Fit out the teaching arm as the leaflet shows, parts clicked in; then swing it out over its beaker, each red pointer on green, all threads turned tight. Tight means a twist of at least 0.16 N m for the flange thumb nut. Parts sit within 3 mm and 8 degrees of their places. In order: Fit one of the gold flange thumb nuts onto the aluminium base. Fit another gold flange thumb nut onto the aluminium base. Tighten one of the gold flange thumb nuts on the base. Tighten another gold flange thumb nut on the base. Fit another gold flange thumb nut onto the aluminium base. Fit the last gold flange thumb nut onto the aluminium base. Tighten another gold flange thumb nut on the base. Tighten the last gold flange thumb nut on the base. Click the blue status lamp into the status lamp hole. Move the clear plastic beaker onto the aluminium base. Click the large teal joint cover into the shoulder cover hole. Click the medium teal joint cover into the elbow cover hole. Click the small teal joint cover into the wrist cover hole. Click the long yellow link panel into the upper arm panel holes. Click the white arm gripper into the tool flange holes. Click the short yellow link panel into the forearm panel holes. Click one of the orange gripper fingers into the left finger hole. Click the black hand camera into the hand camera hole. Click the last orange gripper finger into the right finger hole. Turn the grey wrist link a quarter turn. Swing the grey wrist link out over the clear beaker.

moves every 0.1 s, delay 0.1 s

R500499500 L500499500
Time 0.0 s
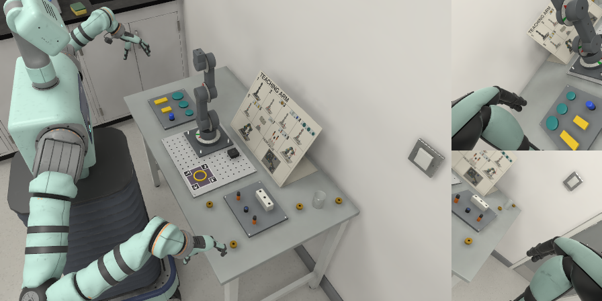C548 R483723357500600500595500531080t513490603i518589604m503590605e397700320 L402713581500600500405500469081t513510603i518411604m503411605e319703552

L505502499500499500500
L512508497500496500500
L520515495500493500500
L528521492500492500500
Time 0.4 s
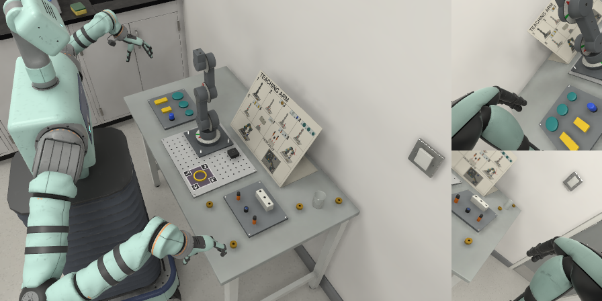C548 R483723357500600500595500531080t513490603i518589604m503590605e397700320 L407717580500600500407500463081t513510603i518411604m503411605e322705553

L536526490500490500500e527520502
L541530489500487500500e535525500
L541530489500487499500e536525497
L537527490501489499500e533522494
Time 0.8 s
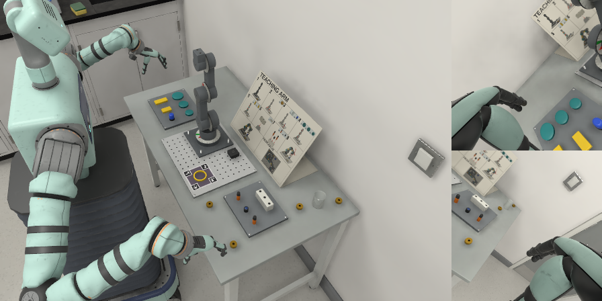C548 R483723357500600500595500531080t513490603i518589604m503590605e397700320 L421728576499600499414499449081t513510603i518411604m503411605e332711554

L529522492501491499500e528518493
L521516494500493499500e522514493
L513509496500496500500
L505502498
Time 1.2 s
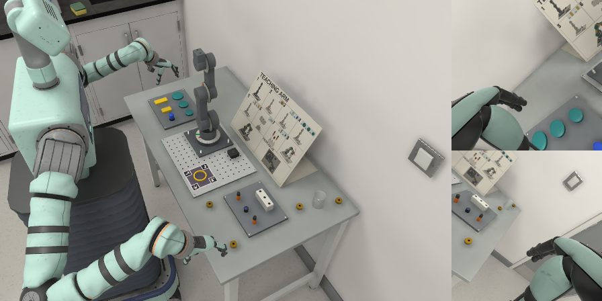C548 R483723357500600500595500531080t513490603i518589604m503590605e397700320 L434738573499600500421499439081t513510603i518411604m503411605e346720551

hold
L499499500
hold
hold
hold
L499498500
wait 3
R500501500e499492495 L499502501e498500502
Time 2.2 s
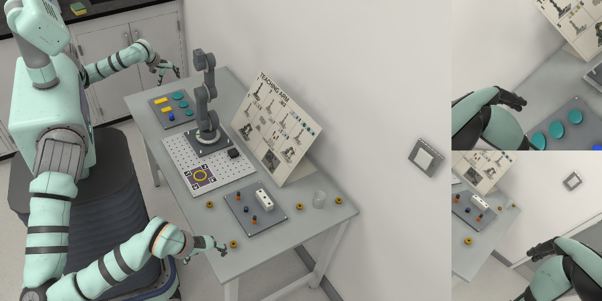C548 R483723357500600500595500531080t513490603i518589604m503590605e397700320 L434738573500600500421500439081t513510603i518411604m503411605e346720551

R500509500e498482488 L500509501e496502507
R500517500e499482486 L500518500e495505511
R500522500e500489490 L499523500e494509511
R500524500500500500500e500495493 L500525500e494509510
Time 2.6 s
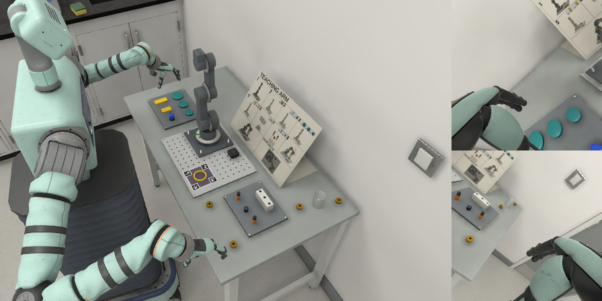C548 R483729357500600500595500531080t513490603i518589604m503590605e396693316 L434745573499600500421500439081t513510603i518411604m503411605e344722555

R500520501e501499496 L500520500e496508510
R499517500e501500497 L499516501e497507511
R499512500e500501498 L499512500e497504513
R499504500e500496498 Le497496513
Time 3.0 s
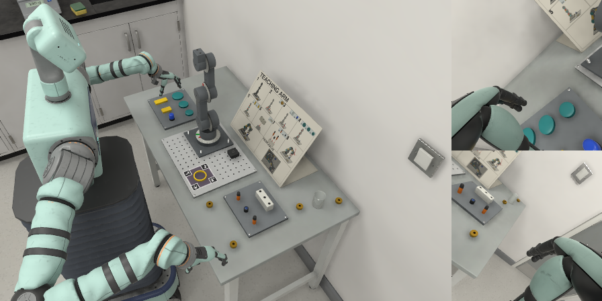C548 R483738357499600500595501531080t513490603i518589604m503590605e397693314 L434753573499600500421500439081t513510603i518411604m503411605e343725558

R499499500e501494499
Re499497499
hold
hold
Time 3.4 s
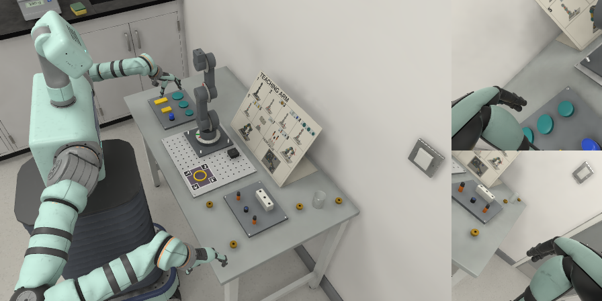C548 R483739357500600500595500531080t513490603i518589604m503590605e397692314 L434754573500600500421500439081t513510603i518411604m503411605e342724562

R504503508500502500500t500501501i500499501m500498500 L503499490500501500500t500499501i500501501m500502500
R508508518500504500500t500507501i500493501m500493500 L507500479500503500500t500493501i500507501m500507500
R513513527500506500500t500511501i500488501m500488500 L512501469500505500500t500489501i500512501m500512500
R517518534500508500500t500514501i500490500m500488500 L515502459500506500500t500486501i500510500m500512500
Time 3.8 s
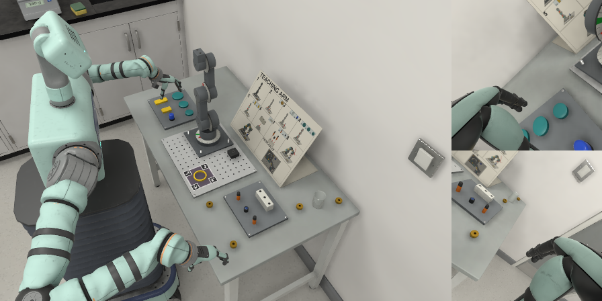C548 R485742362499600500596501527077t513494604i518583606m503585605e405692314 L436755567500600500419500441077t513506604i518417606m503415605e346726561

R520521541500510499500t500512500i500494499m500488500e549519510 L518503450500507500500t500488500i500506499m500512500
R522523546501511499500t500510500i500493499m500490500e552534518 L519503444499509500500t500490500i500507499m500510500
R523524548501512499500t500505500i500497500m500495500e549549528 L520502442499509499500t500495500i500503500m500505500
R522525548501511499500t500503500i500496500m500496500e542557537 L520502442499509499500t500497500i500504500m500504500
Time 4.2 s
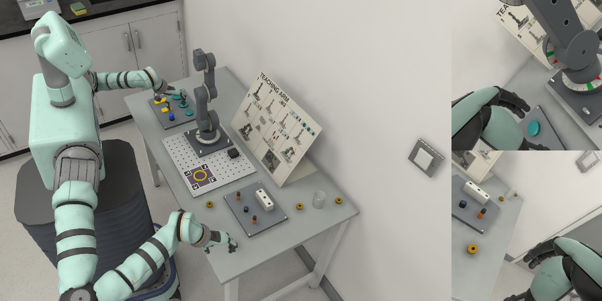C548 R493752378500600500599500514053t513507605i518574606m503572605e422700318 L443756547500600501414500449053t513493605i518426606m504428605e355732559

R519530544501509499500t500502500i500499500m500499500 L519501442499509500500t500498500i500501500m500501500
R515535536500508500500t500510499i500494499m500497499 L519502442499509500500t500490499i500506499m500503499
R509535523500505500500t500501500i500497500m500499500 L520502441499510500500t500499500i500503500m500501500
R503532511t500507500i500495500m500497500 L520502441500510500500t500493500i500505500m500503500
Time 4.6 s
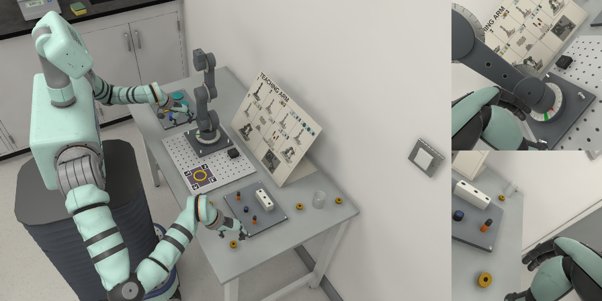C548 R503766396500600500600500498044t513512604i518569605m503568605e437723335 L453758521500600500408500461044t513488604i518431605m504432605e373742549

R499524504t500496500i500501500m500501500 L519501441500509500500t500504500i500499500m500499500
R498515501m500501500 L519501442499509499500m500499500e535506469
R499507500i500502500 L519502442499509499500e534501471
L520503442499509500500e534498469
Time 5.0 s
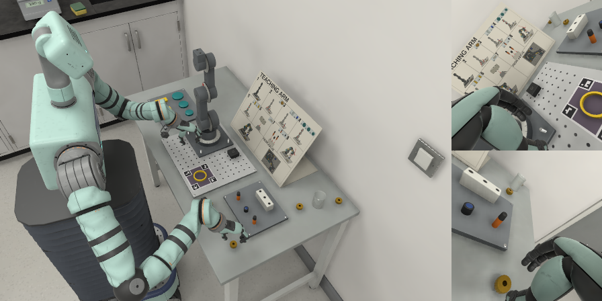C548 R504777399500600500600500497042t513513604i518567605m503568605e436729340 L462759495500600501403500475042t513487604i518433605m504432605e390748534

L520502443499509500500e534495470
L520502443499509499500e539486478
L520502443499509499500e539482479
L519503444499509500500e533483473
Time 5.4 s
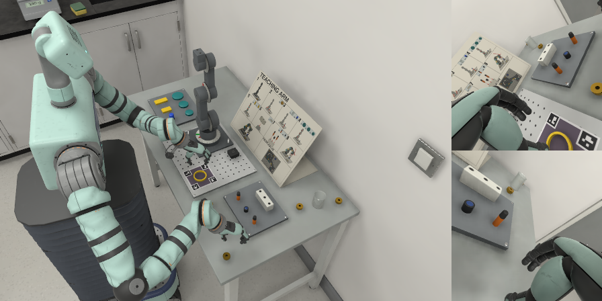C548 R504777399500600500600500497045t513511604i518568605m503568605e435729340 L473761465500600501400500490045t513489604i518432605m504432605e410743517

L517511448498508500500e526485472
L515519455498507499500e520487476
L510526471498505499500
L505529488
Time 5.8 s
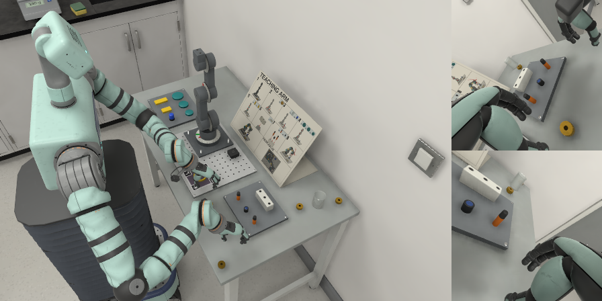C548 R504778399500600500600500497045t513511604i518568605m503568605e435730340 L480768443500600501400500502045t513489604i518432605m504432605e419737506

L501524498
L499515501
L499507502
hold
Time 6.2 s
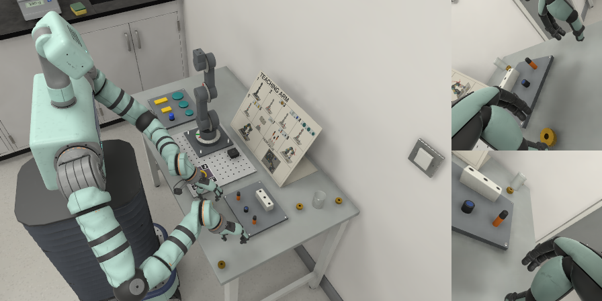C548 R504777399500600500600500497045t513511604i518568605m503568605e435730340 L481777441500600500400500503045t513489604i518432605m504432605e418738506

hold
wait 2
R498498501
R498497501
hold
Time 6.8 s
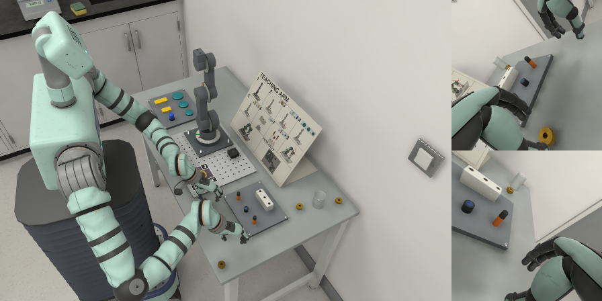C548 R504777399500600500600500497045t513511604i518568605m503568605e435730340 L481777441500600500400500503045t513489604i518432605m504432605e418738506

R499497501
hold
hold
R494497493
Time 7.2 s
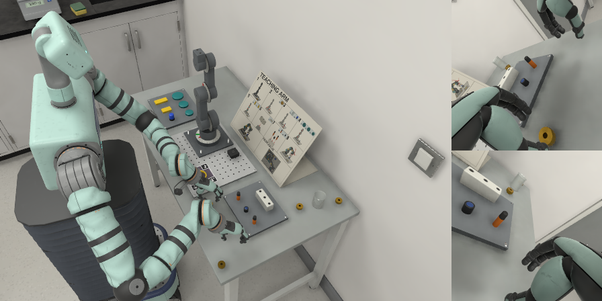C548 R504777399500600500600500497045t513511604i518568605m503568605e436729340 L481777441500600500400500503045t513489604i518432605m504432605e418738506

R489496484
R484494476500501500500 L498498500
R481493470
R482496471e481477476
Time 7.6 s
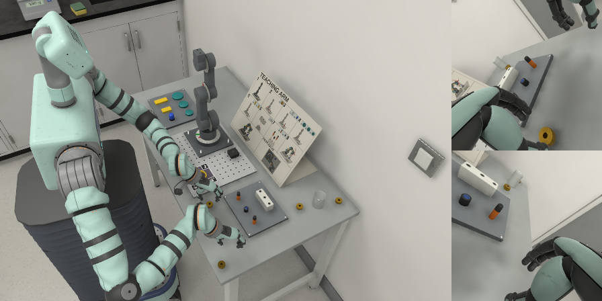C548 R498775391500600500600500496045t513511604i518568605m503568605e428723331 L481777441500600500400500503045t513489604i518432605m504432605e418738506

R485499476e485480482
R491504486e490491491
R496507495e495500498
R498504499
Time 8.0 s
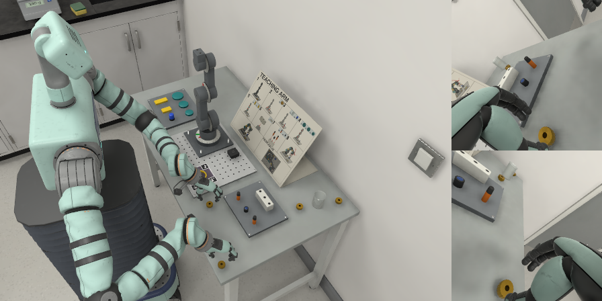C548 R493777382500600500600500496045t513511604i518568605m503568605e423718326 L481777441500600500400500503045t513489604i518432605m504432605e418738506

hold
R499499500
hold
Rt500503500i500497500m500497500 Lt500497500i500503500m500503500
R499500500t500505500m500499500 L499501501500501500500t500495500m500501500
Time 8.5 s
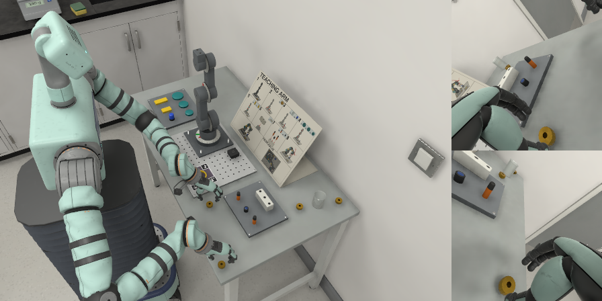C548 R493778382500600500600500496044t513511604i518568605m503567605e423718326 L481777441500600500400500503044t513489604i518432605m504433605e418738506

R499503500t501513498i500492499m500496499 L498503501t501487498i500508499m500504499
R499504500t500503500i500498500m500499500 L498504501t500498500i500501500m500501500
R499503500t500497500i500501500 L498504501501501500500t500503500
R499503500 L498504501
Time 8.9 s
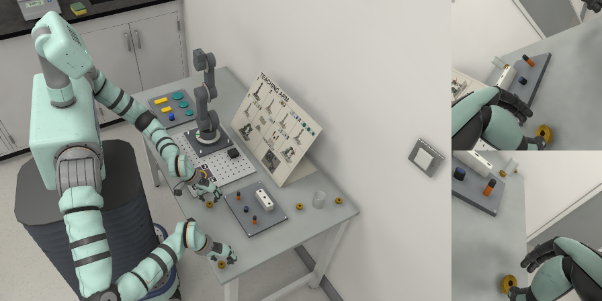C548 R493780382500600500600500496035t513517604i518564605m504565605e423719327 L481780441500600500400500504035t513483604i518436605m504435605e418738506

R499504500 L498504501500500500500
R499504500 L499504500
R499503501 L499504500
R499503501 L499504501
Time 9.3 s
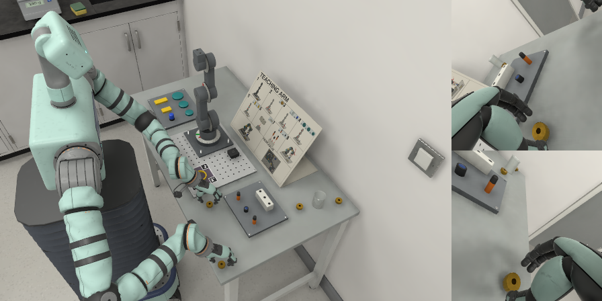C548 R493782381500600500600500496039t513514604i518565605m504566605e422720327 L481782441500600501400500504039t513486604i518435605m504435605e418739506

R499504501 L499504501
R499504501 L499504500
R499504500 L499504500
R499504500 L499503501
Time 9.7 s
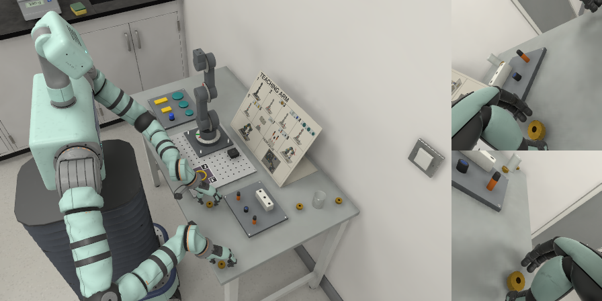C548 R494785382500600500600500496039t513514604i518565605m504566605e422722328 L481785441500600500400500504039t513486604i518435605m504435605e417739506

R498503501 L499503501
R499502501 L499503500
R499502500 L499502500e503498500
R499502500 L499502501
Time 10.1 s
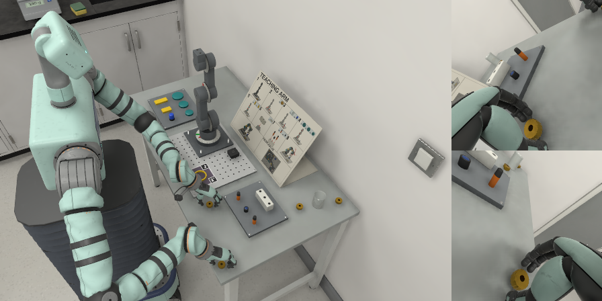C548 R493787382500600500600500496039t513514604i518565605m504566605e422723329 L481786441500600500400500504039t513486604i518435605m504435605e417739506

R499502501 L499502501
R499501501 L499502500
R499501500 L499502500
R499501500 L498501501
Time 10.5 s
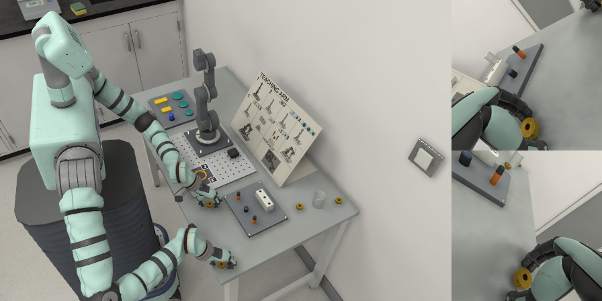C548 R493788382500600500600500496039t513514604i518565605m504565605e421724329 L481788441500600500400500504039t513486604i518435605m504435605e418739506

R499502500 L498502501
R499503500 L499503501
R499499500t500500501 L499499500
Lt500500501
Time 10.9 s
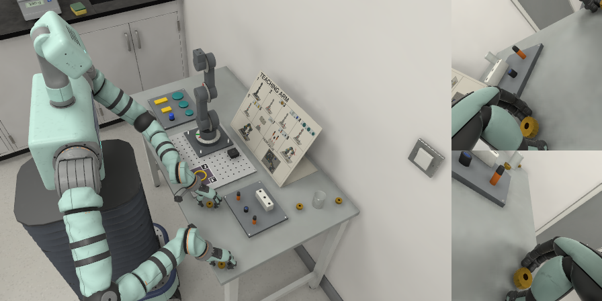C548 R493788382500600500600500496039t513514604i518565605m503566605e421724329 L481788441500600500400500504039t513486604i518434605m504434605e418739506

L500499501i500502500
L499499501
hold
Lt499500500i500499500
Rt500504500i500497500m500497500 Lt499496500i500503500m500503500
R499498500500500499500t500505499i500495500m500495500 L500498501t499495500i500505500m500505500
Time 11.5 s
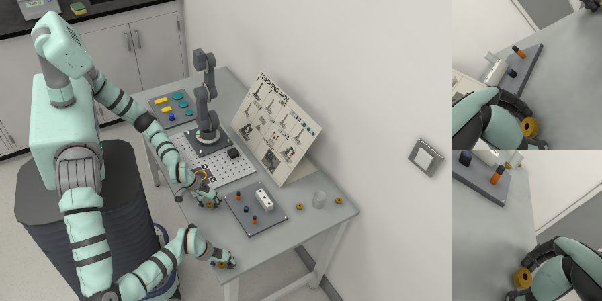C548 R493788382500600500600500496039t513514605i518565605m503565605e422724329 L481788441500600500400500504039t513486605i518435605m504435605e418739506

R499497500 L500497501500499500500
Rt500505500i500496500m500495500 Lt500495499i500504500m500505500
Ri500496500m500495500 Lt500495499i500504500m500505500
R499498501t500503500i500496500m500495500 Lt500495500i500504500m500505500
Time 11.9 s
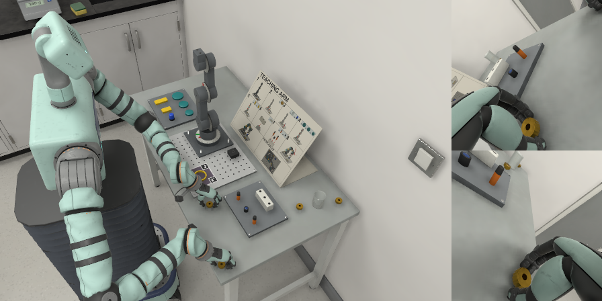C548 R493788381500600500600500496029t513519604i518560605m504560605e421724329 L481788441500600500400500503028t512481605i517441605m504440605e418739506

Rt499504500i500496500m500495500 Li500504500m500505500
Rt499504500i500496500m500495500 Lt500497500i500504500m500505500
Rt500502500i500496500m500495500 Lt500501500i500505500m500499500
Ri500499500m500499500 Lt500496499i500502499m500501499
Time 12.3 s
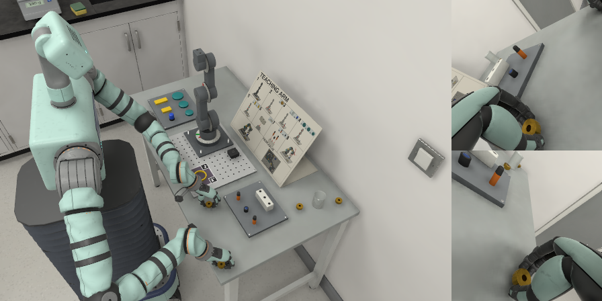C548 R493788382500600500600500496021t513522605i518555605m503554606e421724329 L481788441500600500400500503020t513478605i518445605m504445606e418739506

Rt501509498i500496499m500498499 Lt501488497i500505498m500504498
Rt501517495i500492497m500496498 Lt502481495i500508497m500506498
Rt501520493i500489496m500494497 Lt501487496i500507498m500505498
Rt501518494
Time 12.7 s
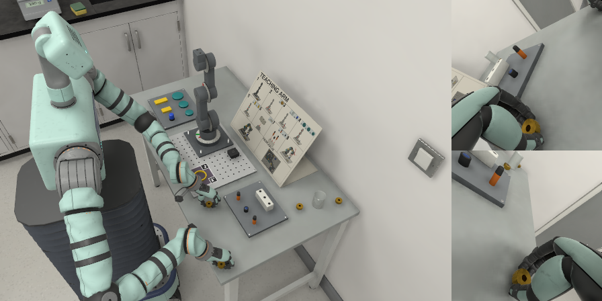C548 R493788382500600500600500496018t513524604i518554605m503554605e421724329 L481788441500600500400500503017t513475604i518446605m503445605e418739506

Rt501518494i499489496m501492497 Lm500506498
R499496500t501515495i499491497 L499496501
R499487500t500512497i499493498m500494498 L499487501
R499476501 L499476501
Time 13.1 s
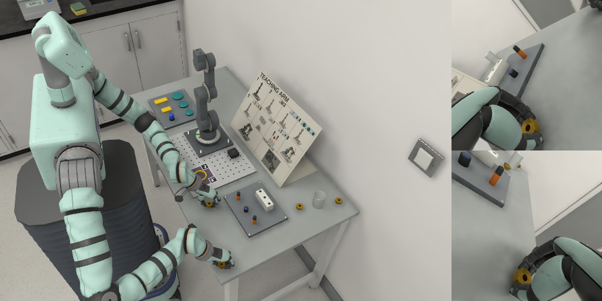C548 R494787381500600500600500496017t513524604i518554605m504554605e421723328 L481787442500600500400500503017t513476604i518447605m503445605e418739506

R498465502 L499465501
R497458506499499500500 L497459505t500487497i499507498m501506498e504496504
R492460521500498500500t501514496i499492498m501494498 L492461520t500486496i499509497
R487467537500497500500t501516495i499491497m501493497 L486468538500499500500t501484495i499510497m501507498
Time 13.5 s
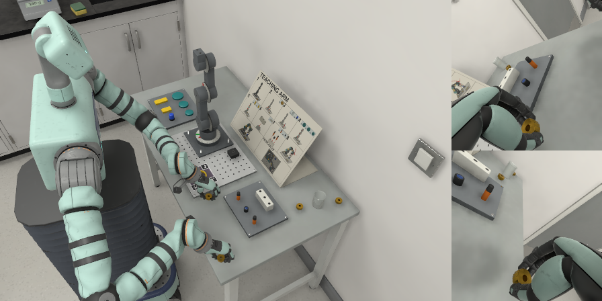C548 R493772384501600500600499497018t513524604i518554605m503554605e424717326 L480771443500600500400500503017t513476604i518447605m503445605e418738510

R483480550500496500500t501518494i500489497 L482481550t501483494
R481492557500495500500t501519494m500492497e520532531 L480493556m500508497e477506545
R480497558500495500500 L479498557500499500500e474502548
R480497557500495500500 L479499557e471498547
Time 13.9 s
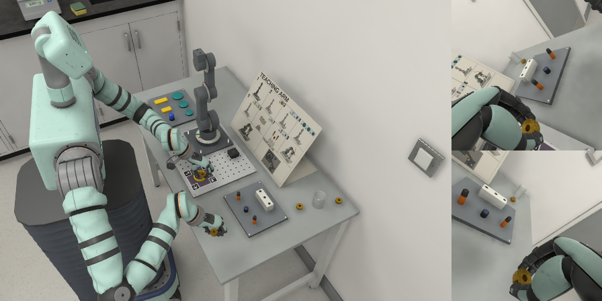C548 R486765403501600500600499502017t513524604i518553605m503554605e430726334 L474765462500600499400500503017t513475604i518447605m503445605e410741523

R480497557500494501500 L479498557501498501500e469494547
R479497557500494501500 L478498557
R479496557500495500500 L478499557
R480497557501495500500 L479498557
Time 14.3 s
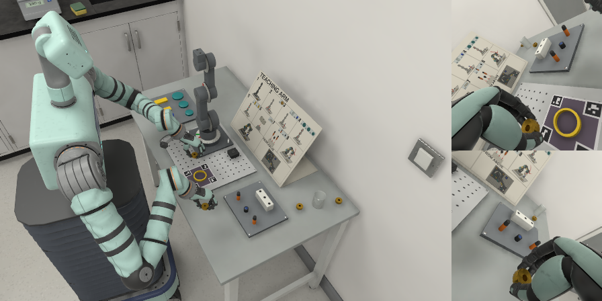C548 R477764431500600500599500512017t513524604i519553605m503554605e436745363 L463764490500600500400500501016t513475604i518447605m503445605e391737549

R480497557501495500500e503516555 L479498558500499500500
R480497556500495500500e503510554 L479498557500498500500
R480497556500495500500e501506553 L479498556
R480497556501495500500e501501551 L479498555501499501500
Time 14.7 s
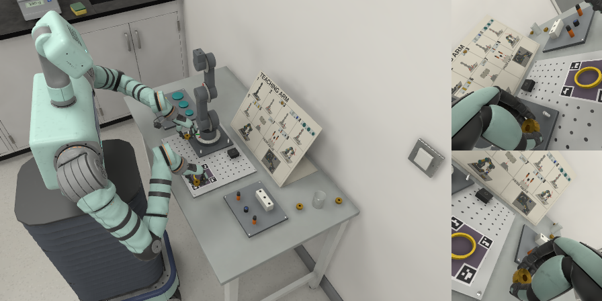C548 R469764454500600499598500518017t513524604i519553605m503554605e436750381 L455764513501600499400501499016t513475604i518447605m503445605e377728563

R481497555501494500500e502497549 L479498555
R483498555501495500500e503492547 L481498555500499500500
R489502556501497500500e508487546 L484498556500500500500
R498507556501498500500e515480543 L493499554501504500500
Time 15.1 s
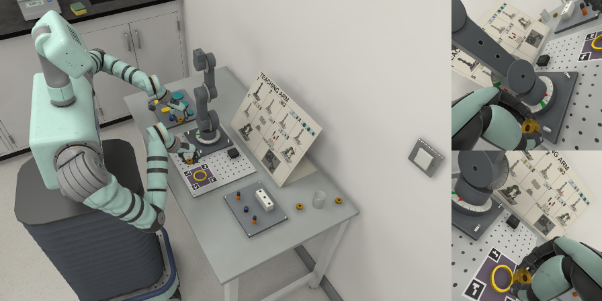C548 R461763479501600499597500526017t513524604i519553605m503554605e436749405 L446764538500600499400500498016t513475604i518447605m503445605e359710574

R510511551e529469537 L516501543501511500500t500484495
R519514543e539461530 L539503531500518500500
R524517529e535463521 L552504517500521500500
R523517516e522474512 L557504504501521500500
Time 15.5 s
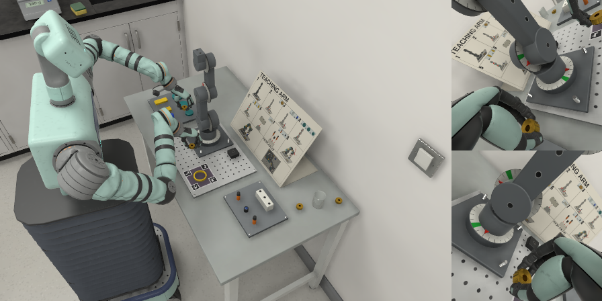C548 R464770504501600498596499527017t513524604i519553605m503554605e450732425 L456765559500600499402500518017t513475604i518447605m503445605e367701577

R513514506e511486505 L555506492501517499500
R504510499e506494500 L547510483501512499500
R501504497 L535513481
R500500498 L523515483501502500500
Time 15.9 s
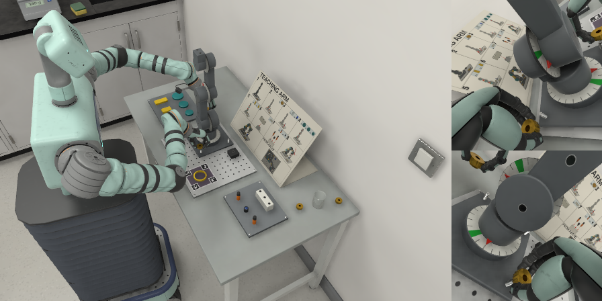C548 R469776508501600499596499527017t513524604i519553605m503554605e453729426 L479770556500600499408500540017t513475604i518447605m503445605e388711570

L511515489
L503511494
L500505496
L499501498
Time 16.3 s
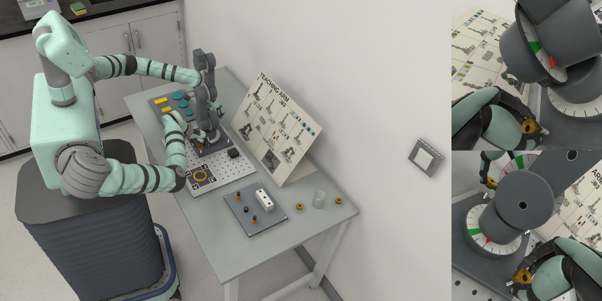C548 R469776508501600500596499527017t513524604i519553605m503554605e453729426 L483776553499600500409499541017t513475604i518447605m503445605e392715568

hold
hold
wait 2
R499498498 L499497498
Ri498489496m501491497 L499497497
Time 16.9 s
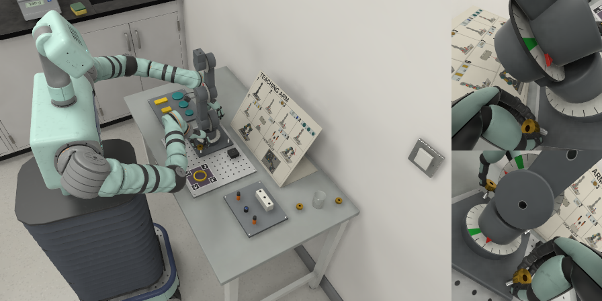C548 R469776507501600500596499527017t513524604i519553605m503554605e453729426 L483776553499600500409500541017t513475604i518447605m503445605e392715567

R500499498
R500499498 L500498498
hold
hold
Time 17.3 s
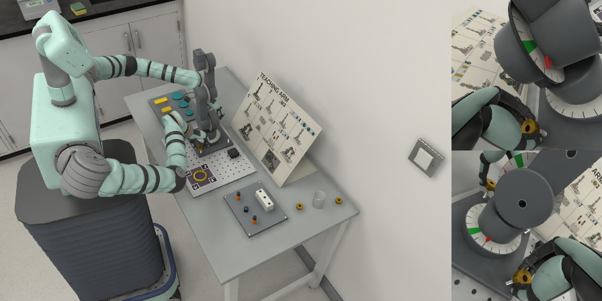C548 R470776507501600500596499527017t513524604i517553605m503554605e453729426 L483776552500600500409500541017t513475604i518447605m503445605e392715567

R500499500 L499499498500500499500
R500500501 L499500497
R500501501 L499501497
R500502500 L500502498
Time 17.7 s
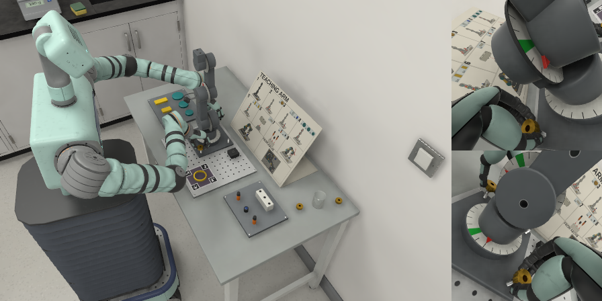C548 R470777508501600500596499527017t513524604i517553605m503554605e453729426 L483777552500600500409500541017t513475604i518447605m503445605e392716567

R500503500501500501500 L500503498
R499504499 L499504498t500484495m501509497
R499504498 L499504499
R499503499e503495502 L499503499
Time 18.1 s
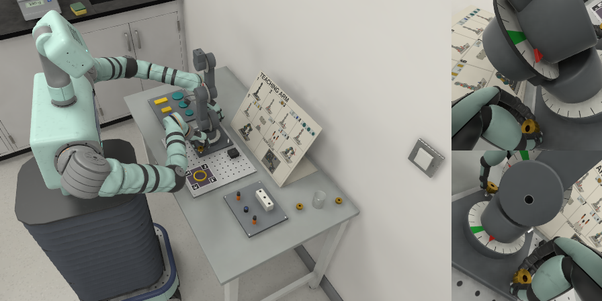C548 R470780508500600500596500527017t513524604i517553605m503554605e453729426 L484780552500600500409500541017t512476604i518447605m503445605e393717566

R499503499t500518494e505493503 L499503499
R499504499e504494503 L499503499
R499502499e503496503 L499502499
hold
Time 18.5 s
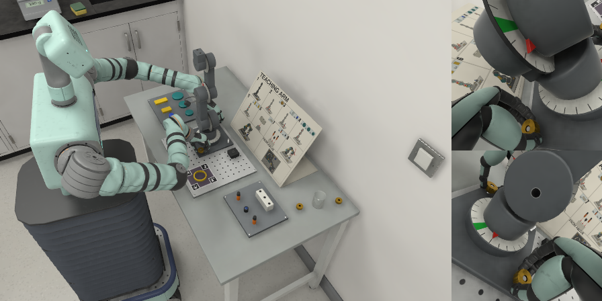C548 R470782508500600500596500527017t513524604i517553605m503554606e455727427 L484782552500600500409500541017t512476604i518448605m503445605e393718565

R499498498
hold
Rt500517494i500490496m501492496 Lm501508496
Rt500508498i500495499m501496499 L500498498t500492498i500504499m500504498
R500498499t500499500i499500500m499500500 Lt500501500i500499500m499500500
Ri500501500m500501500 Lm500499501
R499499499t500499500i500502500m500502500 L499499499t500501500i500498500m500498500
R499498498t500499500i500502500m500502500 L499498500t500501500i500498500m500498500
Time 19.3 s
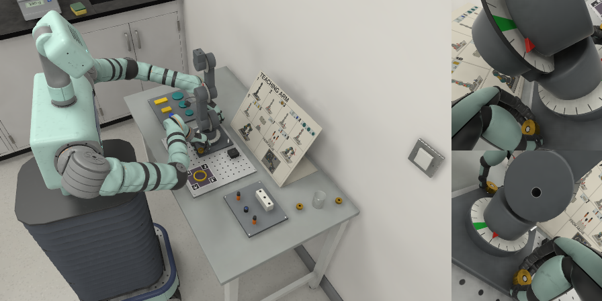C548 R470782508500600500596500527021t513522605i517555605m503556606e455727427 L484782552500600500409500541021t512478604i518446605m503444606e393718565

R499497497t500497500i500503500m500503500 L500497500t500503500i500497500m500496500
R500497497t500493500i500508500m500508500 L500496500t500507500i500492500m500493500
Ri500509500
Ri500505500m500504500 Lt501504500
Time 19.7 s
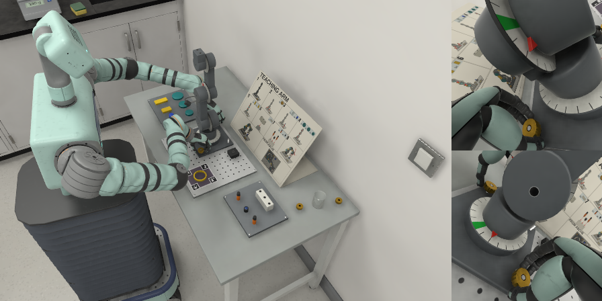C548 R470781508500600501596500527033t513517605i517563605m503563606e455727426 L484781552500600500409500541032t512483604i518439605m503437605e393718566

Li500498500
R499498499i500499500m500500499
R494498506e498493510 L500498507
R487498517e496484523 L502498520i500499500
R484498510e501483517 L495498517
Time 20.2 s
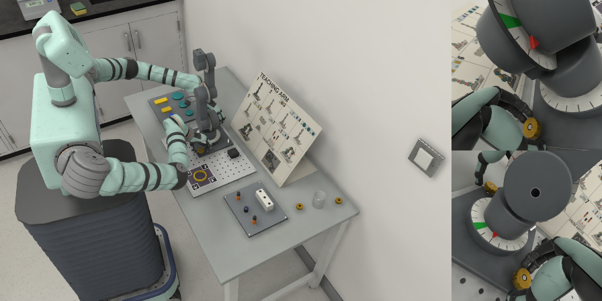C548 R468781510500600500596500527036t513515605i517564605m503564605e454723431 L484781555500600500409500541035t513485604i518437605m503436605e394717565

R485498490e512489498 L482499501
R491498475e517494485 L478498486
R499498469m499493499e516499478 L480498475500501500500i501505500
R503498470m498485499 L484498473i502514500
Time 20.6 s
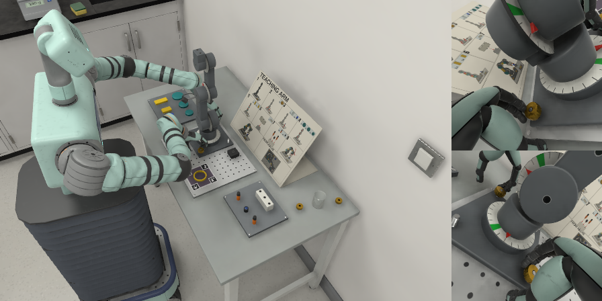C548 R465781507500600501596499528045t513515605i520569606m504577606e461720426 L479781556501600500408501540044t513485604i515423605m502433606e387716568

R503498475i497489499m500485498 L487498474i502518500m503509499
R506498495i498486499m500496499 L501497488i501508500m503515498
R514499519i499495500m500501500 L522498505i501500500
R510500532499500500500i500500501m500503501 L527500519m500501500
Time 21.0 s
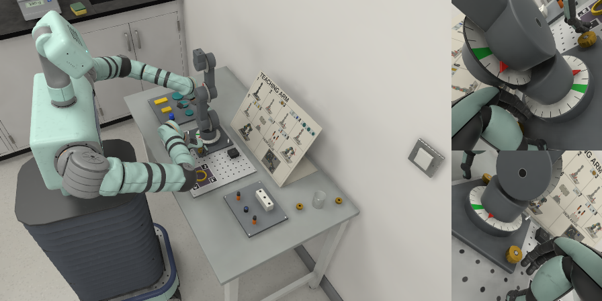C548 R467781501500600501596500527034t513515605i517562605m503561604e461720425 L478781549501600500409501541033t513485604i518440605m503438605e390718566

R494500534e485487535 L517501530i500497500m500498500
R484498516i501501500e493488521 L498499521
R482496490e504498496 L481496502m500499500
R489496474e512504481 L477495486
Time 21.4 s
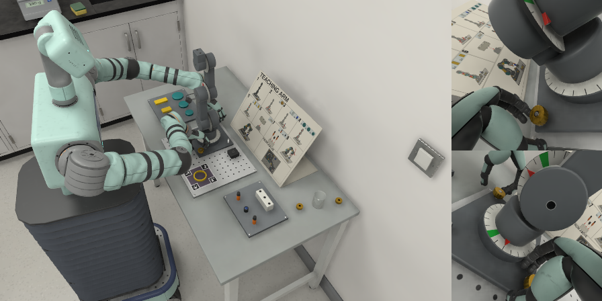C548 R466782512500600500596500527035t513515605i517563606m503563605e458716434 L484782558500600499409501541035t513485604i518437605m504437605e393717566

R499498469e514504477 L480497475
R503499471m498485498e512502479 L484498473i502515500
R503498475i497489499m499486497 L487498474i502518499m503508499
R506497494i497485499m500496499 L500497488i501508499m503514498
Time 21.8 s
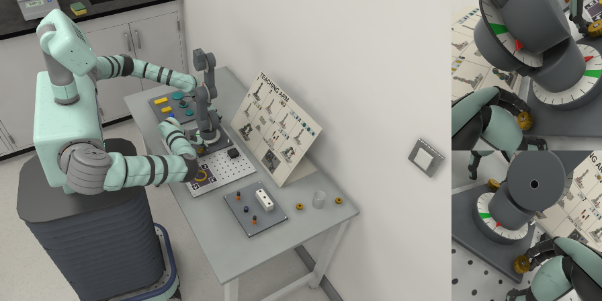C548 R466781501500600501596500528040t513515605i519571606m504564605e464717423 L477782550501600500409501540041t513485604i517435605m502427606e385717569

R514499519i499494499m500501500 L521498504i501500500m501508499
R510500532i499500500 L527500519i500497501m500501500
R494500534i501502501 L517501530
R484499516i501501501 L499499521
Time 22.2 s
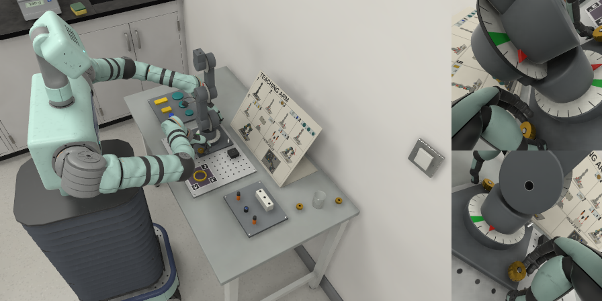C548 R469781507500600500596500527035t513515605i517562605m504562605e461716430 L483781552501600499409501541034t513485604i518438605m504438605e392718566

R482496490e503502495 L481496502i500499500m500499500
R489497474 L476496485
R498499469 L480498475
R502499471m498486498 L485497473i502515500
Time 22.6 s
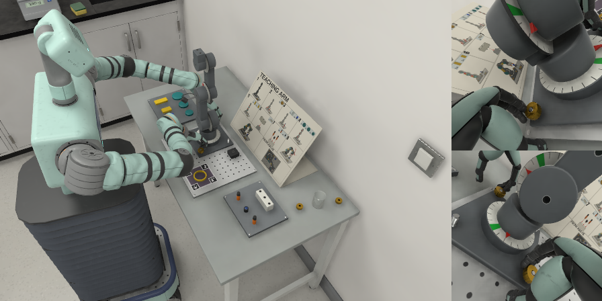C548 R465781507501600501596499528046t513515605i520570606m506576606e462717428 L479781556501600500408501540044t513485604i515422605m502433606e387716568

R503498475i497488499m498486498 L487497474i502518499m503508499
R506497494i497485499m499496500 L500497488i501508499m503514498
R514499520i499494499m500501501 L522499504i501500500m501508499
R510500533i499500500 L528501519i500497501m500501500
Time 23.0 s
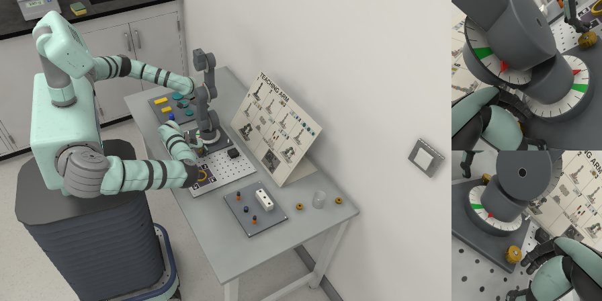C548 R467781501500600501596499528034t513515605i517562605m503561605e463717427 L478781549501600500409501541034t513485604i518440605m504437605e390718567

R494500534i501503500e481495532 L517501530
R484499516i501501500m500501500 L498499521
R482496490 L481496502
R489497474 L477495485
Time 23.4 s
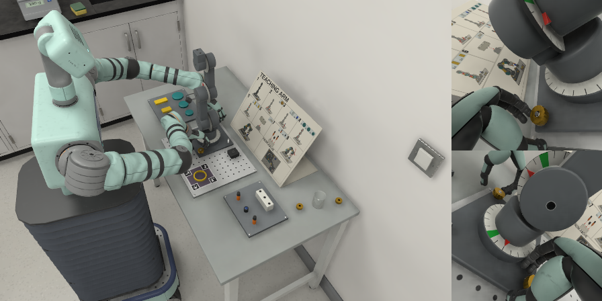C548 R466782512500600500596500527036t513515605i517563605m504563606e458716435 L484782558500600499409501541035t513485604i518437605m504437605e393717566

R499499469 L480497475
R503499470m498485498 L484497473i502515499
R503498475i497489500m498485497 L487497474i502518499
R506497495i498486500m499496499e502495501 L501497488i501508499m503515498
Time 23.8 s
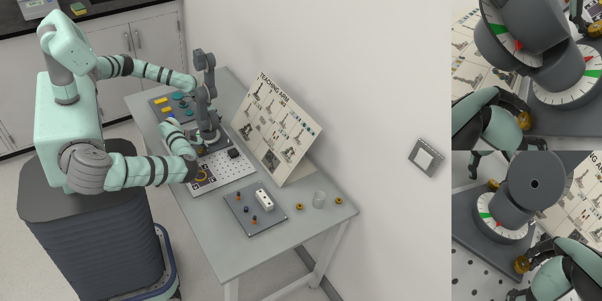C548 R466782503500600501596500528042t513515605i519574605m504566606e463718425 L478782552501600500408501540043t513485604i517433606m501425606e386716569

R514498519i499495500m500501500e494491519 L522499504i501500500m501508499
R510500532i499500500m500503501e486494528 L527501519i500497501m500501500
R494500533i501502500e479498530 L517501530
R484499516e487501516 L498498522m500498500
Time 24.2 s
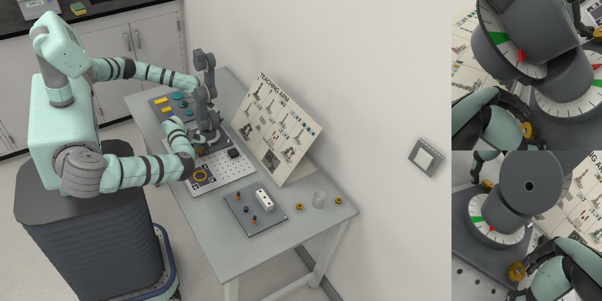C548 R469781507500600500596500527035t513515605i517562605m503562605e461716430 L483781552501600499409501541034t513485604i518438605m504438605e392718566

R482497490 L481496502i500499500
R488497474 L477496485
R498498469m499494499 L481497474
R503499470m498485498 L485498472i503515500
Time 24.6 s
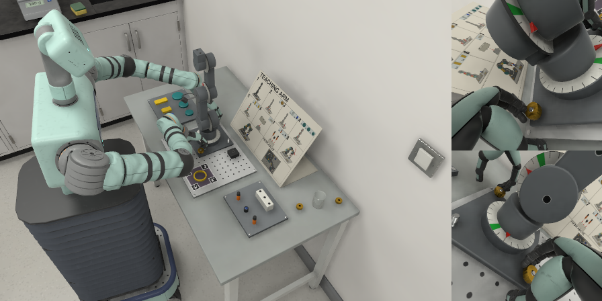C548 R464781508500600501596499528043t513515605i518565606m505576607e460717430 L480781557501600500408501540042t513485604i515424605m504436605e388716568

R503498475i497488500m499485498 L486497474i503518499m502508499
R506497495i498486499m500496499 L500497488i501507499m502514499
R514498520i499495499m500501500 L522499504i500499500
R510500532i499500500e486492529 L528500519m500501500
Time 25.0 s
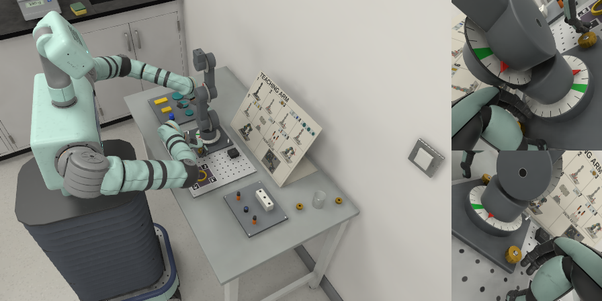C548 R467781501500600501596499528034t513515605i518562605m503561605e463717427 L478781549501600500409501541034t513485604i518440605m503437605e390718567

R494500534i501502501m500502501e480494532 L517500530
R484499516 L498499522m500498500
R482497490m500501500 L481497502
R488497474 L477496485
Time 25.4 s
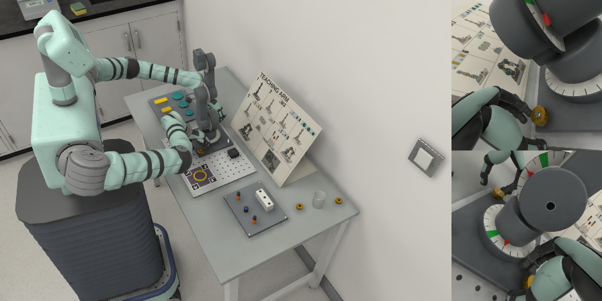C548 R465782512500600500596500527036t513515605i517563606m503565606e459716433 L483782558501600499409501541036t513485604i518436605m503437605e390717567

R498498469 L480497474
R503499471i499498499m498485498 L484497473i503515500
R503498475i497488499m499485498 L487497474i502518500m502509499
R506497494i498486499m500496499e503495501 L501497488i501507499m503515498
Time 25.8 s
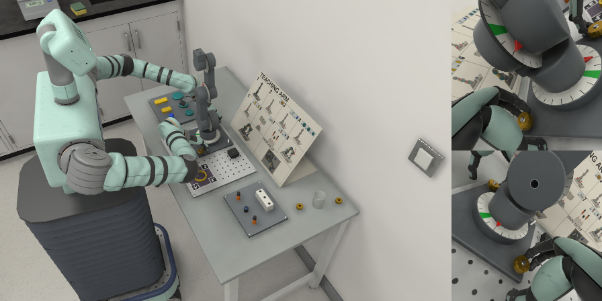C548 R466782503500600501596500528043t513515605i519574606m503566605e463718425 L478782551501600500408501540043t513485604i517433605m501425606e386716569

R514498519i499495499m500501500 L522499504i500499500
R510500533i499500500 L528500519m501501500
R494500534i501502501 L517500530
R484499516 L498499522m499498500
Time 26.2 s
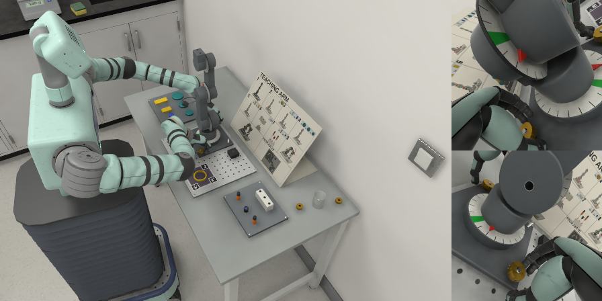C548 R469782509500600500596500527035t513515605i517563605m503563605e458716434 L484781554500600499409501541034t513485604i518437605m504438605e394717565

R482497490 L481497502m499499500
R489497474 L477496485
R499498469 L480497474
R503499471m498485498 L484497473i503514500
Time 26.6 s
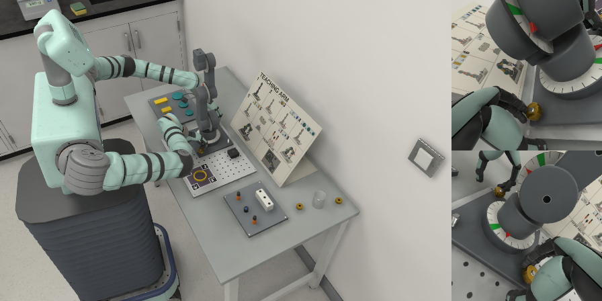C548 R465781507500600501596499528046t513515605i520570606m505576606e462718427 L479781556501600500408501540044t513485604i515423605m502434605e387716569

R502498475i497489499m499486498 L487498474i503518499
R505497494i498486499m500497500 L500497488i501508499m503514498
R515499519i499495499m500501501 L521498504i500501500
R514501524i499500500 L526500511i500497501m501501500
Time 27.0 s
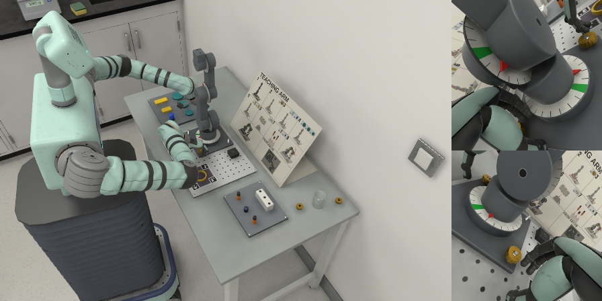C548 R467781501500600501596499528034t513515605i518562605m503561605e462717426 L478781549501600500409501541034t513485604i518440605m503437605e390717567

R504500514i501502500m500502500 L515501511
R499498503 L503499506i500498500
Lm500499500
Ri500501500
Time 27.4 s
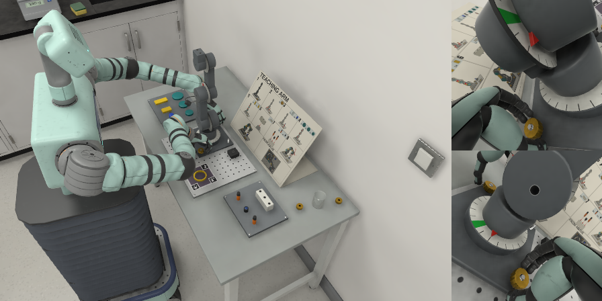C548 R470781507500600500596500527036t513515605i518563605m503564605e461717429 L484782553500600499409501541035t513485604i518437605m504437605e393717566

hold
hold
R500499500
hold
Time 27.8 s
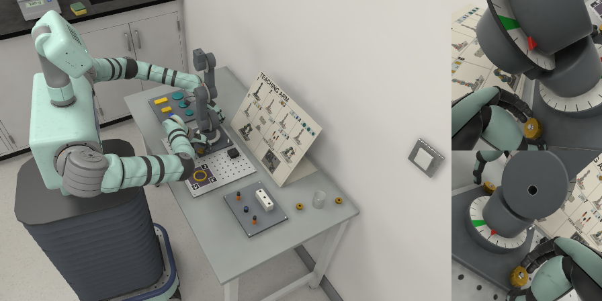C548 R470781507500600500596500527036t513515605i518564605m503564605e461717429 L484781553501600500409501541036t513485604i518437605m504436605e393717566

L500498499
R499498499
hold
hold
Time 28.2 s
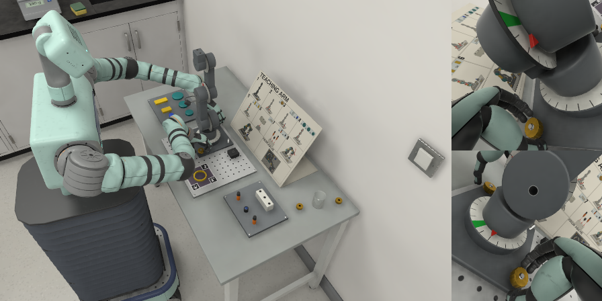C548 R470781507500600500596500528036t513515605i518564605m503564605e461717429 L484781553501600500409501541036t513485604i518437605m504436605e393717566

R499499501 L500498501
R493499512 L501498511
R487498519 L501498519
R484498503 L490498510
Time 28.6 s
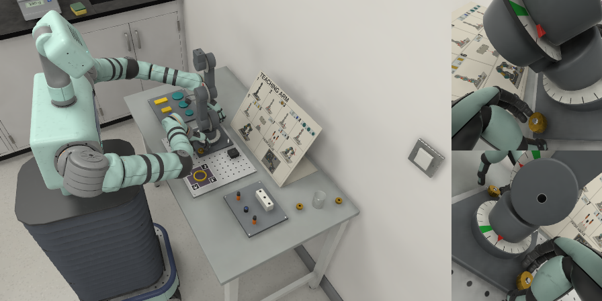C548 R468781511500600500596500528036t513515605i518564605m503564605e459717432 L484781556501600500409501541036t513485604i518437605m504436605e393717565

R486498483 L479498494
R494498473e513503479 L479498481
R502499469m498491499e515501477 L482498473i501509500
R504499471m498484498 L485498473i501516500
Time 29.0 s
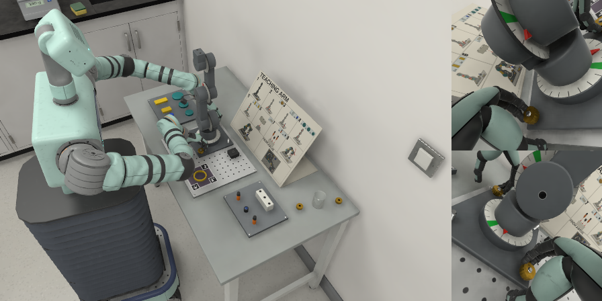C548 R466781505500600501596499528045t513515605i521574605m504570606e462718426 L479782553501600500408501540045t513485604i517427605m501426606e387716568

R503498480i497487500m499489498 L490498479i501514499m502512499
R509498504i498487500m500498500 L509498495i501503500m501513499
R515499526i500497500m500502501 L527500511i501498500m500503500
R505500534i500501500 L525500524
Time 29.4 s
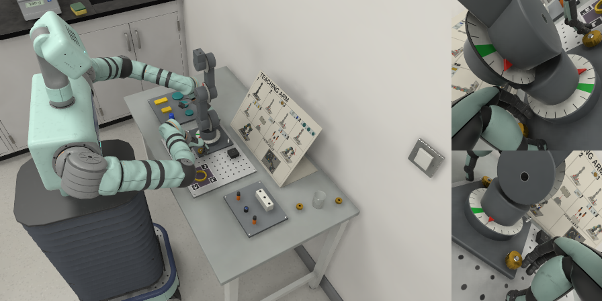C548 R469781505500600500596500527034t513515605i516562605m503562605e461718427 L481781550501600500409501541034t513485604i518439605m504438605e391718566

R488500529m500502500 L510499530i500498500m500499500
R482497506e493500509 L490497514m500499500
R484496483 L477496494
R493498472 L478497481
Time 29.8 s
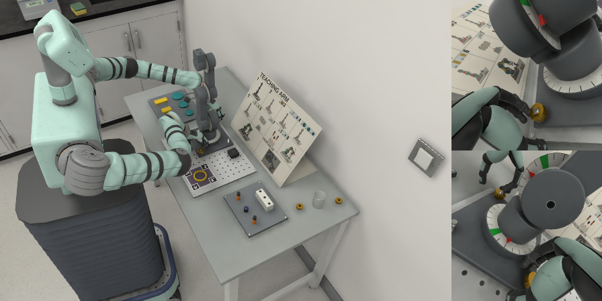C548 R464781510500600500596500528040t513515605i517563605m505572606e459718431 L481781558501600500409501541040t513485604i516428605m503437605e389717567

R501499469m498491499 L483498473i501509500
R504499472m498484498 L486498472i504517500e495499503
R504498481i497487499m499489498 L490498472i505521500m503503500
R508497502i498487499m500498500 L505497484i502519499m508510499
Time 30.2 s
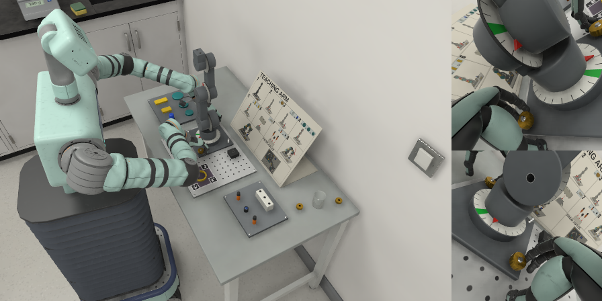C548 R467782501500600501596500528036t513515605i518566605m503561605e464719423 L477782549501600500408501540040t513485604i518437605m500428606e386716569

R513497523i500495500m500502501 L523497506i500503500m504512498
R503499534i500501501e483491533 L522501524i500496500m502504499
R489500532e481495530 L510502531i499494501m500499500
R484499508m500501500e492501508 L492499516
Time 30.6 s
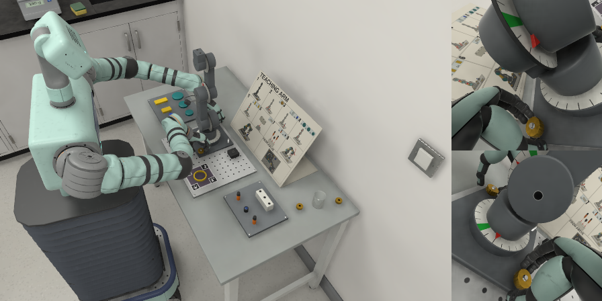C548 R467782512500600500596500527035t513515605i517563606m503563606e457717434 L484782557500600499409501541034t513485604i518438605m504438605e394717566

R484498482e506506487 L478497495i500498500
R493497471 L478496481
R501498469m499491499 L482497472i503507499
R504499471i499496499m498485498 L486497468i507514500
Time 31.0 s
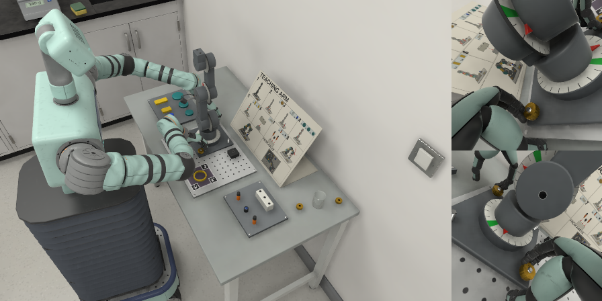C548 R465781507500600501596499528045t513515605i520571606m505575607e460718429 L479782557501600500408501539042t513485604i510424605m502436605e388715569

R503498479i497488499m499488497 L490496470i507520500m501501500
R508496501i498488498m499498499 L505496478i505524499m506501500
R496496497501500500500i499492499m500502501 L497495496501500500500t500504500i500521499m508499499 B500500500
Rm500503501 Li499518498m508495499
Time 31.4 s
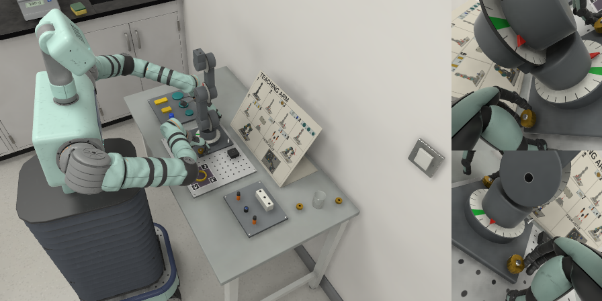C548 R467781502500600501596500528036t513515605i517564605m503562605e463719423 L479782555501600502406500535042t513486604i522426605m497436606e387715569

Ri501495500 Lt500503500i497520498m508497499
Ri501500500 Li496524497m509499499
Ri501503501 L495496493499503499500i496525497m509499499
R498497498500500499500i501504501 L496496492i495527496m509499499
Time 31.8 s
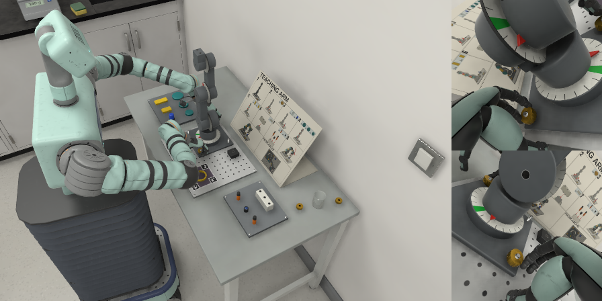C548 R467781501500600501596500528034t513515605i517560605m503563605e463719423 L478782555501600503406500535047t513488604i523424605m499433605e387715569

R498497495499500499500 L500496491499502500500i494528496m509499499
R499497495i501504500 L505496490499500500500i494529495m510499499
R506498508 L507496489498497499500i493530494
R513498523i500502500 L509495489498493499500i493528494m510494500
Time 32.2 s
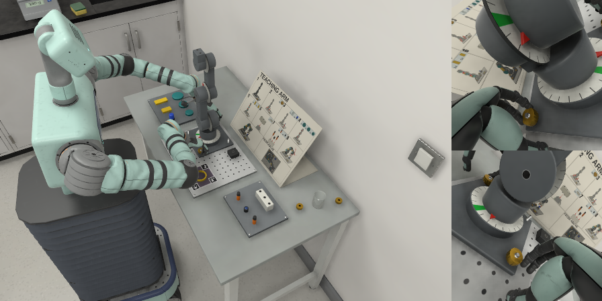C548 R467781501501600500596499528036t513515605i518564605m503563605e463720423 L480782555500600502405500532041t513488604i523430605m501439604e388715569

R502497530e486489533 L508495489498491499500m510491500
R487497527i500499500e484486534 L504496492498491499500i496523494m510491500
R482497508e494492515 L500497498499494499500i499515495m499498501
R484498486e506500492 Li499509497m494501501
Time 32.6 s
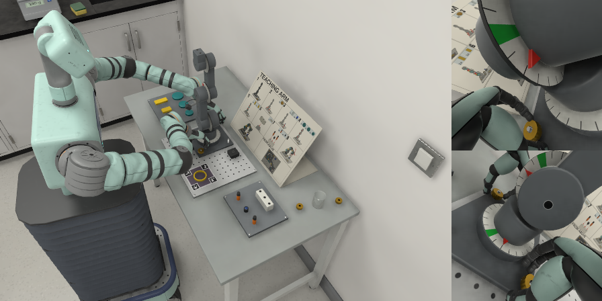C548 R466781512500600500596500528037t513515605i518565605m503563605e458715435 L484781552501600499402501519038t513488604i516446603m512431604e390717567

R493499474i500499500 L498497500500500500500i500507498m493502501
R501499470m498490499 Li500505498m496502500
R504500472m498483498 Li501503499m498501500
R504499480i496485500m499485497 Li501500500
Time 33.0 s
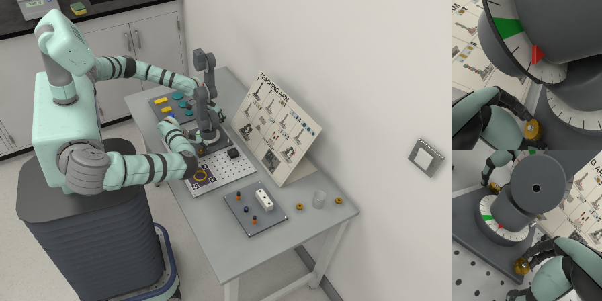C548 R466781502501600500596499529043t513515605i519575606m504565606e464716426 L484781552501600499402501519037t513488604i515444603m504432605e390717567

R509498502i497483499m500497499 Li501499500
R514499523i499493499m500502500 Li501498501
R503499532i500500499m500504501 Li501496501
R487498531500500500500i501502500e480497530 Li501495501
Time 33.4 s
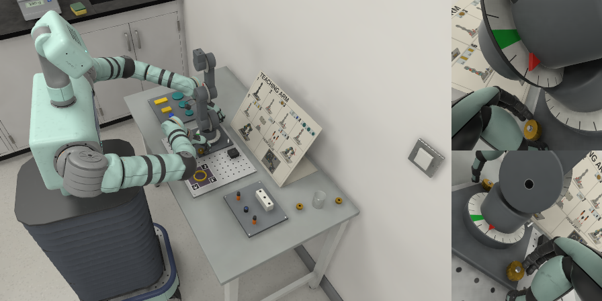C548 R469781509500600500596500528034t513515605i517561605m504563605e460715432 L483781552501600499402501518039t513488604i516440605m504433605e390717567

R483498508i501502501 Li501495501
R485498484i501502501 Li501495500
R494498473 Li501496500
R502499469m498492499
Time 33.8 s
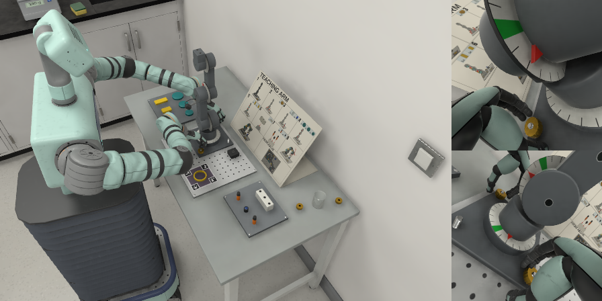C548 R463781509501600500596499528042t513515605i518563606m507576606e459715433 L483781553501600499402501518042t513488604i517435605m504433605e390717567

R505500471m497482498
R508500475i493494499m497477497
R515500492i487489499m499478496e501496502
R515499517i492481499m499496499e490493522
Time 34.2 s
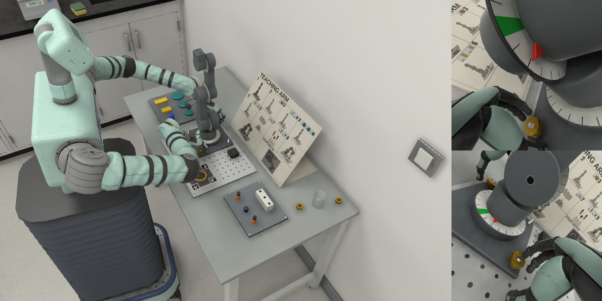C548 R468781502501600500596499529036t513515605i518567605m504559604e465715426 L483781552501600500402501519043t513488604i518433605m504433605e390717567

R503498531i498492499m500504501e481496531
R487498532i501500500m500506502e478500530
R482499511i501503501m500504501e490503511
R485498486i501503501e504509488
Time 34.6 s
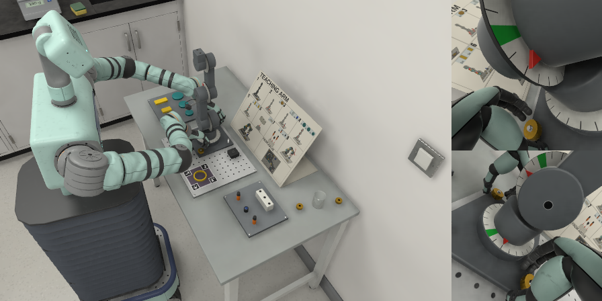C548 R465781512501600499596500528035t513515605i517562605m503564605e458715435 L483781553501600499402501518043t513488604i518433605m504433605e390717567

R494498472e511510477
R502499468m499492499
R506500471m495482498
R510500475499502500500i495498499m497476497
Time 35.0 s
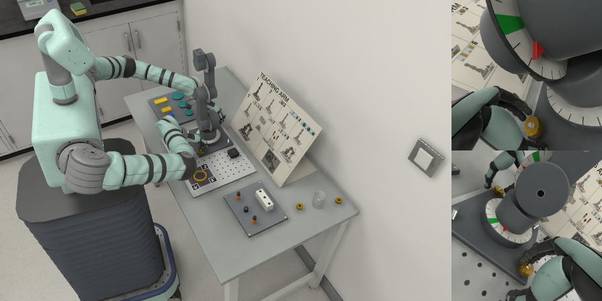C548 R464781505500600501595499531047t513515605i527568606m506582607e463717426 L483782553501600499402501518043t513488604i518433605m504433605e390717567

R517500490498495500500i490495499m497473496
R523501508498485499500i485492499m500476495
R514504512499475500500i490490499m500494498
R504504508499469500500i495497500m500505502e511486495
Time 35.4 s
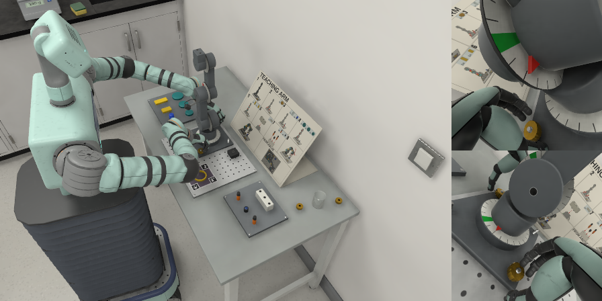C548 R470780506501600501585499553029t513515605i517558603m503554602e467713424 L483780551501600500402501519043t513488604i518433605m504433605e391717567

R499503504499479501500i496502501m500509503
R497503502499492501500i498506502
Ri500508503
R497502500500500501500i501510503 L499498499
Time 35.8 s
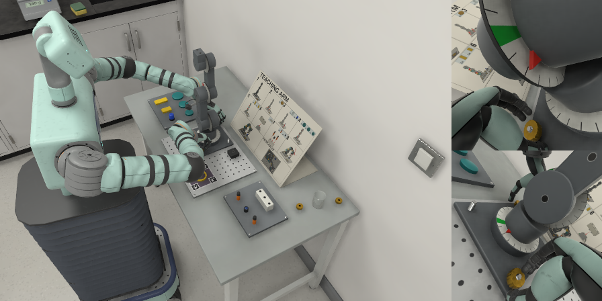C548 R470780507502600500573499568032t513515605i513556603m503563605e469710423 L483781552501600499402501518043t513488604i518433605m504433605e390717567

Ri502511503
Rt500504500i503501501m500497500 Lt500497500i500502500m500502500
R500500499t500506500i503495500m500495500 L500498500500498501500t500495500i500505500m500505500
R500501500500500501500t500506500i502493500m500495500 L500499501501497501500t500495500
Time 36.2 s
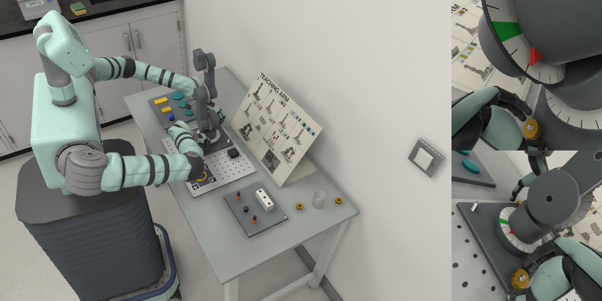C548 R470781508501600500573500568033t513517605i516564606m503562605e469710423 L483781552501600499402501518041t513487604i518434605m504434605e390717567

R500501500t500505500i501492499m500495500 L500499500501498501500t500495500i500505500m500505500
Rt500505500i501493500m500495500 Lt500496500i500505500m500505500
R499500499t500504500i500493500m500495500 L500499499t500496500i500505500m500505500
Rt500499500i500499500m500495500 Lt500496500i500505500m500505500
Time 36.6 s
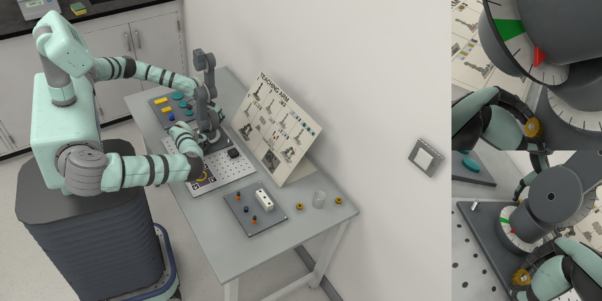C548 R470782508500600500573500568021t513522605i518555606m503556605e469711424 L484781553500600500401500515029t513482605i518441605m504440605e391717567

Rt500505498i500495498m500498499 Lt500496500i500505500m500505500
R499499499500501500500t501519494i499487495m500495497 Lt500496500i500499500m500505500
R499499498500509500500t503531488i499479492m501491496 Lt500496500i500499500m500505500
R499498498500518500500t504534484i499477490m501489495 L498498499500501500500t499500500i500502500m500501500
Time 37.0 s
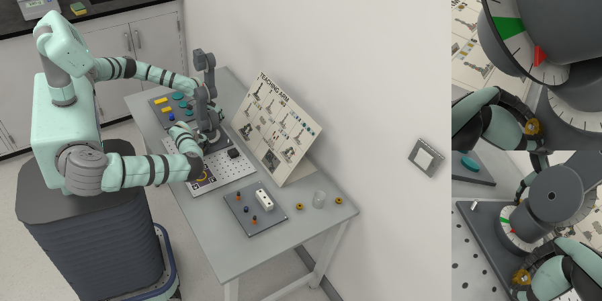C548 R470782508499600500577501564017t513524604i518554605m503554605e468712424 L484782553500600500401500515021t513478605i518443605m504446606e391717567

R500498498500523500500t503532485 L498499498500507500500t500490497i500509498m500503498
R501498497500524499500m500487495e488507513 L498499497500513500500t502479492i499516495m500507496
R501498496500524499500 L498498496500516500500t503470487i499522491m500511495
R501498495500524500500m500486494 L498498495500517500500t503470486i499524490m501511495
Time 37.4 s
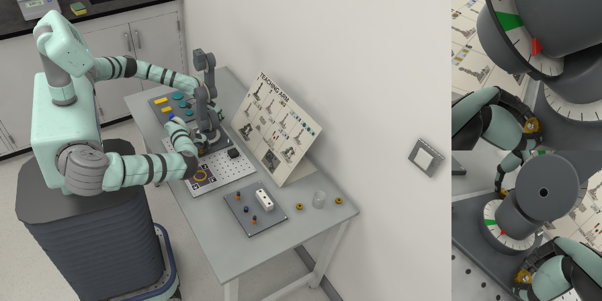C548 R469782509499600500594501534015t509526604i518552605m503556606e462715430 L484782553500600500405500531017t514474604i518443605m503446605e392716567

R501498494500524500500e486505514 L497497494500517500500
R501499493500523499500t510530485i499480491e487497518 L497497494500516500500t501472486
R500498492500521499500e488496517 L496497493500515500500t500473487
R500498492499519500500e488500514 L495497492500514500500t498473487
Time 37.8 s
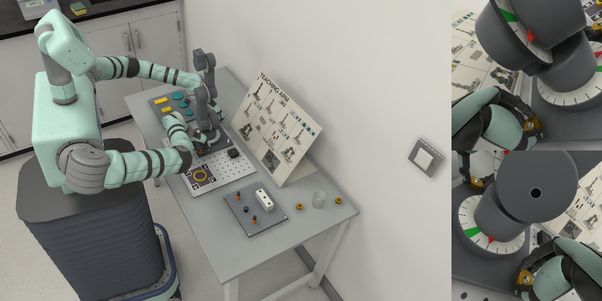C548 R470782509499600501600501501015t507526603i519551605m503556606e457715436 L484782553500600500415500552015t518472603i519444605m502447605e394717566

R499498493499517500500t512530485m501484493 L495497491500511501500
R499498493500515499500 L495497491500509501500t499473487i498523491m502510496
R499498492500509499500t514530486
hold
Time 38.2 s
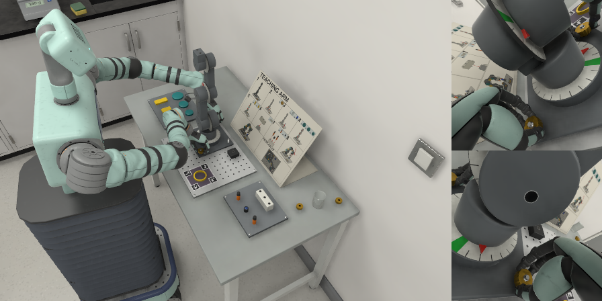C548 R470783509500600501598500482014t507527603i520551605m502556605e453716439 L483782553500600500421500561013t519472603i521444605m501447605e396717565

R499498492500502500500t509530486m502487495 L495497490500503501500
hold
hold
R500498492t506517494i497489496m500492497 L496497490t498485494i497513496m502505498
Rt501502500i500499500m499499500 Lt500498500i500501500m500501500
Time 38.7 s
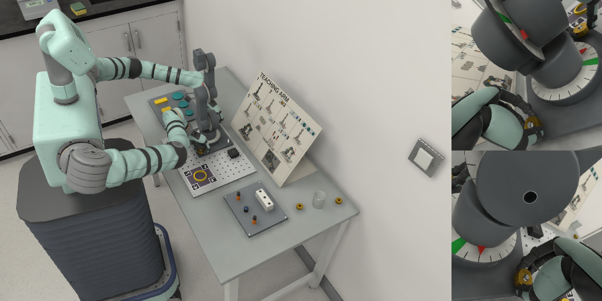C548 R470783509500600501598500482014t506527603i520551605m504556606e453716439 L483782553500600501421500562013t519471603i522444605m501447605e396717565

Rt501499500i500501500m499500500 Lt500501500i500499500m500499500
R499498493t500499500i500501500m500501500 L496498492t500501500i501498500m501498500
Rt500498499i499500499m500503499 Lt501501499i501497500m501499499
R499498499500498500500t500498500i499499499m500504500 L499498500500499500500t500503500i501496500m500499499
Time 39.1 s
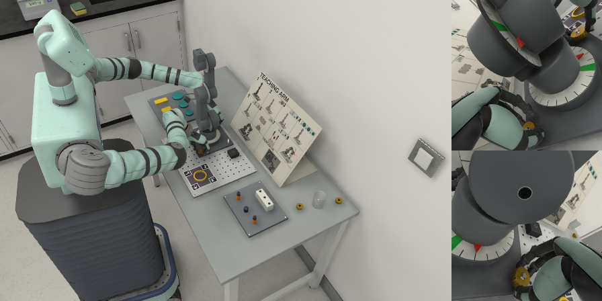C548 R470782507500600501598500481019t507524603i522555606m503557606e453717439 L483782551500600500422500563016t519473603i522444605m500444605e396717565

R499498502500487500500t502492500i498506499m500508500 L500498502500493500500t498509501i499493500m500493500
R500498502500476500500t504491501i498508499 L501498503500486500500t496510501i497495500m501491500
R500498500500471500500t504493501i496509499m500503499 L502498502500483500500t495508501m503494500
R500497499500472500500t504497501i497504500e519490484 L502497501500485499500i497499500m503498500
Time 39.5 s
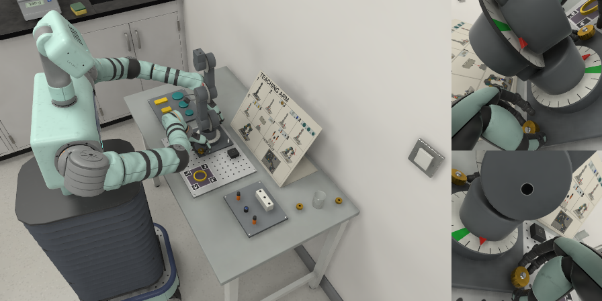C548 R470782508500600500600500506034t509517604i520562605m503564606e459715434 L483782552499600500414499551032t516482604i520437606m501437605e394716566

R500498498500482500500i499500501m500499500 L501497500500491499500
Lt499501500
Ri500499500 Lt499501500
L499498499500500500500
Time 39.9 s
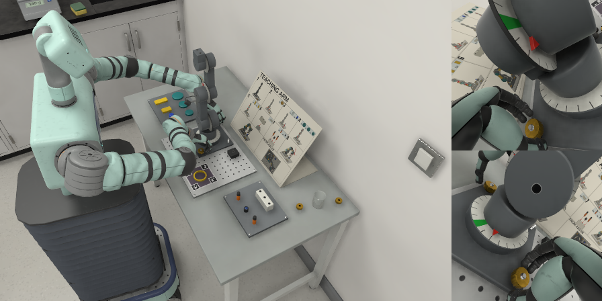C548 R470782507500600500596500527036t512515604i518564605m503564605e462713431 L484781553500600500409500541036t514484604i518436605m503436605e393716567

hold
L500498499
hold
hold
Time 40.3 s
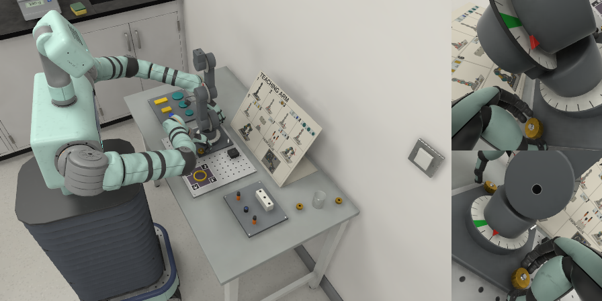C548 R470782507500600500596500527036t512515604i518564605m503564605e462713431 L484781553500600500409500541036t513485605i518436605m503436605e394716566

hold
hold
R499498499 L498498499
hold
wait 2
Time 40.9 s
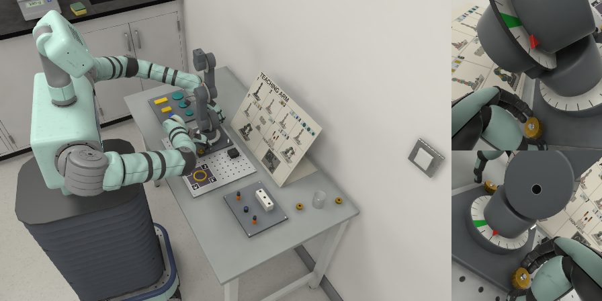C548 R470782508500600500596500527036t512515604i518564605m503564605e462713431 L483781553500600500409500541036t513485605i518436605m503436605e393716567

R499488498 L499488498
R498478497 L497478499
R490471492 L488472505
R484468484e513488489 L478469513500499500500
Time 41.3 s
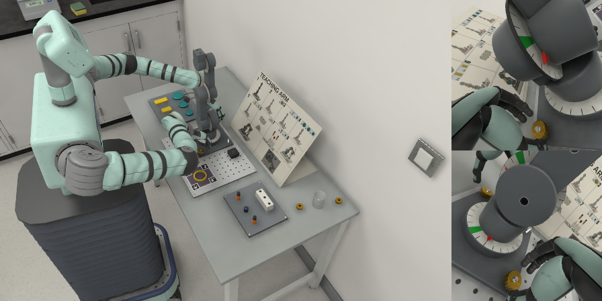C548 R468774506500600500596500527036t512515604i518564605m503564605e465711429 L481774554500600500409500541036t513485605i518436605m503436605e390712570

R486466472500498500500e519485479 L467467518500493501500
R494466461499497501500e523484469 L459465520500486501500
R509467457499497501500e524482461 L459463517500478501500
R521469456499496500500e523479455 L462462513500472500500
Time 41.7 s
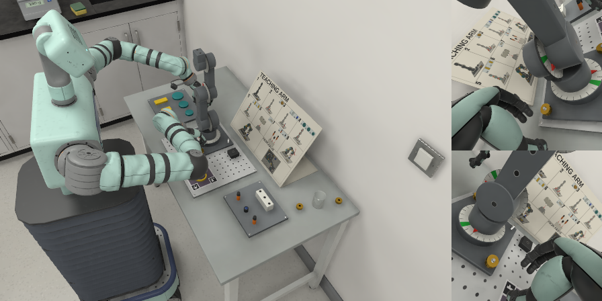C548 R467760491500600501595500531036t512515604i518564605m503564605e475704416 L465759563500600501402500521036t513485605i518436605m503436605e373696578

R526470456499495500500e520477451 L464462511499471500500
R527469456499495501500e515476448 L464463511499470500500
R526469456499496501500e510475447 L463463512500470501500
R526468456500496500500 L463462512500470501500
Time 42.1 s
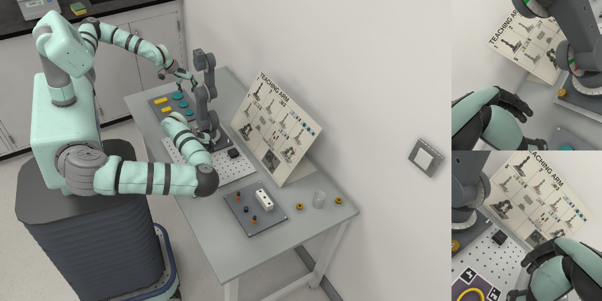C548 R477748475499600501593500537036t512515604i518564605m503564605e481696399 L451745567500600500402500481036t513485605i518436605m503436605e361681579

R526468456500495500500 L467466511500473500500
R526469457499495500500 L471470510500477500500
R524472461499496500500 L476476508500482501500
R520476467500497500500 L483482506500486501500
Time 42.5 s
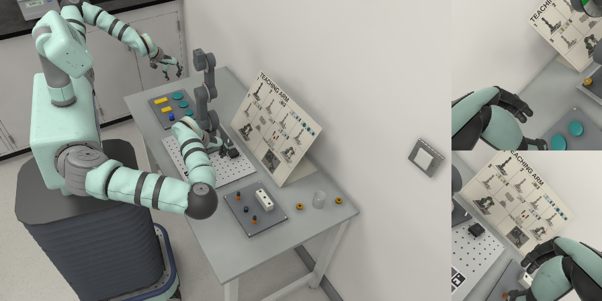C548 R488735456500600501590500544036t512515604i518564605m503564605e481685374 L438731572501600500416501446036t513485605i518436605m503436605e352657574

R515481474500497500500 L491490503
R511486481 L496496501
R506492490499499500500
L499498500500499500500
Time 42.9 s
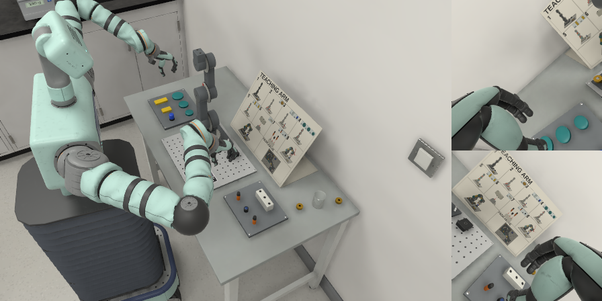C548 R495728446499600500588500548036t512515604i518564605m503564605e476678359 L435728573500600500421500439036t513485605i518436605m503436605e351649570

hold
hold
R499500499 L499499499
R499504499e501506501 L499503499e502506501
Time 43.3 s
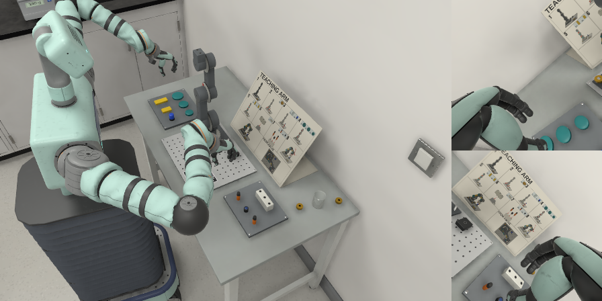C548 R495728446500600500588500548036t512515604i518564605m503564605e476678359 L435728573500600500422500438036t513485605i518436605m503436605e351649570

R500511499e503515501 L499511499500500501500e504509500
R500518500e505524501 L500518499e507510498
R500524500500500501500e506528501 L501523500e509512498
R500524499e506527501 L500524500e509513498
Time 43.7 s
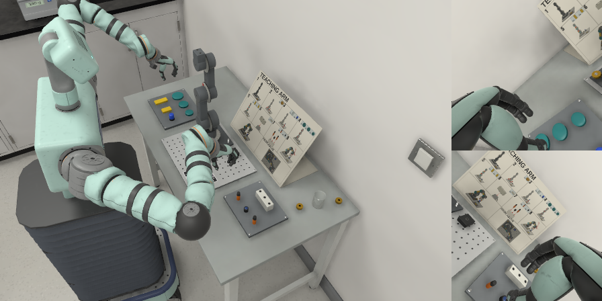C548 R495736446499600500588501548036t512515604i518564605m503564605e478688360 L435736573499600500422499438036t513485605i518436605m503436605e354654570

R500521499e506524500 L499520499e508510496
R499518499e506522501 L499517498e508508494
R498517499e507523501 L499517499e509509494
R499518499e507524501 L499519499e509510494
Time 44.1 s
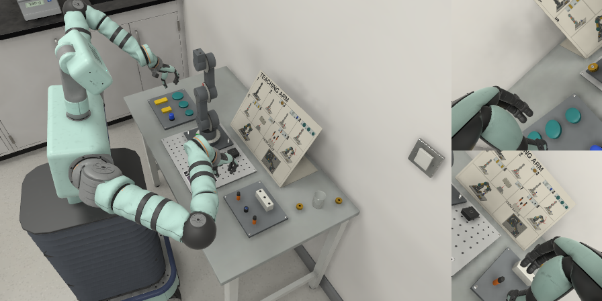C548 R495746446499600500588501548036t512515604i518564605m503564605e480698360 L435746573499600500422499438036t513485605i518436605m503436605e357658567

R499519499e507524501 L499519499e508511494
R499518499e508523501 L499517500e507510493
R499514499e508521501 L498514499e507508490
R498508499e508517501 L497509499e505504486
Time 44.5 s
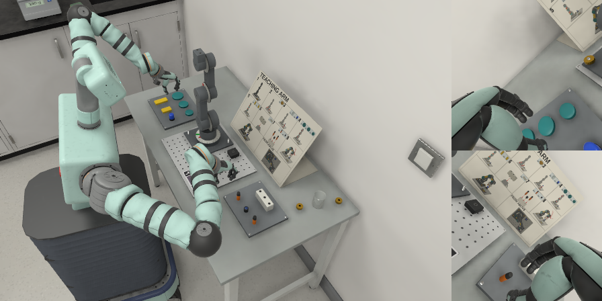C548 R495755446499600500588501547036t512515604i518564605m503564605e484708360 L435755573499600500422499438036t513485605i518436605m503436605e361662563

R498501499500500499500 L498501499500500499500e502501490
hold
hold
hold
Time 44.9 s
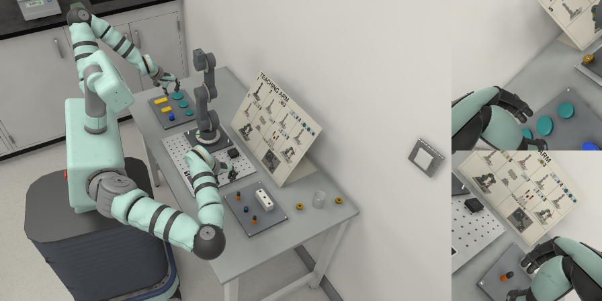C548 R495755446500600500588500547036t512515604i518564605m503564605e485710360 L435755573500600500422500438036t513485605i518436605m503436605e361661560

hold
hold
B501495507
B502486519
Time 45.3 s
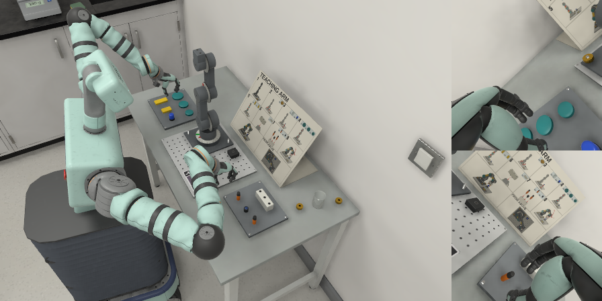C548 R495755446500600500588501548036t512515604i518564605m503564605e486710360 L434755573500600499422500437036t513485605i518436605m503436605e360661559

L499498497 B503477533
B505468546
B507460556
B508454564
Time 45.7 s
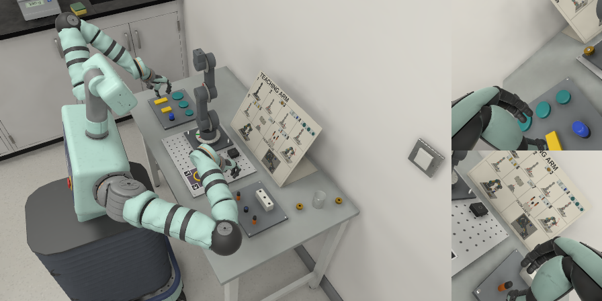C548 R499755450500600500582500558036t512515604i518564605m503564605e497710362 L424755569500600500430500429036t513485605i518436605m503436605e354661550

B509452569
B509451571
B509451569
B508455564
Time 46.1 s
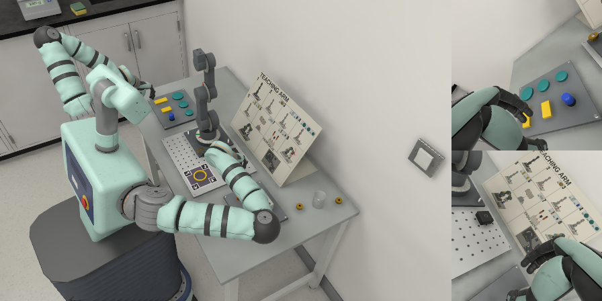C548 R508755458500600500566501575036t512515604i518564605m503564605e528710374 L406755556500600500448500414036t513485605i518436605m503436605e342662518

B507461557
B505468546
B503476533
B502486519
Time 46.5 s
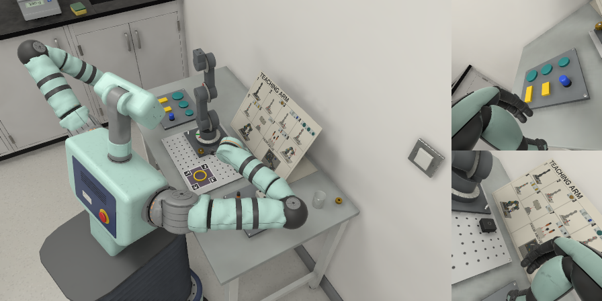C548 R512755464499600500554501584036t512515604i518564605m503564605e544710384 L397755546500600500461500408036t513485605i518436605m503436605e338661500

hold
hold
hold
hold
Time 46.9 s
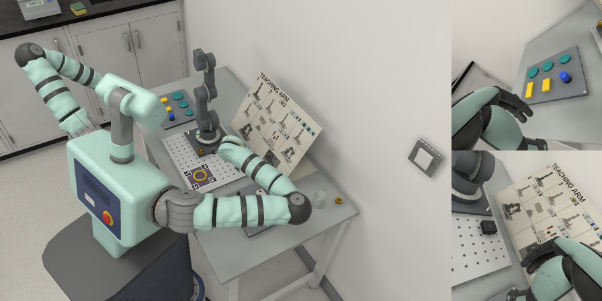C548 R511755465500600499553501585036t512515604i518564605m503564605e545710385 L396755546500600500462500407036t513485605i518436605m503436605e338661498

hold
R511500496t500498500i500502500m500502500
R522500494t500495500i500504500m500505500
R532501492
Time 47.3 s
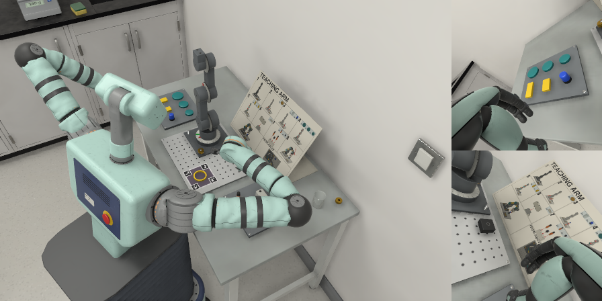C548 R515755464500600500553501585038t512514604i518565605m503565605e545710383 L396755546500600500462500407036t513485605i518436605m503436605e338661498

R542502491
R551503489
R557504488
R559504487
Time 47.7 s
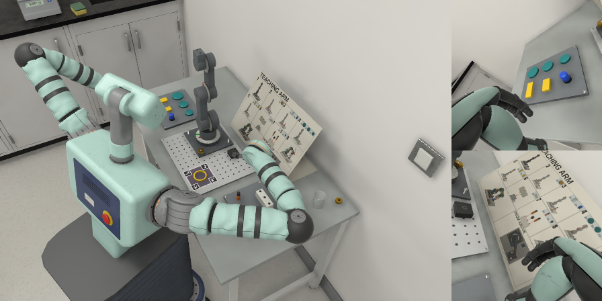C548 R538757460499600499553501585045t512510604i518567605m503568605e543708367 L396755546500600500462500407036t513485605i518436605m503436605e338661498

R560503487
R560503487
R559504487
R559504487
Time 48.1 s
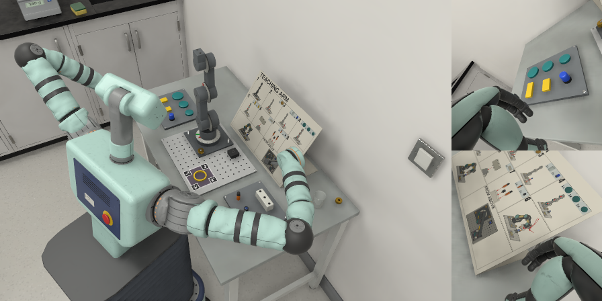C548 R562759455499600499553501585045t512510604i518567605m503568605e542707362 L396755546500600500462500407036t513485605i518436605m503436605e338661498

R559504487
R559504488
R558505488
R553512489
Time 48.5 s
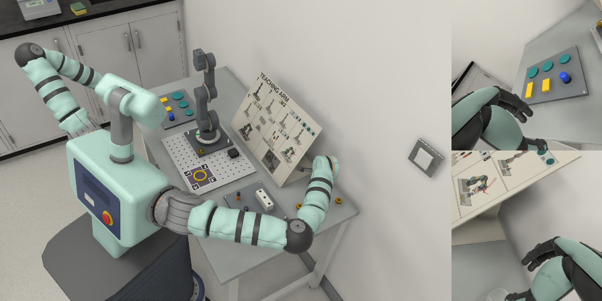C548 R592762449499600500553501585045t512510604i518567605m503569605e543712366 L396755546500600500462500407036t513485605i518436605m503436605e338661498

R545521491
R528527495
R512530498
R503524500
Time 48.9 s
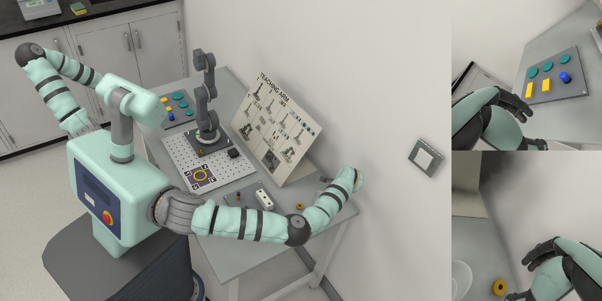C548 R606774446499600500553501585045t512510604i518567605m503569605e544721375 L396755546500600500462500407036t513485605i518436605m503436605e338661498

R499515500
R498506500
hold
hold
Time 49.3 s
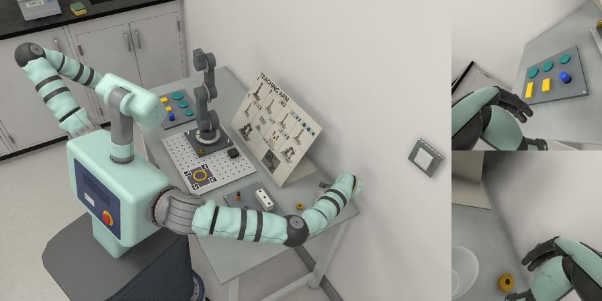C548 R607778446500600500553501585045t512510604i518567605m503569605e543723376 L396755546500600500462500407036t513485605i518436605m503436605e338661498

R498498500501500500500
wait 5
R499498500
hold
hold
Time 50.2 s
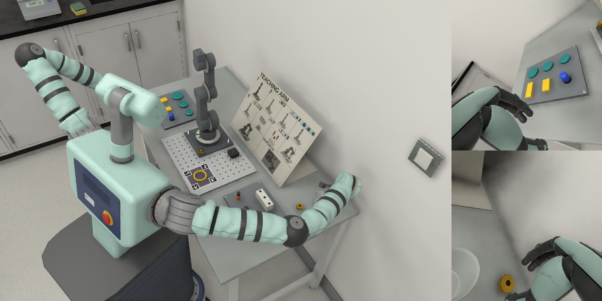C548 R606778446500600500553500585045t512510604i518567605m503569605e543723375 L396755546500600500462500407036t513485605i518436605m503436605e338661498

R499505500t501504500i500497500m501497500
R499512501t501506500i500495500m501495500
R498516501m500495500
R499517500499500499500t500505500i500496500m500495500
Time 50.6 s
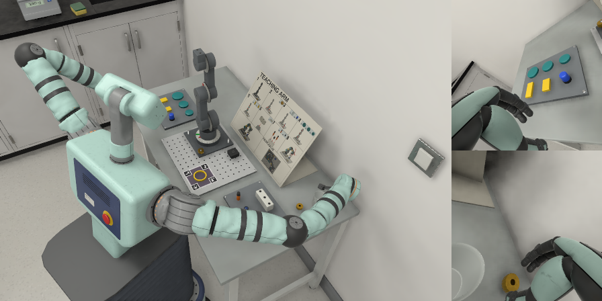C548 R606783447499600500553500585036t513515604i518563605m504564605e543726377 L396755546500600500462500407036t513485605i518436605m503436605e338661498

R499513500t500504500i500496500m500495500
R499507500t500504500i500496500m500495500
Rt500504500i500496500m500495500
Rt500504500i500496500m500495500
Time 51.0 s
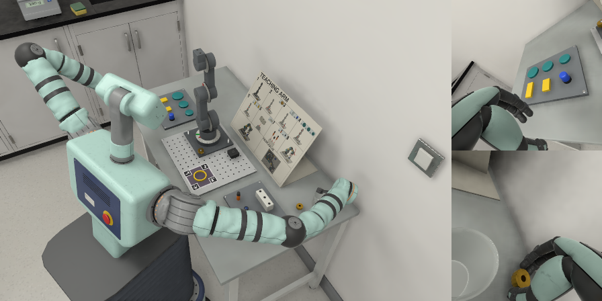C548 R606788447500600499553500585026t513520604i518559605m504558605e542728378 L396755546500600500462500407036t513485605i518436605m503436605e338661498

Rt500504500i500496500m500495500
Rt500504500i500496500m500495500
Rt499500500i500496500m500499500
Rt500504499i500499500m500498499
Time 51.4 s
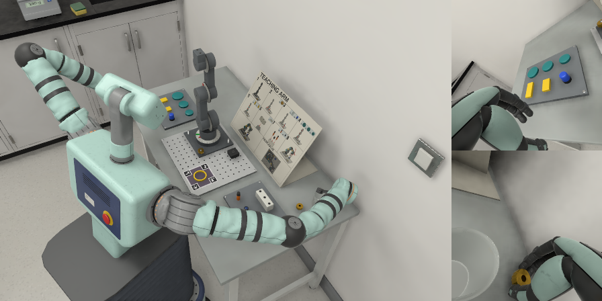C548 R606788447500600499553500585021t513521605i518555605m504555606e542728378 L396755546500600500462500407036t513485605i518436605m503436605e338661498

Rt501512497i500495498m500496498
Rt502519495i499491497m500494498
Rt501519494i499489497m500494498
Rt501516495i499490497m500493497
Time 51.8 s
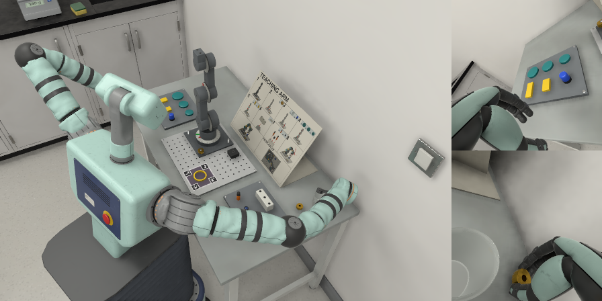C548 R606788447500600499553500585018t514524604i517555605m503554606e542728378 L396755546500600500462500407036t513485605i518436605m503436605e338661498

R499497499t500512497i500492498m501494498e501497502
R499488499
R499477499
R498464500t500513496
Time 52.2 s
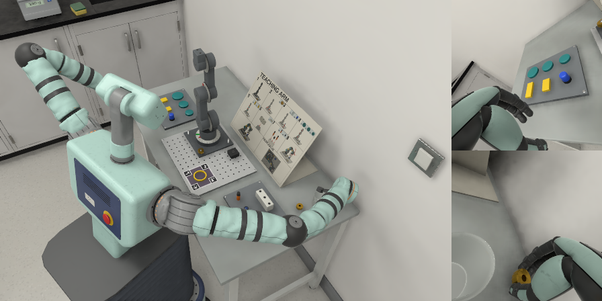C548 R606785447500600499553500585018t513523605i518554605m504554606e543727377 L396755546500600500462500407036t513485605i518436605m503436605e338661498

R494456501
R477459505t500514496
R459468510t501516495i499491497m500493497
R447481512t501517494i499490496m500492497
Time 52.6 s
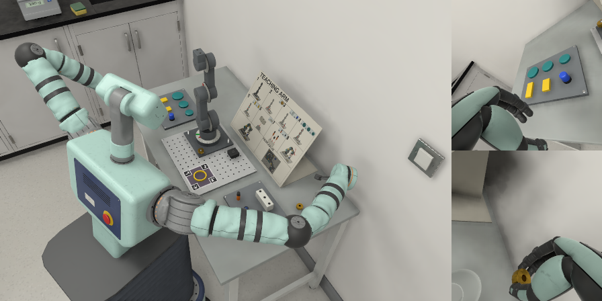C548 R597767449501600499553500585018t513524604i518554605m504554606e543715369 L396755546500600500462500407036t513485605i518436605m503436605e338661498

R441492514t501518494i499489496
R439497515
R438498515
R438498515
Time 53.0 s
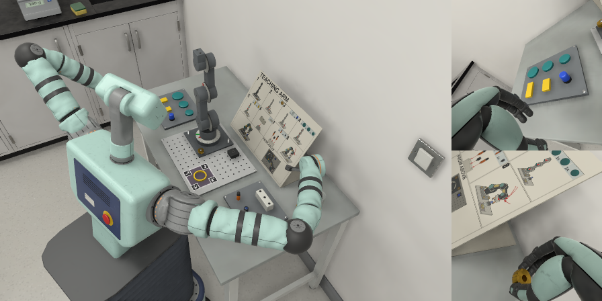C548 R570765456501600499553500585017t513524604i518554605m503554605e542711364 L396755546500600500462500407036t513485605i518436605m503436605e338661498

R439498515
R439498515e503502514
R438498515
R438497515
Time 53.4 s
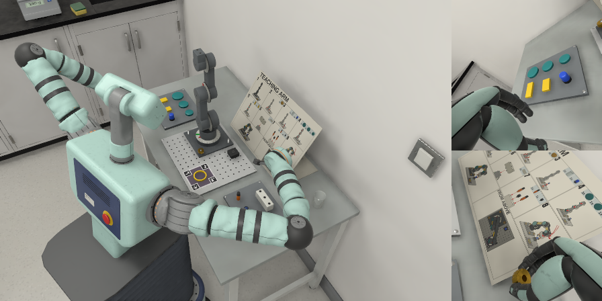C548 R547764462501600500553500585017t513524604i518554605m503554605e543711367 L396755546500600500462500407036t513485605i518436605m503436605e338661498

R439498515
R440498515
R440497515
R439497515
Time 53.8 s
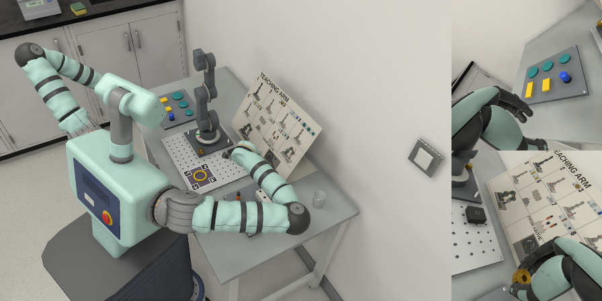C548 R520764469501600500553500585017t513524604i518554605m503554605e544716381 L396755546500600500462500407036t513485605i518436605m503436605e338662499

R439497515
R439497514
R440497514
R440498514
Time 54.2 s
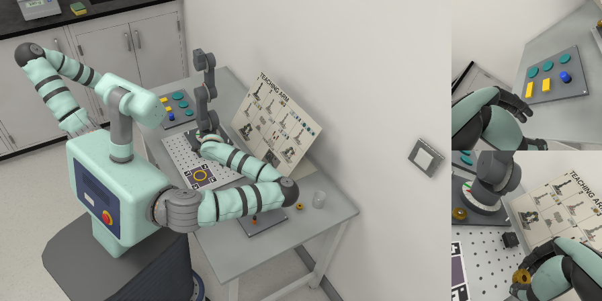C548 R490763476501600499553500585017t513524604i518554605m503554605e538719413 L396755546500600500462500407036t513485605i518436605m503436605e338662499

R441498516
R444498522
R447498528
R454499537
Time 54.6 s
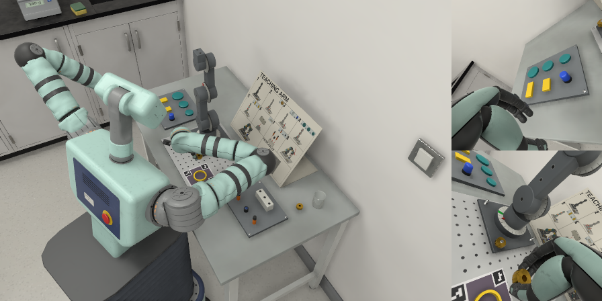C548 R464763487501600499553500585017t513524604i518554605m503554605e521715439 L396755546500600500462500407036t513485605i518436605m503436605e338662499

R462501545
R472501552e462516524
R479502556
R482503557
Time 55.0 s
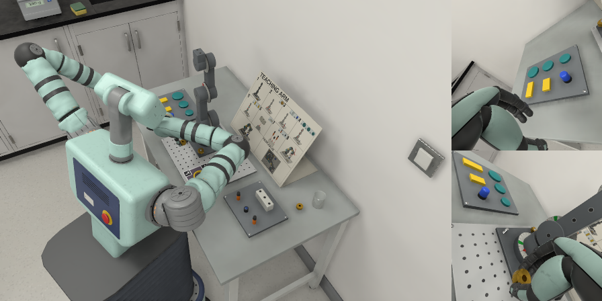C548 R450765509501600498553501585017t513524604i518554605m503554605e501719451 L396755546500600500462500407036t513485605i518436605m503436605e338661498

R485503557
R495506553e463494513
R507510546e471484510
R519513531e488487504
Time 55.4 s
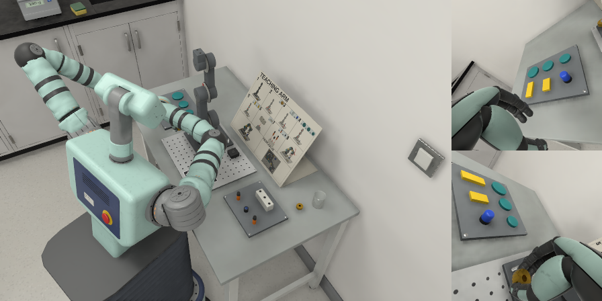C548 R447769533501600497553502585017t513524604i518554605m503554605e484717458 L396755546500600500462500407036t513485605i518436605m503436605e338661498

R525514515e502493500
R519513505e505499499
R509511501e501502500
R503506500t499515495i500491497e499502500
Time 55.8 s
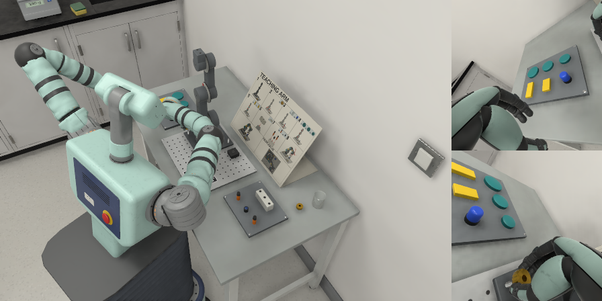C548 R454776537500600499553501585017t513524604i518554605m503554605e484715458 L396755546500600500462500407036t513485605i518436605m503436605e338661498

Rt499512496i500493498m501494497
hold
hold
Rm500494498
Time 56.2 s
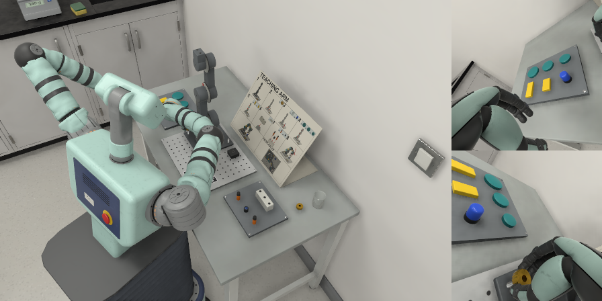C548 R454776537500600499553500585018t512523604i518554605m504554605e484715458 L396755546500600500462500407036t513485605i518436605m503436605e338661498

R500498498
R500499498
R500500499
R500501500
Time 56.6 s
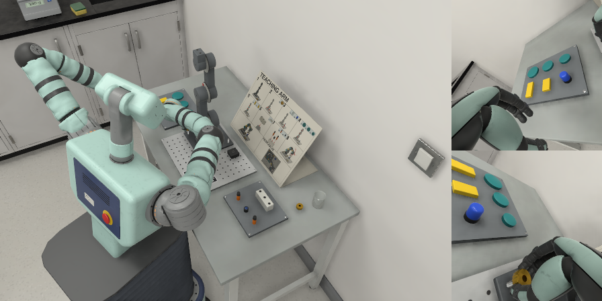C548 R454777538500600499553500585018t512523604i518554605m503554605e484716458 L396755546500600500462500407036t513485605i518436605m503436605e338661498

R500502499t502513497
R501503498
R501504498
R500505498t501514496i499493498
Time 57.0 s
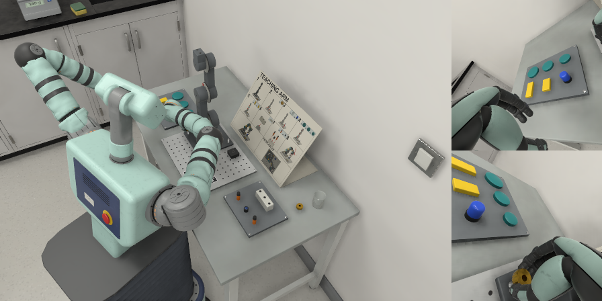C548 R454778538500600500553500585018t513523604i518554605m503554605e483717458 L396755546500600500462500407036t513485605i518436605m503436605e338661498

R500506498t501516495i499491497m500494498
R500504499t501518494i499490497m501492497
R500503499t501516495i499491497m501493497
R499502498t501513497i499493498m501494498
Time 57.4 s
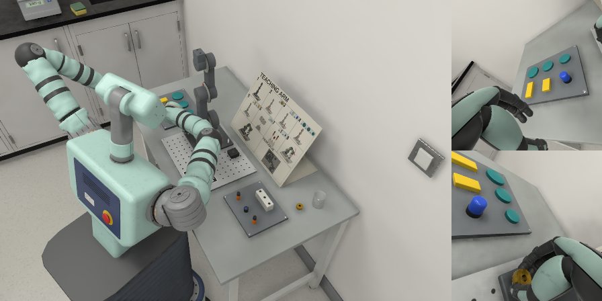C548 R454781538500600499553500585018t513523604i518554605m504554605e483718458 L396755546500600500462500407036t513485605i518436605m503436605e338661498

hold
Rt501514496
Rt502516495i499491497m500492497
Rt502518494i499490497
R500498499t501509498i500495499m500496499
R500498500t500499500i501500500m501500500
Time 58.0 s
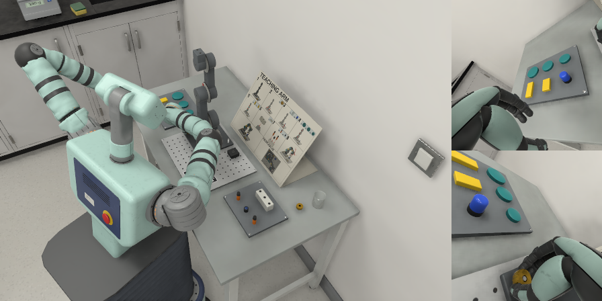C548 R454782538500600499553500585018t512524604i517554605m503555606e483719458 L396755546500600500462500407036t513485605i518436605m503436605e338661498

Rt500499500i500501500m501501500
Rt500499500i500502500m500502500
R500499498t501499500i500503500m500502500
Rt501498500i500503500m500503500
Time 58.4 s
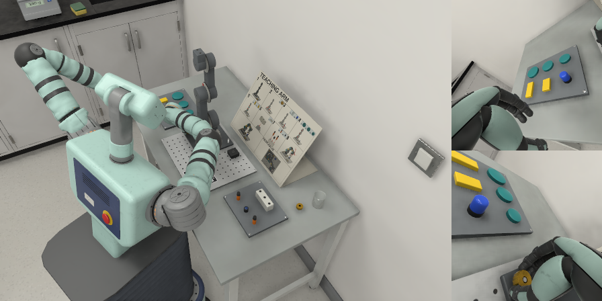C548 R454782538500600499553500585022t512521605i518555605m504556606e483719458 L396755546500600500462500407036t513485605i518436605m503436605e338661498

Rt501492500i500509501m500509500
Rt500490500i500511501m500511500
R500492498i500509500m500508499
R500482498
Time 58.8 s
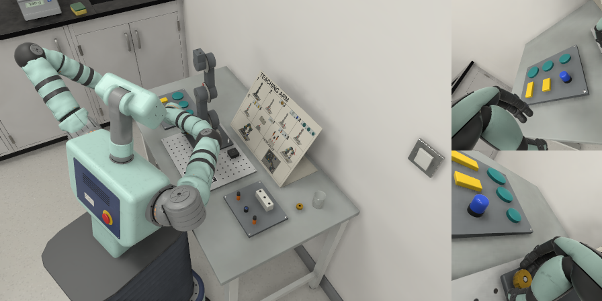C548 R454782538500600499553500585040t513513605i518565606m504566606e483718458 L396755546500600500462500407036t513485605i518436605m503436605e338661498

R493475495
R482470492
R483472481
R494479464
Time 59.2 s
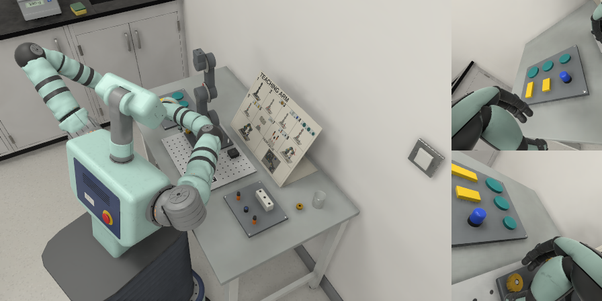C548 R449771535500600500553500585045t512511605i518568605m504568605e485711458 L396755546500600500462500407036t513485605i518436605m503436605e338661498

R509487452
R524495448e546493483
R533499449e549500477
R537499451e548499473
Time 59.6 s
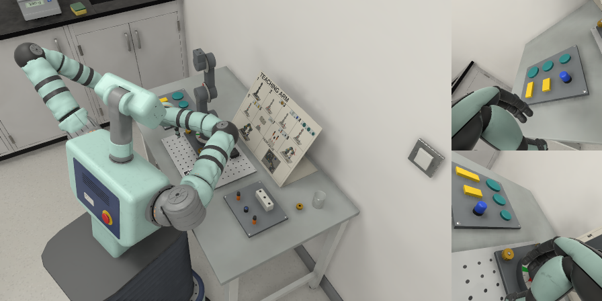C548 R455766515500600501553499585045t512511605i518568605m504568605e505707450 L396755546500600500462500407036t513485605i518436605m503436605e338661498

R541499455
R545498459
R548498462
R551498465
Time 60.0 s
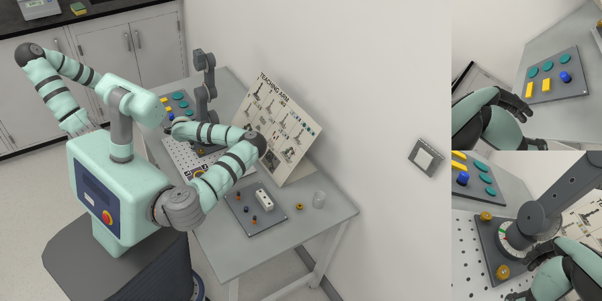C548 R474766497500600501553499585045t512511605i518568605m504568605e525705434 L396755546500600499462500407036t513485605i518436605m503436605e338661498

R552498467
R552498467
R552498467
R552497468
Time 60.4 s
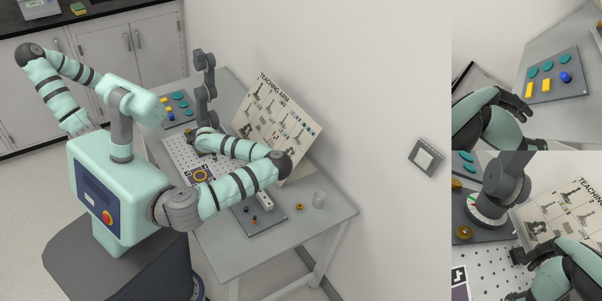C548 R497765482500600500553500585045t512511605i518568605m504568605e540705410 L396755546500600499462500407036t513485605i518436605m503436605e338661498

R552497468
R551497468
R551497468
R551497468e498488445
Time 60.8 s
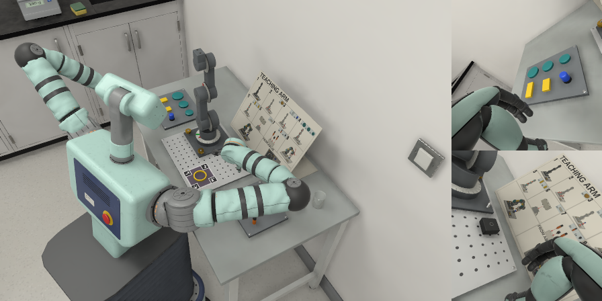C548 R520765468500600500553500585045t512511605i518568605m504568605e544702382 L396755546500600500462500407036t513485605i518436605m503436605e338661498

R551497468e494487450
R551497468e491489457
R551497468e489490463
R551496469
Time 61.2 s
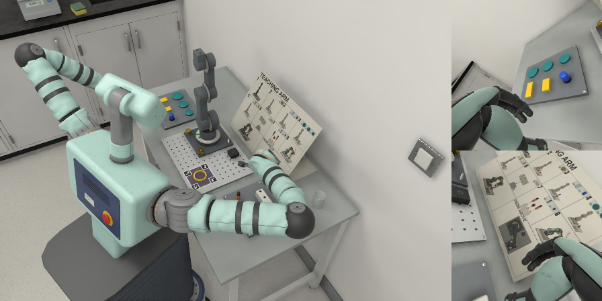C548 R543764454500600500553500585045t512511605i518568605m504568605e541697362 L396755546500600500462500407036t513485605i518436605m503436605e338661498

R548502470
R544511472
R534520478
R519527488
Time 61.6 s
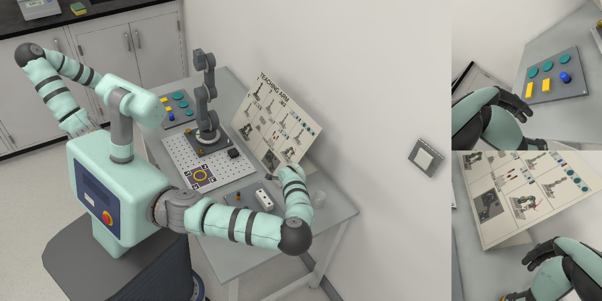C548 R563767442500600500553500585045t512511605i518568605m504568605e538696354 L396755546500600500462500407036t513485605i518436605m503436605e338661498

R507526495
R501518498
R498510499
hold
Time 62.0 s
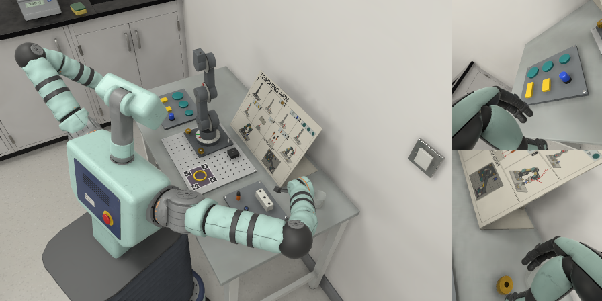C548 R567778440500600499553501585045t512511605i518568605m504568605e539700356 L396755546500600500462500407036t513485605i518436605m503436605e338661498

hold
hold
R500504500t500506500i500495500m500495500
R500511501
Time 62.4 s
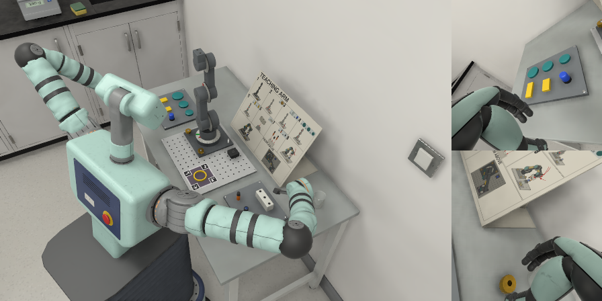C548 R567778440500600499553500585044t512511605i518568605m504568605e539701356 L396755546500600500462500407036t513485605i518436605m503436605e338661498

R500516501t500506500i500495500
R501518500t500505500i500495500m500496500
R500513500t500504500i500495500m500496500
R499507500t500504500i500495500m500496500
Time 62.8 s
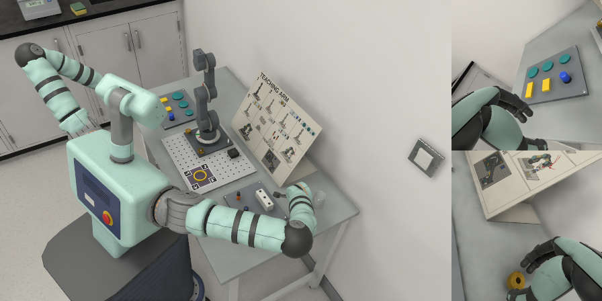C548 R567786440500600499553501585031t513518605i518561605m504562605e540705359 L396755546500600500462500407036t513485605i518436605m503436605e338661498

Rt500505500i500495500m500496500
Rt500505500i500495500m500496500
Rt500505500i500495500m500496500
R500499500t500500499i500499500m500496500
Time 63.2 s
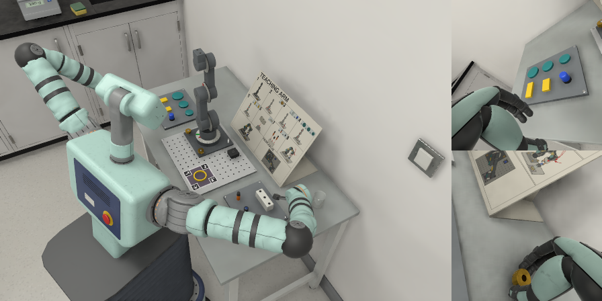C548 R567787440500600499553500585022t513522605i518556606m504557605e541705359 L396755546500600500462500407036t513485605i518436605m503436605e338661498

Rm500495500
Rt501509498i500495499m500499500
Rt501517496i499490497m500499499
Rm500498498
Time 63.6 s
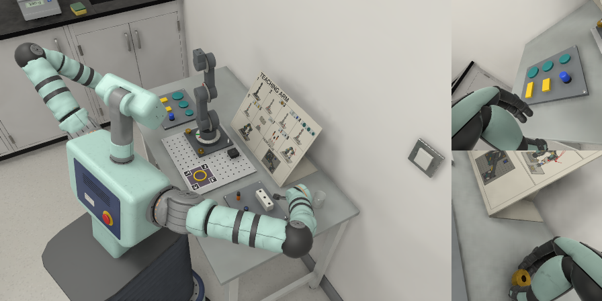C548 R568787440500600499553500585020t513521604i518555606m504554605e541705359 L396755546500600500462500407036t513485605i518436605m503436605e338661498

hold
Rt502514496i500490497
R499497499i500489497m500496499 L501499499500501500500
R499488499t502515496 L509501498500504500500
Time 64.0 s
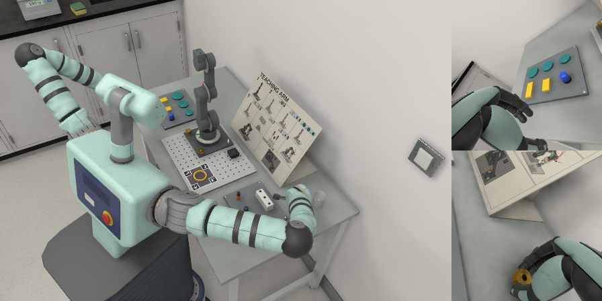C548 R567787440500600499553500585018t512524604i518555606m504555605e541705359 L396755546500600500462500407036t513485605i518436605m503436605e338662499

R499477500 L519503496500508500500
R499466500 L530506494500514500500
R496459502t502516495i499488496 L540509493500518500500
R486462513500498500500t503517495i499487496m500495498e499485502 L547510492500520499500
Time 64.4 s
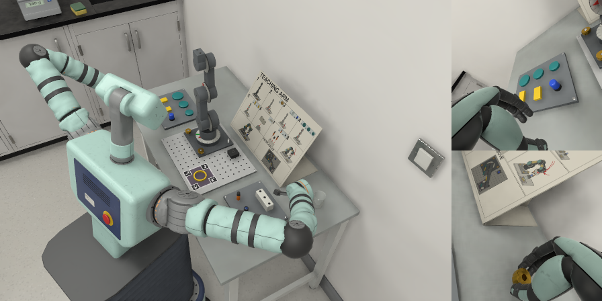C548 R567776440500600500553500585018t512524604i518555606m503555605e539699356 L407758544499600500447499415036t513485605i518436605m503436605e337672509

R475469525500496500500t503519494i499486495 L550510492501521498500e486605543
R465481535500494500500 L551512488500518498500
R460493540500493500500 L555513481500513499500
R459498542500493501500 L556513481501507500500
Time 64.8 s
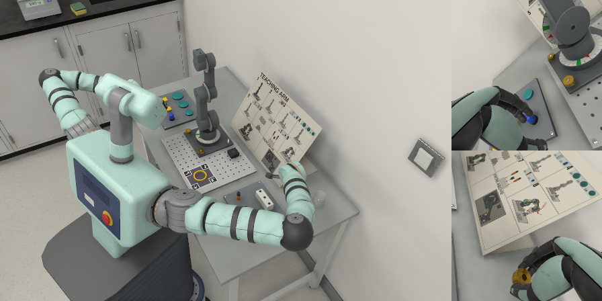C548 R555766453501600499547500588018t512524604i518555606m503555605e541698364 L430764540500600499426499433036t513485605i518436605m503436605e341716526

R459500542501493501500 L554514486
R458499542501493500500 L543516494
R457499542500493500500e504508548 L530517501500500499500
R456498542500493500500 L516516504
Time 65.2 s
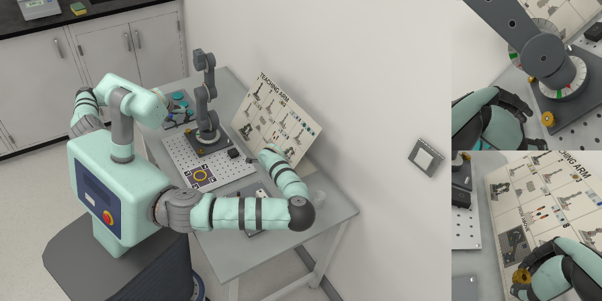C548 R537766472500600499537500593018t512524604i518555606m503555605e544702383 L452771536499600500423499436036t513485605i518436605m503436605e361734531

R456498542501494500500 L504513502
R456499542501493500500 L499508500
R458499542501493500500
R458499542501493500500
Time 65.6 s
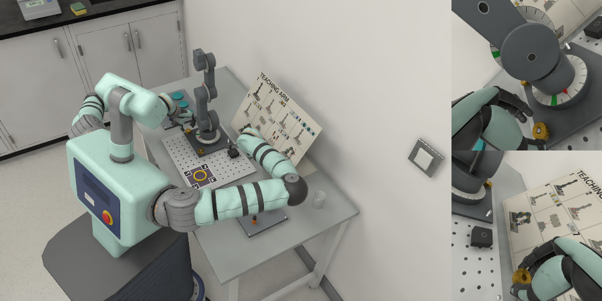C548 R517766492500600499527500596018t512524604i518555606m503555605e541706406 L454776536500600500423500436036t513485605i518436605m503436605e362737530

R459499542501493500500e480505550
R466503544501495500500
R476507546501496500500
R487511540
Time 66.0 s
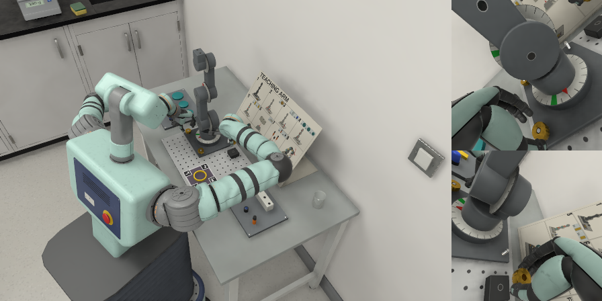C548 R502767509500600499520501598018t512524604i518555605m503555605e534708422 L454776537500600500423500436036t513485605i518436605m503436605e362737530

R497515530 L500499499
R501515517
R502512505
R502507500
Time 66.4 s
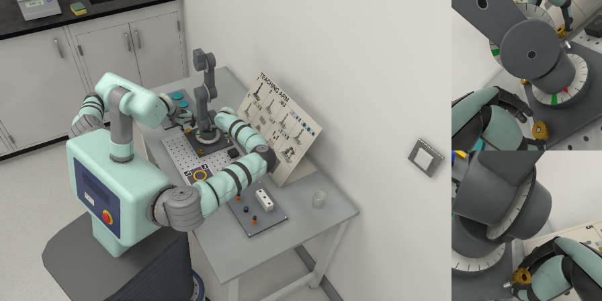C548 R499775523500600499518501598018t512524604i518555605m503555605e525715434 L454776537500600500423500436036t513485605i518436605m503436605e362737530

hold
R501499498
hold
hold
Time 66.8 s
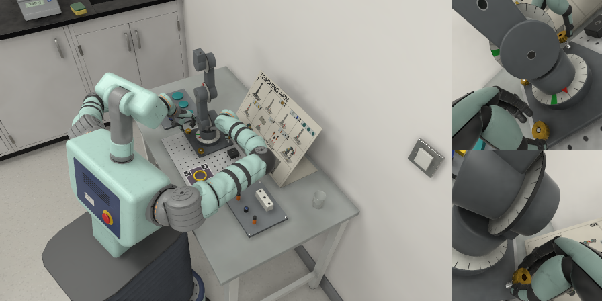C548 R499776523500600500518500598018t512524604i518555605m503555605e525716434 L454776537500600500423500436036t513485605i518436605m503436605e362737530

hold
hold
R501498498
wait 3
R500499498
R499501498
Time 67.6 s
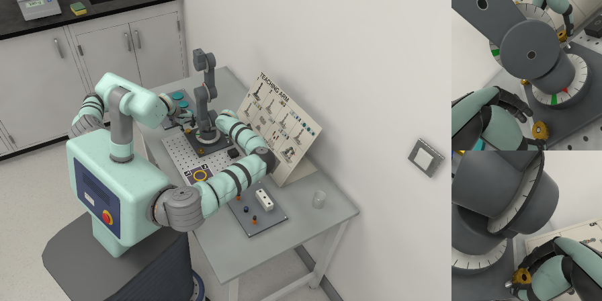C548 R499776523500600500518500598018t512524604i518555605m503555605e525716433 L454776537500600500423500436036t513485605i518436605m503436605e362737530

R499502498
R500503498
R500504498
R500503499
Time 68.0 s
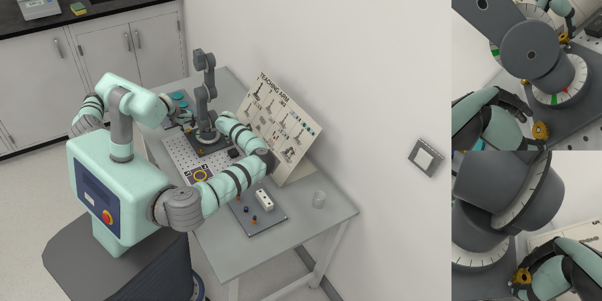C548 R499779523500600500518500598018t512524604i518555605m503555605e525717433 L454776537500600500423500436036t513485605i518436605m503436605e362737530

R500503499
R499504498
R499504498
R500503499
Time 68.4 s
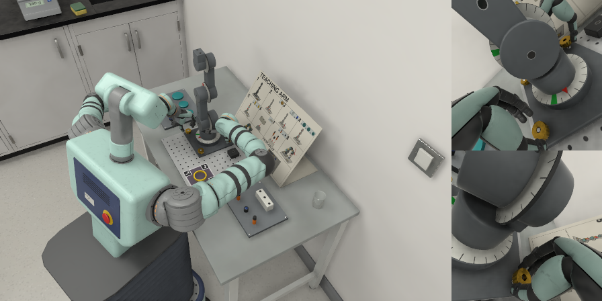C548 R499781523500600500518500598018t512524604i518555605m503555605e525719434 L454776537500600500423500436036t513485605i518436605m503436605e362737530

R500501499
R500499498
R500499498
hold
Rt502516495i499487496
R500499499t501507499i500495499m500498500 L500502499
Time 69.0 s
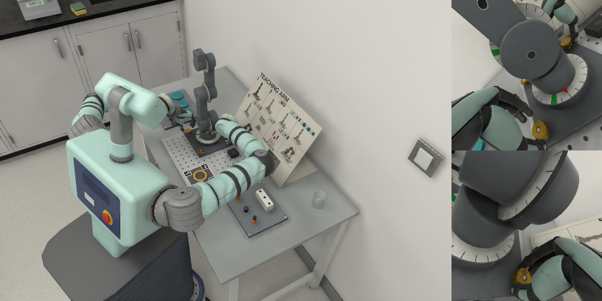C548 R499782523500600500518500598018t512524604i518555605m503555605e525719434 L454776537500600500423500436036t513485605i518436605m503436605e362737530

Rt500499500i500501500m500501500 L500507499
Rt500499500 L500510499
Rt500499500i500502500m500502500 L500510500
R501499498t500498500i500502500m500503500 L500505499
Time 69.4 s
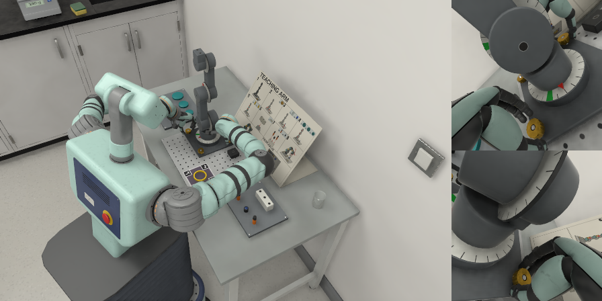C548 R499782523500600500518500598021t512522605i518556606m503556605e525719434 L454780537500600500423500436036t513485605i518436605m503436605e362739530

R502498497t500495500i500505500m500505500
R502497498t501493500i500506500m500507500
Rm500505501
L500499499
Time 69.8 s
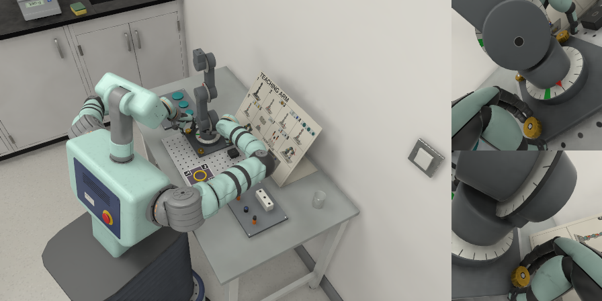C548 R500782523500600500518500598034t513516605i518563606m503563605e525719433 L454781537500600500423500436036t513485605i518436605m503436605e362740529

Rm500501500
R499498498 L499498499
R488498499 L492498505
R475498499 L483498511
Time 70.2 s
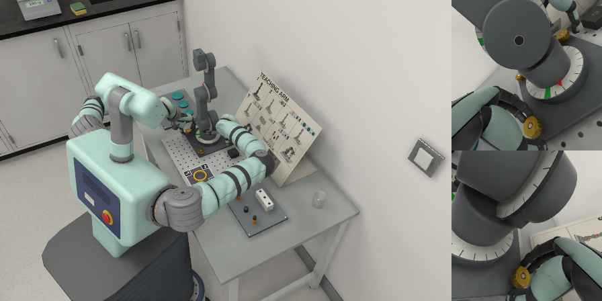C548 R498782523500600500518500598036t513515605i518563606m503564605e524719434 L453781538500600500423500436036t513485605i518436605m503436605e360739529

R484497491 L485498500
R505498481e512496488 L493498481
R520499481 L505498473
R528499486 L515499472i501506499
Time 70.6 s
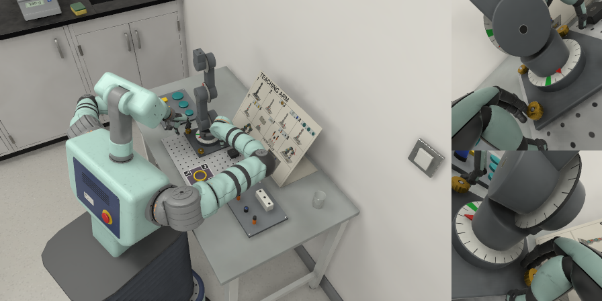C548 R497781519500600501517499599042t513515605i518564606m505574606e528718431 L449781535500600500424500435043t513485605i515424605m503436605e357739528

R527500490m499487499 L517498475i503515500
R522499493i497491499m500488498 L515498478i501516499m502509499
R504498507i497487499m500497500 L509497500i500506500m503515499
R487499522t495495500i499493499m500501500 L504498526i500499500m501508499
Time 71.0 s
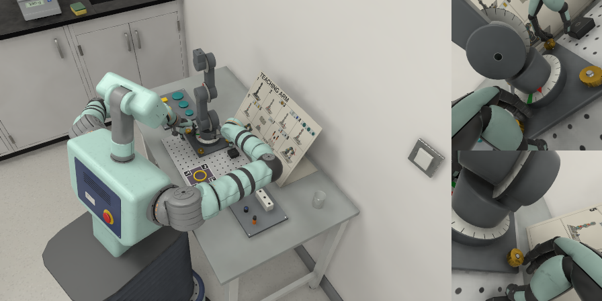C548 R504781518500600500518500598032t515518605i518563605m504561605e529718429 L456781529500600500423500436035t513485604i518439605m503436605e364742529

R473500520i500499500 L491500533m501501500
R467500505i501501500 L477499524
R482497489i500502500 L480497502m500498500
R504497479 L492497480
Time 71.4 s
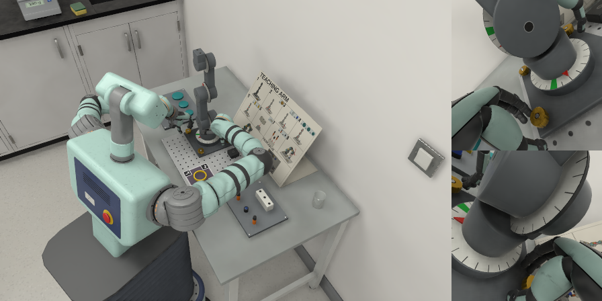C548 R494781522501600500518500598035t513515604i518563605m504563605e524719434 L449782539500600499423500436035t513485605i518437605m504437605e357738529

R520498480i500501500e514496484 L505498473
R528500487 L515499472
R527500491m498486498 L517498475i503515500
R522500493i497491500m499487498 L516498478i502517500m502508499
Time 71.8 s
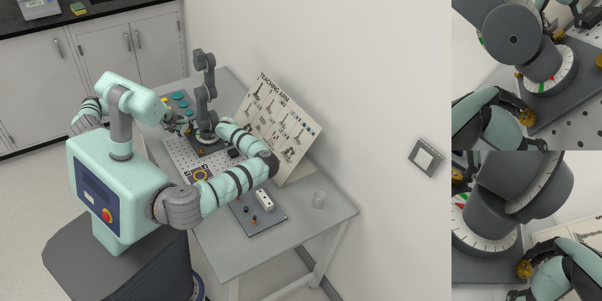C548 R502781518500600500517500599041t513515604i519573605m504565605e530717428 L453782531500600500424500435044t513485605i517433605m501425606e362742529

R504498506i498488500m499497500 L510497499i501507500m502514499
R488499522m500501501 L504498525i500499500m501508499
R474500520i500499500 L491500532m500501500
R467500505m500502500 L477500524
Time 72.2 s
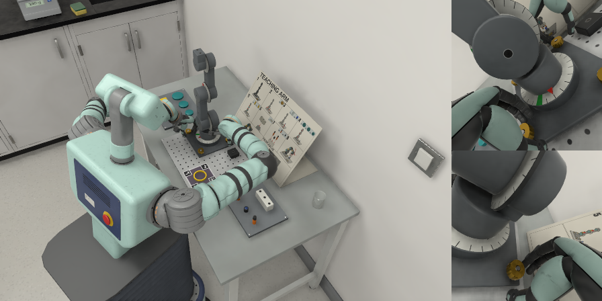C548 R499781523500600500518500598034t513515604i517562605m503562606e524719434 L454782537500600500423499436035t513485605i518438605m504438605e362740529

R481498489i500502500 L479498503m500498500
R504497479 L492497480
R520498481 L505497472
R529499487m499494499 L515498472i501505500
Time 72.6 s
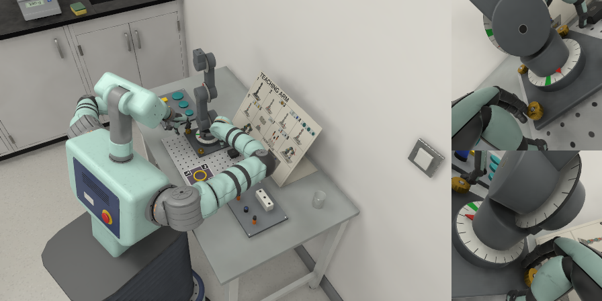C548 R497781519500600501517499599042t512515604i518565606m505575606e528718431 L449781535500600500424500435043t513485605i515424605m503436605e357739528

R527499491i500499500m498486498e508496491 L517498475i503515500
R521499493i498490499m499488498 L516498478i502517499m502508499
R504498506i499488499m500497499 L510497499i501508499m502514498
R488499522i500495500m500501501 L504498525i501500500m501508499
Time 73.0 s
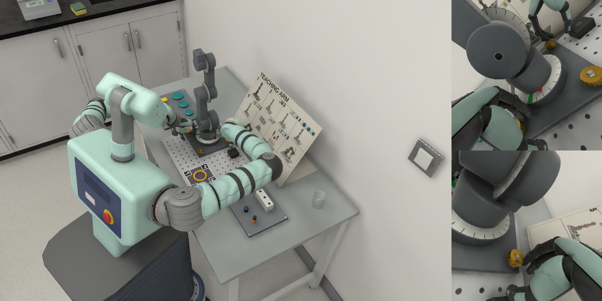C548 R504781518500600500518500598032t515518604i518563605m503561604e529717429 L456781529500600500423500436035t513485604i518440605m503436605e364743529

R473500520i500500501m500503501 L491500532i500497501m501501500
R466499506i500501500 L477500525
R481498490i500501500m500501500 L480498503m500498500
R504497479 L492497480i500499500
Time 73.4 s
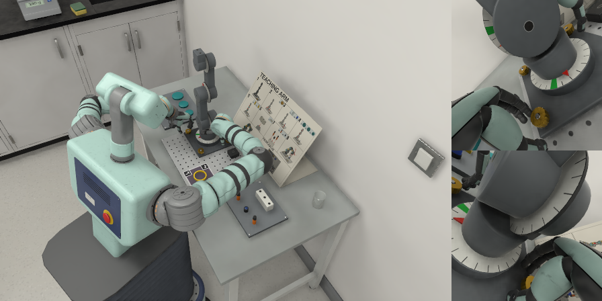C548 R494781523500600500518500598036t513515604i518563605m503564605e524718435 L450782540500600499423500436035t513485605i518437605m504437605e358739529

R520498480 L505497472
R528500487 L515498471
R528500491m498487498 L517498475i502515500
R523499493i497492499m499486497 L516498478i502517499m502508499
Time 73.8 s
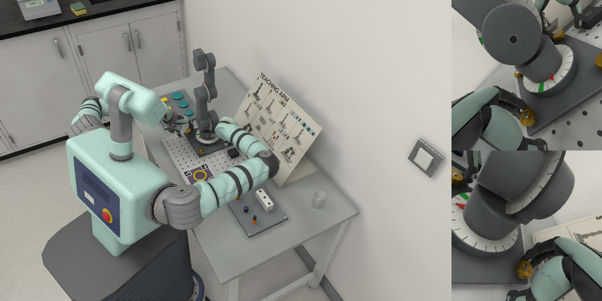C548 R502781518500600500517500599042t513515604i520573606m504566606e530718428 L453782531500600500424500435044t513485605i517432606m502424606e362742529

R504498506i498488499m500496499 L510497499i501508499m502515499
R487499522m500501501e480501525 L504498525i501500500
R473500520i500499500 L491500533i500497501m500501500
R466500506 L477500525
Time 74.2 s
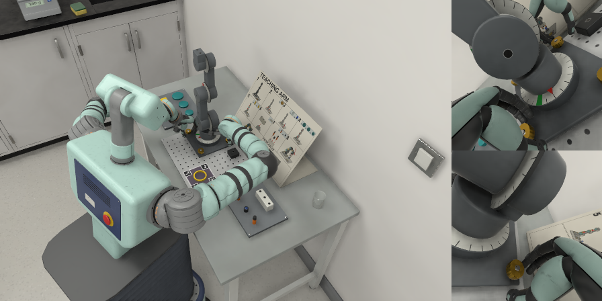C548 R499781523500600500518500598034t513515604i517562605m503563605e525718434 L454782537500600500423499436034t513485605i518438605m503438605e362740529

R481498489i500502500m500501500 L479498502m500498500
R505497478 L492496479
R521498480 L506497472
R528499488 L515498472i501505499
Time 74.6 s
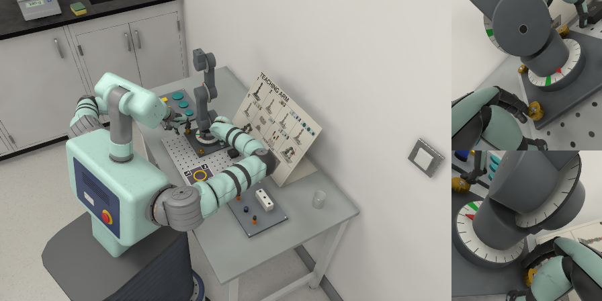C548 R496781519500600501517499599043t512515604i518565605m506575607e528717431 L449781535500600500424500435042t513485605i515424605m503436605e357740528

R528499491m498486498 L517498475i503515499
R523499493i497491500m499487497 L516498478i502517499
R504498506i498488500m500496499 L510497499i501508499m503514498
R487499522i500495500m500501501 L504498524i500500501m501508499
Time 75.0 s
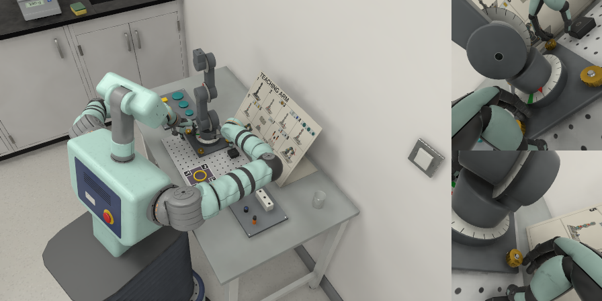C548 R505781517500600501518499598031t516519604i518565605m504561604e530717428 L455781529500600500423500436036t513485604i518439605m503434605e364743529

R473500520i500499500e479501524 L491500532i500497501m500502500
R466500506i501501500 L477500525m500499501
R481497490m500501500 L480498503
R504497479i500501500 L492497480i500499500m500499500
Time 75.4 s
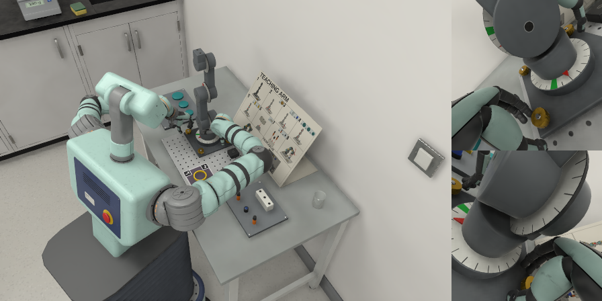C548 R494781523500600500518500598035t513515604i518563605m504563606e523717435 L450782540500600499423500436035t513485605i518437606m504437605e358739529

R521499480 L505497472
R528500487 L515498471
R527499491m497487498 L517498475i502515500
R522499493i497491499m498487497 L516498478i502517499m502508499
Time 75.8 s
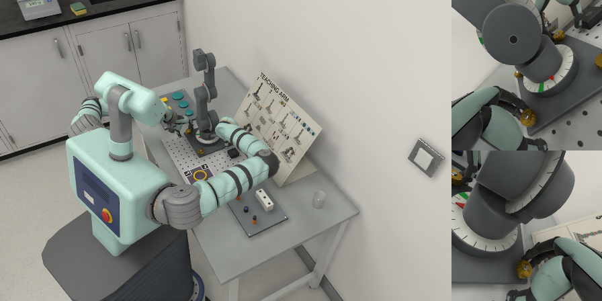C548 R502781518500600500517500599041t513515604i519573606m504566606e530717428 L453782531500600500424500435044t513485605i517432606m501425606e362742529

R505498506i498488499m500496499 L510497499i501508499m502514498
R487499522m500501501 L504498524i501500500m501508499
R473499520i500499500 L491500532i500497501m501501500
R467499506i501501501 L477500525
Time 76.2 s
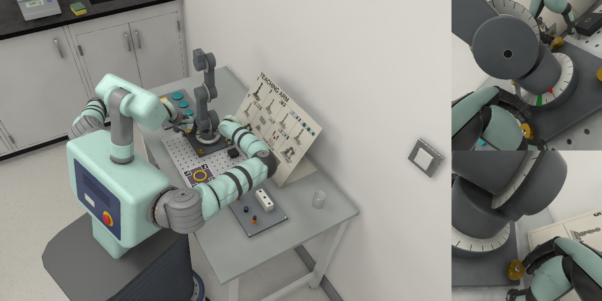C548 R499781523500600500518500598034t513515604i517562605m503563605e524718434 L454782537500600500423499436034t513485605i518438605m504438605e362741529

R482498490e500497501 L479498503m500498500
R504497479 L492497480
R520498480 L505497472
R528500486 L515498471i501505499
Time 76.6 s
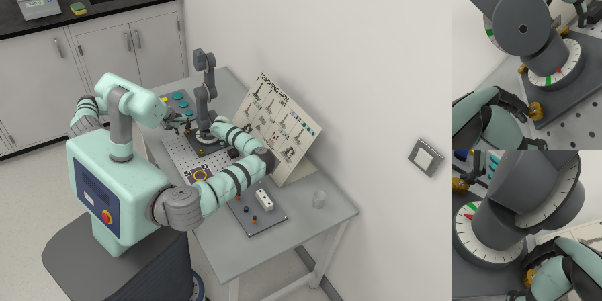C548 R497781519500600501517499599042t512515604i518564606m505575607e528716431 L449781535500600500424500435042t513485605i515424606m504436605e357740528

R527500491m499487497 L517498475i502515499
R522499493i497491499m500488497 L516498478i502517499m502508499
R504498506i497488499m500497499 L510497500i501508499m502515499
R488499522m500501501 L505498524i501500500
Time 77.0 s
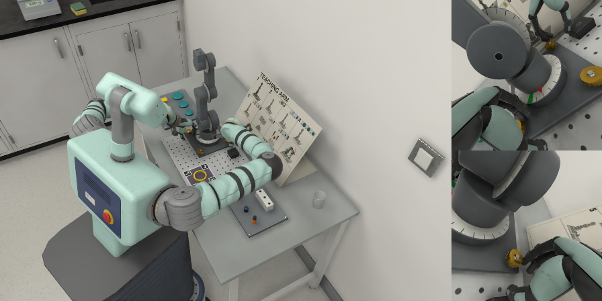C548 R504781518500600500518500598032t515518604i518563605m503561604e529717429 L456781530500600500423500436035t513485604i518440605m503436605e364743529

R484500521i500499500 L499500526i500497501m500501500
R490500507i501501500 L494500513
Rm500501500 Lm500498500
Ri500501500 L499497498i500499500
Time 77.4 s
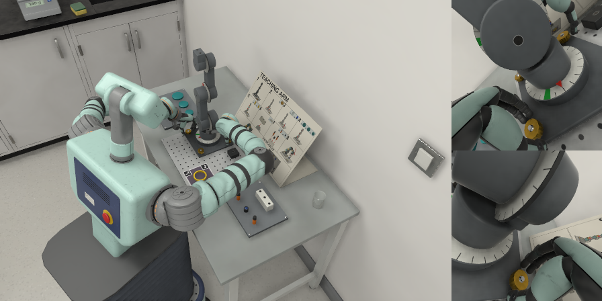C548 R500781524500600500518500598035t513515604i518563605m503563605e525717434 L454782537500600500423500436035t513485605i518437606m503437605e362741529

Ri500501500
hold
hold
hold
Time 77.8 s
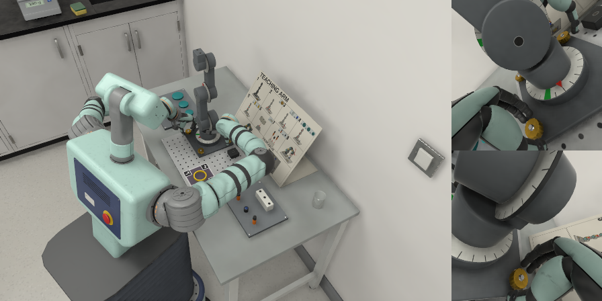C548 R500781523500600500518500598036t512515604i518563605m503564605e525717434 L454781537500600500423500436036t513485605i518436605m503437605e362741529

hold
R499498498
hold
hold
R486498498 L490498506
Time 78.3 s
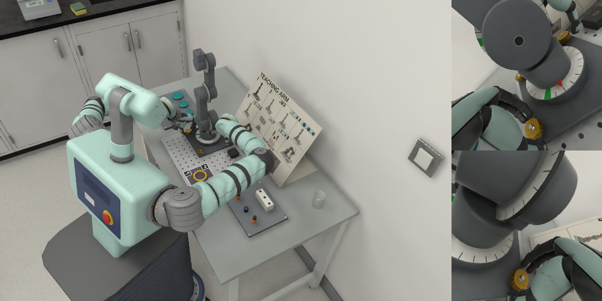C548 R500781523500600500518500598036t512515604i518563605m503564605e525717434 L454781537500600500423500436036t513485605i518436605m503437605e362741529

R475498496 L481498510
R488498488 L485498496
R508499480 L495498479
R522499482e514496485 L507498473
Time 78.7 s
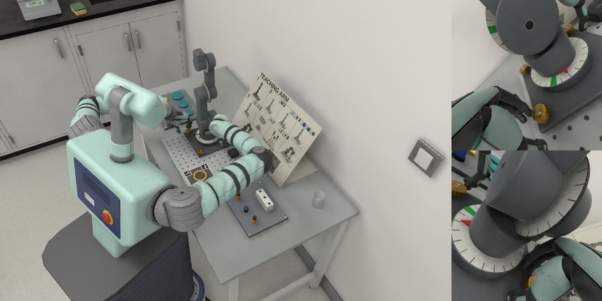C548 R494781520500600500518500598037t512515604i518563605m504566606e526717433 L448781538500600500423500436037t513485605i517434606m503437605e356739528

R529499488m499493499 L516498472i501507500
R526500491m498486498 L517498475i503516500
R519499495i497490500m499489498 L514498481i502516499m503510499
R501497510i498488500m499498500 L509497505i501505499m503515498
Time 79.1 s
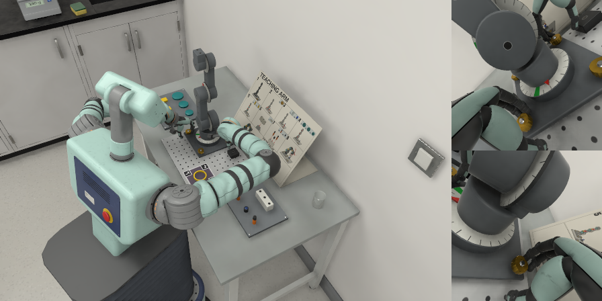C548 R504781518500600500517500598036t516518604i518570605m504563605e530716428 L454782529500600500424500435040t513485604i518437605m502429606e364743529

R484499523i499494500m500502501 L502498528i500499500m501506499
R471500517i500499500 L488500532i500497501m500501500
R468499502i501501500 L477499521m500498500
R486498487i501502500 L481498498i500499500
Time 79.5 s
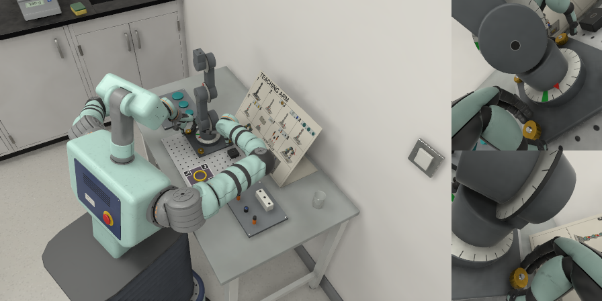C548 R496782523500600500518500598035t513515604i517562605m503563605e523717436 L452782539500600499423499436035t513485605i518437605m504438605e358739529

R508498478 L494497477
R522498482i500501500 L507498472
R529499488m499493499 L516498472i501507500
R527500491m498487498 L518498475i503515500
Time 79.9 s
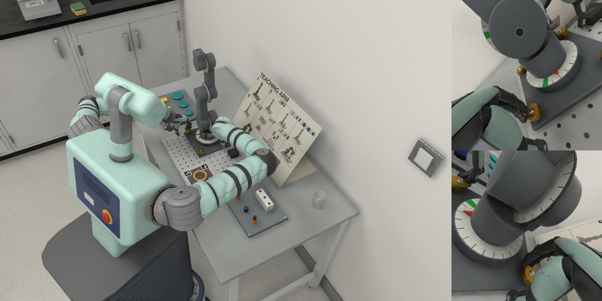C548 R497781519500600501517499599042t512515604i519565606m506575607e528717431 L449782535500600501424500435042t513485605i514424605m504436605e358740528

R520499495i497491499m498487497e501497499 L519497477i504518500
R503498508i497488499m499496499 L517497495i502519498m507504500
R487498520i498490499m500501500 L507498520i501507499m506514499
R471498517i500498500 L487499530i500498500m501505500
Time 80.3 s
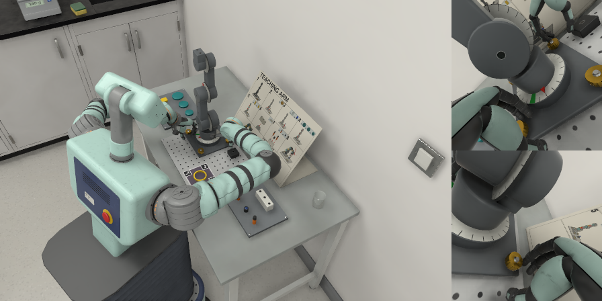C548 R503781520500600500518500598033t513515604i517562605m503561604e526716433 L457781532499600500424500435034t513485604i518442604m504435605e364742529

R465499504m500502501 L474500522i500495501m500501500
R484498489i501502500 L480499499i500496501m499499500
R508498479i500502500 L494497478
R523498481 L508497472
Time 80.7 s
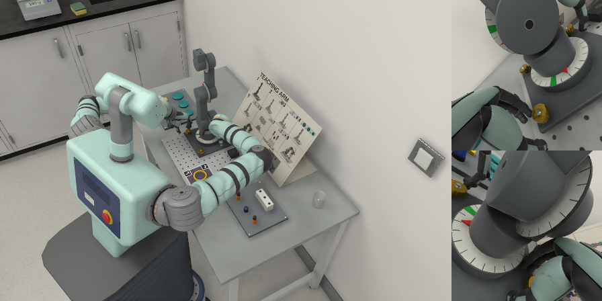C548 R494781520501600500518500598036t512515604i518562605m504566606e526716433 L448781538500600500423500436037t513485605i517434606m504437605e356739528

R529499488 L517498471i501506500
R528500492m498487498 L520498473i506511500
R527500495500500499500i498500500m498485497 L520497478499502500500i507517500m501501500
R514500507500490499500m499486497 L518497496499498500500i505521499m505506499
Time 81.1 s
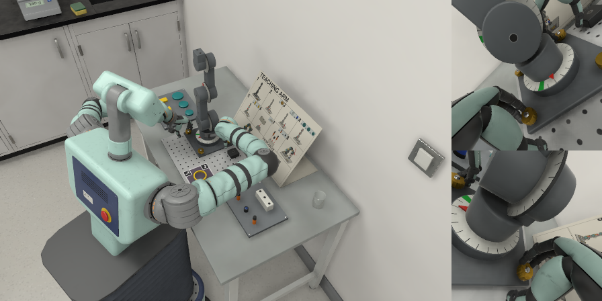C548 R501781519500600500515500599042t512515604i523571606m504568606e530716428 L451782532500600501426501433046t513485605i516426606m496427606e364743529

R492499518499476500500i496490500m500497499 L510498517499492500500i501511499m507514498
R485498516499465500500i497494500m500502501 L498498521500485499500i500499500
R488497507500462500500i498496500m501504501 L491499512500483499500i499495501m501501500
R496497501502475500500i500499500 L494499503500489500500
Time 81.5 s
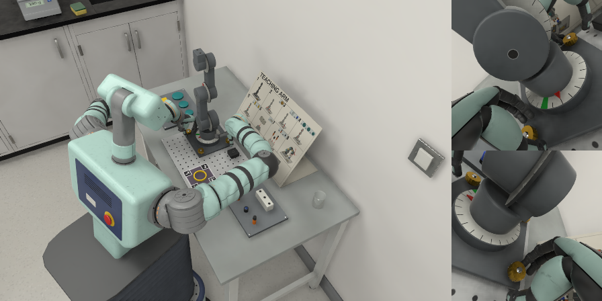C548 R501782522500600499482501598034t513515604i517563605m503561604e526718432 L456781536500600500435500424033t513485605i518441605m504438605e366744529

Ri501502500 Lm500498500
Lm500499500
hold
R499499498t500503500i500497500m500498500 Lt500497500i500503500m500502500
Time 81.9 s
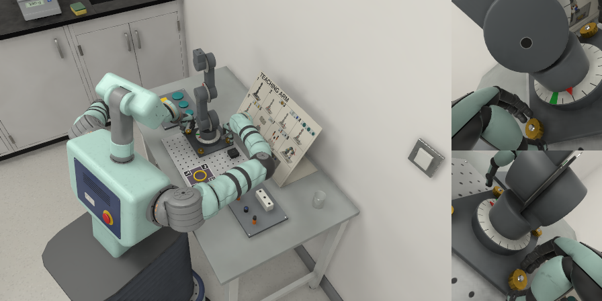C548 R500781523500600500461500592036t512515604i517563605m504563605e526721433 L455781537500600500442500418036t513485605i518437606m504437605e367744529

Rt500505500i500495500m500496500 Lt500495500i500506500m500504500
R499499498i500495500m500496500 Lt500495500m500504500
R499499498t500504500i500495500m500496500 Lt500495500i500506500m500504500
Rt500504500i500495500m500496500 Lt500496500i500506500m500504500
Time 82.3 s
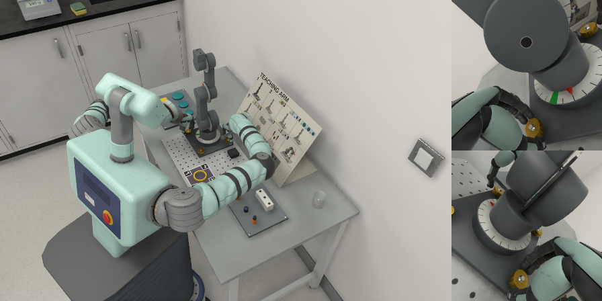C548 R499781523500600500461500592028t513518604i517559605m504560605e526721433 L454781537500600500442500418028t513481605i518442606m504440605e367744529

Rt500504500i500495500m500496500 L499499499t500496500i500502500m500504500
Rt500504500i500494500m500496500 Lt500495500i500500499m500504500
Rt500499500i501500500m500496500 Lt500501500m500504500
R500499499500501500500i500500499m500496500 L500499498500501500500m500502500
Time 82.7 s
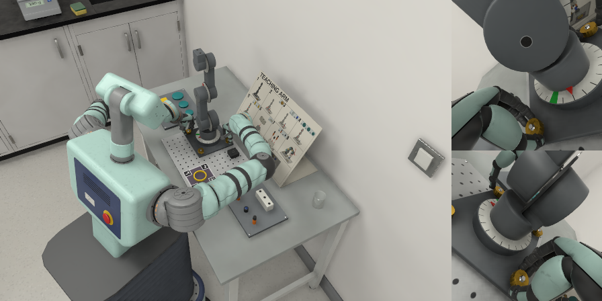C548 R499781523500600500461500592021t513521605i517554606m504555605e526721433 L454781537500600500442500418021t513477605i518443606m504445605e366744529

R500499499500510500500t501507498i500493498m500499499 L501499498500507500500t500487496i500511497m500503498
R500499499500519500500t502520494i499485495m500496498 L501498497500514500500t502476492i499517495m500507497
R501498498500522500500t503527491i499482494m500494497 L501498496500516499500t502475491i499517495m500507497e492492502
R501498498500523500500m500493497e497487505 L502497497500516499500m500508497
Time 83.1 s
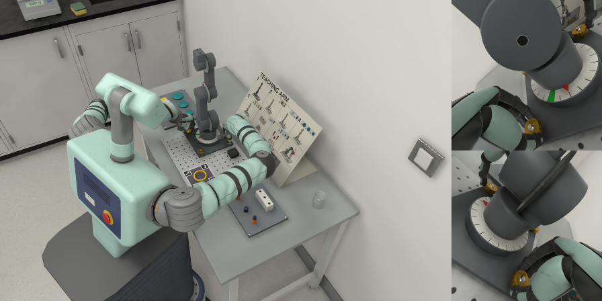C548 R499782524500600500479500598018t511522604i518552605m504554605e526718433 L454782537500600500431500427017t514475604i518445605m503445605e363742529

R502498499500524500500t506527490i499482493m500492497 L502497496500516500500t501475489i500518493m501509496
R503498498500524500500t508530488i498481492m500491496 L502498496500516500500t502472487i500520492m501510496
R503498498500523500500t510533485i497479490m500491496 L502498496500514500500t501469485i499522490m501511495
R502498498500523500500t510530487i497479491m500493497 L501497495500512500500i498521491
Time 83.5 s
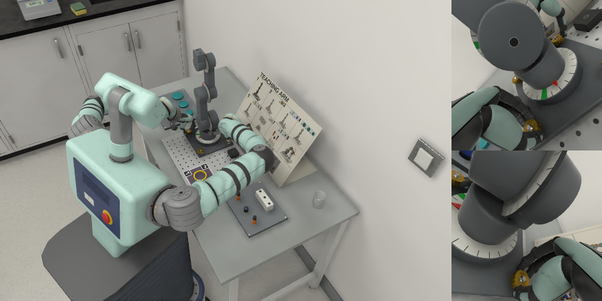C548 R500782524500600500515500599016t508524604i518552605m503552604e524714435 L455782536500600500416500445014t515474604i520448605m503445605e361739529

R502498498500521499500t512531486i498478490m500492497 L501497496500510500500i497516493m501512495
R501498498500517499500t513532485i496478489 L501497497499508500500t500472486i495512495m502514494
R500498498500515500500i494478489 Li495505498m502516493
R501498498500513500500t514531485i495476489 L502498499500501500500t499474487i496508497m503521491
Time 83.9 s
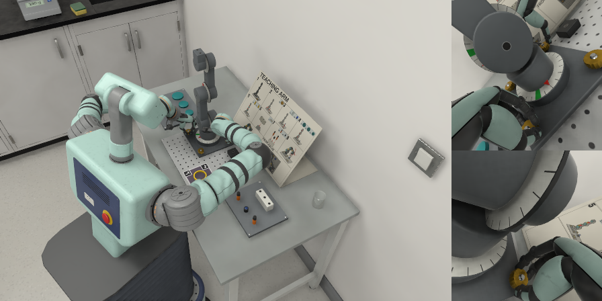C548 R500782523500600500543500590013t506526603i520552605m503551604e521714438 L455782535500600500410500457006t516468602i519458602m502443605e360738529

R501498498500508500500
L500498501501500500500
Rt516531485i497475488 Lt501473486m498519492
hold
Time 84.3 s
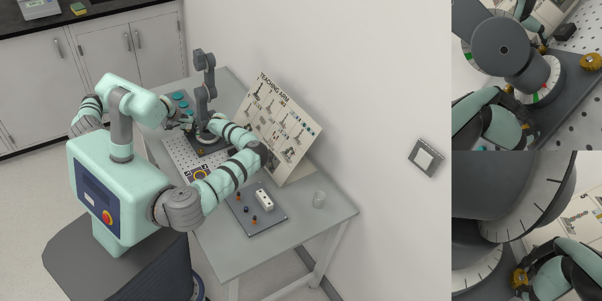C548 R500782523500600500551500586013t506526603i520553606m503551604e520714439 L455782534500600500409500458004t514469603i517460601m507445605e360738529

Lt501474488i500510495m498517493
Rt517531485 Lm501519492
Lt502473485i500511494m501515494
Rt518531484 Li500512493m501515494
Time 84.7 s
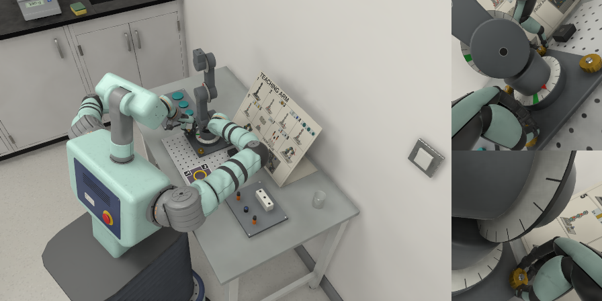C548 R500782523500600500551500586013t506526603i520553606m503550604e520714439 L456782534501600500409500459001t515466603i516459602m503446605e360738529

Rt513524491i497480492m501496499 Lt501475486i500512493m500514494
Rt505509498i498493498m500499500 L497498502t499485493i499506497m500508496
R500498499t499500500i500501500m500501500 L498498502t497505501i500491502m499498499
Rt500499500i500501500m500502500 L497499502t496520503i501482503m499490500
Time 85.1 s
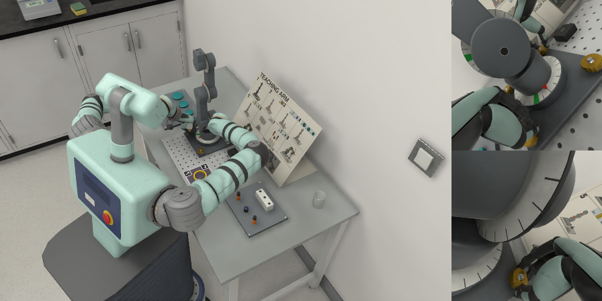C548 R500782523500600500551500586015t506524604i520554606m503551604e520714439 L456782535500600500409500459000t517462601i517456603m504446605e360738530

R500498498t500499500i500502500m500502500 Lt495525504i501480503m500489500
Rt501498500i500502500m500503500 L497499501t494527503i501486501
R499498499500499500500t502495500i500505499m500506500 L496499500500498501500t492528502i500495500m500497500
R498498499500490500500t504491500i499509499m500510501 L498498501500492500500t497510500
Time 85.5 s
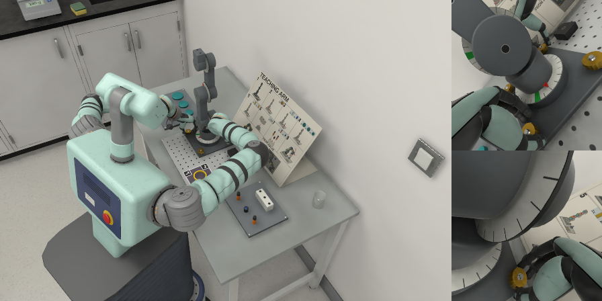C548 R500782523500600500551500586022t507521604i520558606m503554604e521714439 L455782535500600500410500457039t513488605i518436606m503436605e360738530

R498498499500481500500t505493500i498507499 L499498503500486500500t500499500
R499498499500477500500t504496501i498503500 L499498503500484500500t501494500
R500497499500478500500m501502500 L499498502501485500500
R499497499501486500500e503499497 L499498501501490500500
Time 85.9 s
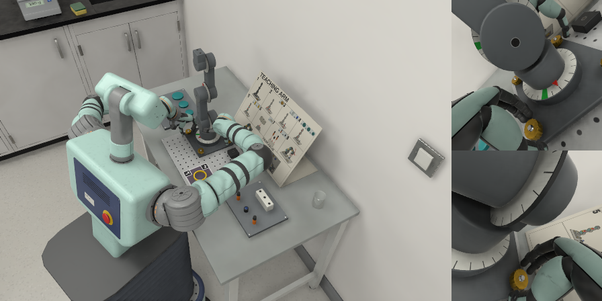C548 R500781523501600499521500598036t512515604i518564605m503563605e524715436 L455782537500600500421500438037t512486605i517437606m503436605e361740529

Rm500501500
hold
Rt501500500
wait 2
R500499498
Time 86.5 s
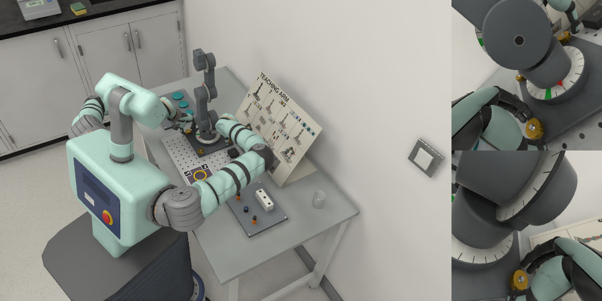C548 R500781523501600500517500598036t513515605i518564606m503563605e524714435 L454781537500600500423500436036t513485605i517437606m503436605e362740529

hold
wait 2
R486498498
R475498496
R488498488500500500500
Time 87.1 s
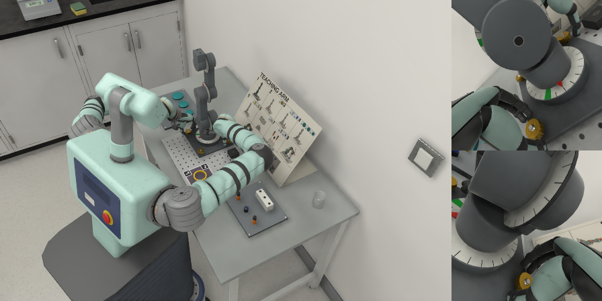C548 R494781523501600500517499598036t513515605i518564606m503563605e523714436 L454781537500600500423500436036t513485605i517437606m503436605e362740529

R508499480
R522499482
R530500488m499494500
R531500493m496487499
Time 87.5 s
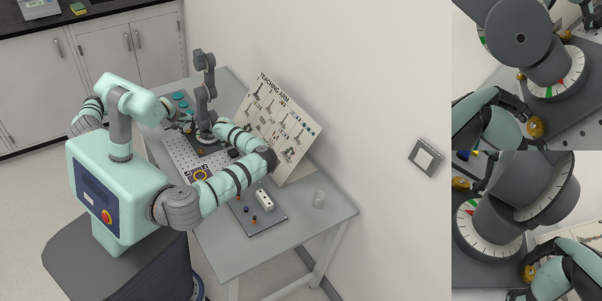C548 R498781518500600501515499599045t513515605i522568606m507577607e528714431 L453782538501600500423501436036t513485605i517437606m503436605e362740529

R526500497499500499500m497482498
R508500509499490500500i494487499m498488497
R488500520499476500500i497489499m499499500
R485499516500465500500t498498500i498495499m500503501
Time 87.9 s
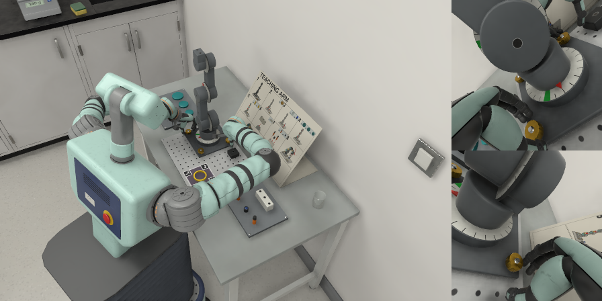C548 R503782520500600499503501600033t514516605i518564605m503559604e528714430 L455781537500600501423500436036t513485605i517437606m503436605e362740529

R491497504501462500500
R497497498502475500500i501502500m500502500
Ri501503501
hold
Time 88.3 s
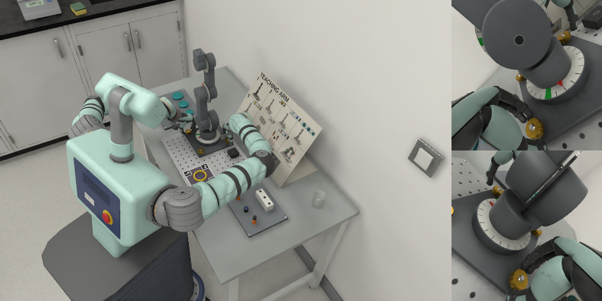C548 R500781523500600500461500592035t513515605i517561605m503563605e526719433 L454781537500600500423500436036t513485605i517437606m503436605e362740529

R500498499500500500500
hold
hold
R499498498t500503500i500496500m500497500
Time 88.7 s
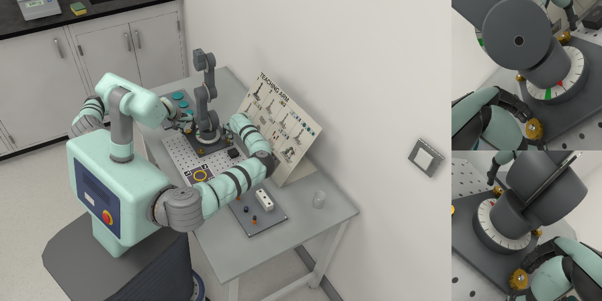C548 R500781523500600500461500592036t513515605i517563606m503563605e525720433 L454781537500600500423500436036t513485605i517437606m503436605e362740529

R498498498t500506500i500494500m500495500
R499499499i500494500m500495500
Rt500505500i500494500m500495500
Rt500504500i500494500m500495500
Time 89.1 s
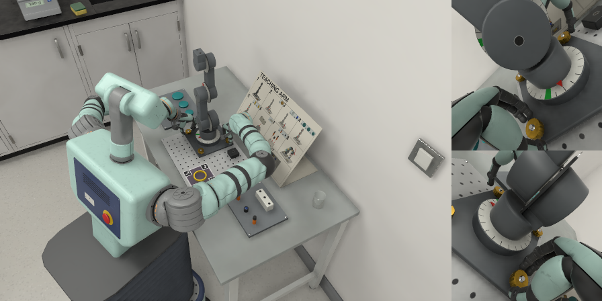C548 R499782523500600500461500592024t513520605i517556606m503558605e525720433 L454781537500600500423500436036t513485605i517437606m503436605e362740529

Rt500499500i500494500m500495500
Rt500499500i500498500m500495500
R499499498500502500500m500495500
R500499498500510500500m500497500
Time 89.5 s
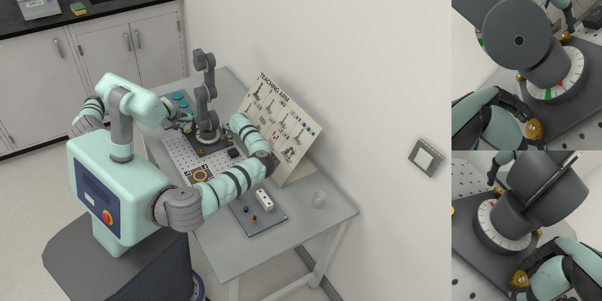C548 R499782524500600500462500593021t513519605i517554606m503553606e525719433 L454781537500600500423500436036t513485605i517437606m503436605e362740529

R501499498500518500500t501514497i500489497m500496498
R501498498500522500500t502527491i499481493m501492496e499484505
R502498498500524500500t504534485i499476489m501488494
R502498498500524500500
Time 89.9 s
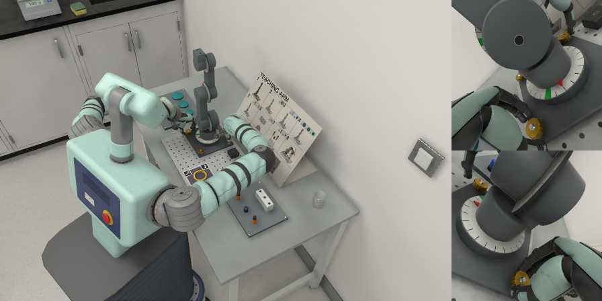C548 R499782524500600500492500600017t510522604i517551606m504553606e525713435 L454782537500600500423500436036t513485605i517437606m503436605e362740529

R503498498500524500500
R504498498500524499500t509532486m500486494
R504498498500523499500t511531486
R505498497500521499500
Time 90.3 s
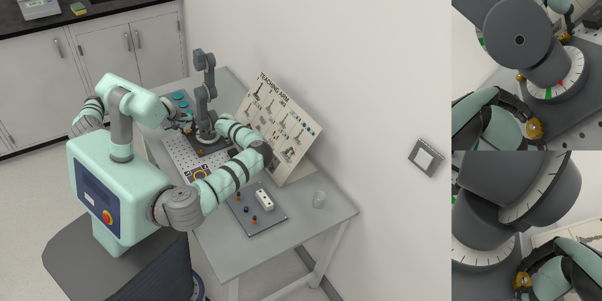C548 R499782524500600500527500596015t505524603i519549605m503554606e523712437 L454781537500600500423500436036t513485605i517437606m503436605e362740529

R506498497500519499500t515531486m501486493
R506498497500517499500
R506498496500514499500t517531486
R503497496500509500500
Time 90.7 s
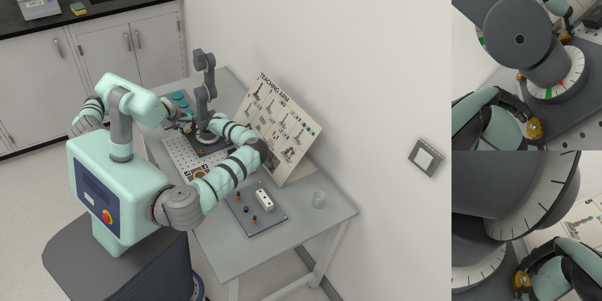C548 R500782524500600500549500587015t507524604i519551606m503552605e520711440 L454782537500600500423500436036t513485605i517437606m503436605e362740529

Rt515531485i498476488m501489495
hold
hold
Rt515531485m500491496
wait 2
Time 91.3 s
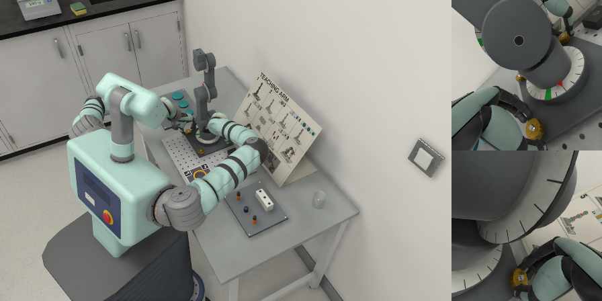C548 R500782523500600500551500586015t508524604i518553606m503551604e520711440 L454781537500600500423500436036t513485605i517437606m503436605e362740529

R500498498t509517495i499487495m501495498
R501498499t499500500i500499500m501500500
R500498498t500499500i500501500m501501500
Rt500499500i499502500m500502500
Rt501498500i499501500m500502500
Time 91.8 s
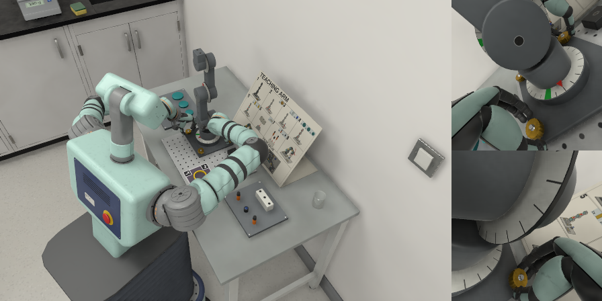C548 R500782523500600500551500586019t507522604i519555606m503553605e520711440 L454781537500600500423500436036t513485605i517437606m503436605e362740529

R500498498500499500500t501497500i500502500m500503500
R499498498500490500500t503493500i500508499m500510500
R499498499500481500500t503493500i499510498m500510500e507500493
R499498499500477500500t503496500i499507499
R499497499500478500500i500502500
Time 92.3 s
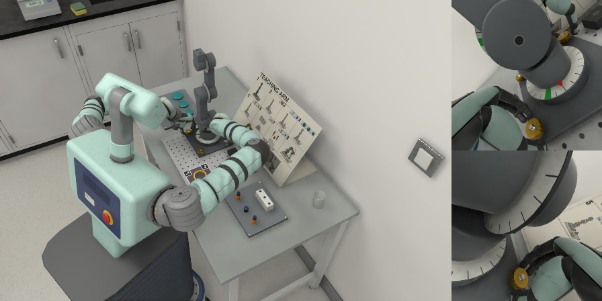C548 R500782523501600500534500594035t510515604i518564605m503562605e523711437 L454781537500600500423500436036t513485605i517437606m503436605e362740529

R499497499501486501500t502500501
R500498499
Ri500499500
Rm500500501
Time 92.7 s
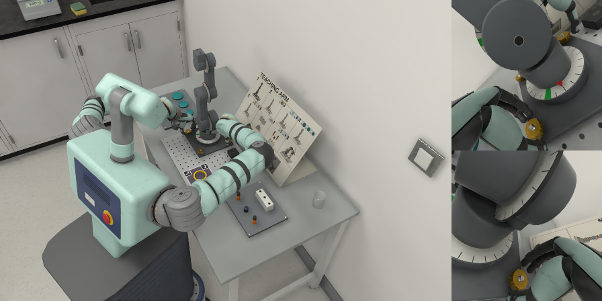C548 R500781523500600500517500598037t512515605i518564605m503564605e524712436 L454781537500600500423500436036t513485605i517437606m503436605e362740529

L500498499500498500500t500498500i500504500m500503500
L499498499500485500500t500495500i500506500m500505500
L499498499500475500500i500506500m500505500
L500498499500482500500t500495500i500506500m500505500
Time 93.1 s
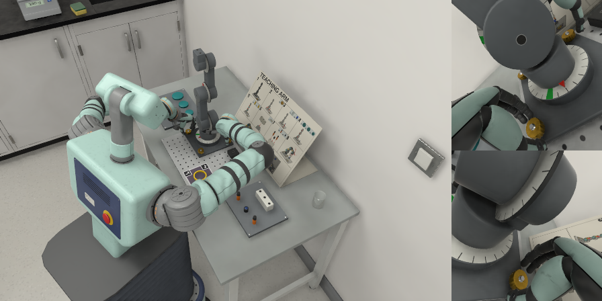C548 R500781523500600500517500598036t513515605i518564605m503564606e524712436 L454781537500600500430500429032t513484605i517440606m503438605e363741529

L500499498t500496500i500506500m500505500
Lt500496500i500501500m500505500
Lt500495500m500505500
Lt500500499m500505500
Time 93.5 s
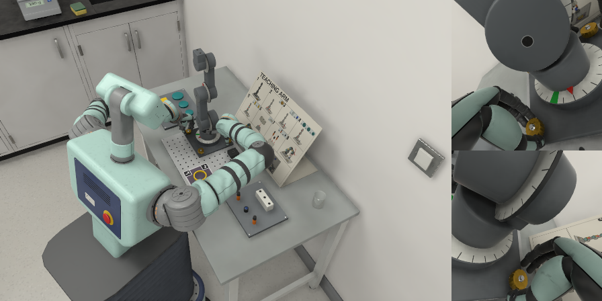C548 R500781524500600500518500598036t513515605i518564605m503564606e524712436 L454781537500600500442500418022t513478605i517443606m503445606e366743529

Lt500495499i500507498m500502499
L501499498500507500500t501482494i500516495m500506497
L501498498500514500500t503471489i499522492m501509495
L501498497500516500500t504468486i499523491m501510495
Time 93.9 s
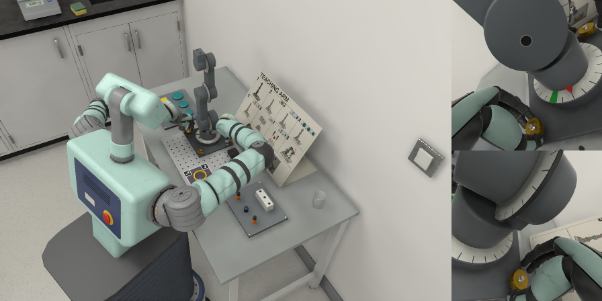C548 R500781524500600500518500598036t513515605i518564605m503564606e524712436 L454782537500600500439500421018t513477604i518445605m503447605e365743529

L501498497500517500500t503468485i499523490m501510495
L501498496500517500500i498522491m501511495
L502498496500515500500t501469485
L501498496500514500500
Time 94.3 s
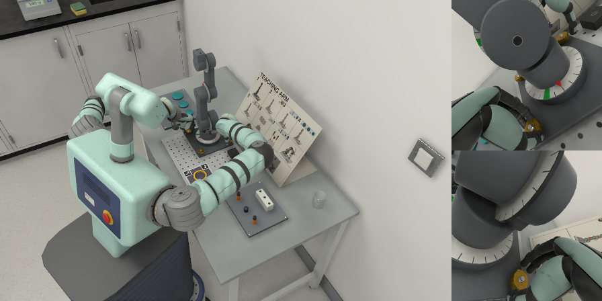C548 R500781524500600500518500598036t513515605i518564605m503564606e524712436 L455782537500600500419500441016t515475604i515446605m503447605e361739530

L500498496500513500500
L500498496500510500500t499470486
L501498496500507500500
L501498496500504500500t497471486i503523490
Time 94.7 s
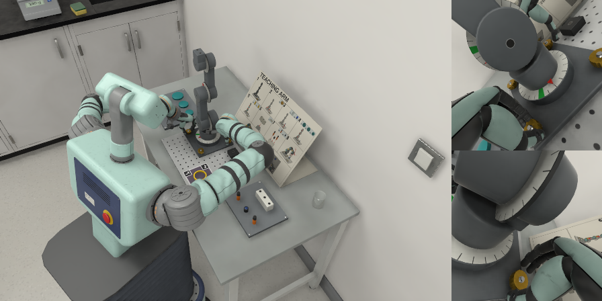C548 R500781524500600500518500598036t513515605i518564605m503564606e524712436 L455782537500600500410500456015t517474604i513446605m503447605e359738530

hold
Lt496471486
Lt496471486i496516493m501513494
Lt496471486i495513494
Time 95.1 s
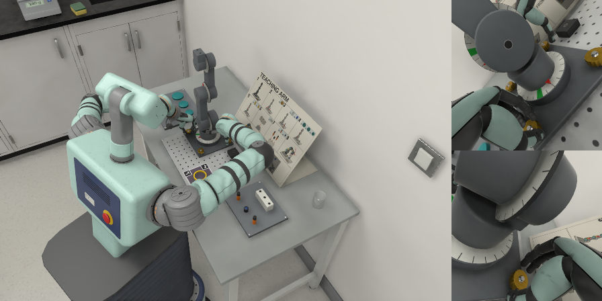C548 R500781524500600500518500598036t513515605i518564605m503564606e524712436 L455782536500600501410500457012t517474604i522452604m502446605e359738530

hold
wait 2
Lt498485494i498508497m502508497
L501498499t500501500i500501500m500501500
Li500499500m500499500
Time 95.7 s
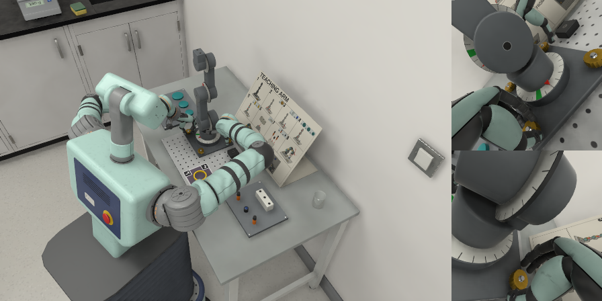C548 R500781523500600500518500598036t513515605i518564605m503564606e524712436 L455782536500600500410500457014t515474604i519450604m501446605e360738530

L500498498t500501500i500499500m500498500
Li500498500m500498500
L499498499500499500500t500501500i500497500m500497500
L499498500500493500500t499508500i500489500m500492499
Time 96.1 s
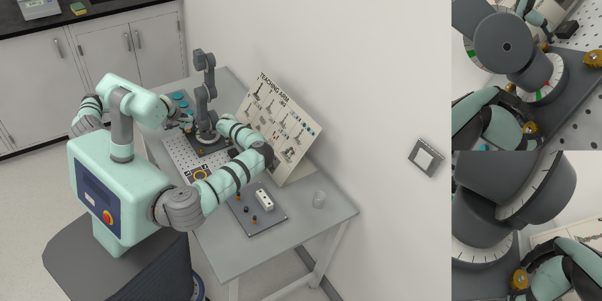C548 R500781523500600500518500598036t513515605i518564605m503564606e524712436 L455782536500600500410500457018t515477604i520448605m500443605e360738530

L499498501500487500500t498510500i500487500m502492499
L499497502500484500500t498507500i498490500m503495500
L499497502500484500500i498497501
L499498500500490500500m501500501
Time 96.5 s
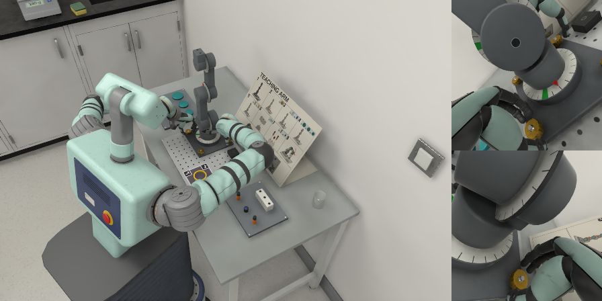C548 R500781523500600500518500598036t513515605i518564605m503564606e524712436 L454781537500600500421500438037t513485604i518436605m503436605e361739530

hold
hold
R500488498 L500488499
R499478495 L497477498
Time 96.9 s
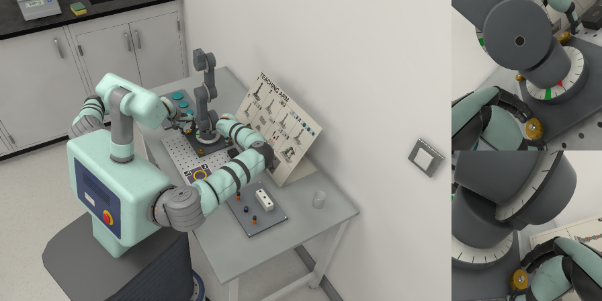C548 R500781523500600500518500598036t513515605i518564605m503564606e524712436 L454781537500600500423500436037t513486604i518437606m503436606e362740530

R499473484 L487471494
R500471471 L477470490
R507476457499500500500e521477469 L476476490
R515483448 L480485492
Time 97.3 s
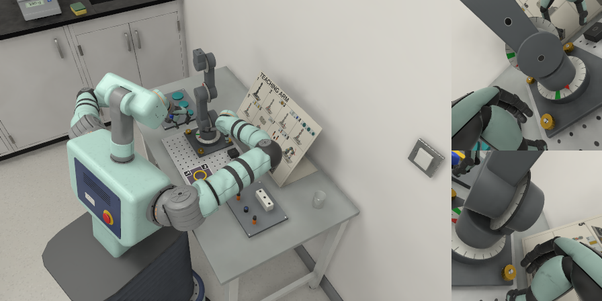C548 R500770515500600501517499598036t513515605i518564605m503564606e529704430 L447769535500600500423500436037t513486604i518437606m503436606e357731531

R524491446 L489492495
R529498447 L497497498
R529500453
R525499459499500500500
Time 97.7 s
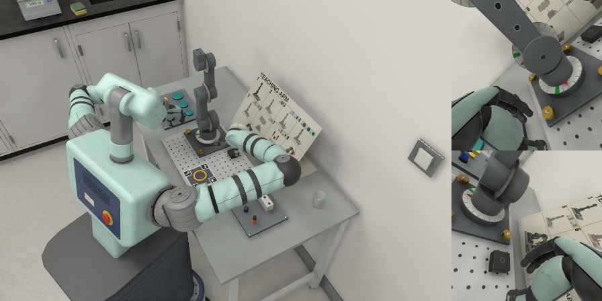C548 R512767490500600501518499598036t513515605i518564605m503564606e541698404 L444767533500600500423500436037t513486604i518437606m503436606e351726530

R518499467
R513499476
R507500487
hold
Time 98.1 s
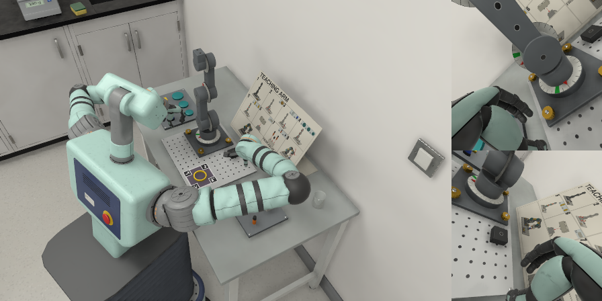C548 R518767480500600500517500598036t513515605i518564605m503564606e543697393 L443766533500600500423500436037t513486604i518437606m503436606e351726530

R500499499
hold
hold
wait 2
R500499500
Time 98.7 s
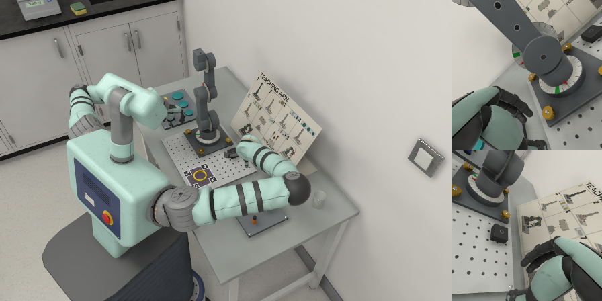C548 R518767479500600500518500598036t513515605i518564605m503564606e543697393 L444767533500600500423500436037t513486604i518437606m503436606e351726530

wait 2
R499498499
hold
R499496499 L499496499
R499489499e499497498 L499489499e500490499
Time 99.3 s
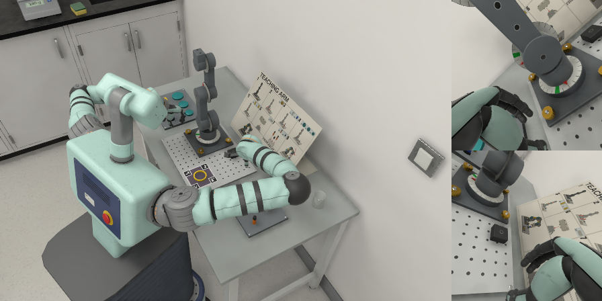C548 R518767480500600500518500598036t513515605i518564605m503564606e543697393 L444766533500600500423500436037t513486604i518437606m503436606e351726530

R500480499501500499500e497494495 L499481499501500499500e500480497
R499474498e495490494 L499474498e500476496
R498472497e495489495 L499471498e501476496
R500474499e495487496 L500473499e502477496
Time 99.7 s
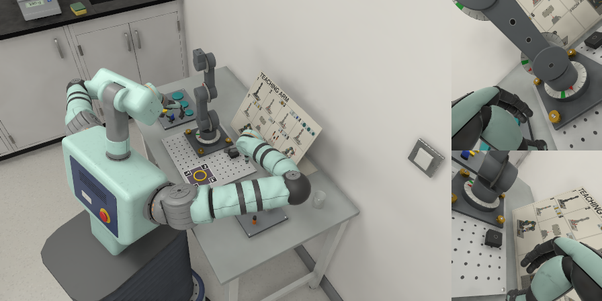C548 R518757479501600500517499598036t513515605i518564605m503564606e541692390 L443757533501600501423501436037t513486604i518437606m503436606e351715528

R500480500e495487498 L500480500e502481496
R500482500e495488498 L500482500e501483496
R500481499e495488498 L500480499e501482496
R500480499e495488498 L499479499e501481496
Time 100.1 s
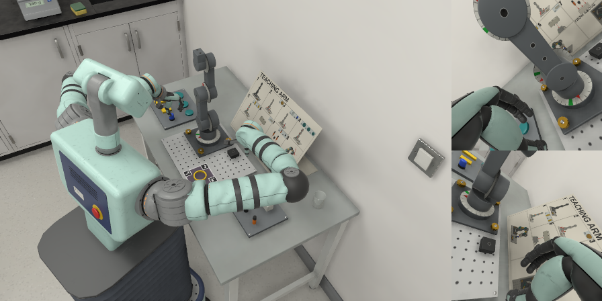C548 R518748480501600500517499598036t513515605i518564605m503564606e539686388 L443748533501600500423501436037t513486604i518437606m503436606e351706527

R499482499e495489499 L499482499e501482496
R500482499500500500500e495490499 L500482499e502483496
R500485499e495492499 L500484499e502484496
R500492499500500501500e495497499 L500491499500500501500e502488496
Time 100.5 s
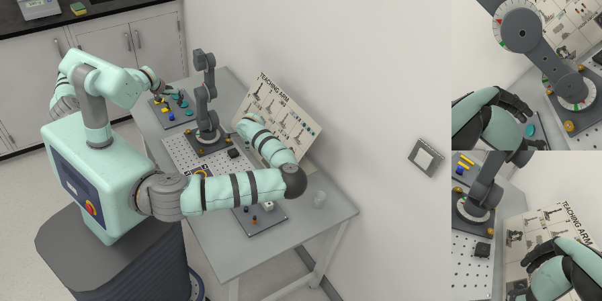C548 R518740480501600500517500598036t513515605i518564605m503564606e537681387 L443740533501600500423501436037t513486604i518437606m503436606e350697525

Re497504501 L500497500
R500500499500500500500
hold
hold
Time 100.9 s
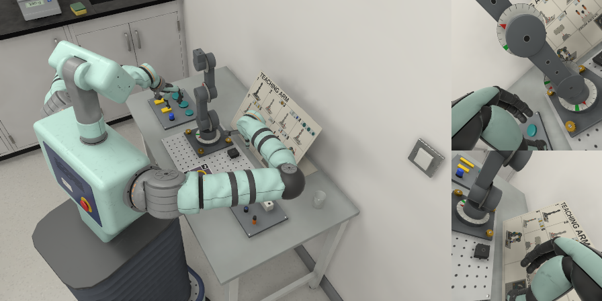C548 R518740479500600500517500598036t513515605i518564605m503564606e536682387 L443739533500600500423500436037t513486604i518437606m503436606e351696524

R499497499
R502498497t500496500i500504500m500504500 L498500501500502500500t500503501i500496500m501497500
R509500493500502500500t500490500i500509500m500509500 L496505508500506500500
R519503489500504500500t500487499i500513500m500513499 L493511516500511500500
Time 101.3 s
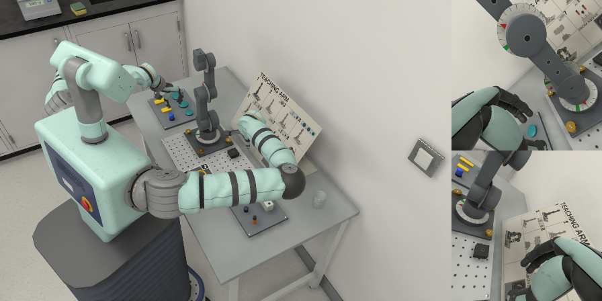C548 R520740479500600500518500598040t513513605i518566605m503566606e537682385 L443740535500600500421500438040t513487605i518435606m503434606e350696524

R528506485500505500500 L490518523499517500500t500501500
R536509480500506500500t500494500m500505500 L488523529499522500500
R541511476500507500500 L487526536500526499500
R545511474500507499500 L486529539501528499500
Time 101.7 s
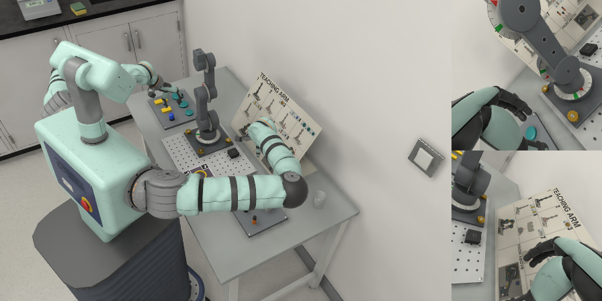C548 R531743473500600500525500597062t513502604i518577605m503577605e537682379 L439748544499600499409499458043t513489605i518433606m504433606e346697522

R547512474500508499500 L485531538501527499500
R547512475500508500500 L487532531501523500500
R548512474500508500500 L492531520501515500500
R547512473500508499500 L496526509501508500500
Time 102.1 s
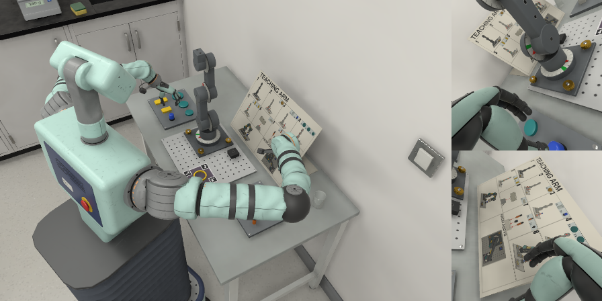C548 R555750461500600500537501593064t512501605i518577605m503577605e537684368 L433764562500600498400500499043t512489605i518433606m504433606e353707522

R547512474501508499500 L498518502
R546513474501508500500 L499510500
R543515475500508500500 L499504500
R536518480500506499500 L499500499501500500500
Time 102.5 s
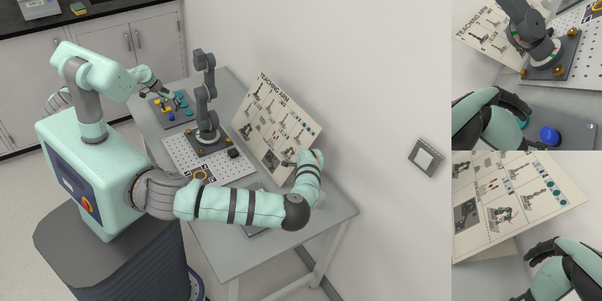C548 R576756449499600500548500588064t513501605i518577605m503577605e536687366 L433772563500600499400500503043t512489605i518433606m504433606e356711521

R524522487500504499500
R512523493
R504518497500501499500e499510509
R500510499
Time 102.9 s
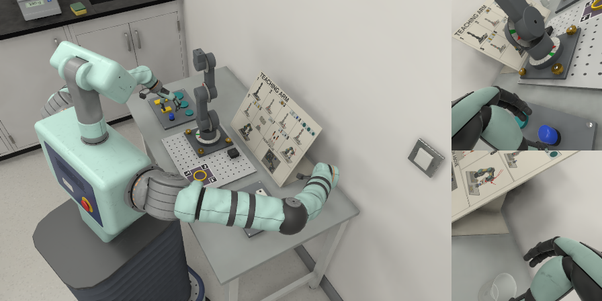C548 R585767444500600500553500585064t513501605i518577605m503577605e536693369 L433772563500600500400500503043t512489605i518433606m504433606e356711521

R499502500
hold
hold
hold
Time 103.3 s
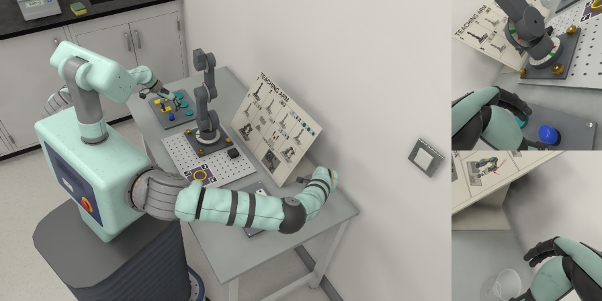C548 R586768444500600500553500585064t513501605i518577605m503577605e536694369 L432772563500600500400500503043t512489605i518433606m504433606e355711521

hold
R498498500
hold
R499498500
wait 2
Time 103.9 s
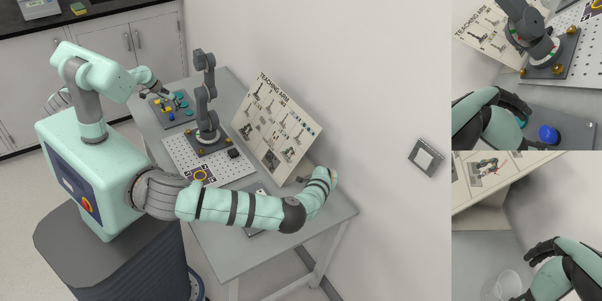C548 R585768445500600500553500585064t513501605i518577605m503577605e536694369 L433772563500600500400500503043t512489605i518433606m504433606e356711521

R498505499i500498500m500498500 L500504499t500498500i500502500m500502500
R498512499t500503500i500494500m500495500 L500511499t500495500i500505500m500506500
R498517499 L500516499t500495500i500505500
R498518498499500500500t500503500i500494500m500495500 L500518499t500495500i500506500m500506500
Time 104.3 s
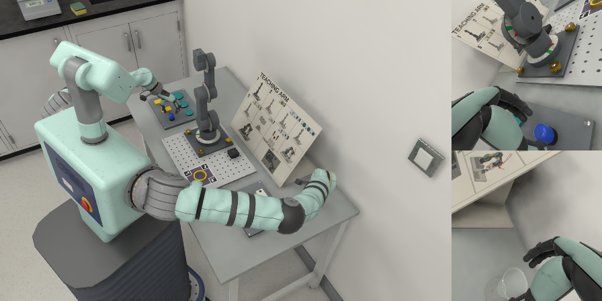C548 R585772445500600500553500585059t513502605i518574605m503574605e535696370 L433776563500600499400500503037t513486605i518436606m504437606e357713520

R498514498t500503500i500495500m500495500 L500514499t500495500i500506500m500506500
R499507499t500503500i500495500m500495500 L499507499501500500500t500495500i500506500m499506500
R498502499t500503500i500495500m500495500 L499502499t500495500i500506500m499506500
Rt500504500i500495500m500495500 Lt500495500i500506500m500506500
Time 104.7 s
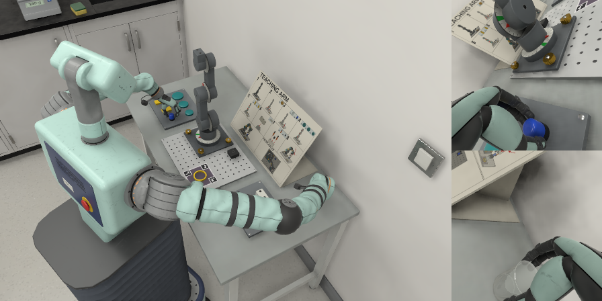C548 R585778444500600499553501585049t513506605i518567605m503568606e535700372 L433782563500600500400500503025t513481605i518443606m503444606e359716519

Ri500495500m500494500 Lt500494500i500506500m500506500
Rt500504500i500495500m500494500 Lt500497500i500507500m500506500
Rt500504500i500495500m500494500 Lt500496499i500504499m500502499
Rt500499500i500495500m500497500 Lt501489497i500506497m500503498
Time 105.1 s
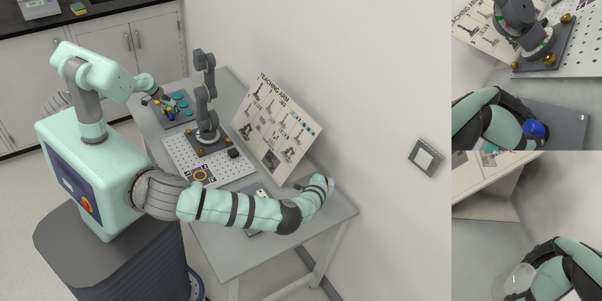C548 R585778444500600499553501585039t513509605i518561605m503561606e534700372 L433782563500600500400500503018t513479605i518448606m503449606e359716519

Rt500502500i500499500 Lt502483495i499508496m501504497
Rt500509499i499497499m500498499 Lt502483494i499510496
Rt501516498i499494498m500496498 Lt501483495i499511497m500506498
Rt501517498i499492498m500495498
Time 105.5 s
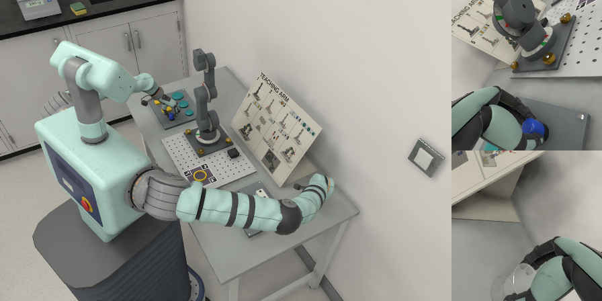C548 R585778444500600499553501585038t513510605i517560605m503561606e535700372 L433782563500600500400500503016t513477604i517448605m504449605e359716519

Rt501517498i500490498m500492498 Li500512496
hold
hold
hold
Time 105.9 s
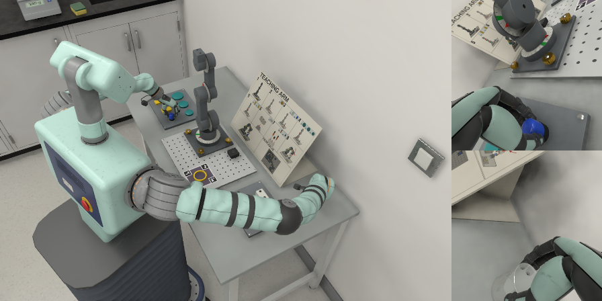C548 R585778444500600499553501585037t513510605i518559605m503560606e534700372 L433782563500600500400500503016t512477605i519448606m503449606e359716519

hold
hold
R499489500 L499487499
R499477500 L499476499
R497466500 L499469499
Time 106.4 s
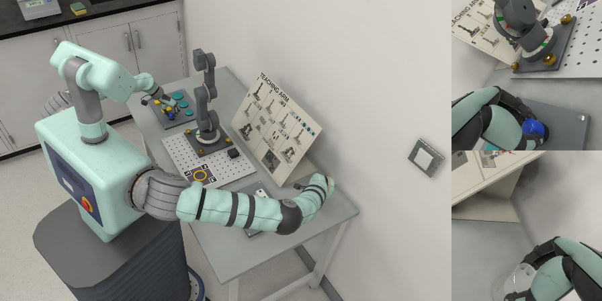C548 R585775445500600499553501585037t513510605i518559605m503560606e535697371 L433778563500600500400500503015t512477605i519449605m503449606e357714520

R492460501 L499466499
R475465506 L499472499
R457476511 L500482500
R447487514 L500491500
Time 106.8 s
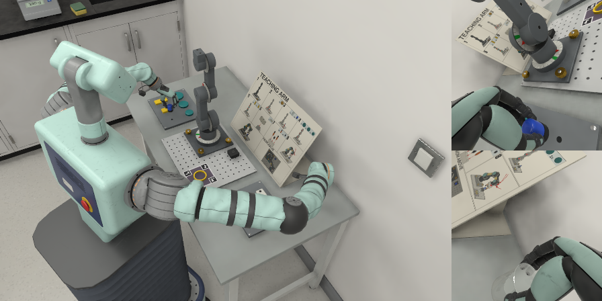C548 R580762446501600499553500585037t513510605i518559605m503560606e536689366 L433767563500600501400500503015t512477605i519449605m503449606e354709521

R443495516
R442499516
R443499516
R443498516e501508513
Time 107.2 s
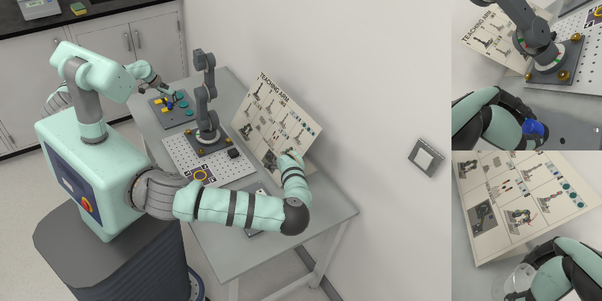C548 R556759453501600499553500585036t513510605i518559605m503560606e536687364 L433765563500600500400500503015t512477605i519449605m503449606e354708522

R442499515t500517498m501493498e501509518
R443499515
R444498516
R444499516 Lt503483495m501506497
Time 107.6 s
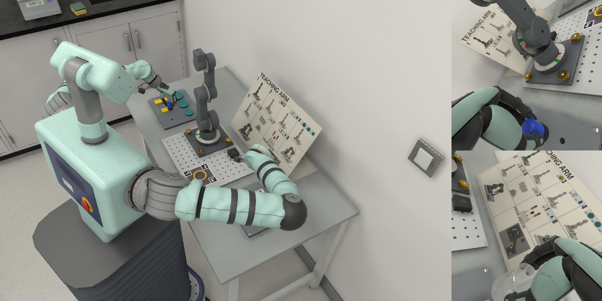C548 R527759461500600499553500585037t513510605i518559605m503560606e536694374 L433765563500600500400500503015t512477605i519449605m503449606e354708522

R443499516
R443498515
R444499515
R444499515e484517544
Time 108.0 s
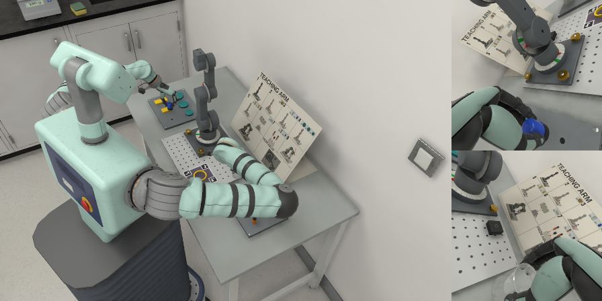C548 R502759468500600500553500585037t512510605i518559605m504560606e532703390 L433765563500600500400500503015t513477605i519449605m503450605e354708522

R444499515e479516545
R446503514e475518542
R451509512e473519537
R467517508
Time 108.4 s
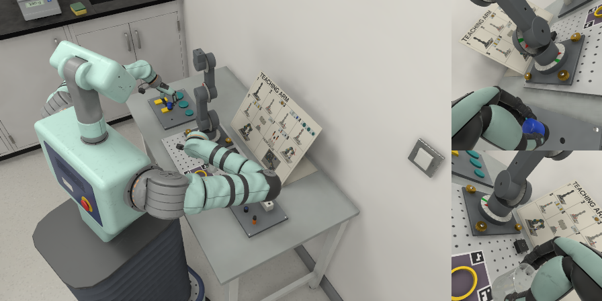C548 R478761475500600499553501585037t512510605i518559605m504560606e521711409 L433765563500600500400500503015t513477605i519449605m503450605e354708522

R482523503
R493520500
R499513499
R500506499
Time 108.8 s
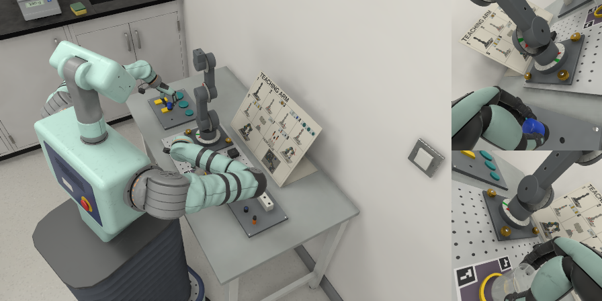C548 R470769477500600499553501585037t512510605i518559605m504560606e517716411 L433765563500600500400500503015t513477605i519449605m503450605e354708522

hold
hold
hold
hold
hold
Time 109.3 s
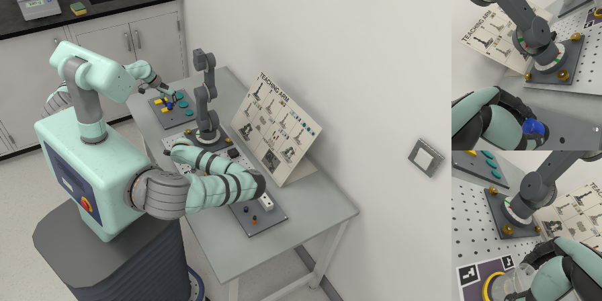C548 R470771477500600499553501585037t512510605i518559605m504560606e516717411 L433765563500600500400500503015t513477605i519449605m503450605e354708522

R501499498
R502499497 L501497498
hold
hold
R500498499
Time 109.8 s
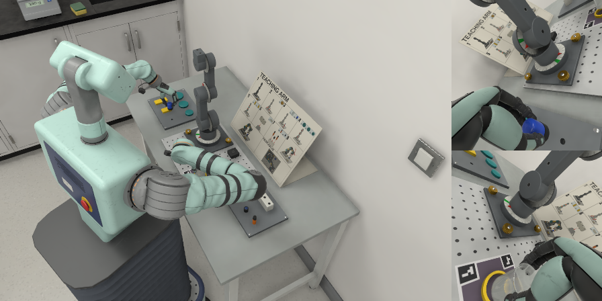C548 R471771477500600499553501585037t512510605i518559605m504560606e517717410 L433765563500600500400500503015t513477605i519449605m503450605e354708522

hold
R500499500
R499501501
R499503501
R500504500
R500505499
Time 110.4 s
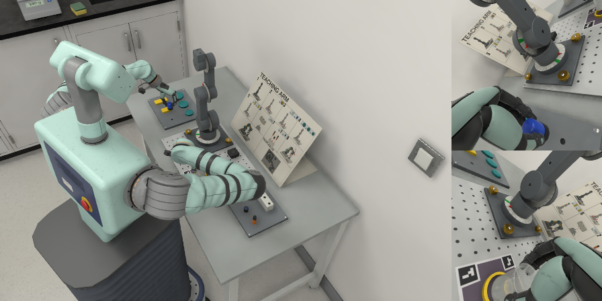C548 R470772477500600499553501585037t512510605i518559605m504560606e516718411 L433765563500600500400500503015t513477605i519449605m503450605e354708522

R500505499
R500505499
R500504499
R500502499
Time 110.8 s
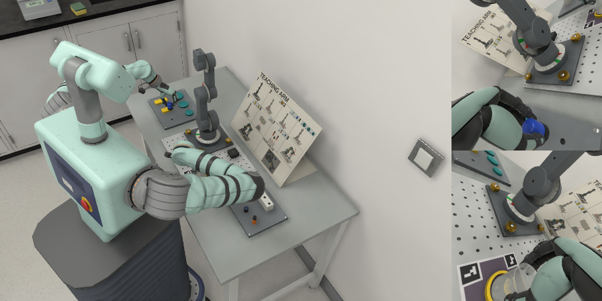C548 R471775478500600499553501585037t512510605i518559605m504560606e515719410 L433765563500600500400500503015t513477605i519449605m503450605e354708522

hold
R500499498
hold
hold
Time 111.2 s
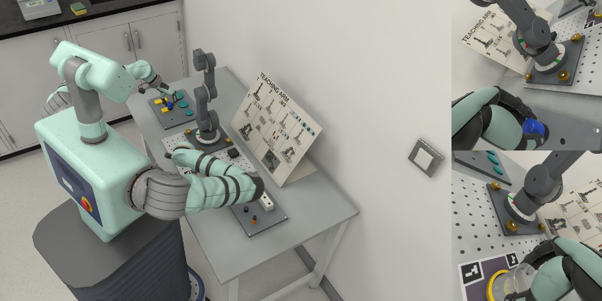C548 R471776478500600499553501585037t512510605i518559605m504560606e515719410 L433765563500600500400500503015t513477605i519449605m503450605e354708522

Rt501509499i500495499m500497499
R500498500t500499500i500499500m500499500
Ri500501500m500501500
R500499498t500499500i500502500m500502500
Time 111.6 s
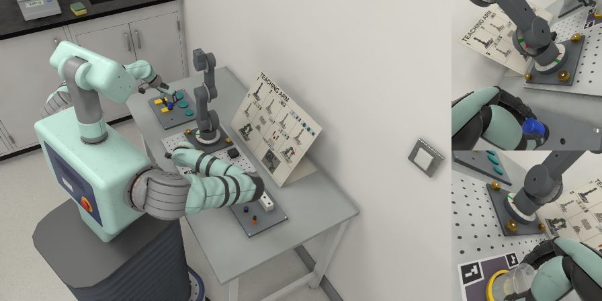C548 R471776478500600499553501585039t512508605i518559605m504561606e515719410 L433765563500600500400500503015t513477605i519449605m503450605e354708522

Rt500499500i500503500m500503500
Rt500498500i500503500m500503500 L500498497
Rt500493500i500511500m500510500 L503497489500496500500
R500496499t500492500i500514500m500513500e501496502 L506497479500492500500
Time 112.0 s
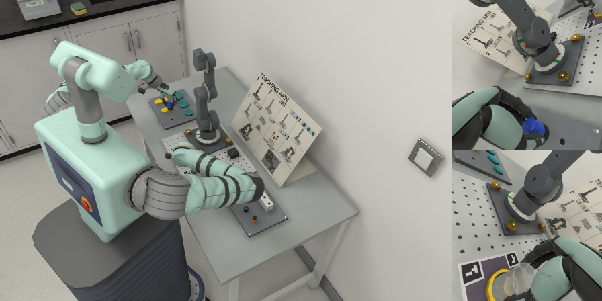C548 R471776478500600499553501585047t512505605i518565605m503566606e515719410 L434765561500600500400500501015t513477605i519449605m503450605e353707521

R500487498t500495500e503493503 L509495467500487500500
R500477497t500500499e505490502 L512494457500483500500
R503467494500502500500t500502500e509486501 L515494447500480500500
R509461488500504500500 L517494441500478500500
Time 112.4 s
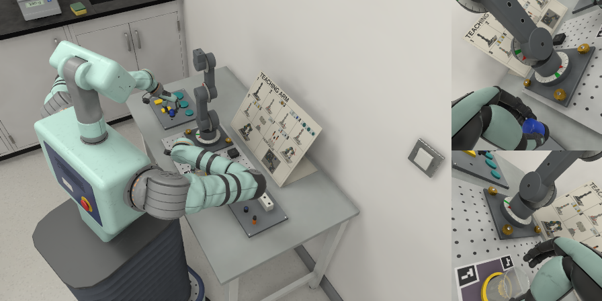C548 R471769477500600499553500585062t513502604i518576605m503576606e517717411 L438764547499600500402499480015t514477605i519449605m503450605e348704521

R523470475500509500500 L518494440499477499500
R536482463500514500500 L520493442499476499500t500483495i498512496m501505498
R542490457500517500500i499500500e524488459 L525492444500478500500
R544494455499518500500 L532493448501481500500
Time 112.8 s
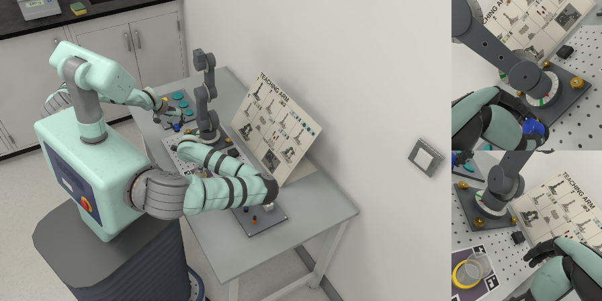C548 R485757463499600501569500573061t512503605i518576605m503576606e527710398 L448761518500600500417500445016t513477605i518448606m504449605e355716518

R544495456499518499500 L541495455500485500500
R541496458499517499500 L549496463500490500500
R534496464499514500500 L554497471
R527496472499511500500 L557499479500499500500
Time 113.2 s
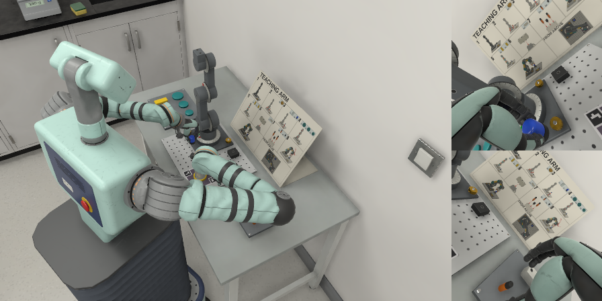C548 R502756445499600500584501554061t512503605i517576605m503576606e533703378 L469760501500600500427500432016t512477605i517448606m504449606e382728512

R518498480499508499500 L558500491
R511498488500505499500 L558501502
R505498494 L554505513
L548509520
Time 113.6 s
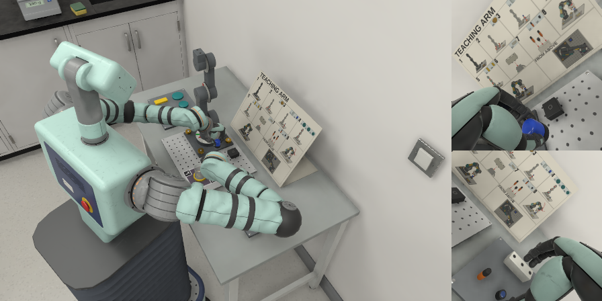C548 R509755439500600500588500547061t512503605i517576605m503576606e534700370 L495762501499600500427499432016t512477605i517448606m504449606e406725506

L533517518
L518523512
L507520507
L500514503t503483495i499511496
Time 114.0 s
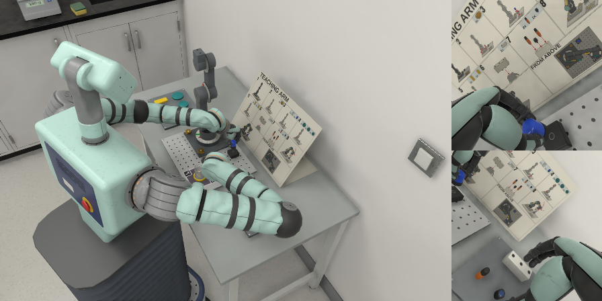C548 R509755439500600500588500547061t512503605i517576605m503576606e534700370 L506770506499600500427499432016t512477605i517448606m504449606e414723501

L498507502
L498501501
hold
hold
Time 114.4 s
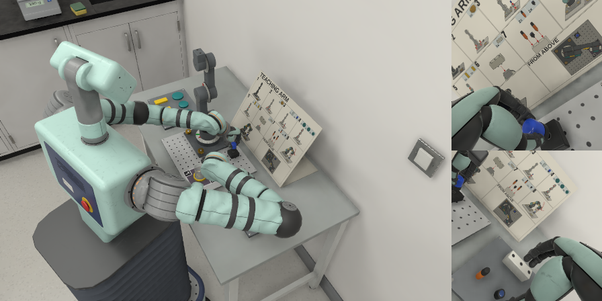C548 R509755439500600500588500547061t512503605i517576605m503576606e534700370 L505773507500600500427500432016t513477605i517448606m504449606e414724501

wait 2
R498498501 L498499501
R497498501
L498499501
hold
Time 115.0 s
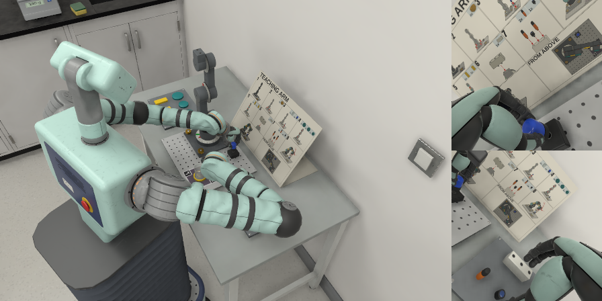C548 R508755439500600500588500547061t512503605i517576605m503576606e534700371 L505773507500600500427500432016t513477605i517448606m504449606e413724501

L498498500
Lt500483495i500511496m500505498
hold
L499500499501500498500e500498502
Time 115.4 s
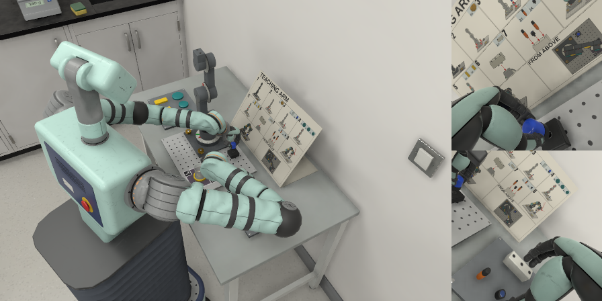C548 R508755439500600500588500547061t512503605i517576605m503576606e534700371 L505773507500600500427500432016t513477605i517448606m504449606e413724501

L499501499501500497500
L499502499
L499504499
L499504500
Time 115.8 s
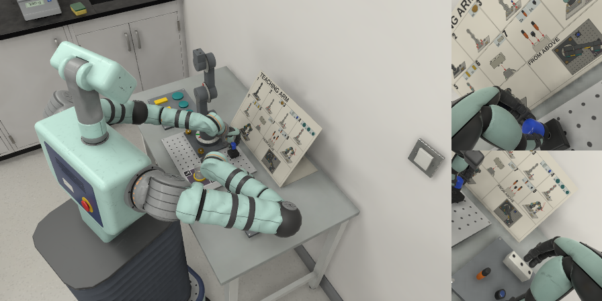C548 R508755439500600500588500547061t512503605i517576605m503576606e534700371 L505774507503600501427503432016t512477605i517448606m504449606e413724502

R499499500 L499504500
L499503500
L499502500
L499502500
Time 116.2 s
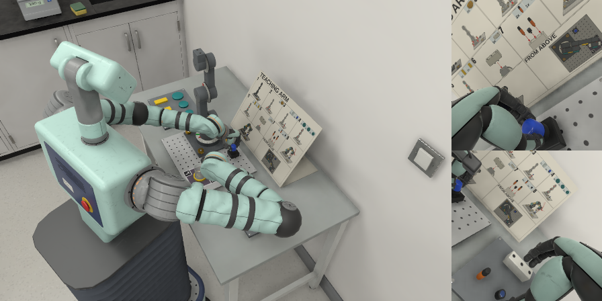C548 R508755439500600500588500547061t512503605i517576605m503576606e534701371 L505777507503600501427502432016t512477605i517448606m504449606e413724501

L498503500
L498504500
L498505500
L498506501
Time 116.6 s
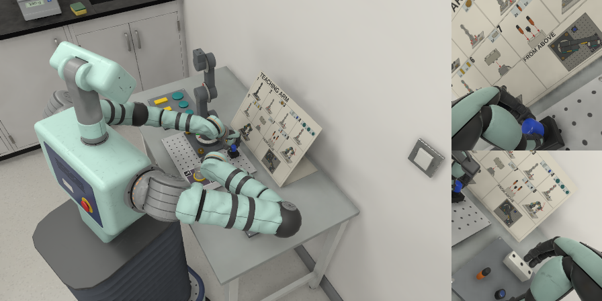C548 R508755439500600500588500547061t512503605i517576605m503576606e534701371 L505777507503600501427503432016t512477605i517448605m504449605e413725501

L498508501
L498509500
L498510500
L498510501
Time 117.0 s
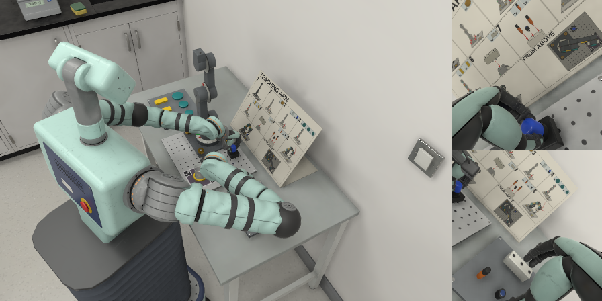C548 R508755439500600500588500547061t512503605i517576605m503576606e534701371 L505778507503600501427503432016t512477604i517448605m504449605e413725500

L499499501500500500500
hold
hold
hold
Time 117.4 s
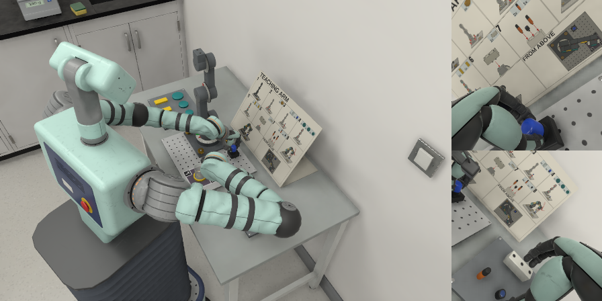C548 R508756439500600500588500547061t512503605i517576605m503576606e534701371 L506778507503600501427503432016t512478605i517449605m504450605e413725500

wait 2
Lt501488497i500507498m500503499
Lt500497500i500502500m500501500
Lt500501500i500499500m500499500
L498500500t500501500i500499500m500498500
Lt500502500i500498500m500498500
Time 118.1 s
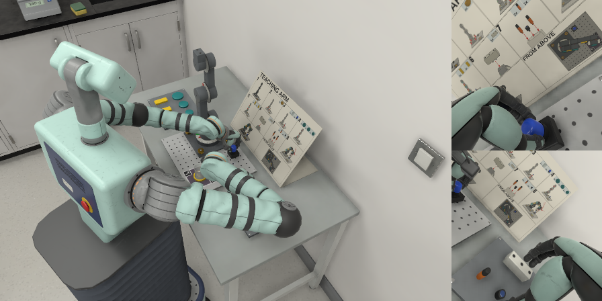C548 R508755439500600500588500547061t512503605i517576605m503576606e534701371 L505778507503600501427503432019t512480605i517448606m504449605e413725500

Lt500502500i500498500m500497500
Lt500506500i500492500m500491500
L498496500t500508500i500488500m500487500
L498488500500500501500t500505500m500490500
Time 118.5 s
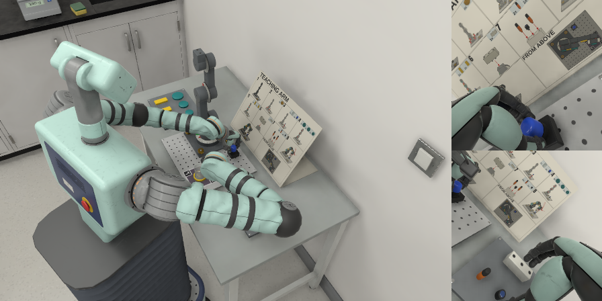C548 R508755439500600500588500547061t512503605i517576605m503576606e534701371 L505778507503600501427503432029t512484605i517442606m504442605e413725501

L498479499
L495469498499499501500
L488464495499499502500
L472472487500500502500e483501511
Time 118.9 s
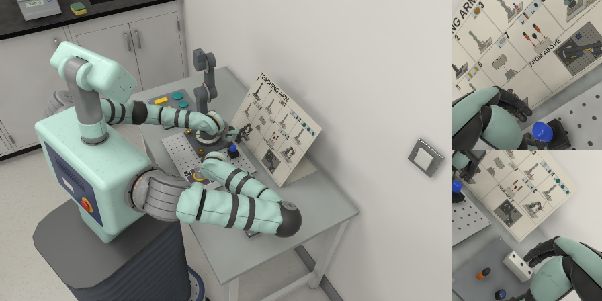C548 R508755439500600500588500547061t512503605i517576605m503576606e534701371 L504768507501600500427501431040t512487605i517434606m504435605e411723503

L456483481
L448490480
L445495484
L444497494
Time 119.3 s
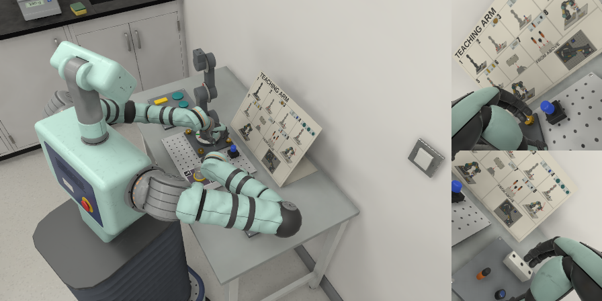C548 R508755439500600500588500547061t512503605i517576605m503576606e534700371 L488761500501600501427501432040t512487605i517434606m504435605e399728507

R499499500 L444498504e452502512
L450499510
L457500513
L467500511
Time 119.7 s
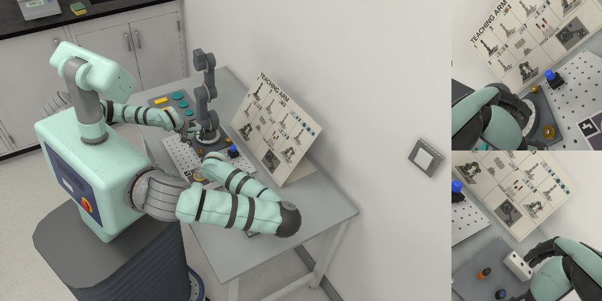C548 R508756439500600500588500547061t512503605i517576605m503576606e534701371 L462760501501600501427501432040t512487605i517434606m504435605e373729512

L476500508
L487499504
hold
hold
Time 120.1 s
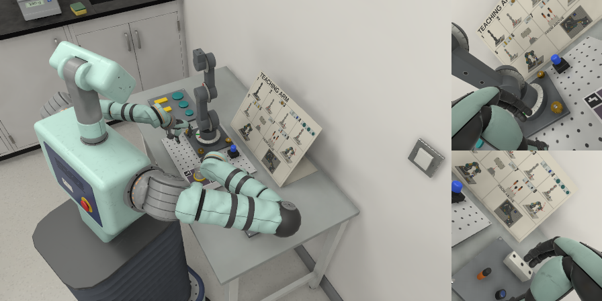C548 R508755439500600500588500547061t512503605i517576605m503576606e534701371 L454761504500600501427501432040t512487605i517434606m504435605e366728513

hold
hold
hold
L499499499
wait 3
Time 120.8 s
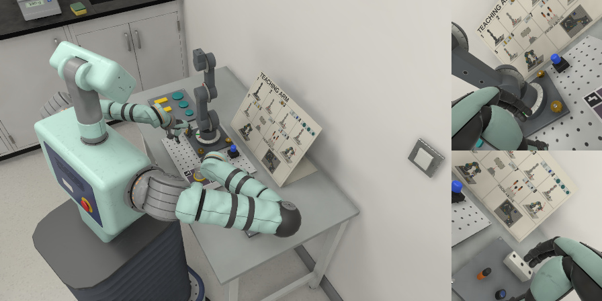C548 R508756439500600500588500547061t512503605i517576605m503576606e534701371 L454761504500600500427500432040t512487605i517434606m504435605e367728513

B500505497
B501514493
B502524488
B502534483
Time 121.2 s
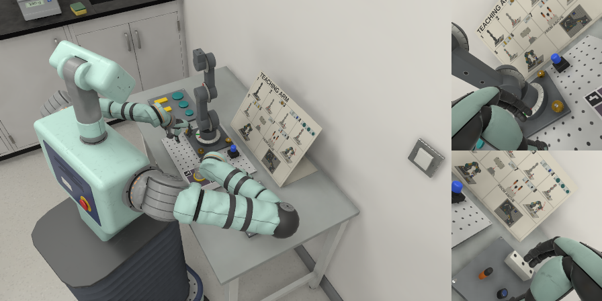C548 R506756441499600500589500545061t512503605i517576605m503576606e530701373 L453761507500600501426500433040t512487605i517434606m504435605e365728518

L497500503499500500500 B503543478
B504550474
L499499500 B505556471
B505560469
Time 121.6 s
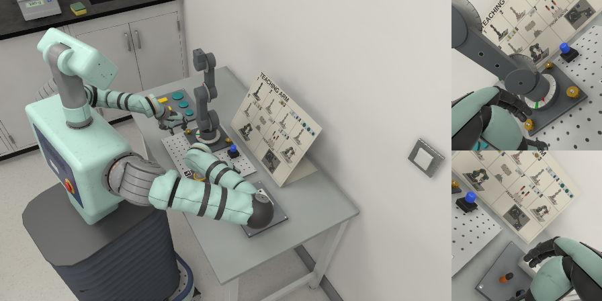C548 R493756450500600500592500538061t512503605i517576605m503576606e512701379 L445761520500600500421500439040t512487605i517434606m504435605e359728537

B505563467
B506566466
B506566466
B505564467
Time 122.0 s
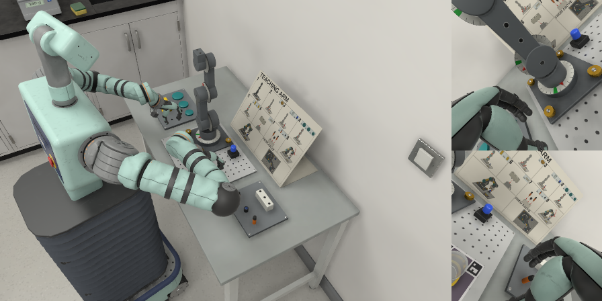C548 R478755462500600500596500528061t512503605i517576605m503576606e490701390 L438761537500600500415500448040t512487605i517434606m504435605e355728563

B505562469
B505557471
B504551474
B503544478
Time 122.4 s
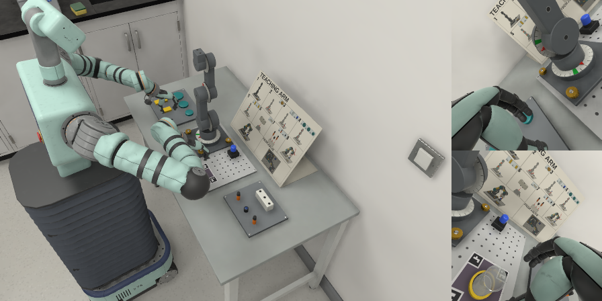C548 R466755475500600500598500519061t512503605i517576605m503576606e471701402 L433761553500600500410500456040t512487605i517434606m504435605e352728586

L500498497 B503535482
B502526486
B501516491
B500506497
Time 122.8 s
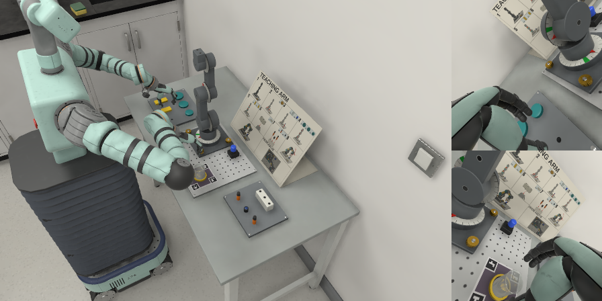C548 R460755482500600500599500515061t512503605i517576605m503576606e463701407 L431761561500600500408500460040t512487605i517434606m504435605e352728597

hold
hold
hold
hold
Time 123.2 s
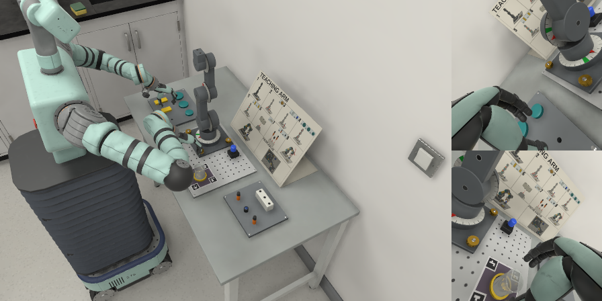C548 R461756481500600500599500515061t512503605i517576605m503576606e462701408 L431761560500600500408500460040t512487605i517434606m504435605e352728597

L499500510500505500500t501501500i500499500m500498500
L501500518500511500500t501507500i500493500m500493500
L502500526499516500500t500512500i500488500m500488500
L502500534499521499500t500516500i500484500m500484500
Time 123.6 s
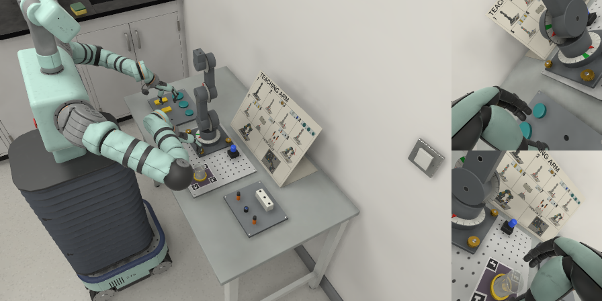C548 R461756481500600500599500515061t512503605i517576605m503576606e462701408 L431761565499600500404499470048t513491605i517430606m504430605e349724600

L503500541500525499500t500516499i500486499m500484500
L503500546500528499500i500491498
L504500548499530499500i500496499
L505501549499529499500
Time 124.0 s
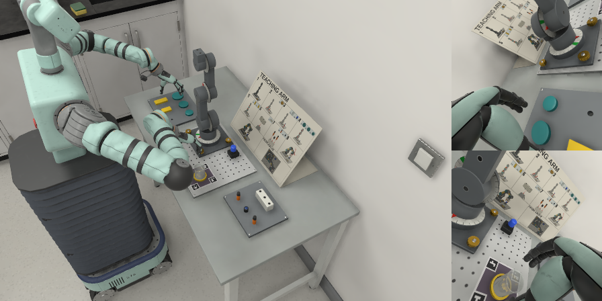C548 R461755481500600500599500515061t512503605i517576605m503576606e462701408 L433763587499600500401499516081t513508604i517413605m504412606e341707610

L505504549500527499500
L504511544500526499500
L503519528500519498500
L501525513500510499500
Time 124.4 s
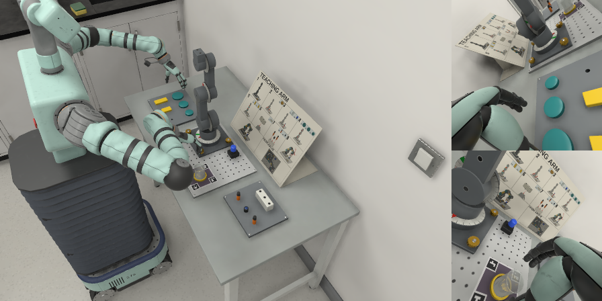C548 R461756481500600500599500515061t512503605i517576605m503576606e462701408 L435768605501600499413502550081t513509604i517413605m504412606e346708610

L499521505
L499513501
L499505499
hold
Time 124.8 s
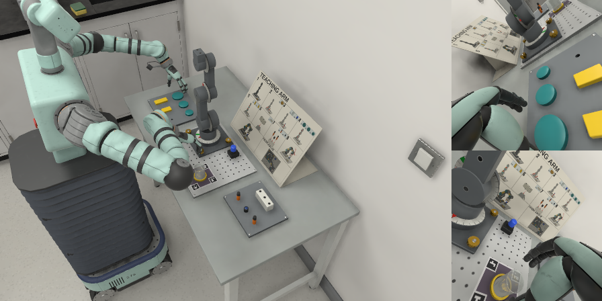C548 R461756481500600500599500515061t512503605i517576605m503576606e462701408 L435775607501600499415501553081t513509604i517413605m504412606e348712607

L499499499
hold
L500499499t500494501i500505501m500502500
L500504498t500492501i500507501m500504500
L500510498
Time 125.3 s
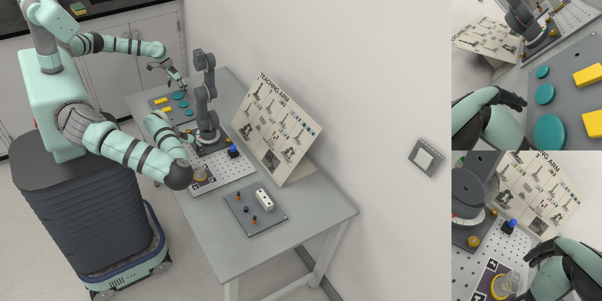C548 R461756481500600500599500515061t512503605i517576605m503576606e462701408 L435776606501600499415501553079t513506604i517416605m504413606e348713607

L500516498500501499500t500496500i500504500m500504500
L500518497t500497500i500503500m500504500
L500513498t500496500i500503500m500504500
L500507498t500496500i500503500m500504500
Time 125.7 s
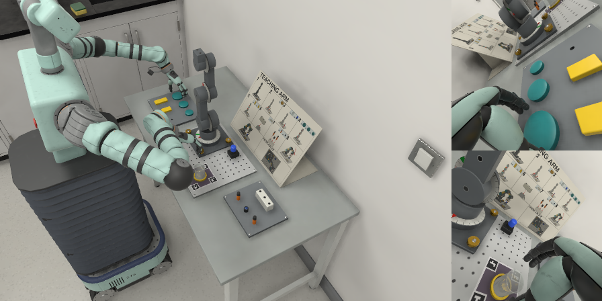C548 R461756481500600500599500515061t512503605i517576605m503576606e463701408 L436784606501600499416502554067t513500605i517422606m504418606e350717604

Lt500496500i500503500m500505500
L499499499t500496500i500503500m500505500
Lt500496500i500503500m500505500
Lt500496500i500503500m500505500
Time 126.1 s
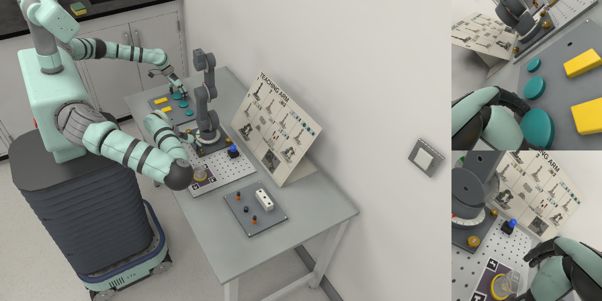C548 R461756481500600500599500515061t512503605i517576605m503576606e462701408 L436785605502600499416502554058t513495605i517425606m504424606e350718604

Lt500496500i500503500m500505500
Lt500499500i500503500m500505500
Lt500501500i500499500m500502500
Lt500490500i500504500m500503500
Lt501478498i500511499m500505499
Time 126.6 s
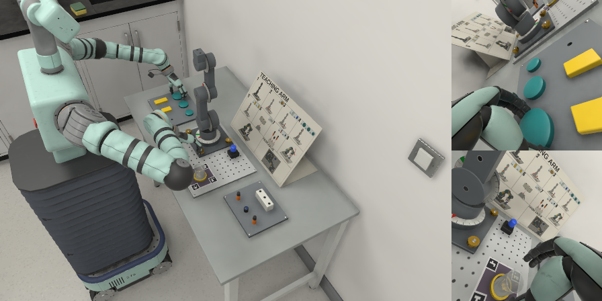C548 R461756481500600500599500515061t512503605i517576605m503576606e462701408 L436785606501600499416502554051t513493605i517428606m504429606e350718604

Lt502471495i500517498m500509498
hold
Lt502471494i500518498m500511498
L500497499t502472494
L500489499
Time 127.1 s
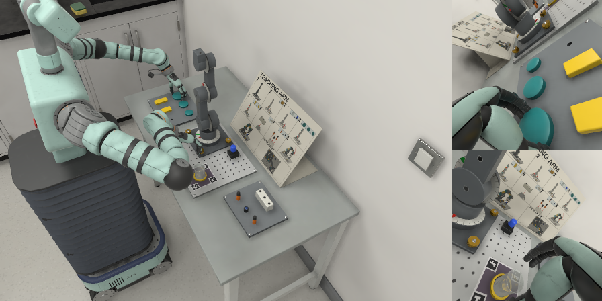C548 R461756481500600500599500515061t512503605i517576605m503576606e462701408 L436785606501600499416502554050t513491605i518429606m503429605e350718604

L500478499
L500466497501500499500
L500460493502501498500
L503464477507503492500
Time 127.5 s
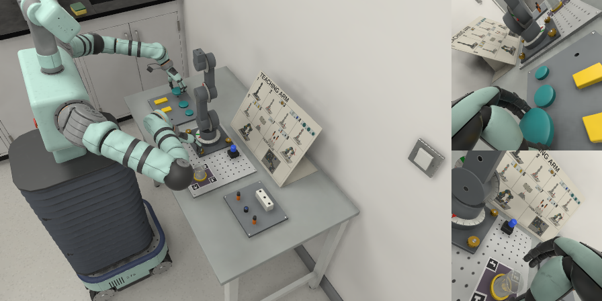C548 R461756481500600500599500515061t512503605i517576605m503576606e462701408 L436772604503600501416502554050t513492605i518429606m503429605e347711608

L506472459513504486500
L507483447517506482500
L507492442518508480500
L508496443518508479500e495541480
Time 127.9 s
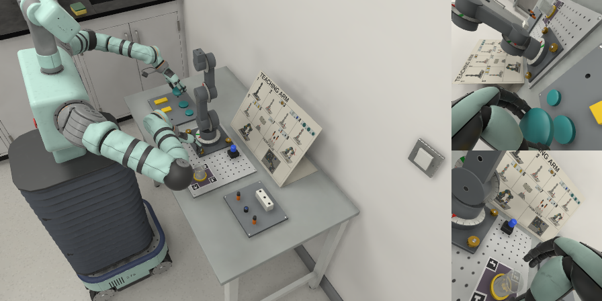C548 R461756481500600500599500515061t512503605i517576605m503576606e462701408 L440764584529593523422508563050t513491605i518429606m503429605e341713608

L509497445519508479500e496552470
L509497447520507479500
L508497448520507478500
L508498448520507478500
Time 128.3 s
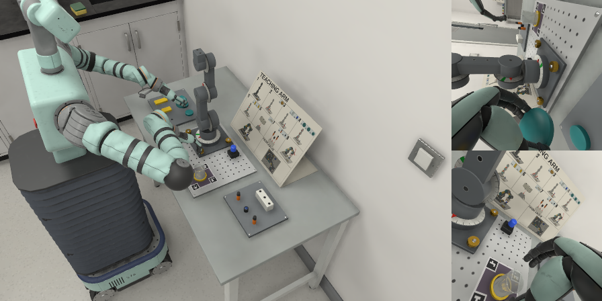C548 R461756481500600500599500515061t512503605i517576605m503576606e463701408 L446762560559569542434512574050t513491605i518429606m503429605e340735592

L508498448520507479500
L509499447520507479500
L510500447521507479500
L510500447520507479500
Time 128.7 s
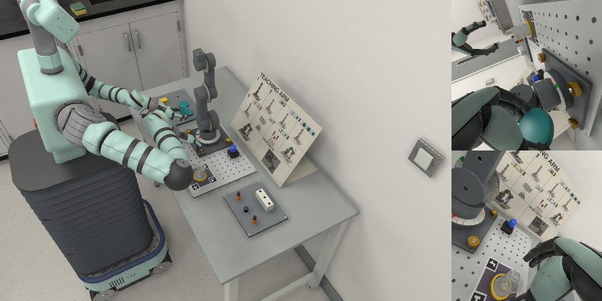C548 R461756481500600500599500515061t512503605i517576605m503576606e463701408 L451760537580532550445508583050t513491605i518429606m503429605e339750570

L510500450519507481500
L515501464515506486500
L521501480510504490500
L519501494505502495500
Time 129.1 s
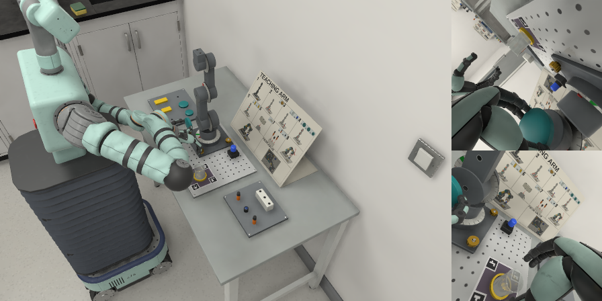C548 R461756481500600500599500515061t512503605i517576605m503576606e463701408 L458759521588502547453501588050t513491605i518429606m503429605e342756551

L512501502502501499500
L506500504
hold
hold
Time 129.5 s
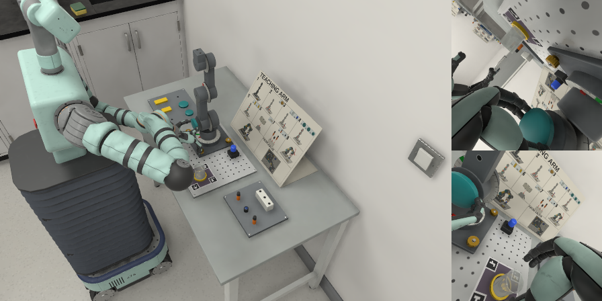C548 R461756481500600500599500515061t512503605i517576605m503576606e463701408 L462760522589500547453500589050t513491605i518429606m503429605e345756551

hold
L499500500
L500501501500502500500t501472494i498518497m501511498
L501500502
L503499503
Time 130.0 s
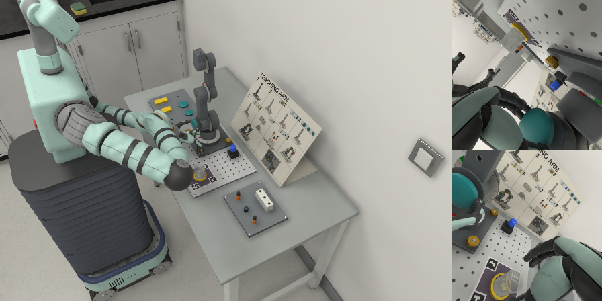C548 R461756481500600500599500515061t512503605i517576605m503576606e463701408 L463760522589500545455500589050t513492605i518429605m503430605e346756552

L504499503
L504499503
L503499503
L503499502
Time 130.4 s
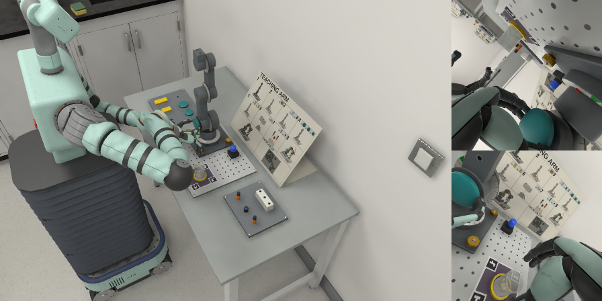C548 R461756481500600500599500515061t512503605i517576605m503576606e463701408 L464760523589500545455500589050t513492604i517430605m503430605e347755552

L503498502
L503498502
L504499502
L505499503
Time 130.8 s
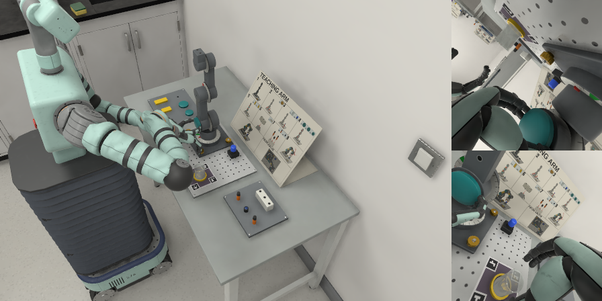C548 R460755481500600500599500515061t512503605i517576605m503576606e463701408 L465760524589500545455500589050t513492604i517430605m503430605e348755552

L506499504
L507499505
L508498505
L509499506
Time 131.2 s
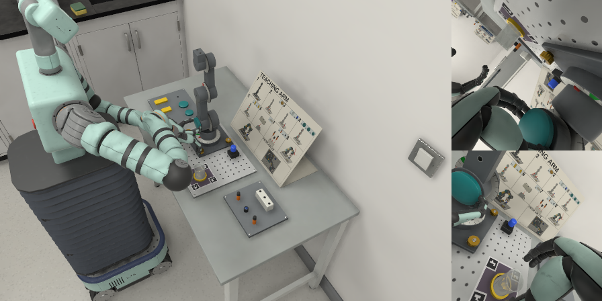C548 R460755481500600500599500515061t512503605i517576605m503576606e462701408 L466760524589500545455500589050t513493604i517430605m503431605e349755552

L510499507501500500500
L501500501500500500500
L501499501
hold
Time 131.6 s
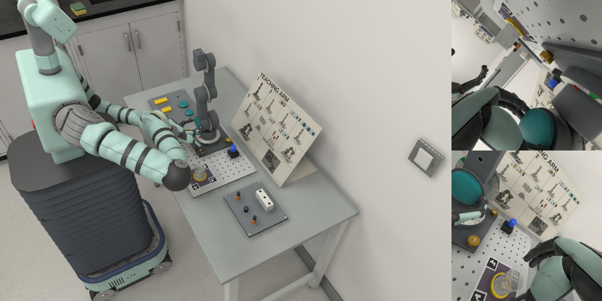C548 R460755481500600500599500515061t512503605i517576605m503576606e463701408 L466760524589500545455500589050t512493604i517430605m503431605e349755552

hold
hold
hold
L500498501t502476497i500513499m500507499
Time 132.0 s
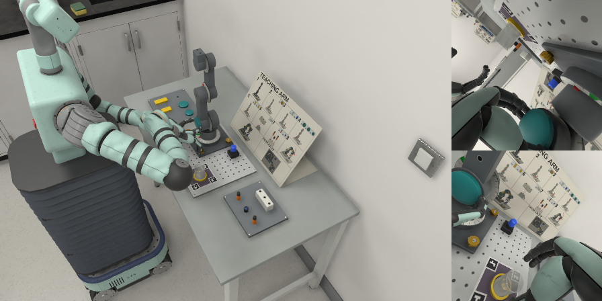C548 R460756481500600500599500515061t512503605i517576605m503576606e463701408 L466760524589500545455500589050t512493604i517430605m503431605e349755552

L498498500t501491500i500505500m500503500
L498498501t500501500i499500500m500499500
Lt500501500i500499500
Lt500502500i500499500m500499500
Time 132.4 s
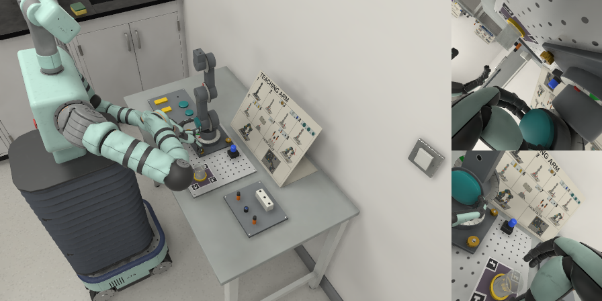C548 R461756481500600500599500515061t512503605i517576605m503576606e463701408 L466760524589500545455500589053t513495604i517429605m503429605e348755552

Lt500502500i500498500m500498500
Lt500505500i500496500m500495500
L497499500t500508500i500490500m500490500
L490498497t500509500i500490500m500490500
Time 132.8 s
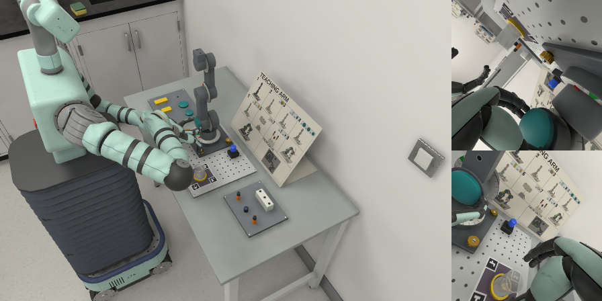C548 R461756481500600500599500515061t512503605i517576605m503576606e463701408 L465760524589500545455500589064t513500604i517423605m503423605e348755552

L482497494500499500500t500506500i501494500
L474497496497497503500t500502500
L470497504493496507500
L478497521488495513500
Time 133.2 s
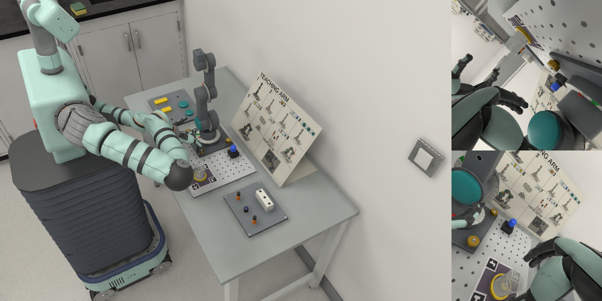C548 R461756481500600500599500515061t512503605i517576605m503576606e463701408 L455760523588508548452502588076t513505604i518417605m503417605e340756555

L489497537484493518500
L494498543482493520500
L495498543481493520500
L495497542481493520500
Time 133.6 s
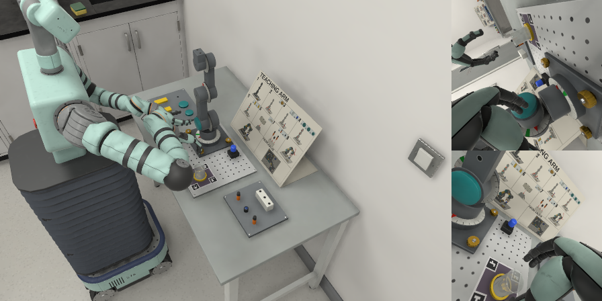C548 R461756481500600500599500515061t512503605i517576605m503576606e463701408 L451761541575545549442509581076t513505604i518417605m503417605e341749573

L495497541481493520500
L496497541481493520500
L496498541481493520500
L496498541481493520500
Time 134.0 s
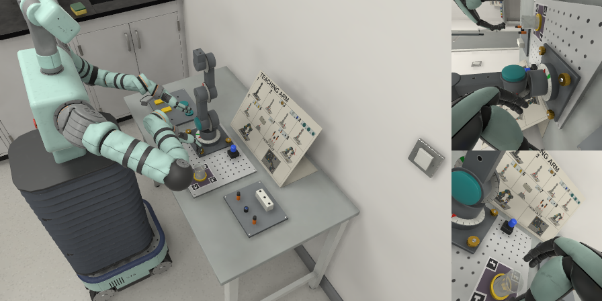C548 R461756481500600500599500515061t512503605i517576605m503576606e463701408 L448762559551577538430512571076t513505604i518417605m503417605e344738589

L496498543481493521500
L496499544482493521500
L496500544482493520500
L496505543482493519500
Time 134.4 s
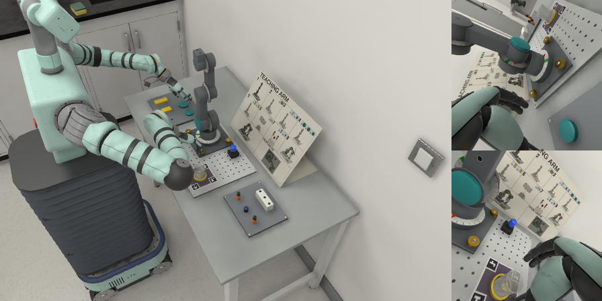C548 R461756481500600500599500515061t512503605i517576605m503576606e463701408 L445763578521596517420507560076t513505604i518417605m503417605e348722602

L496511539483494517500
L497519526488496512500
L498525513494498506500
L498521504498499502500
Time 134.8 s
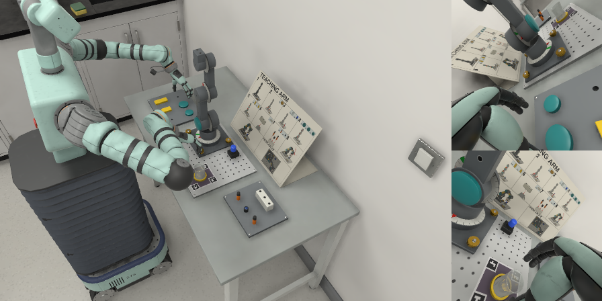C548 R461756481500600500599500515061t512503605i517576605m503576606e463701408 L444770589503600500416502554076t513505604i518417605m503417605e352718604

L498513500
L499505499
hold
hold
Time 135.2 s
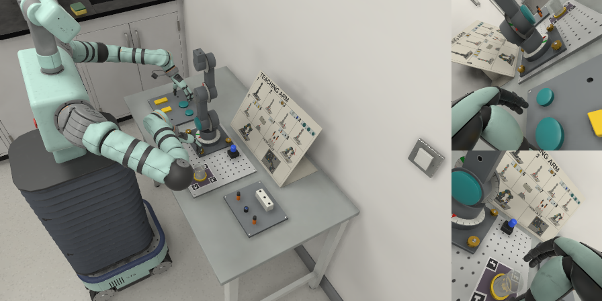C548 R461756481500600500599500515061t512503605i517576605m503576606e463701408 L444775590502600499416502554076t513505604i518417605m503417605e353721602

L500505499t500495500i500505500m500505500
L500512498
L500517498501499501500t500495500i500505500m500505500
L501518497t500495500i500505500m500505500
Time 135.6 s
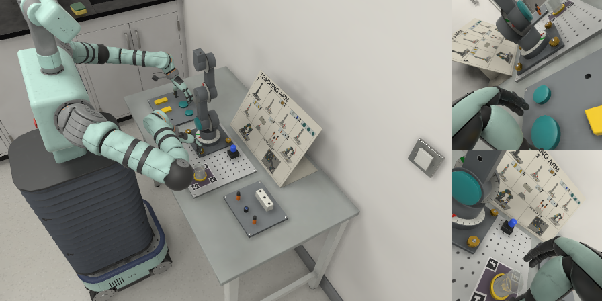C548 R461756481500600500599500515061t512503605i517576605m503576606e463701408 L444779590501600499416502553067t513501604i518422605m503421605e353723600

L501513498t500495500i500505500m500505500
L500507498t500495500i500505500m500505500
L499502499t500495500i500505500m500505500
Lt500495500i500505500m500505500
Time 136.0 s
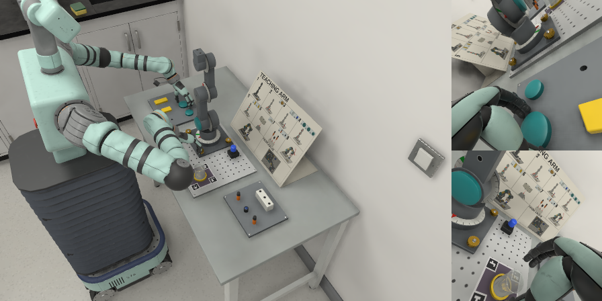C548 R461756481500600500599500515061t512503605i517576605m503576606e463701408 L444785589501600500415501553054t513495604i518428605m503427605e355726598

Lt500495500i500505500m500505500
Lt500496500i500505500m500505500
Lt500495500i500505500m500505500
Li500502500m500505500
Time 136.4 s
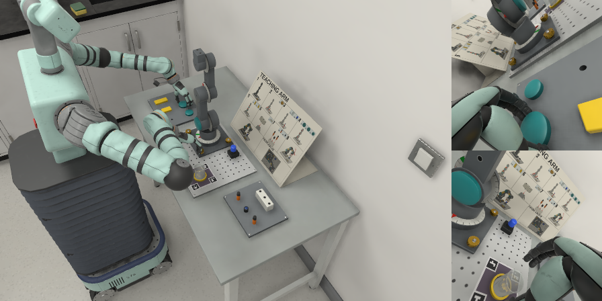C548 R461756481500600500599500515061t512503605i517576605m503576606e463701408 L444785589501600500415501553045t513491605i518433605m503433605e355726598

Lt500501500i500499500m500505500
Lt500494500i500504500m500501500
Lt501483498i500511499m500504499
Lt502473495i499517497m500507498
Lt502472493i499517496m501509497
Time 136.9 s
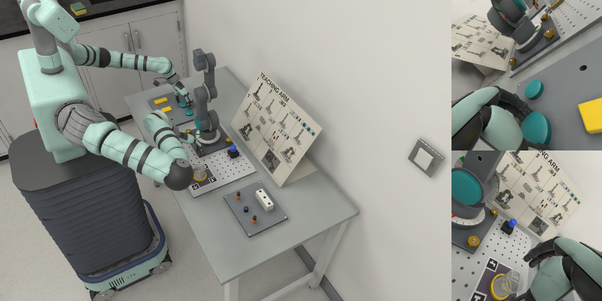C548 R461756481500600500599500515061t512503605i517576605m503576606e463701408 L444785589501600500415501553042t513490605i518435606m503435605e355726598

Lt502471493i499519495m501511497
R501499500 L500497500
R508499500500496500500 L499489500
R517498499500492500500 L499479499
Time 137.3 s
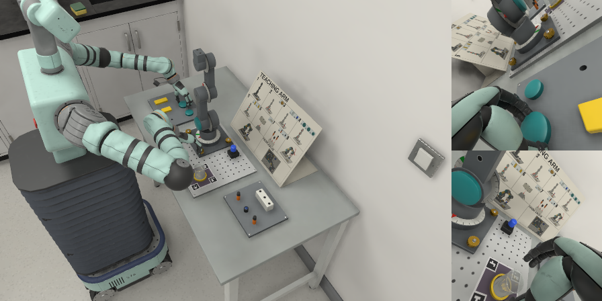C548 R461756481500600500599500515061t512503605i517576605m503576606e463701408 L444785589501600500415501553041t513489605i518436605m503436605e355725598

R528498499500488500500 L500467498500500499500
R535498499500484500500 L500459495501500498500
R535498499501484499500 L500456483505501493500
R531498499501486499500 L501456470509502486500e487496505
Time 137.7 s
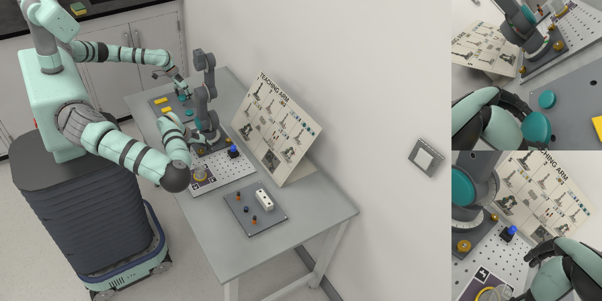C548 R473756481499600499595501533061t512503605i517576605m503576606e461695401 L445772588503600501415502553041t513489605i518436605m503436605e353720602

R522498499501490500500 L502463460512502481500e487509497
R513498499501494500500 L502470455514502478500e490520489
R506498500 L503473453515503476500e494529481
R501498500 L503473453515503475500
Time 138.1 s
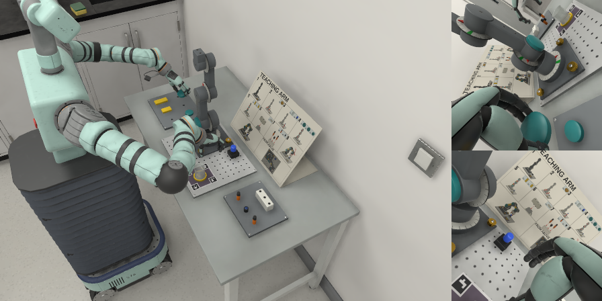C548 R483755481500600500588500547061t512503605i517576605m503576606e460691398 L447754570533592521420516558041t513489605i518436605m503436605e346726599

L503474455515503475500
L503475455516503475500
L504476455516502475500
L504476456516502475500
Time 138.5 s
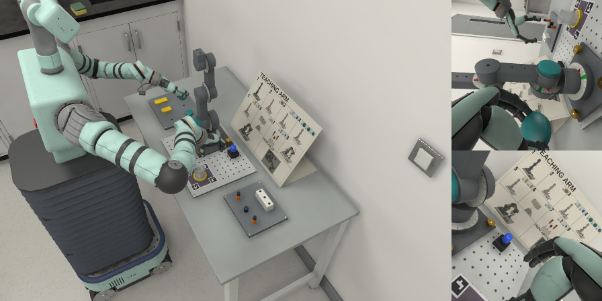C548 R484755481500600500588500547061t512503605i517576605m503576606e460691398 L450742551565566538431529566041t513489605i518436605m503436605e346741584

L504476456516502476500
L504476455516502476500
L504476455516502476500
L506477458515503477500
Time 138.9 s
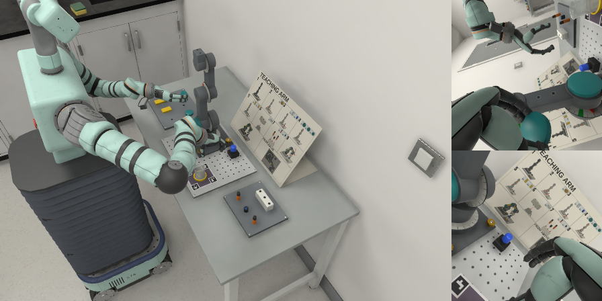C548 R484755481500600500588500547061t512503605i517576605m503576606e460691398 L453730532583528547445535576041t513489605i518436605m503436605e348751567

L513482471512502482500e515504481
L519488485508501488500e519499490
L517493497504501494500e515498496
L511496503
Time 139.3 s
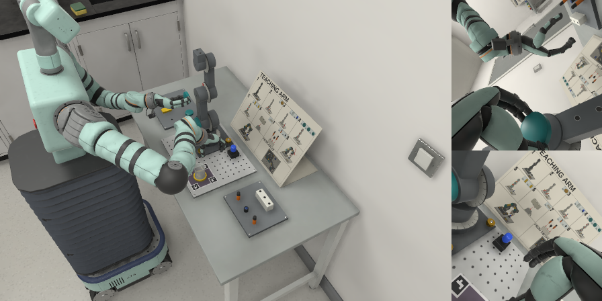C548 R484756481500600500588500547061t512503605i517576605m503576606e460691398 L460722521588501548455535582041t513489605i518436605m503436605e355751561

L505498503
hold
hold
hold
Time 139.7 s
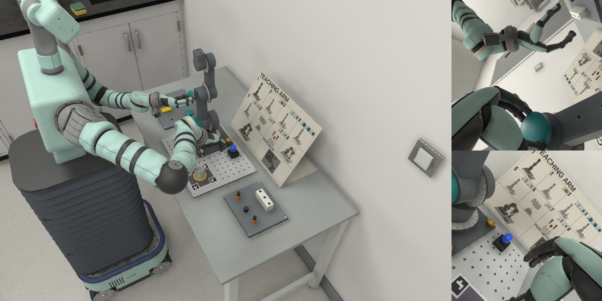C548 R484755481500600500588500547061t512503605i517576605m503576606e460691398 L462722522588500548455534583041t513489605i518436605m503436605e356751561

hold
L499500500
L500500500
L502500500
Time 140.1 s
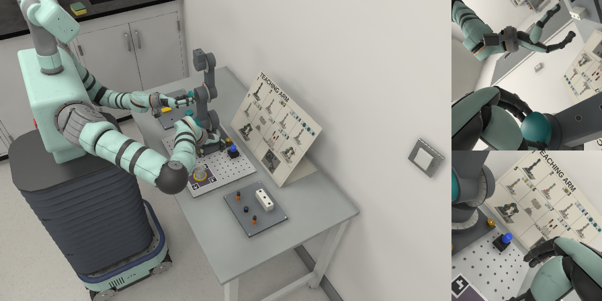C548 R484756481500600500588500547061t512503605i517576605m503576606e460691398 L462723522588500548455534583041t513489605i518436605m503436605e356751561

L503499502
L503499503
L503499503
L504498503
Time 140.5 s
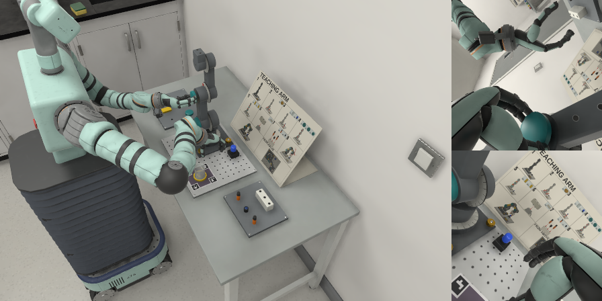C548 R484755481500600500588500547061t512503605i517576605m503576606e460691398 L464723523588500548455534583041t513489605i518436605m503436605e358751561

L503498503
L502499502
L502499502
L503499502
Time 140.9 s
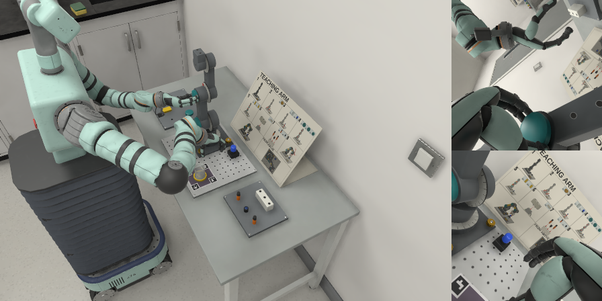C548 R483755481500600500588500547061t512503605i517576605m503576606e460691398 L466723523588500547455534583041t512489605i518436605m503436605e359750562

L505499503
L506499504
L507499505
L508499505
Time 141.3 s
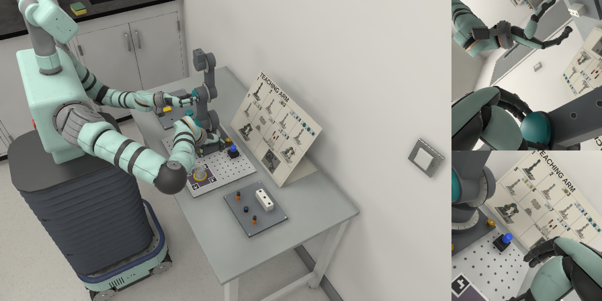C548 R483755481500600500588500547061t512503605i517576605m503576606e460691398 L466723523588500547456535583041t512490605i518437605m503437605e359750562

L508499506
L509499507500500500500
L502500501
L501500502
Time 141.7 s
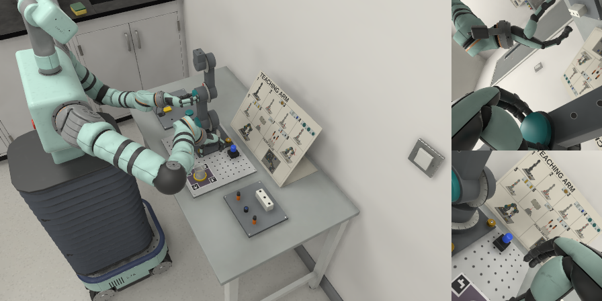C548 R483755481500600500588500547061t512503605i517576605m503576606e460691398 L466723523588500547456534583041t512490604i518437605m503437605e359750562

hold
hold
hold
hold
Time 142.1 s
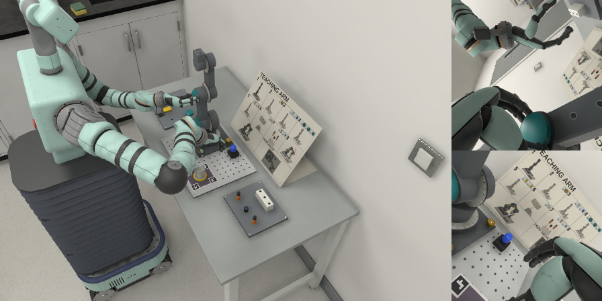C548 R483755481500600500588500547061t512503605i517576605m503576606e460691398 L466723523588500547456535583041t512490604i518437605m503437605e359750562

L500499501t503473494i499516497m500508498
L499498501t501487499i500507499m500504499
L499498501t500501500i500500499m501500500
L498499501i500499500m500499500
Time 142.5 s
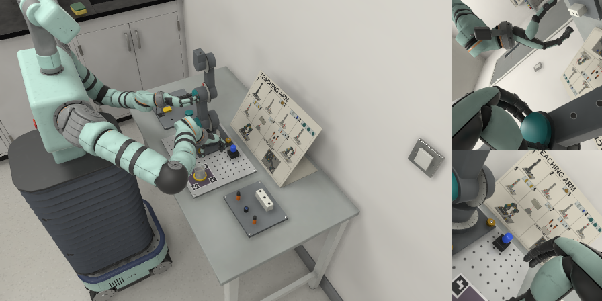C548 R484756481500600500588500547061t512503605i517576605m503576606e460691398 L466723523588500547456535583043t512491605i518436605m503436605e359750562

Lt500502500i500499500m500499500
Lt500502500i500499500m500498500
Lt500504500i500497500m500497500
L497498500t500507500i500490500m500489500
L490498497t501508500i500487500m500487500
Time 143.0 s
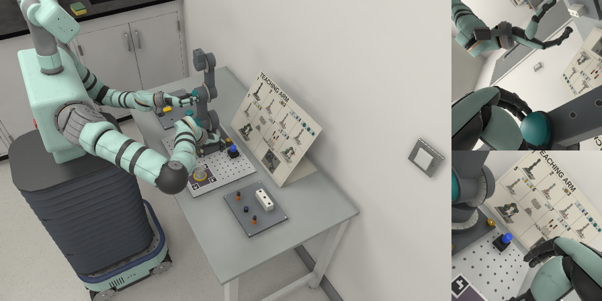C548 R484756481500600500588500547061t512503605i517576605m503576606e460691398 L466723524588500547456534583050t512495605i518432605m503432605e359750562

L481498494t501505500
L473502496497499504500i500496500m500496500
L471507503493497508500
L481513516487495513500
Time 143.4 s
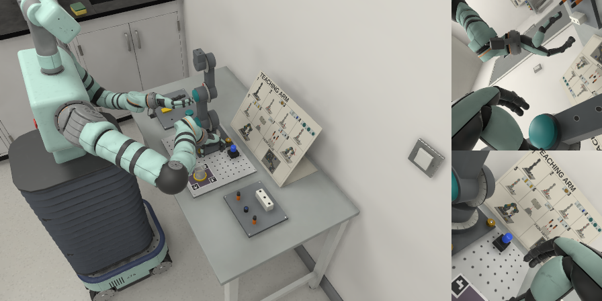C548 R484755481500600500588500547061t512503605i517576605m503576606e460691398 L455725523587508549452536580067t513501605i518421605m503421605e350753561

L493518529483494518500
L498520534482493520500
L499520534481492520500
L500520533481492520500e504497507
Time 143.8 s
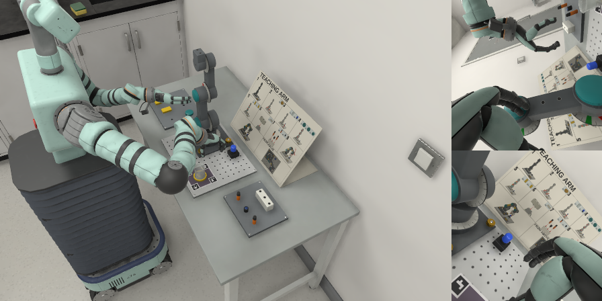C548 R484756481500600500588500547061t512503605i517576605m503576606e460691398 L453734535576541550436539566067t513501605i518421605m503421605e348753562

L499519532481493520500
L499519533481493520500
L500519533481493521500
L500519533481493521500
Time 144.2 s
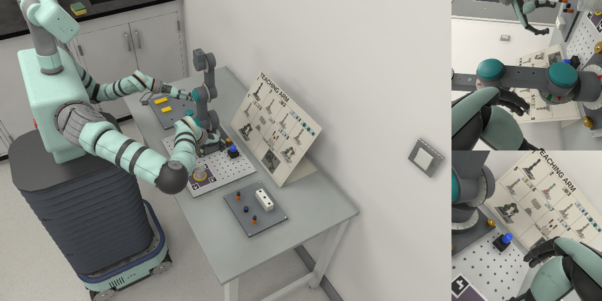C548 R484755481500600500588500547061t512503605i517576605m503576606e460691398 L453746551550578538416531545067t513501605i518421605m503421605e351751567

L500520533481493520500
L500521534481493520500
L500522535481493520500
L500528534483493519500
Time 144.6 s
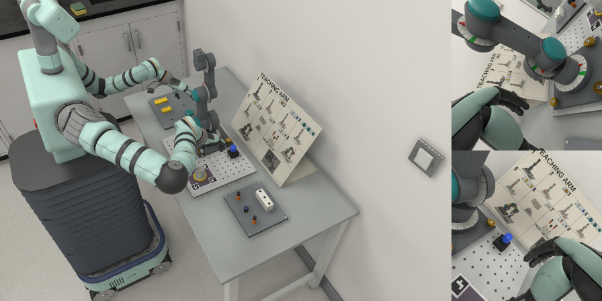C548 R484755481500600500588500547061t512503605i517576605m503576606e460691398 L452757565519597515405514529067t513501605i518421605m503421605e356746573

L500532530485494516500
L500532520490496510500
L499529510496498505500
L499522503
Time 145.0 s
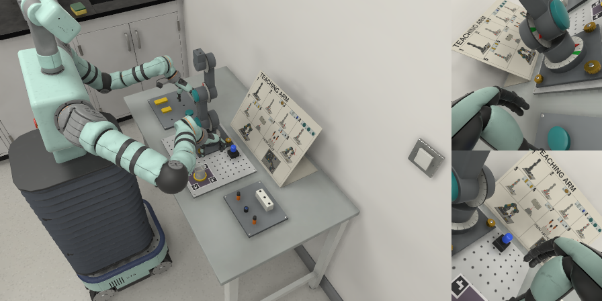C548 R484756481500600500588500547061t512503605i517576605m503576606e460691398 L452772574501600500402501521067t513501605i518421605m503421605e359744575

L499513500
L499506500
L499501500
hold
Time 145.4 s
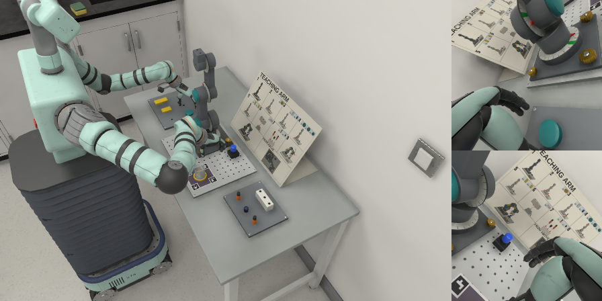C548 R484755481500600500588500547061t512503605i517576605m503576606e460691398 L452776574501600500402501521067t513501605i518421605m503421605e358745574

hold
L499504499499500500500t500495500i500506500m500505500
L499511499
L500516498t500495500i500506500m500505500
L500517498500499499500t500495500i500506500m500505500
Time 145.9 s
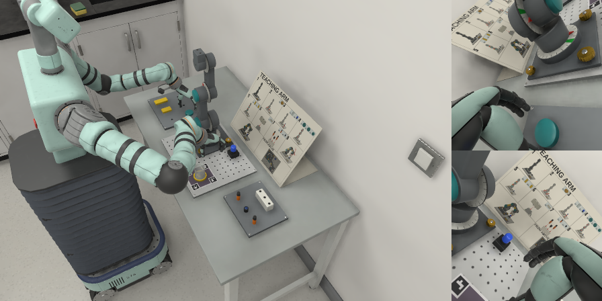C548 R484755481500600500588500547061t512503605i517576605m503576606e460691398 L452779574501600500402501521059t513497605i518426605m503425605e358746573

L500513498t500495500i500506500m500505500
L499507499t500495500i500505500m500505500
L499502500t500496500i500505500m500505500
Lt500496500i500505500m500505500
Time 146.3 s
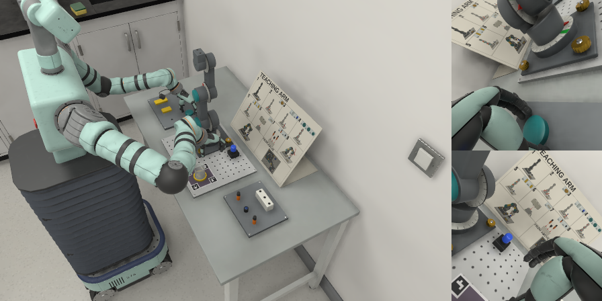C548 R484755481500600500588500547061t512503605i517576605m503576606e460691398 L453785573502600499402502520047t513492605i518433605m503431605e357746572

Lt500496500i500505500m500505500
Lt500496500i500505500m500505500
Lt500496500i500505500m500505500
Lt500496500i500505500m500505500
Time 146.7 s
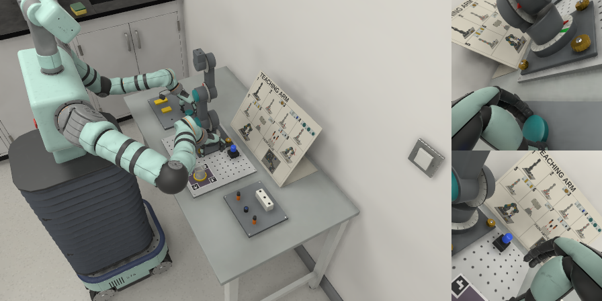C548 R484755481500600500588500547061t512503605i517576605m503576606e460691398 L453785573502600499402502520037t513488605i518439605m503437605e357746572

Lt500501500i500499500m500505500
Lt500499500i500501500m501500500
Lt500488498i499508498m500502499
Lt501479496i499513497m500505498
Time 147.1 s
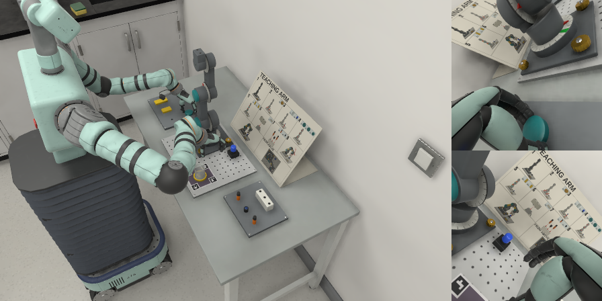C548 R484755481500600500588500547061t512503605i517576605m503576606e460691398 L453785573502600499402502520036t513488605i518439606m503439606e357746572

Lt501480496i499513497m500506498
Lt501480496i499514497m500508498
L499497500t501479495i499515496
L499488500e503500499
L499477500t501478495i500515496
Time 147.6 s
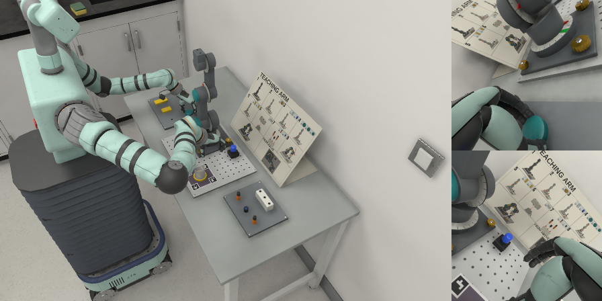C548 R484755481500600500588500547061t512503605i517576605m503576606e460691398 L453785573502600499402502520032t513485604i518441605m503440605e357746572

L499465499t501477494m501508497
L499456496502502499500i499516495
L499449487508506496500t502474493i499517495m501509497
L500446478515510494500t503472492i499518494m501510497
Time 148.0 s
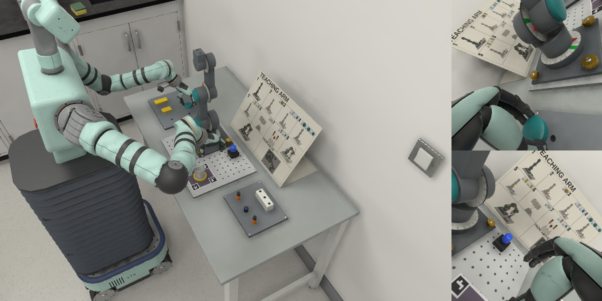C548 R484755481500600500588500547061t512503605i517576605m503576606e460691398 L453771573502600501402502522032t512485604i518441605m503440605e359745574

L500449471520513492500e512494501
L499452467522515490500e513495498
L499455467523516489500e515494500
L499458468524516489500
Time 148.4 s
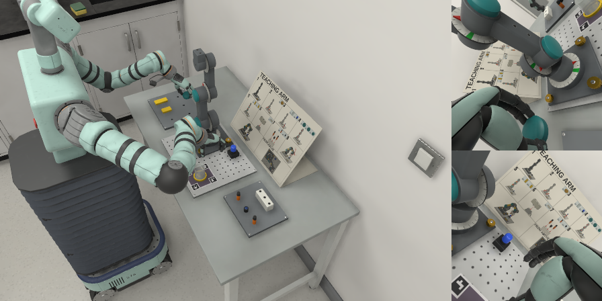C548 R484755481500600500588500547061t512503605i517576605m503576606e460691398 L453746560520593531410505543032t513485605i519442605m504440605e365742575

L499460469524516489500
L499461471524516489500
L498461471524516489500
L498461472524516490500
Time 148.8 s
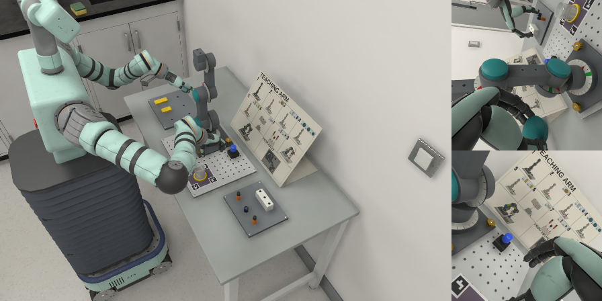C548 R484755481500600500588500547061t512503605i517576605m503576606e460691398 L454728547545570555424499565032t513485605i519442605m504440605e373737576

L499461472524516490500
L499461472523516489500
L499460472523516489500
L498460472524516489500
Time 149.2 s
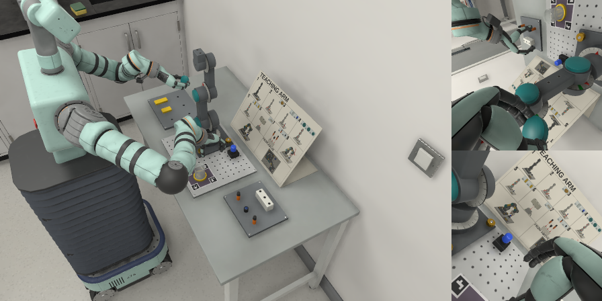C548 R484756481500600500588500547061t512503605i517576605m503576606e460691398 L455710535569539561440482578032t513485605i519442605m504440605e385727577

L499459472523516490500
L501460474521515491500
L508468483516512492500
L515477494511508494500
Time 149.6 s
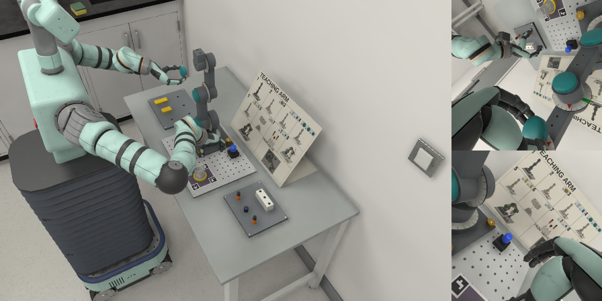C548 R484756481500600500588500547061t512503605i517576605m503576606e460691398 L456692522586508551455463581032t513485605i519442605m504440605e395714578

L515486502506504497500
L511494506t504472492
L505498504
L500498502
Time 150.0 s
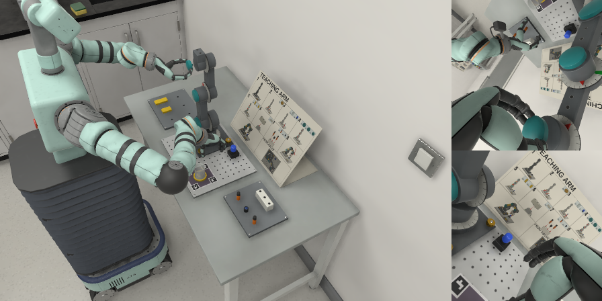C548 R484756481500600500588500547061t512503605i517576605m503576606e460691398 L463687523588501547458458580032t513485605i519442605m504441605e396709580

hold
hold
hold
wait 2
L498499500
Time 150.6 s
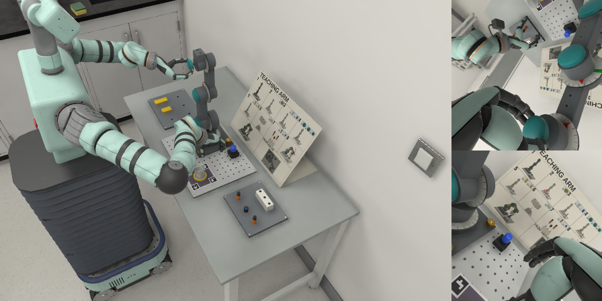C548 R484755481500600500588500547061t512503605i517576605m503576606e460691398 L463687523588501547458458580032t514485605i519442605m504441605e396709580

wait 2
L498499501
L499500501
L501501500
L502500501
L503499502
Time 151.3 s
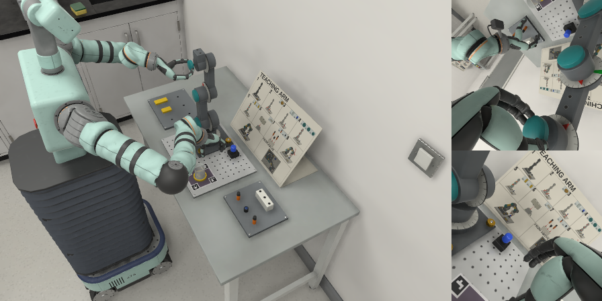C548 R484755481500600500588500547061t512503605i517576605m503576606e460691398 L464688523588501547458458580032t514485605i519442605m504441605e396709580

L503499503
L503498503
L503498503
L502499503
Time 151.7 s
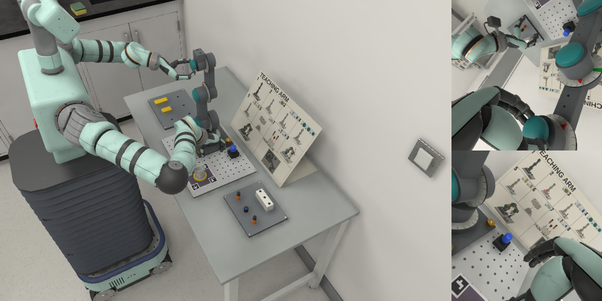C548 R484756481500600500588500547061t512503605i517576605m503576606e460691398 L466688524588501547458458580032t514485605i519442605m504441605e395708581

L501499502
L502498503
L504498503
L505499504
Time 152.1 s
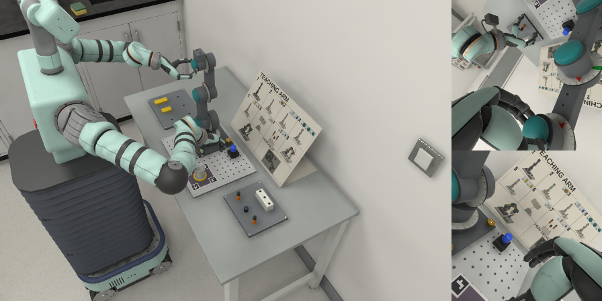C548 R483755481500600500588500547061t512503605i517576605m503576606e460691398 L467688524588501547458458580031t514485605i519442605m504441605e395708581

L506499505
L507499506
L508499506
L509499507
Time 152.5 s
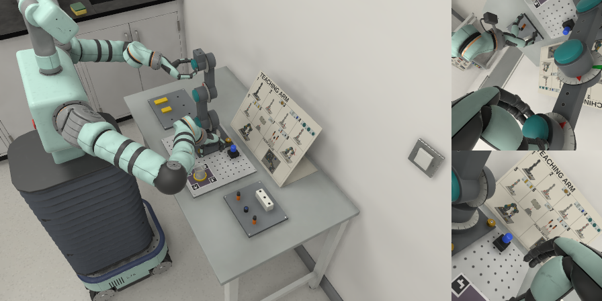C548 R483755481500600500588500547061t512503605i517576605m503576606e460691398 L467688524589501546458458581031t515486605i519442605m504441605e395708582

L509499507
L510499508
L511499508
L502500503
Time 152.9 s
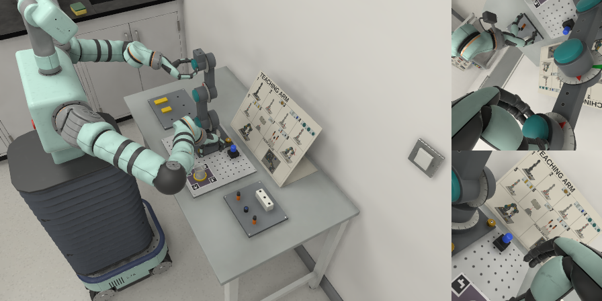C548 R483755481500600500588500547061t512503605i517576605m503576606e460691398 L467688524589501546458458581031t515486605i519442605m504441605e395708582

hold
L503499503
L502499503500500500500
hold
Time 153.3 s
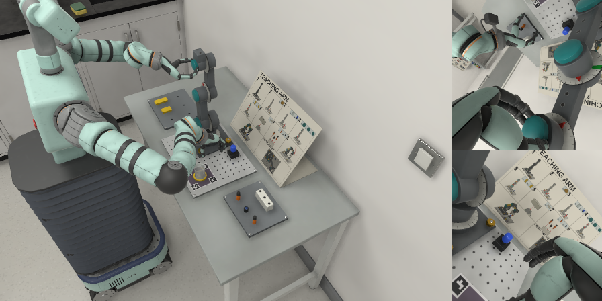C548 R484755481500600500588500547061t512503605i517576605m503576606e460691398 L467688524588501547458458580031t514486605i519442605m504441605e395708582

hold
L500498502t500484497i499510498m500505499
L498498501t500498500i500501500m500501500
L498498501t500501500i500499500m500499500
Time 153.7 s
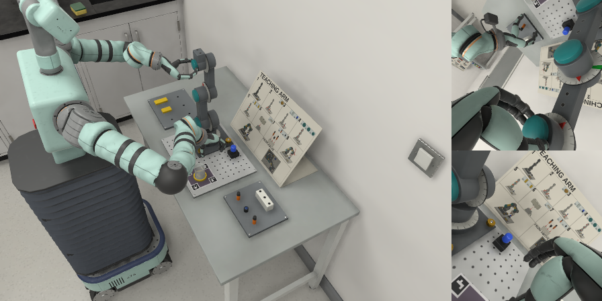C548 R484755481500600500588500547061t512503605i517576605m503576606e460691398 L467688524589501547458458580032t514486605i519441605m504441605e395708582

Lt500501500i500499500m500499500
L498497502t500502500i500499500m500498500
Lt500502500i500498500m500498500
Lt500506500i500492500m500491500
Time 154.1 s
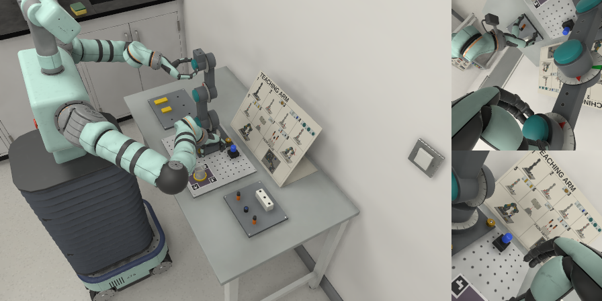C548 R484756481500600500588500547061t512503605i517576605m503576606e460691398 L467688525589501547458458580037t514488605i519439605m504439605e395708582

L497498500t499508499i499486499m500486499
L489498496t499506500m500490500
L479499493t499503500i499495500
L469504496498499503500t499500500
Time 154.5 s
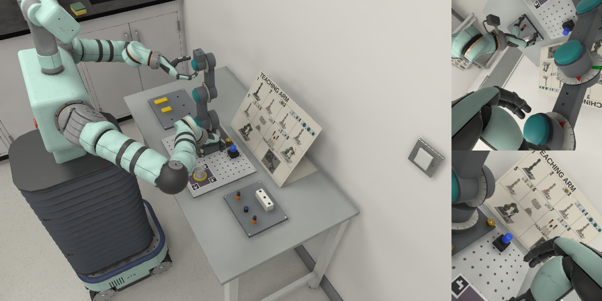C548 R484756481500600500588500547061t512503605i517576605m503576606e460691398 L464688524588501547458458580057t513496604i518426605m504426605e395709581

L464512504495497506500
L469523520490496511500m500501500
L475533535486495516500
L477537542485495519500
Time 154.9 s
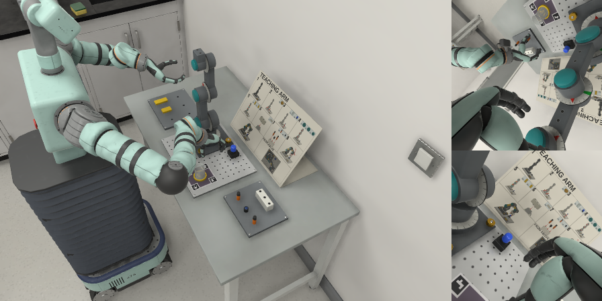C548 R484755481500600500588500547061t512503605i517576605m503576606e460691398 L450696528586517549460462583056t513495604i518426605m504426605e386718585

L478537542484495519500
L479537542483494519500e452512524
L479537542483494520500e450510521
L479537542484494521500e450505518
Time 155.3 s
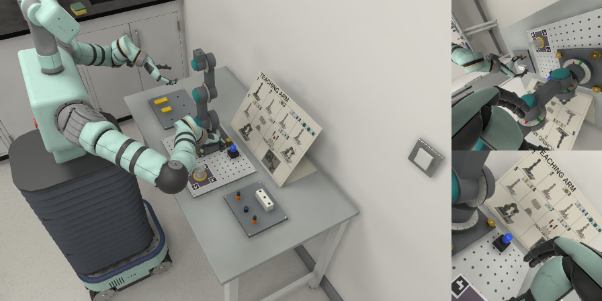C548 R484756481500600500588500547061t512503605i517576605m503576606e460691398 L441714547572552546463473589056t513495604i518426605m504427605e364724596

L479537542484494520500e453501515
L480537542483494520500e456500511
L480538542483494520500e462498508
L480538542484494520500e468497505
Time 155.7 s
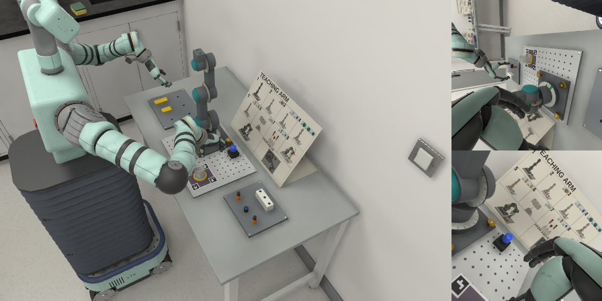C548 R483756481500600500588500547061t512503605i517576605m503576606e460691398 L432730563551579535462483591056t513495604i518426605m504427605e348724601

L480538542485495519500e476497504
L481537542485495519500e483496503
L481538542485494518500e491497502
L482540538487495516500e497500500
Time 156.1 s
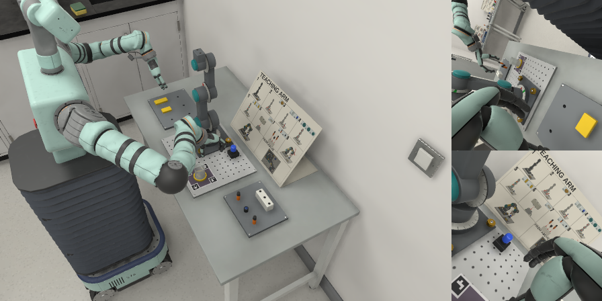C548 R484755481500600500588500547061t512503605i517576605m503576606e460691398 L422751584519597513458496590056t513495604i518426605m504427605e335722603

L485542531490496513500e503505497
L490539520494498509500
L494533510497499505500
L497523503
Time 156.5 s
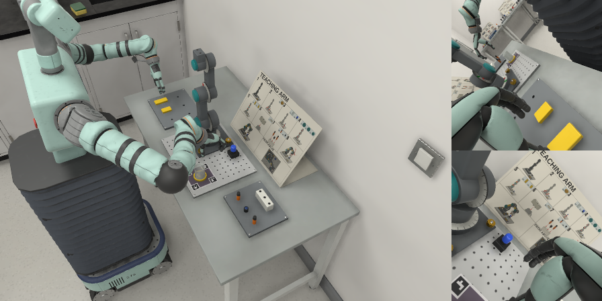C548 R484755481500600500588500547061t512503605i517576605m503576606e460691398 L416767595502600499454502589056t513495604i518426605m504427605e336724601

L499514500
L499506499
hold
hold
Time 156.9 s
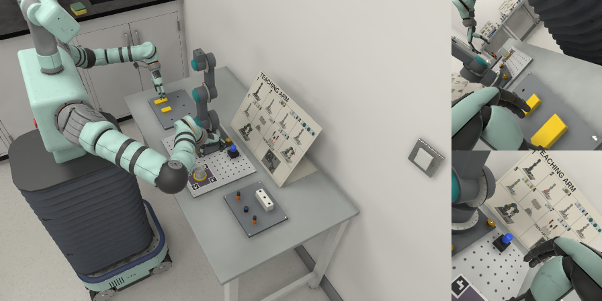C548 R483755481500600500588500547061t512503605i517576605m503576606e460691398 L415775596501600498453502588056t513495604i518426605m504427605e337727599

hold
hold
L500498499
L501498499
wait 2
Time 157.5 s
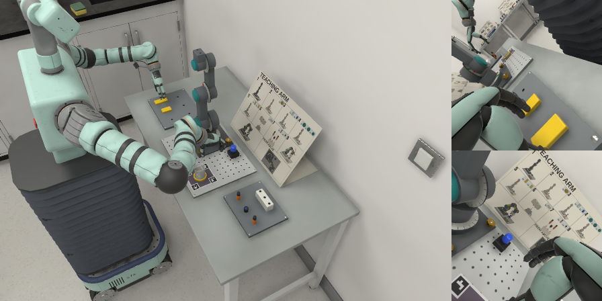C548 R484755481500600500588500547061t512503605i517576605m503576606e460691398 L415775596501600499453501588056t513495604i518426605m504427605e337727599

L499498499
hold
L499502499t500495500i500505500m500505500
L499508499
L500514498t500495500i500505500m500505500
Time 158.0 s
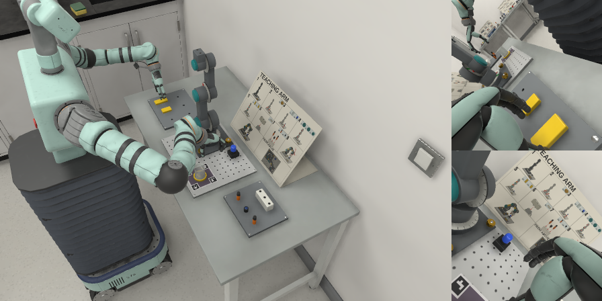C548 R483755481500600500588500547061t512503605i517576605m503576606e460691398 L415776596501600499453501588051t513493604i518429605m504429605e337728599

L500519498t500495500i500505500m500505500
L499517498t500495500i500505500m500505500
L499510498i500505500m500505500
L499505499t500496500i500505500m500505500
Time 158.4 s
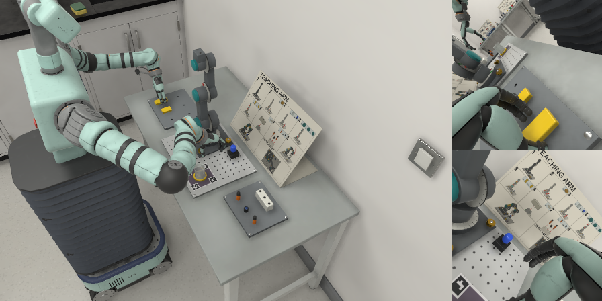C548 R484755481500600500588500547061t512503605i517576605m503576606e460691398 L415784595501600499453502588038t513487604i518436605m504436605e338731596

Lt500496500i500505500m500505500
Lt500496500i500505500m500505500
Lt500496500i500505500m500505500
Lt500496500i500505500m500505500
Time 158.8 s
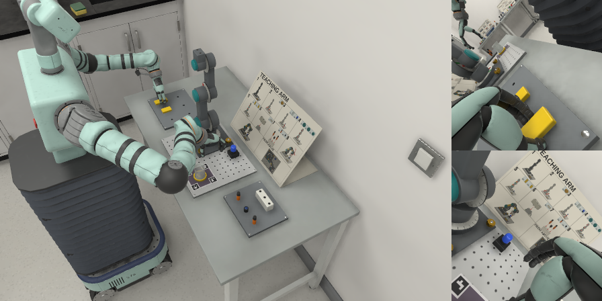C548 R484755481500600500588500547061t512503605i517576605m503576606e460691398 L415785595501600499453501588029t513483604i518441605m504441605e338732596

Lt500496500i500505500m500506500
Lt500499500i500501500m500501500
Lt501486497i500508498m500504498
Lt502473491i499516494m500508496
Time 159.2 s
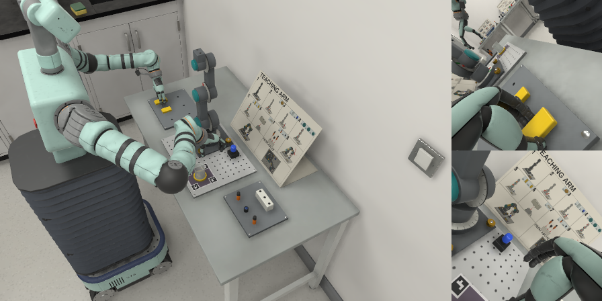C548 R484755481500600500588500547061t512503605i517576605m503576606e460691398 L415785595501600499453501588024t513481605i518444606m504444606e338732596

Lt503465486i499521491m500511495
Lt503467486i499521491m500511495
Lt504466486i499523491m501513495
Lt504466485
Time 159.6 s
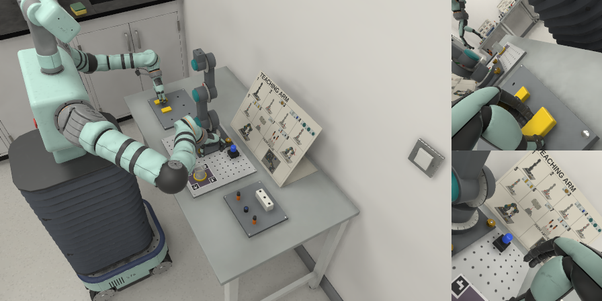C548 R484755481500600500588500547061t512503605i517576605m503576606e460691398 L415785595501600499453501588022t513479604i517445605m503445605e338732596

hold
hold
L500489499
L500477499
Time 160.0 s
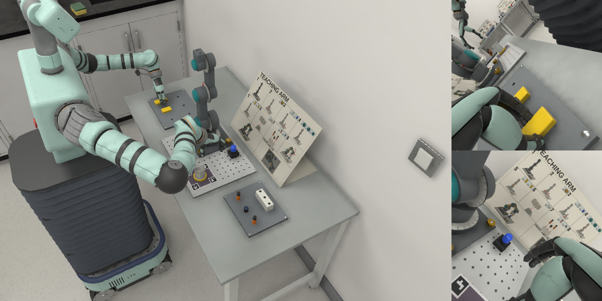C548 R484755481500600500588500547061t512503605i517576605m503576606e460691398 L416783595501600499453501588022t513479604i516445605m504445605e338731596

L500467499
L501460495501500498500
L507460481505500491500e491496503
L514464466508500484500e490508494
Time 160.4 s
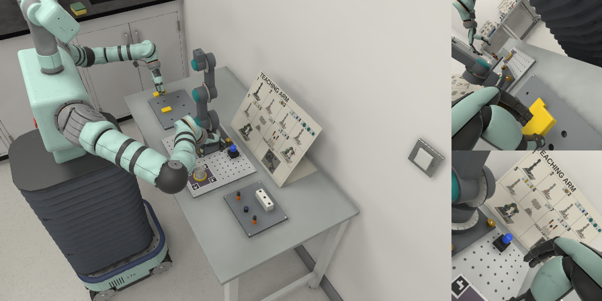C548 R484755481500600500588500547061t512503605i517576605m503576606e460691398 L417769593504600502453501588022t513479604i516445605m504445605e336726600

L518473455510500479500e492519485
L520481450512500476500e495528476
L521484450513500474500e498533468
L521484451513500474500e501535461
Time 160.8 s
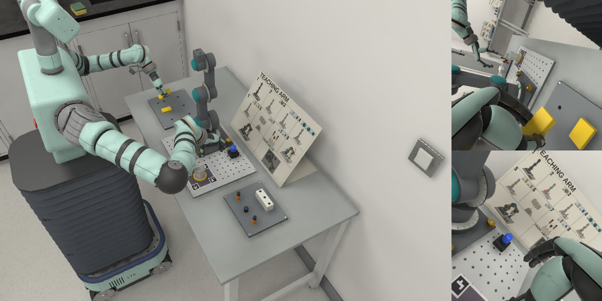C548 R484755481500600500588500547061t512503605i517576605m503576606e460691398 L428758571540589521453500588021t513479604i516445605m504445605e332737590

L521485451513500474500t502467486i501523490e503535454
L521486451514500474500e503533448
L520486451514500474500e502529445
L521486451514500473500e501523444
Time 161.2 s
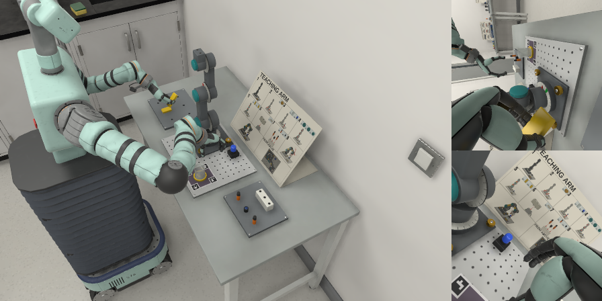C548 R484755481500600500588500547061t512503605i517576605m503576606e460691398 L437752553567565535453500588021t513479604i513445605m504446605e333748575

L522487451514500473500e501517446
L522487451514500474500e504511456
L522488452513500475500e508507465
L523489455512500477500
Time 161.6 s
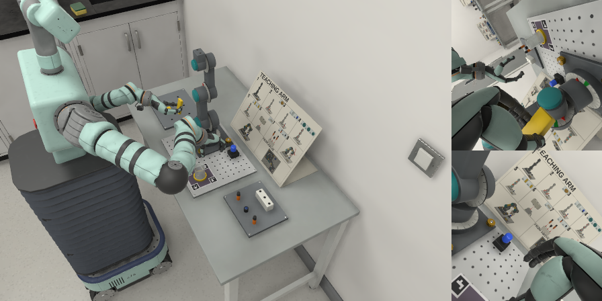C548 R484756481500600500588500547061t512503605i517576605m503576606e460691398 L450743530586521546452501588021t513479604i513445605m504446605e336757548

L525492469510501483500t501467485i503524490m500512495
L525495485507501489500
L520498497
L513500503501501499500i498521491
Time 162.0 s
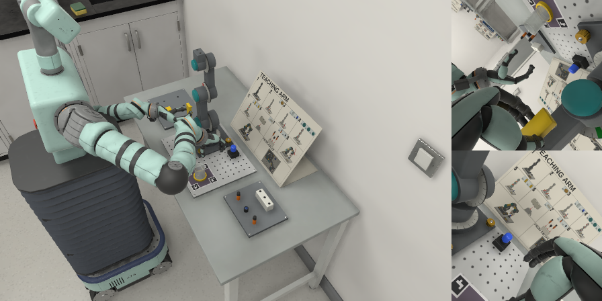C548 R484756481500600500588500547061t512503605i517576605m503576606e460691398 L460740521588501547453500588022t510480604i520447605m503445605e344757541

L506500503
hold
L498499500500500500500
Lt506466486i502522491
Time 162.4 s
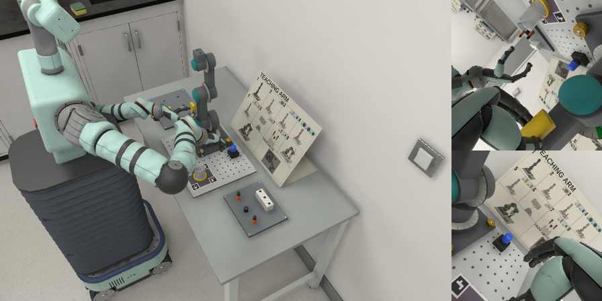C548 R484755481500600500588500547061t512503605i517576605m503576606e460691398 L462740522588500547453500588022t509480604i514446605m503445605e345757542

hold
L500502501499501500500
L501504501498502500500
L501503501498501500500
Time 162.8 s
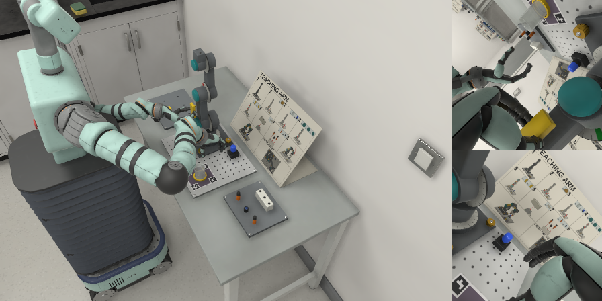C548 R484756481500600500588500547061t512503605i517576605m503576606e460691398 L463741522589501546454501589022t510480604i514446605m503445605e345757543

L502500501
L503499502499500500500
L504499503
L504499503t506465485m501512495
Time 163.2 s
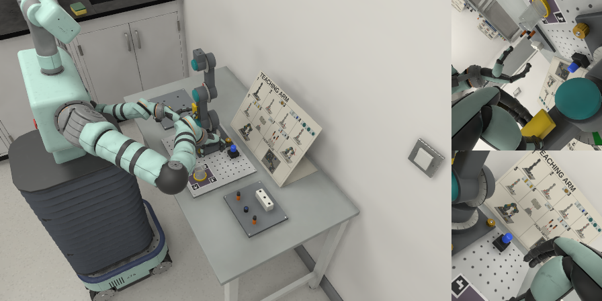C548 R484755481500600500588500547061t512503605i517576605m503576606e460691398 L464742523589502546454503589022t510480604i514446605m503445605e347757544

L503498503
L503499503
L503499503
L503499502
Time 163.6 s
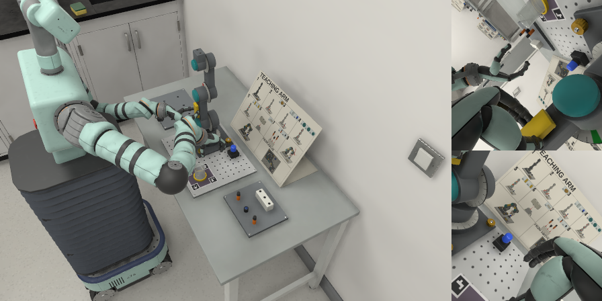C548 R484756481500600500588500547061t512503605i517576605m503576606e460691398 L466742524589502545455503589022t510480604i514446605m503445605e348756544

L504499503
L505499504
L506499504
L507499505
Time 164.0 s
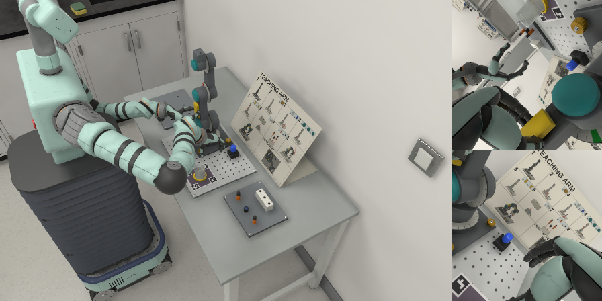C548 R483755481500600500588500547061t512503605i517576605m503576606e460691398 L466742524589502545455502589022t510480604i514446605m503445605e349756545

L508499505
L509499506
L510500507
L511500507
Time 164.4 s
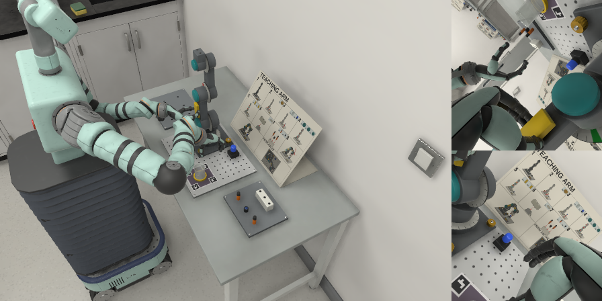C548 R483755481500600500588500547061t512503605i517576605m503576606e460691398 L466742524589501546454503589022t510480604i514446605m503446605e350756545

L502500502
hold
hold
hold
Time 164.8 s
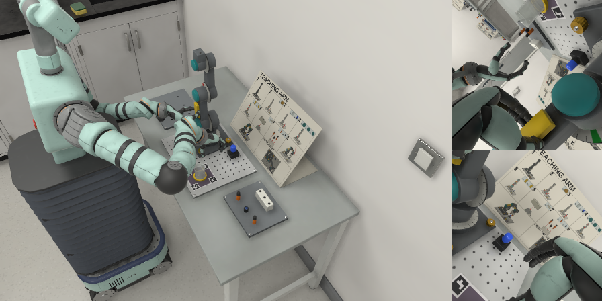C548 R484755481500600500588500547061t512503605i517576605m503576606e460691398 L466742524589502546454503589022t510480604i514446605m503446605e349756544

hold
hold
R501499500t500499500 Lt506466487i502521491
R507500496t500504500i500495500m500495500 L501498501t503483496i501510497m501506498
R515501490t500503500 L500497501t500501500i501500500m500500501
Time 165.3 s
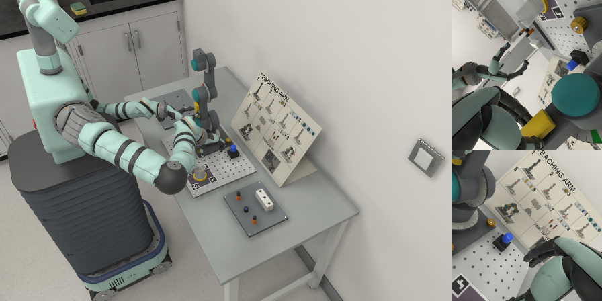C548 R484755481500600500588500547061t512503605i517576605m503576606e460691398 L466742524589502546454503589022t510480604i513446605m503446605e349756545

R523502483t500503500i500495500m500495500 L499497501i501499500m500499500
R529502478t500503500 L499498502t500501500i500498500m500498500
R534503474t500502500m500499499 Lt500501500i500498500m500498500
R538504471t500507500i500495500m500497499 Lt500502500i500497500m500497500
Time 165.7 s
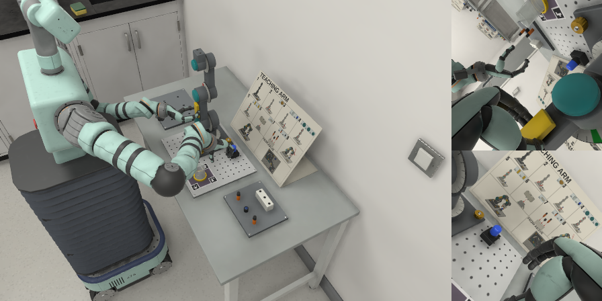C548 R496757472500600500588500548051t513506605i517570605m504571606e457687393 L466742524589502546454502589027t510483604i514444605m503444605e349756545

R541504469t500499500i501500500m500499500 Lt501506500i501491500m500490500
R541505469t500505500i500497500m500498500 L497498500t502510500i502485500m500483499
R541504469500501499500t500499500i500502500m500501500 L489497496501500499500t502510500i503486500m501482499
R541504470 L479497493501500500500t502507500i502492500m501490500
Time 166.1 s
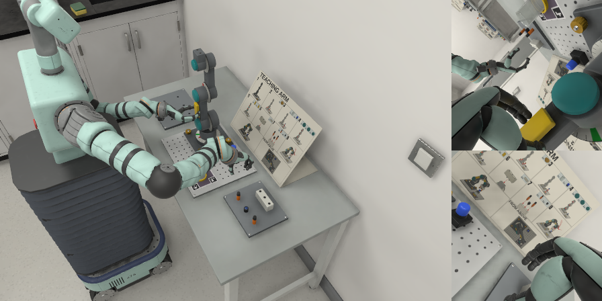C548 R512760460499600500588501548047t513509605i518568605m504569605e456686391 L466741524589502546454502589041t510488604i515435605m503434605e349756545

R539506471 L469498497499499505500m500498500
R535509473 L464501507496499511500t501501500i501499500m500502501
R524515482 L468506523491500518500e484498529
R513521490e506514512 L475510537487500524500e496492547
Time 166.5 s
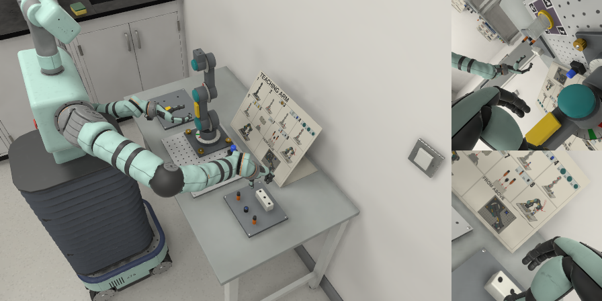C548 R531765446500600501588500547048t512509605i518570605m504570605e459690395 L452742525588514546454500589056t512495604i517427605m503426605e337757549

R506519496 L480511544486500527500m500501500
R501511500 L481511544485500528500
R498505501 L480510542485500528500
L481510541485500528500
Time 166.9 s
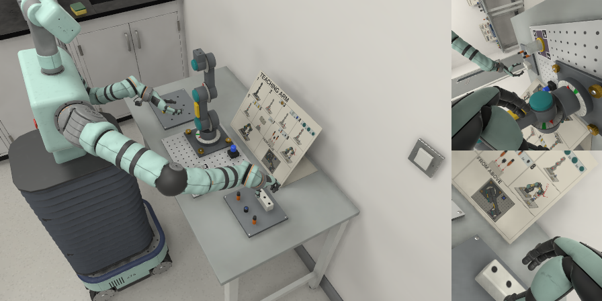C548 R534772445500600500588500547049t512509605i518570605m504570605e460693398 L444749540576552539454501589055t513495604i518427605m504427605e338753566

L482511542485500529500e508473546
R499498500 L482511543485500529500e507470544
L482511544485500529500e506467541
L482512544485500528500e507467535
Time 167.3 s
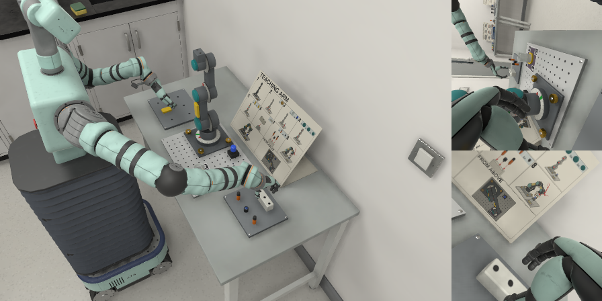C548 R534772444500600500588500547049t512509605i518570605m504570605e460693398 L435755558547585523454501589055t513495604i518427605m503427605e339742585

L483516543486500527500e508472527
L484522540487500524500
L488526528491499516500
L493528514496499509500
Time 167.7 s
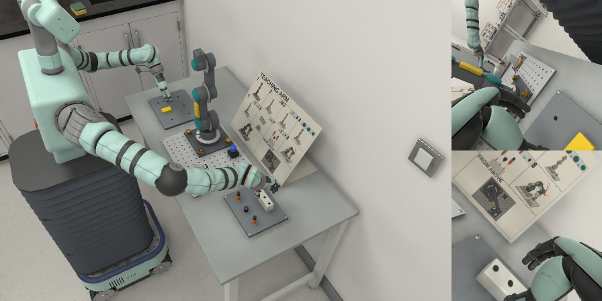C548 R534772444500600500588500547049t512509605i518570605m504570605e460693398 L426764575509600502454502589055t513495604i518427605m503427605e342730597

L497522505499500504500
L498514501
L498506500
L499501500
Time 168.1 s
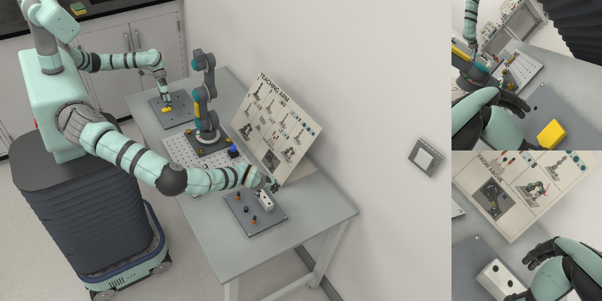C548 R534772444500600500588500547049t512509605i518570605m504570605e460693398 L424775579501600498453502588055t513495604i518427605m504427605e343732596

hold
hold
R499504500t500502500i500497500m500497500 L499505500t500497500i500503500m500503500
R498511500t500504500i500495500m500495500 L499512499t500495500i500505500m500505500
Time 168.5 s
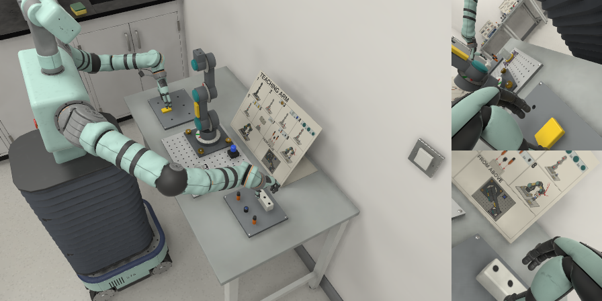C548 R534773444500600500588500547048t512509605i518570605m504570605e460693398 L424775579501600499453502588055t513495604i518427605m504427605e343732596

R498516501i500495500m500495500 L500516499t500495500i500505500m500505500
R499517502t500504500i500495500m500495500 L499518499t500495500i500505500m500505500
R499513501t500504500i500495500m500495500 L499514499500500500500t500496500i500505500m500505500
R499507500t500504500i500495500m500495500 L499507499t500496500i500505500m500505500
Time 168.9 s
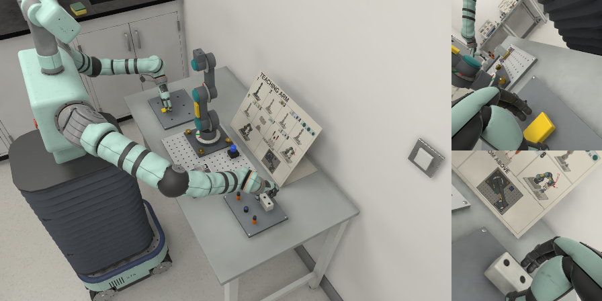C548 R534780445500600500588500547038t513513605i517564605m504564605e460698400 L424783579501600498453502588043t513489604i518433605m504433605e344735593

Rt500505500i500495500m500495500 L499502499t500496500i500505500m500505500
R498499500t500505500i500495500m500495500 Lt500496500i500505500m500505500
Rt500505500i500495500m500495500 L499499500t500496500i500505500m500505500
Rt500501500i500499500m500498500 Lt500496500i500505500m500505500
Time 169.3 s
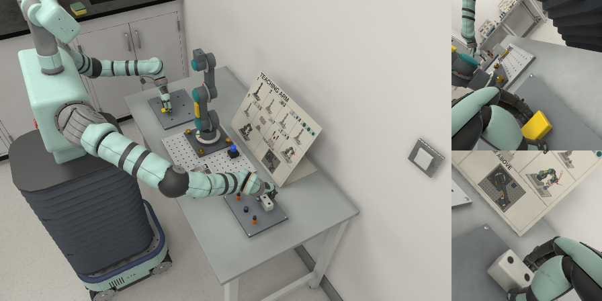C548 R534782445500600500588500547027t513518605i517558606m504558605e460699401 L424785579501600499453502588031t513484605i518440605m504440605e344735592

Rt501511497i500494498m500498499 Lt500496500i500505500m500506500
Rt502521494i500488496m500495498 Lt500496500i500505500m500506500
Rt503528490i500483494m500492497 Lt499500500i500505500m500501500
Rt502526491m500491497 Lt500490498i500506498m500503498
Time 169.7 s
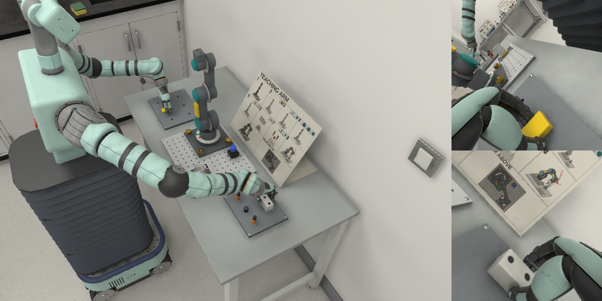C548 R534782445500600500588500547024t513520604i518557605m503557605e460699401 L424785578501600499453502588025t513482605i518444606m504444606e344735592

Rt502527491i499482494m500490497 Lt502480494i499511496m500506497
Rt502526491 Lt503471490i499515494m500509496
Lt503473491
Lt503473491i500517494m500510496
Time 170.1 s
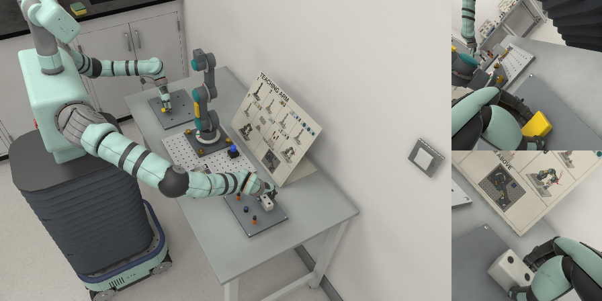C548 R534782445500600500588500547024t513520604i518556605m503557605e460699401 L424785579501600499453502588022t513480604i517445605m503445605e344735592

hold
hold
hold
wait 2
R498487500 L498489500
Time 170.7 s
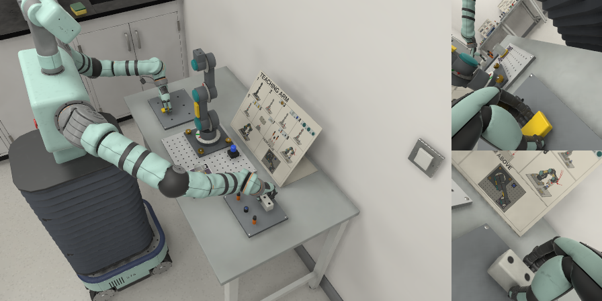C548 R534782445500600500588500547024t513520604i518556605m503557605e460699401 L424785579501600499453502588022t513480604i518445605m503445605e344735592

R498476500 L499477500
R497465502 L500466499e500490509
R494457504 L501459496501500498500
R488450510 L506454488504500492500
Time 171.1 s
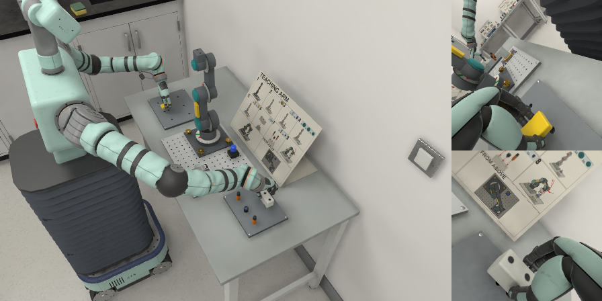C548 R534773445500600500588500547024t513520604i518556605m503557605e459694398 L425776578501600499453501588022t513480604i518445605m503445605e343732595

R483446515 L512452478507500486500
R479446519 L517454470510500480500
R476447522 L520458465512500476500e507512488
R475448523 L521461463513500474500e512518482
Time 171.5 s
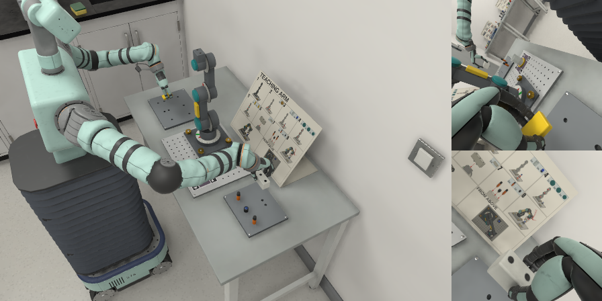C548 R526748452501600500588499547024t513520605i518556605m503557605e456678390 L432754568526596513453501588022t513480604i518445605m503445605e344731596

R475448522 L521462463514500473500e516519479
R476448522 L521462464514500473500e519520476
R476448523500500501500 L521462465513500473500e521519472
R475448523 L521463464513500474500e522518469
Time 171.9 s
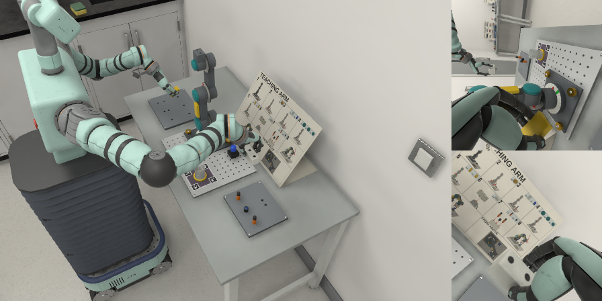C548 R516726462501600500588499547024t513520605i518556605m503557605e454669389 L443736552560573531453501588022t513480604i518445605m503445605e352740585

R475448523 L521464464514500474500e523515467
R475447523 L522464464514500473500e523512468
R475447523 L522464464514500473500e523508471
R475448523 L522465466514500475500e524503475
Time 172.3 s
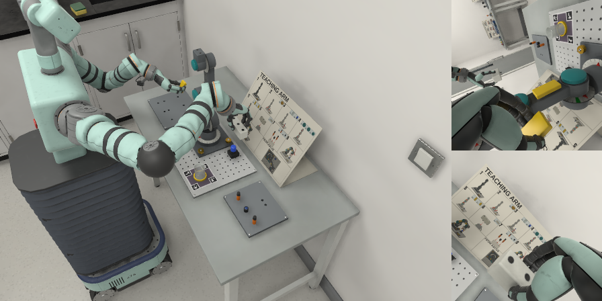C548 R505704471500600500589499546024t513520605i518556605m503557605e455661392 L454719537582537543453501588022t513480604i518445605m503445605e363745571

R475448524 L523467469513500477500
R475448524 L525476481509500483500
R475448523e505477521 L526485493506501489500
R475449523 L520493501
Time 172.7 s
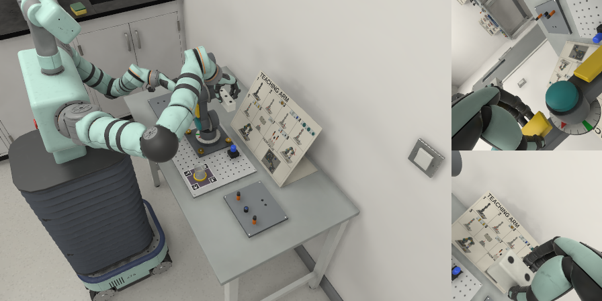C548 R495682481500600500589500546024t513520605i518556605m503557605e457653400 L466705526588504547453501588022t513480604i518445605m503445605e373742566

R476451522 L512498505
R479459518 L506500505
R484467514 L501500502
R489477509t503527491m501490496
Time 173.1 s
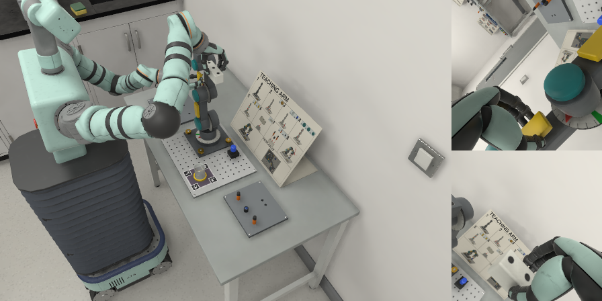C548 R486663489500600500589500546024t513520605i518556605m503557605e458644409 L471704527589501546454500589022t513480604i518445605m503445605e375741567

R492485505
R495492503
hold
hold
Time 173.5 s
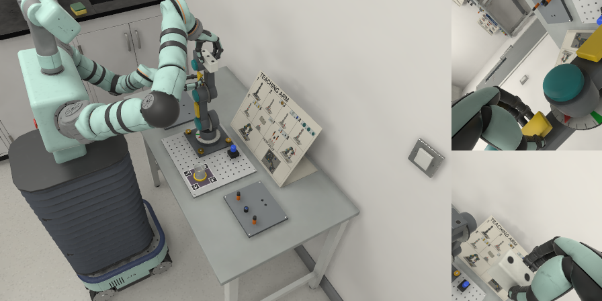C548 R483658491500600500588500547024t513520605i518556605m504557605e457641411 L471704527589501546454500589022t513480604i518445605m503445605e375741567

hold
L498498500500500499500
L499499500
L501500499
L502499500
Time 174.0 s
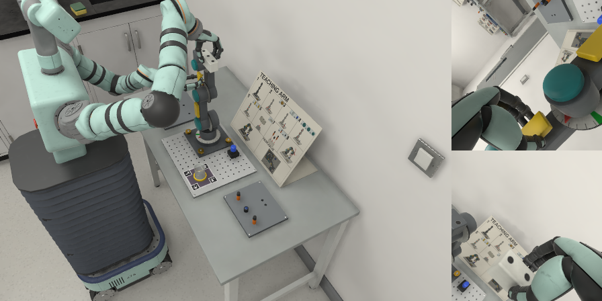C548 R484658492500600500588500547024t513520605i518556605m504557605e457641411 L471705527589500546454500589022t513480604i518445605m503445605e375741567

L503499501
L503499502
L503498503
L503498503
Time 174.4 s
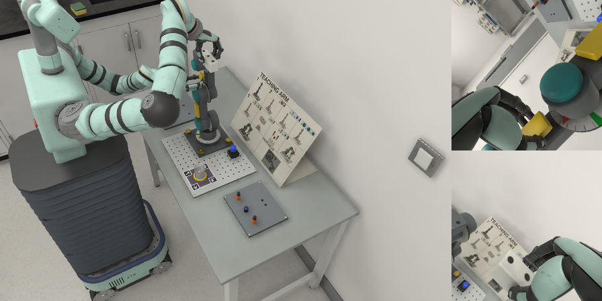C548 R484658492500600500588500547024t513520605i518556605m504557605e457641411 L473705528589500546454500589022t513480604i518445605m503445605e376740567

L503498503
L502498503
L502499502
L503499503
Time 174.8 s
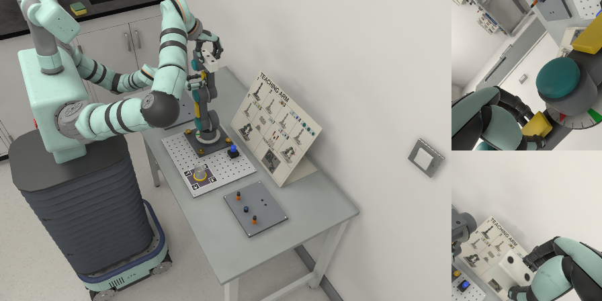C548 R484658492500600500588500547024t513520605i518556605m504557605e457641411 L475705528589500546454500589022t513480604i518445605m503445605e377739568

Rt504527490 L504499503
L505499504
R501499501 L506499505t503473490m501509497
L507499505
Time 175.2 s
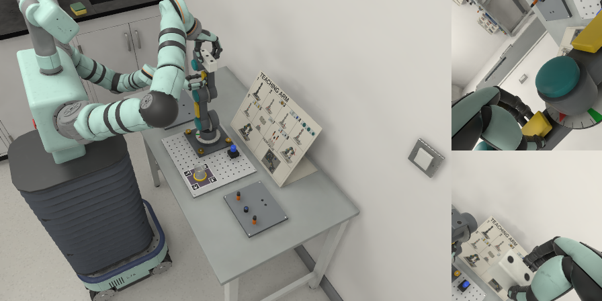C548 R483658491500600500588500547024t514520605i518556605m504557605e457642411 L475705529589500546454501589022t513480604i518446605m503445605e377739568

L508499506
L509499507
L510499507
L501500502500500500500
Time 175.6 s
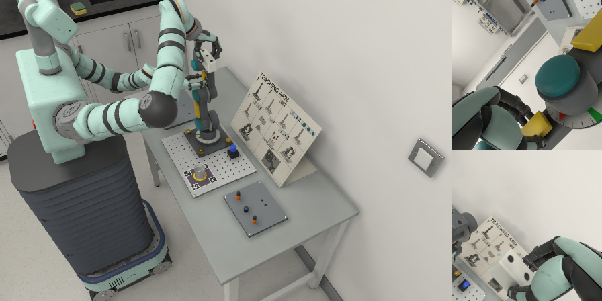C548 R483658491500600500588500547024t514520604i518556605m504557605e458642411 L476704529589500546454501589022t513481604i519446605m504446605e378738569

hold
hold
hold
hold
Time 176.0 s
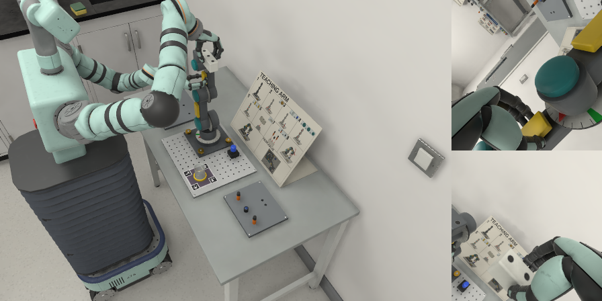C548 R484658492500600500588500547024t514520604i518556605m504557605e458642411 L475705529589500546454501589022t513480604i518446605m504446605e377739568

hold
R498498509 L501499502501499500500t502478493i499513495m500508497
R495497519 L499499501t501491498i499505498m500503499
R491496528 L499499502t500501500i500499500m500499500
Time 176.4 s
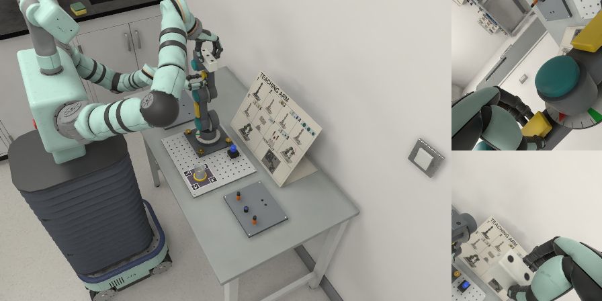C548 R483658494500600500588500547024t514520604i518556605m504557605e458641415 L475705528589500546454500589022t513481604i518446605m503446605e377739568

R488494536 Lt500501500
R486493542 L498498503t500501500i501498500m500498500
R484494547t501526491 Lt500502500i500498500m500498500
R484496548 Lt500504500i500495500m500494500
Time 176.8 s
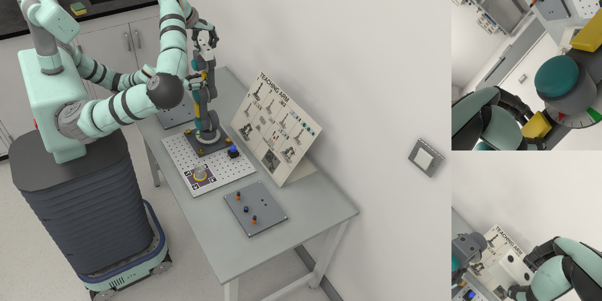C548 R479656510500600500589501546024t514520604i518556605m504557605e459636432 L475705529589500546454500589027t513483604i519443605m503443605e377739568

R486500544 L498499500t500508500i499489500m500488500
R489509532 L492499497t500512500i499483500m500483500
R493518517 L485497493t500514500i500483500m500482500
R496517506 L478494489499499500500m500489500
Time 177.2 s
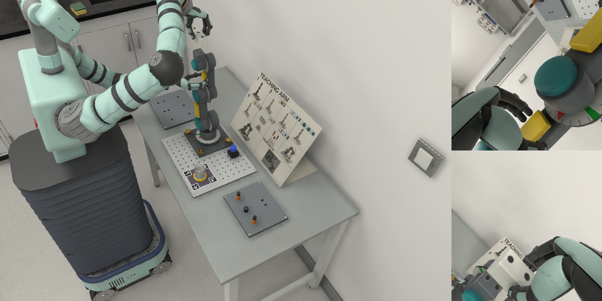C548 R473659527500600499589501547024t513520604i518556605m504557605e459636444 L473705529589500547453500589051t513492604i518429605m503429605e376740567

R498510500 L473490486498499499500i500496500
R498504499 L475479487494499497500m500499500e499503494
L481469491489499494500e508495501
L487469495489500494500e512491503
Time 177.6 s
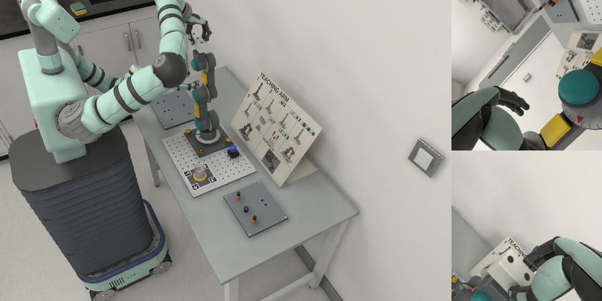C548 R473664528500600500589500547024t513520604i518556605m504557605e459637444 L463698523588500548452508588066t513500604i518422605m503421605e375742565

L492473497491500495500e512491503
L495480498493500496500e510492503
R499498499 L496487498496500497500e506494504
Le503497503
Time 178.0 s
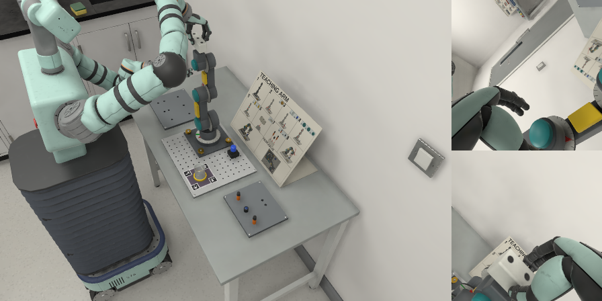C548 R473664528500600500588500547024t513520604i518556605m504557605e460637444 L460688522588501548453522586066t513500604i518422605m503421605e379738566

L498497499
L499498500500500500500
hold
hold
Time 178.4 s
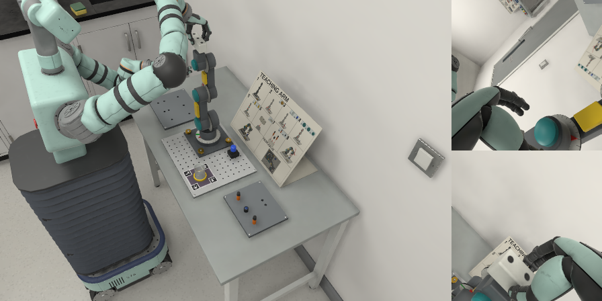C548 R473664528500600500588500547024t513520604i518556605m504557605e460637444 L460687522588500548454523585066t513500604i518422605m503421605e380738566

R499499500
R499500501
R499502501
R499503500
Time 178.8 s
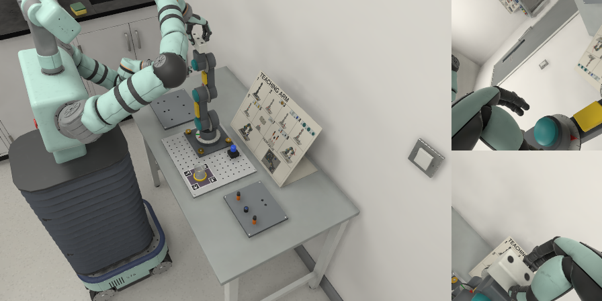C548 R473665529500600500588500547024t513520604i518556605m504557605e460638445 L460687522588500548454523586066t513500604i518422605m503421605e380738566

R499504499
R499504499
R498504499
R499503500
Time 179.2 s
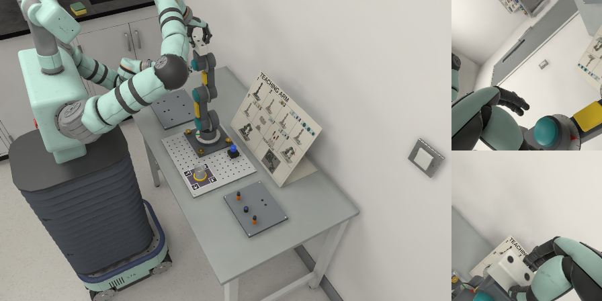C548 R473667528500600500588500547024t513520604i518556605m504557605e460639444 L460687522588500548454523586066t513500604i518422605m503421605e380738566

R499502500
R499502500
R499503500
R499504500
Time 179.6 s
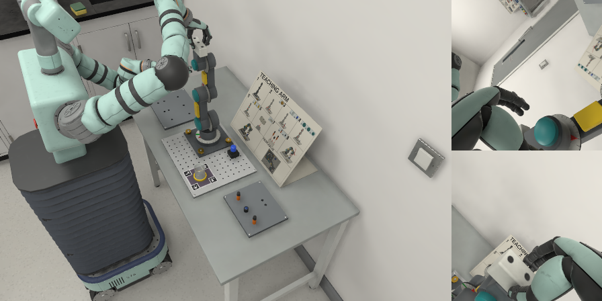C548 R473668528500600500588500547024t513520604i518556605m504557605e461639444 L460687522588500548454523586066t513500604i518422605m503421605e380738566

R499506500
R499507500
R499508500
R499509500
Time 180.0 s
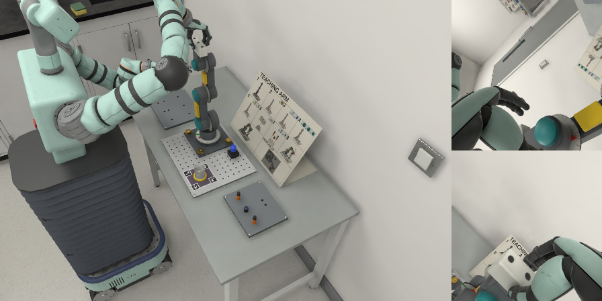C548 R473669528500600501589499547024t513520604i518556605m504557605e461639444 L460687522588500548454523586066t513500604i518422605m503421605e380738566

R499510500t502527490m500492497
R500499500
R500498500
hold
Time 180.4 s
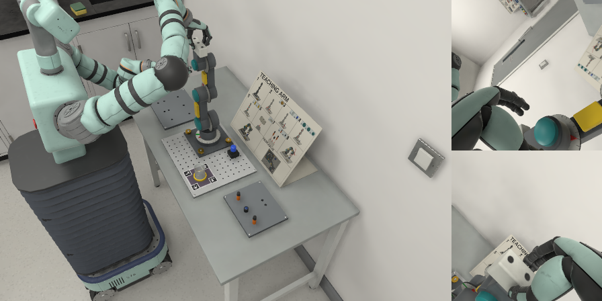C548 R473669529500600500588500547024t513520604i518556605m504557605e461639444 L460687522588500548454523585066t513500604i518422605m503421605e380738566

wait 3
Rt501516496i499491497m500495499
R500500500t500501500i500499500m500499500
Rt500499500i500501500m500501500
R499500499t500499500i500502500m500502500
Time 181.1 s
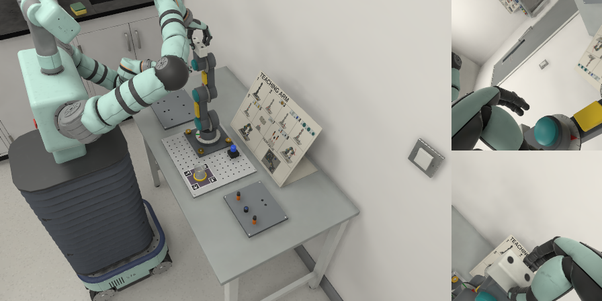C548 R474669529500600500589500547026t513518605i518556605m504557605e461639444 L460687522588500548454523586066t513500604i518422605m503421605e380738566

R498500499t500499500i500502500m500503500
Rt500498500i500503500m500503500
Rt500493499i500508500m500508500
R498497500t500493499i500509500m500509500
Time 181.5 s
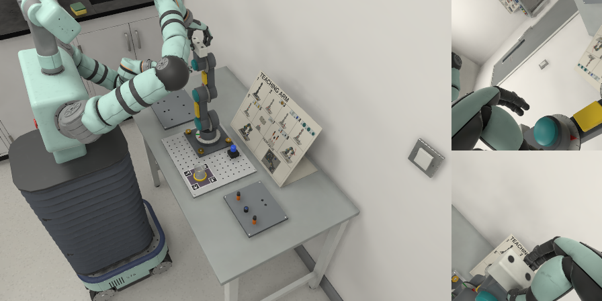C548 R473669528500600500588500547034t513514604i518561605m504562605e461639444 L460687522588500548454523586066t513500604i518422605m503421605e380738566

R498492500t500495500i500507500
R498485499
R498476499
R498471499
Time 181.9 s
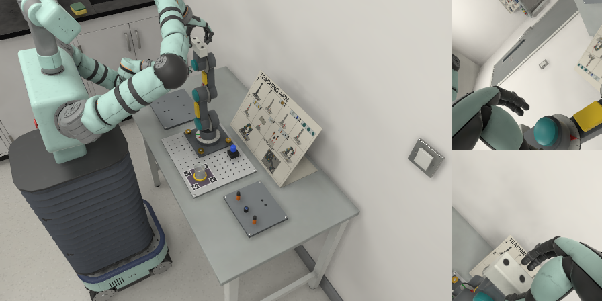C548 R473663528500600500588500547046t513509604i518568605m504569605e459636445 L460687522588500548454523586066t513500604i518422605m503421605e380738566

R498475500t500501500
R498481500
R498489500
hold
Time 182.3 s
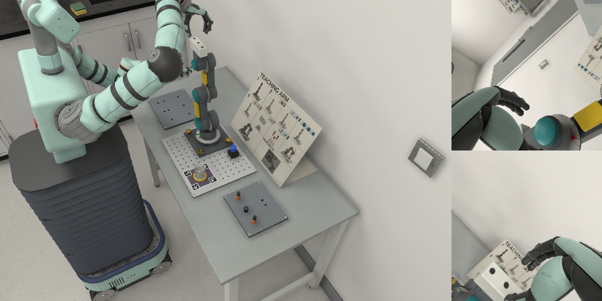C548 R473655528500600500588500547046t513510604i518568605m504569605e457633446 L460687522588500548454523586066t513500604i518422605m503421605e380738566

hold
R499499499
hold
R499499499
hold
R499499499
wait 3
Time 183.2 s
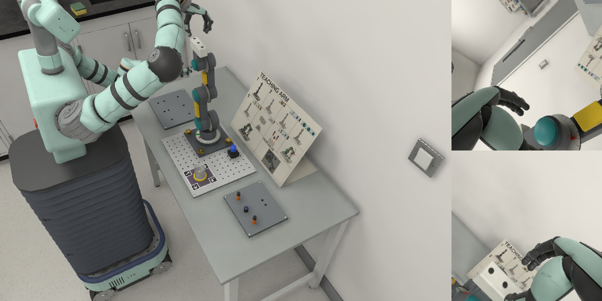C548 R473655528500600500588500547045t513510604i518568605m504569605e457633445 L460687522588500548454523586066t513500604i518422605m503421605e380738566

Rt500498501i499504501m499496499
Rt500492501i498510501m500483491
Rt500485500i496516500m501472476
Rt500483498i496516498m502474463
Rt500487498m502486469
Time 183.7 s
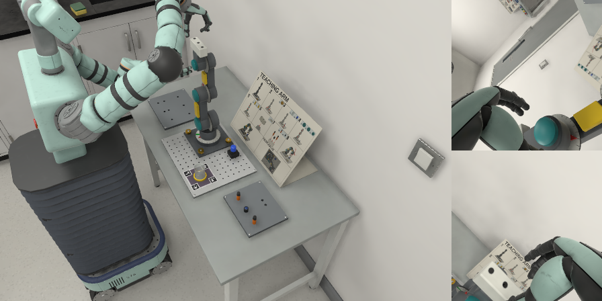C548 R473655528500600500588500547053t513496605i514585605m504540581e457633445 L460687522588500548454523586066t513500604i518422605m503421605e380738566

Rm501498485
Rm500499495
Rm500499497
R499498498t500503501i499497501
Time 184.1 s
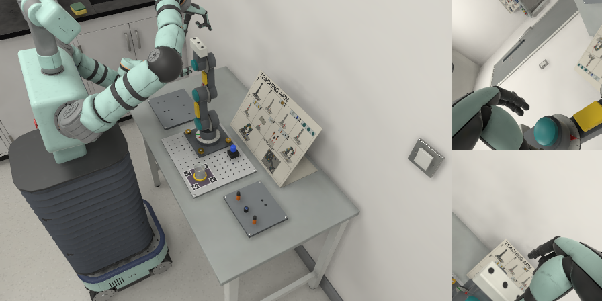C548 R473655528500600500588500547060t513489603i513588604m505537564e457633445 L460687522588500548454523586066t513500604i518422605m503421605e380738566

R501496490t500508501i499492501
R504494481t500511501i499488501
R507491470t500512500i500488500
R509489460t500511500i500490500
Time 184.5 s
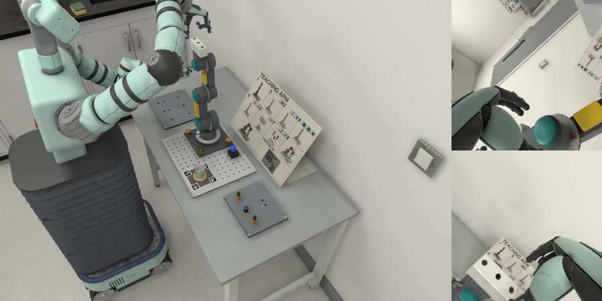C548 R475654522500600500588500547045t513499605i512577606m505536562e457633441 L460687522588500548454523586066t513500604i518422605m503421605e380738566

R512490452t500512500i500489500
R514494447t500504500i500496500
R515506448t501508500i501494500m500500499
R516521452t500501500i500497500m500501500
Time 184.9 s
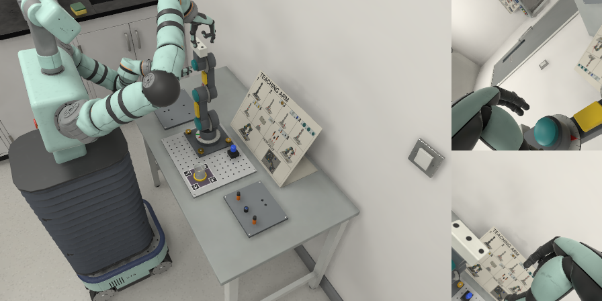C548 R482653498500600501588499547029t513510605i513567606m505536562e457637418 L460687522588500548454523586066t513500604i518422605m503421605e380738566

R515534461t500503500i500495500
R513544471t500503500m500500501
R511549477t500504500
R510551479t500507499i501493498m500500499
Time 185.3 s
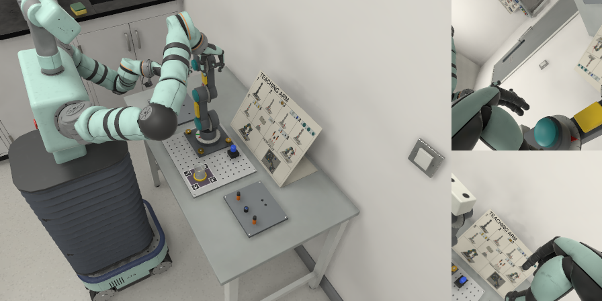C548 R489672483500600500588500547022t513514605i513562606m505537563e456648401 L460687522588500548454523586066t513500604i518422605m503421605e380738566

R510551480t500502500i500500499m499500500
R510551480i500502500
R510551480
R510551480
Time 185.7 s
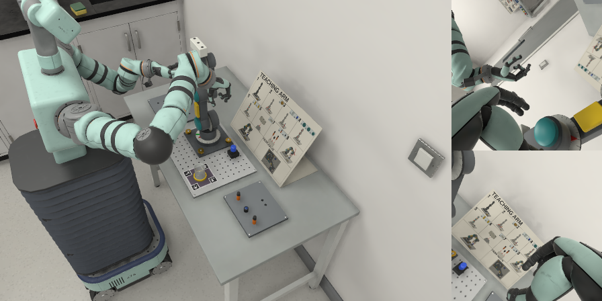C548 R494696474500600500588500547020t513516604i513562605m505537562e453657391 L460687522588500548454523586066t513500604i518422605m503421605e380738566

R511551480
R511552480
R510551480
R510551480
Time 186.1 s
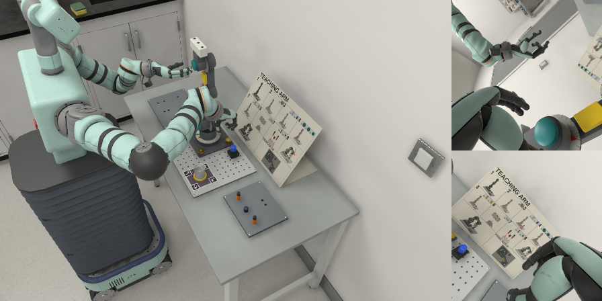C548 R499720465500600500588500547020t513516605i513562605m505537563e450663386 L460687522588500548454523586066t513500604i518422605m503421605e380738566

R511551480
R511551480
R510551480
R510551480
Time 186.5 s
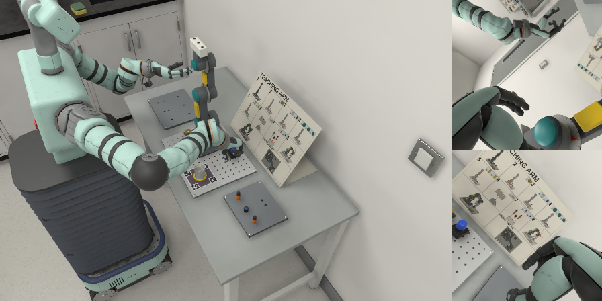C548 R505743456499600500588501547020t513516605i513562605m505537563e451671385 L460687522588500548454523586066t513500604i518422605m503421605e380738566

R510550481
R509547484
R506540489
R503532494
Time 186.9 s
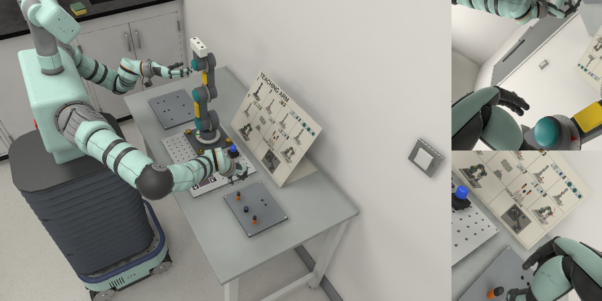C548 R508763449499600500588501547020t513516605i513562605m505537563e452679385 L460687522588500548454523586066t513500604i518422605m503421605e380738566

R501522498
R499513500e504510506
R499505501
hold
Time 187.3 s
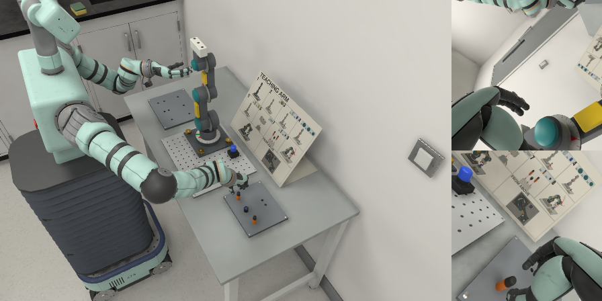C548 R509772448500600500588500547020t513516605i513562605m505537563e453686387 L460687522588500548454523586066t513500604i518422605m503421605e380738566

hold
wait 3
R499498502
R499497502
hold
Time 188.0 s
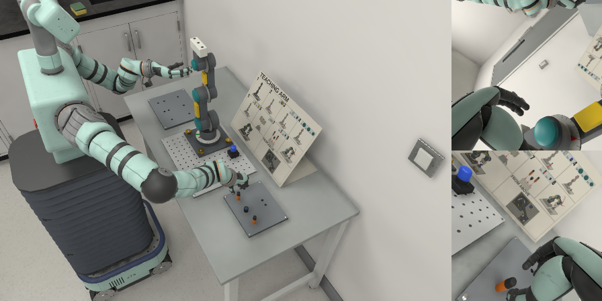C548 R509772448500600500588500547020t513516605i513562605m505537563e454686388 L460687522588500548454523586066t513500604i518422605m503421605e379738566

hold
hold
R498505500t500505500i500496500m501500500
R498511500
R499515501t500505500i500496500
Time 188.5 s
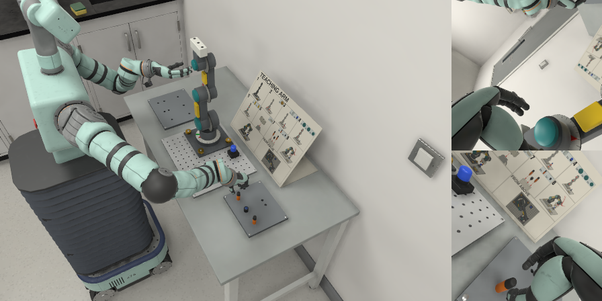C548 R509774448500600500588500547017t513518605i513561605m505537562e454688388 L460687522588500548454523586066t513500604i518422605m503421605e379738566

R499517501t500505500i500496500
R499512501t500504500i500496500
R499506500t500504500i500496500
R498502500t500504500i500496500
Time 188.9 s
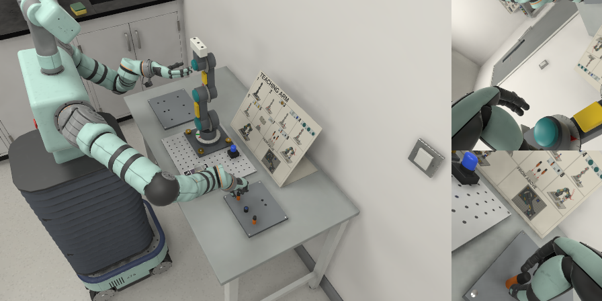C548 R509781448500600500588500547010t513523605i513556605m506537562e454692389 L460687522588500548454523586066t513500604i518422605m503421605e380738566

Rt500504500i500496500
Rt500505500i500495500
Rt499505500i500495500
Rt500502499i500498499
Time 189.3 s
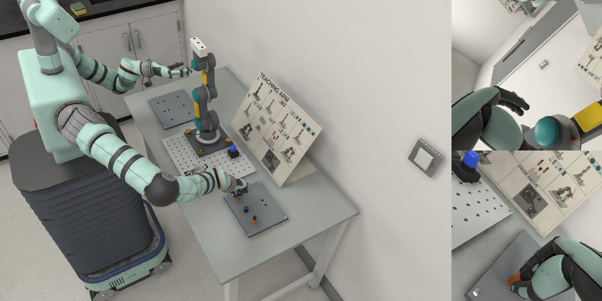C548 R509782448500600500588500547004t513528605i513552606m506537563e454693389 L460687522588500548454523586066t513500604i518422605m503421605e379738566

Rt500506498i501494498m500500499
Rt501511496i502490496m500500497
Rt501512496i502489496
Rt501512496i502488496m500500497
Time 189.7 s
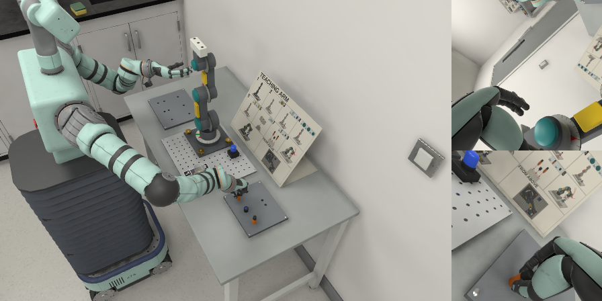C548 R509782448500600500588500547002t513529604i513551605m506537561e454693389 L460687522588500548454523586066t513500604i518422605m503421605e380738566

Rm500500497
R499496500
R499488500m500500497
R498477501
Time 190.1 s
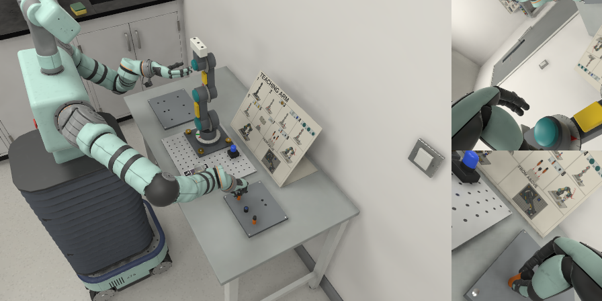C548 R509781448500600500588500547002t513529604i514550605m506537557e454693389 L460687522588500548454523586066t513500604i518422605m503421605e379738566

R497465503
R496456505m500500498
R493449511
R489443517
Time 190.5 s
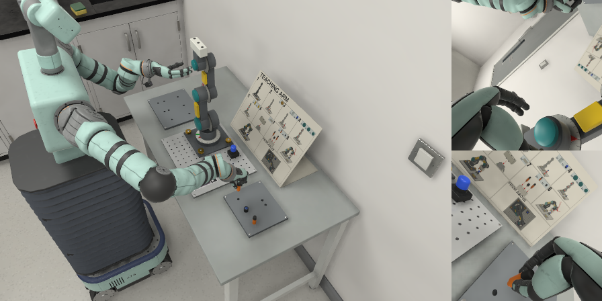C548 R508762451500600500589500546002t513529604i514550605m506537555e452680386 L460687522588500548454523586066t513500604i518422605m503421605e379738566

R487442520t502512496m500501498
R486442522
R486442523e499476504
R486442524
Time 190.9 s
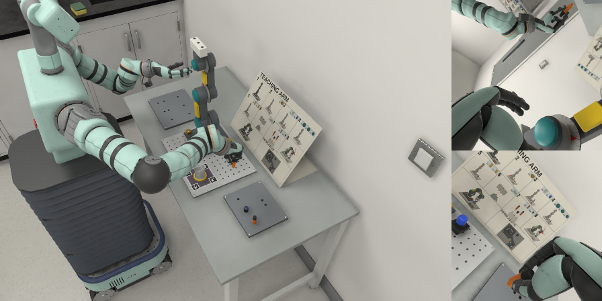C548 R503740459500600500589500546002t513529604i514550605m506538553e451672385 L460687522588500548454523586066t513500604i518422605m503421605e379738566

R486443523
R486442523
R485442523
R485442524
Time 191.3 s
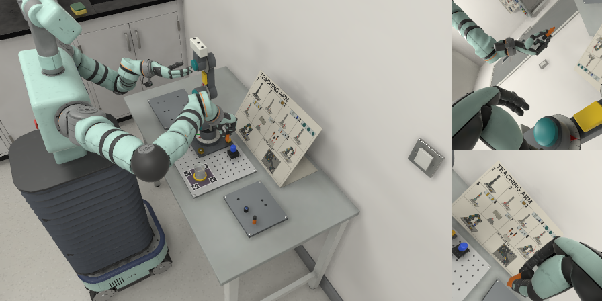C548 R498715469500600500589500546002t513529604i514550605m506538553e451663387 L460687522588500548454523586066t513500604i518422605m503421605e380739566

R485442524
R486442523
R486443523
R485443523
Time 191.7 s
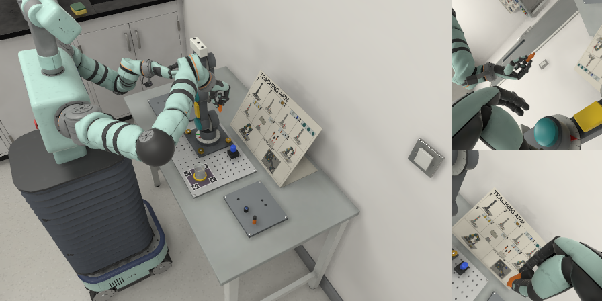C548 R491687480500600500589500547002t513529604i514550605m506538553e455655396 L460687522588500548453523585066t513500604i518422605m503421605e380739566

R485443523
R485444524e505473530
R485445526
R484448530
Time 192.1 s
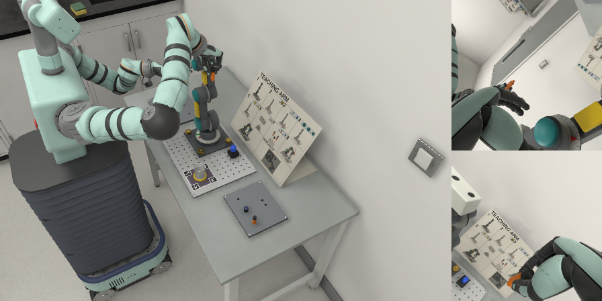C548 R485662490500600500588500547002t513529604i514550605m506538553e458643409 L460687522588500548454523586066t513500604i518422605m503421605e380738566

R482458539
R481467547
R481478553
R481488557
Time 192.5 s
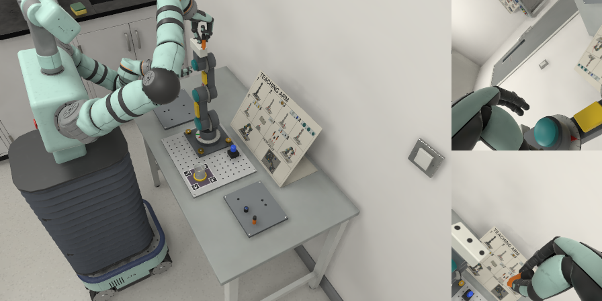C548 R478648507499600500588501547002t513529604i514550605m506538553e457634425 L460687522588500548453523585066t513500604i518422605m503421605e380738566

R481495557
R482501552
R487512538
R492521524
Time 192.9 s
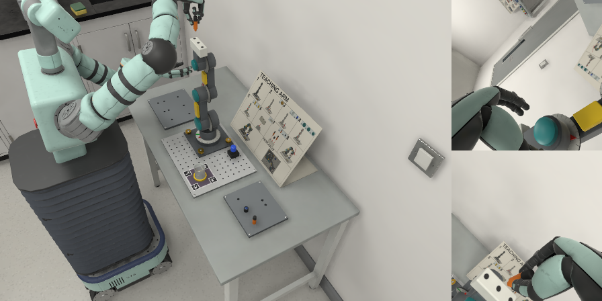C548 R470649533500600499589501546002t513529604i514550605m506538553e453629451 L460687522588500548454523585066t513500604i518422605m503421605e380738566

R496520510
R499514501
R500506499
hold
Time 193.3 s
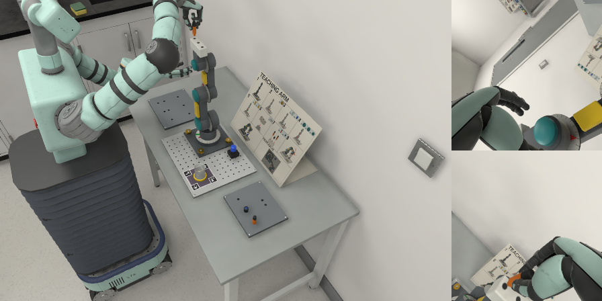C548 R470655535500600500588500547002t513529604i514550605m506538553e455632453 L460687522588500548454523586066t513500604i518422605m503421605e380738566

R498499500
hold
hold
hold
R499499498
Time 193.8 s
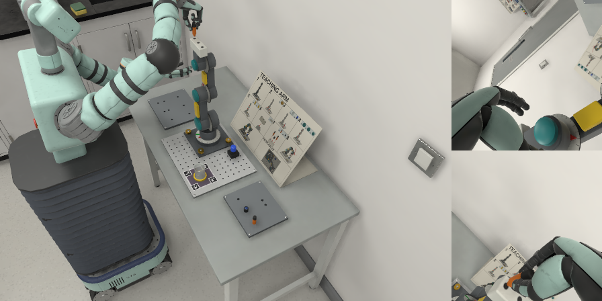C548 R469656536500600500588500547002t513529604i514550605m506538553e455632453 L460687522588500548454523586066t513500604i518422605m503421605e380738566

R499499498
hold
hold
hold
R499500499
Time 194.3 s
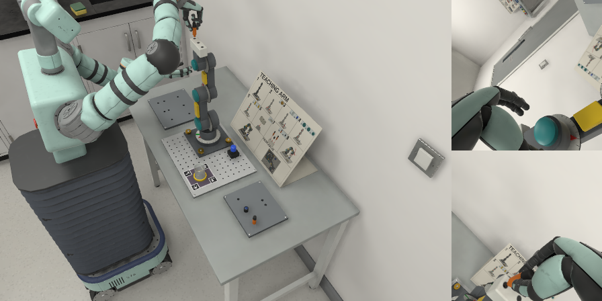C548 R470656535500600500588500547002t513529604i514550605m506538553e455632452 L460687522588500548454523586066t513500604i518422605m503421605e380738566

R498501499
R498502500
R499503500
R499504500
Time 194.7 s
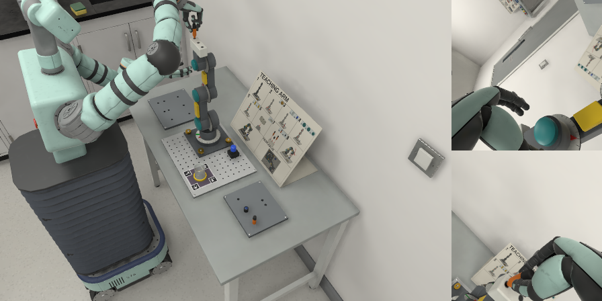C548 R470657535500600500588500547002t513529604i514550605m506538553e455633452 L460687522588500548454523586066t513500604i518422605m503421605e380738566

R499504499
R498503499
R498503499
R499502499
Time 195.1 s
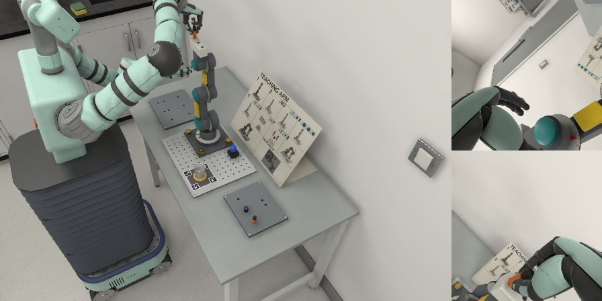C548 R469659535500600500588500547002t513529604i514550605m506538553e456633452 L460687522588500548454523586066t513500604i518422605m503421605e380738566

hold
hold
R500500500t502510497i501490497
Rt501504499i500496499
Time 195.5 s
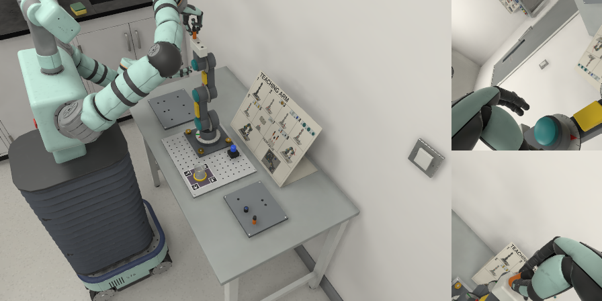C548 R469660535500600500588500547002t514529604i514550605m506538553e456634452 L460687522588500548454523586066t513500604i518422605m503421605e380738566

Rt499500500i500501500
Rt499499500i500501500
Rt500499500i500502500
R499498499t500498500i500503500
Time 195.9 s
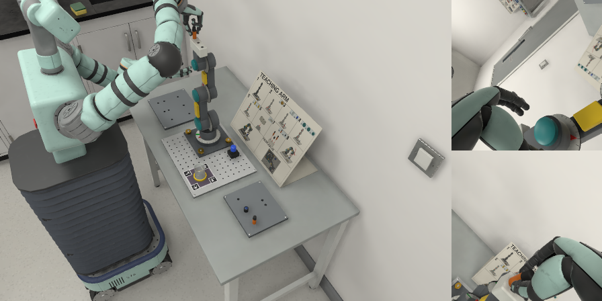C548 R469660535500600500588500547005t513527605i513552605m506538553e456634452 L460687522588500548454523586066t513500604i518422605m503421605e380738566

R498490499t500496500i500504500
R498481499
R498477499m500499503
R497479500t500498500m500500505
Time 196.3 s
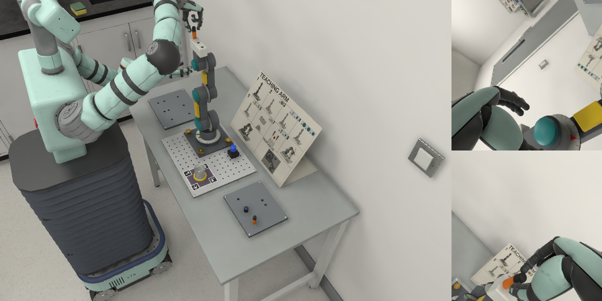C548 R469653535500600500588500547011t513523605i513556605m506538553e454631452 L460687522588500548454523586066t513500604i518422605m503421605e380738566

R495487498i500501500m500500505
R492495495m500500505
R491499494m500500502
R491501495m499500502
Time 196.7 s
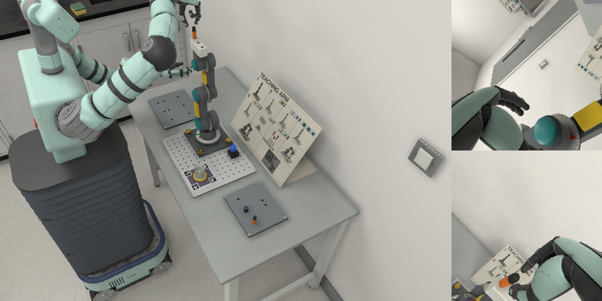C548 R467651534500600500588500547012t513522605i513556605m506537559e453629452 L460687522588500548454523586066t513500604i518422605m503421605e380738566

R493502497m499500502
R497503499
R499505500
R499506500i499500500m500500501
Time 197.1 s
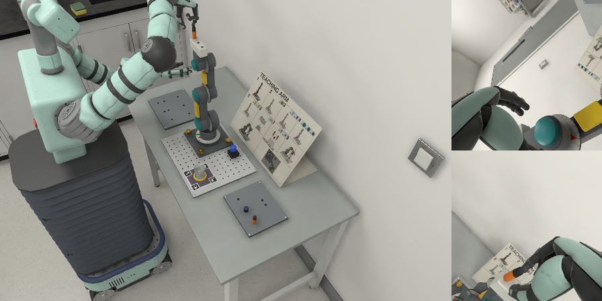C548 R465652533500600500588499547012t513522605i513556605m505537561e453629450 L460687522588500548454523586066t513500604i518422605m503421605e380738566

R499508500
R499510500
R500510500m500500501
R500510500i500502501
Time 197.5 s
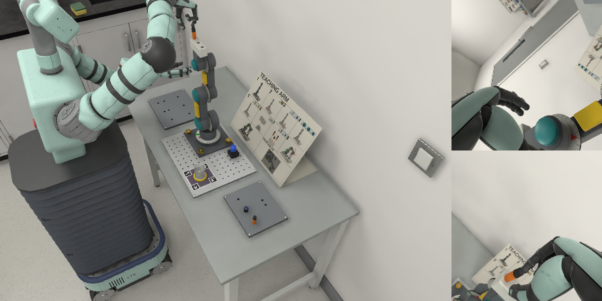C548 R465652533501600501589498546011t513522605i513556604m505537562e453629450 L459687522588500548454523586066t513500604i518422605m503421605e380738566

hold
R500509500
R500503500i499502502
R501497499
R500496499
hold
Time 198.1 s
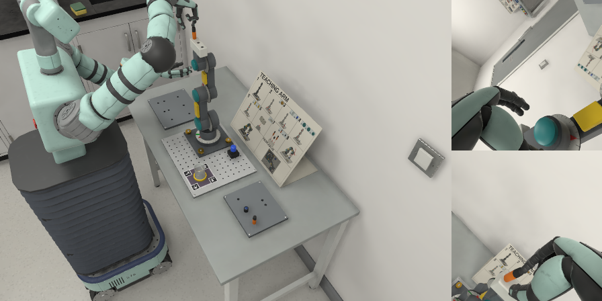C548 R465652533501600501588499547012t513522605i513556606m505537562e453629450 L460687522588500548454523585066t513500604i518422605m503421605e380738566

hold
Ri501499499
hold
Ri500499499
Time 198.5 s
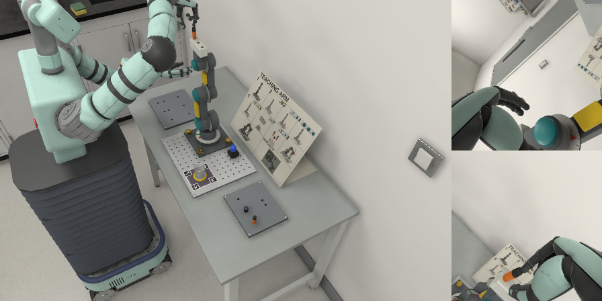C548 R465652533500600500588500547012t513522605i512557606m505537562e453629450 L460687522588500548454523586066t513500604i518422605m503421605e380738566

R503495500t500496500i500504500
R509487500t500491500i500509500
R513485491e503504497
R516489474
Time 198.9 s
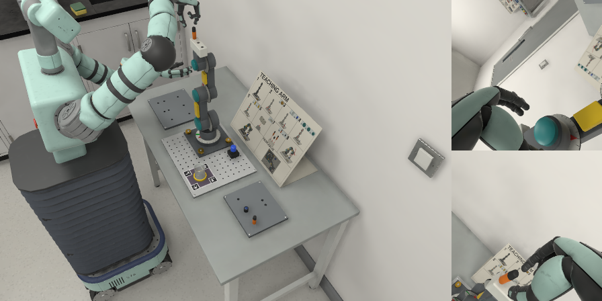C548 R468648533500600500588500547020t513517605i513562606m505537562e453629450 L460687522588500548454523585066t513500604i518422605m503421605e380738566

R518493457
R518496445
R517502441
R517507442
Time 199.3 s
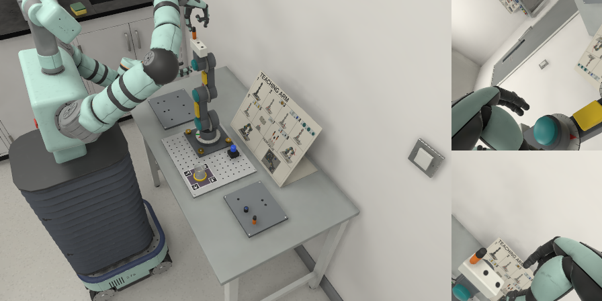C548 R477646513500600501588499547025t513513605i513565605m505537562e456632430 L460687522588500548454523586066t513500604i518422605m503421605e380738566

R518516446
R518528452
R517538459
R515545466
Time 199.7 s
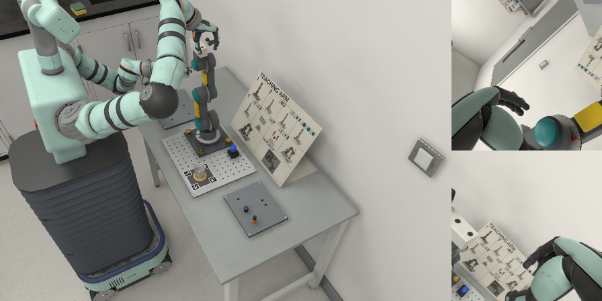C548 R484654492500600501588499547025t513513605i513565605m505537562e457639413 L460687522588500548454523586066t513500604i518422605m503421605e380738566

R514549470
R514551473
R513552474
R513551474
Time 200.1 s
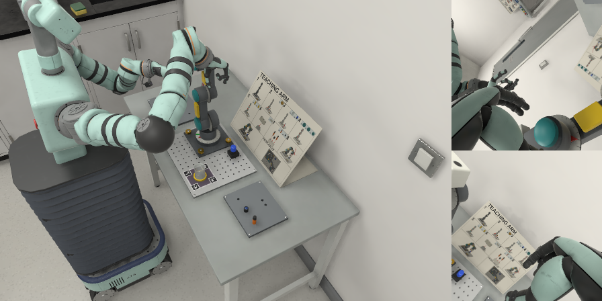C548 R492679477500600500588500547025t513513605i513565605m505537562e453653393 L460687522588500548454523586066t513500604i518422605m503421605e380738566

R513551474
R514551474
R514551474
R514552474
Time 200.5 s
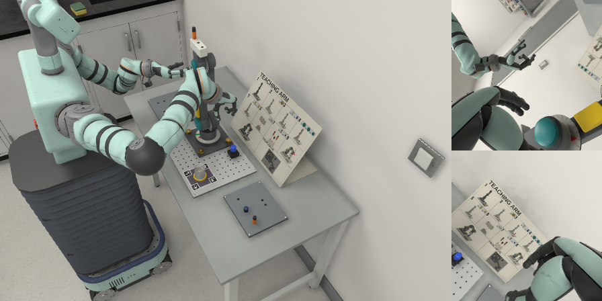C548 R499703465500600500588500547025t513513605i513565605m505537562e448659385 L460687522588500548454523586066t513500604i518422605m503421605e380738566

R513552474
R513551474
R514551474
R514551474
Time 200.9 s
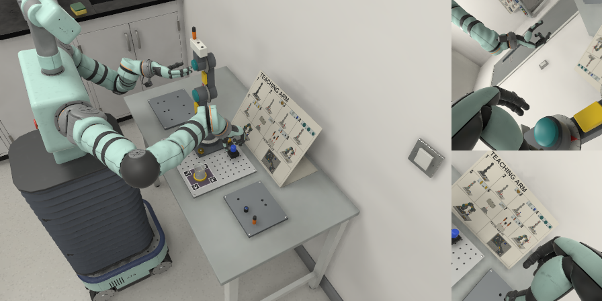C548 R505724454500600500588500547025t513513605i513566605m505537562e446663382 L460687522588500548454523586066t513500604i518422605m503421605e380738566

R514552474
R514551474
R513551476
R512551478
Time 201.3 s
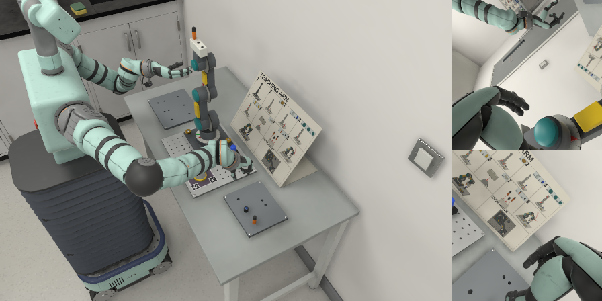C548 R512748443499600500588500547025t513513605i513566605m505537562e448671382 L460687522588500548454523586066t513500604i518422605m503421605e380738566

R509546484e510523509
R505539491e510522510
R502528497e506521507
R500519500
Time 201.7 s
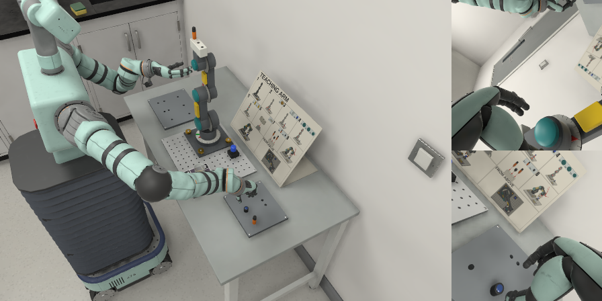C548 R516769435499600500588500547025t513513605i513565605m505537562e452681385 L460687522588500548454523586066t513500604i518422605m503421605e380738566

R499508501
R499502500
hold
hold
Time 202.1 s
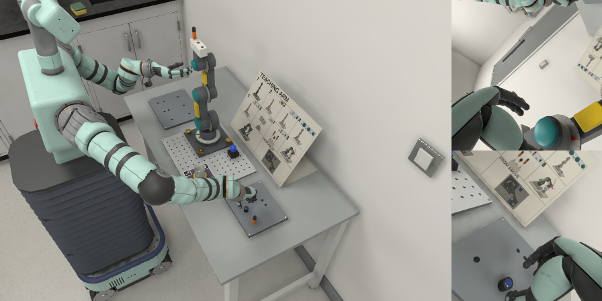C548 R516775435500600500588500547025t513513605i513565605m505537562e452686386 L460687522588500548454523586066t513500604i518422605m503421605e380738566

hold
hold
R498498502
R498497502
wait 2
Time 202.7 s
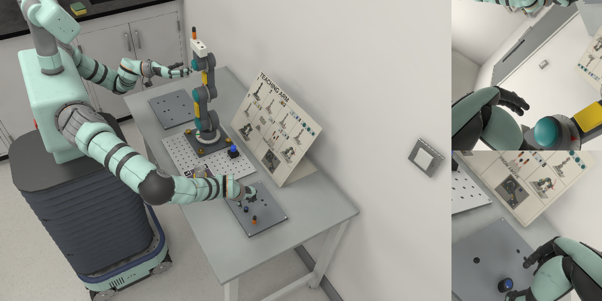C548 R516775435500600500588500547025t513513605i513565605m505537562e452686386 L460687522588500548454523586066t513500604i518422605m503421605e380738566

hold
R499504501t500506500i500495500
R498511501
R498515500t500506500i500495500
R499516500t500505500i500495500
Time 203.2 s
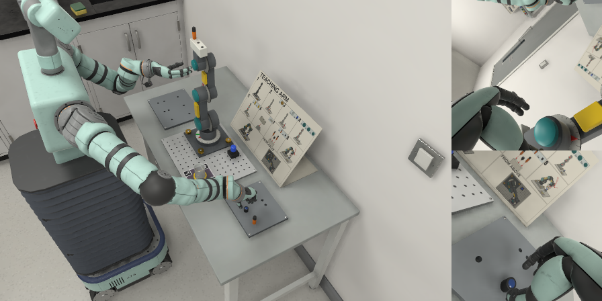C548 R516779435500600500588500547019t513518605i513561605m505537562e453689387 L460687522588500548454523586066t513500604i518422605m503421605e380738566

R499513501t500505500i500495500
R499507501t500505500i500495500
Rt500505500i500495500
Rt500505500i500495500
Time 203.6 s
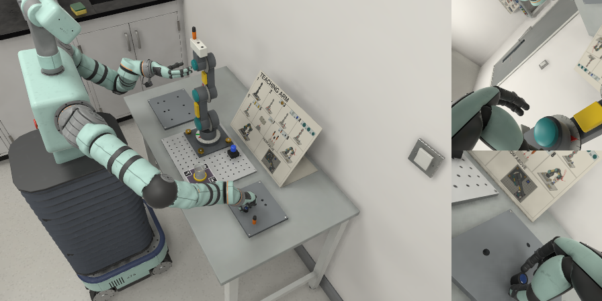C548 R516784435500600500588500547011t513523605i513557606m505537562e453692388 L460687522588500548454523586066t513500604i518422605m503421605e380738566

Rt500505500i500494500
Rt500501500i500496500
Rt500506498i500494498
Rt500511496i501490496m500500497
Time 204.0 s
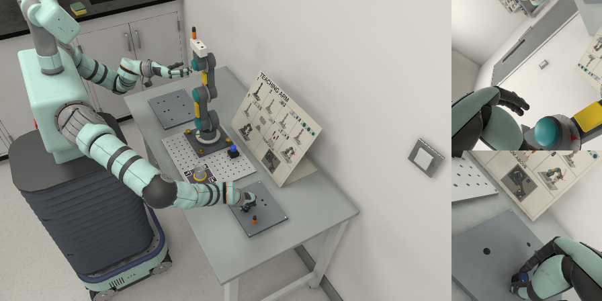C548 R516784435500600500588500547007t513525605i513553606m505537562e453693388 L460687522588500548454523586066t513500604i518422605m503421605e380738566

Rt501515495i502487495
hold
Rt501514495i502487495m500500497
hold
R499496501m500500497
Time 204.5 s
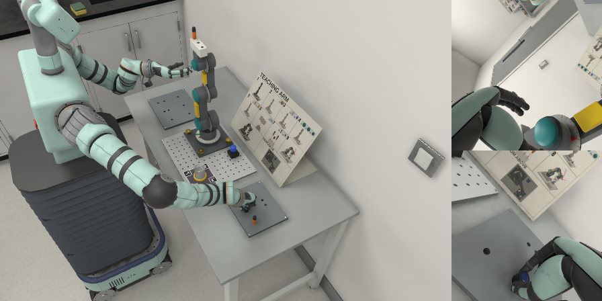C548 R516784435500600500588500547005t513527604i513552605m505537558e453693388 L460687522588500548454523586066t513500604i518422605m503421605e380738566

R499488501
R498477501t501514496m500500498
R498465501
R497455504m500500498
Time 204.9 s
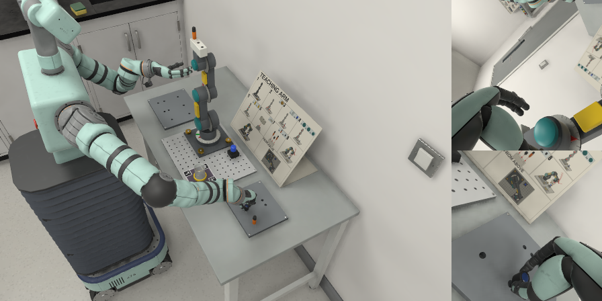C548 R516780435500600500588500547005t513527604i513552605m505537556e453689387 L460687522588500548454523586066t513500604i518422605m503421605e380738566

R492448511
R488444518m500500498
R485444524
R483445528
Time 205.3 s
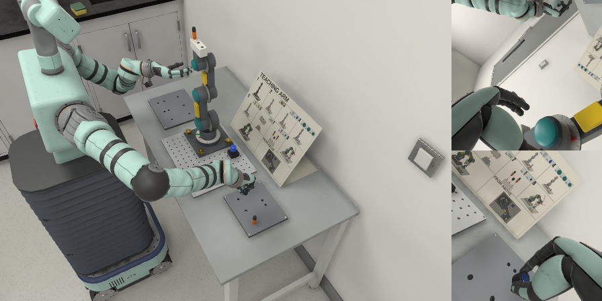C548 R514758440501600500589500547005t513527604i513552605m505537554e450676383 L460687522588500548454523586066t513500604i518422605m503421605e380738566

R483445529
R483445528
R483445528
R483446529
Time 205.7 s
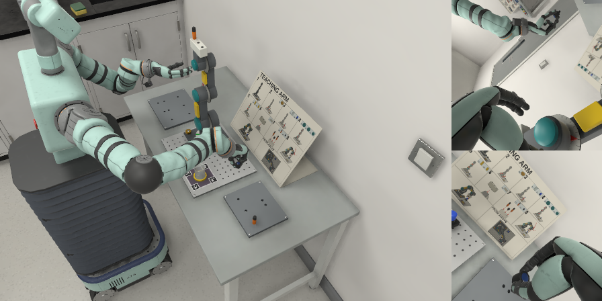C548 R506732453501600500589500546005t513527604i513552605m505537553e447665382 L460687522588500548454523586066t513500604i518422605m503421605e380738566

R483445529e505486509
R482445529
R482445529
R483446529
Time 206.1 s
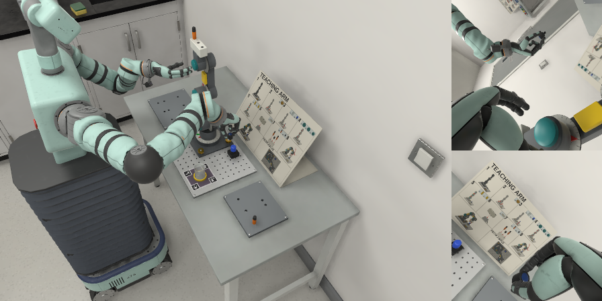C548 R500711464500600500589500546005t513527604i513552605m505537553e448661385 L460687522588500548454523585066t513500604i518422605m503421605e380738566

R483445528
R483446528
R483446528
R483446528
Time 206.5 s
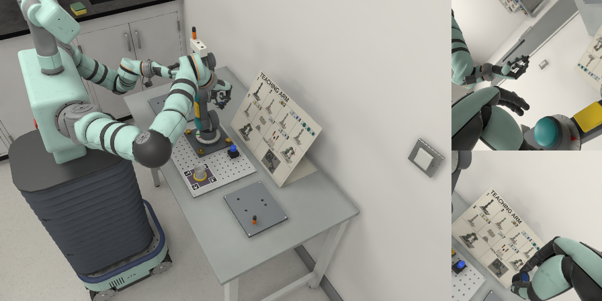C548 R493688476500600500589500547005t513527604i513551605m505537553e454655394 L460687522588500548453523585066t513500604i518422605m503421605e380738566

R482446529
R482447530
R482451534
R482458540
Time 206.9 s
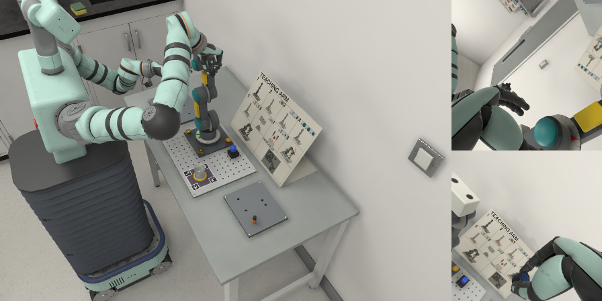C548 R485661491500600500588500547005t513527604i513551605m505537553e458642413 L460687522588500548453523585066t513500604i518422605m503421605e380738566

R482469548
R482480554
R483490556
R485499553
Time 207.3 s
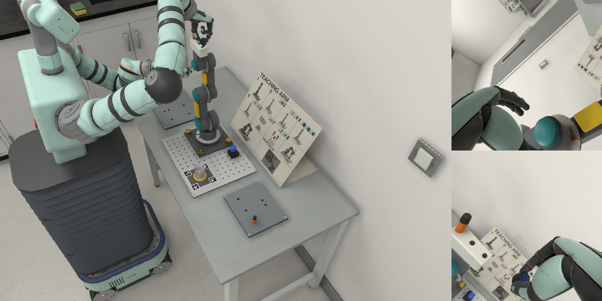C548 R477650513499600499589501547005t513527604i513551605m505537553e457633436 L460687522588500548453523585066t513500604i518422605m503421605e380738566

R489511540
R493520524
R496520510
R498514502
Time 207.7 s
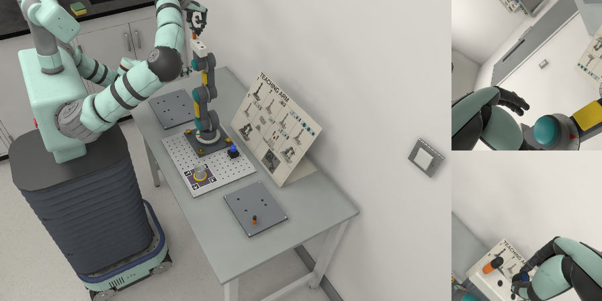C548 R473655528500600499589501546005t513527604i513551605m505537553e458634446 L460687522588500548454523585066t513500604i518422605m503421605e380738566

R499506499
hold
R499499500
hold
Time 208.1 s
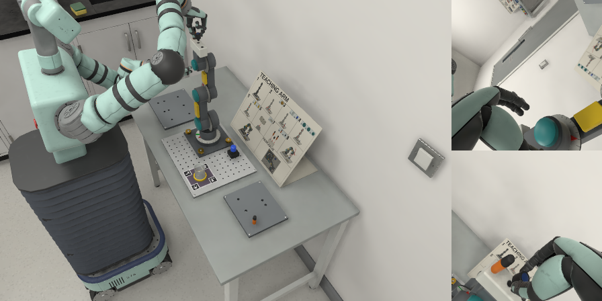C548 R473658528500600500588500547005t513527604i513551605m505537553e458635446 L460687522588500548454523586066t513500604i518422605m503421605e380738566

hold
hold
R499499499
R499499498
hold
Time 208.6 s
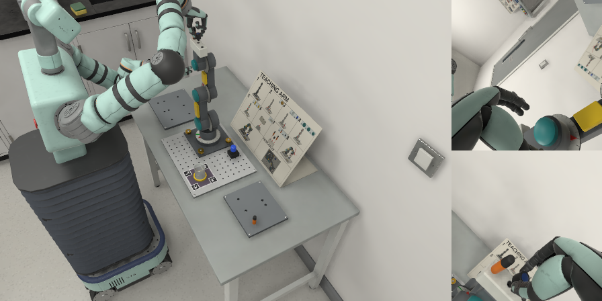C548 R473658528500600500588500547005t513527604i513551605m505537553e458635445 L460687522588500548454523586066t513500604i518422605m503421605e380738566

hold
hold
R498499500
R498500501t502515495i502487496m500501499
R498502501
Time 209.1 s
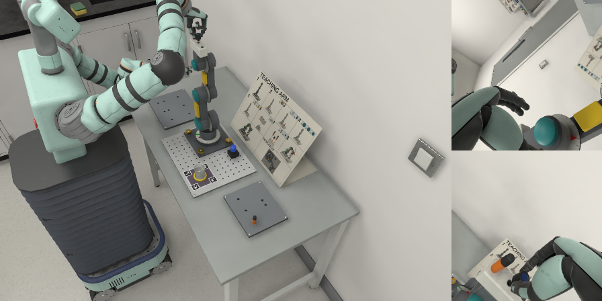C548 R473659528500600500588500547005t513527604i513551605m505537553e458635445 L460687522588500548454523586066t513500604i518422605m503421605e380738566

R498503500
R499504499
R499504499
R499503500
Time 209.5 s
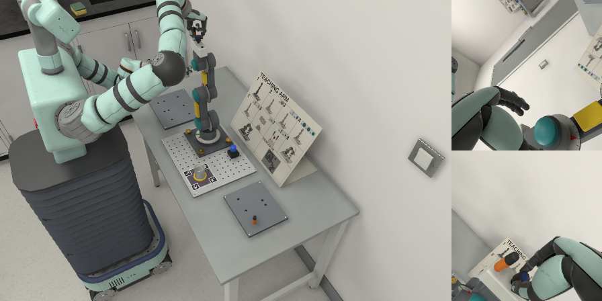C548 R473661528500600500588500547005t513527604i513552605m505538552e459636445 L460687522588500548454523586066t513500604i518422605m503421605e380738566

R499503500
R499503500
R499502500
hold
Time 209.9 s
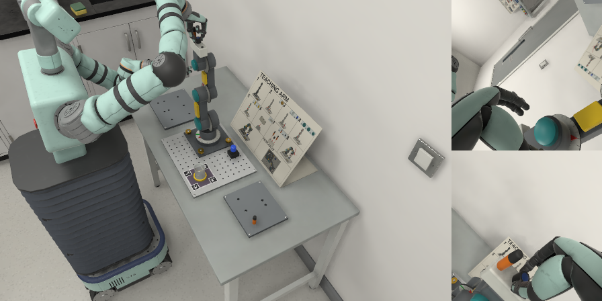C548 R473662528500600500588500547005t513527604i513552605m505538552e459637445 L460687522588500548454523586066t513500604i518422605m503421605e380738566

hold
R500500500t501509497i501491497
Rt500502500i500498500
Rt500499500i500501500
R499500499t500499500i500502500
Rt500499500i500502500
R498498499t500498500i500503500
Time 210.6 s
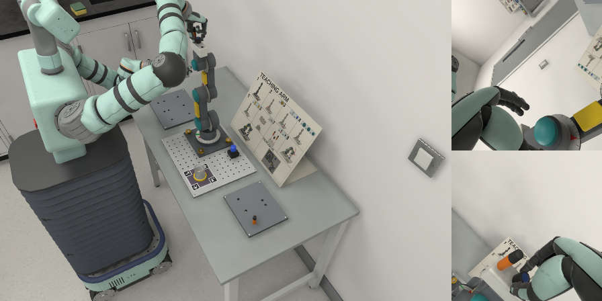C548 R473663528500600500588500547009t513525605i513553605m505538552e460637445 L460687522588500548454523585066t513500604i518422605m503421605e380738566

R498493500t500495500i500505500m500500502
R498488500m500498504
R498486500t500497500m500500505
R498486499m500500505
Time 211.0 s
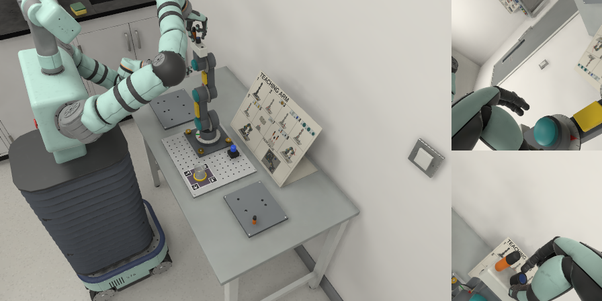C548 R473661528500600500588500547014t513521605i513558605m505538554e459636445 L460687522588500548454523586066t513500604i518422605m503421605e380738566

R495491497m500500505
R491496495m500499504
R489499494m500499503
R490500494
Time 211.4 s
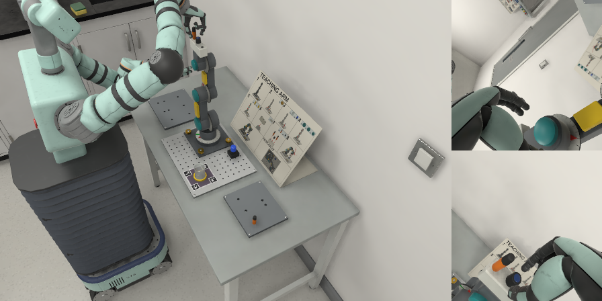C548 R471657527500600500588500547015t513520605i513559606m505537560e458634445 L460687522588500548454523586066t513500604i518422605m503421605e380738566

R493502496m500500501
R497504498
R499505500 L499499500
R499506500
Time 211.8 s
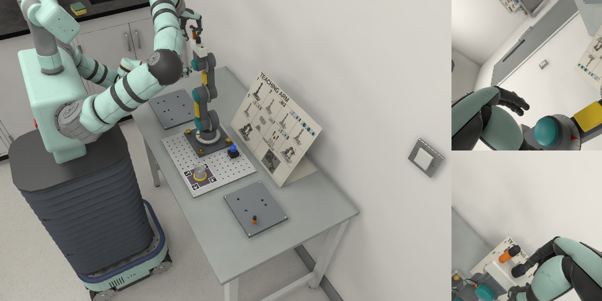C548 R469658526500600500588499547015t513520605i513559605m505536562e458634443 L460687522588500548454523586066t513500604i518422605m503421605e380738566

R499508500
R499510501
R499510501
hold
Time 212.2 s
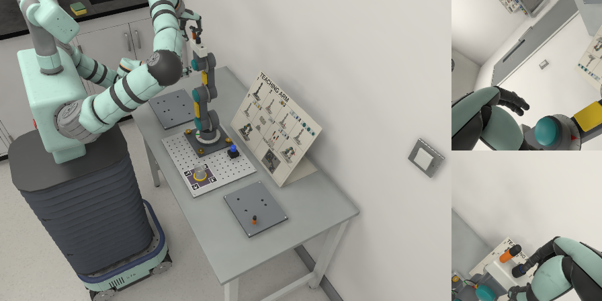C548 R469659526501600501589498546015t513520605i513559605m505536562e458634442 L459687522588500548454523586066t513500604i518422605m503421605e380738566

R500510501
R500509501i500499501
R500503500
R499497500
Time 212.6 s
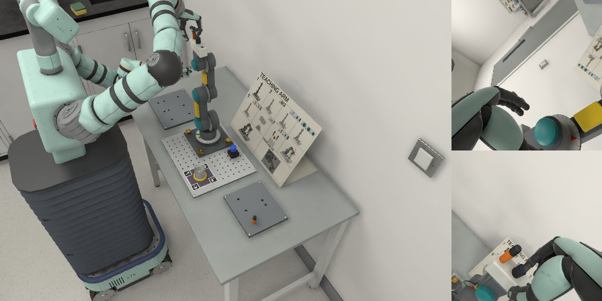C548 R469659526501600501589498547015t513520605i513558605m505536562e458634443 L460687522588500548454523586066t513500604i518422605m503421605e380738566

R499496500
hold
hold
hold
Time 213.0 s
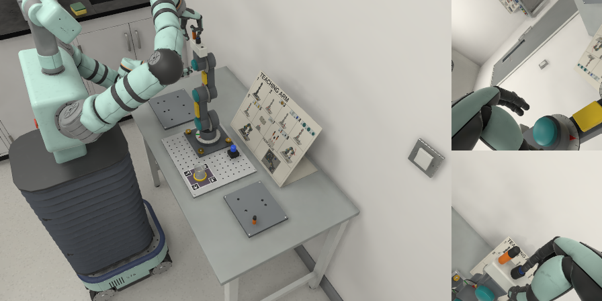C548 R469658526500600500588500547015t513520605i513559606m505536562e457633443 L460687522588500548454523586066t513500604i518422605m503421605e380738566

hold
hold
R504490501t500497500i500504500
R509480501
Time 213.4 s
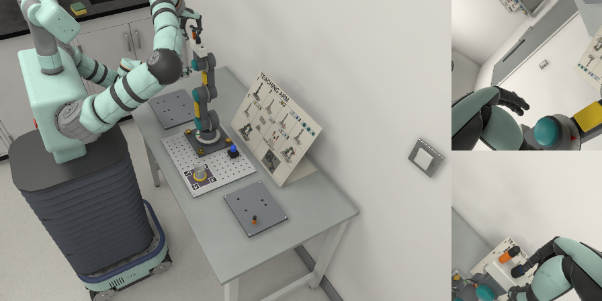C548 R470656526500600500588500547016t513519605i513559606m505536562e457633443 L460687522588500548454523586066t513500604i518422605m503421605e380738566

R513477489
R516478473
R516484456
R515493444
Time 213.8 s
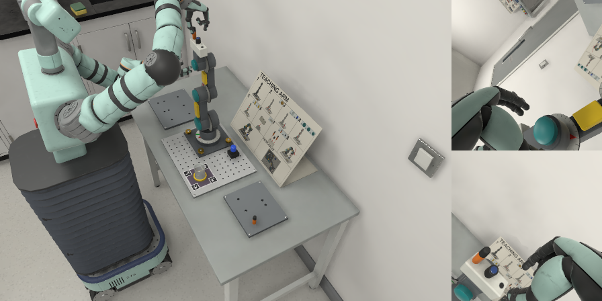C548 R477648515500600500588500547020t513517605i513562606m505536562e457632434 L460687522588500548454523586066t513500604i518422605m503421605e380738566

R517503441
R518513444
R517526450
R517537457
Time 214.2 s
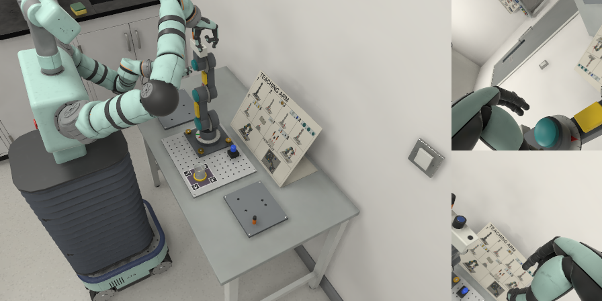C548 R484652493500600501588499547020t513517605i513562606m505536562e457637417 L460687522588500548454523586066t513500604i518422605m503421605e380738566

R517543464
R516547468
R515548469
R515549470
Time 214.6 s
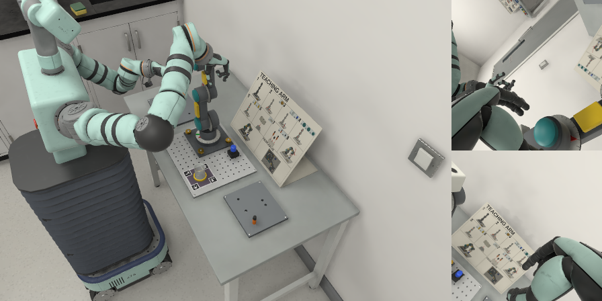C548 R493676475500600500588500547020t513517605i513562606m505536562e453651395 L460687522588500548454523586066t513500604i518422605m503421605e380738566

R516549470
R516549469
R516548469
R516548470
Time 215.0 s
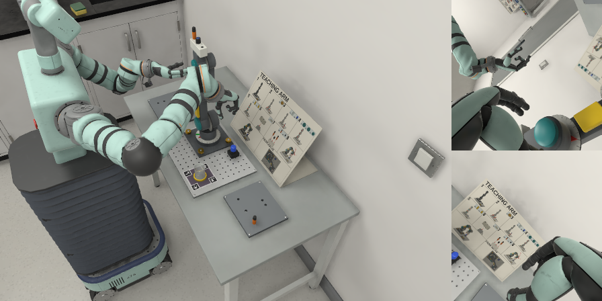C548 R501698461500600500588500547020t513517605i513562606m505536562e446657384 L460687522588500548454523586066t513500604i518422605m503421605e380738566

R516549470
R516549470
R516548469
R516548469
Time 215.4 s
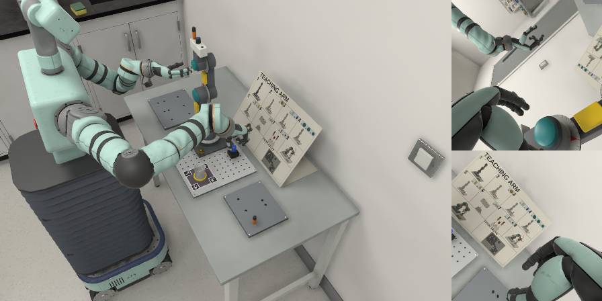C548 R509721447500600500588500547020t513517605i513562606m505536562e443661380 L460687522588500548454523586066t513500604i518422605m503421605e380738566

R515548470
R515548470
R516548470
R516548471
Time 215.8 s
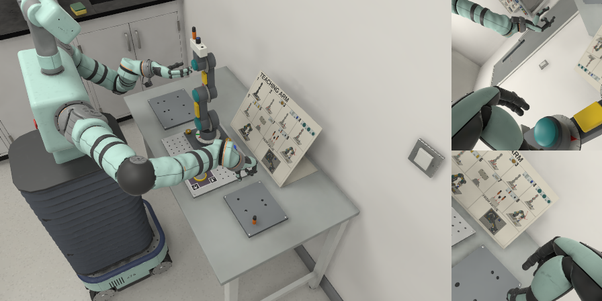C548 R516744434499600500588500547020t513517605i513562606m505536562e445668380 L460687522588500548454523586066t513500604i518422605m503421605e380738566

R516548471
R514546474
R510540483
R505533491e511522510
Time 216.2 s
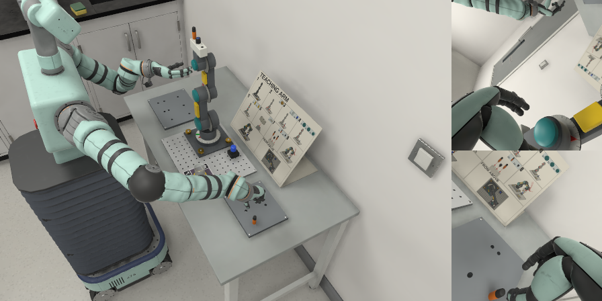C548 R522763423499600500588501547020t513517605i513562606m505536562e448676382 L460687522588500548454523586066t513500604i518422605m503421605e380738566

R502523497
R500513500
R499505501
hold
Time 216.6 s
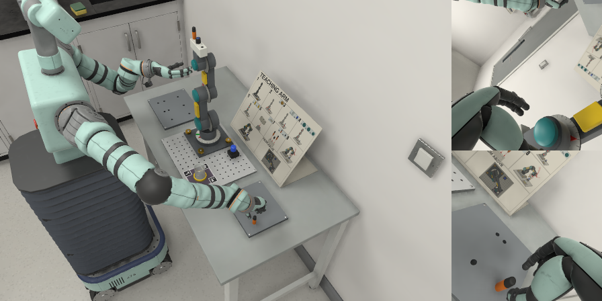C548 R523773421500600500588500547020t513517605i513562606m505536562e451683384 L460687522588500548454523586066t513500604i518422605m503421605e380738566

R499498501
hold
R498499501t500505500i500495500
R498504501t500507500i500493500
R499509502t500507500i500492500
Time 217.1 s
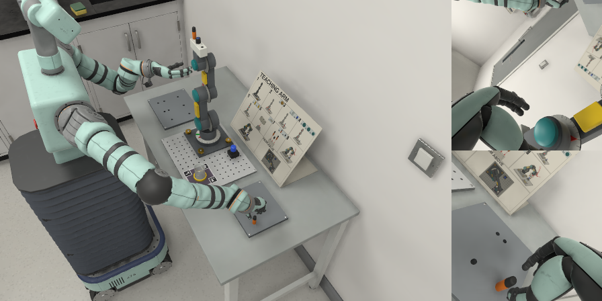C548 R523774421500600500588500547015t513520605i513559606m505536562e452684385 L460687522588500548454523586066t513500604i518422605m503421605e380738566

R499514502t500506499i500492499
R498517501t500505500i501492500
R498513500t500504500i501493500
R499506501t500504500i501494500
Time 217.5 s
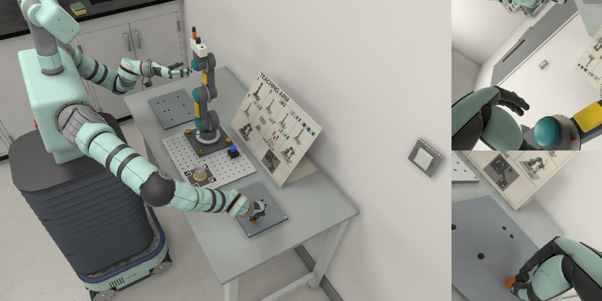C548 R523780422500600500588500547005t513526605i513551606m505536562e452688386 L460687522588500548454523586066t513500604i518422605m503421605e380738566

Rt500503499i500496498
Rt501508498i501492497m500500499
Rt501512496i502488495m500500497
Rt501513496
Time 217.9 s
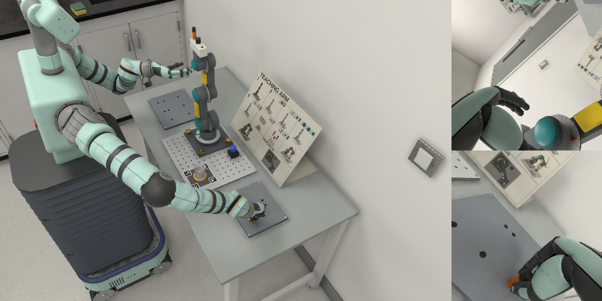C548 R524781422500600500588500547003t513527605i513549606m505537561e453690387 L460687522588500548454523586066t513500604i518422605m503421605e380738566

Rt501513496i502487496m500500497
Rm500500497
Ri502487495
Rm500500497
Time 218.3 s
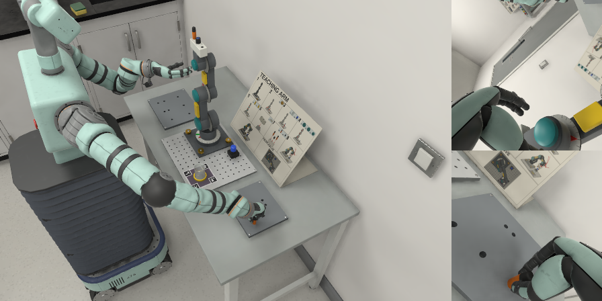C548 R524781422500600500588500547003t513527605i513548606m505537557e453690387 L460687522588500548454523586066t513500604i518422605m503421605e380738566

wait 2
Rm500500498
hold
R498498502
Rm500501498
hold
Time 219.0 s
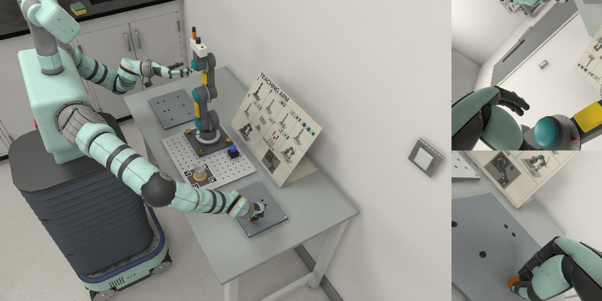C548 R523781422500600500588500547003t513527605i513548605m505537554e453690387 L460687522588500548454523586066t513500604i518422605m503421605e380738566

R498498501
hold
R498496501
R498488501
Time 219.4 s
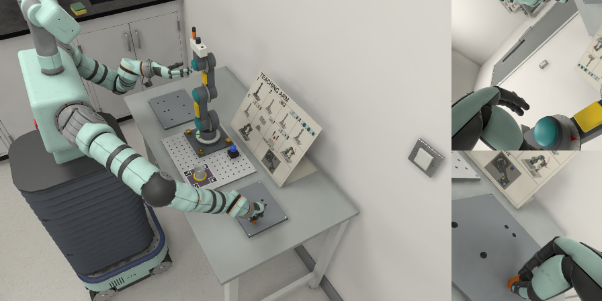C548 R523781422500600500588500547003t513527605i513548605m505538552e453690387 L460687522588500548454523586066t513500604i518422605m503421605e380738566

R498477501
R497465504
R494456508
R489449516
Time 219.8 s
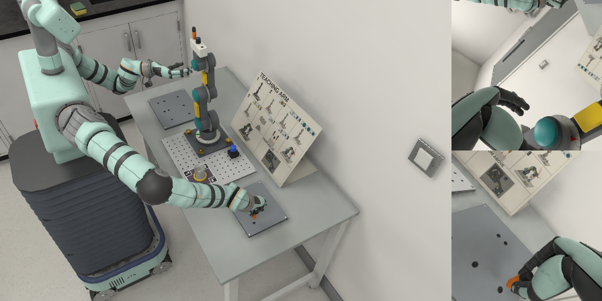C548 R523770423500600500588500547003t513527605i513548605m505538552e451683385 L460687522588500548454523586066t513500604i518422605m503421605e380738566

R485446524
R482447530
R480448532
R481448532
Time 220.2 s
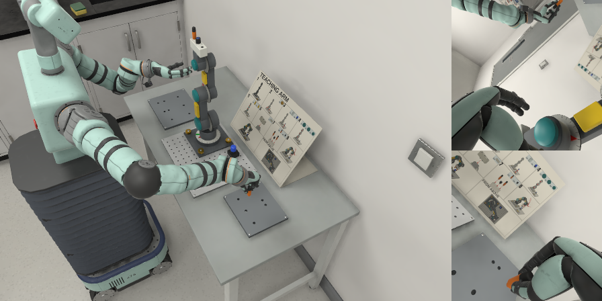C548 R517747434501600500589499546003t513527605i513548605m505538552e447671381 L460687522588500548454523586066t513500604i518422605m503421605e380738566

R481448532
R481448533
R481448533
R480447532
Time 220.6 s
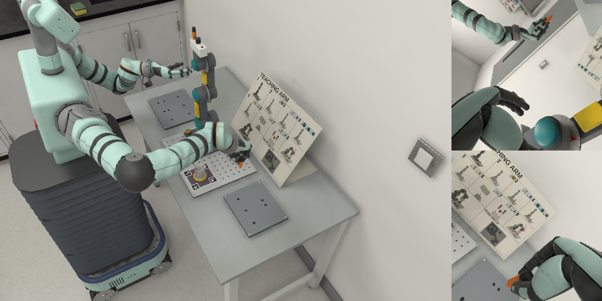C548 R508722449501600500589499546003t513527605i513548605m505538552e444662380 L460687522588500548454523586066t513500604i518422605m503421605e380738566

R480448532e506489509
R481448533
R481448533
R481448532
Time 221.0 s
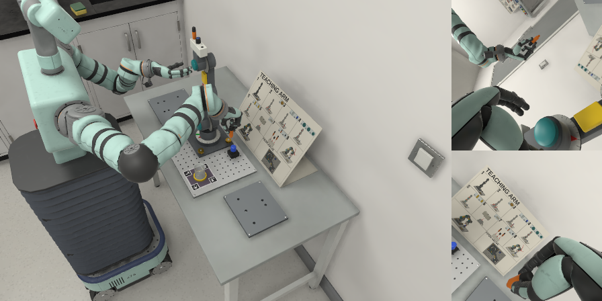C548 R501703461500600500589500546003t513527605i513548605m505538552e446659383 L460687522588500548454523585066t513500604i518422605m503421605e380738566

R481448532
R481448532
R480448532
R480448532
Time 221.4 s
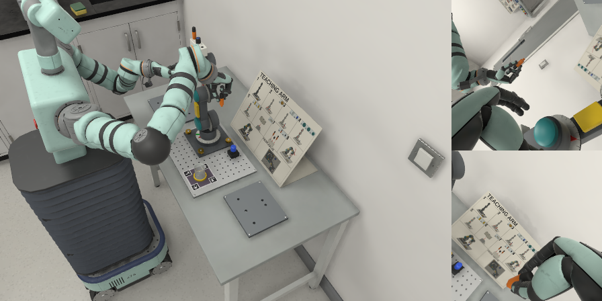C548 R493680475500600500589500546003t512527605i513548605m505538552e452654392 L460687522588500548453523585066t513500604i518422605m503421605e380738566

R481449532
R481449532
R481452534
R482459542t503513496i502488496
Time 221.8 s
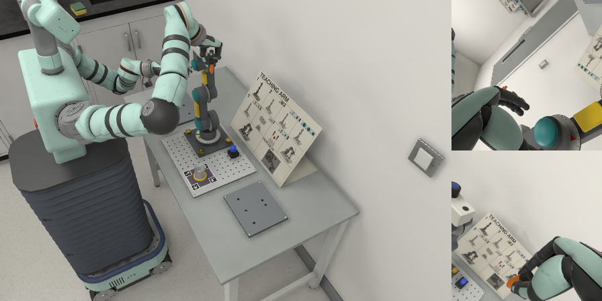C548 R484655492500600500589500547003t512527605i513548605m505538552e458641412 L460687522588500548453523585066t513500604i518422605m503421605e380738566

R483469549
R485482553
R488495553
R491509541
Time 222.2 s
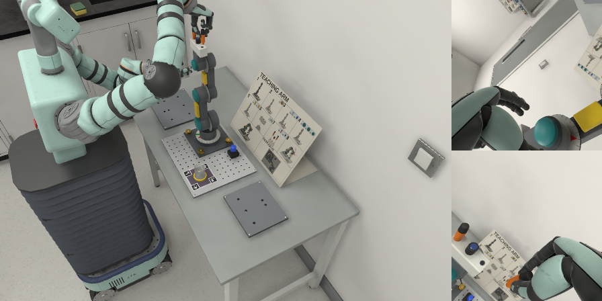C548 R479647511499600499589501547003t514527605i513548606m505538552e457634430 L460687522588500548453523585066t513500604i518422605m503421605e380738566

R494520525
R498520511
R499514502
R499507499t500513495
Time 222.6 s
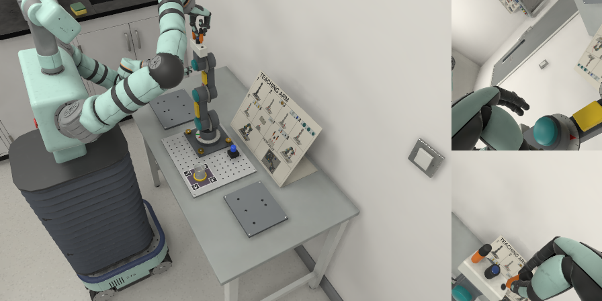C548 R477654522500600500589500547003t514527605i513548606m505538552e458634440 L460687522588500548454523585066t513500604i518422605m503421605e380738566

hold
hold
hold
R499499500
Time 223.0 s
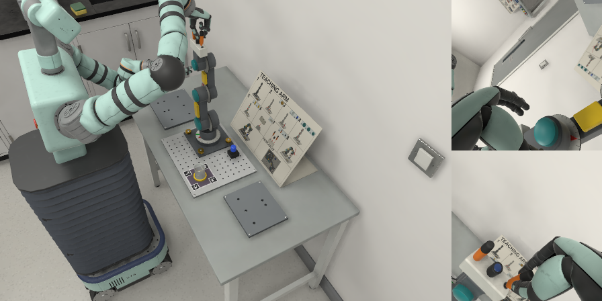C548 R477656521500600500588500547003t513528604i513549606m505538552e459635439 L460687522588500548454523586066t513500604i518422605m503421605e380738566

R501500500
R501501500
R500503500
R499504500
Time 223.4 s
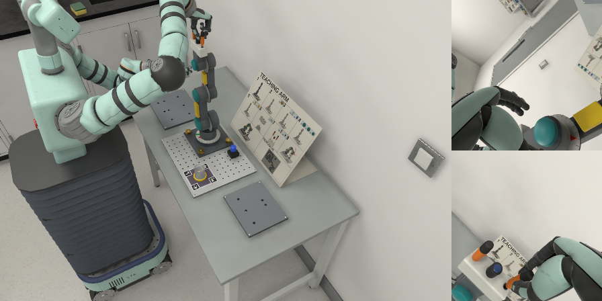C548 R477656522500600500588500547003t513528604i513549606m505538552e459636439 L460687522588500548454523586066t513500604i518422605m503421605e380738566

R498504500
R498504500
R499503499
R499502499
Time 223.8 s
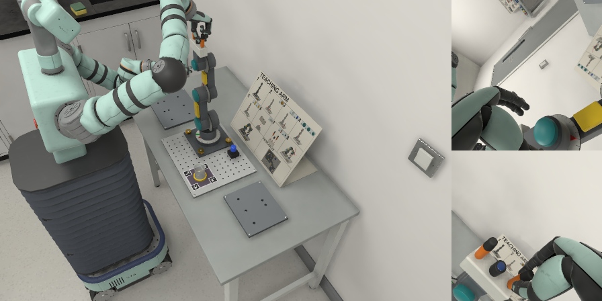C548 R477659522500600500588500547003t513528604i513549606m505538552e460637439 L460687522588500548454523586066t513500604i518422605m503421605e380738566

R499501500
hold
hold
Rt501508498i501492497
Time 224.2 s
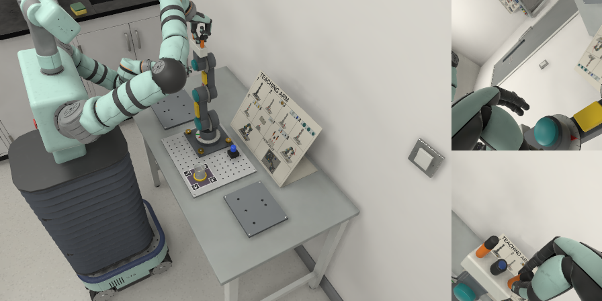C548 R477659521500600500588500547003t513527604i513548606m505538552e460637439 L460687522588500548454523586066t513500604i518422605m503421605e380738566

R500500501t500501500i500499500
Rt500499500i500501500
R499500500i500502500
Rt500499500i499503500
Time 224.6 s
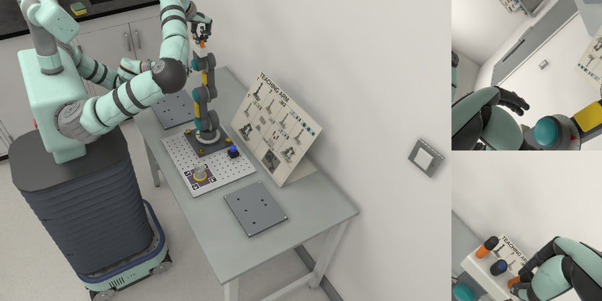C548 R477660522500600500588500547006t512525604i513549606m505538552e460637439 L460687522588500548454523586066t513500604i518422605m503421605e380738566

R499497499t500499500i499503500
R498489499t500495500i499508500m500499502
R498482500t501494500i500506500m500499504
R498479500t500497500m500499507
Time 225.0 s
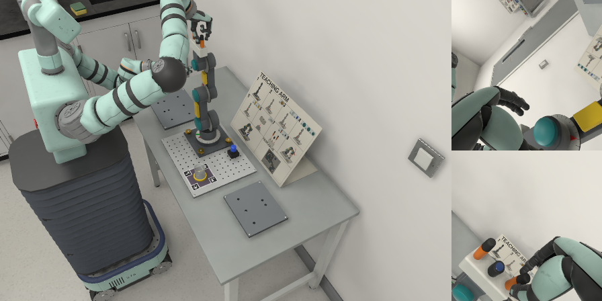C548 R478657521500600500588500547011t512522604i513554606m505537553e460637439 L460687522588500548454523586066t513500604i518422605m503421605e380738566

R497479499t500501500
R494487498m500500503
R490495496t500502500m500500502
R489499494m500500502
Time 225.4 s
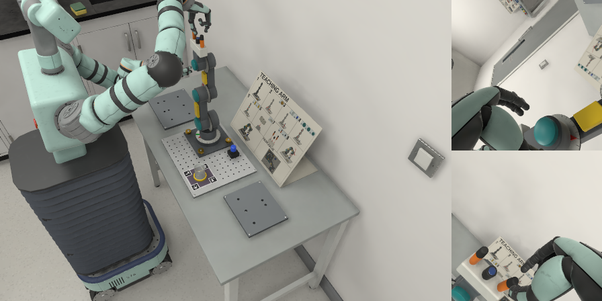C548 R476651521500600500588500547013t513521604i513557606m505536559e457633440 L460687522588500548454523586066t513500604i518422605m503421605e380738566

R489501494
R493502497m500500502
R497503499
R498505500
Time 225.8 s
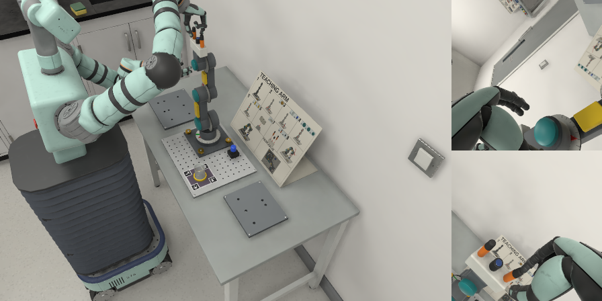C548 R473652519500600500588500547012t513522604i513557606m506536562e457632437 L460687522588500548454523586066t513500604i518422605m503421605e380738566

R498507501i500499499
R499509501
R499510501
R499509501
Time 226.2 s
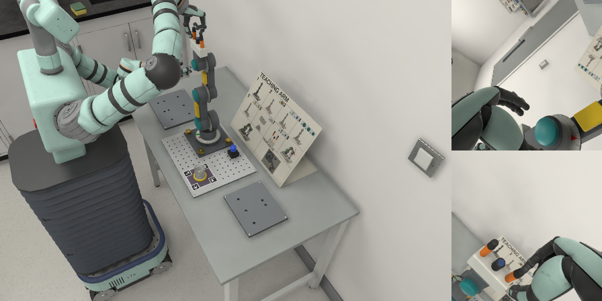C548 R472652519501600501589499546012t513522604i513556604m506536562e457633437 L459687522588500548454523586066t513500604i518422605m503421605e380738566

R499510502i500500501
hold
R499509501i500501502
R500502500
R500496499
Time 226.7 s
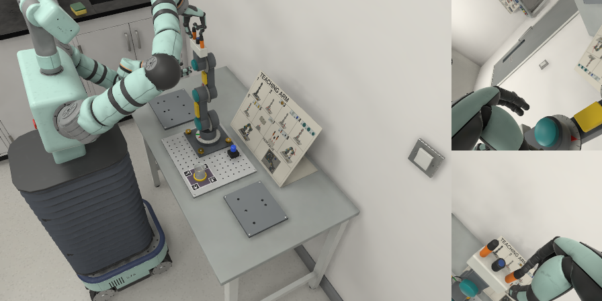C548 R473652519501600501589498546012t513522604i512556605m506536562e457633437 L460687522588500548454523586066t513500604i518422605m503421605e380738566

R500496499
hold
hold
Ri500500499
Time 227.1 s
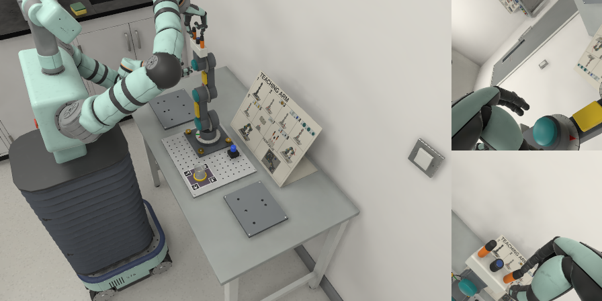C548 R473652519500600500588500547012t513522605i513557606m506536562e457632437 L460687522588500548454523586066t513500604i518422605m503421605e380738566

R498498500
hold
R503495500 L504499502t500494500i500505500m500505500
R508488500 L510499505
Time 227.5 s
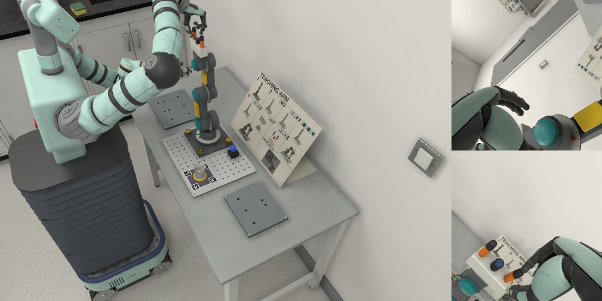C548 R474651519500600500588500547012t513522605i513557605m506536562e457632438 L461687522588500548454523585064t513499604i518423605m503422605e380738566

R509487491 L516499508t500494500i500505500m500505500
R507494473 L521498510499501499500t500494500i500505500m500505500
R505502456 L519498508t500495500i500505500m500505500
R503508445 L513498504t500495500i500505500m500505500
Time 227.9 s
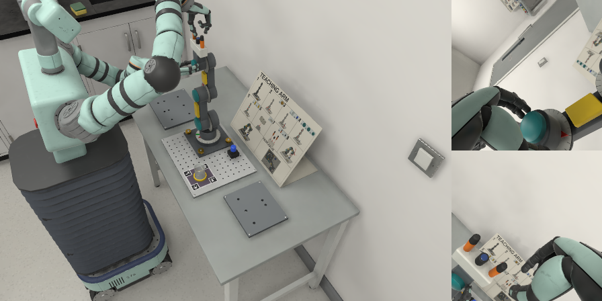C548 R477648512500600500588500547012t513522604i513557605m506536562e457632433 L468687526588500547454524586052t513493604i518428605m503428605e382735569

R502510440 L506499502t500495500i500499500m500505500
R501510441 L501499501t500499500i500498500m500505500
R501511443 Li500501500m499500500
R502511445 Lt501485499i500511499m500504499
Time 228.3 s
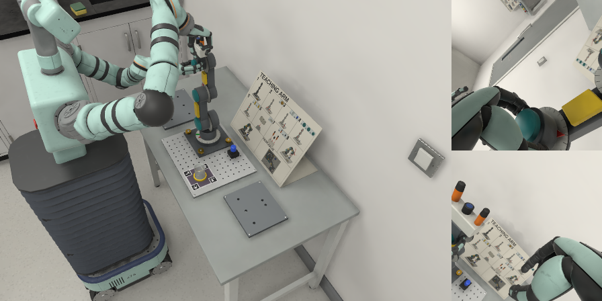C548 R479654482501600501588499547012t513522604i513557605m506536562e453640403 L471687527588500547454524586049t512492604i518429605m503432605e383734570

R501509450 Lt502472494i499519497m500508498
R500507459 Lt503464490i499523495m501512497
R500505470
R500503481 Lt504464489i499524495m500513497
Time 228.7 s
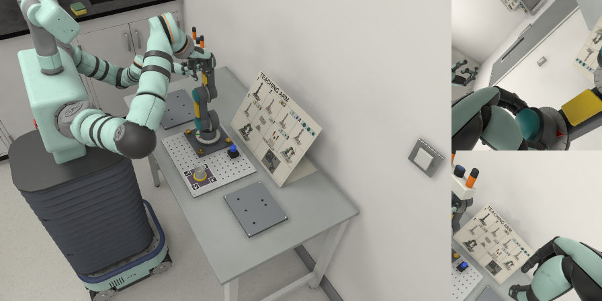C548 R480658465500600501588499547012t513522604i513557605m506536562e446645389 L471687527588500547454524586044t512489604i518432605m504432605e383734570

R499501490
hold
hold
hold
L499498500505500502500
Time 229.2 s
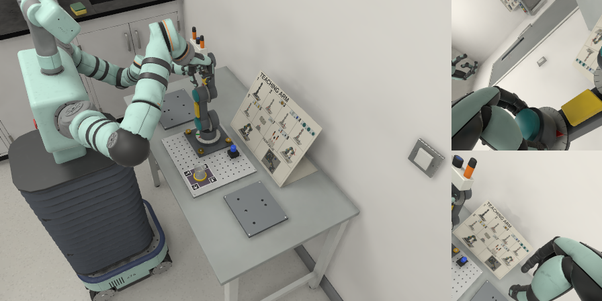C548 R480659461500600500588500547012t513522604i513557605m506536562e442647385 L471687527588500547454524586044t512489604i517432605m503433605e383734570

L499498500513500507500
L499499500524500513500
L500499500534500518500
L500500500541500522500t496464489m502510498
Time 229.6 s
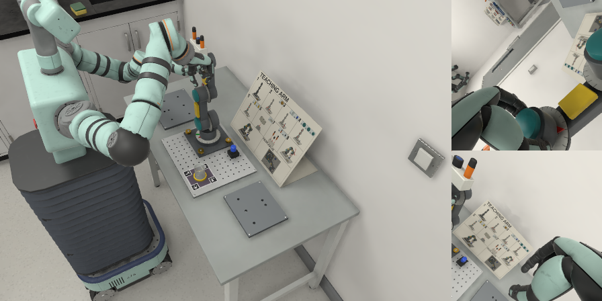C548 R480658461500600500588500547012t513522604i513557605m506536562e442647385 L471687527588499547453494588043t519489604i515432605m502434605e390721577

L500500500544500524500
L499500501544500525500t491465489
L499499501544500524500t490464488i502524494
R499498500 L499499501540500522500t489465488m503511497
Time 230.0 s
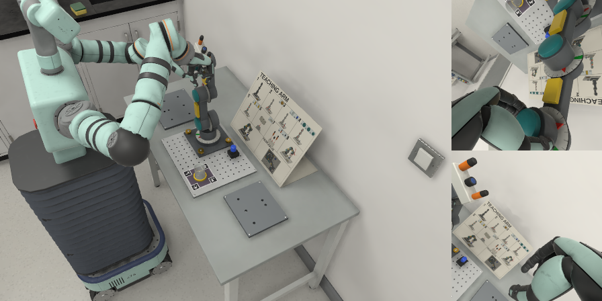C548 R480659461500600500588500547012t513522604i513557605m506536562e442647385 L471687527588499547467428561042t520488604i515432605m501434605e402700577

L499499501534499519500
L499498501527499515500
L499498500518500510500t491464488
L499498500510500506500
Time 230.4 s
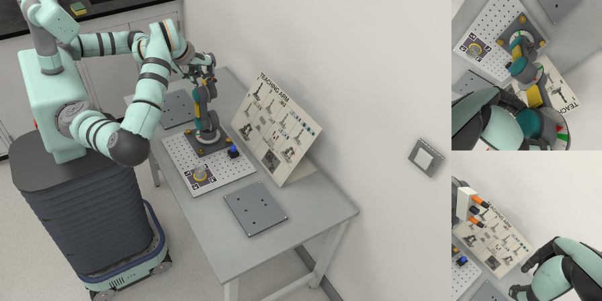C548 R480659461500600500588500547012t513522604i513557605m506536562e442647385 L471687527589500546489403521043t516489604i517432605m503433605e408688572

hold
hold
L500498499501499500500
hold
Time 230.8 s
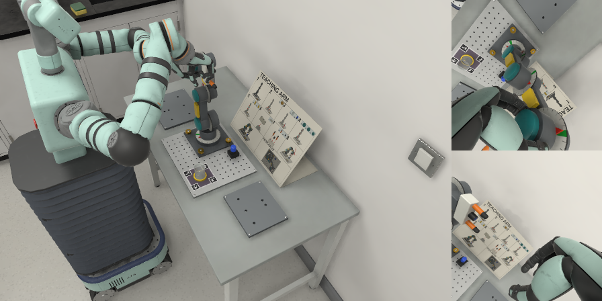C548 R480658461500600500588500547012t513522604i513557605m506536562e442647385 L471687527588500547492402516044t513489604i517432605m503433605e408687571

L500498499501500500500t494465489i501523495
hold
hold
R499499499
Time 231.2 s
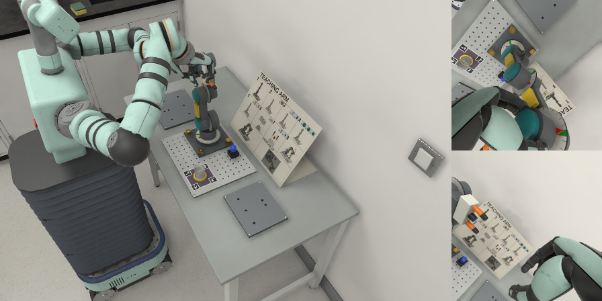C548 R480658461500600500588500547012t513522604i513557605m506536562e442647385 L471687527588500547492401515043t512488604i519432605m504432605e408687571

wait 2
R499499500
hold
L500499499t498473494i498517497m500510498
Lt498491499i499506500m500504500
L500500499t500501500i500499500m500499500
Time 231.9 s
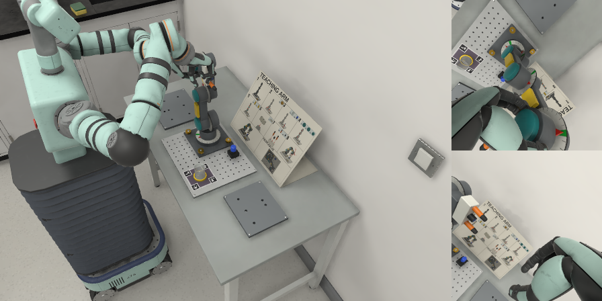C548 R480659461500600500588500547012t513522604i513557605m506536562e442647385 L471687527588500547492401515045t512489604i519432605m504432605e408687571

L500499499i501499500
Lt499501500i501498500m500498500
L499498500t499501500i500498500m500497500
Lt499505499i500494500m500494500
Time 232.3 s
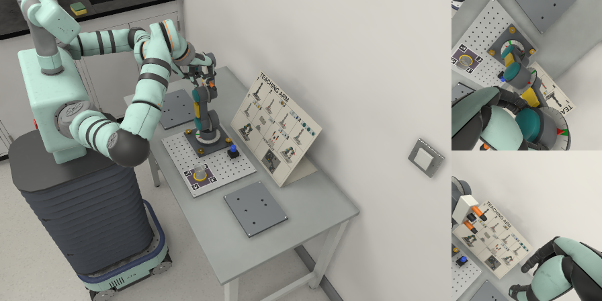C548 R480659461500600500588500547012t513522604i513557605m506536562e442647385 L471687527588500547492401514050t512492604i520430606m504430605e408686571

R498498501 Lt500510499i499490500m500490500
L497498500t501507500i498493500m500493500
L491498497498500499500t501503501i498498500m500498500
L486499494496500498500
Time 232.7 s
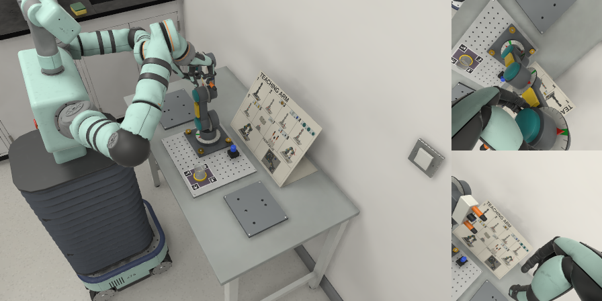C548 R480659461500600500588500547012t513522604i513557605m506536562e442647385 L470687526588500547492402516066t513500604i518422606m504422605e408686571

L486499494492500495500t500499500
L488498495485500492500t500499500
L492498498474500487500
L495499500464500481500
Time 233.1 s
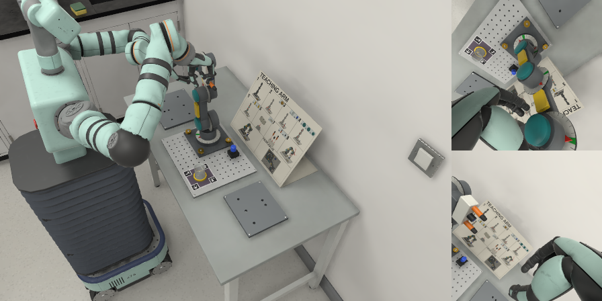C548 R480659461500600500588500547012t513522604i513557605m506536562e442647385 L466687524588500547483407533064t513499605i518422606m504423605e407689572

L497499501459500478500
L498498500457500477500
L499498500456500476500
L498499500456500475500
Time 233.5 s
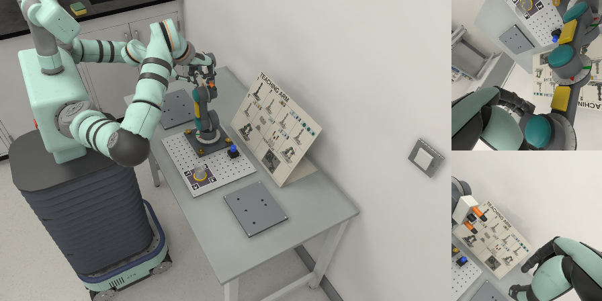C548 R480659461500600500588500547012t513522604i513557605m506536562e442647385 L465687524588502547456464582064t513499605i518422606m504423605e395713579

L498499500457500475500
L498499500457500476500
L498499501457500476500
L499499501457500475500e469543464
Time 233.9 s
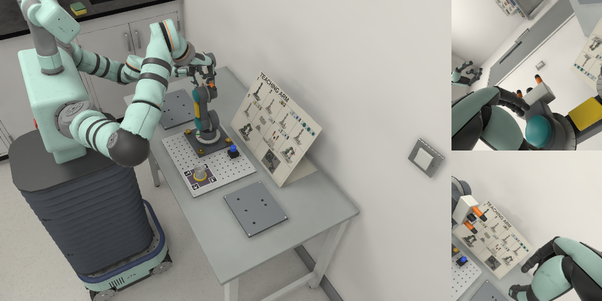C548 R480659461500600500588500547012t513522604i513557605m506536562e442647385 L465687524588502547456538581064t513499605i518422606m504423605e380736569

L498499500459500476500e479527469
L498500499461500477500e488517472
L499500499465500480500e496510477
L499499499471500483500e500506478
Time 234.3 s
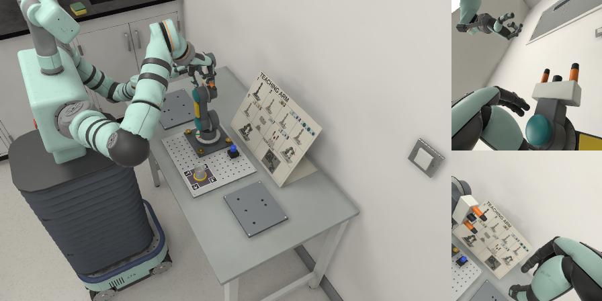C548 R480659461500600500588500547012t513522604i513557605m506536562e442647385 L465687524588501547474585547064t513499605i518422606m504423605e374744559

L498499500480500488500
L498499500488500493500
L498498501494500497500
hold
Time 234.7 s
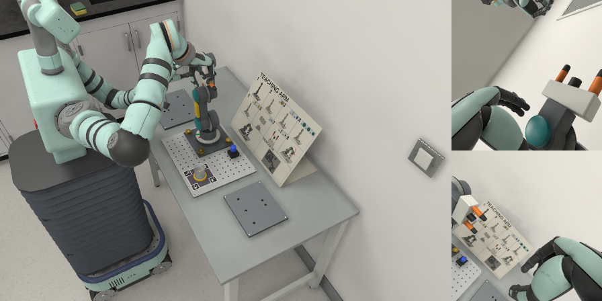C548 R480659461500600500588500547012t513522604i513557605m506536562e442647385 L465687524589500546488597521064t513499605i518422606m504423605e374747550

hold
L499499500
L500499501t500498500i500501500m500503500
L506499504t500495500i500503500m500505500
L512499508i500503500m500505500
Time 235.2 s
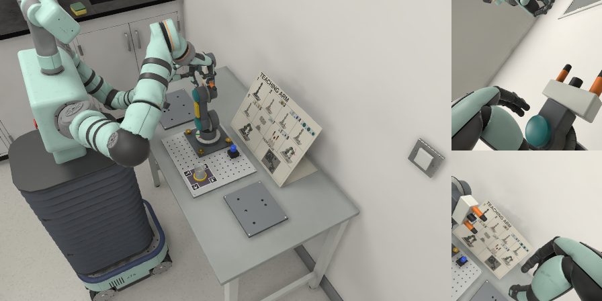C548 R480659461500600500588500547012t513522604i513557605m506536562e442647385 L466687524589500547488597521062t513498605i518423606m504424605e375746550

L512498508t500496500i500503500m500505500
L508498506t500496500i500503500m500505500
L503499504t500496500i500503500m500505500
Lt500496500i500504500m500505500
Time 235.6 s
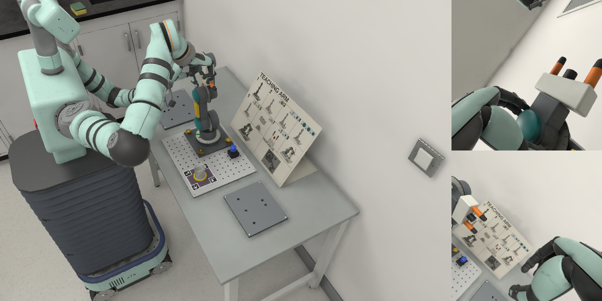C548 R480659461500600500588500547012t513522604i513557605m506536562e442647385 L471688527589500546488597521052t513493605i518427606m504430605e377745551

Lt500496500m499500500
Lt500501500i500504500
Lt500501500i500504500
L499498500t500488499i500506499m500506499
Lt502474495i499515498m501510498
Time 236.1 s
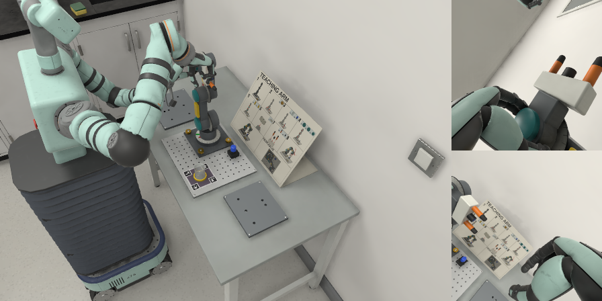C548 R480659461500600500588500547012t513522604i513557605m506536562e442647385 L471687527589500546488597521047t513491605i518431606m503431605e377745551

L499499500t503464490i499522496m501513497
L501499495505500502500
L504499489510500504500t503464489i499524495m501515497e508493506
L507500484512500506500e511491506
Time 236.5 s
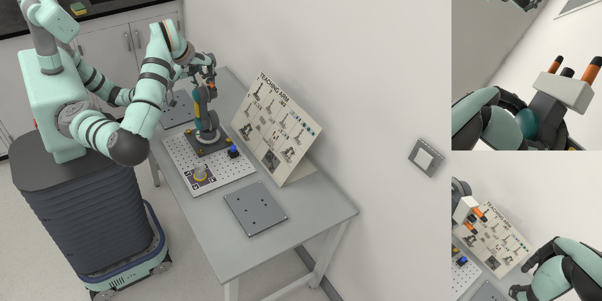C548 R480659461500600500588500547012t513522604i513557605m506536562e442647385 L472688526588500547485595528044t513489605i517432605m503433605e378744553

L509502481513500507500
L509503480515501508500
L509505479516501509500
L509507479516501508500
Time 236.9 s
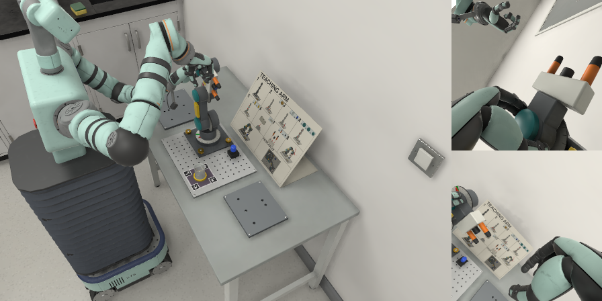C548 R480659461500600500588500547012t513522604i513557605m506536562e442647385 L475689519588500547476586544044t513489605i517432605m503433606e381741554

L509508480516501508500
L509510478517503509500
L508511476517505509500
L505511476516506508500e513485510
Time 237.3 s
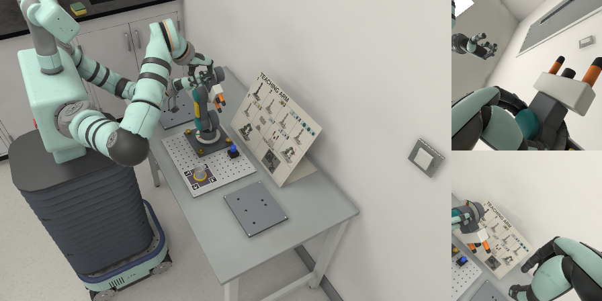C548 R480659461500600500588500547012t513522604i513557605m506536562e442647385 L480693510589499545468569564044t512489605i517433605m503433606e386737556

L501510477514507507500e512485511
L498510475513508506500i500521495m501513496e511486510
L496510472514509505500
L495512471514510505500
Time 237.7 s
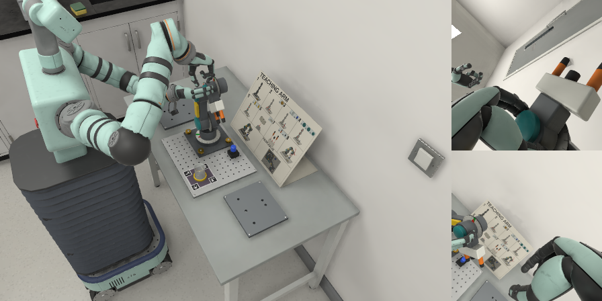C548 R480659462500600500588500547012t513522604i513557605m506536562e442647385 L482699502593500538467551580044t511492604i518435606m503435606e391731560

L494513472514510505500
L492515474515510504500
L491516475515510504500
L489517477515510504500
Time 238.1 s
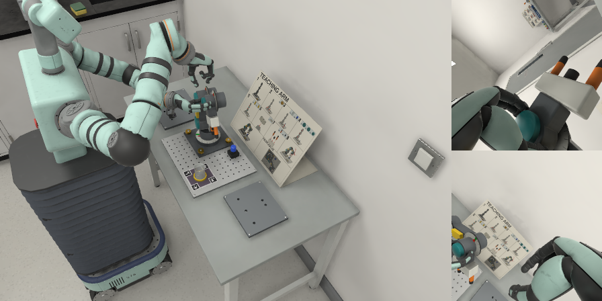C548 R480659461500600500588500547012t513522604i513557605m506536562e442647385 L480706492597500526476530592044t512492605i518435605m503435605e395725564

L488518479515510503500
L487520480515509503500
L486520481515509502500
L484521483515509502500t505461488i499518495m500510496e509480505
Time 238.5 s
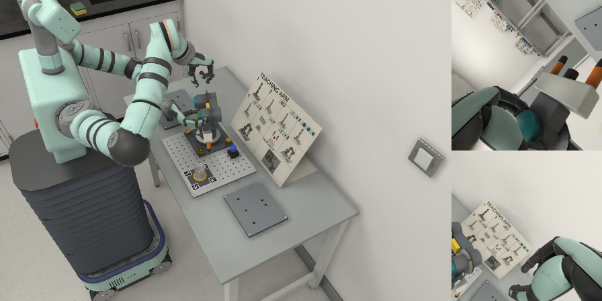C548 R480659461500600500588500547012t513522604i513557605m506536562e442647385 L476716482599499512489504599044t512492605i518435605m503435605e399717567

L484521485515509502500e509480504
L484520488514509501500
L485519490512508501500
L488515493510506501500
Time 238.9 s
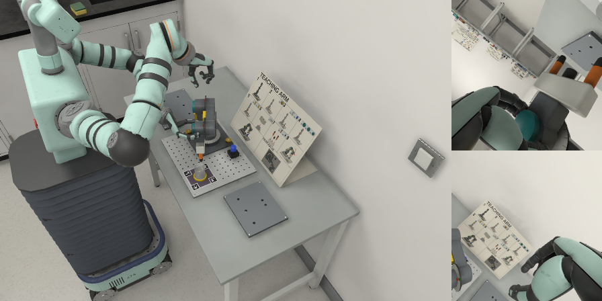C548 R480659461500600500588500547012t513522604i513557605m506536562e442647385 L470725477600499500500484599044t512491604i517434605m502434605e402710568

L490511495508504501500
L493506497505503500500
hold
hold
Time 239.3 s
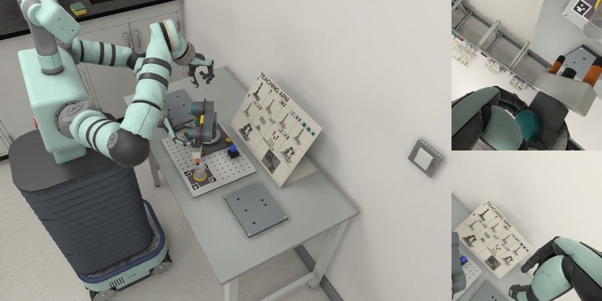C548 R480659461500600500588500547012t513522604i513557605m506536562e442647385 L468728476600499496504476597044t513490604i517434605m502434605e403708568

hold
L497500499t502480497i500511499m501506499
L497500498t500501500i500501500m500501500
Li500499500m500499500
L497499500t500501500i500498500m500498500
Li500497500m500497500
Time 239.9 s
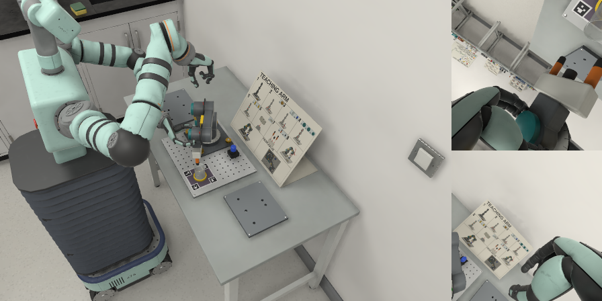C548 R480659461500600500588500547012t513522604i513557605m506536562e442647385 L468728476600500496504476597048t512494604i517433605m502434605e403708568

Lt501500500i500497500m500497500
Lt501506499i500492500m500492500
Lt501510499i500489500m501489500
Lt500507500i500492500m501492500
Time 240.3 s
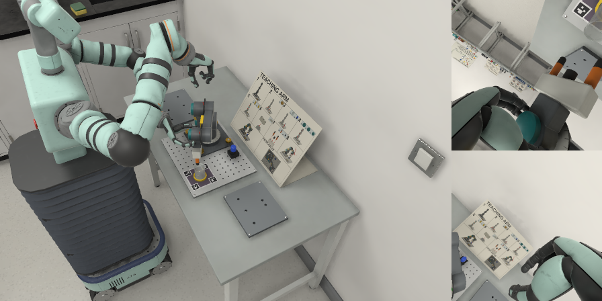C548 R480659461500600500588500547012t513522604i513557605m506536562e442647385 L468728476600500495504476597058t513497604i517426605m502427605e403708568

L498499501t500502501i500497500
L491499501t500498501
L483498501
L474498502
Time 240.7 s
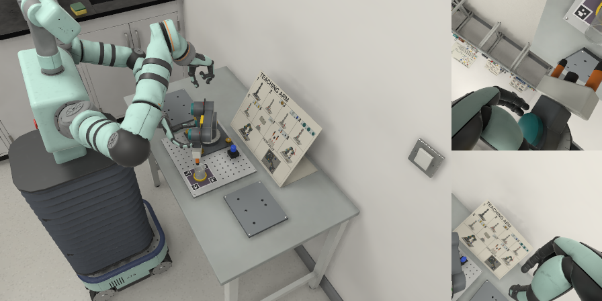C548 R480659461500600500588500547012t513522604i513557605m506536562e442647385 L464728476600500495505476597067t513501605i517421605m503421605e402709569

L468498502
L466498502e492508507
L467499502e492509505
L474499501e493509504
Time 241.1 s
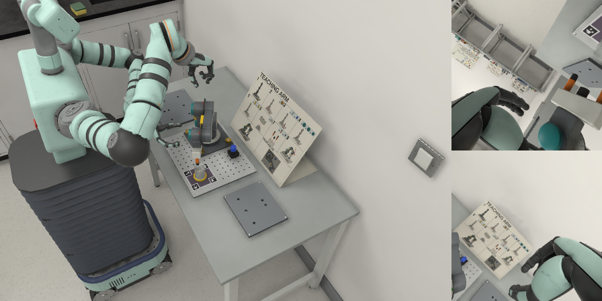C548 R480659461500600500588500547012t513522604i513557605m506536562e442647385 L450728477600500495505476597067t513500605i517421605m503421605e398713573

L481499501e495507502
L490499501
hold
L498498500
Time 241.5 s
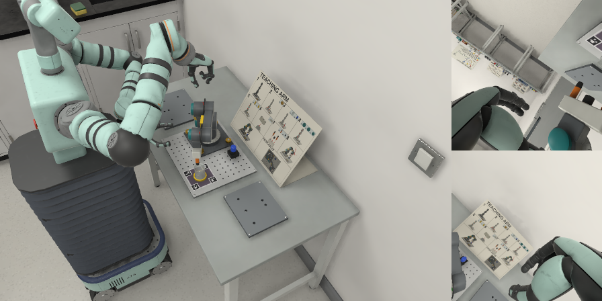C548 R480659461500600500588500547012t513522604i513557605m506536562e442647385 L445728477600500495504476597067t513500605i517421605m503421605e397715573

hold
hold
hold
hold
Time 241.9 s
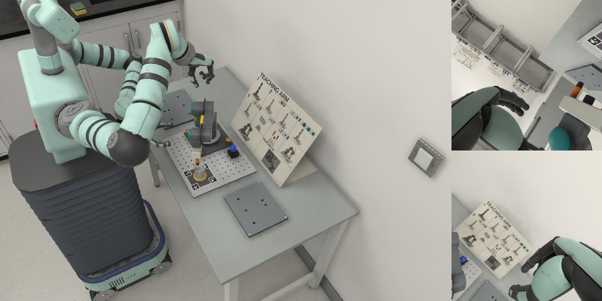C548 R480659461500600500588500547012t513522604i513557605m506536562e442647385 L445728477600500495504476597067t513500605i517421605m503421605e397715573

hold
hold
hold
hold
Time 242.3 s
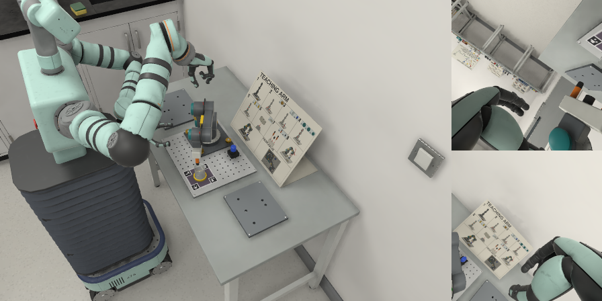C548 R480659461500600500588500547012t513522604i513557605m506536562e442647385 L445728477600500495504476597067t513500605i517421605m503421605e397715573

done
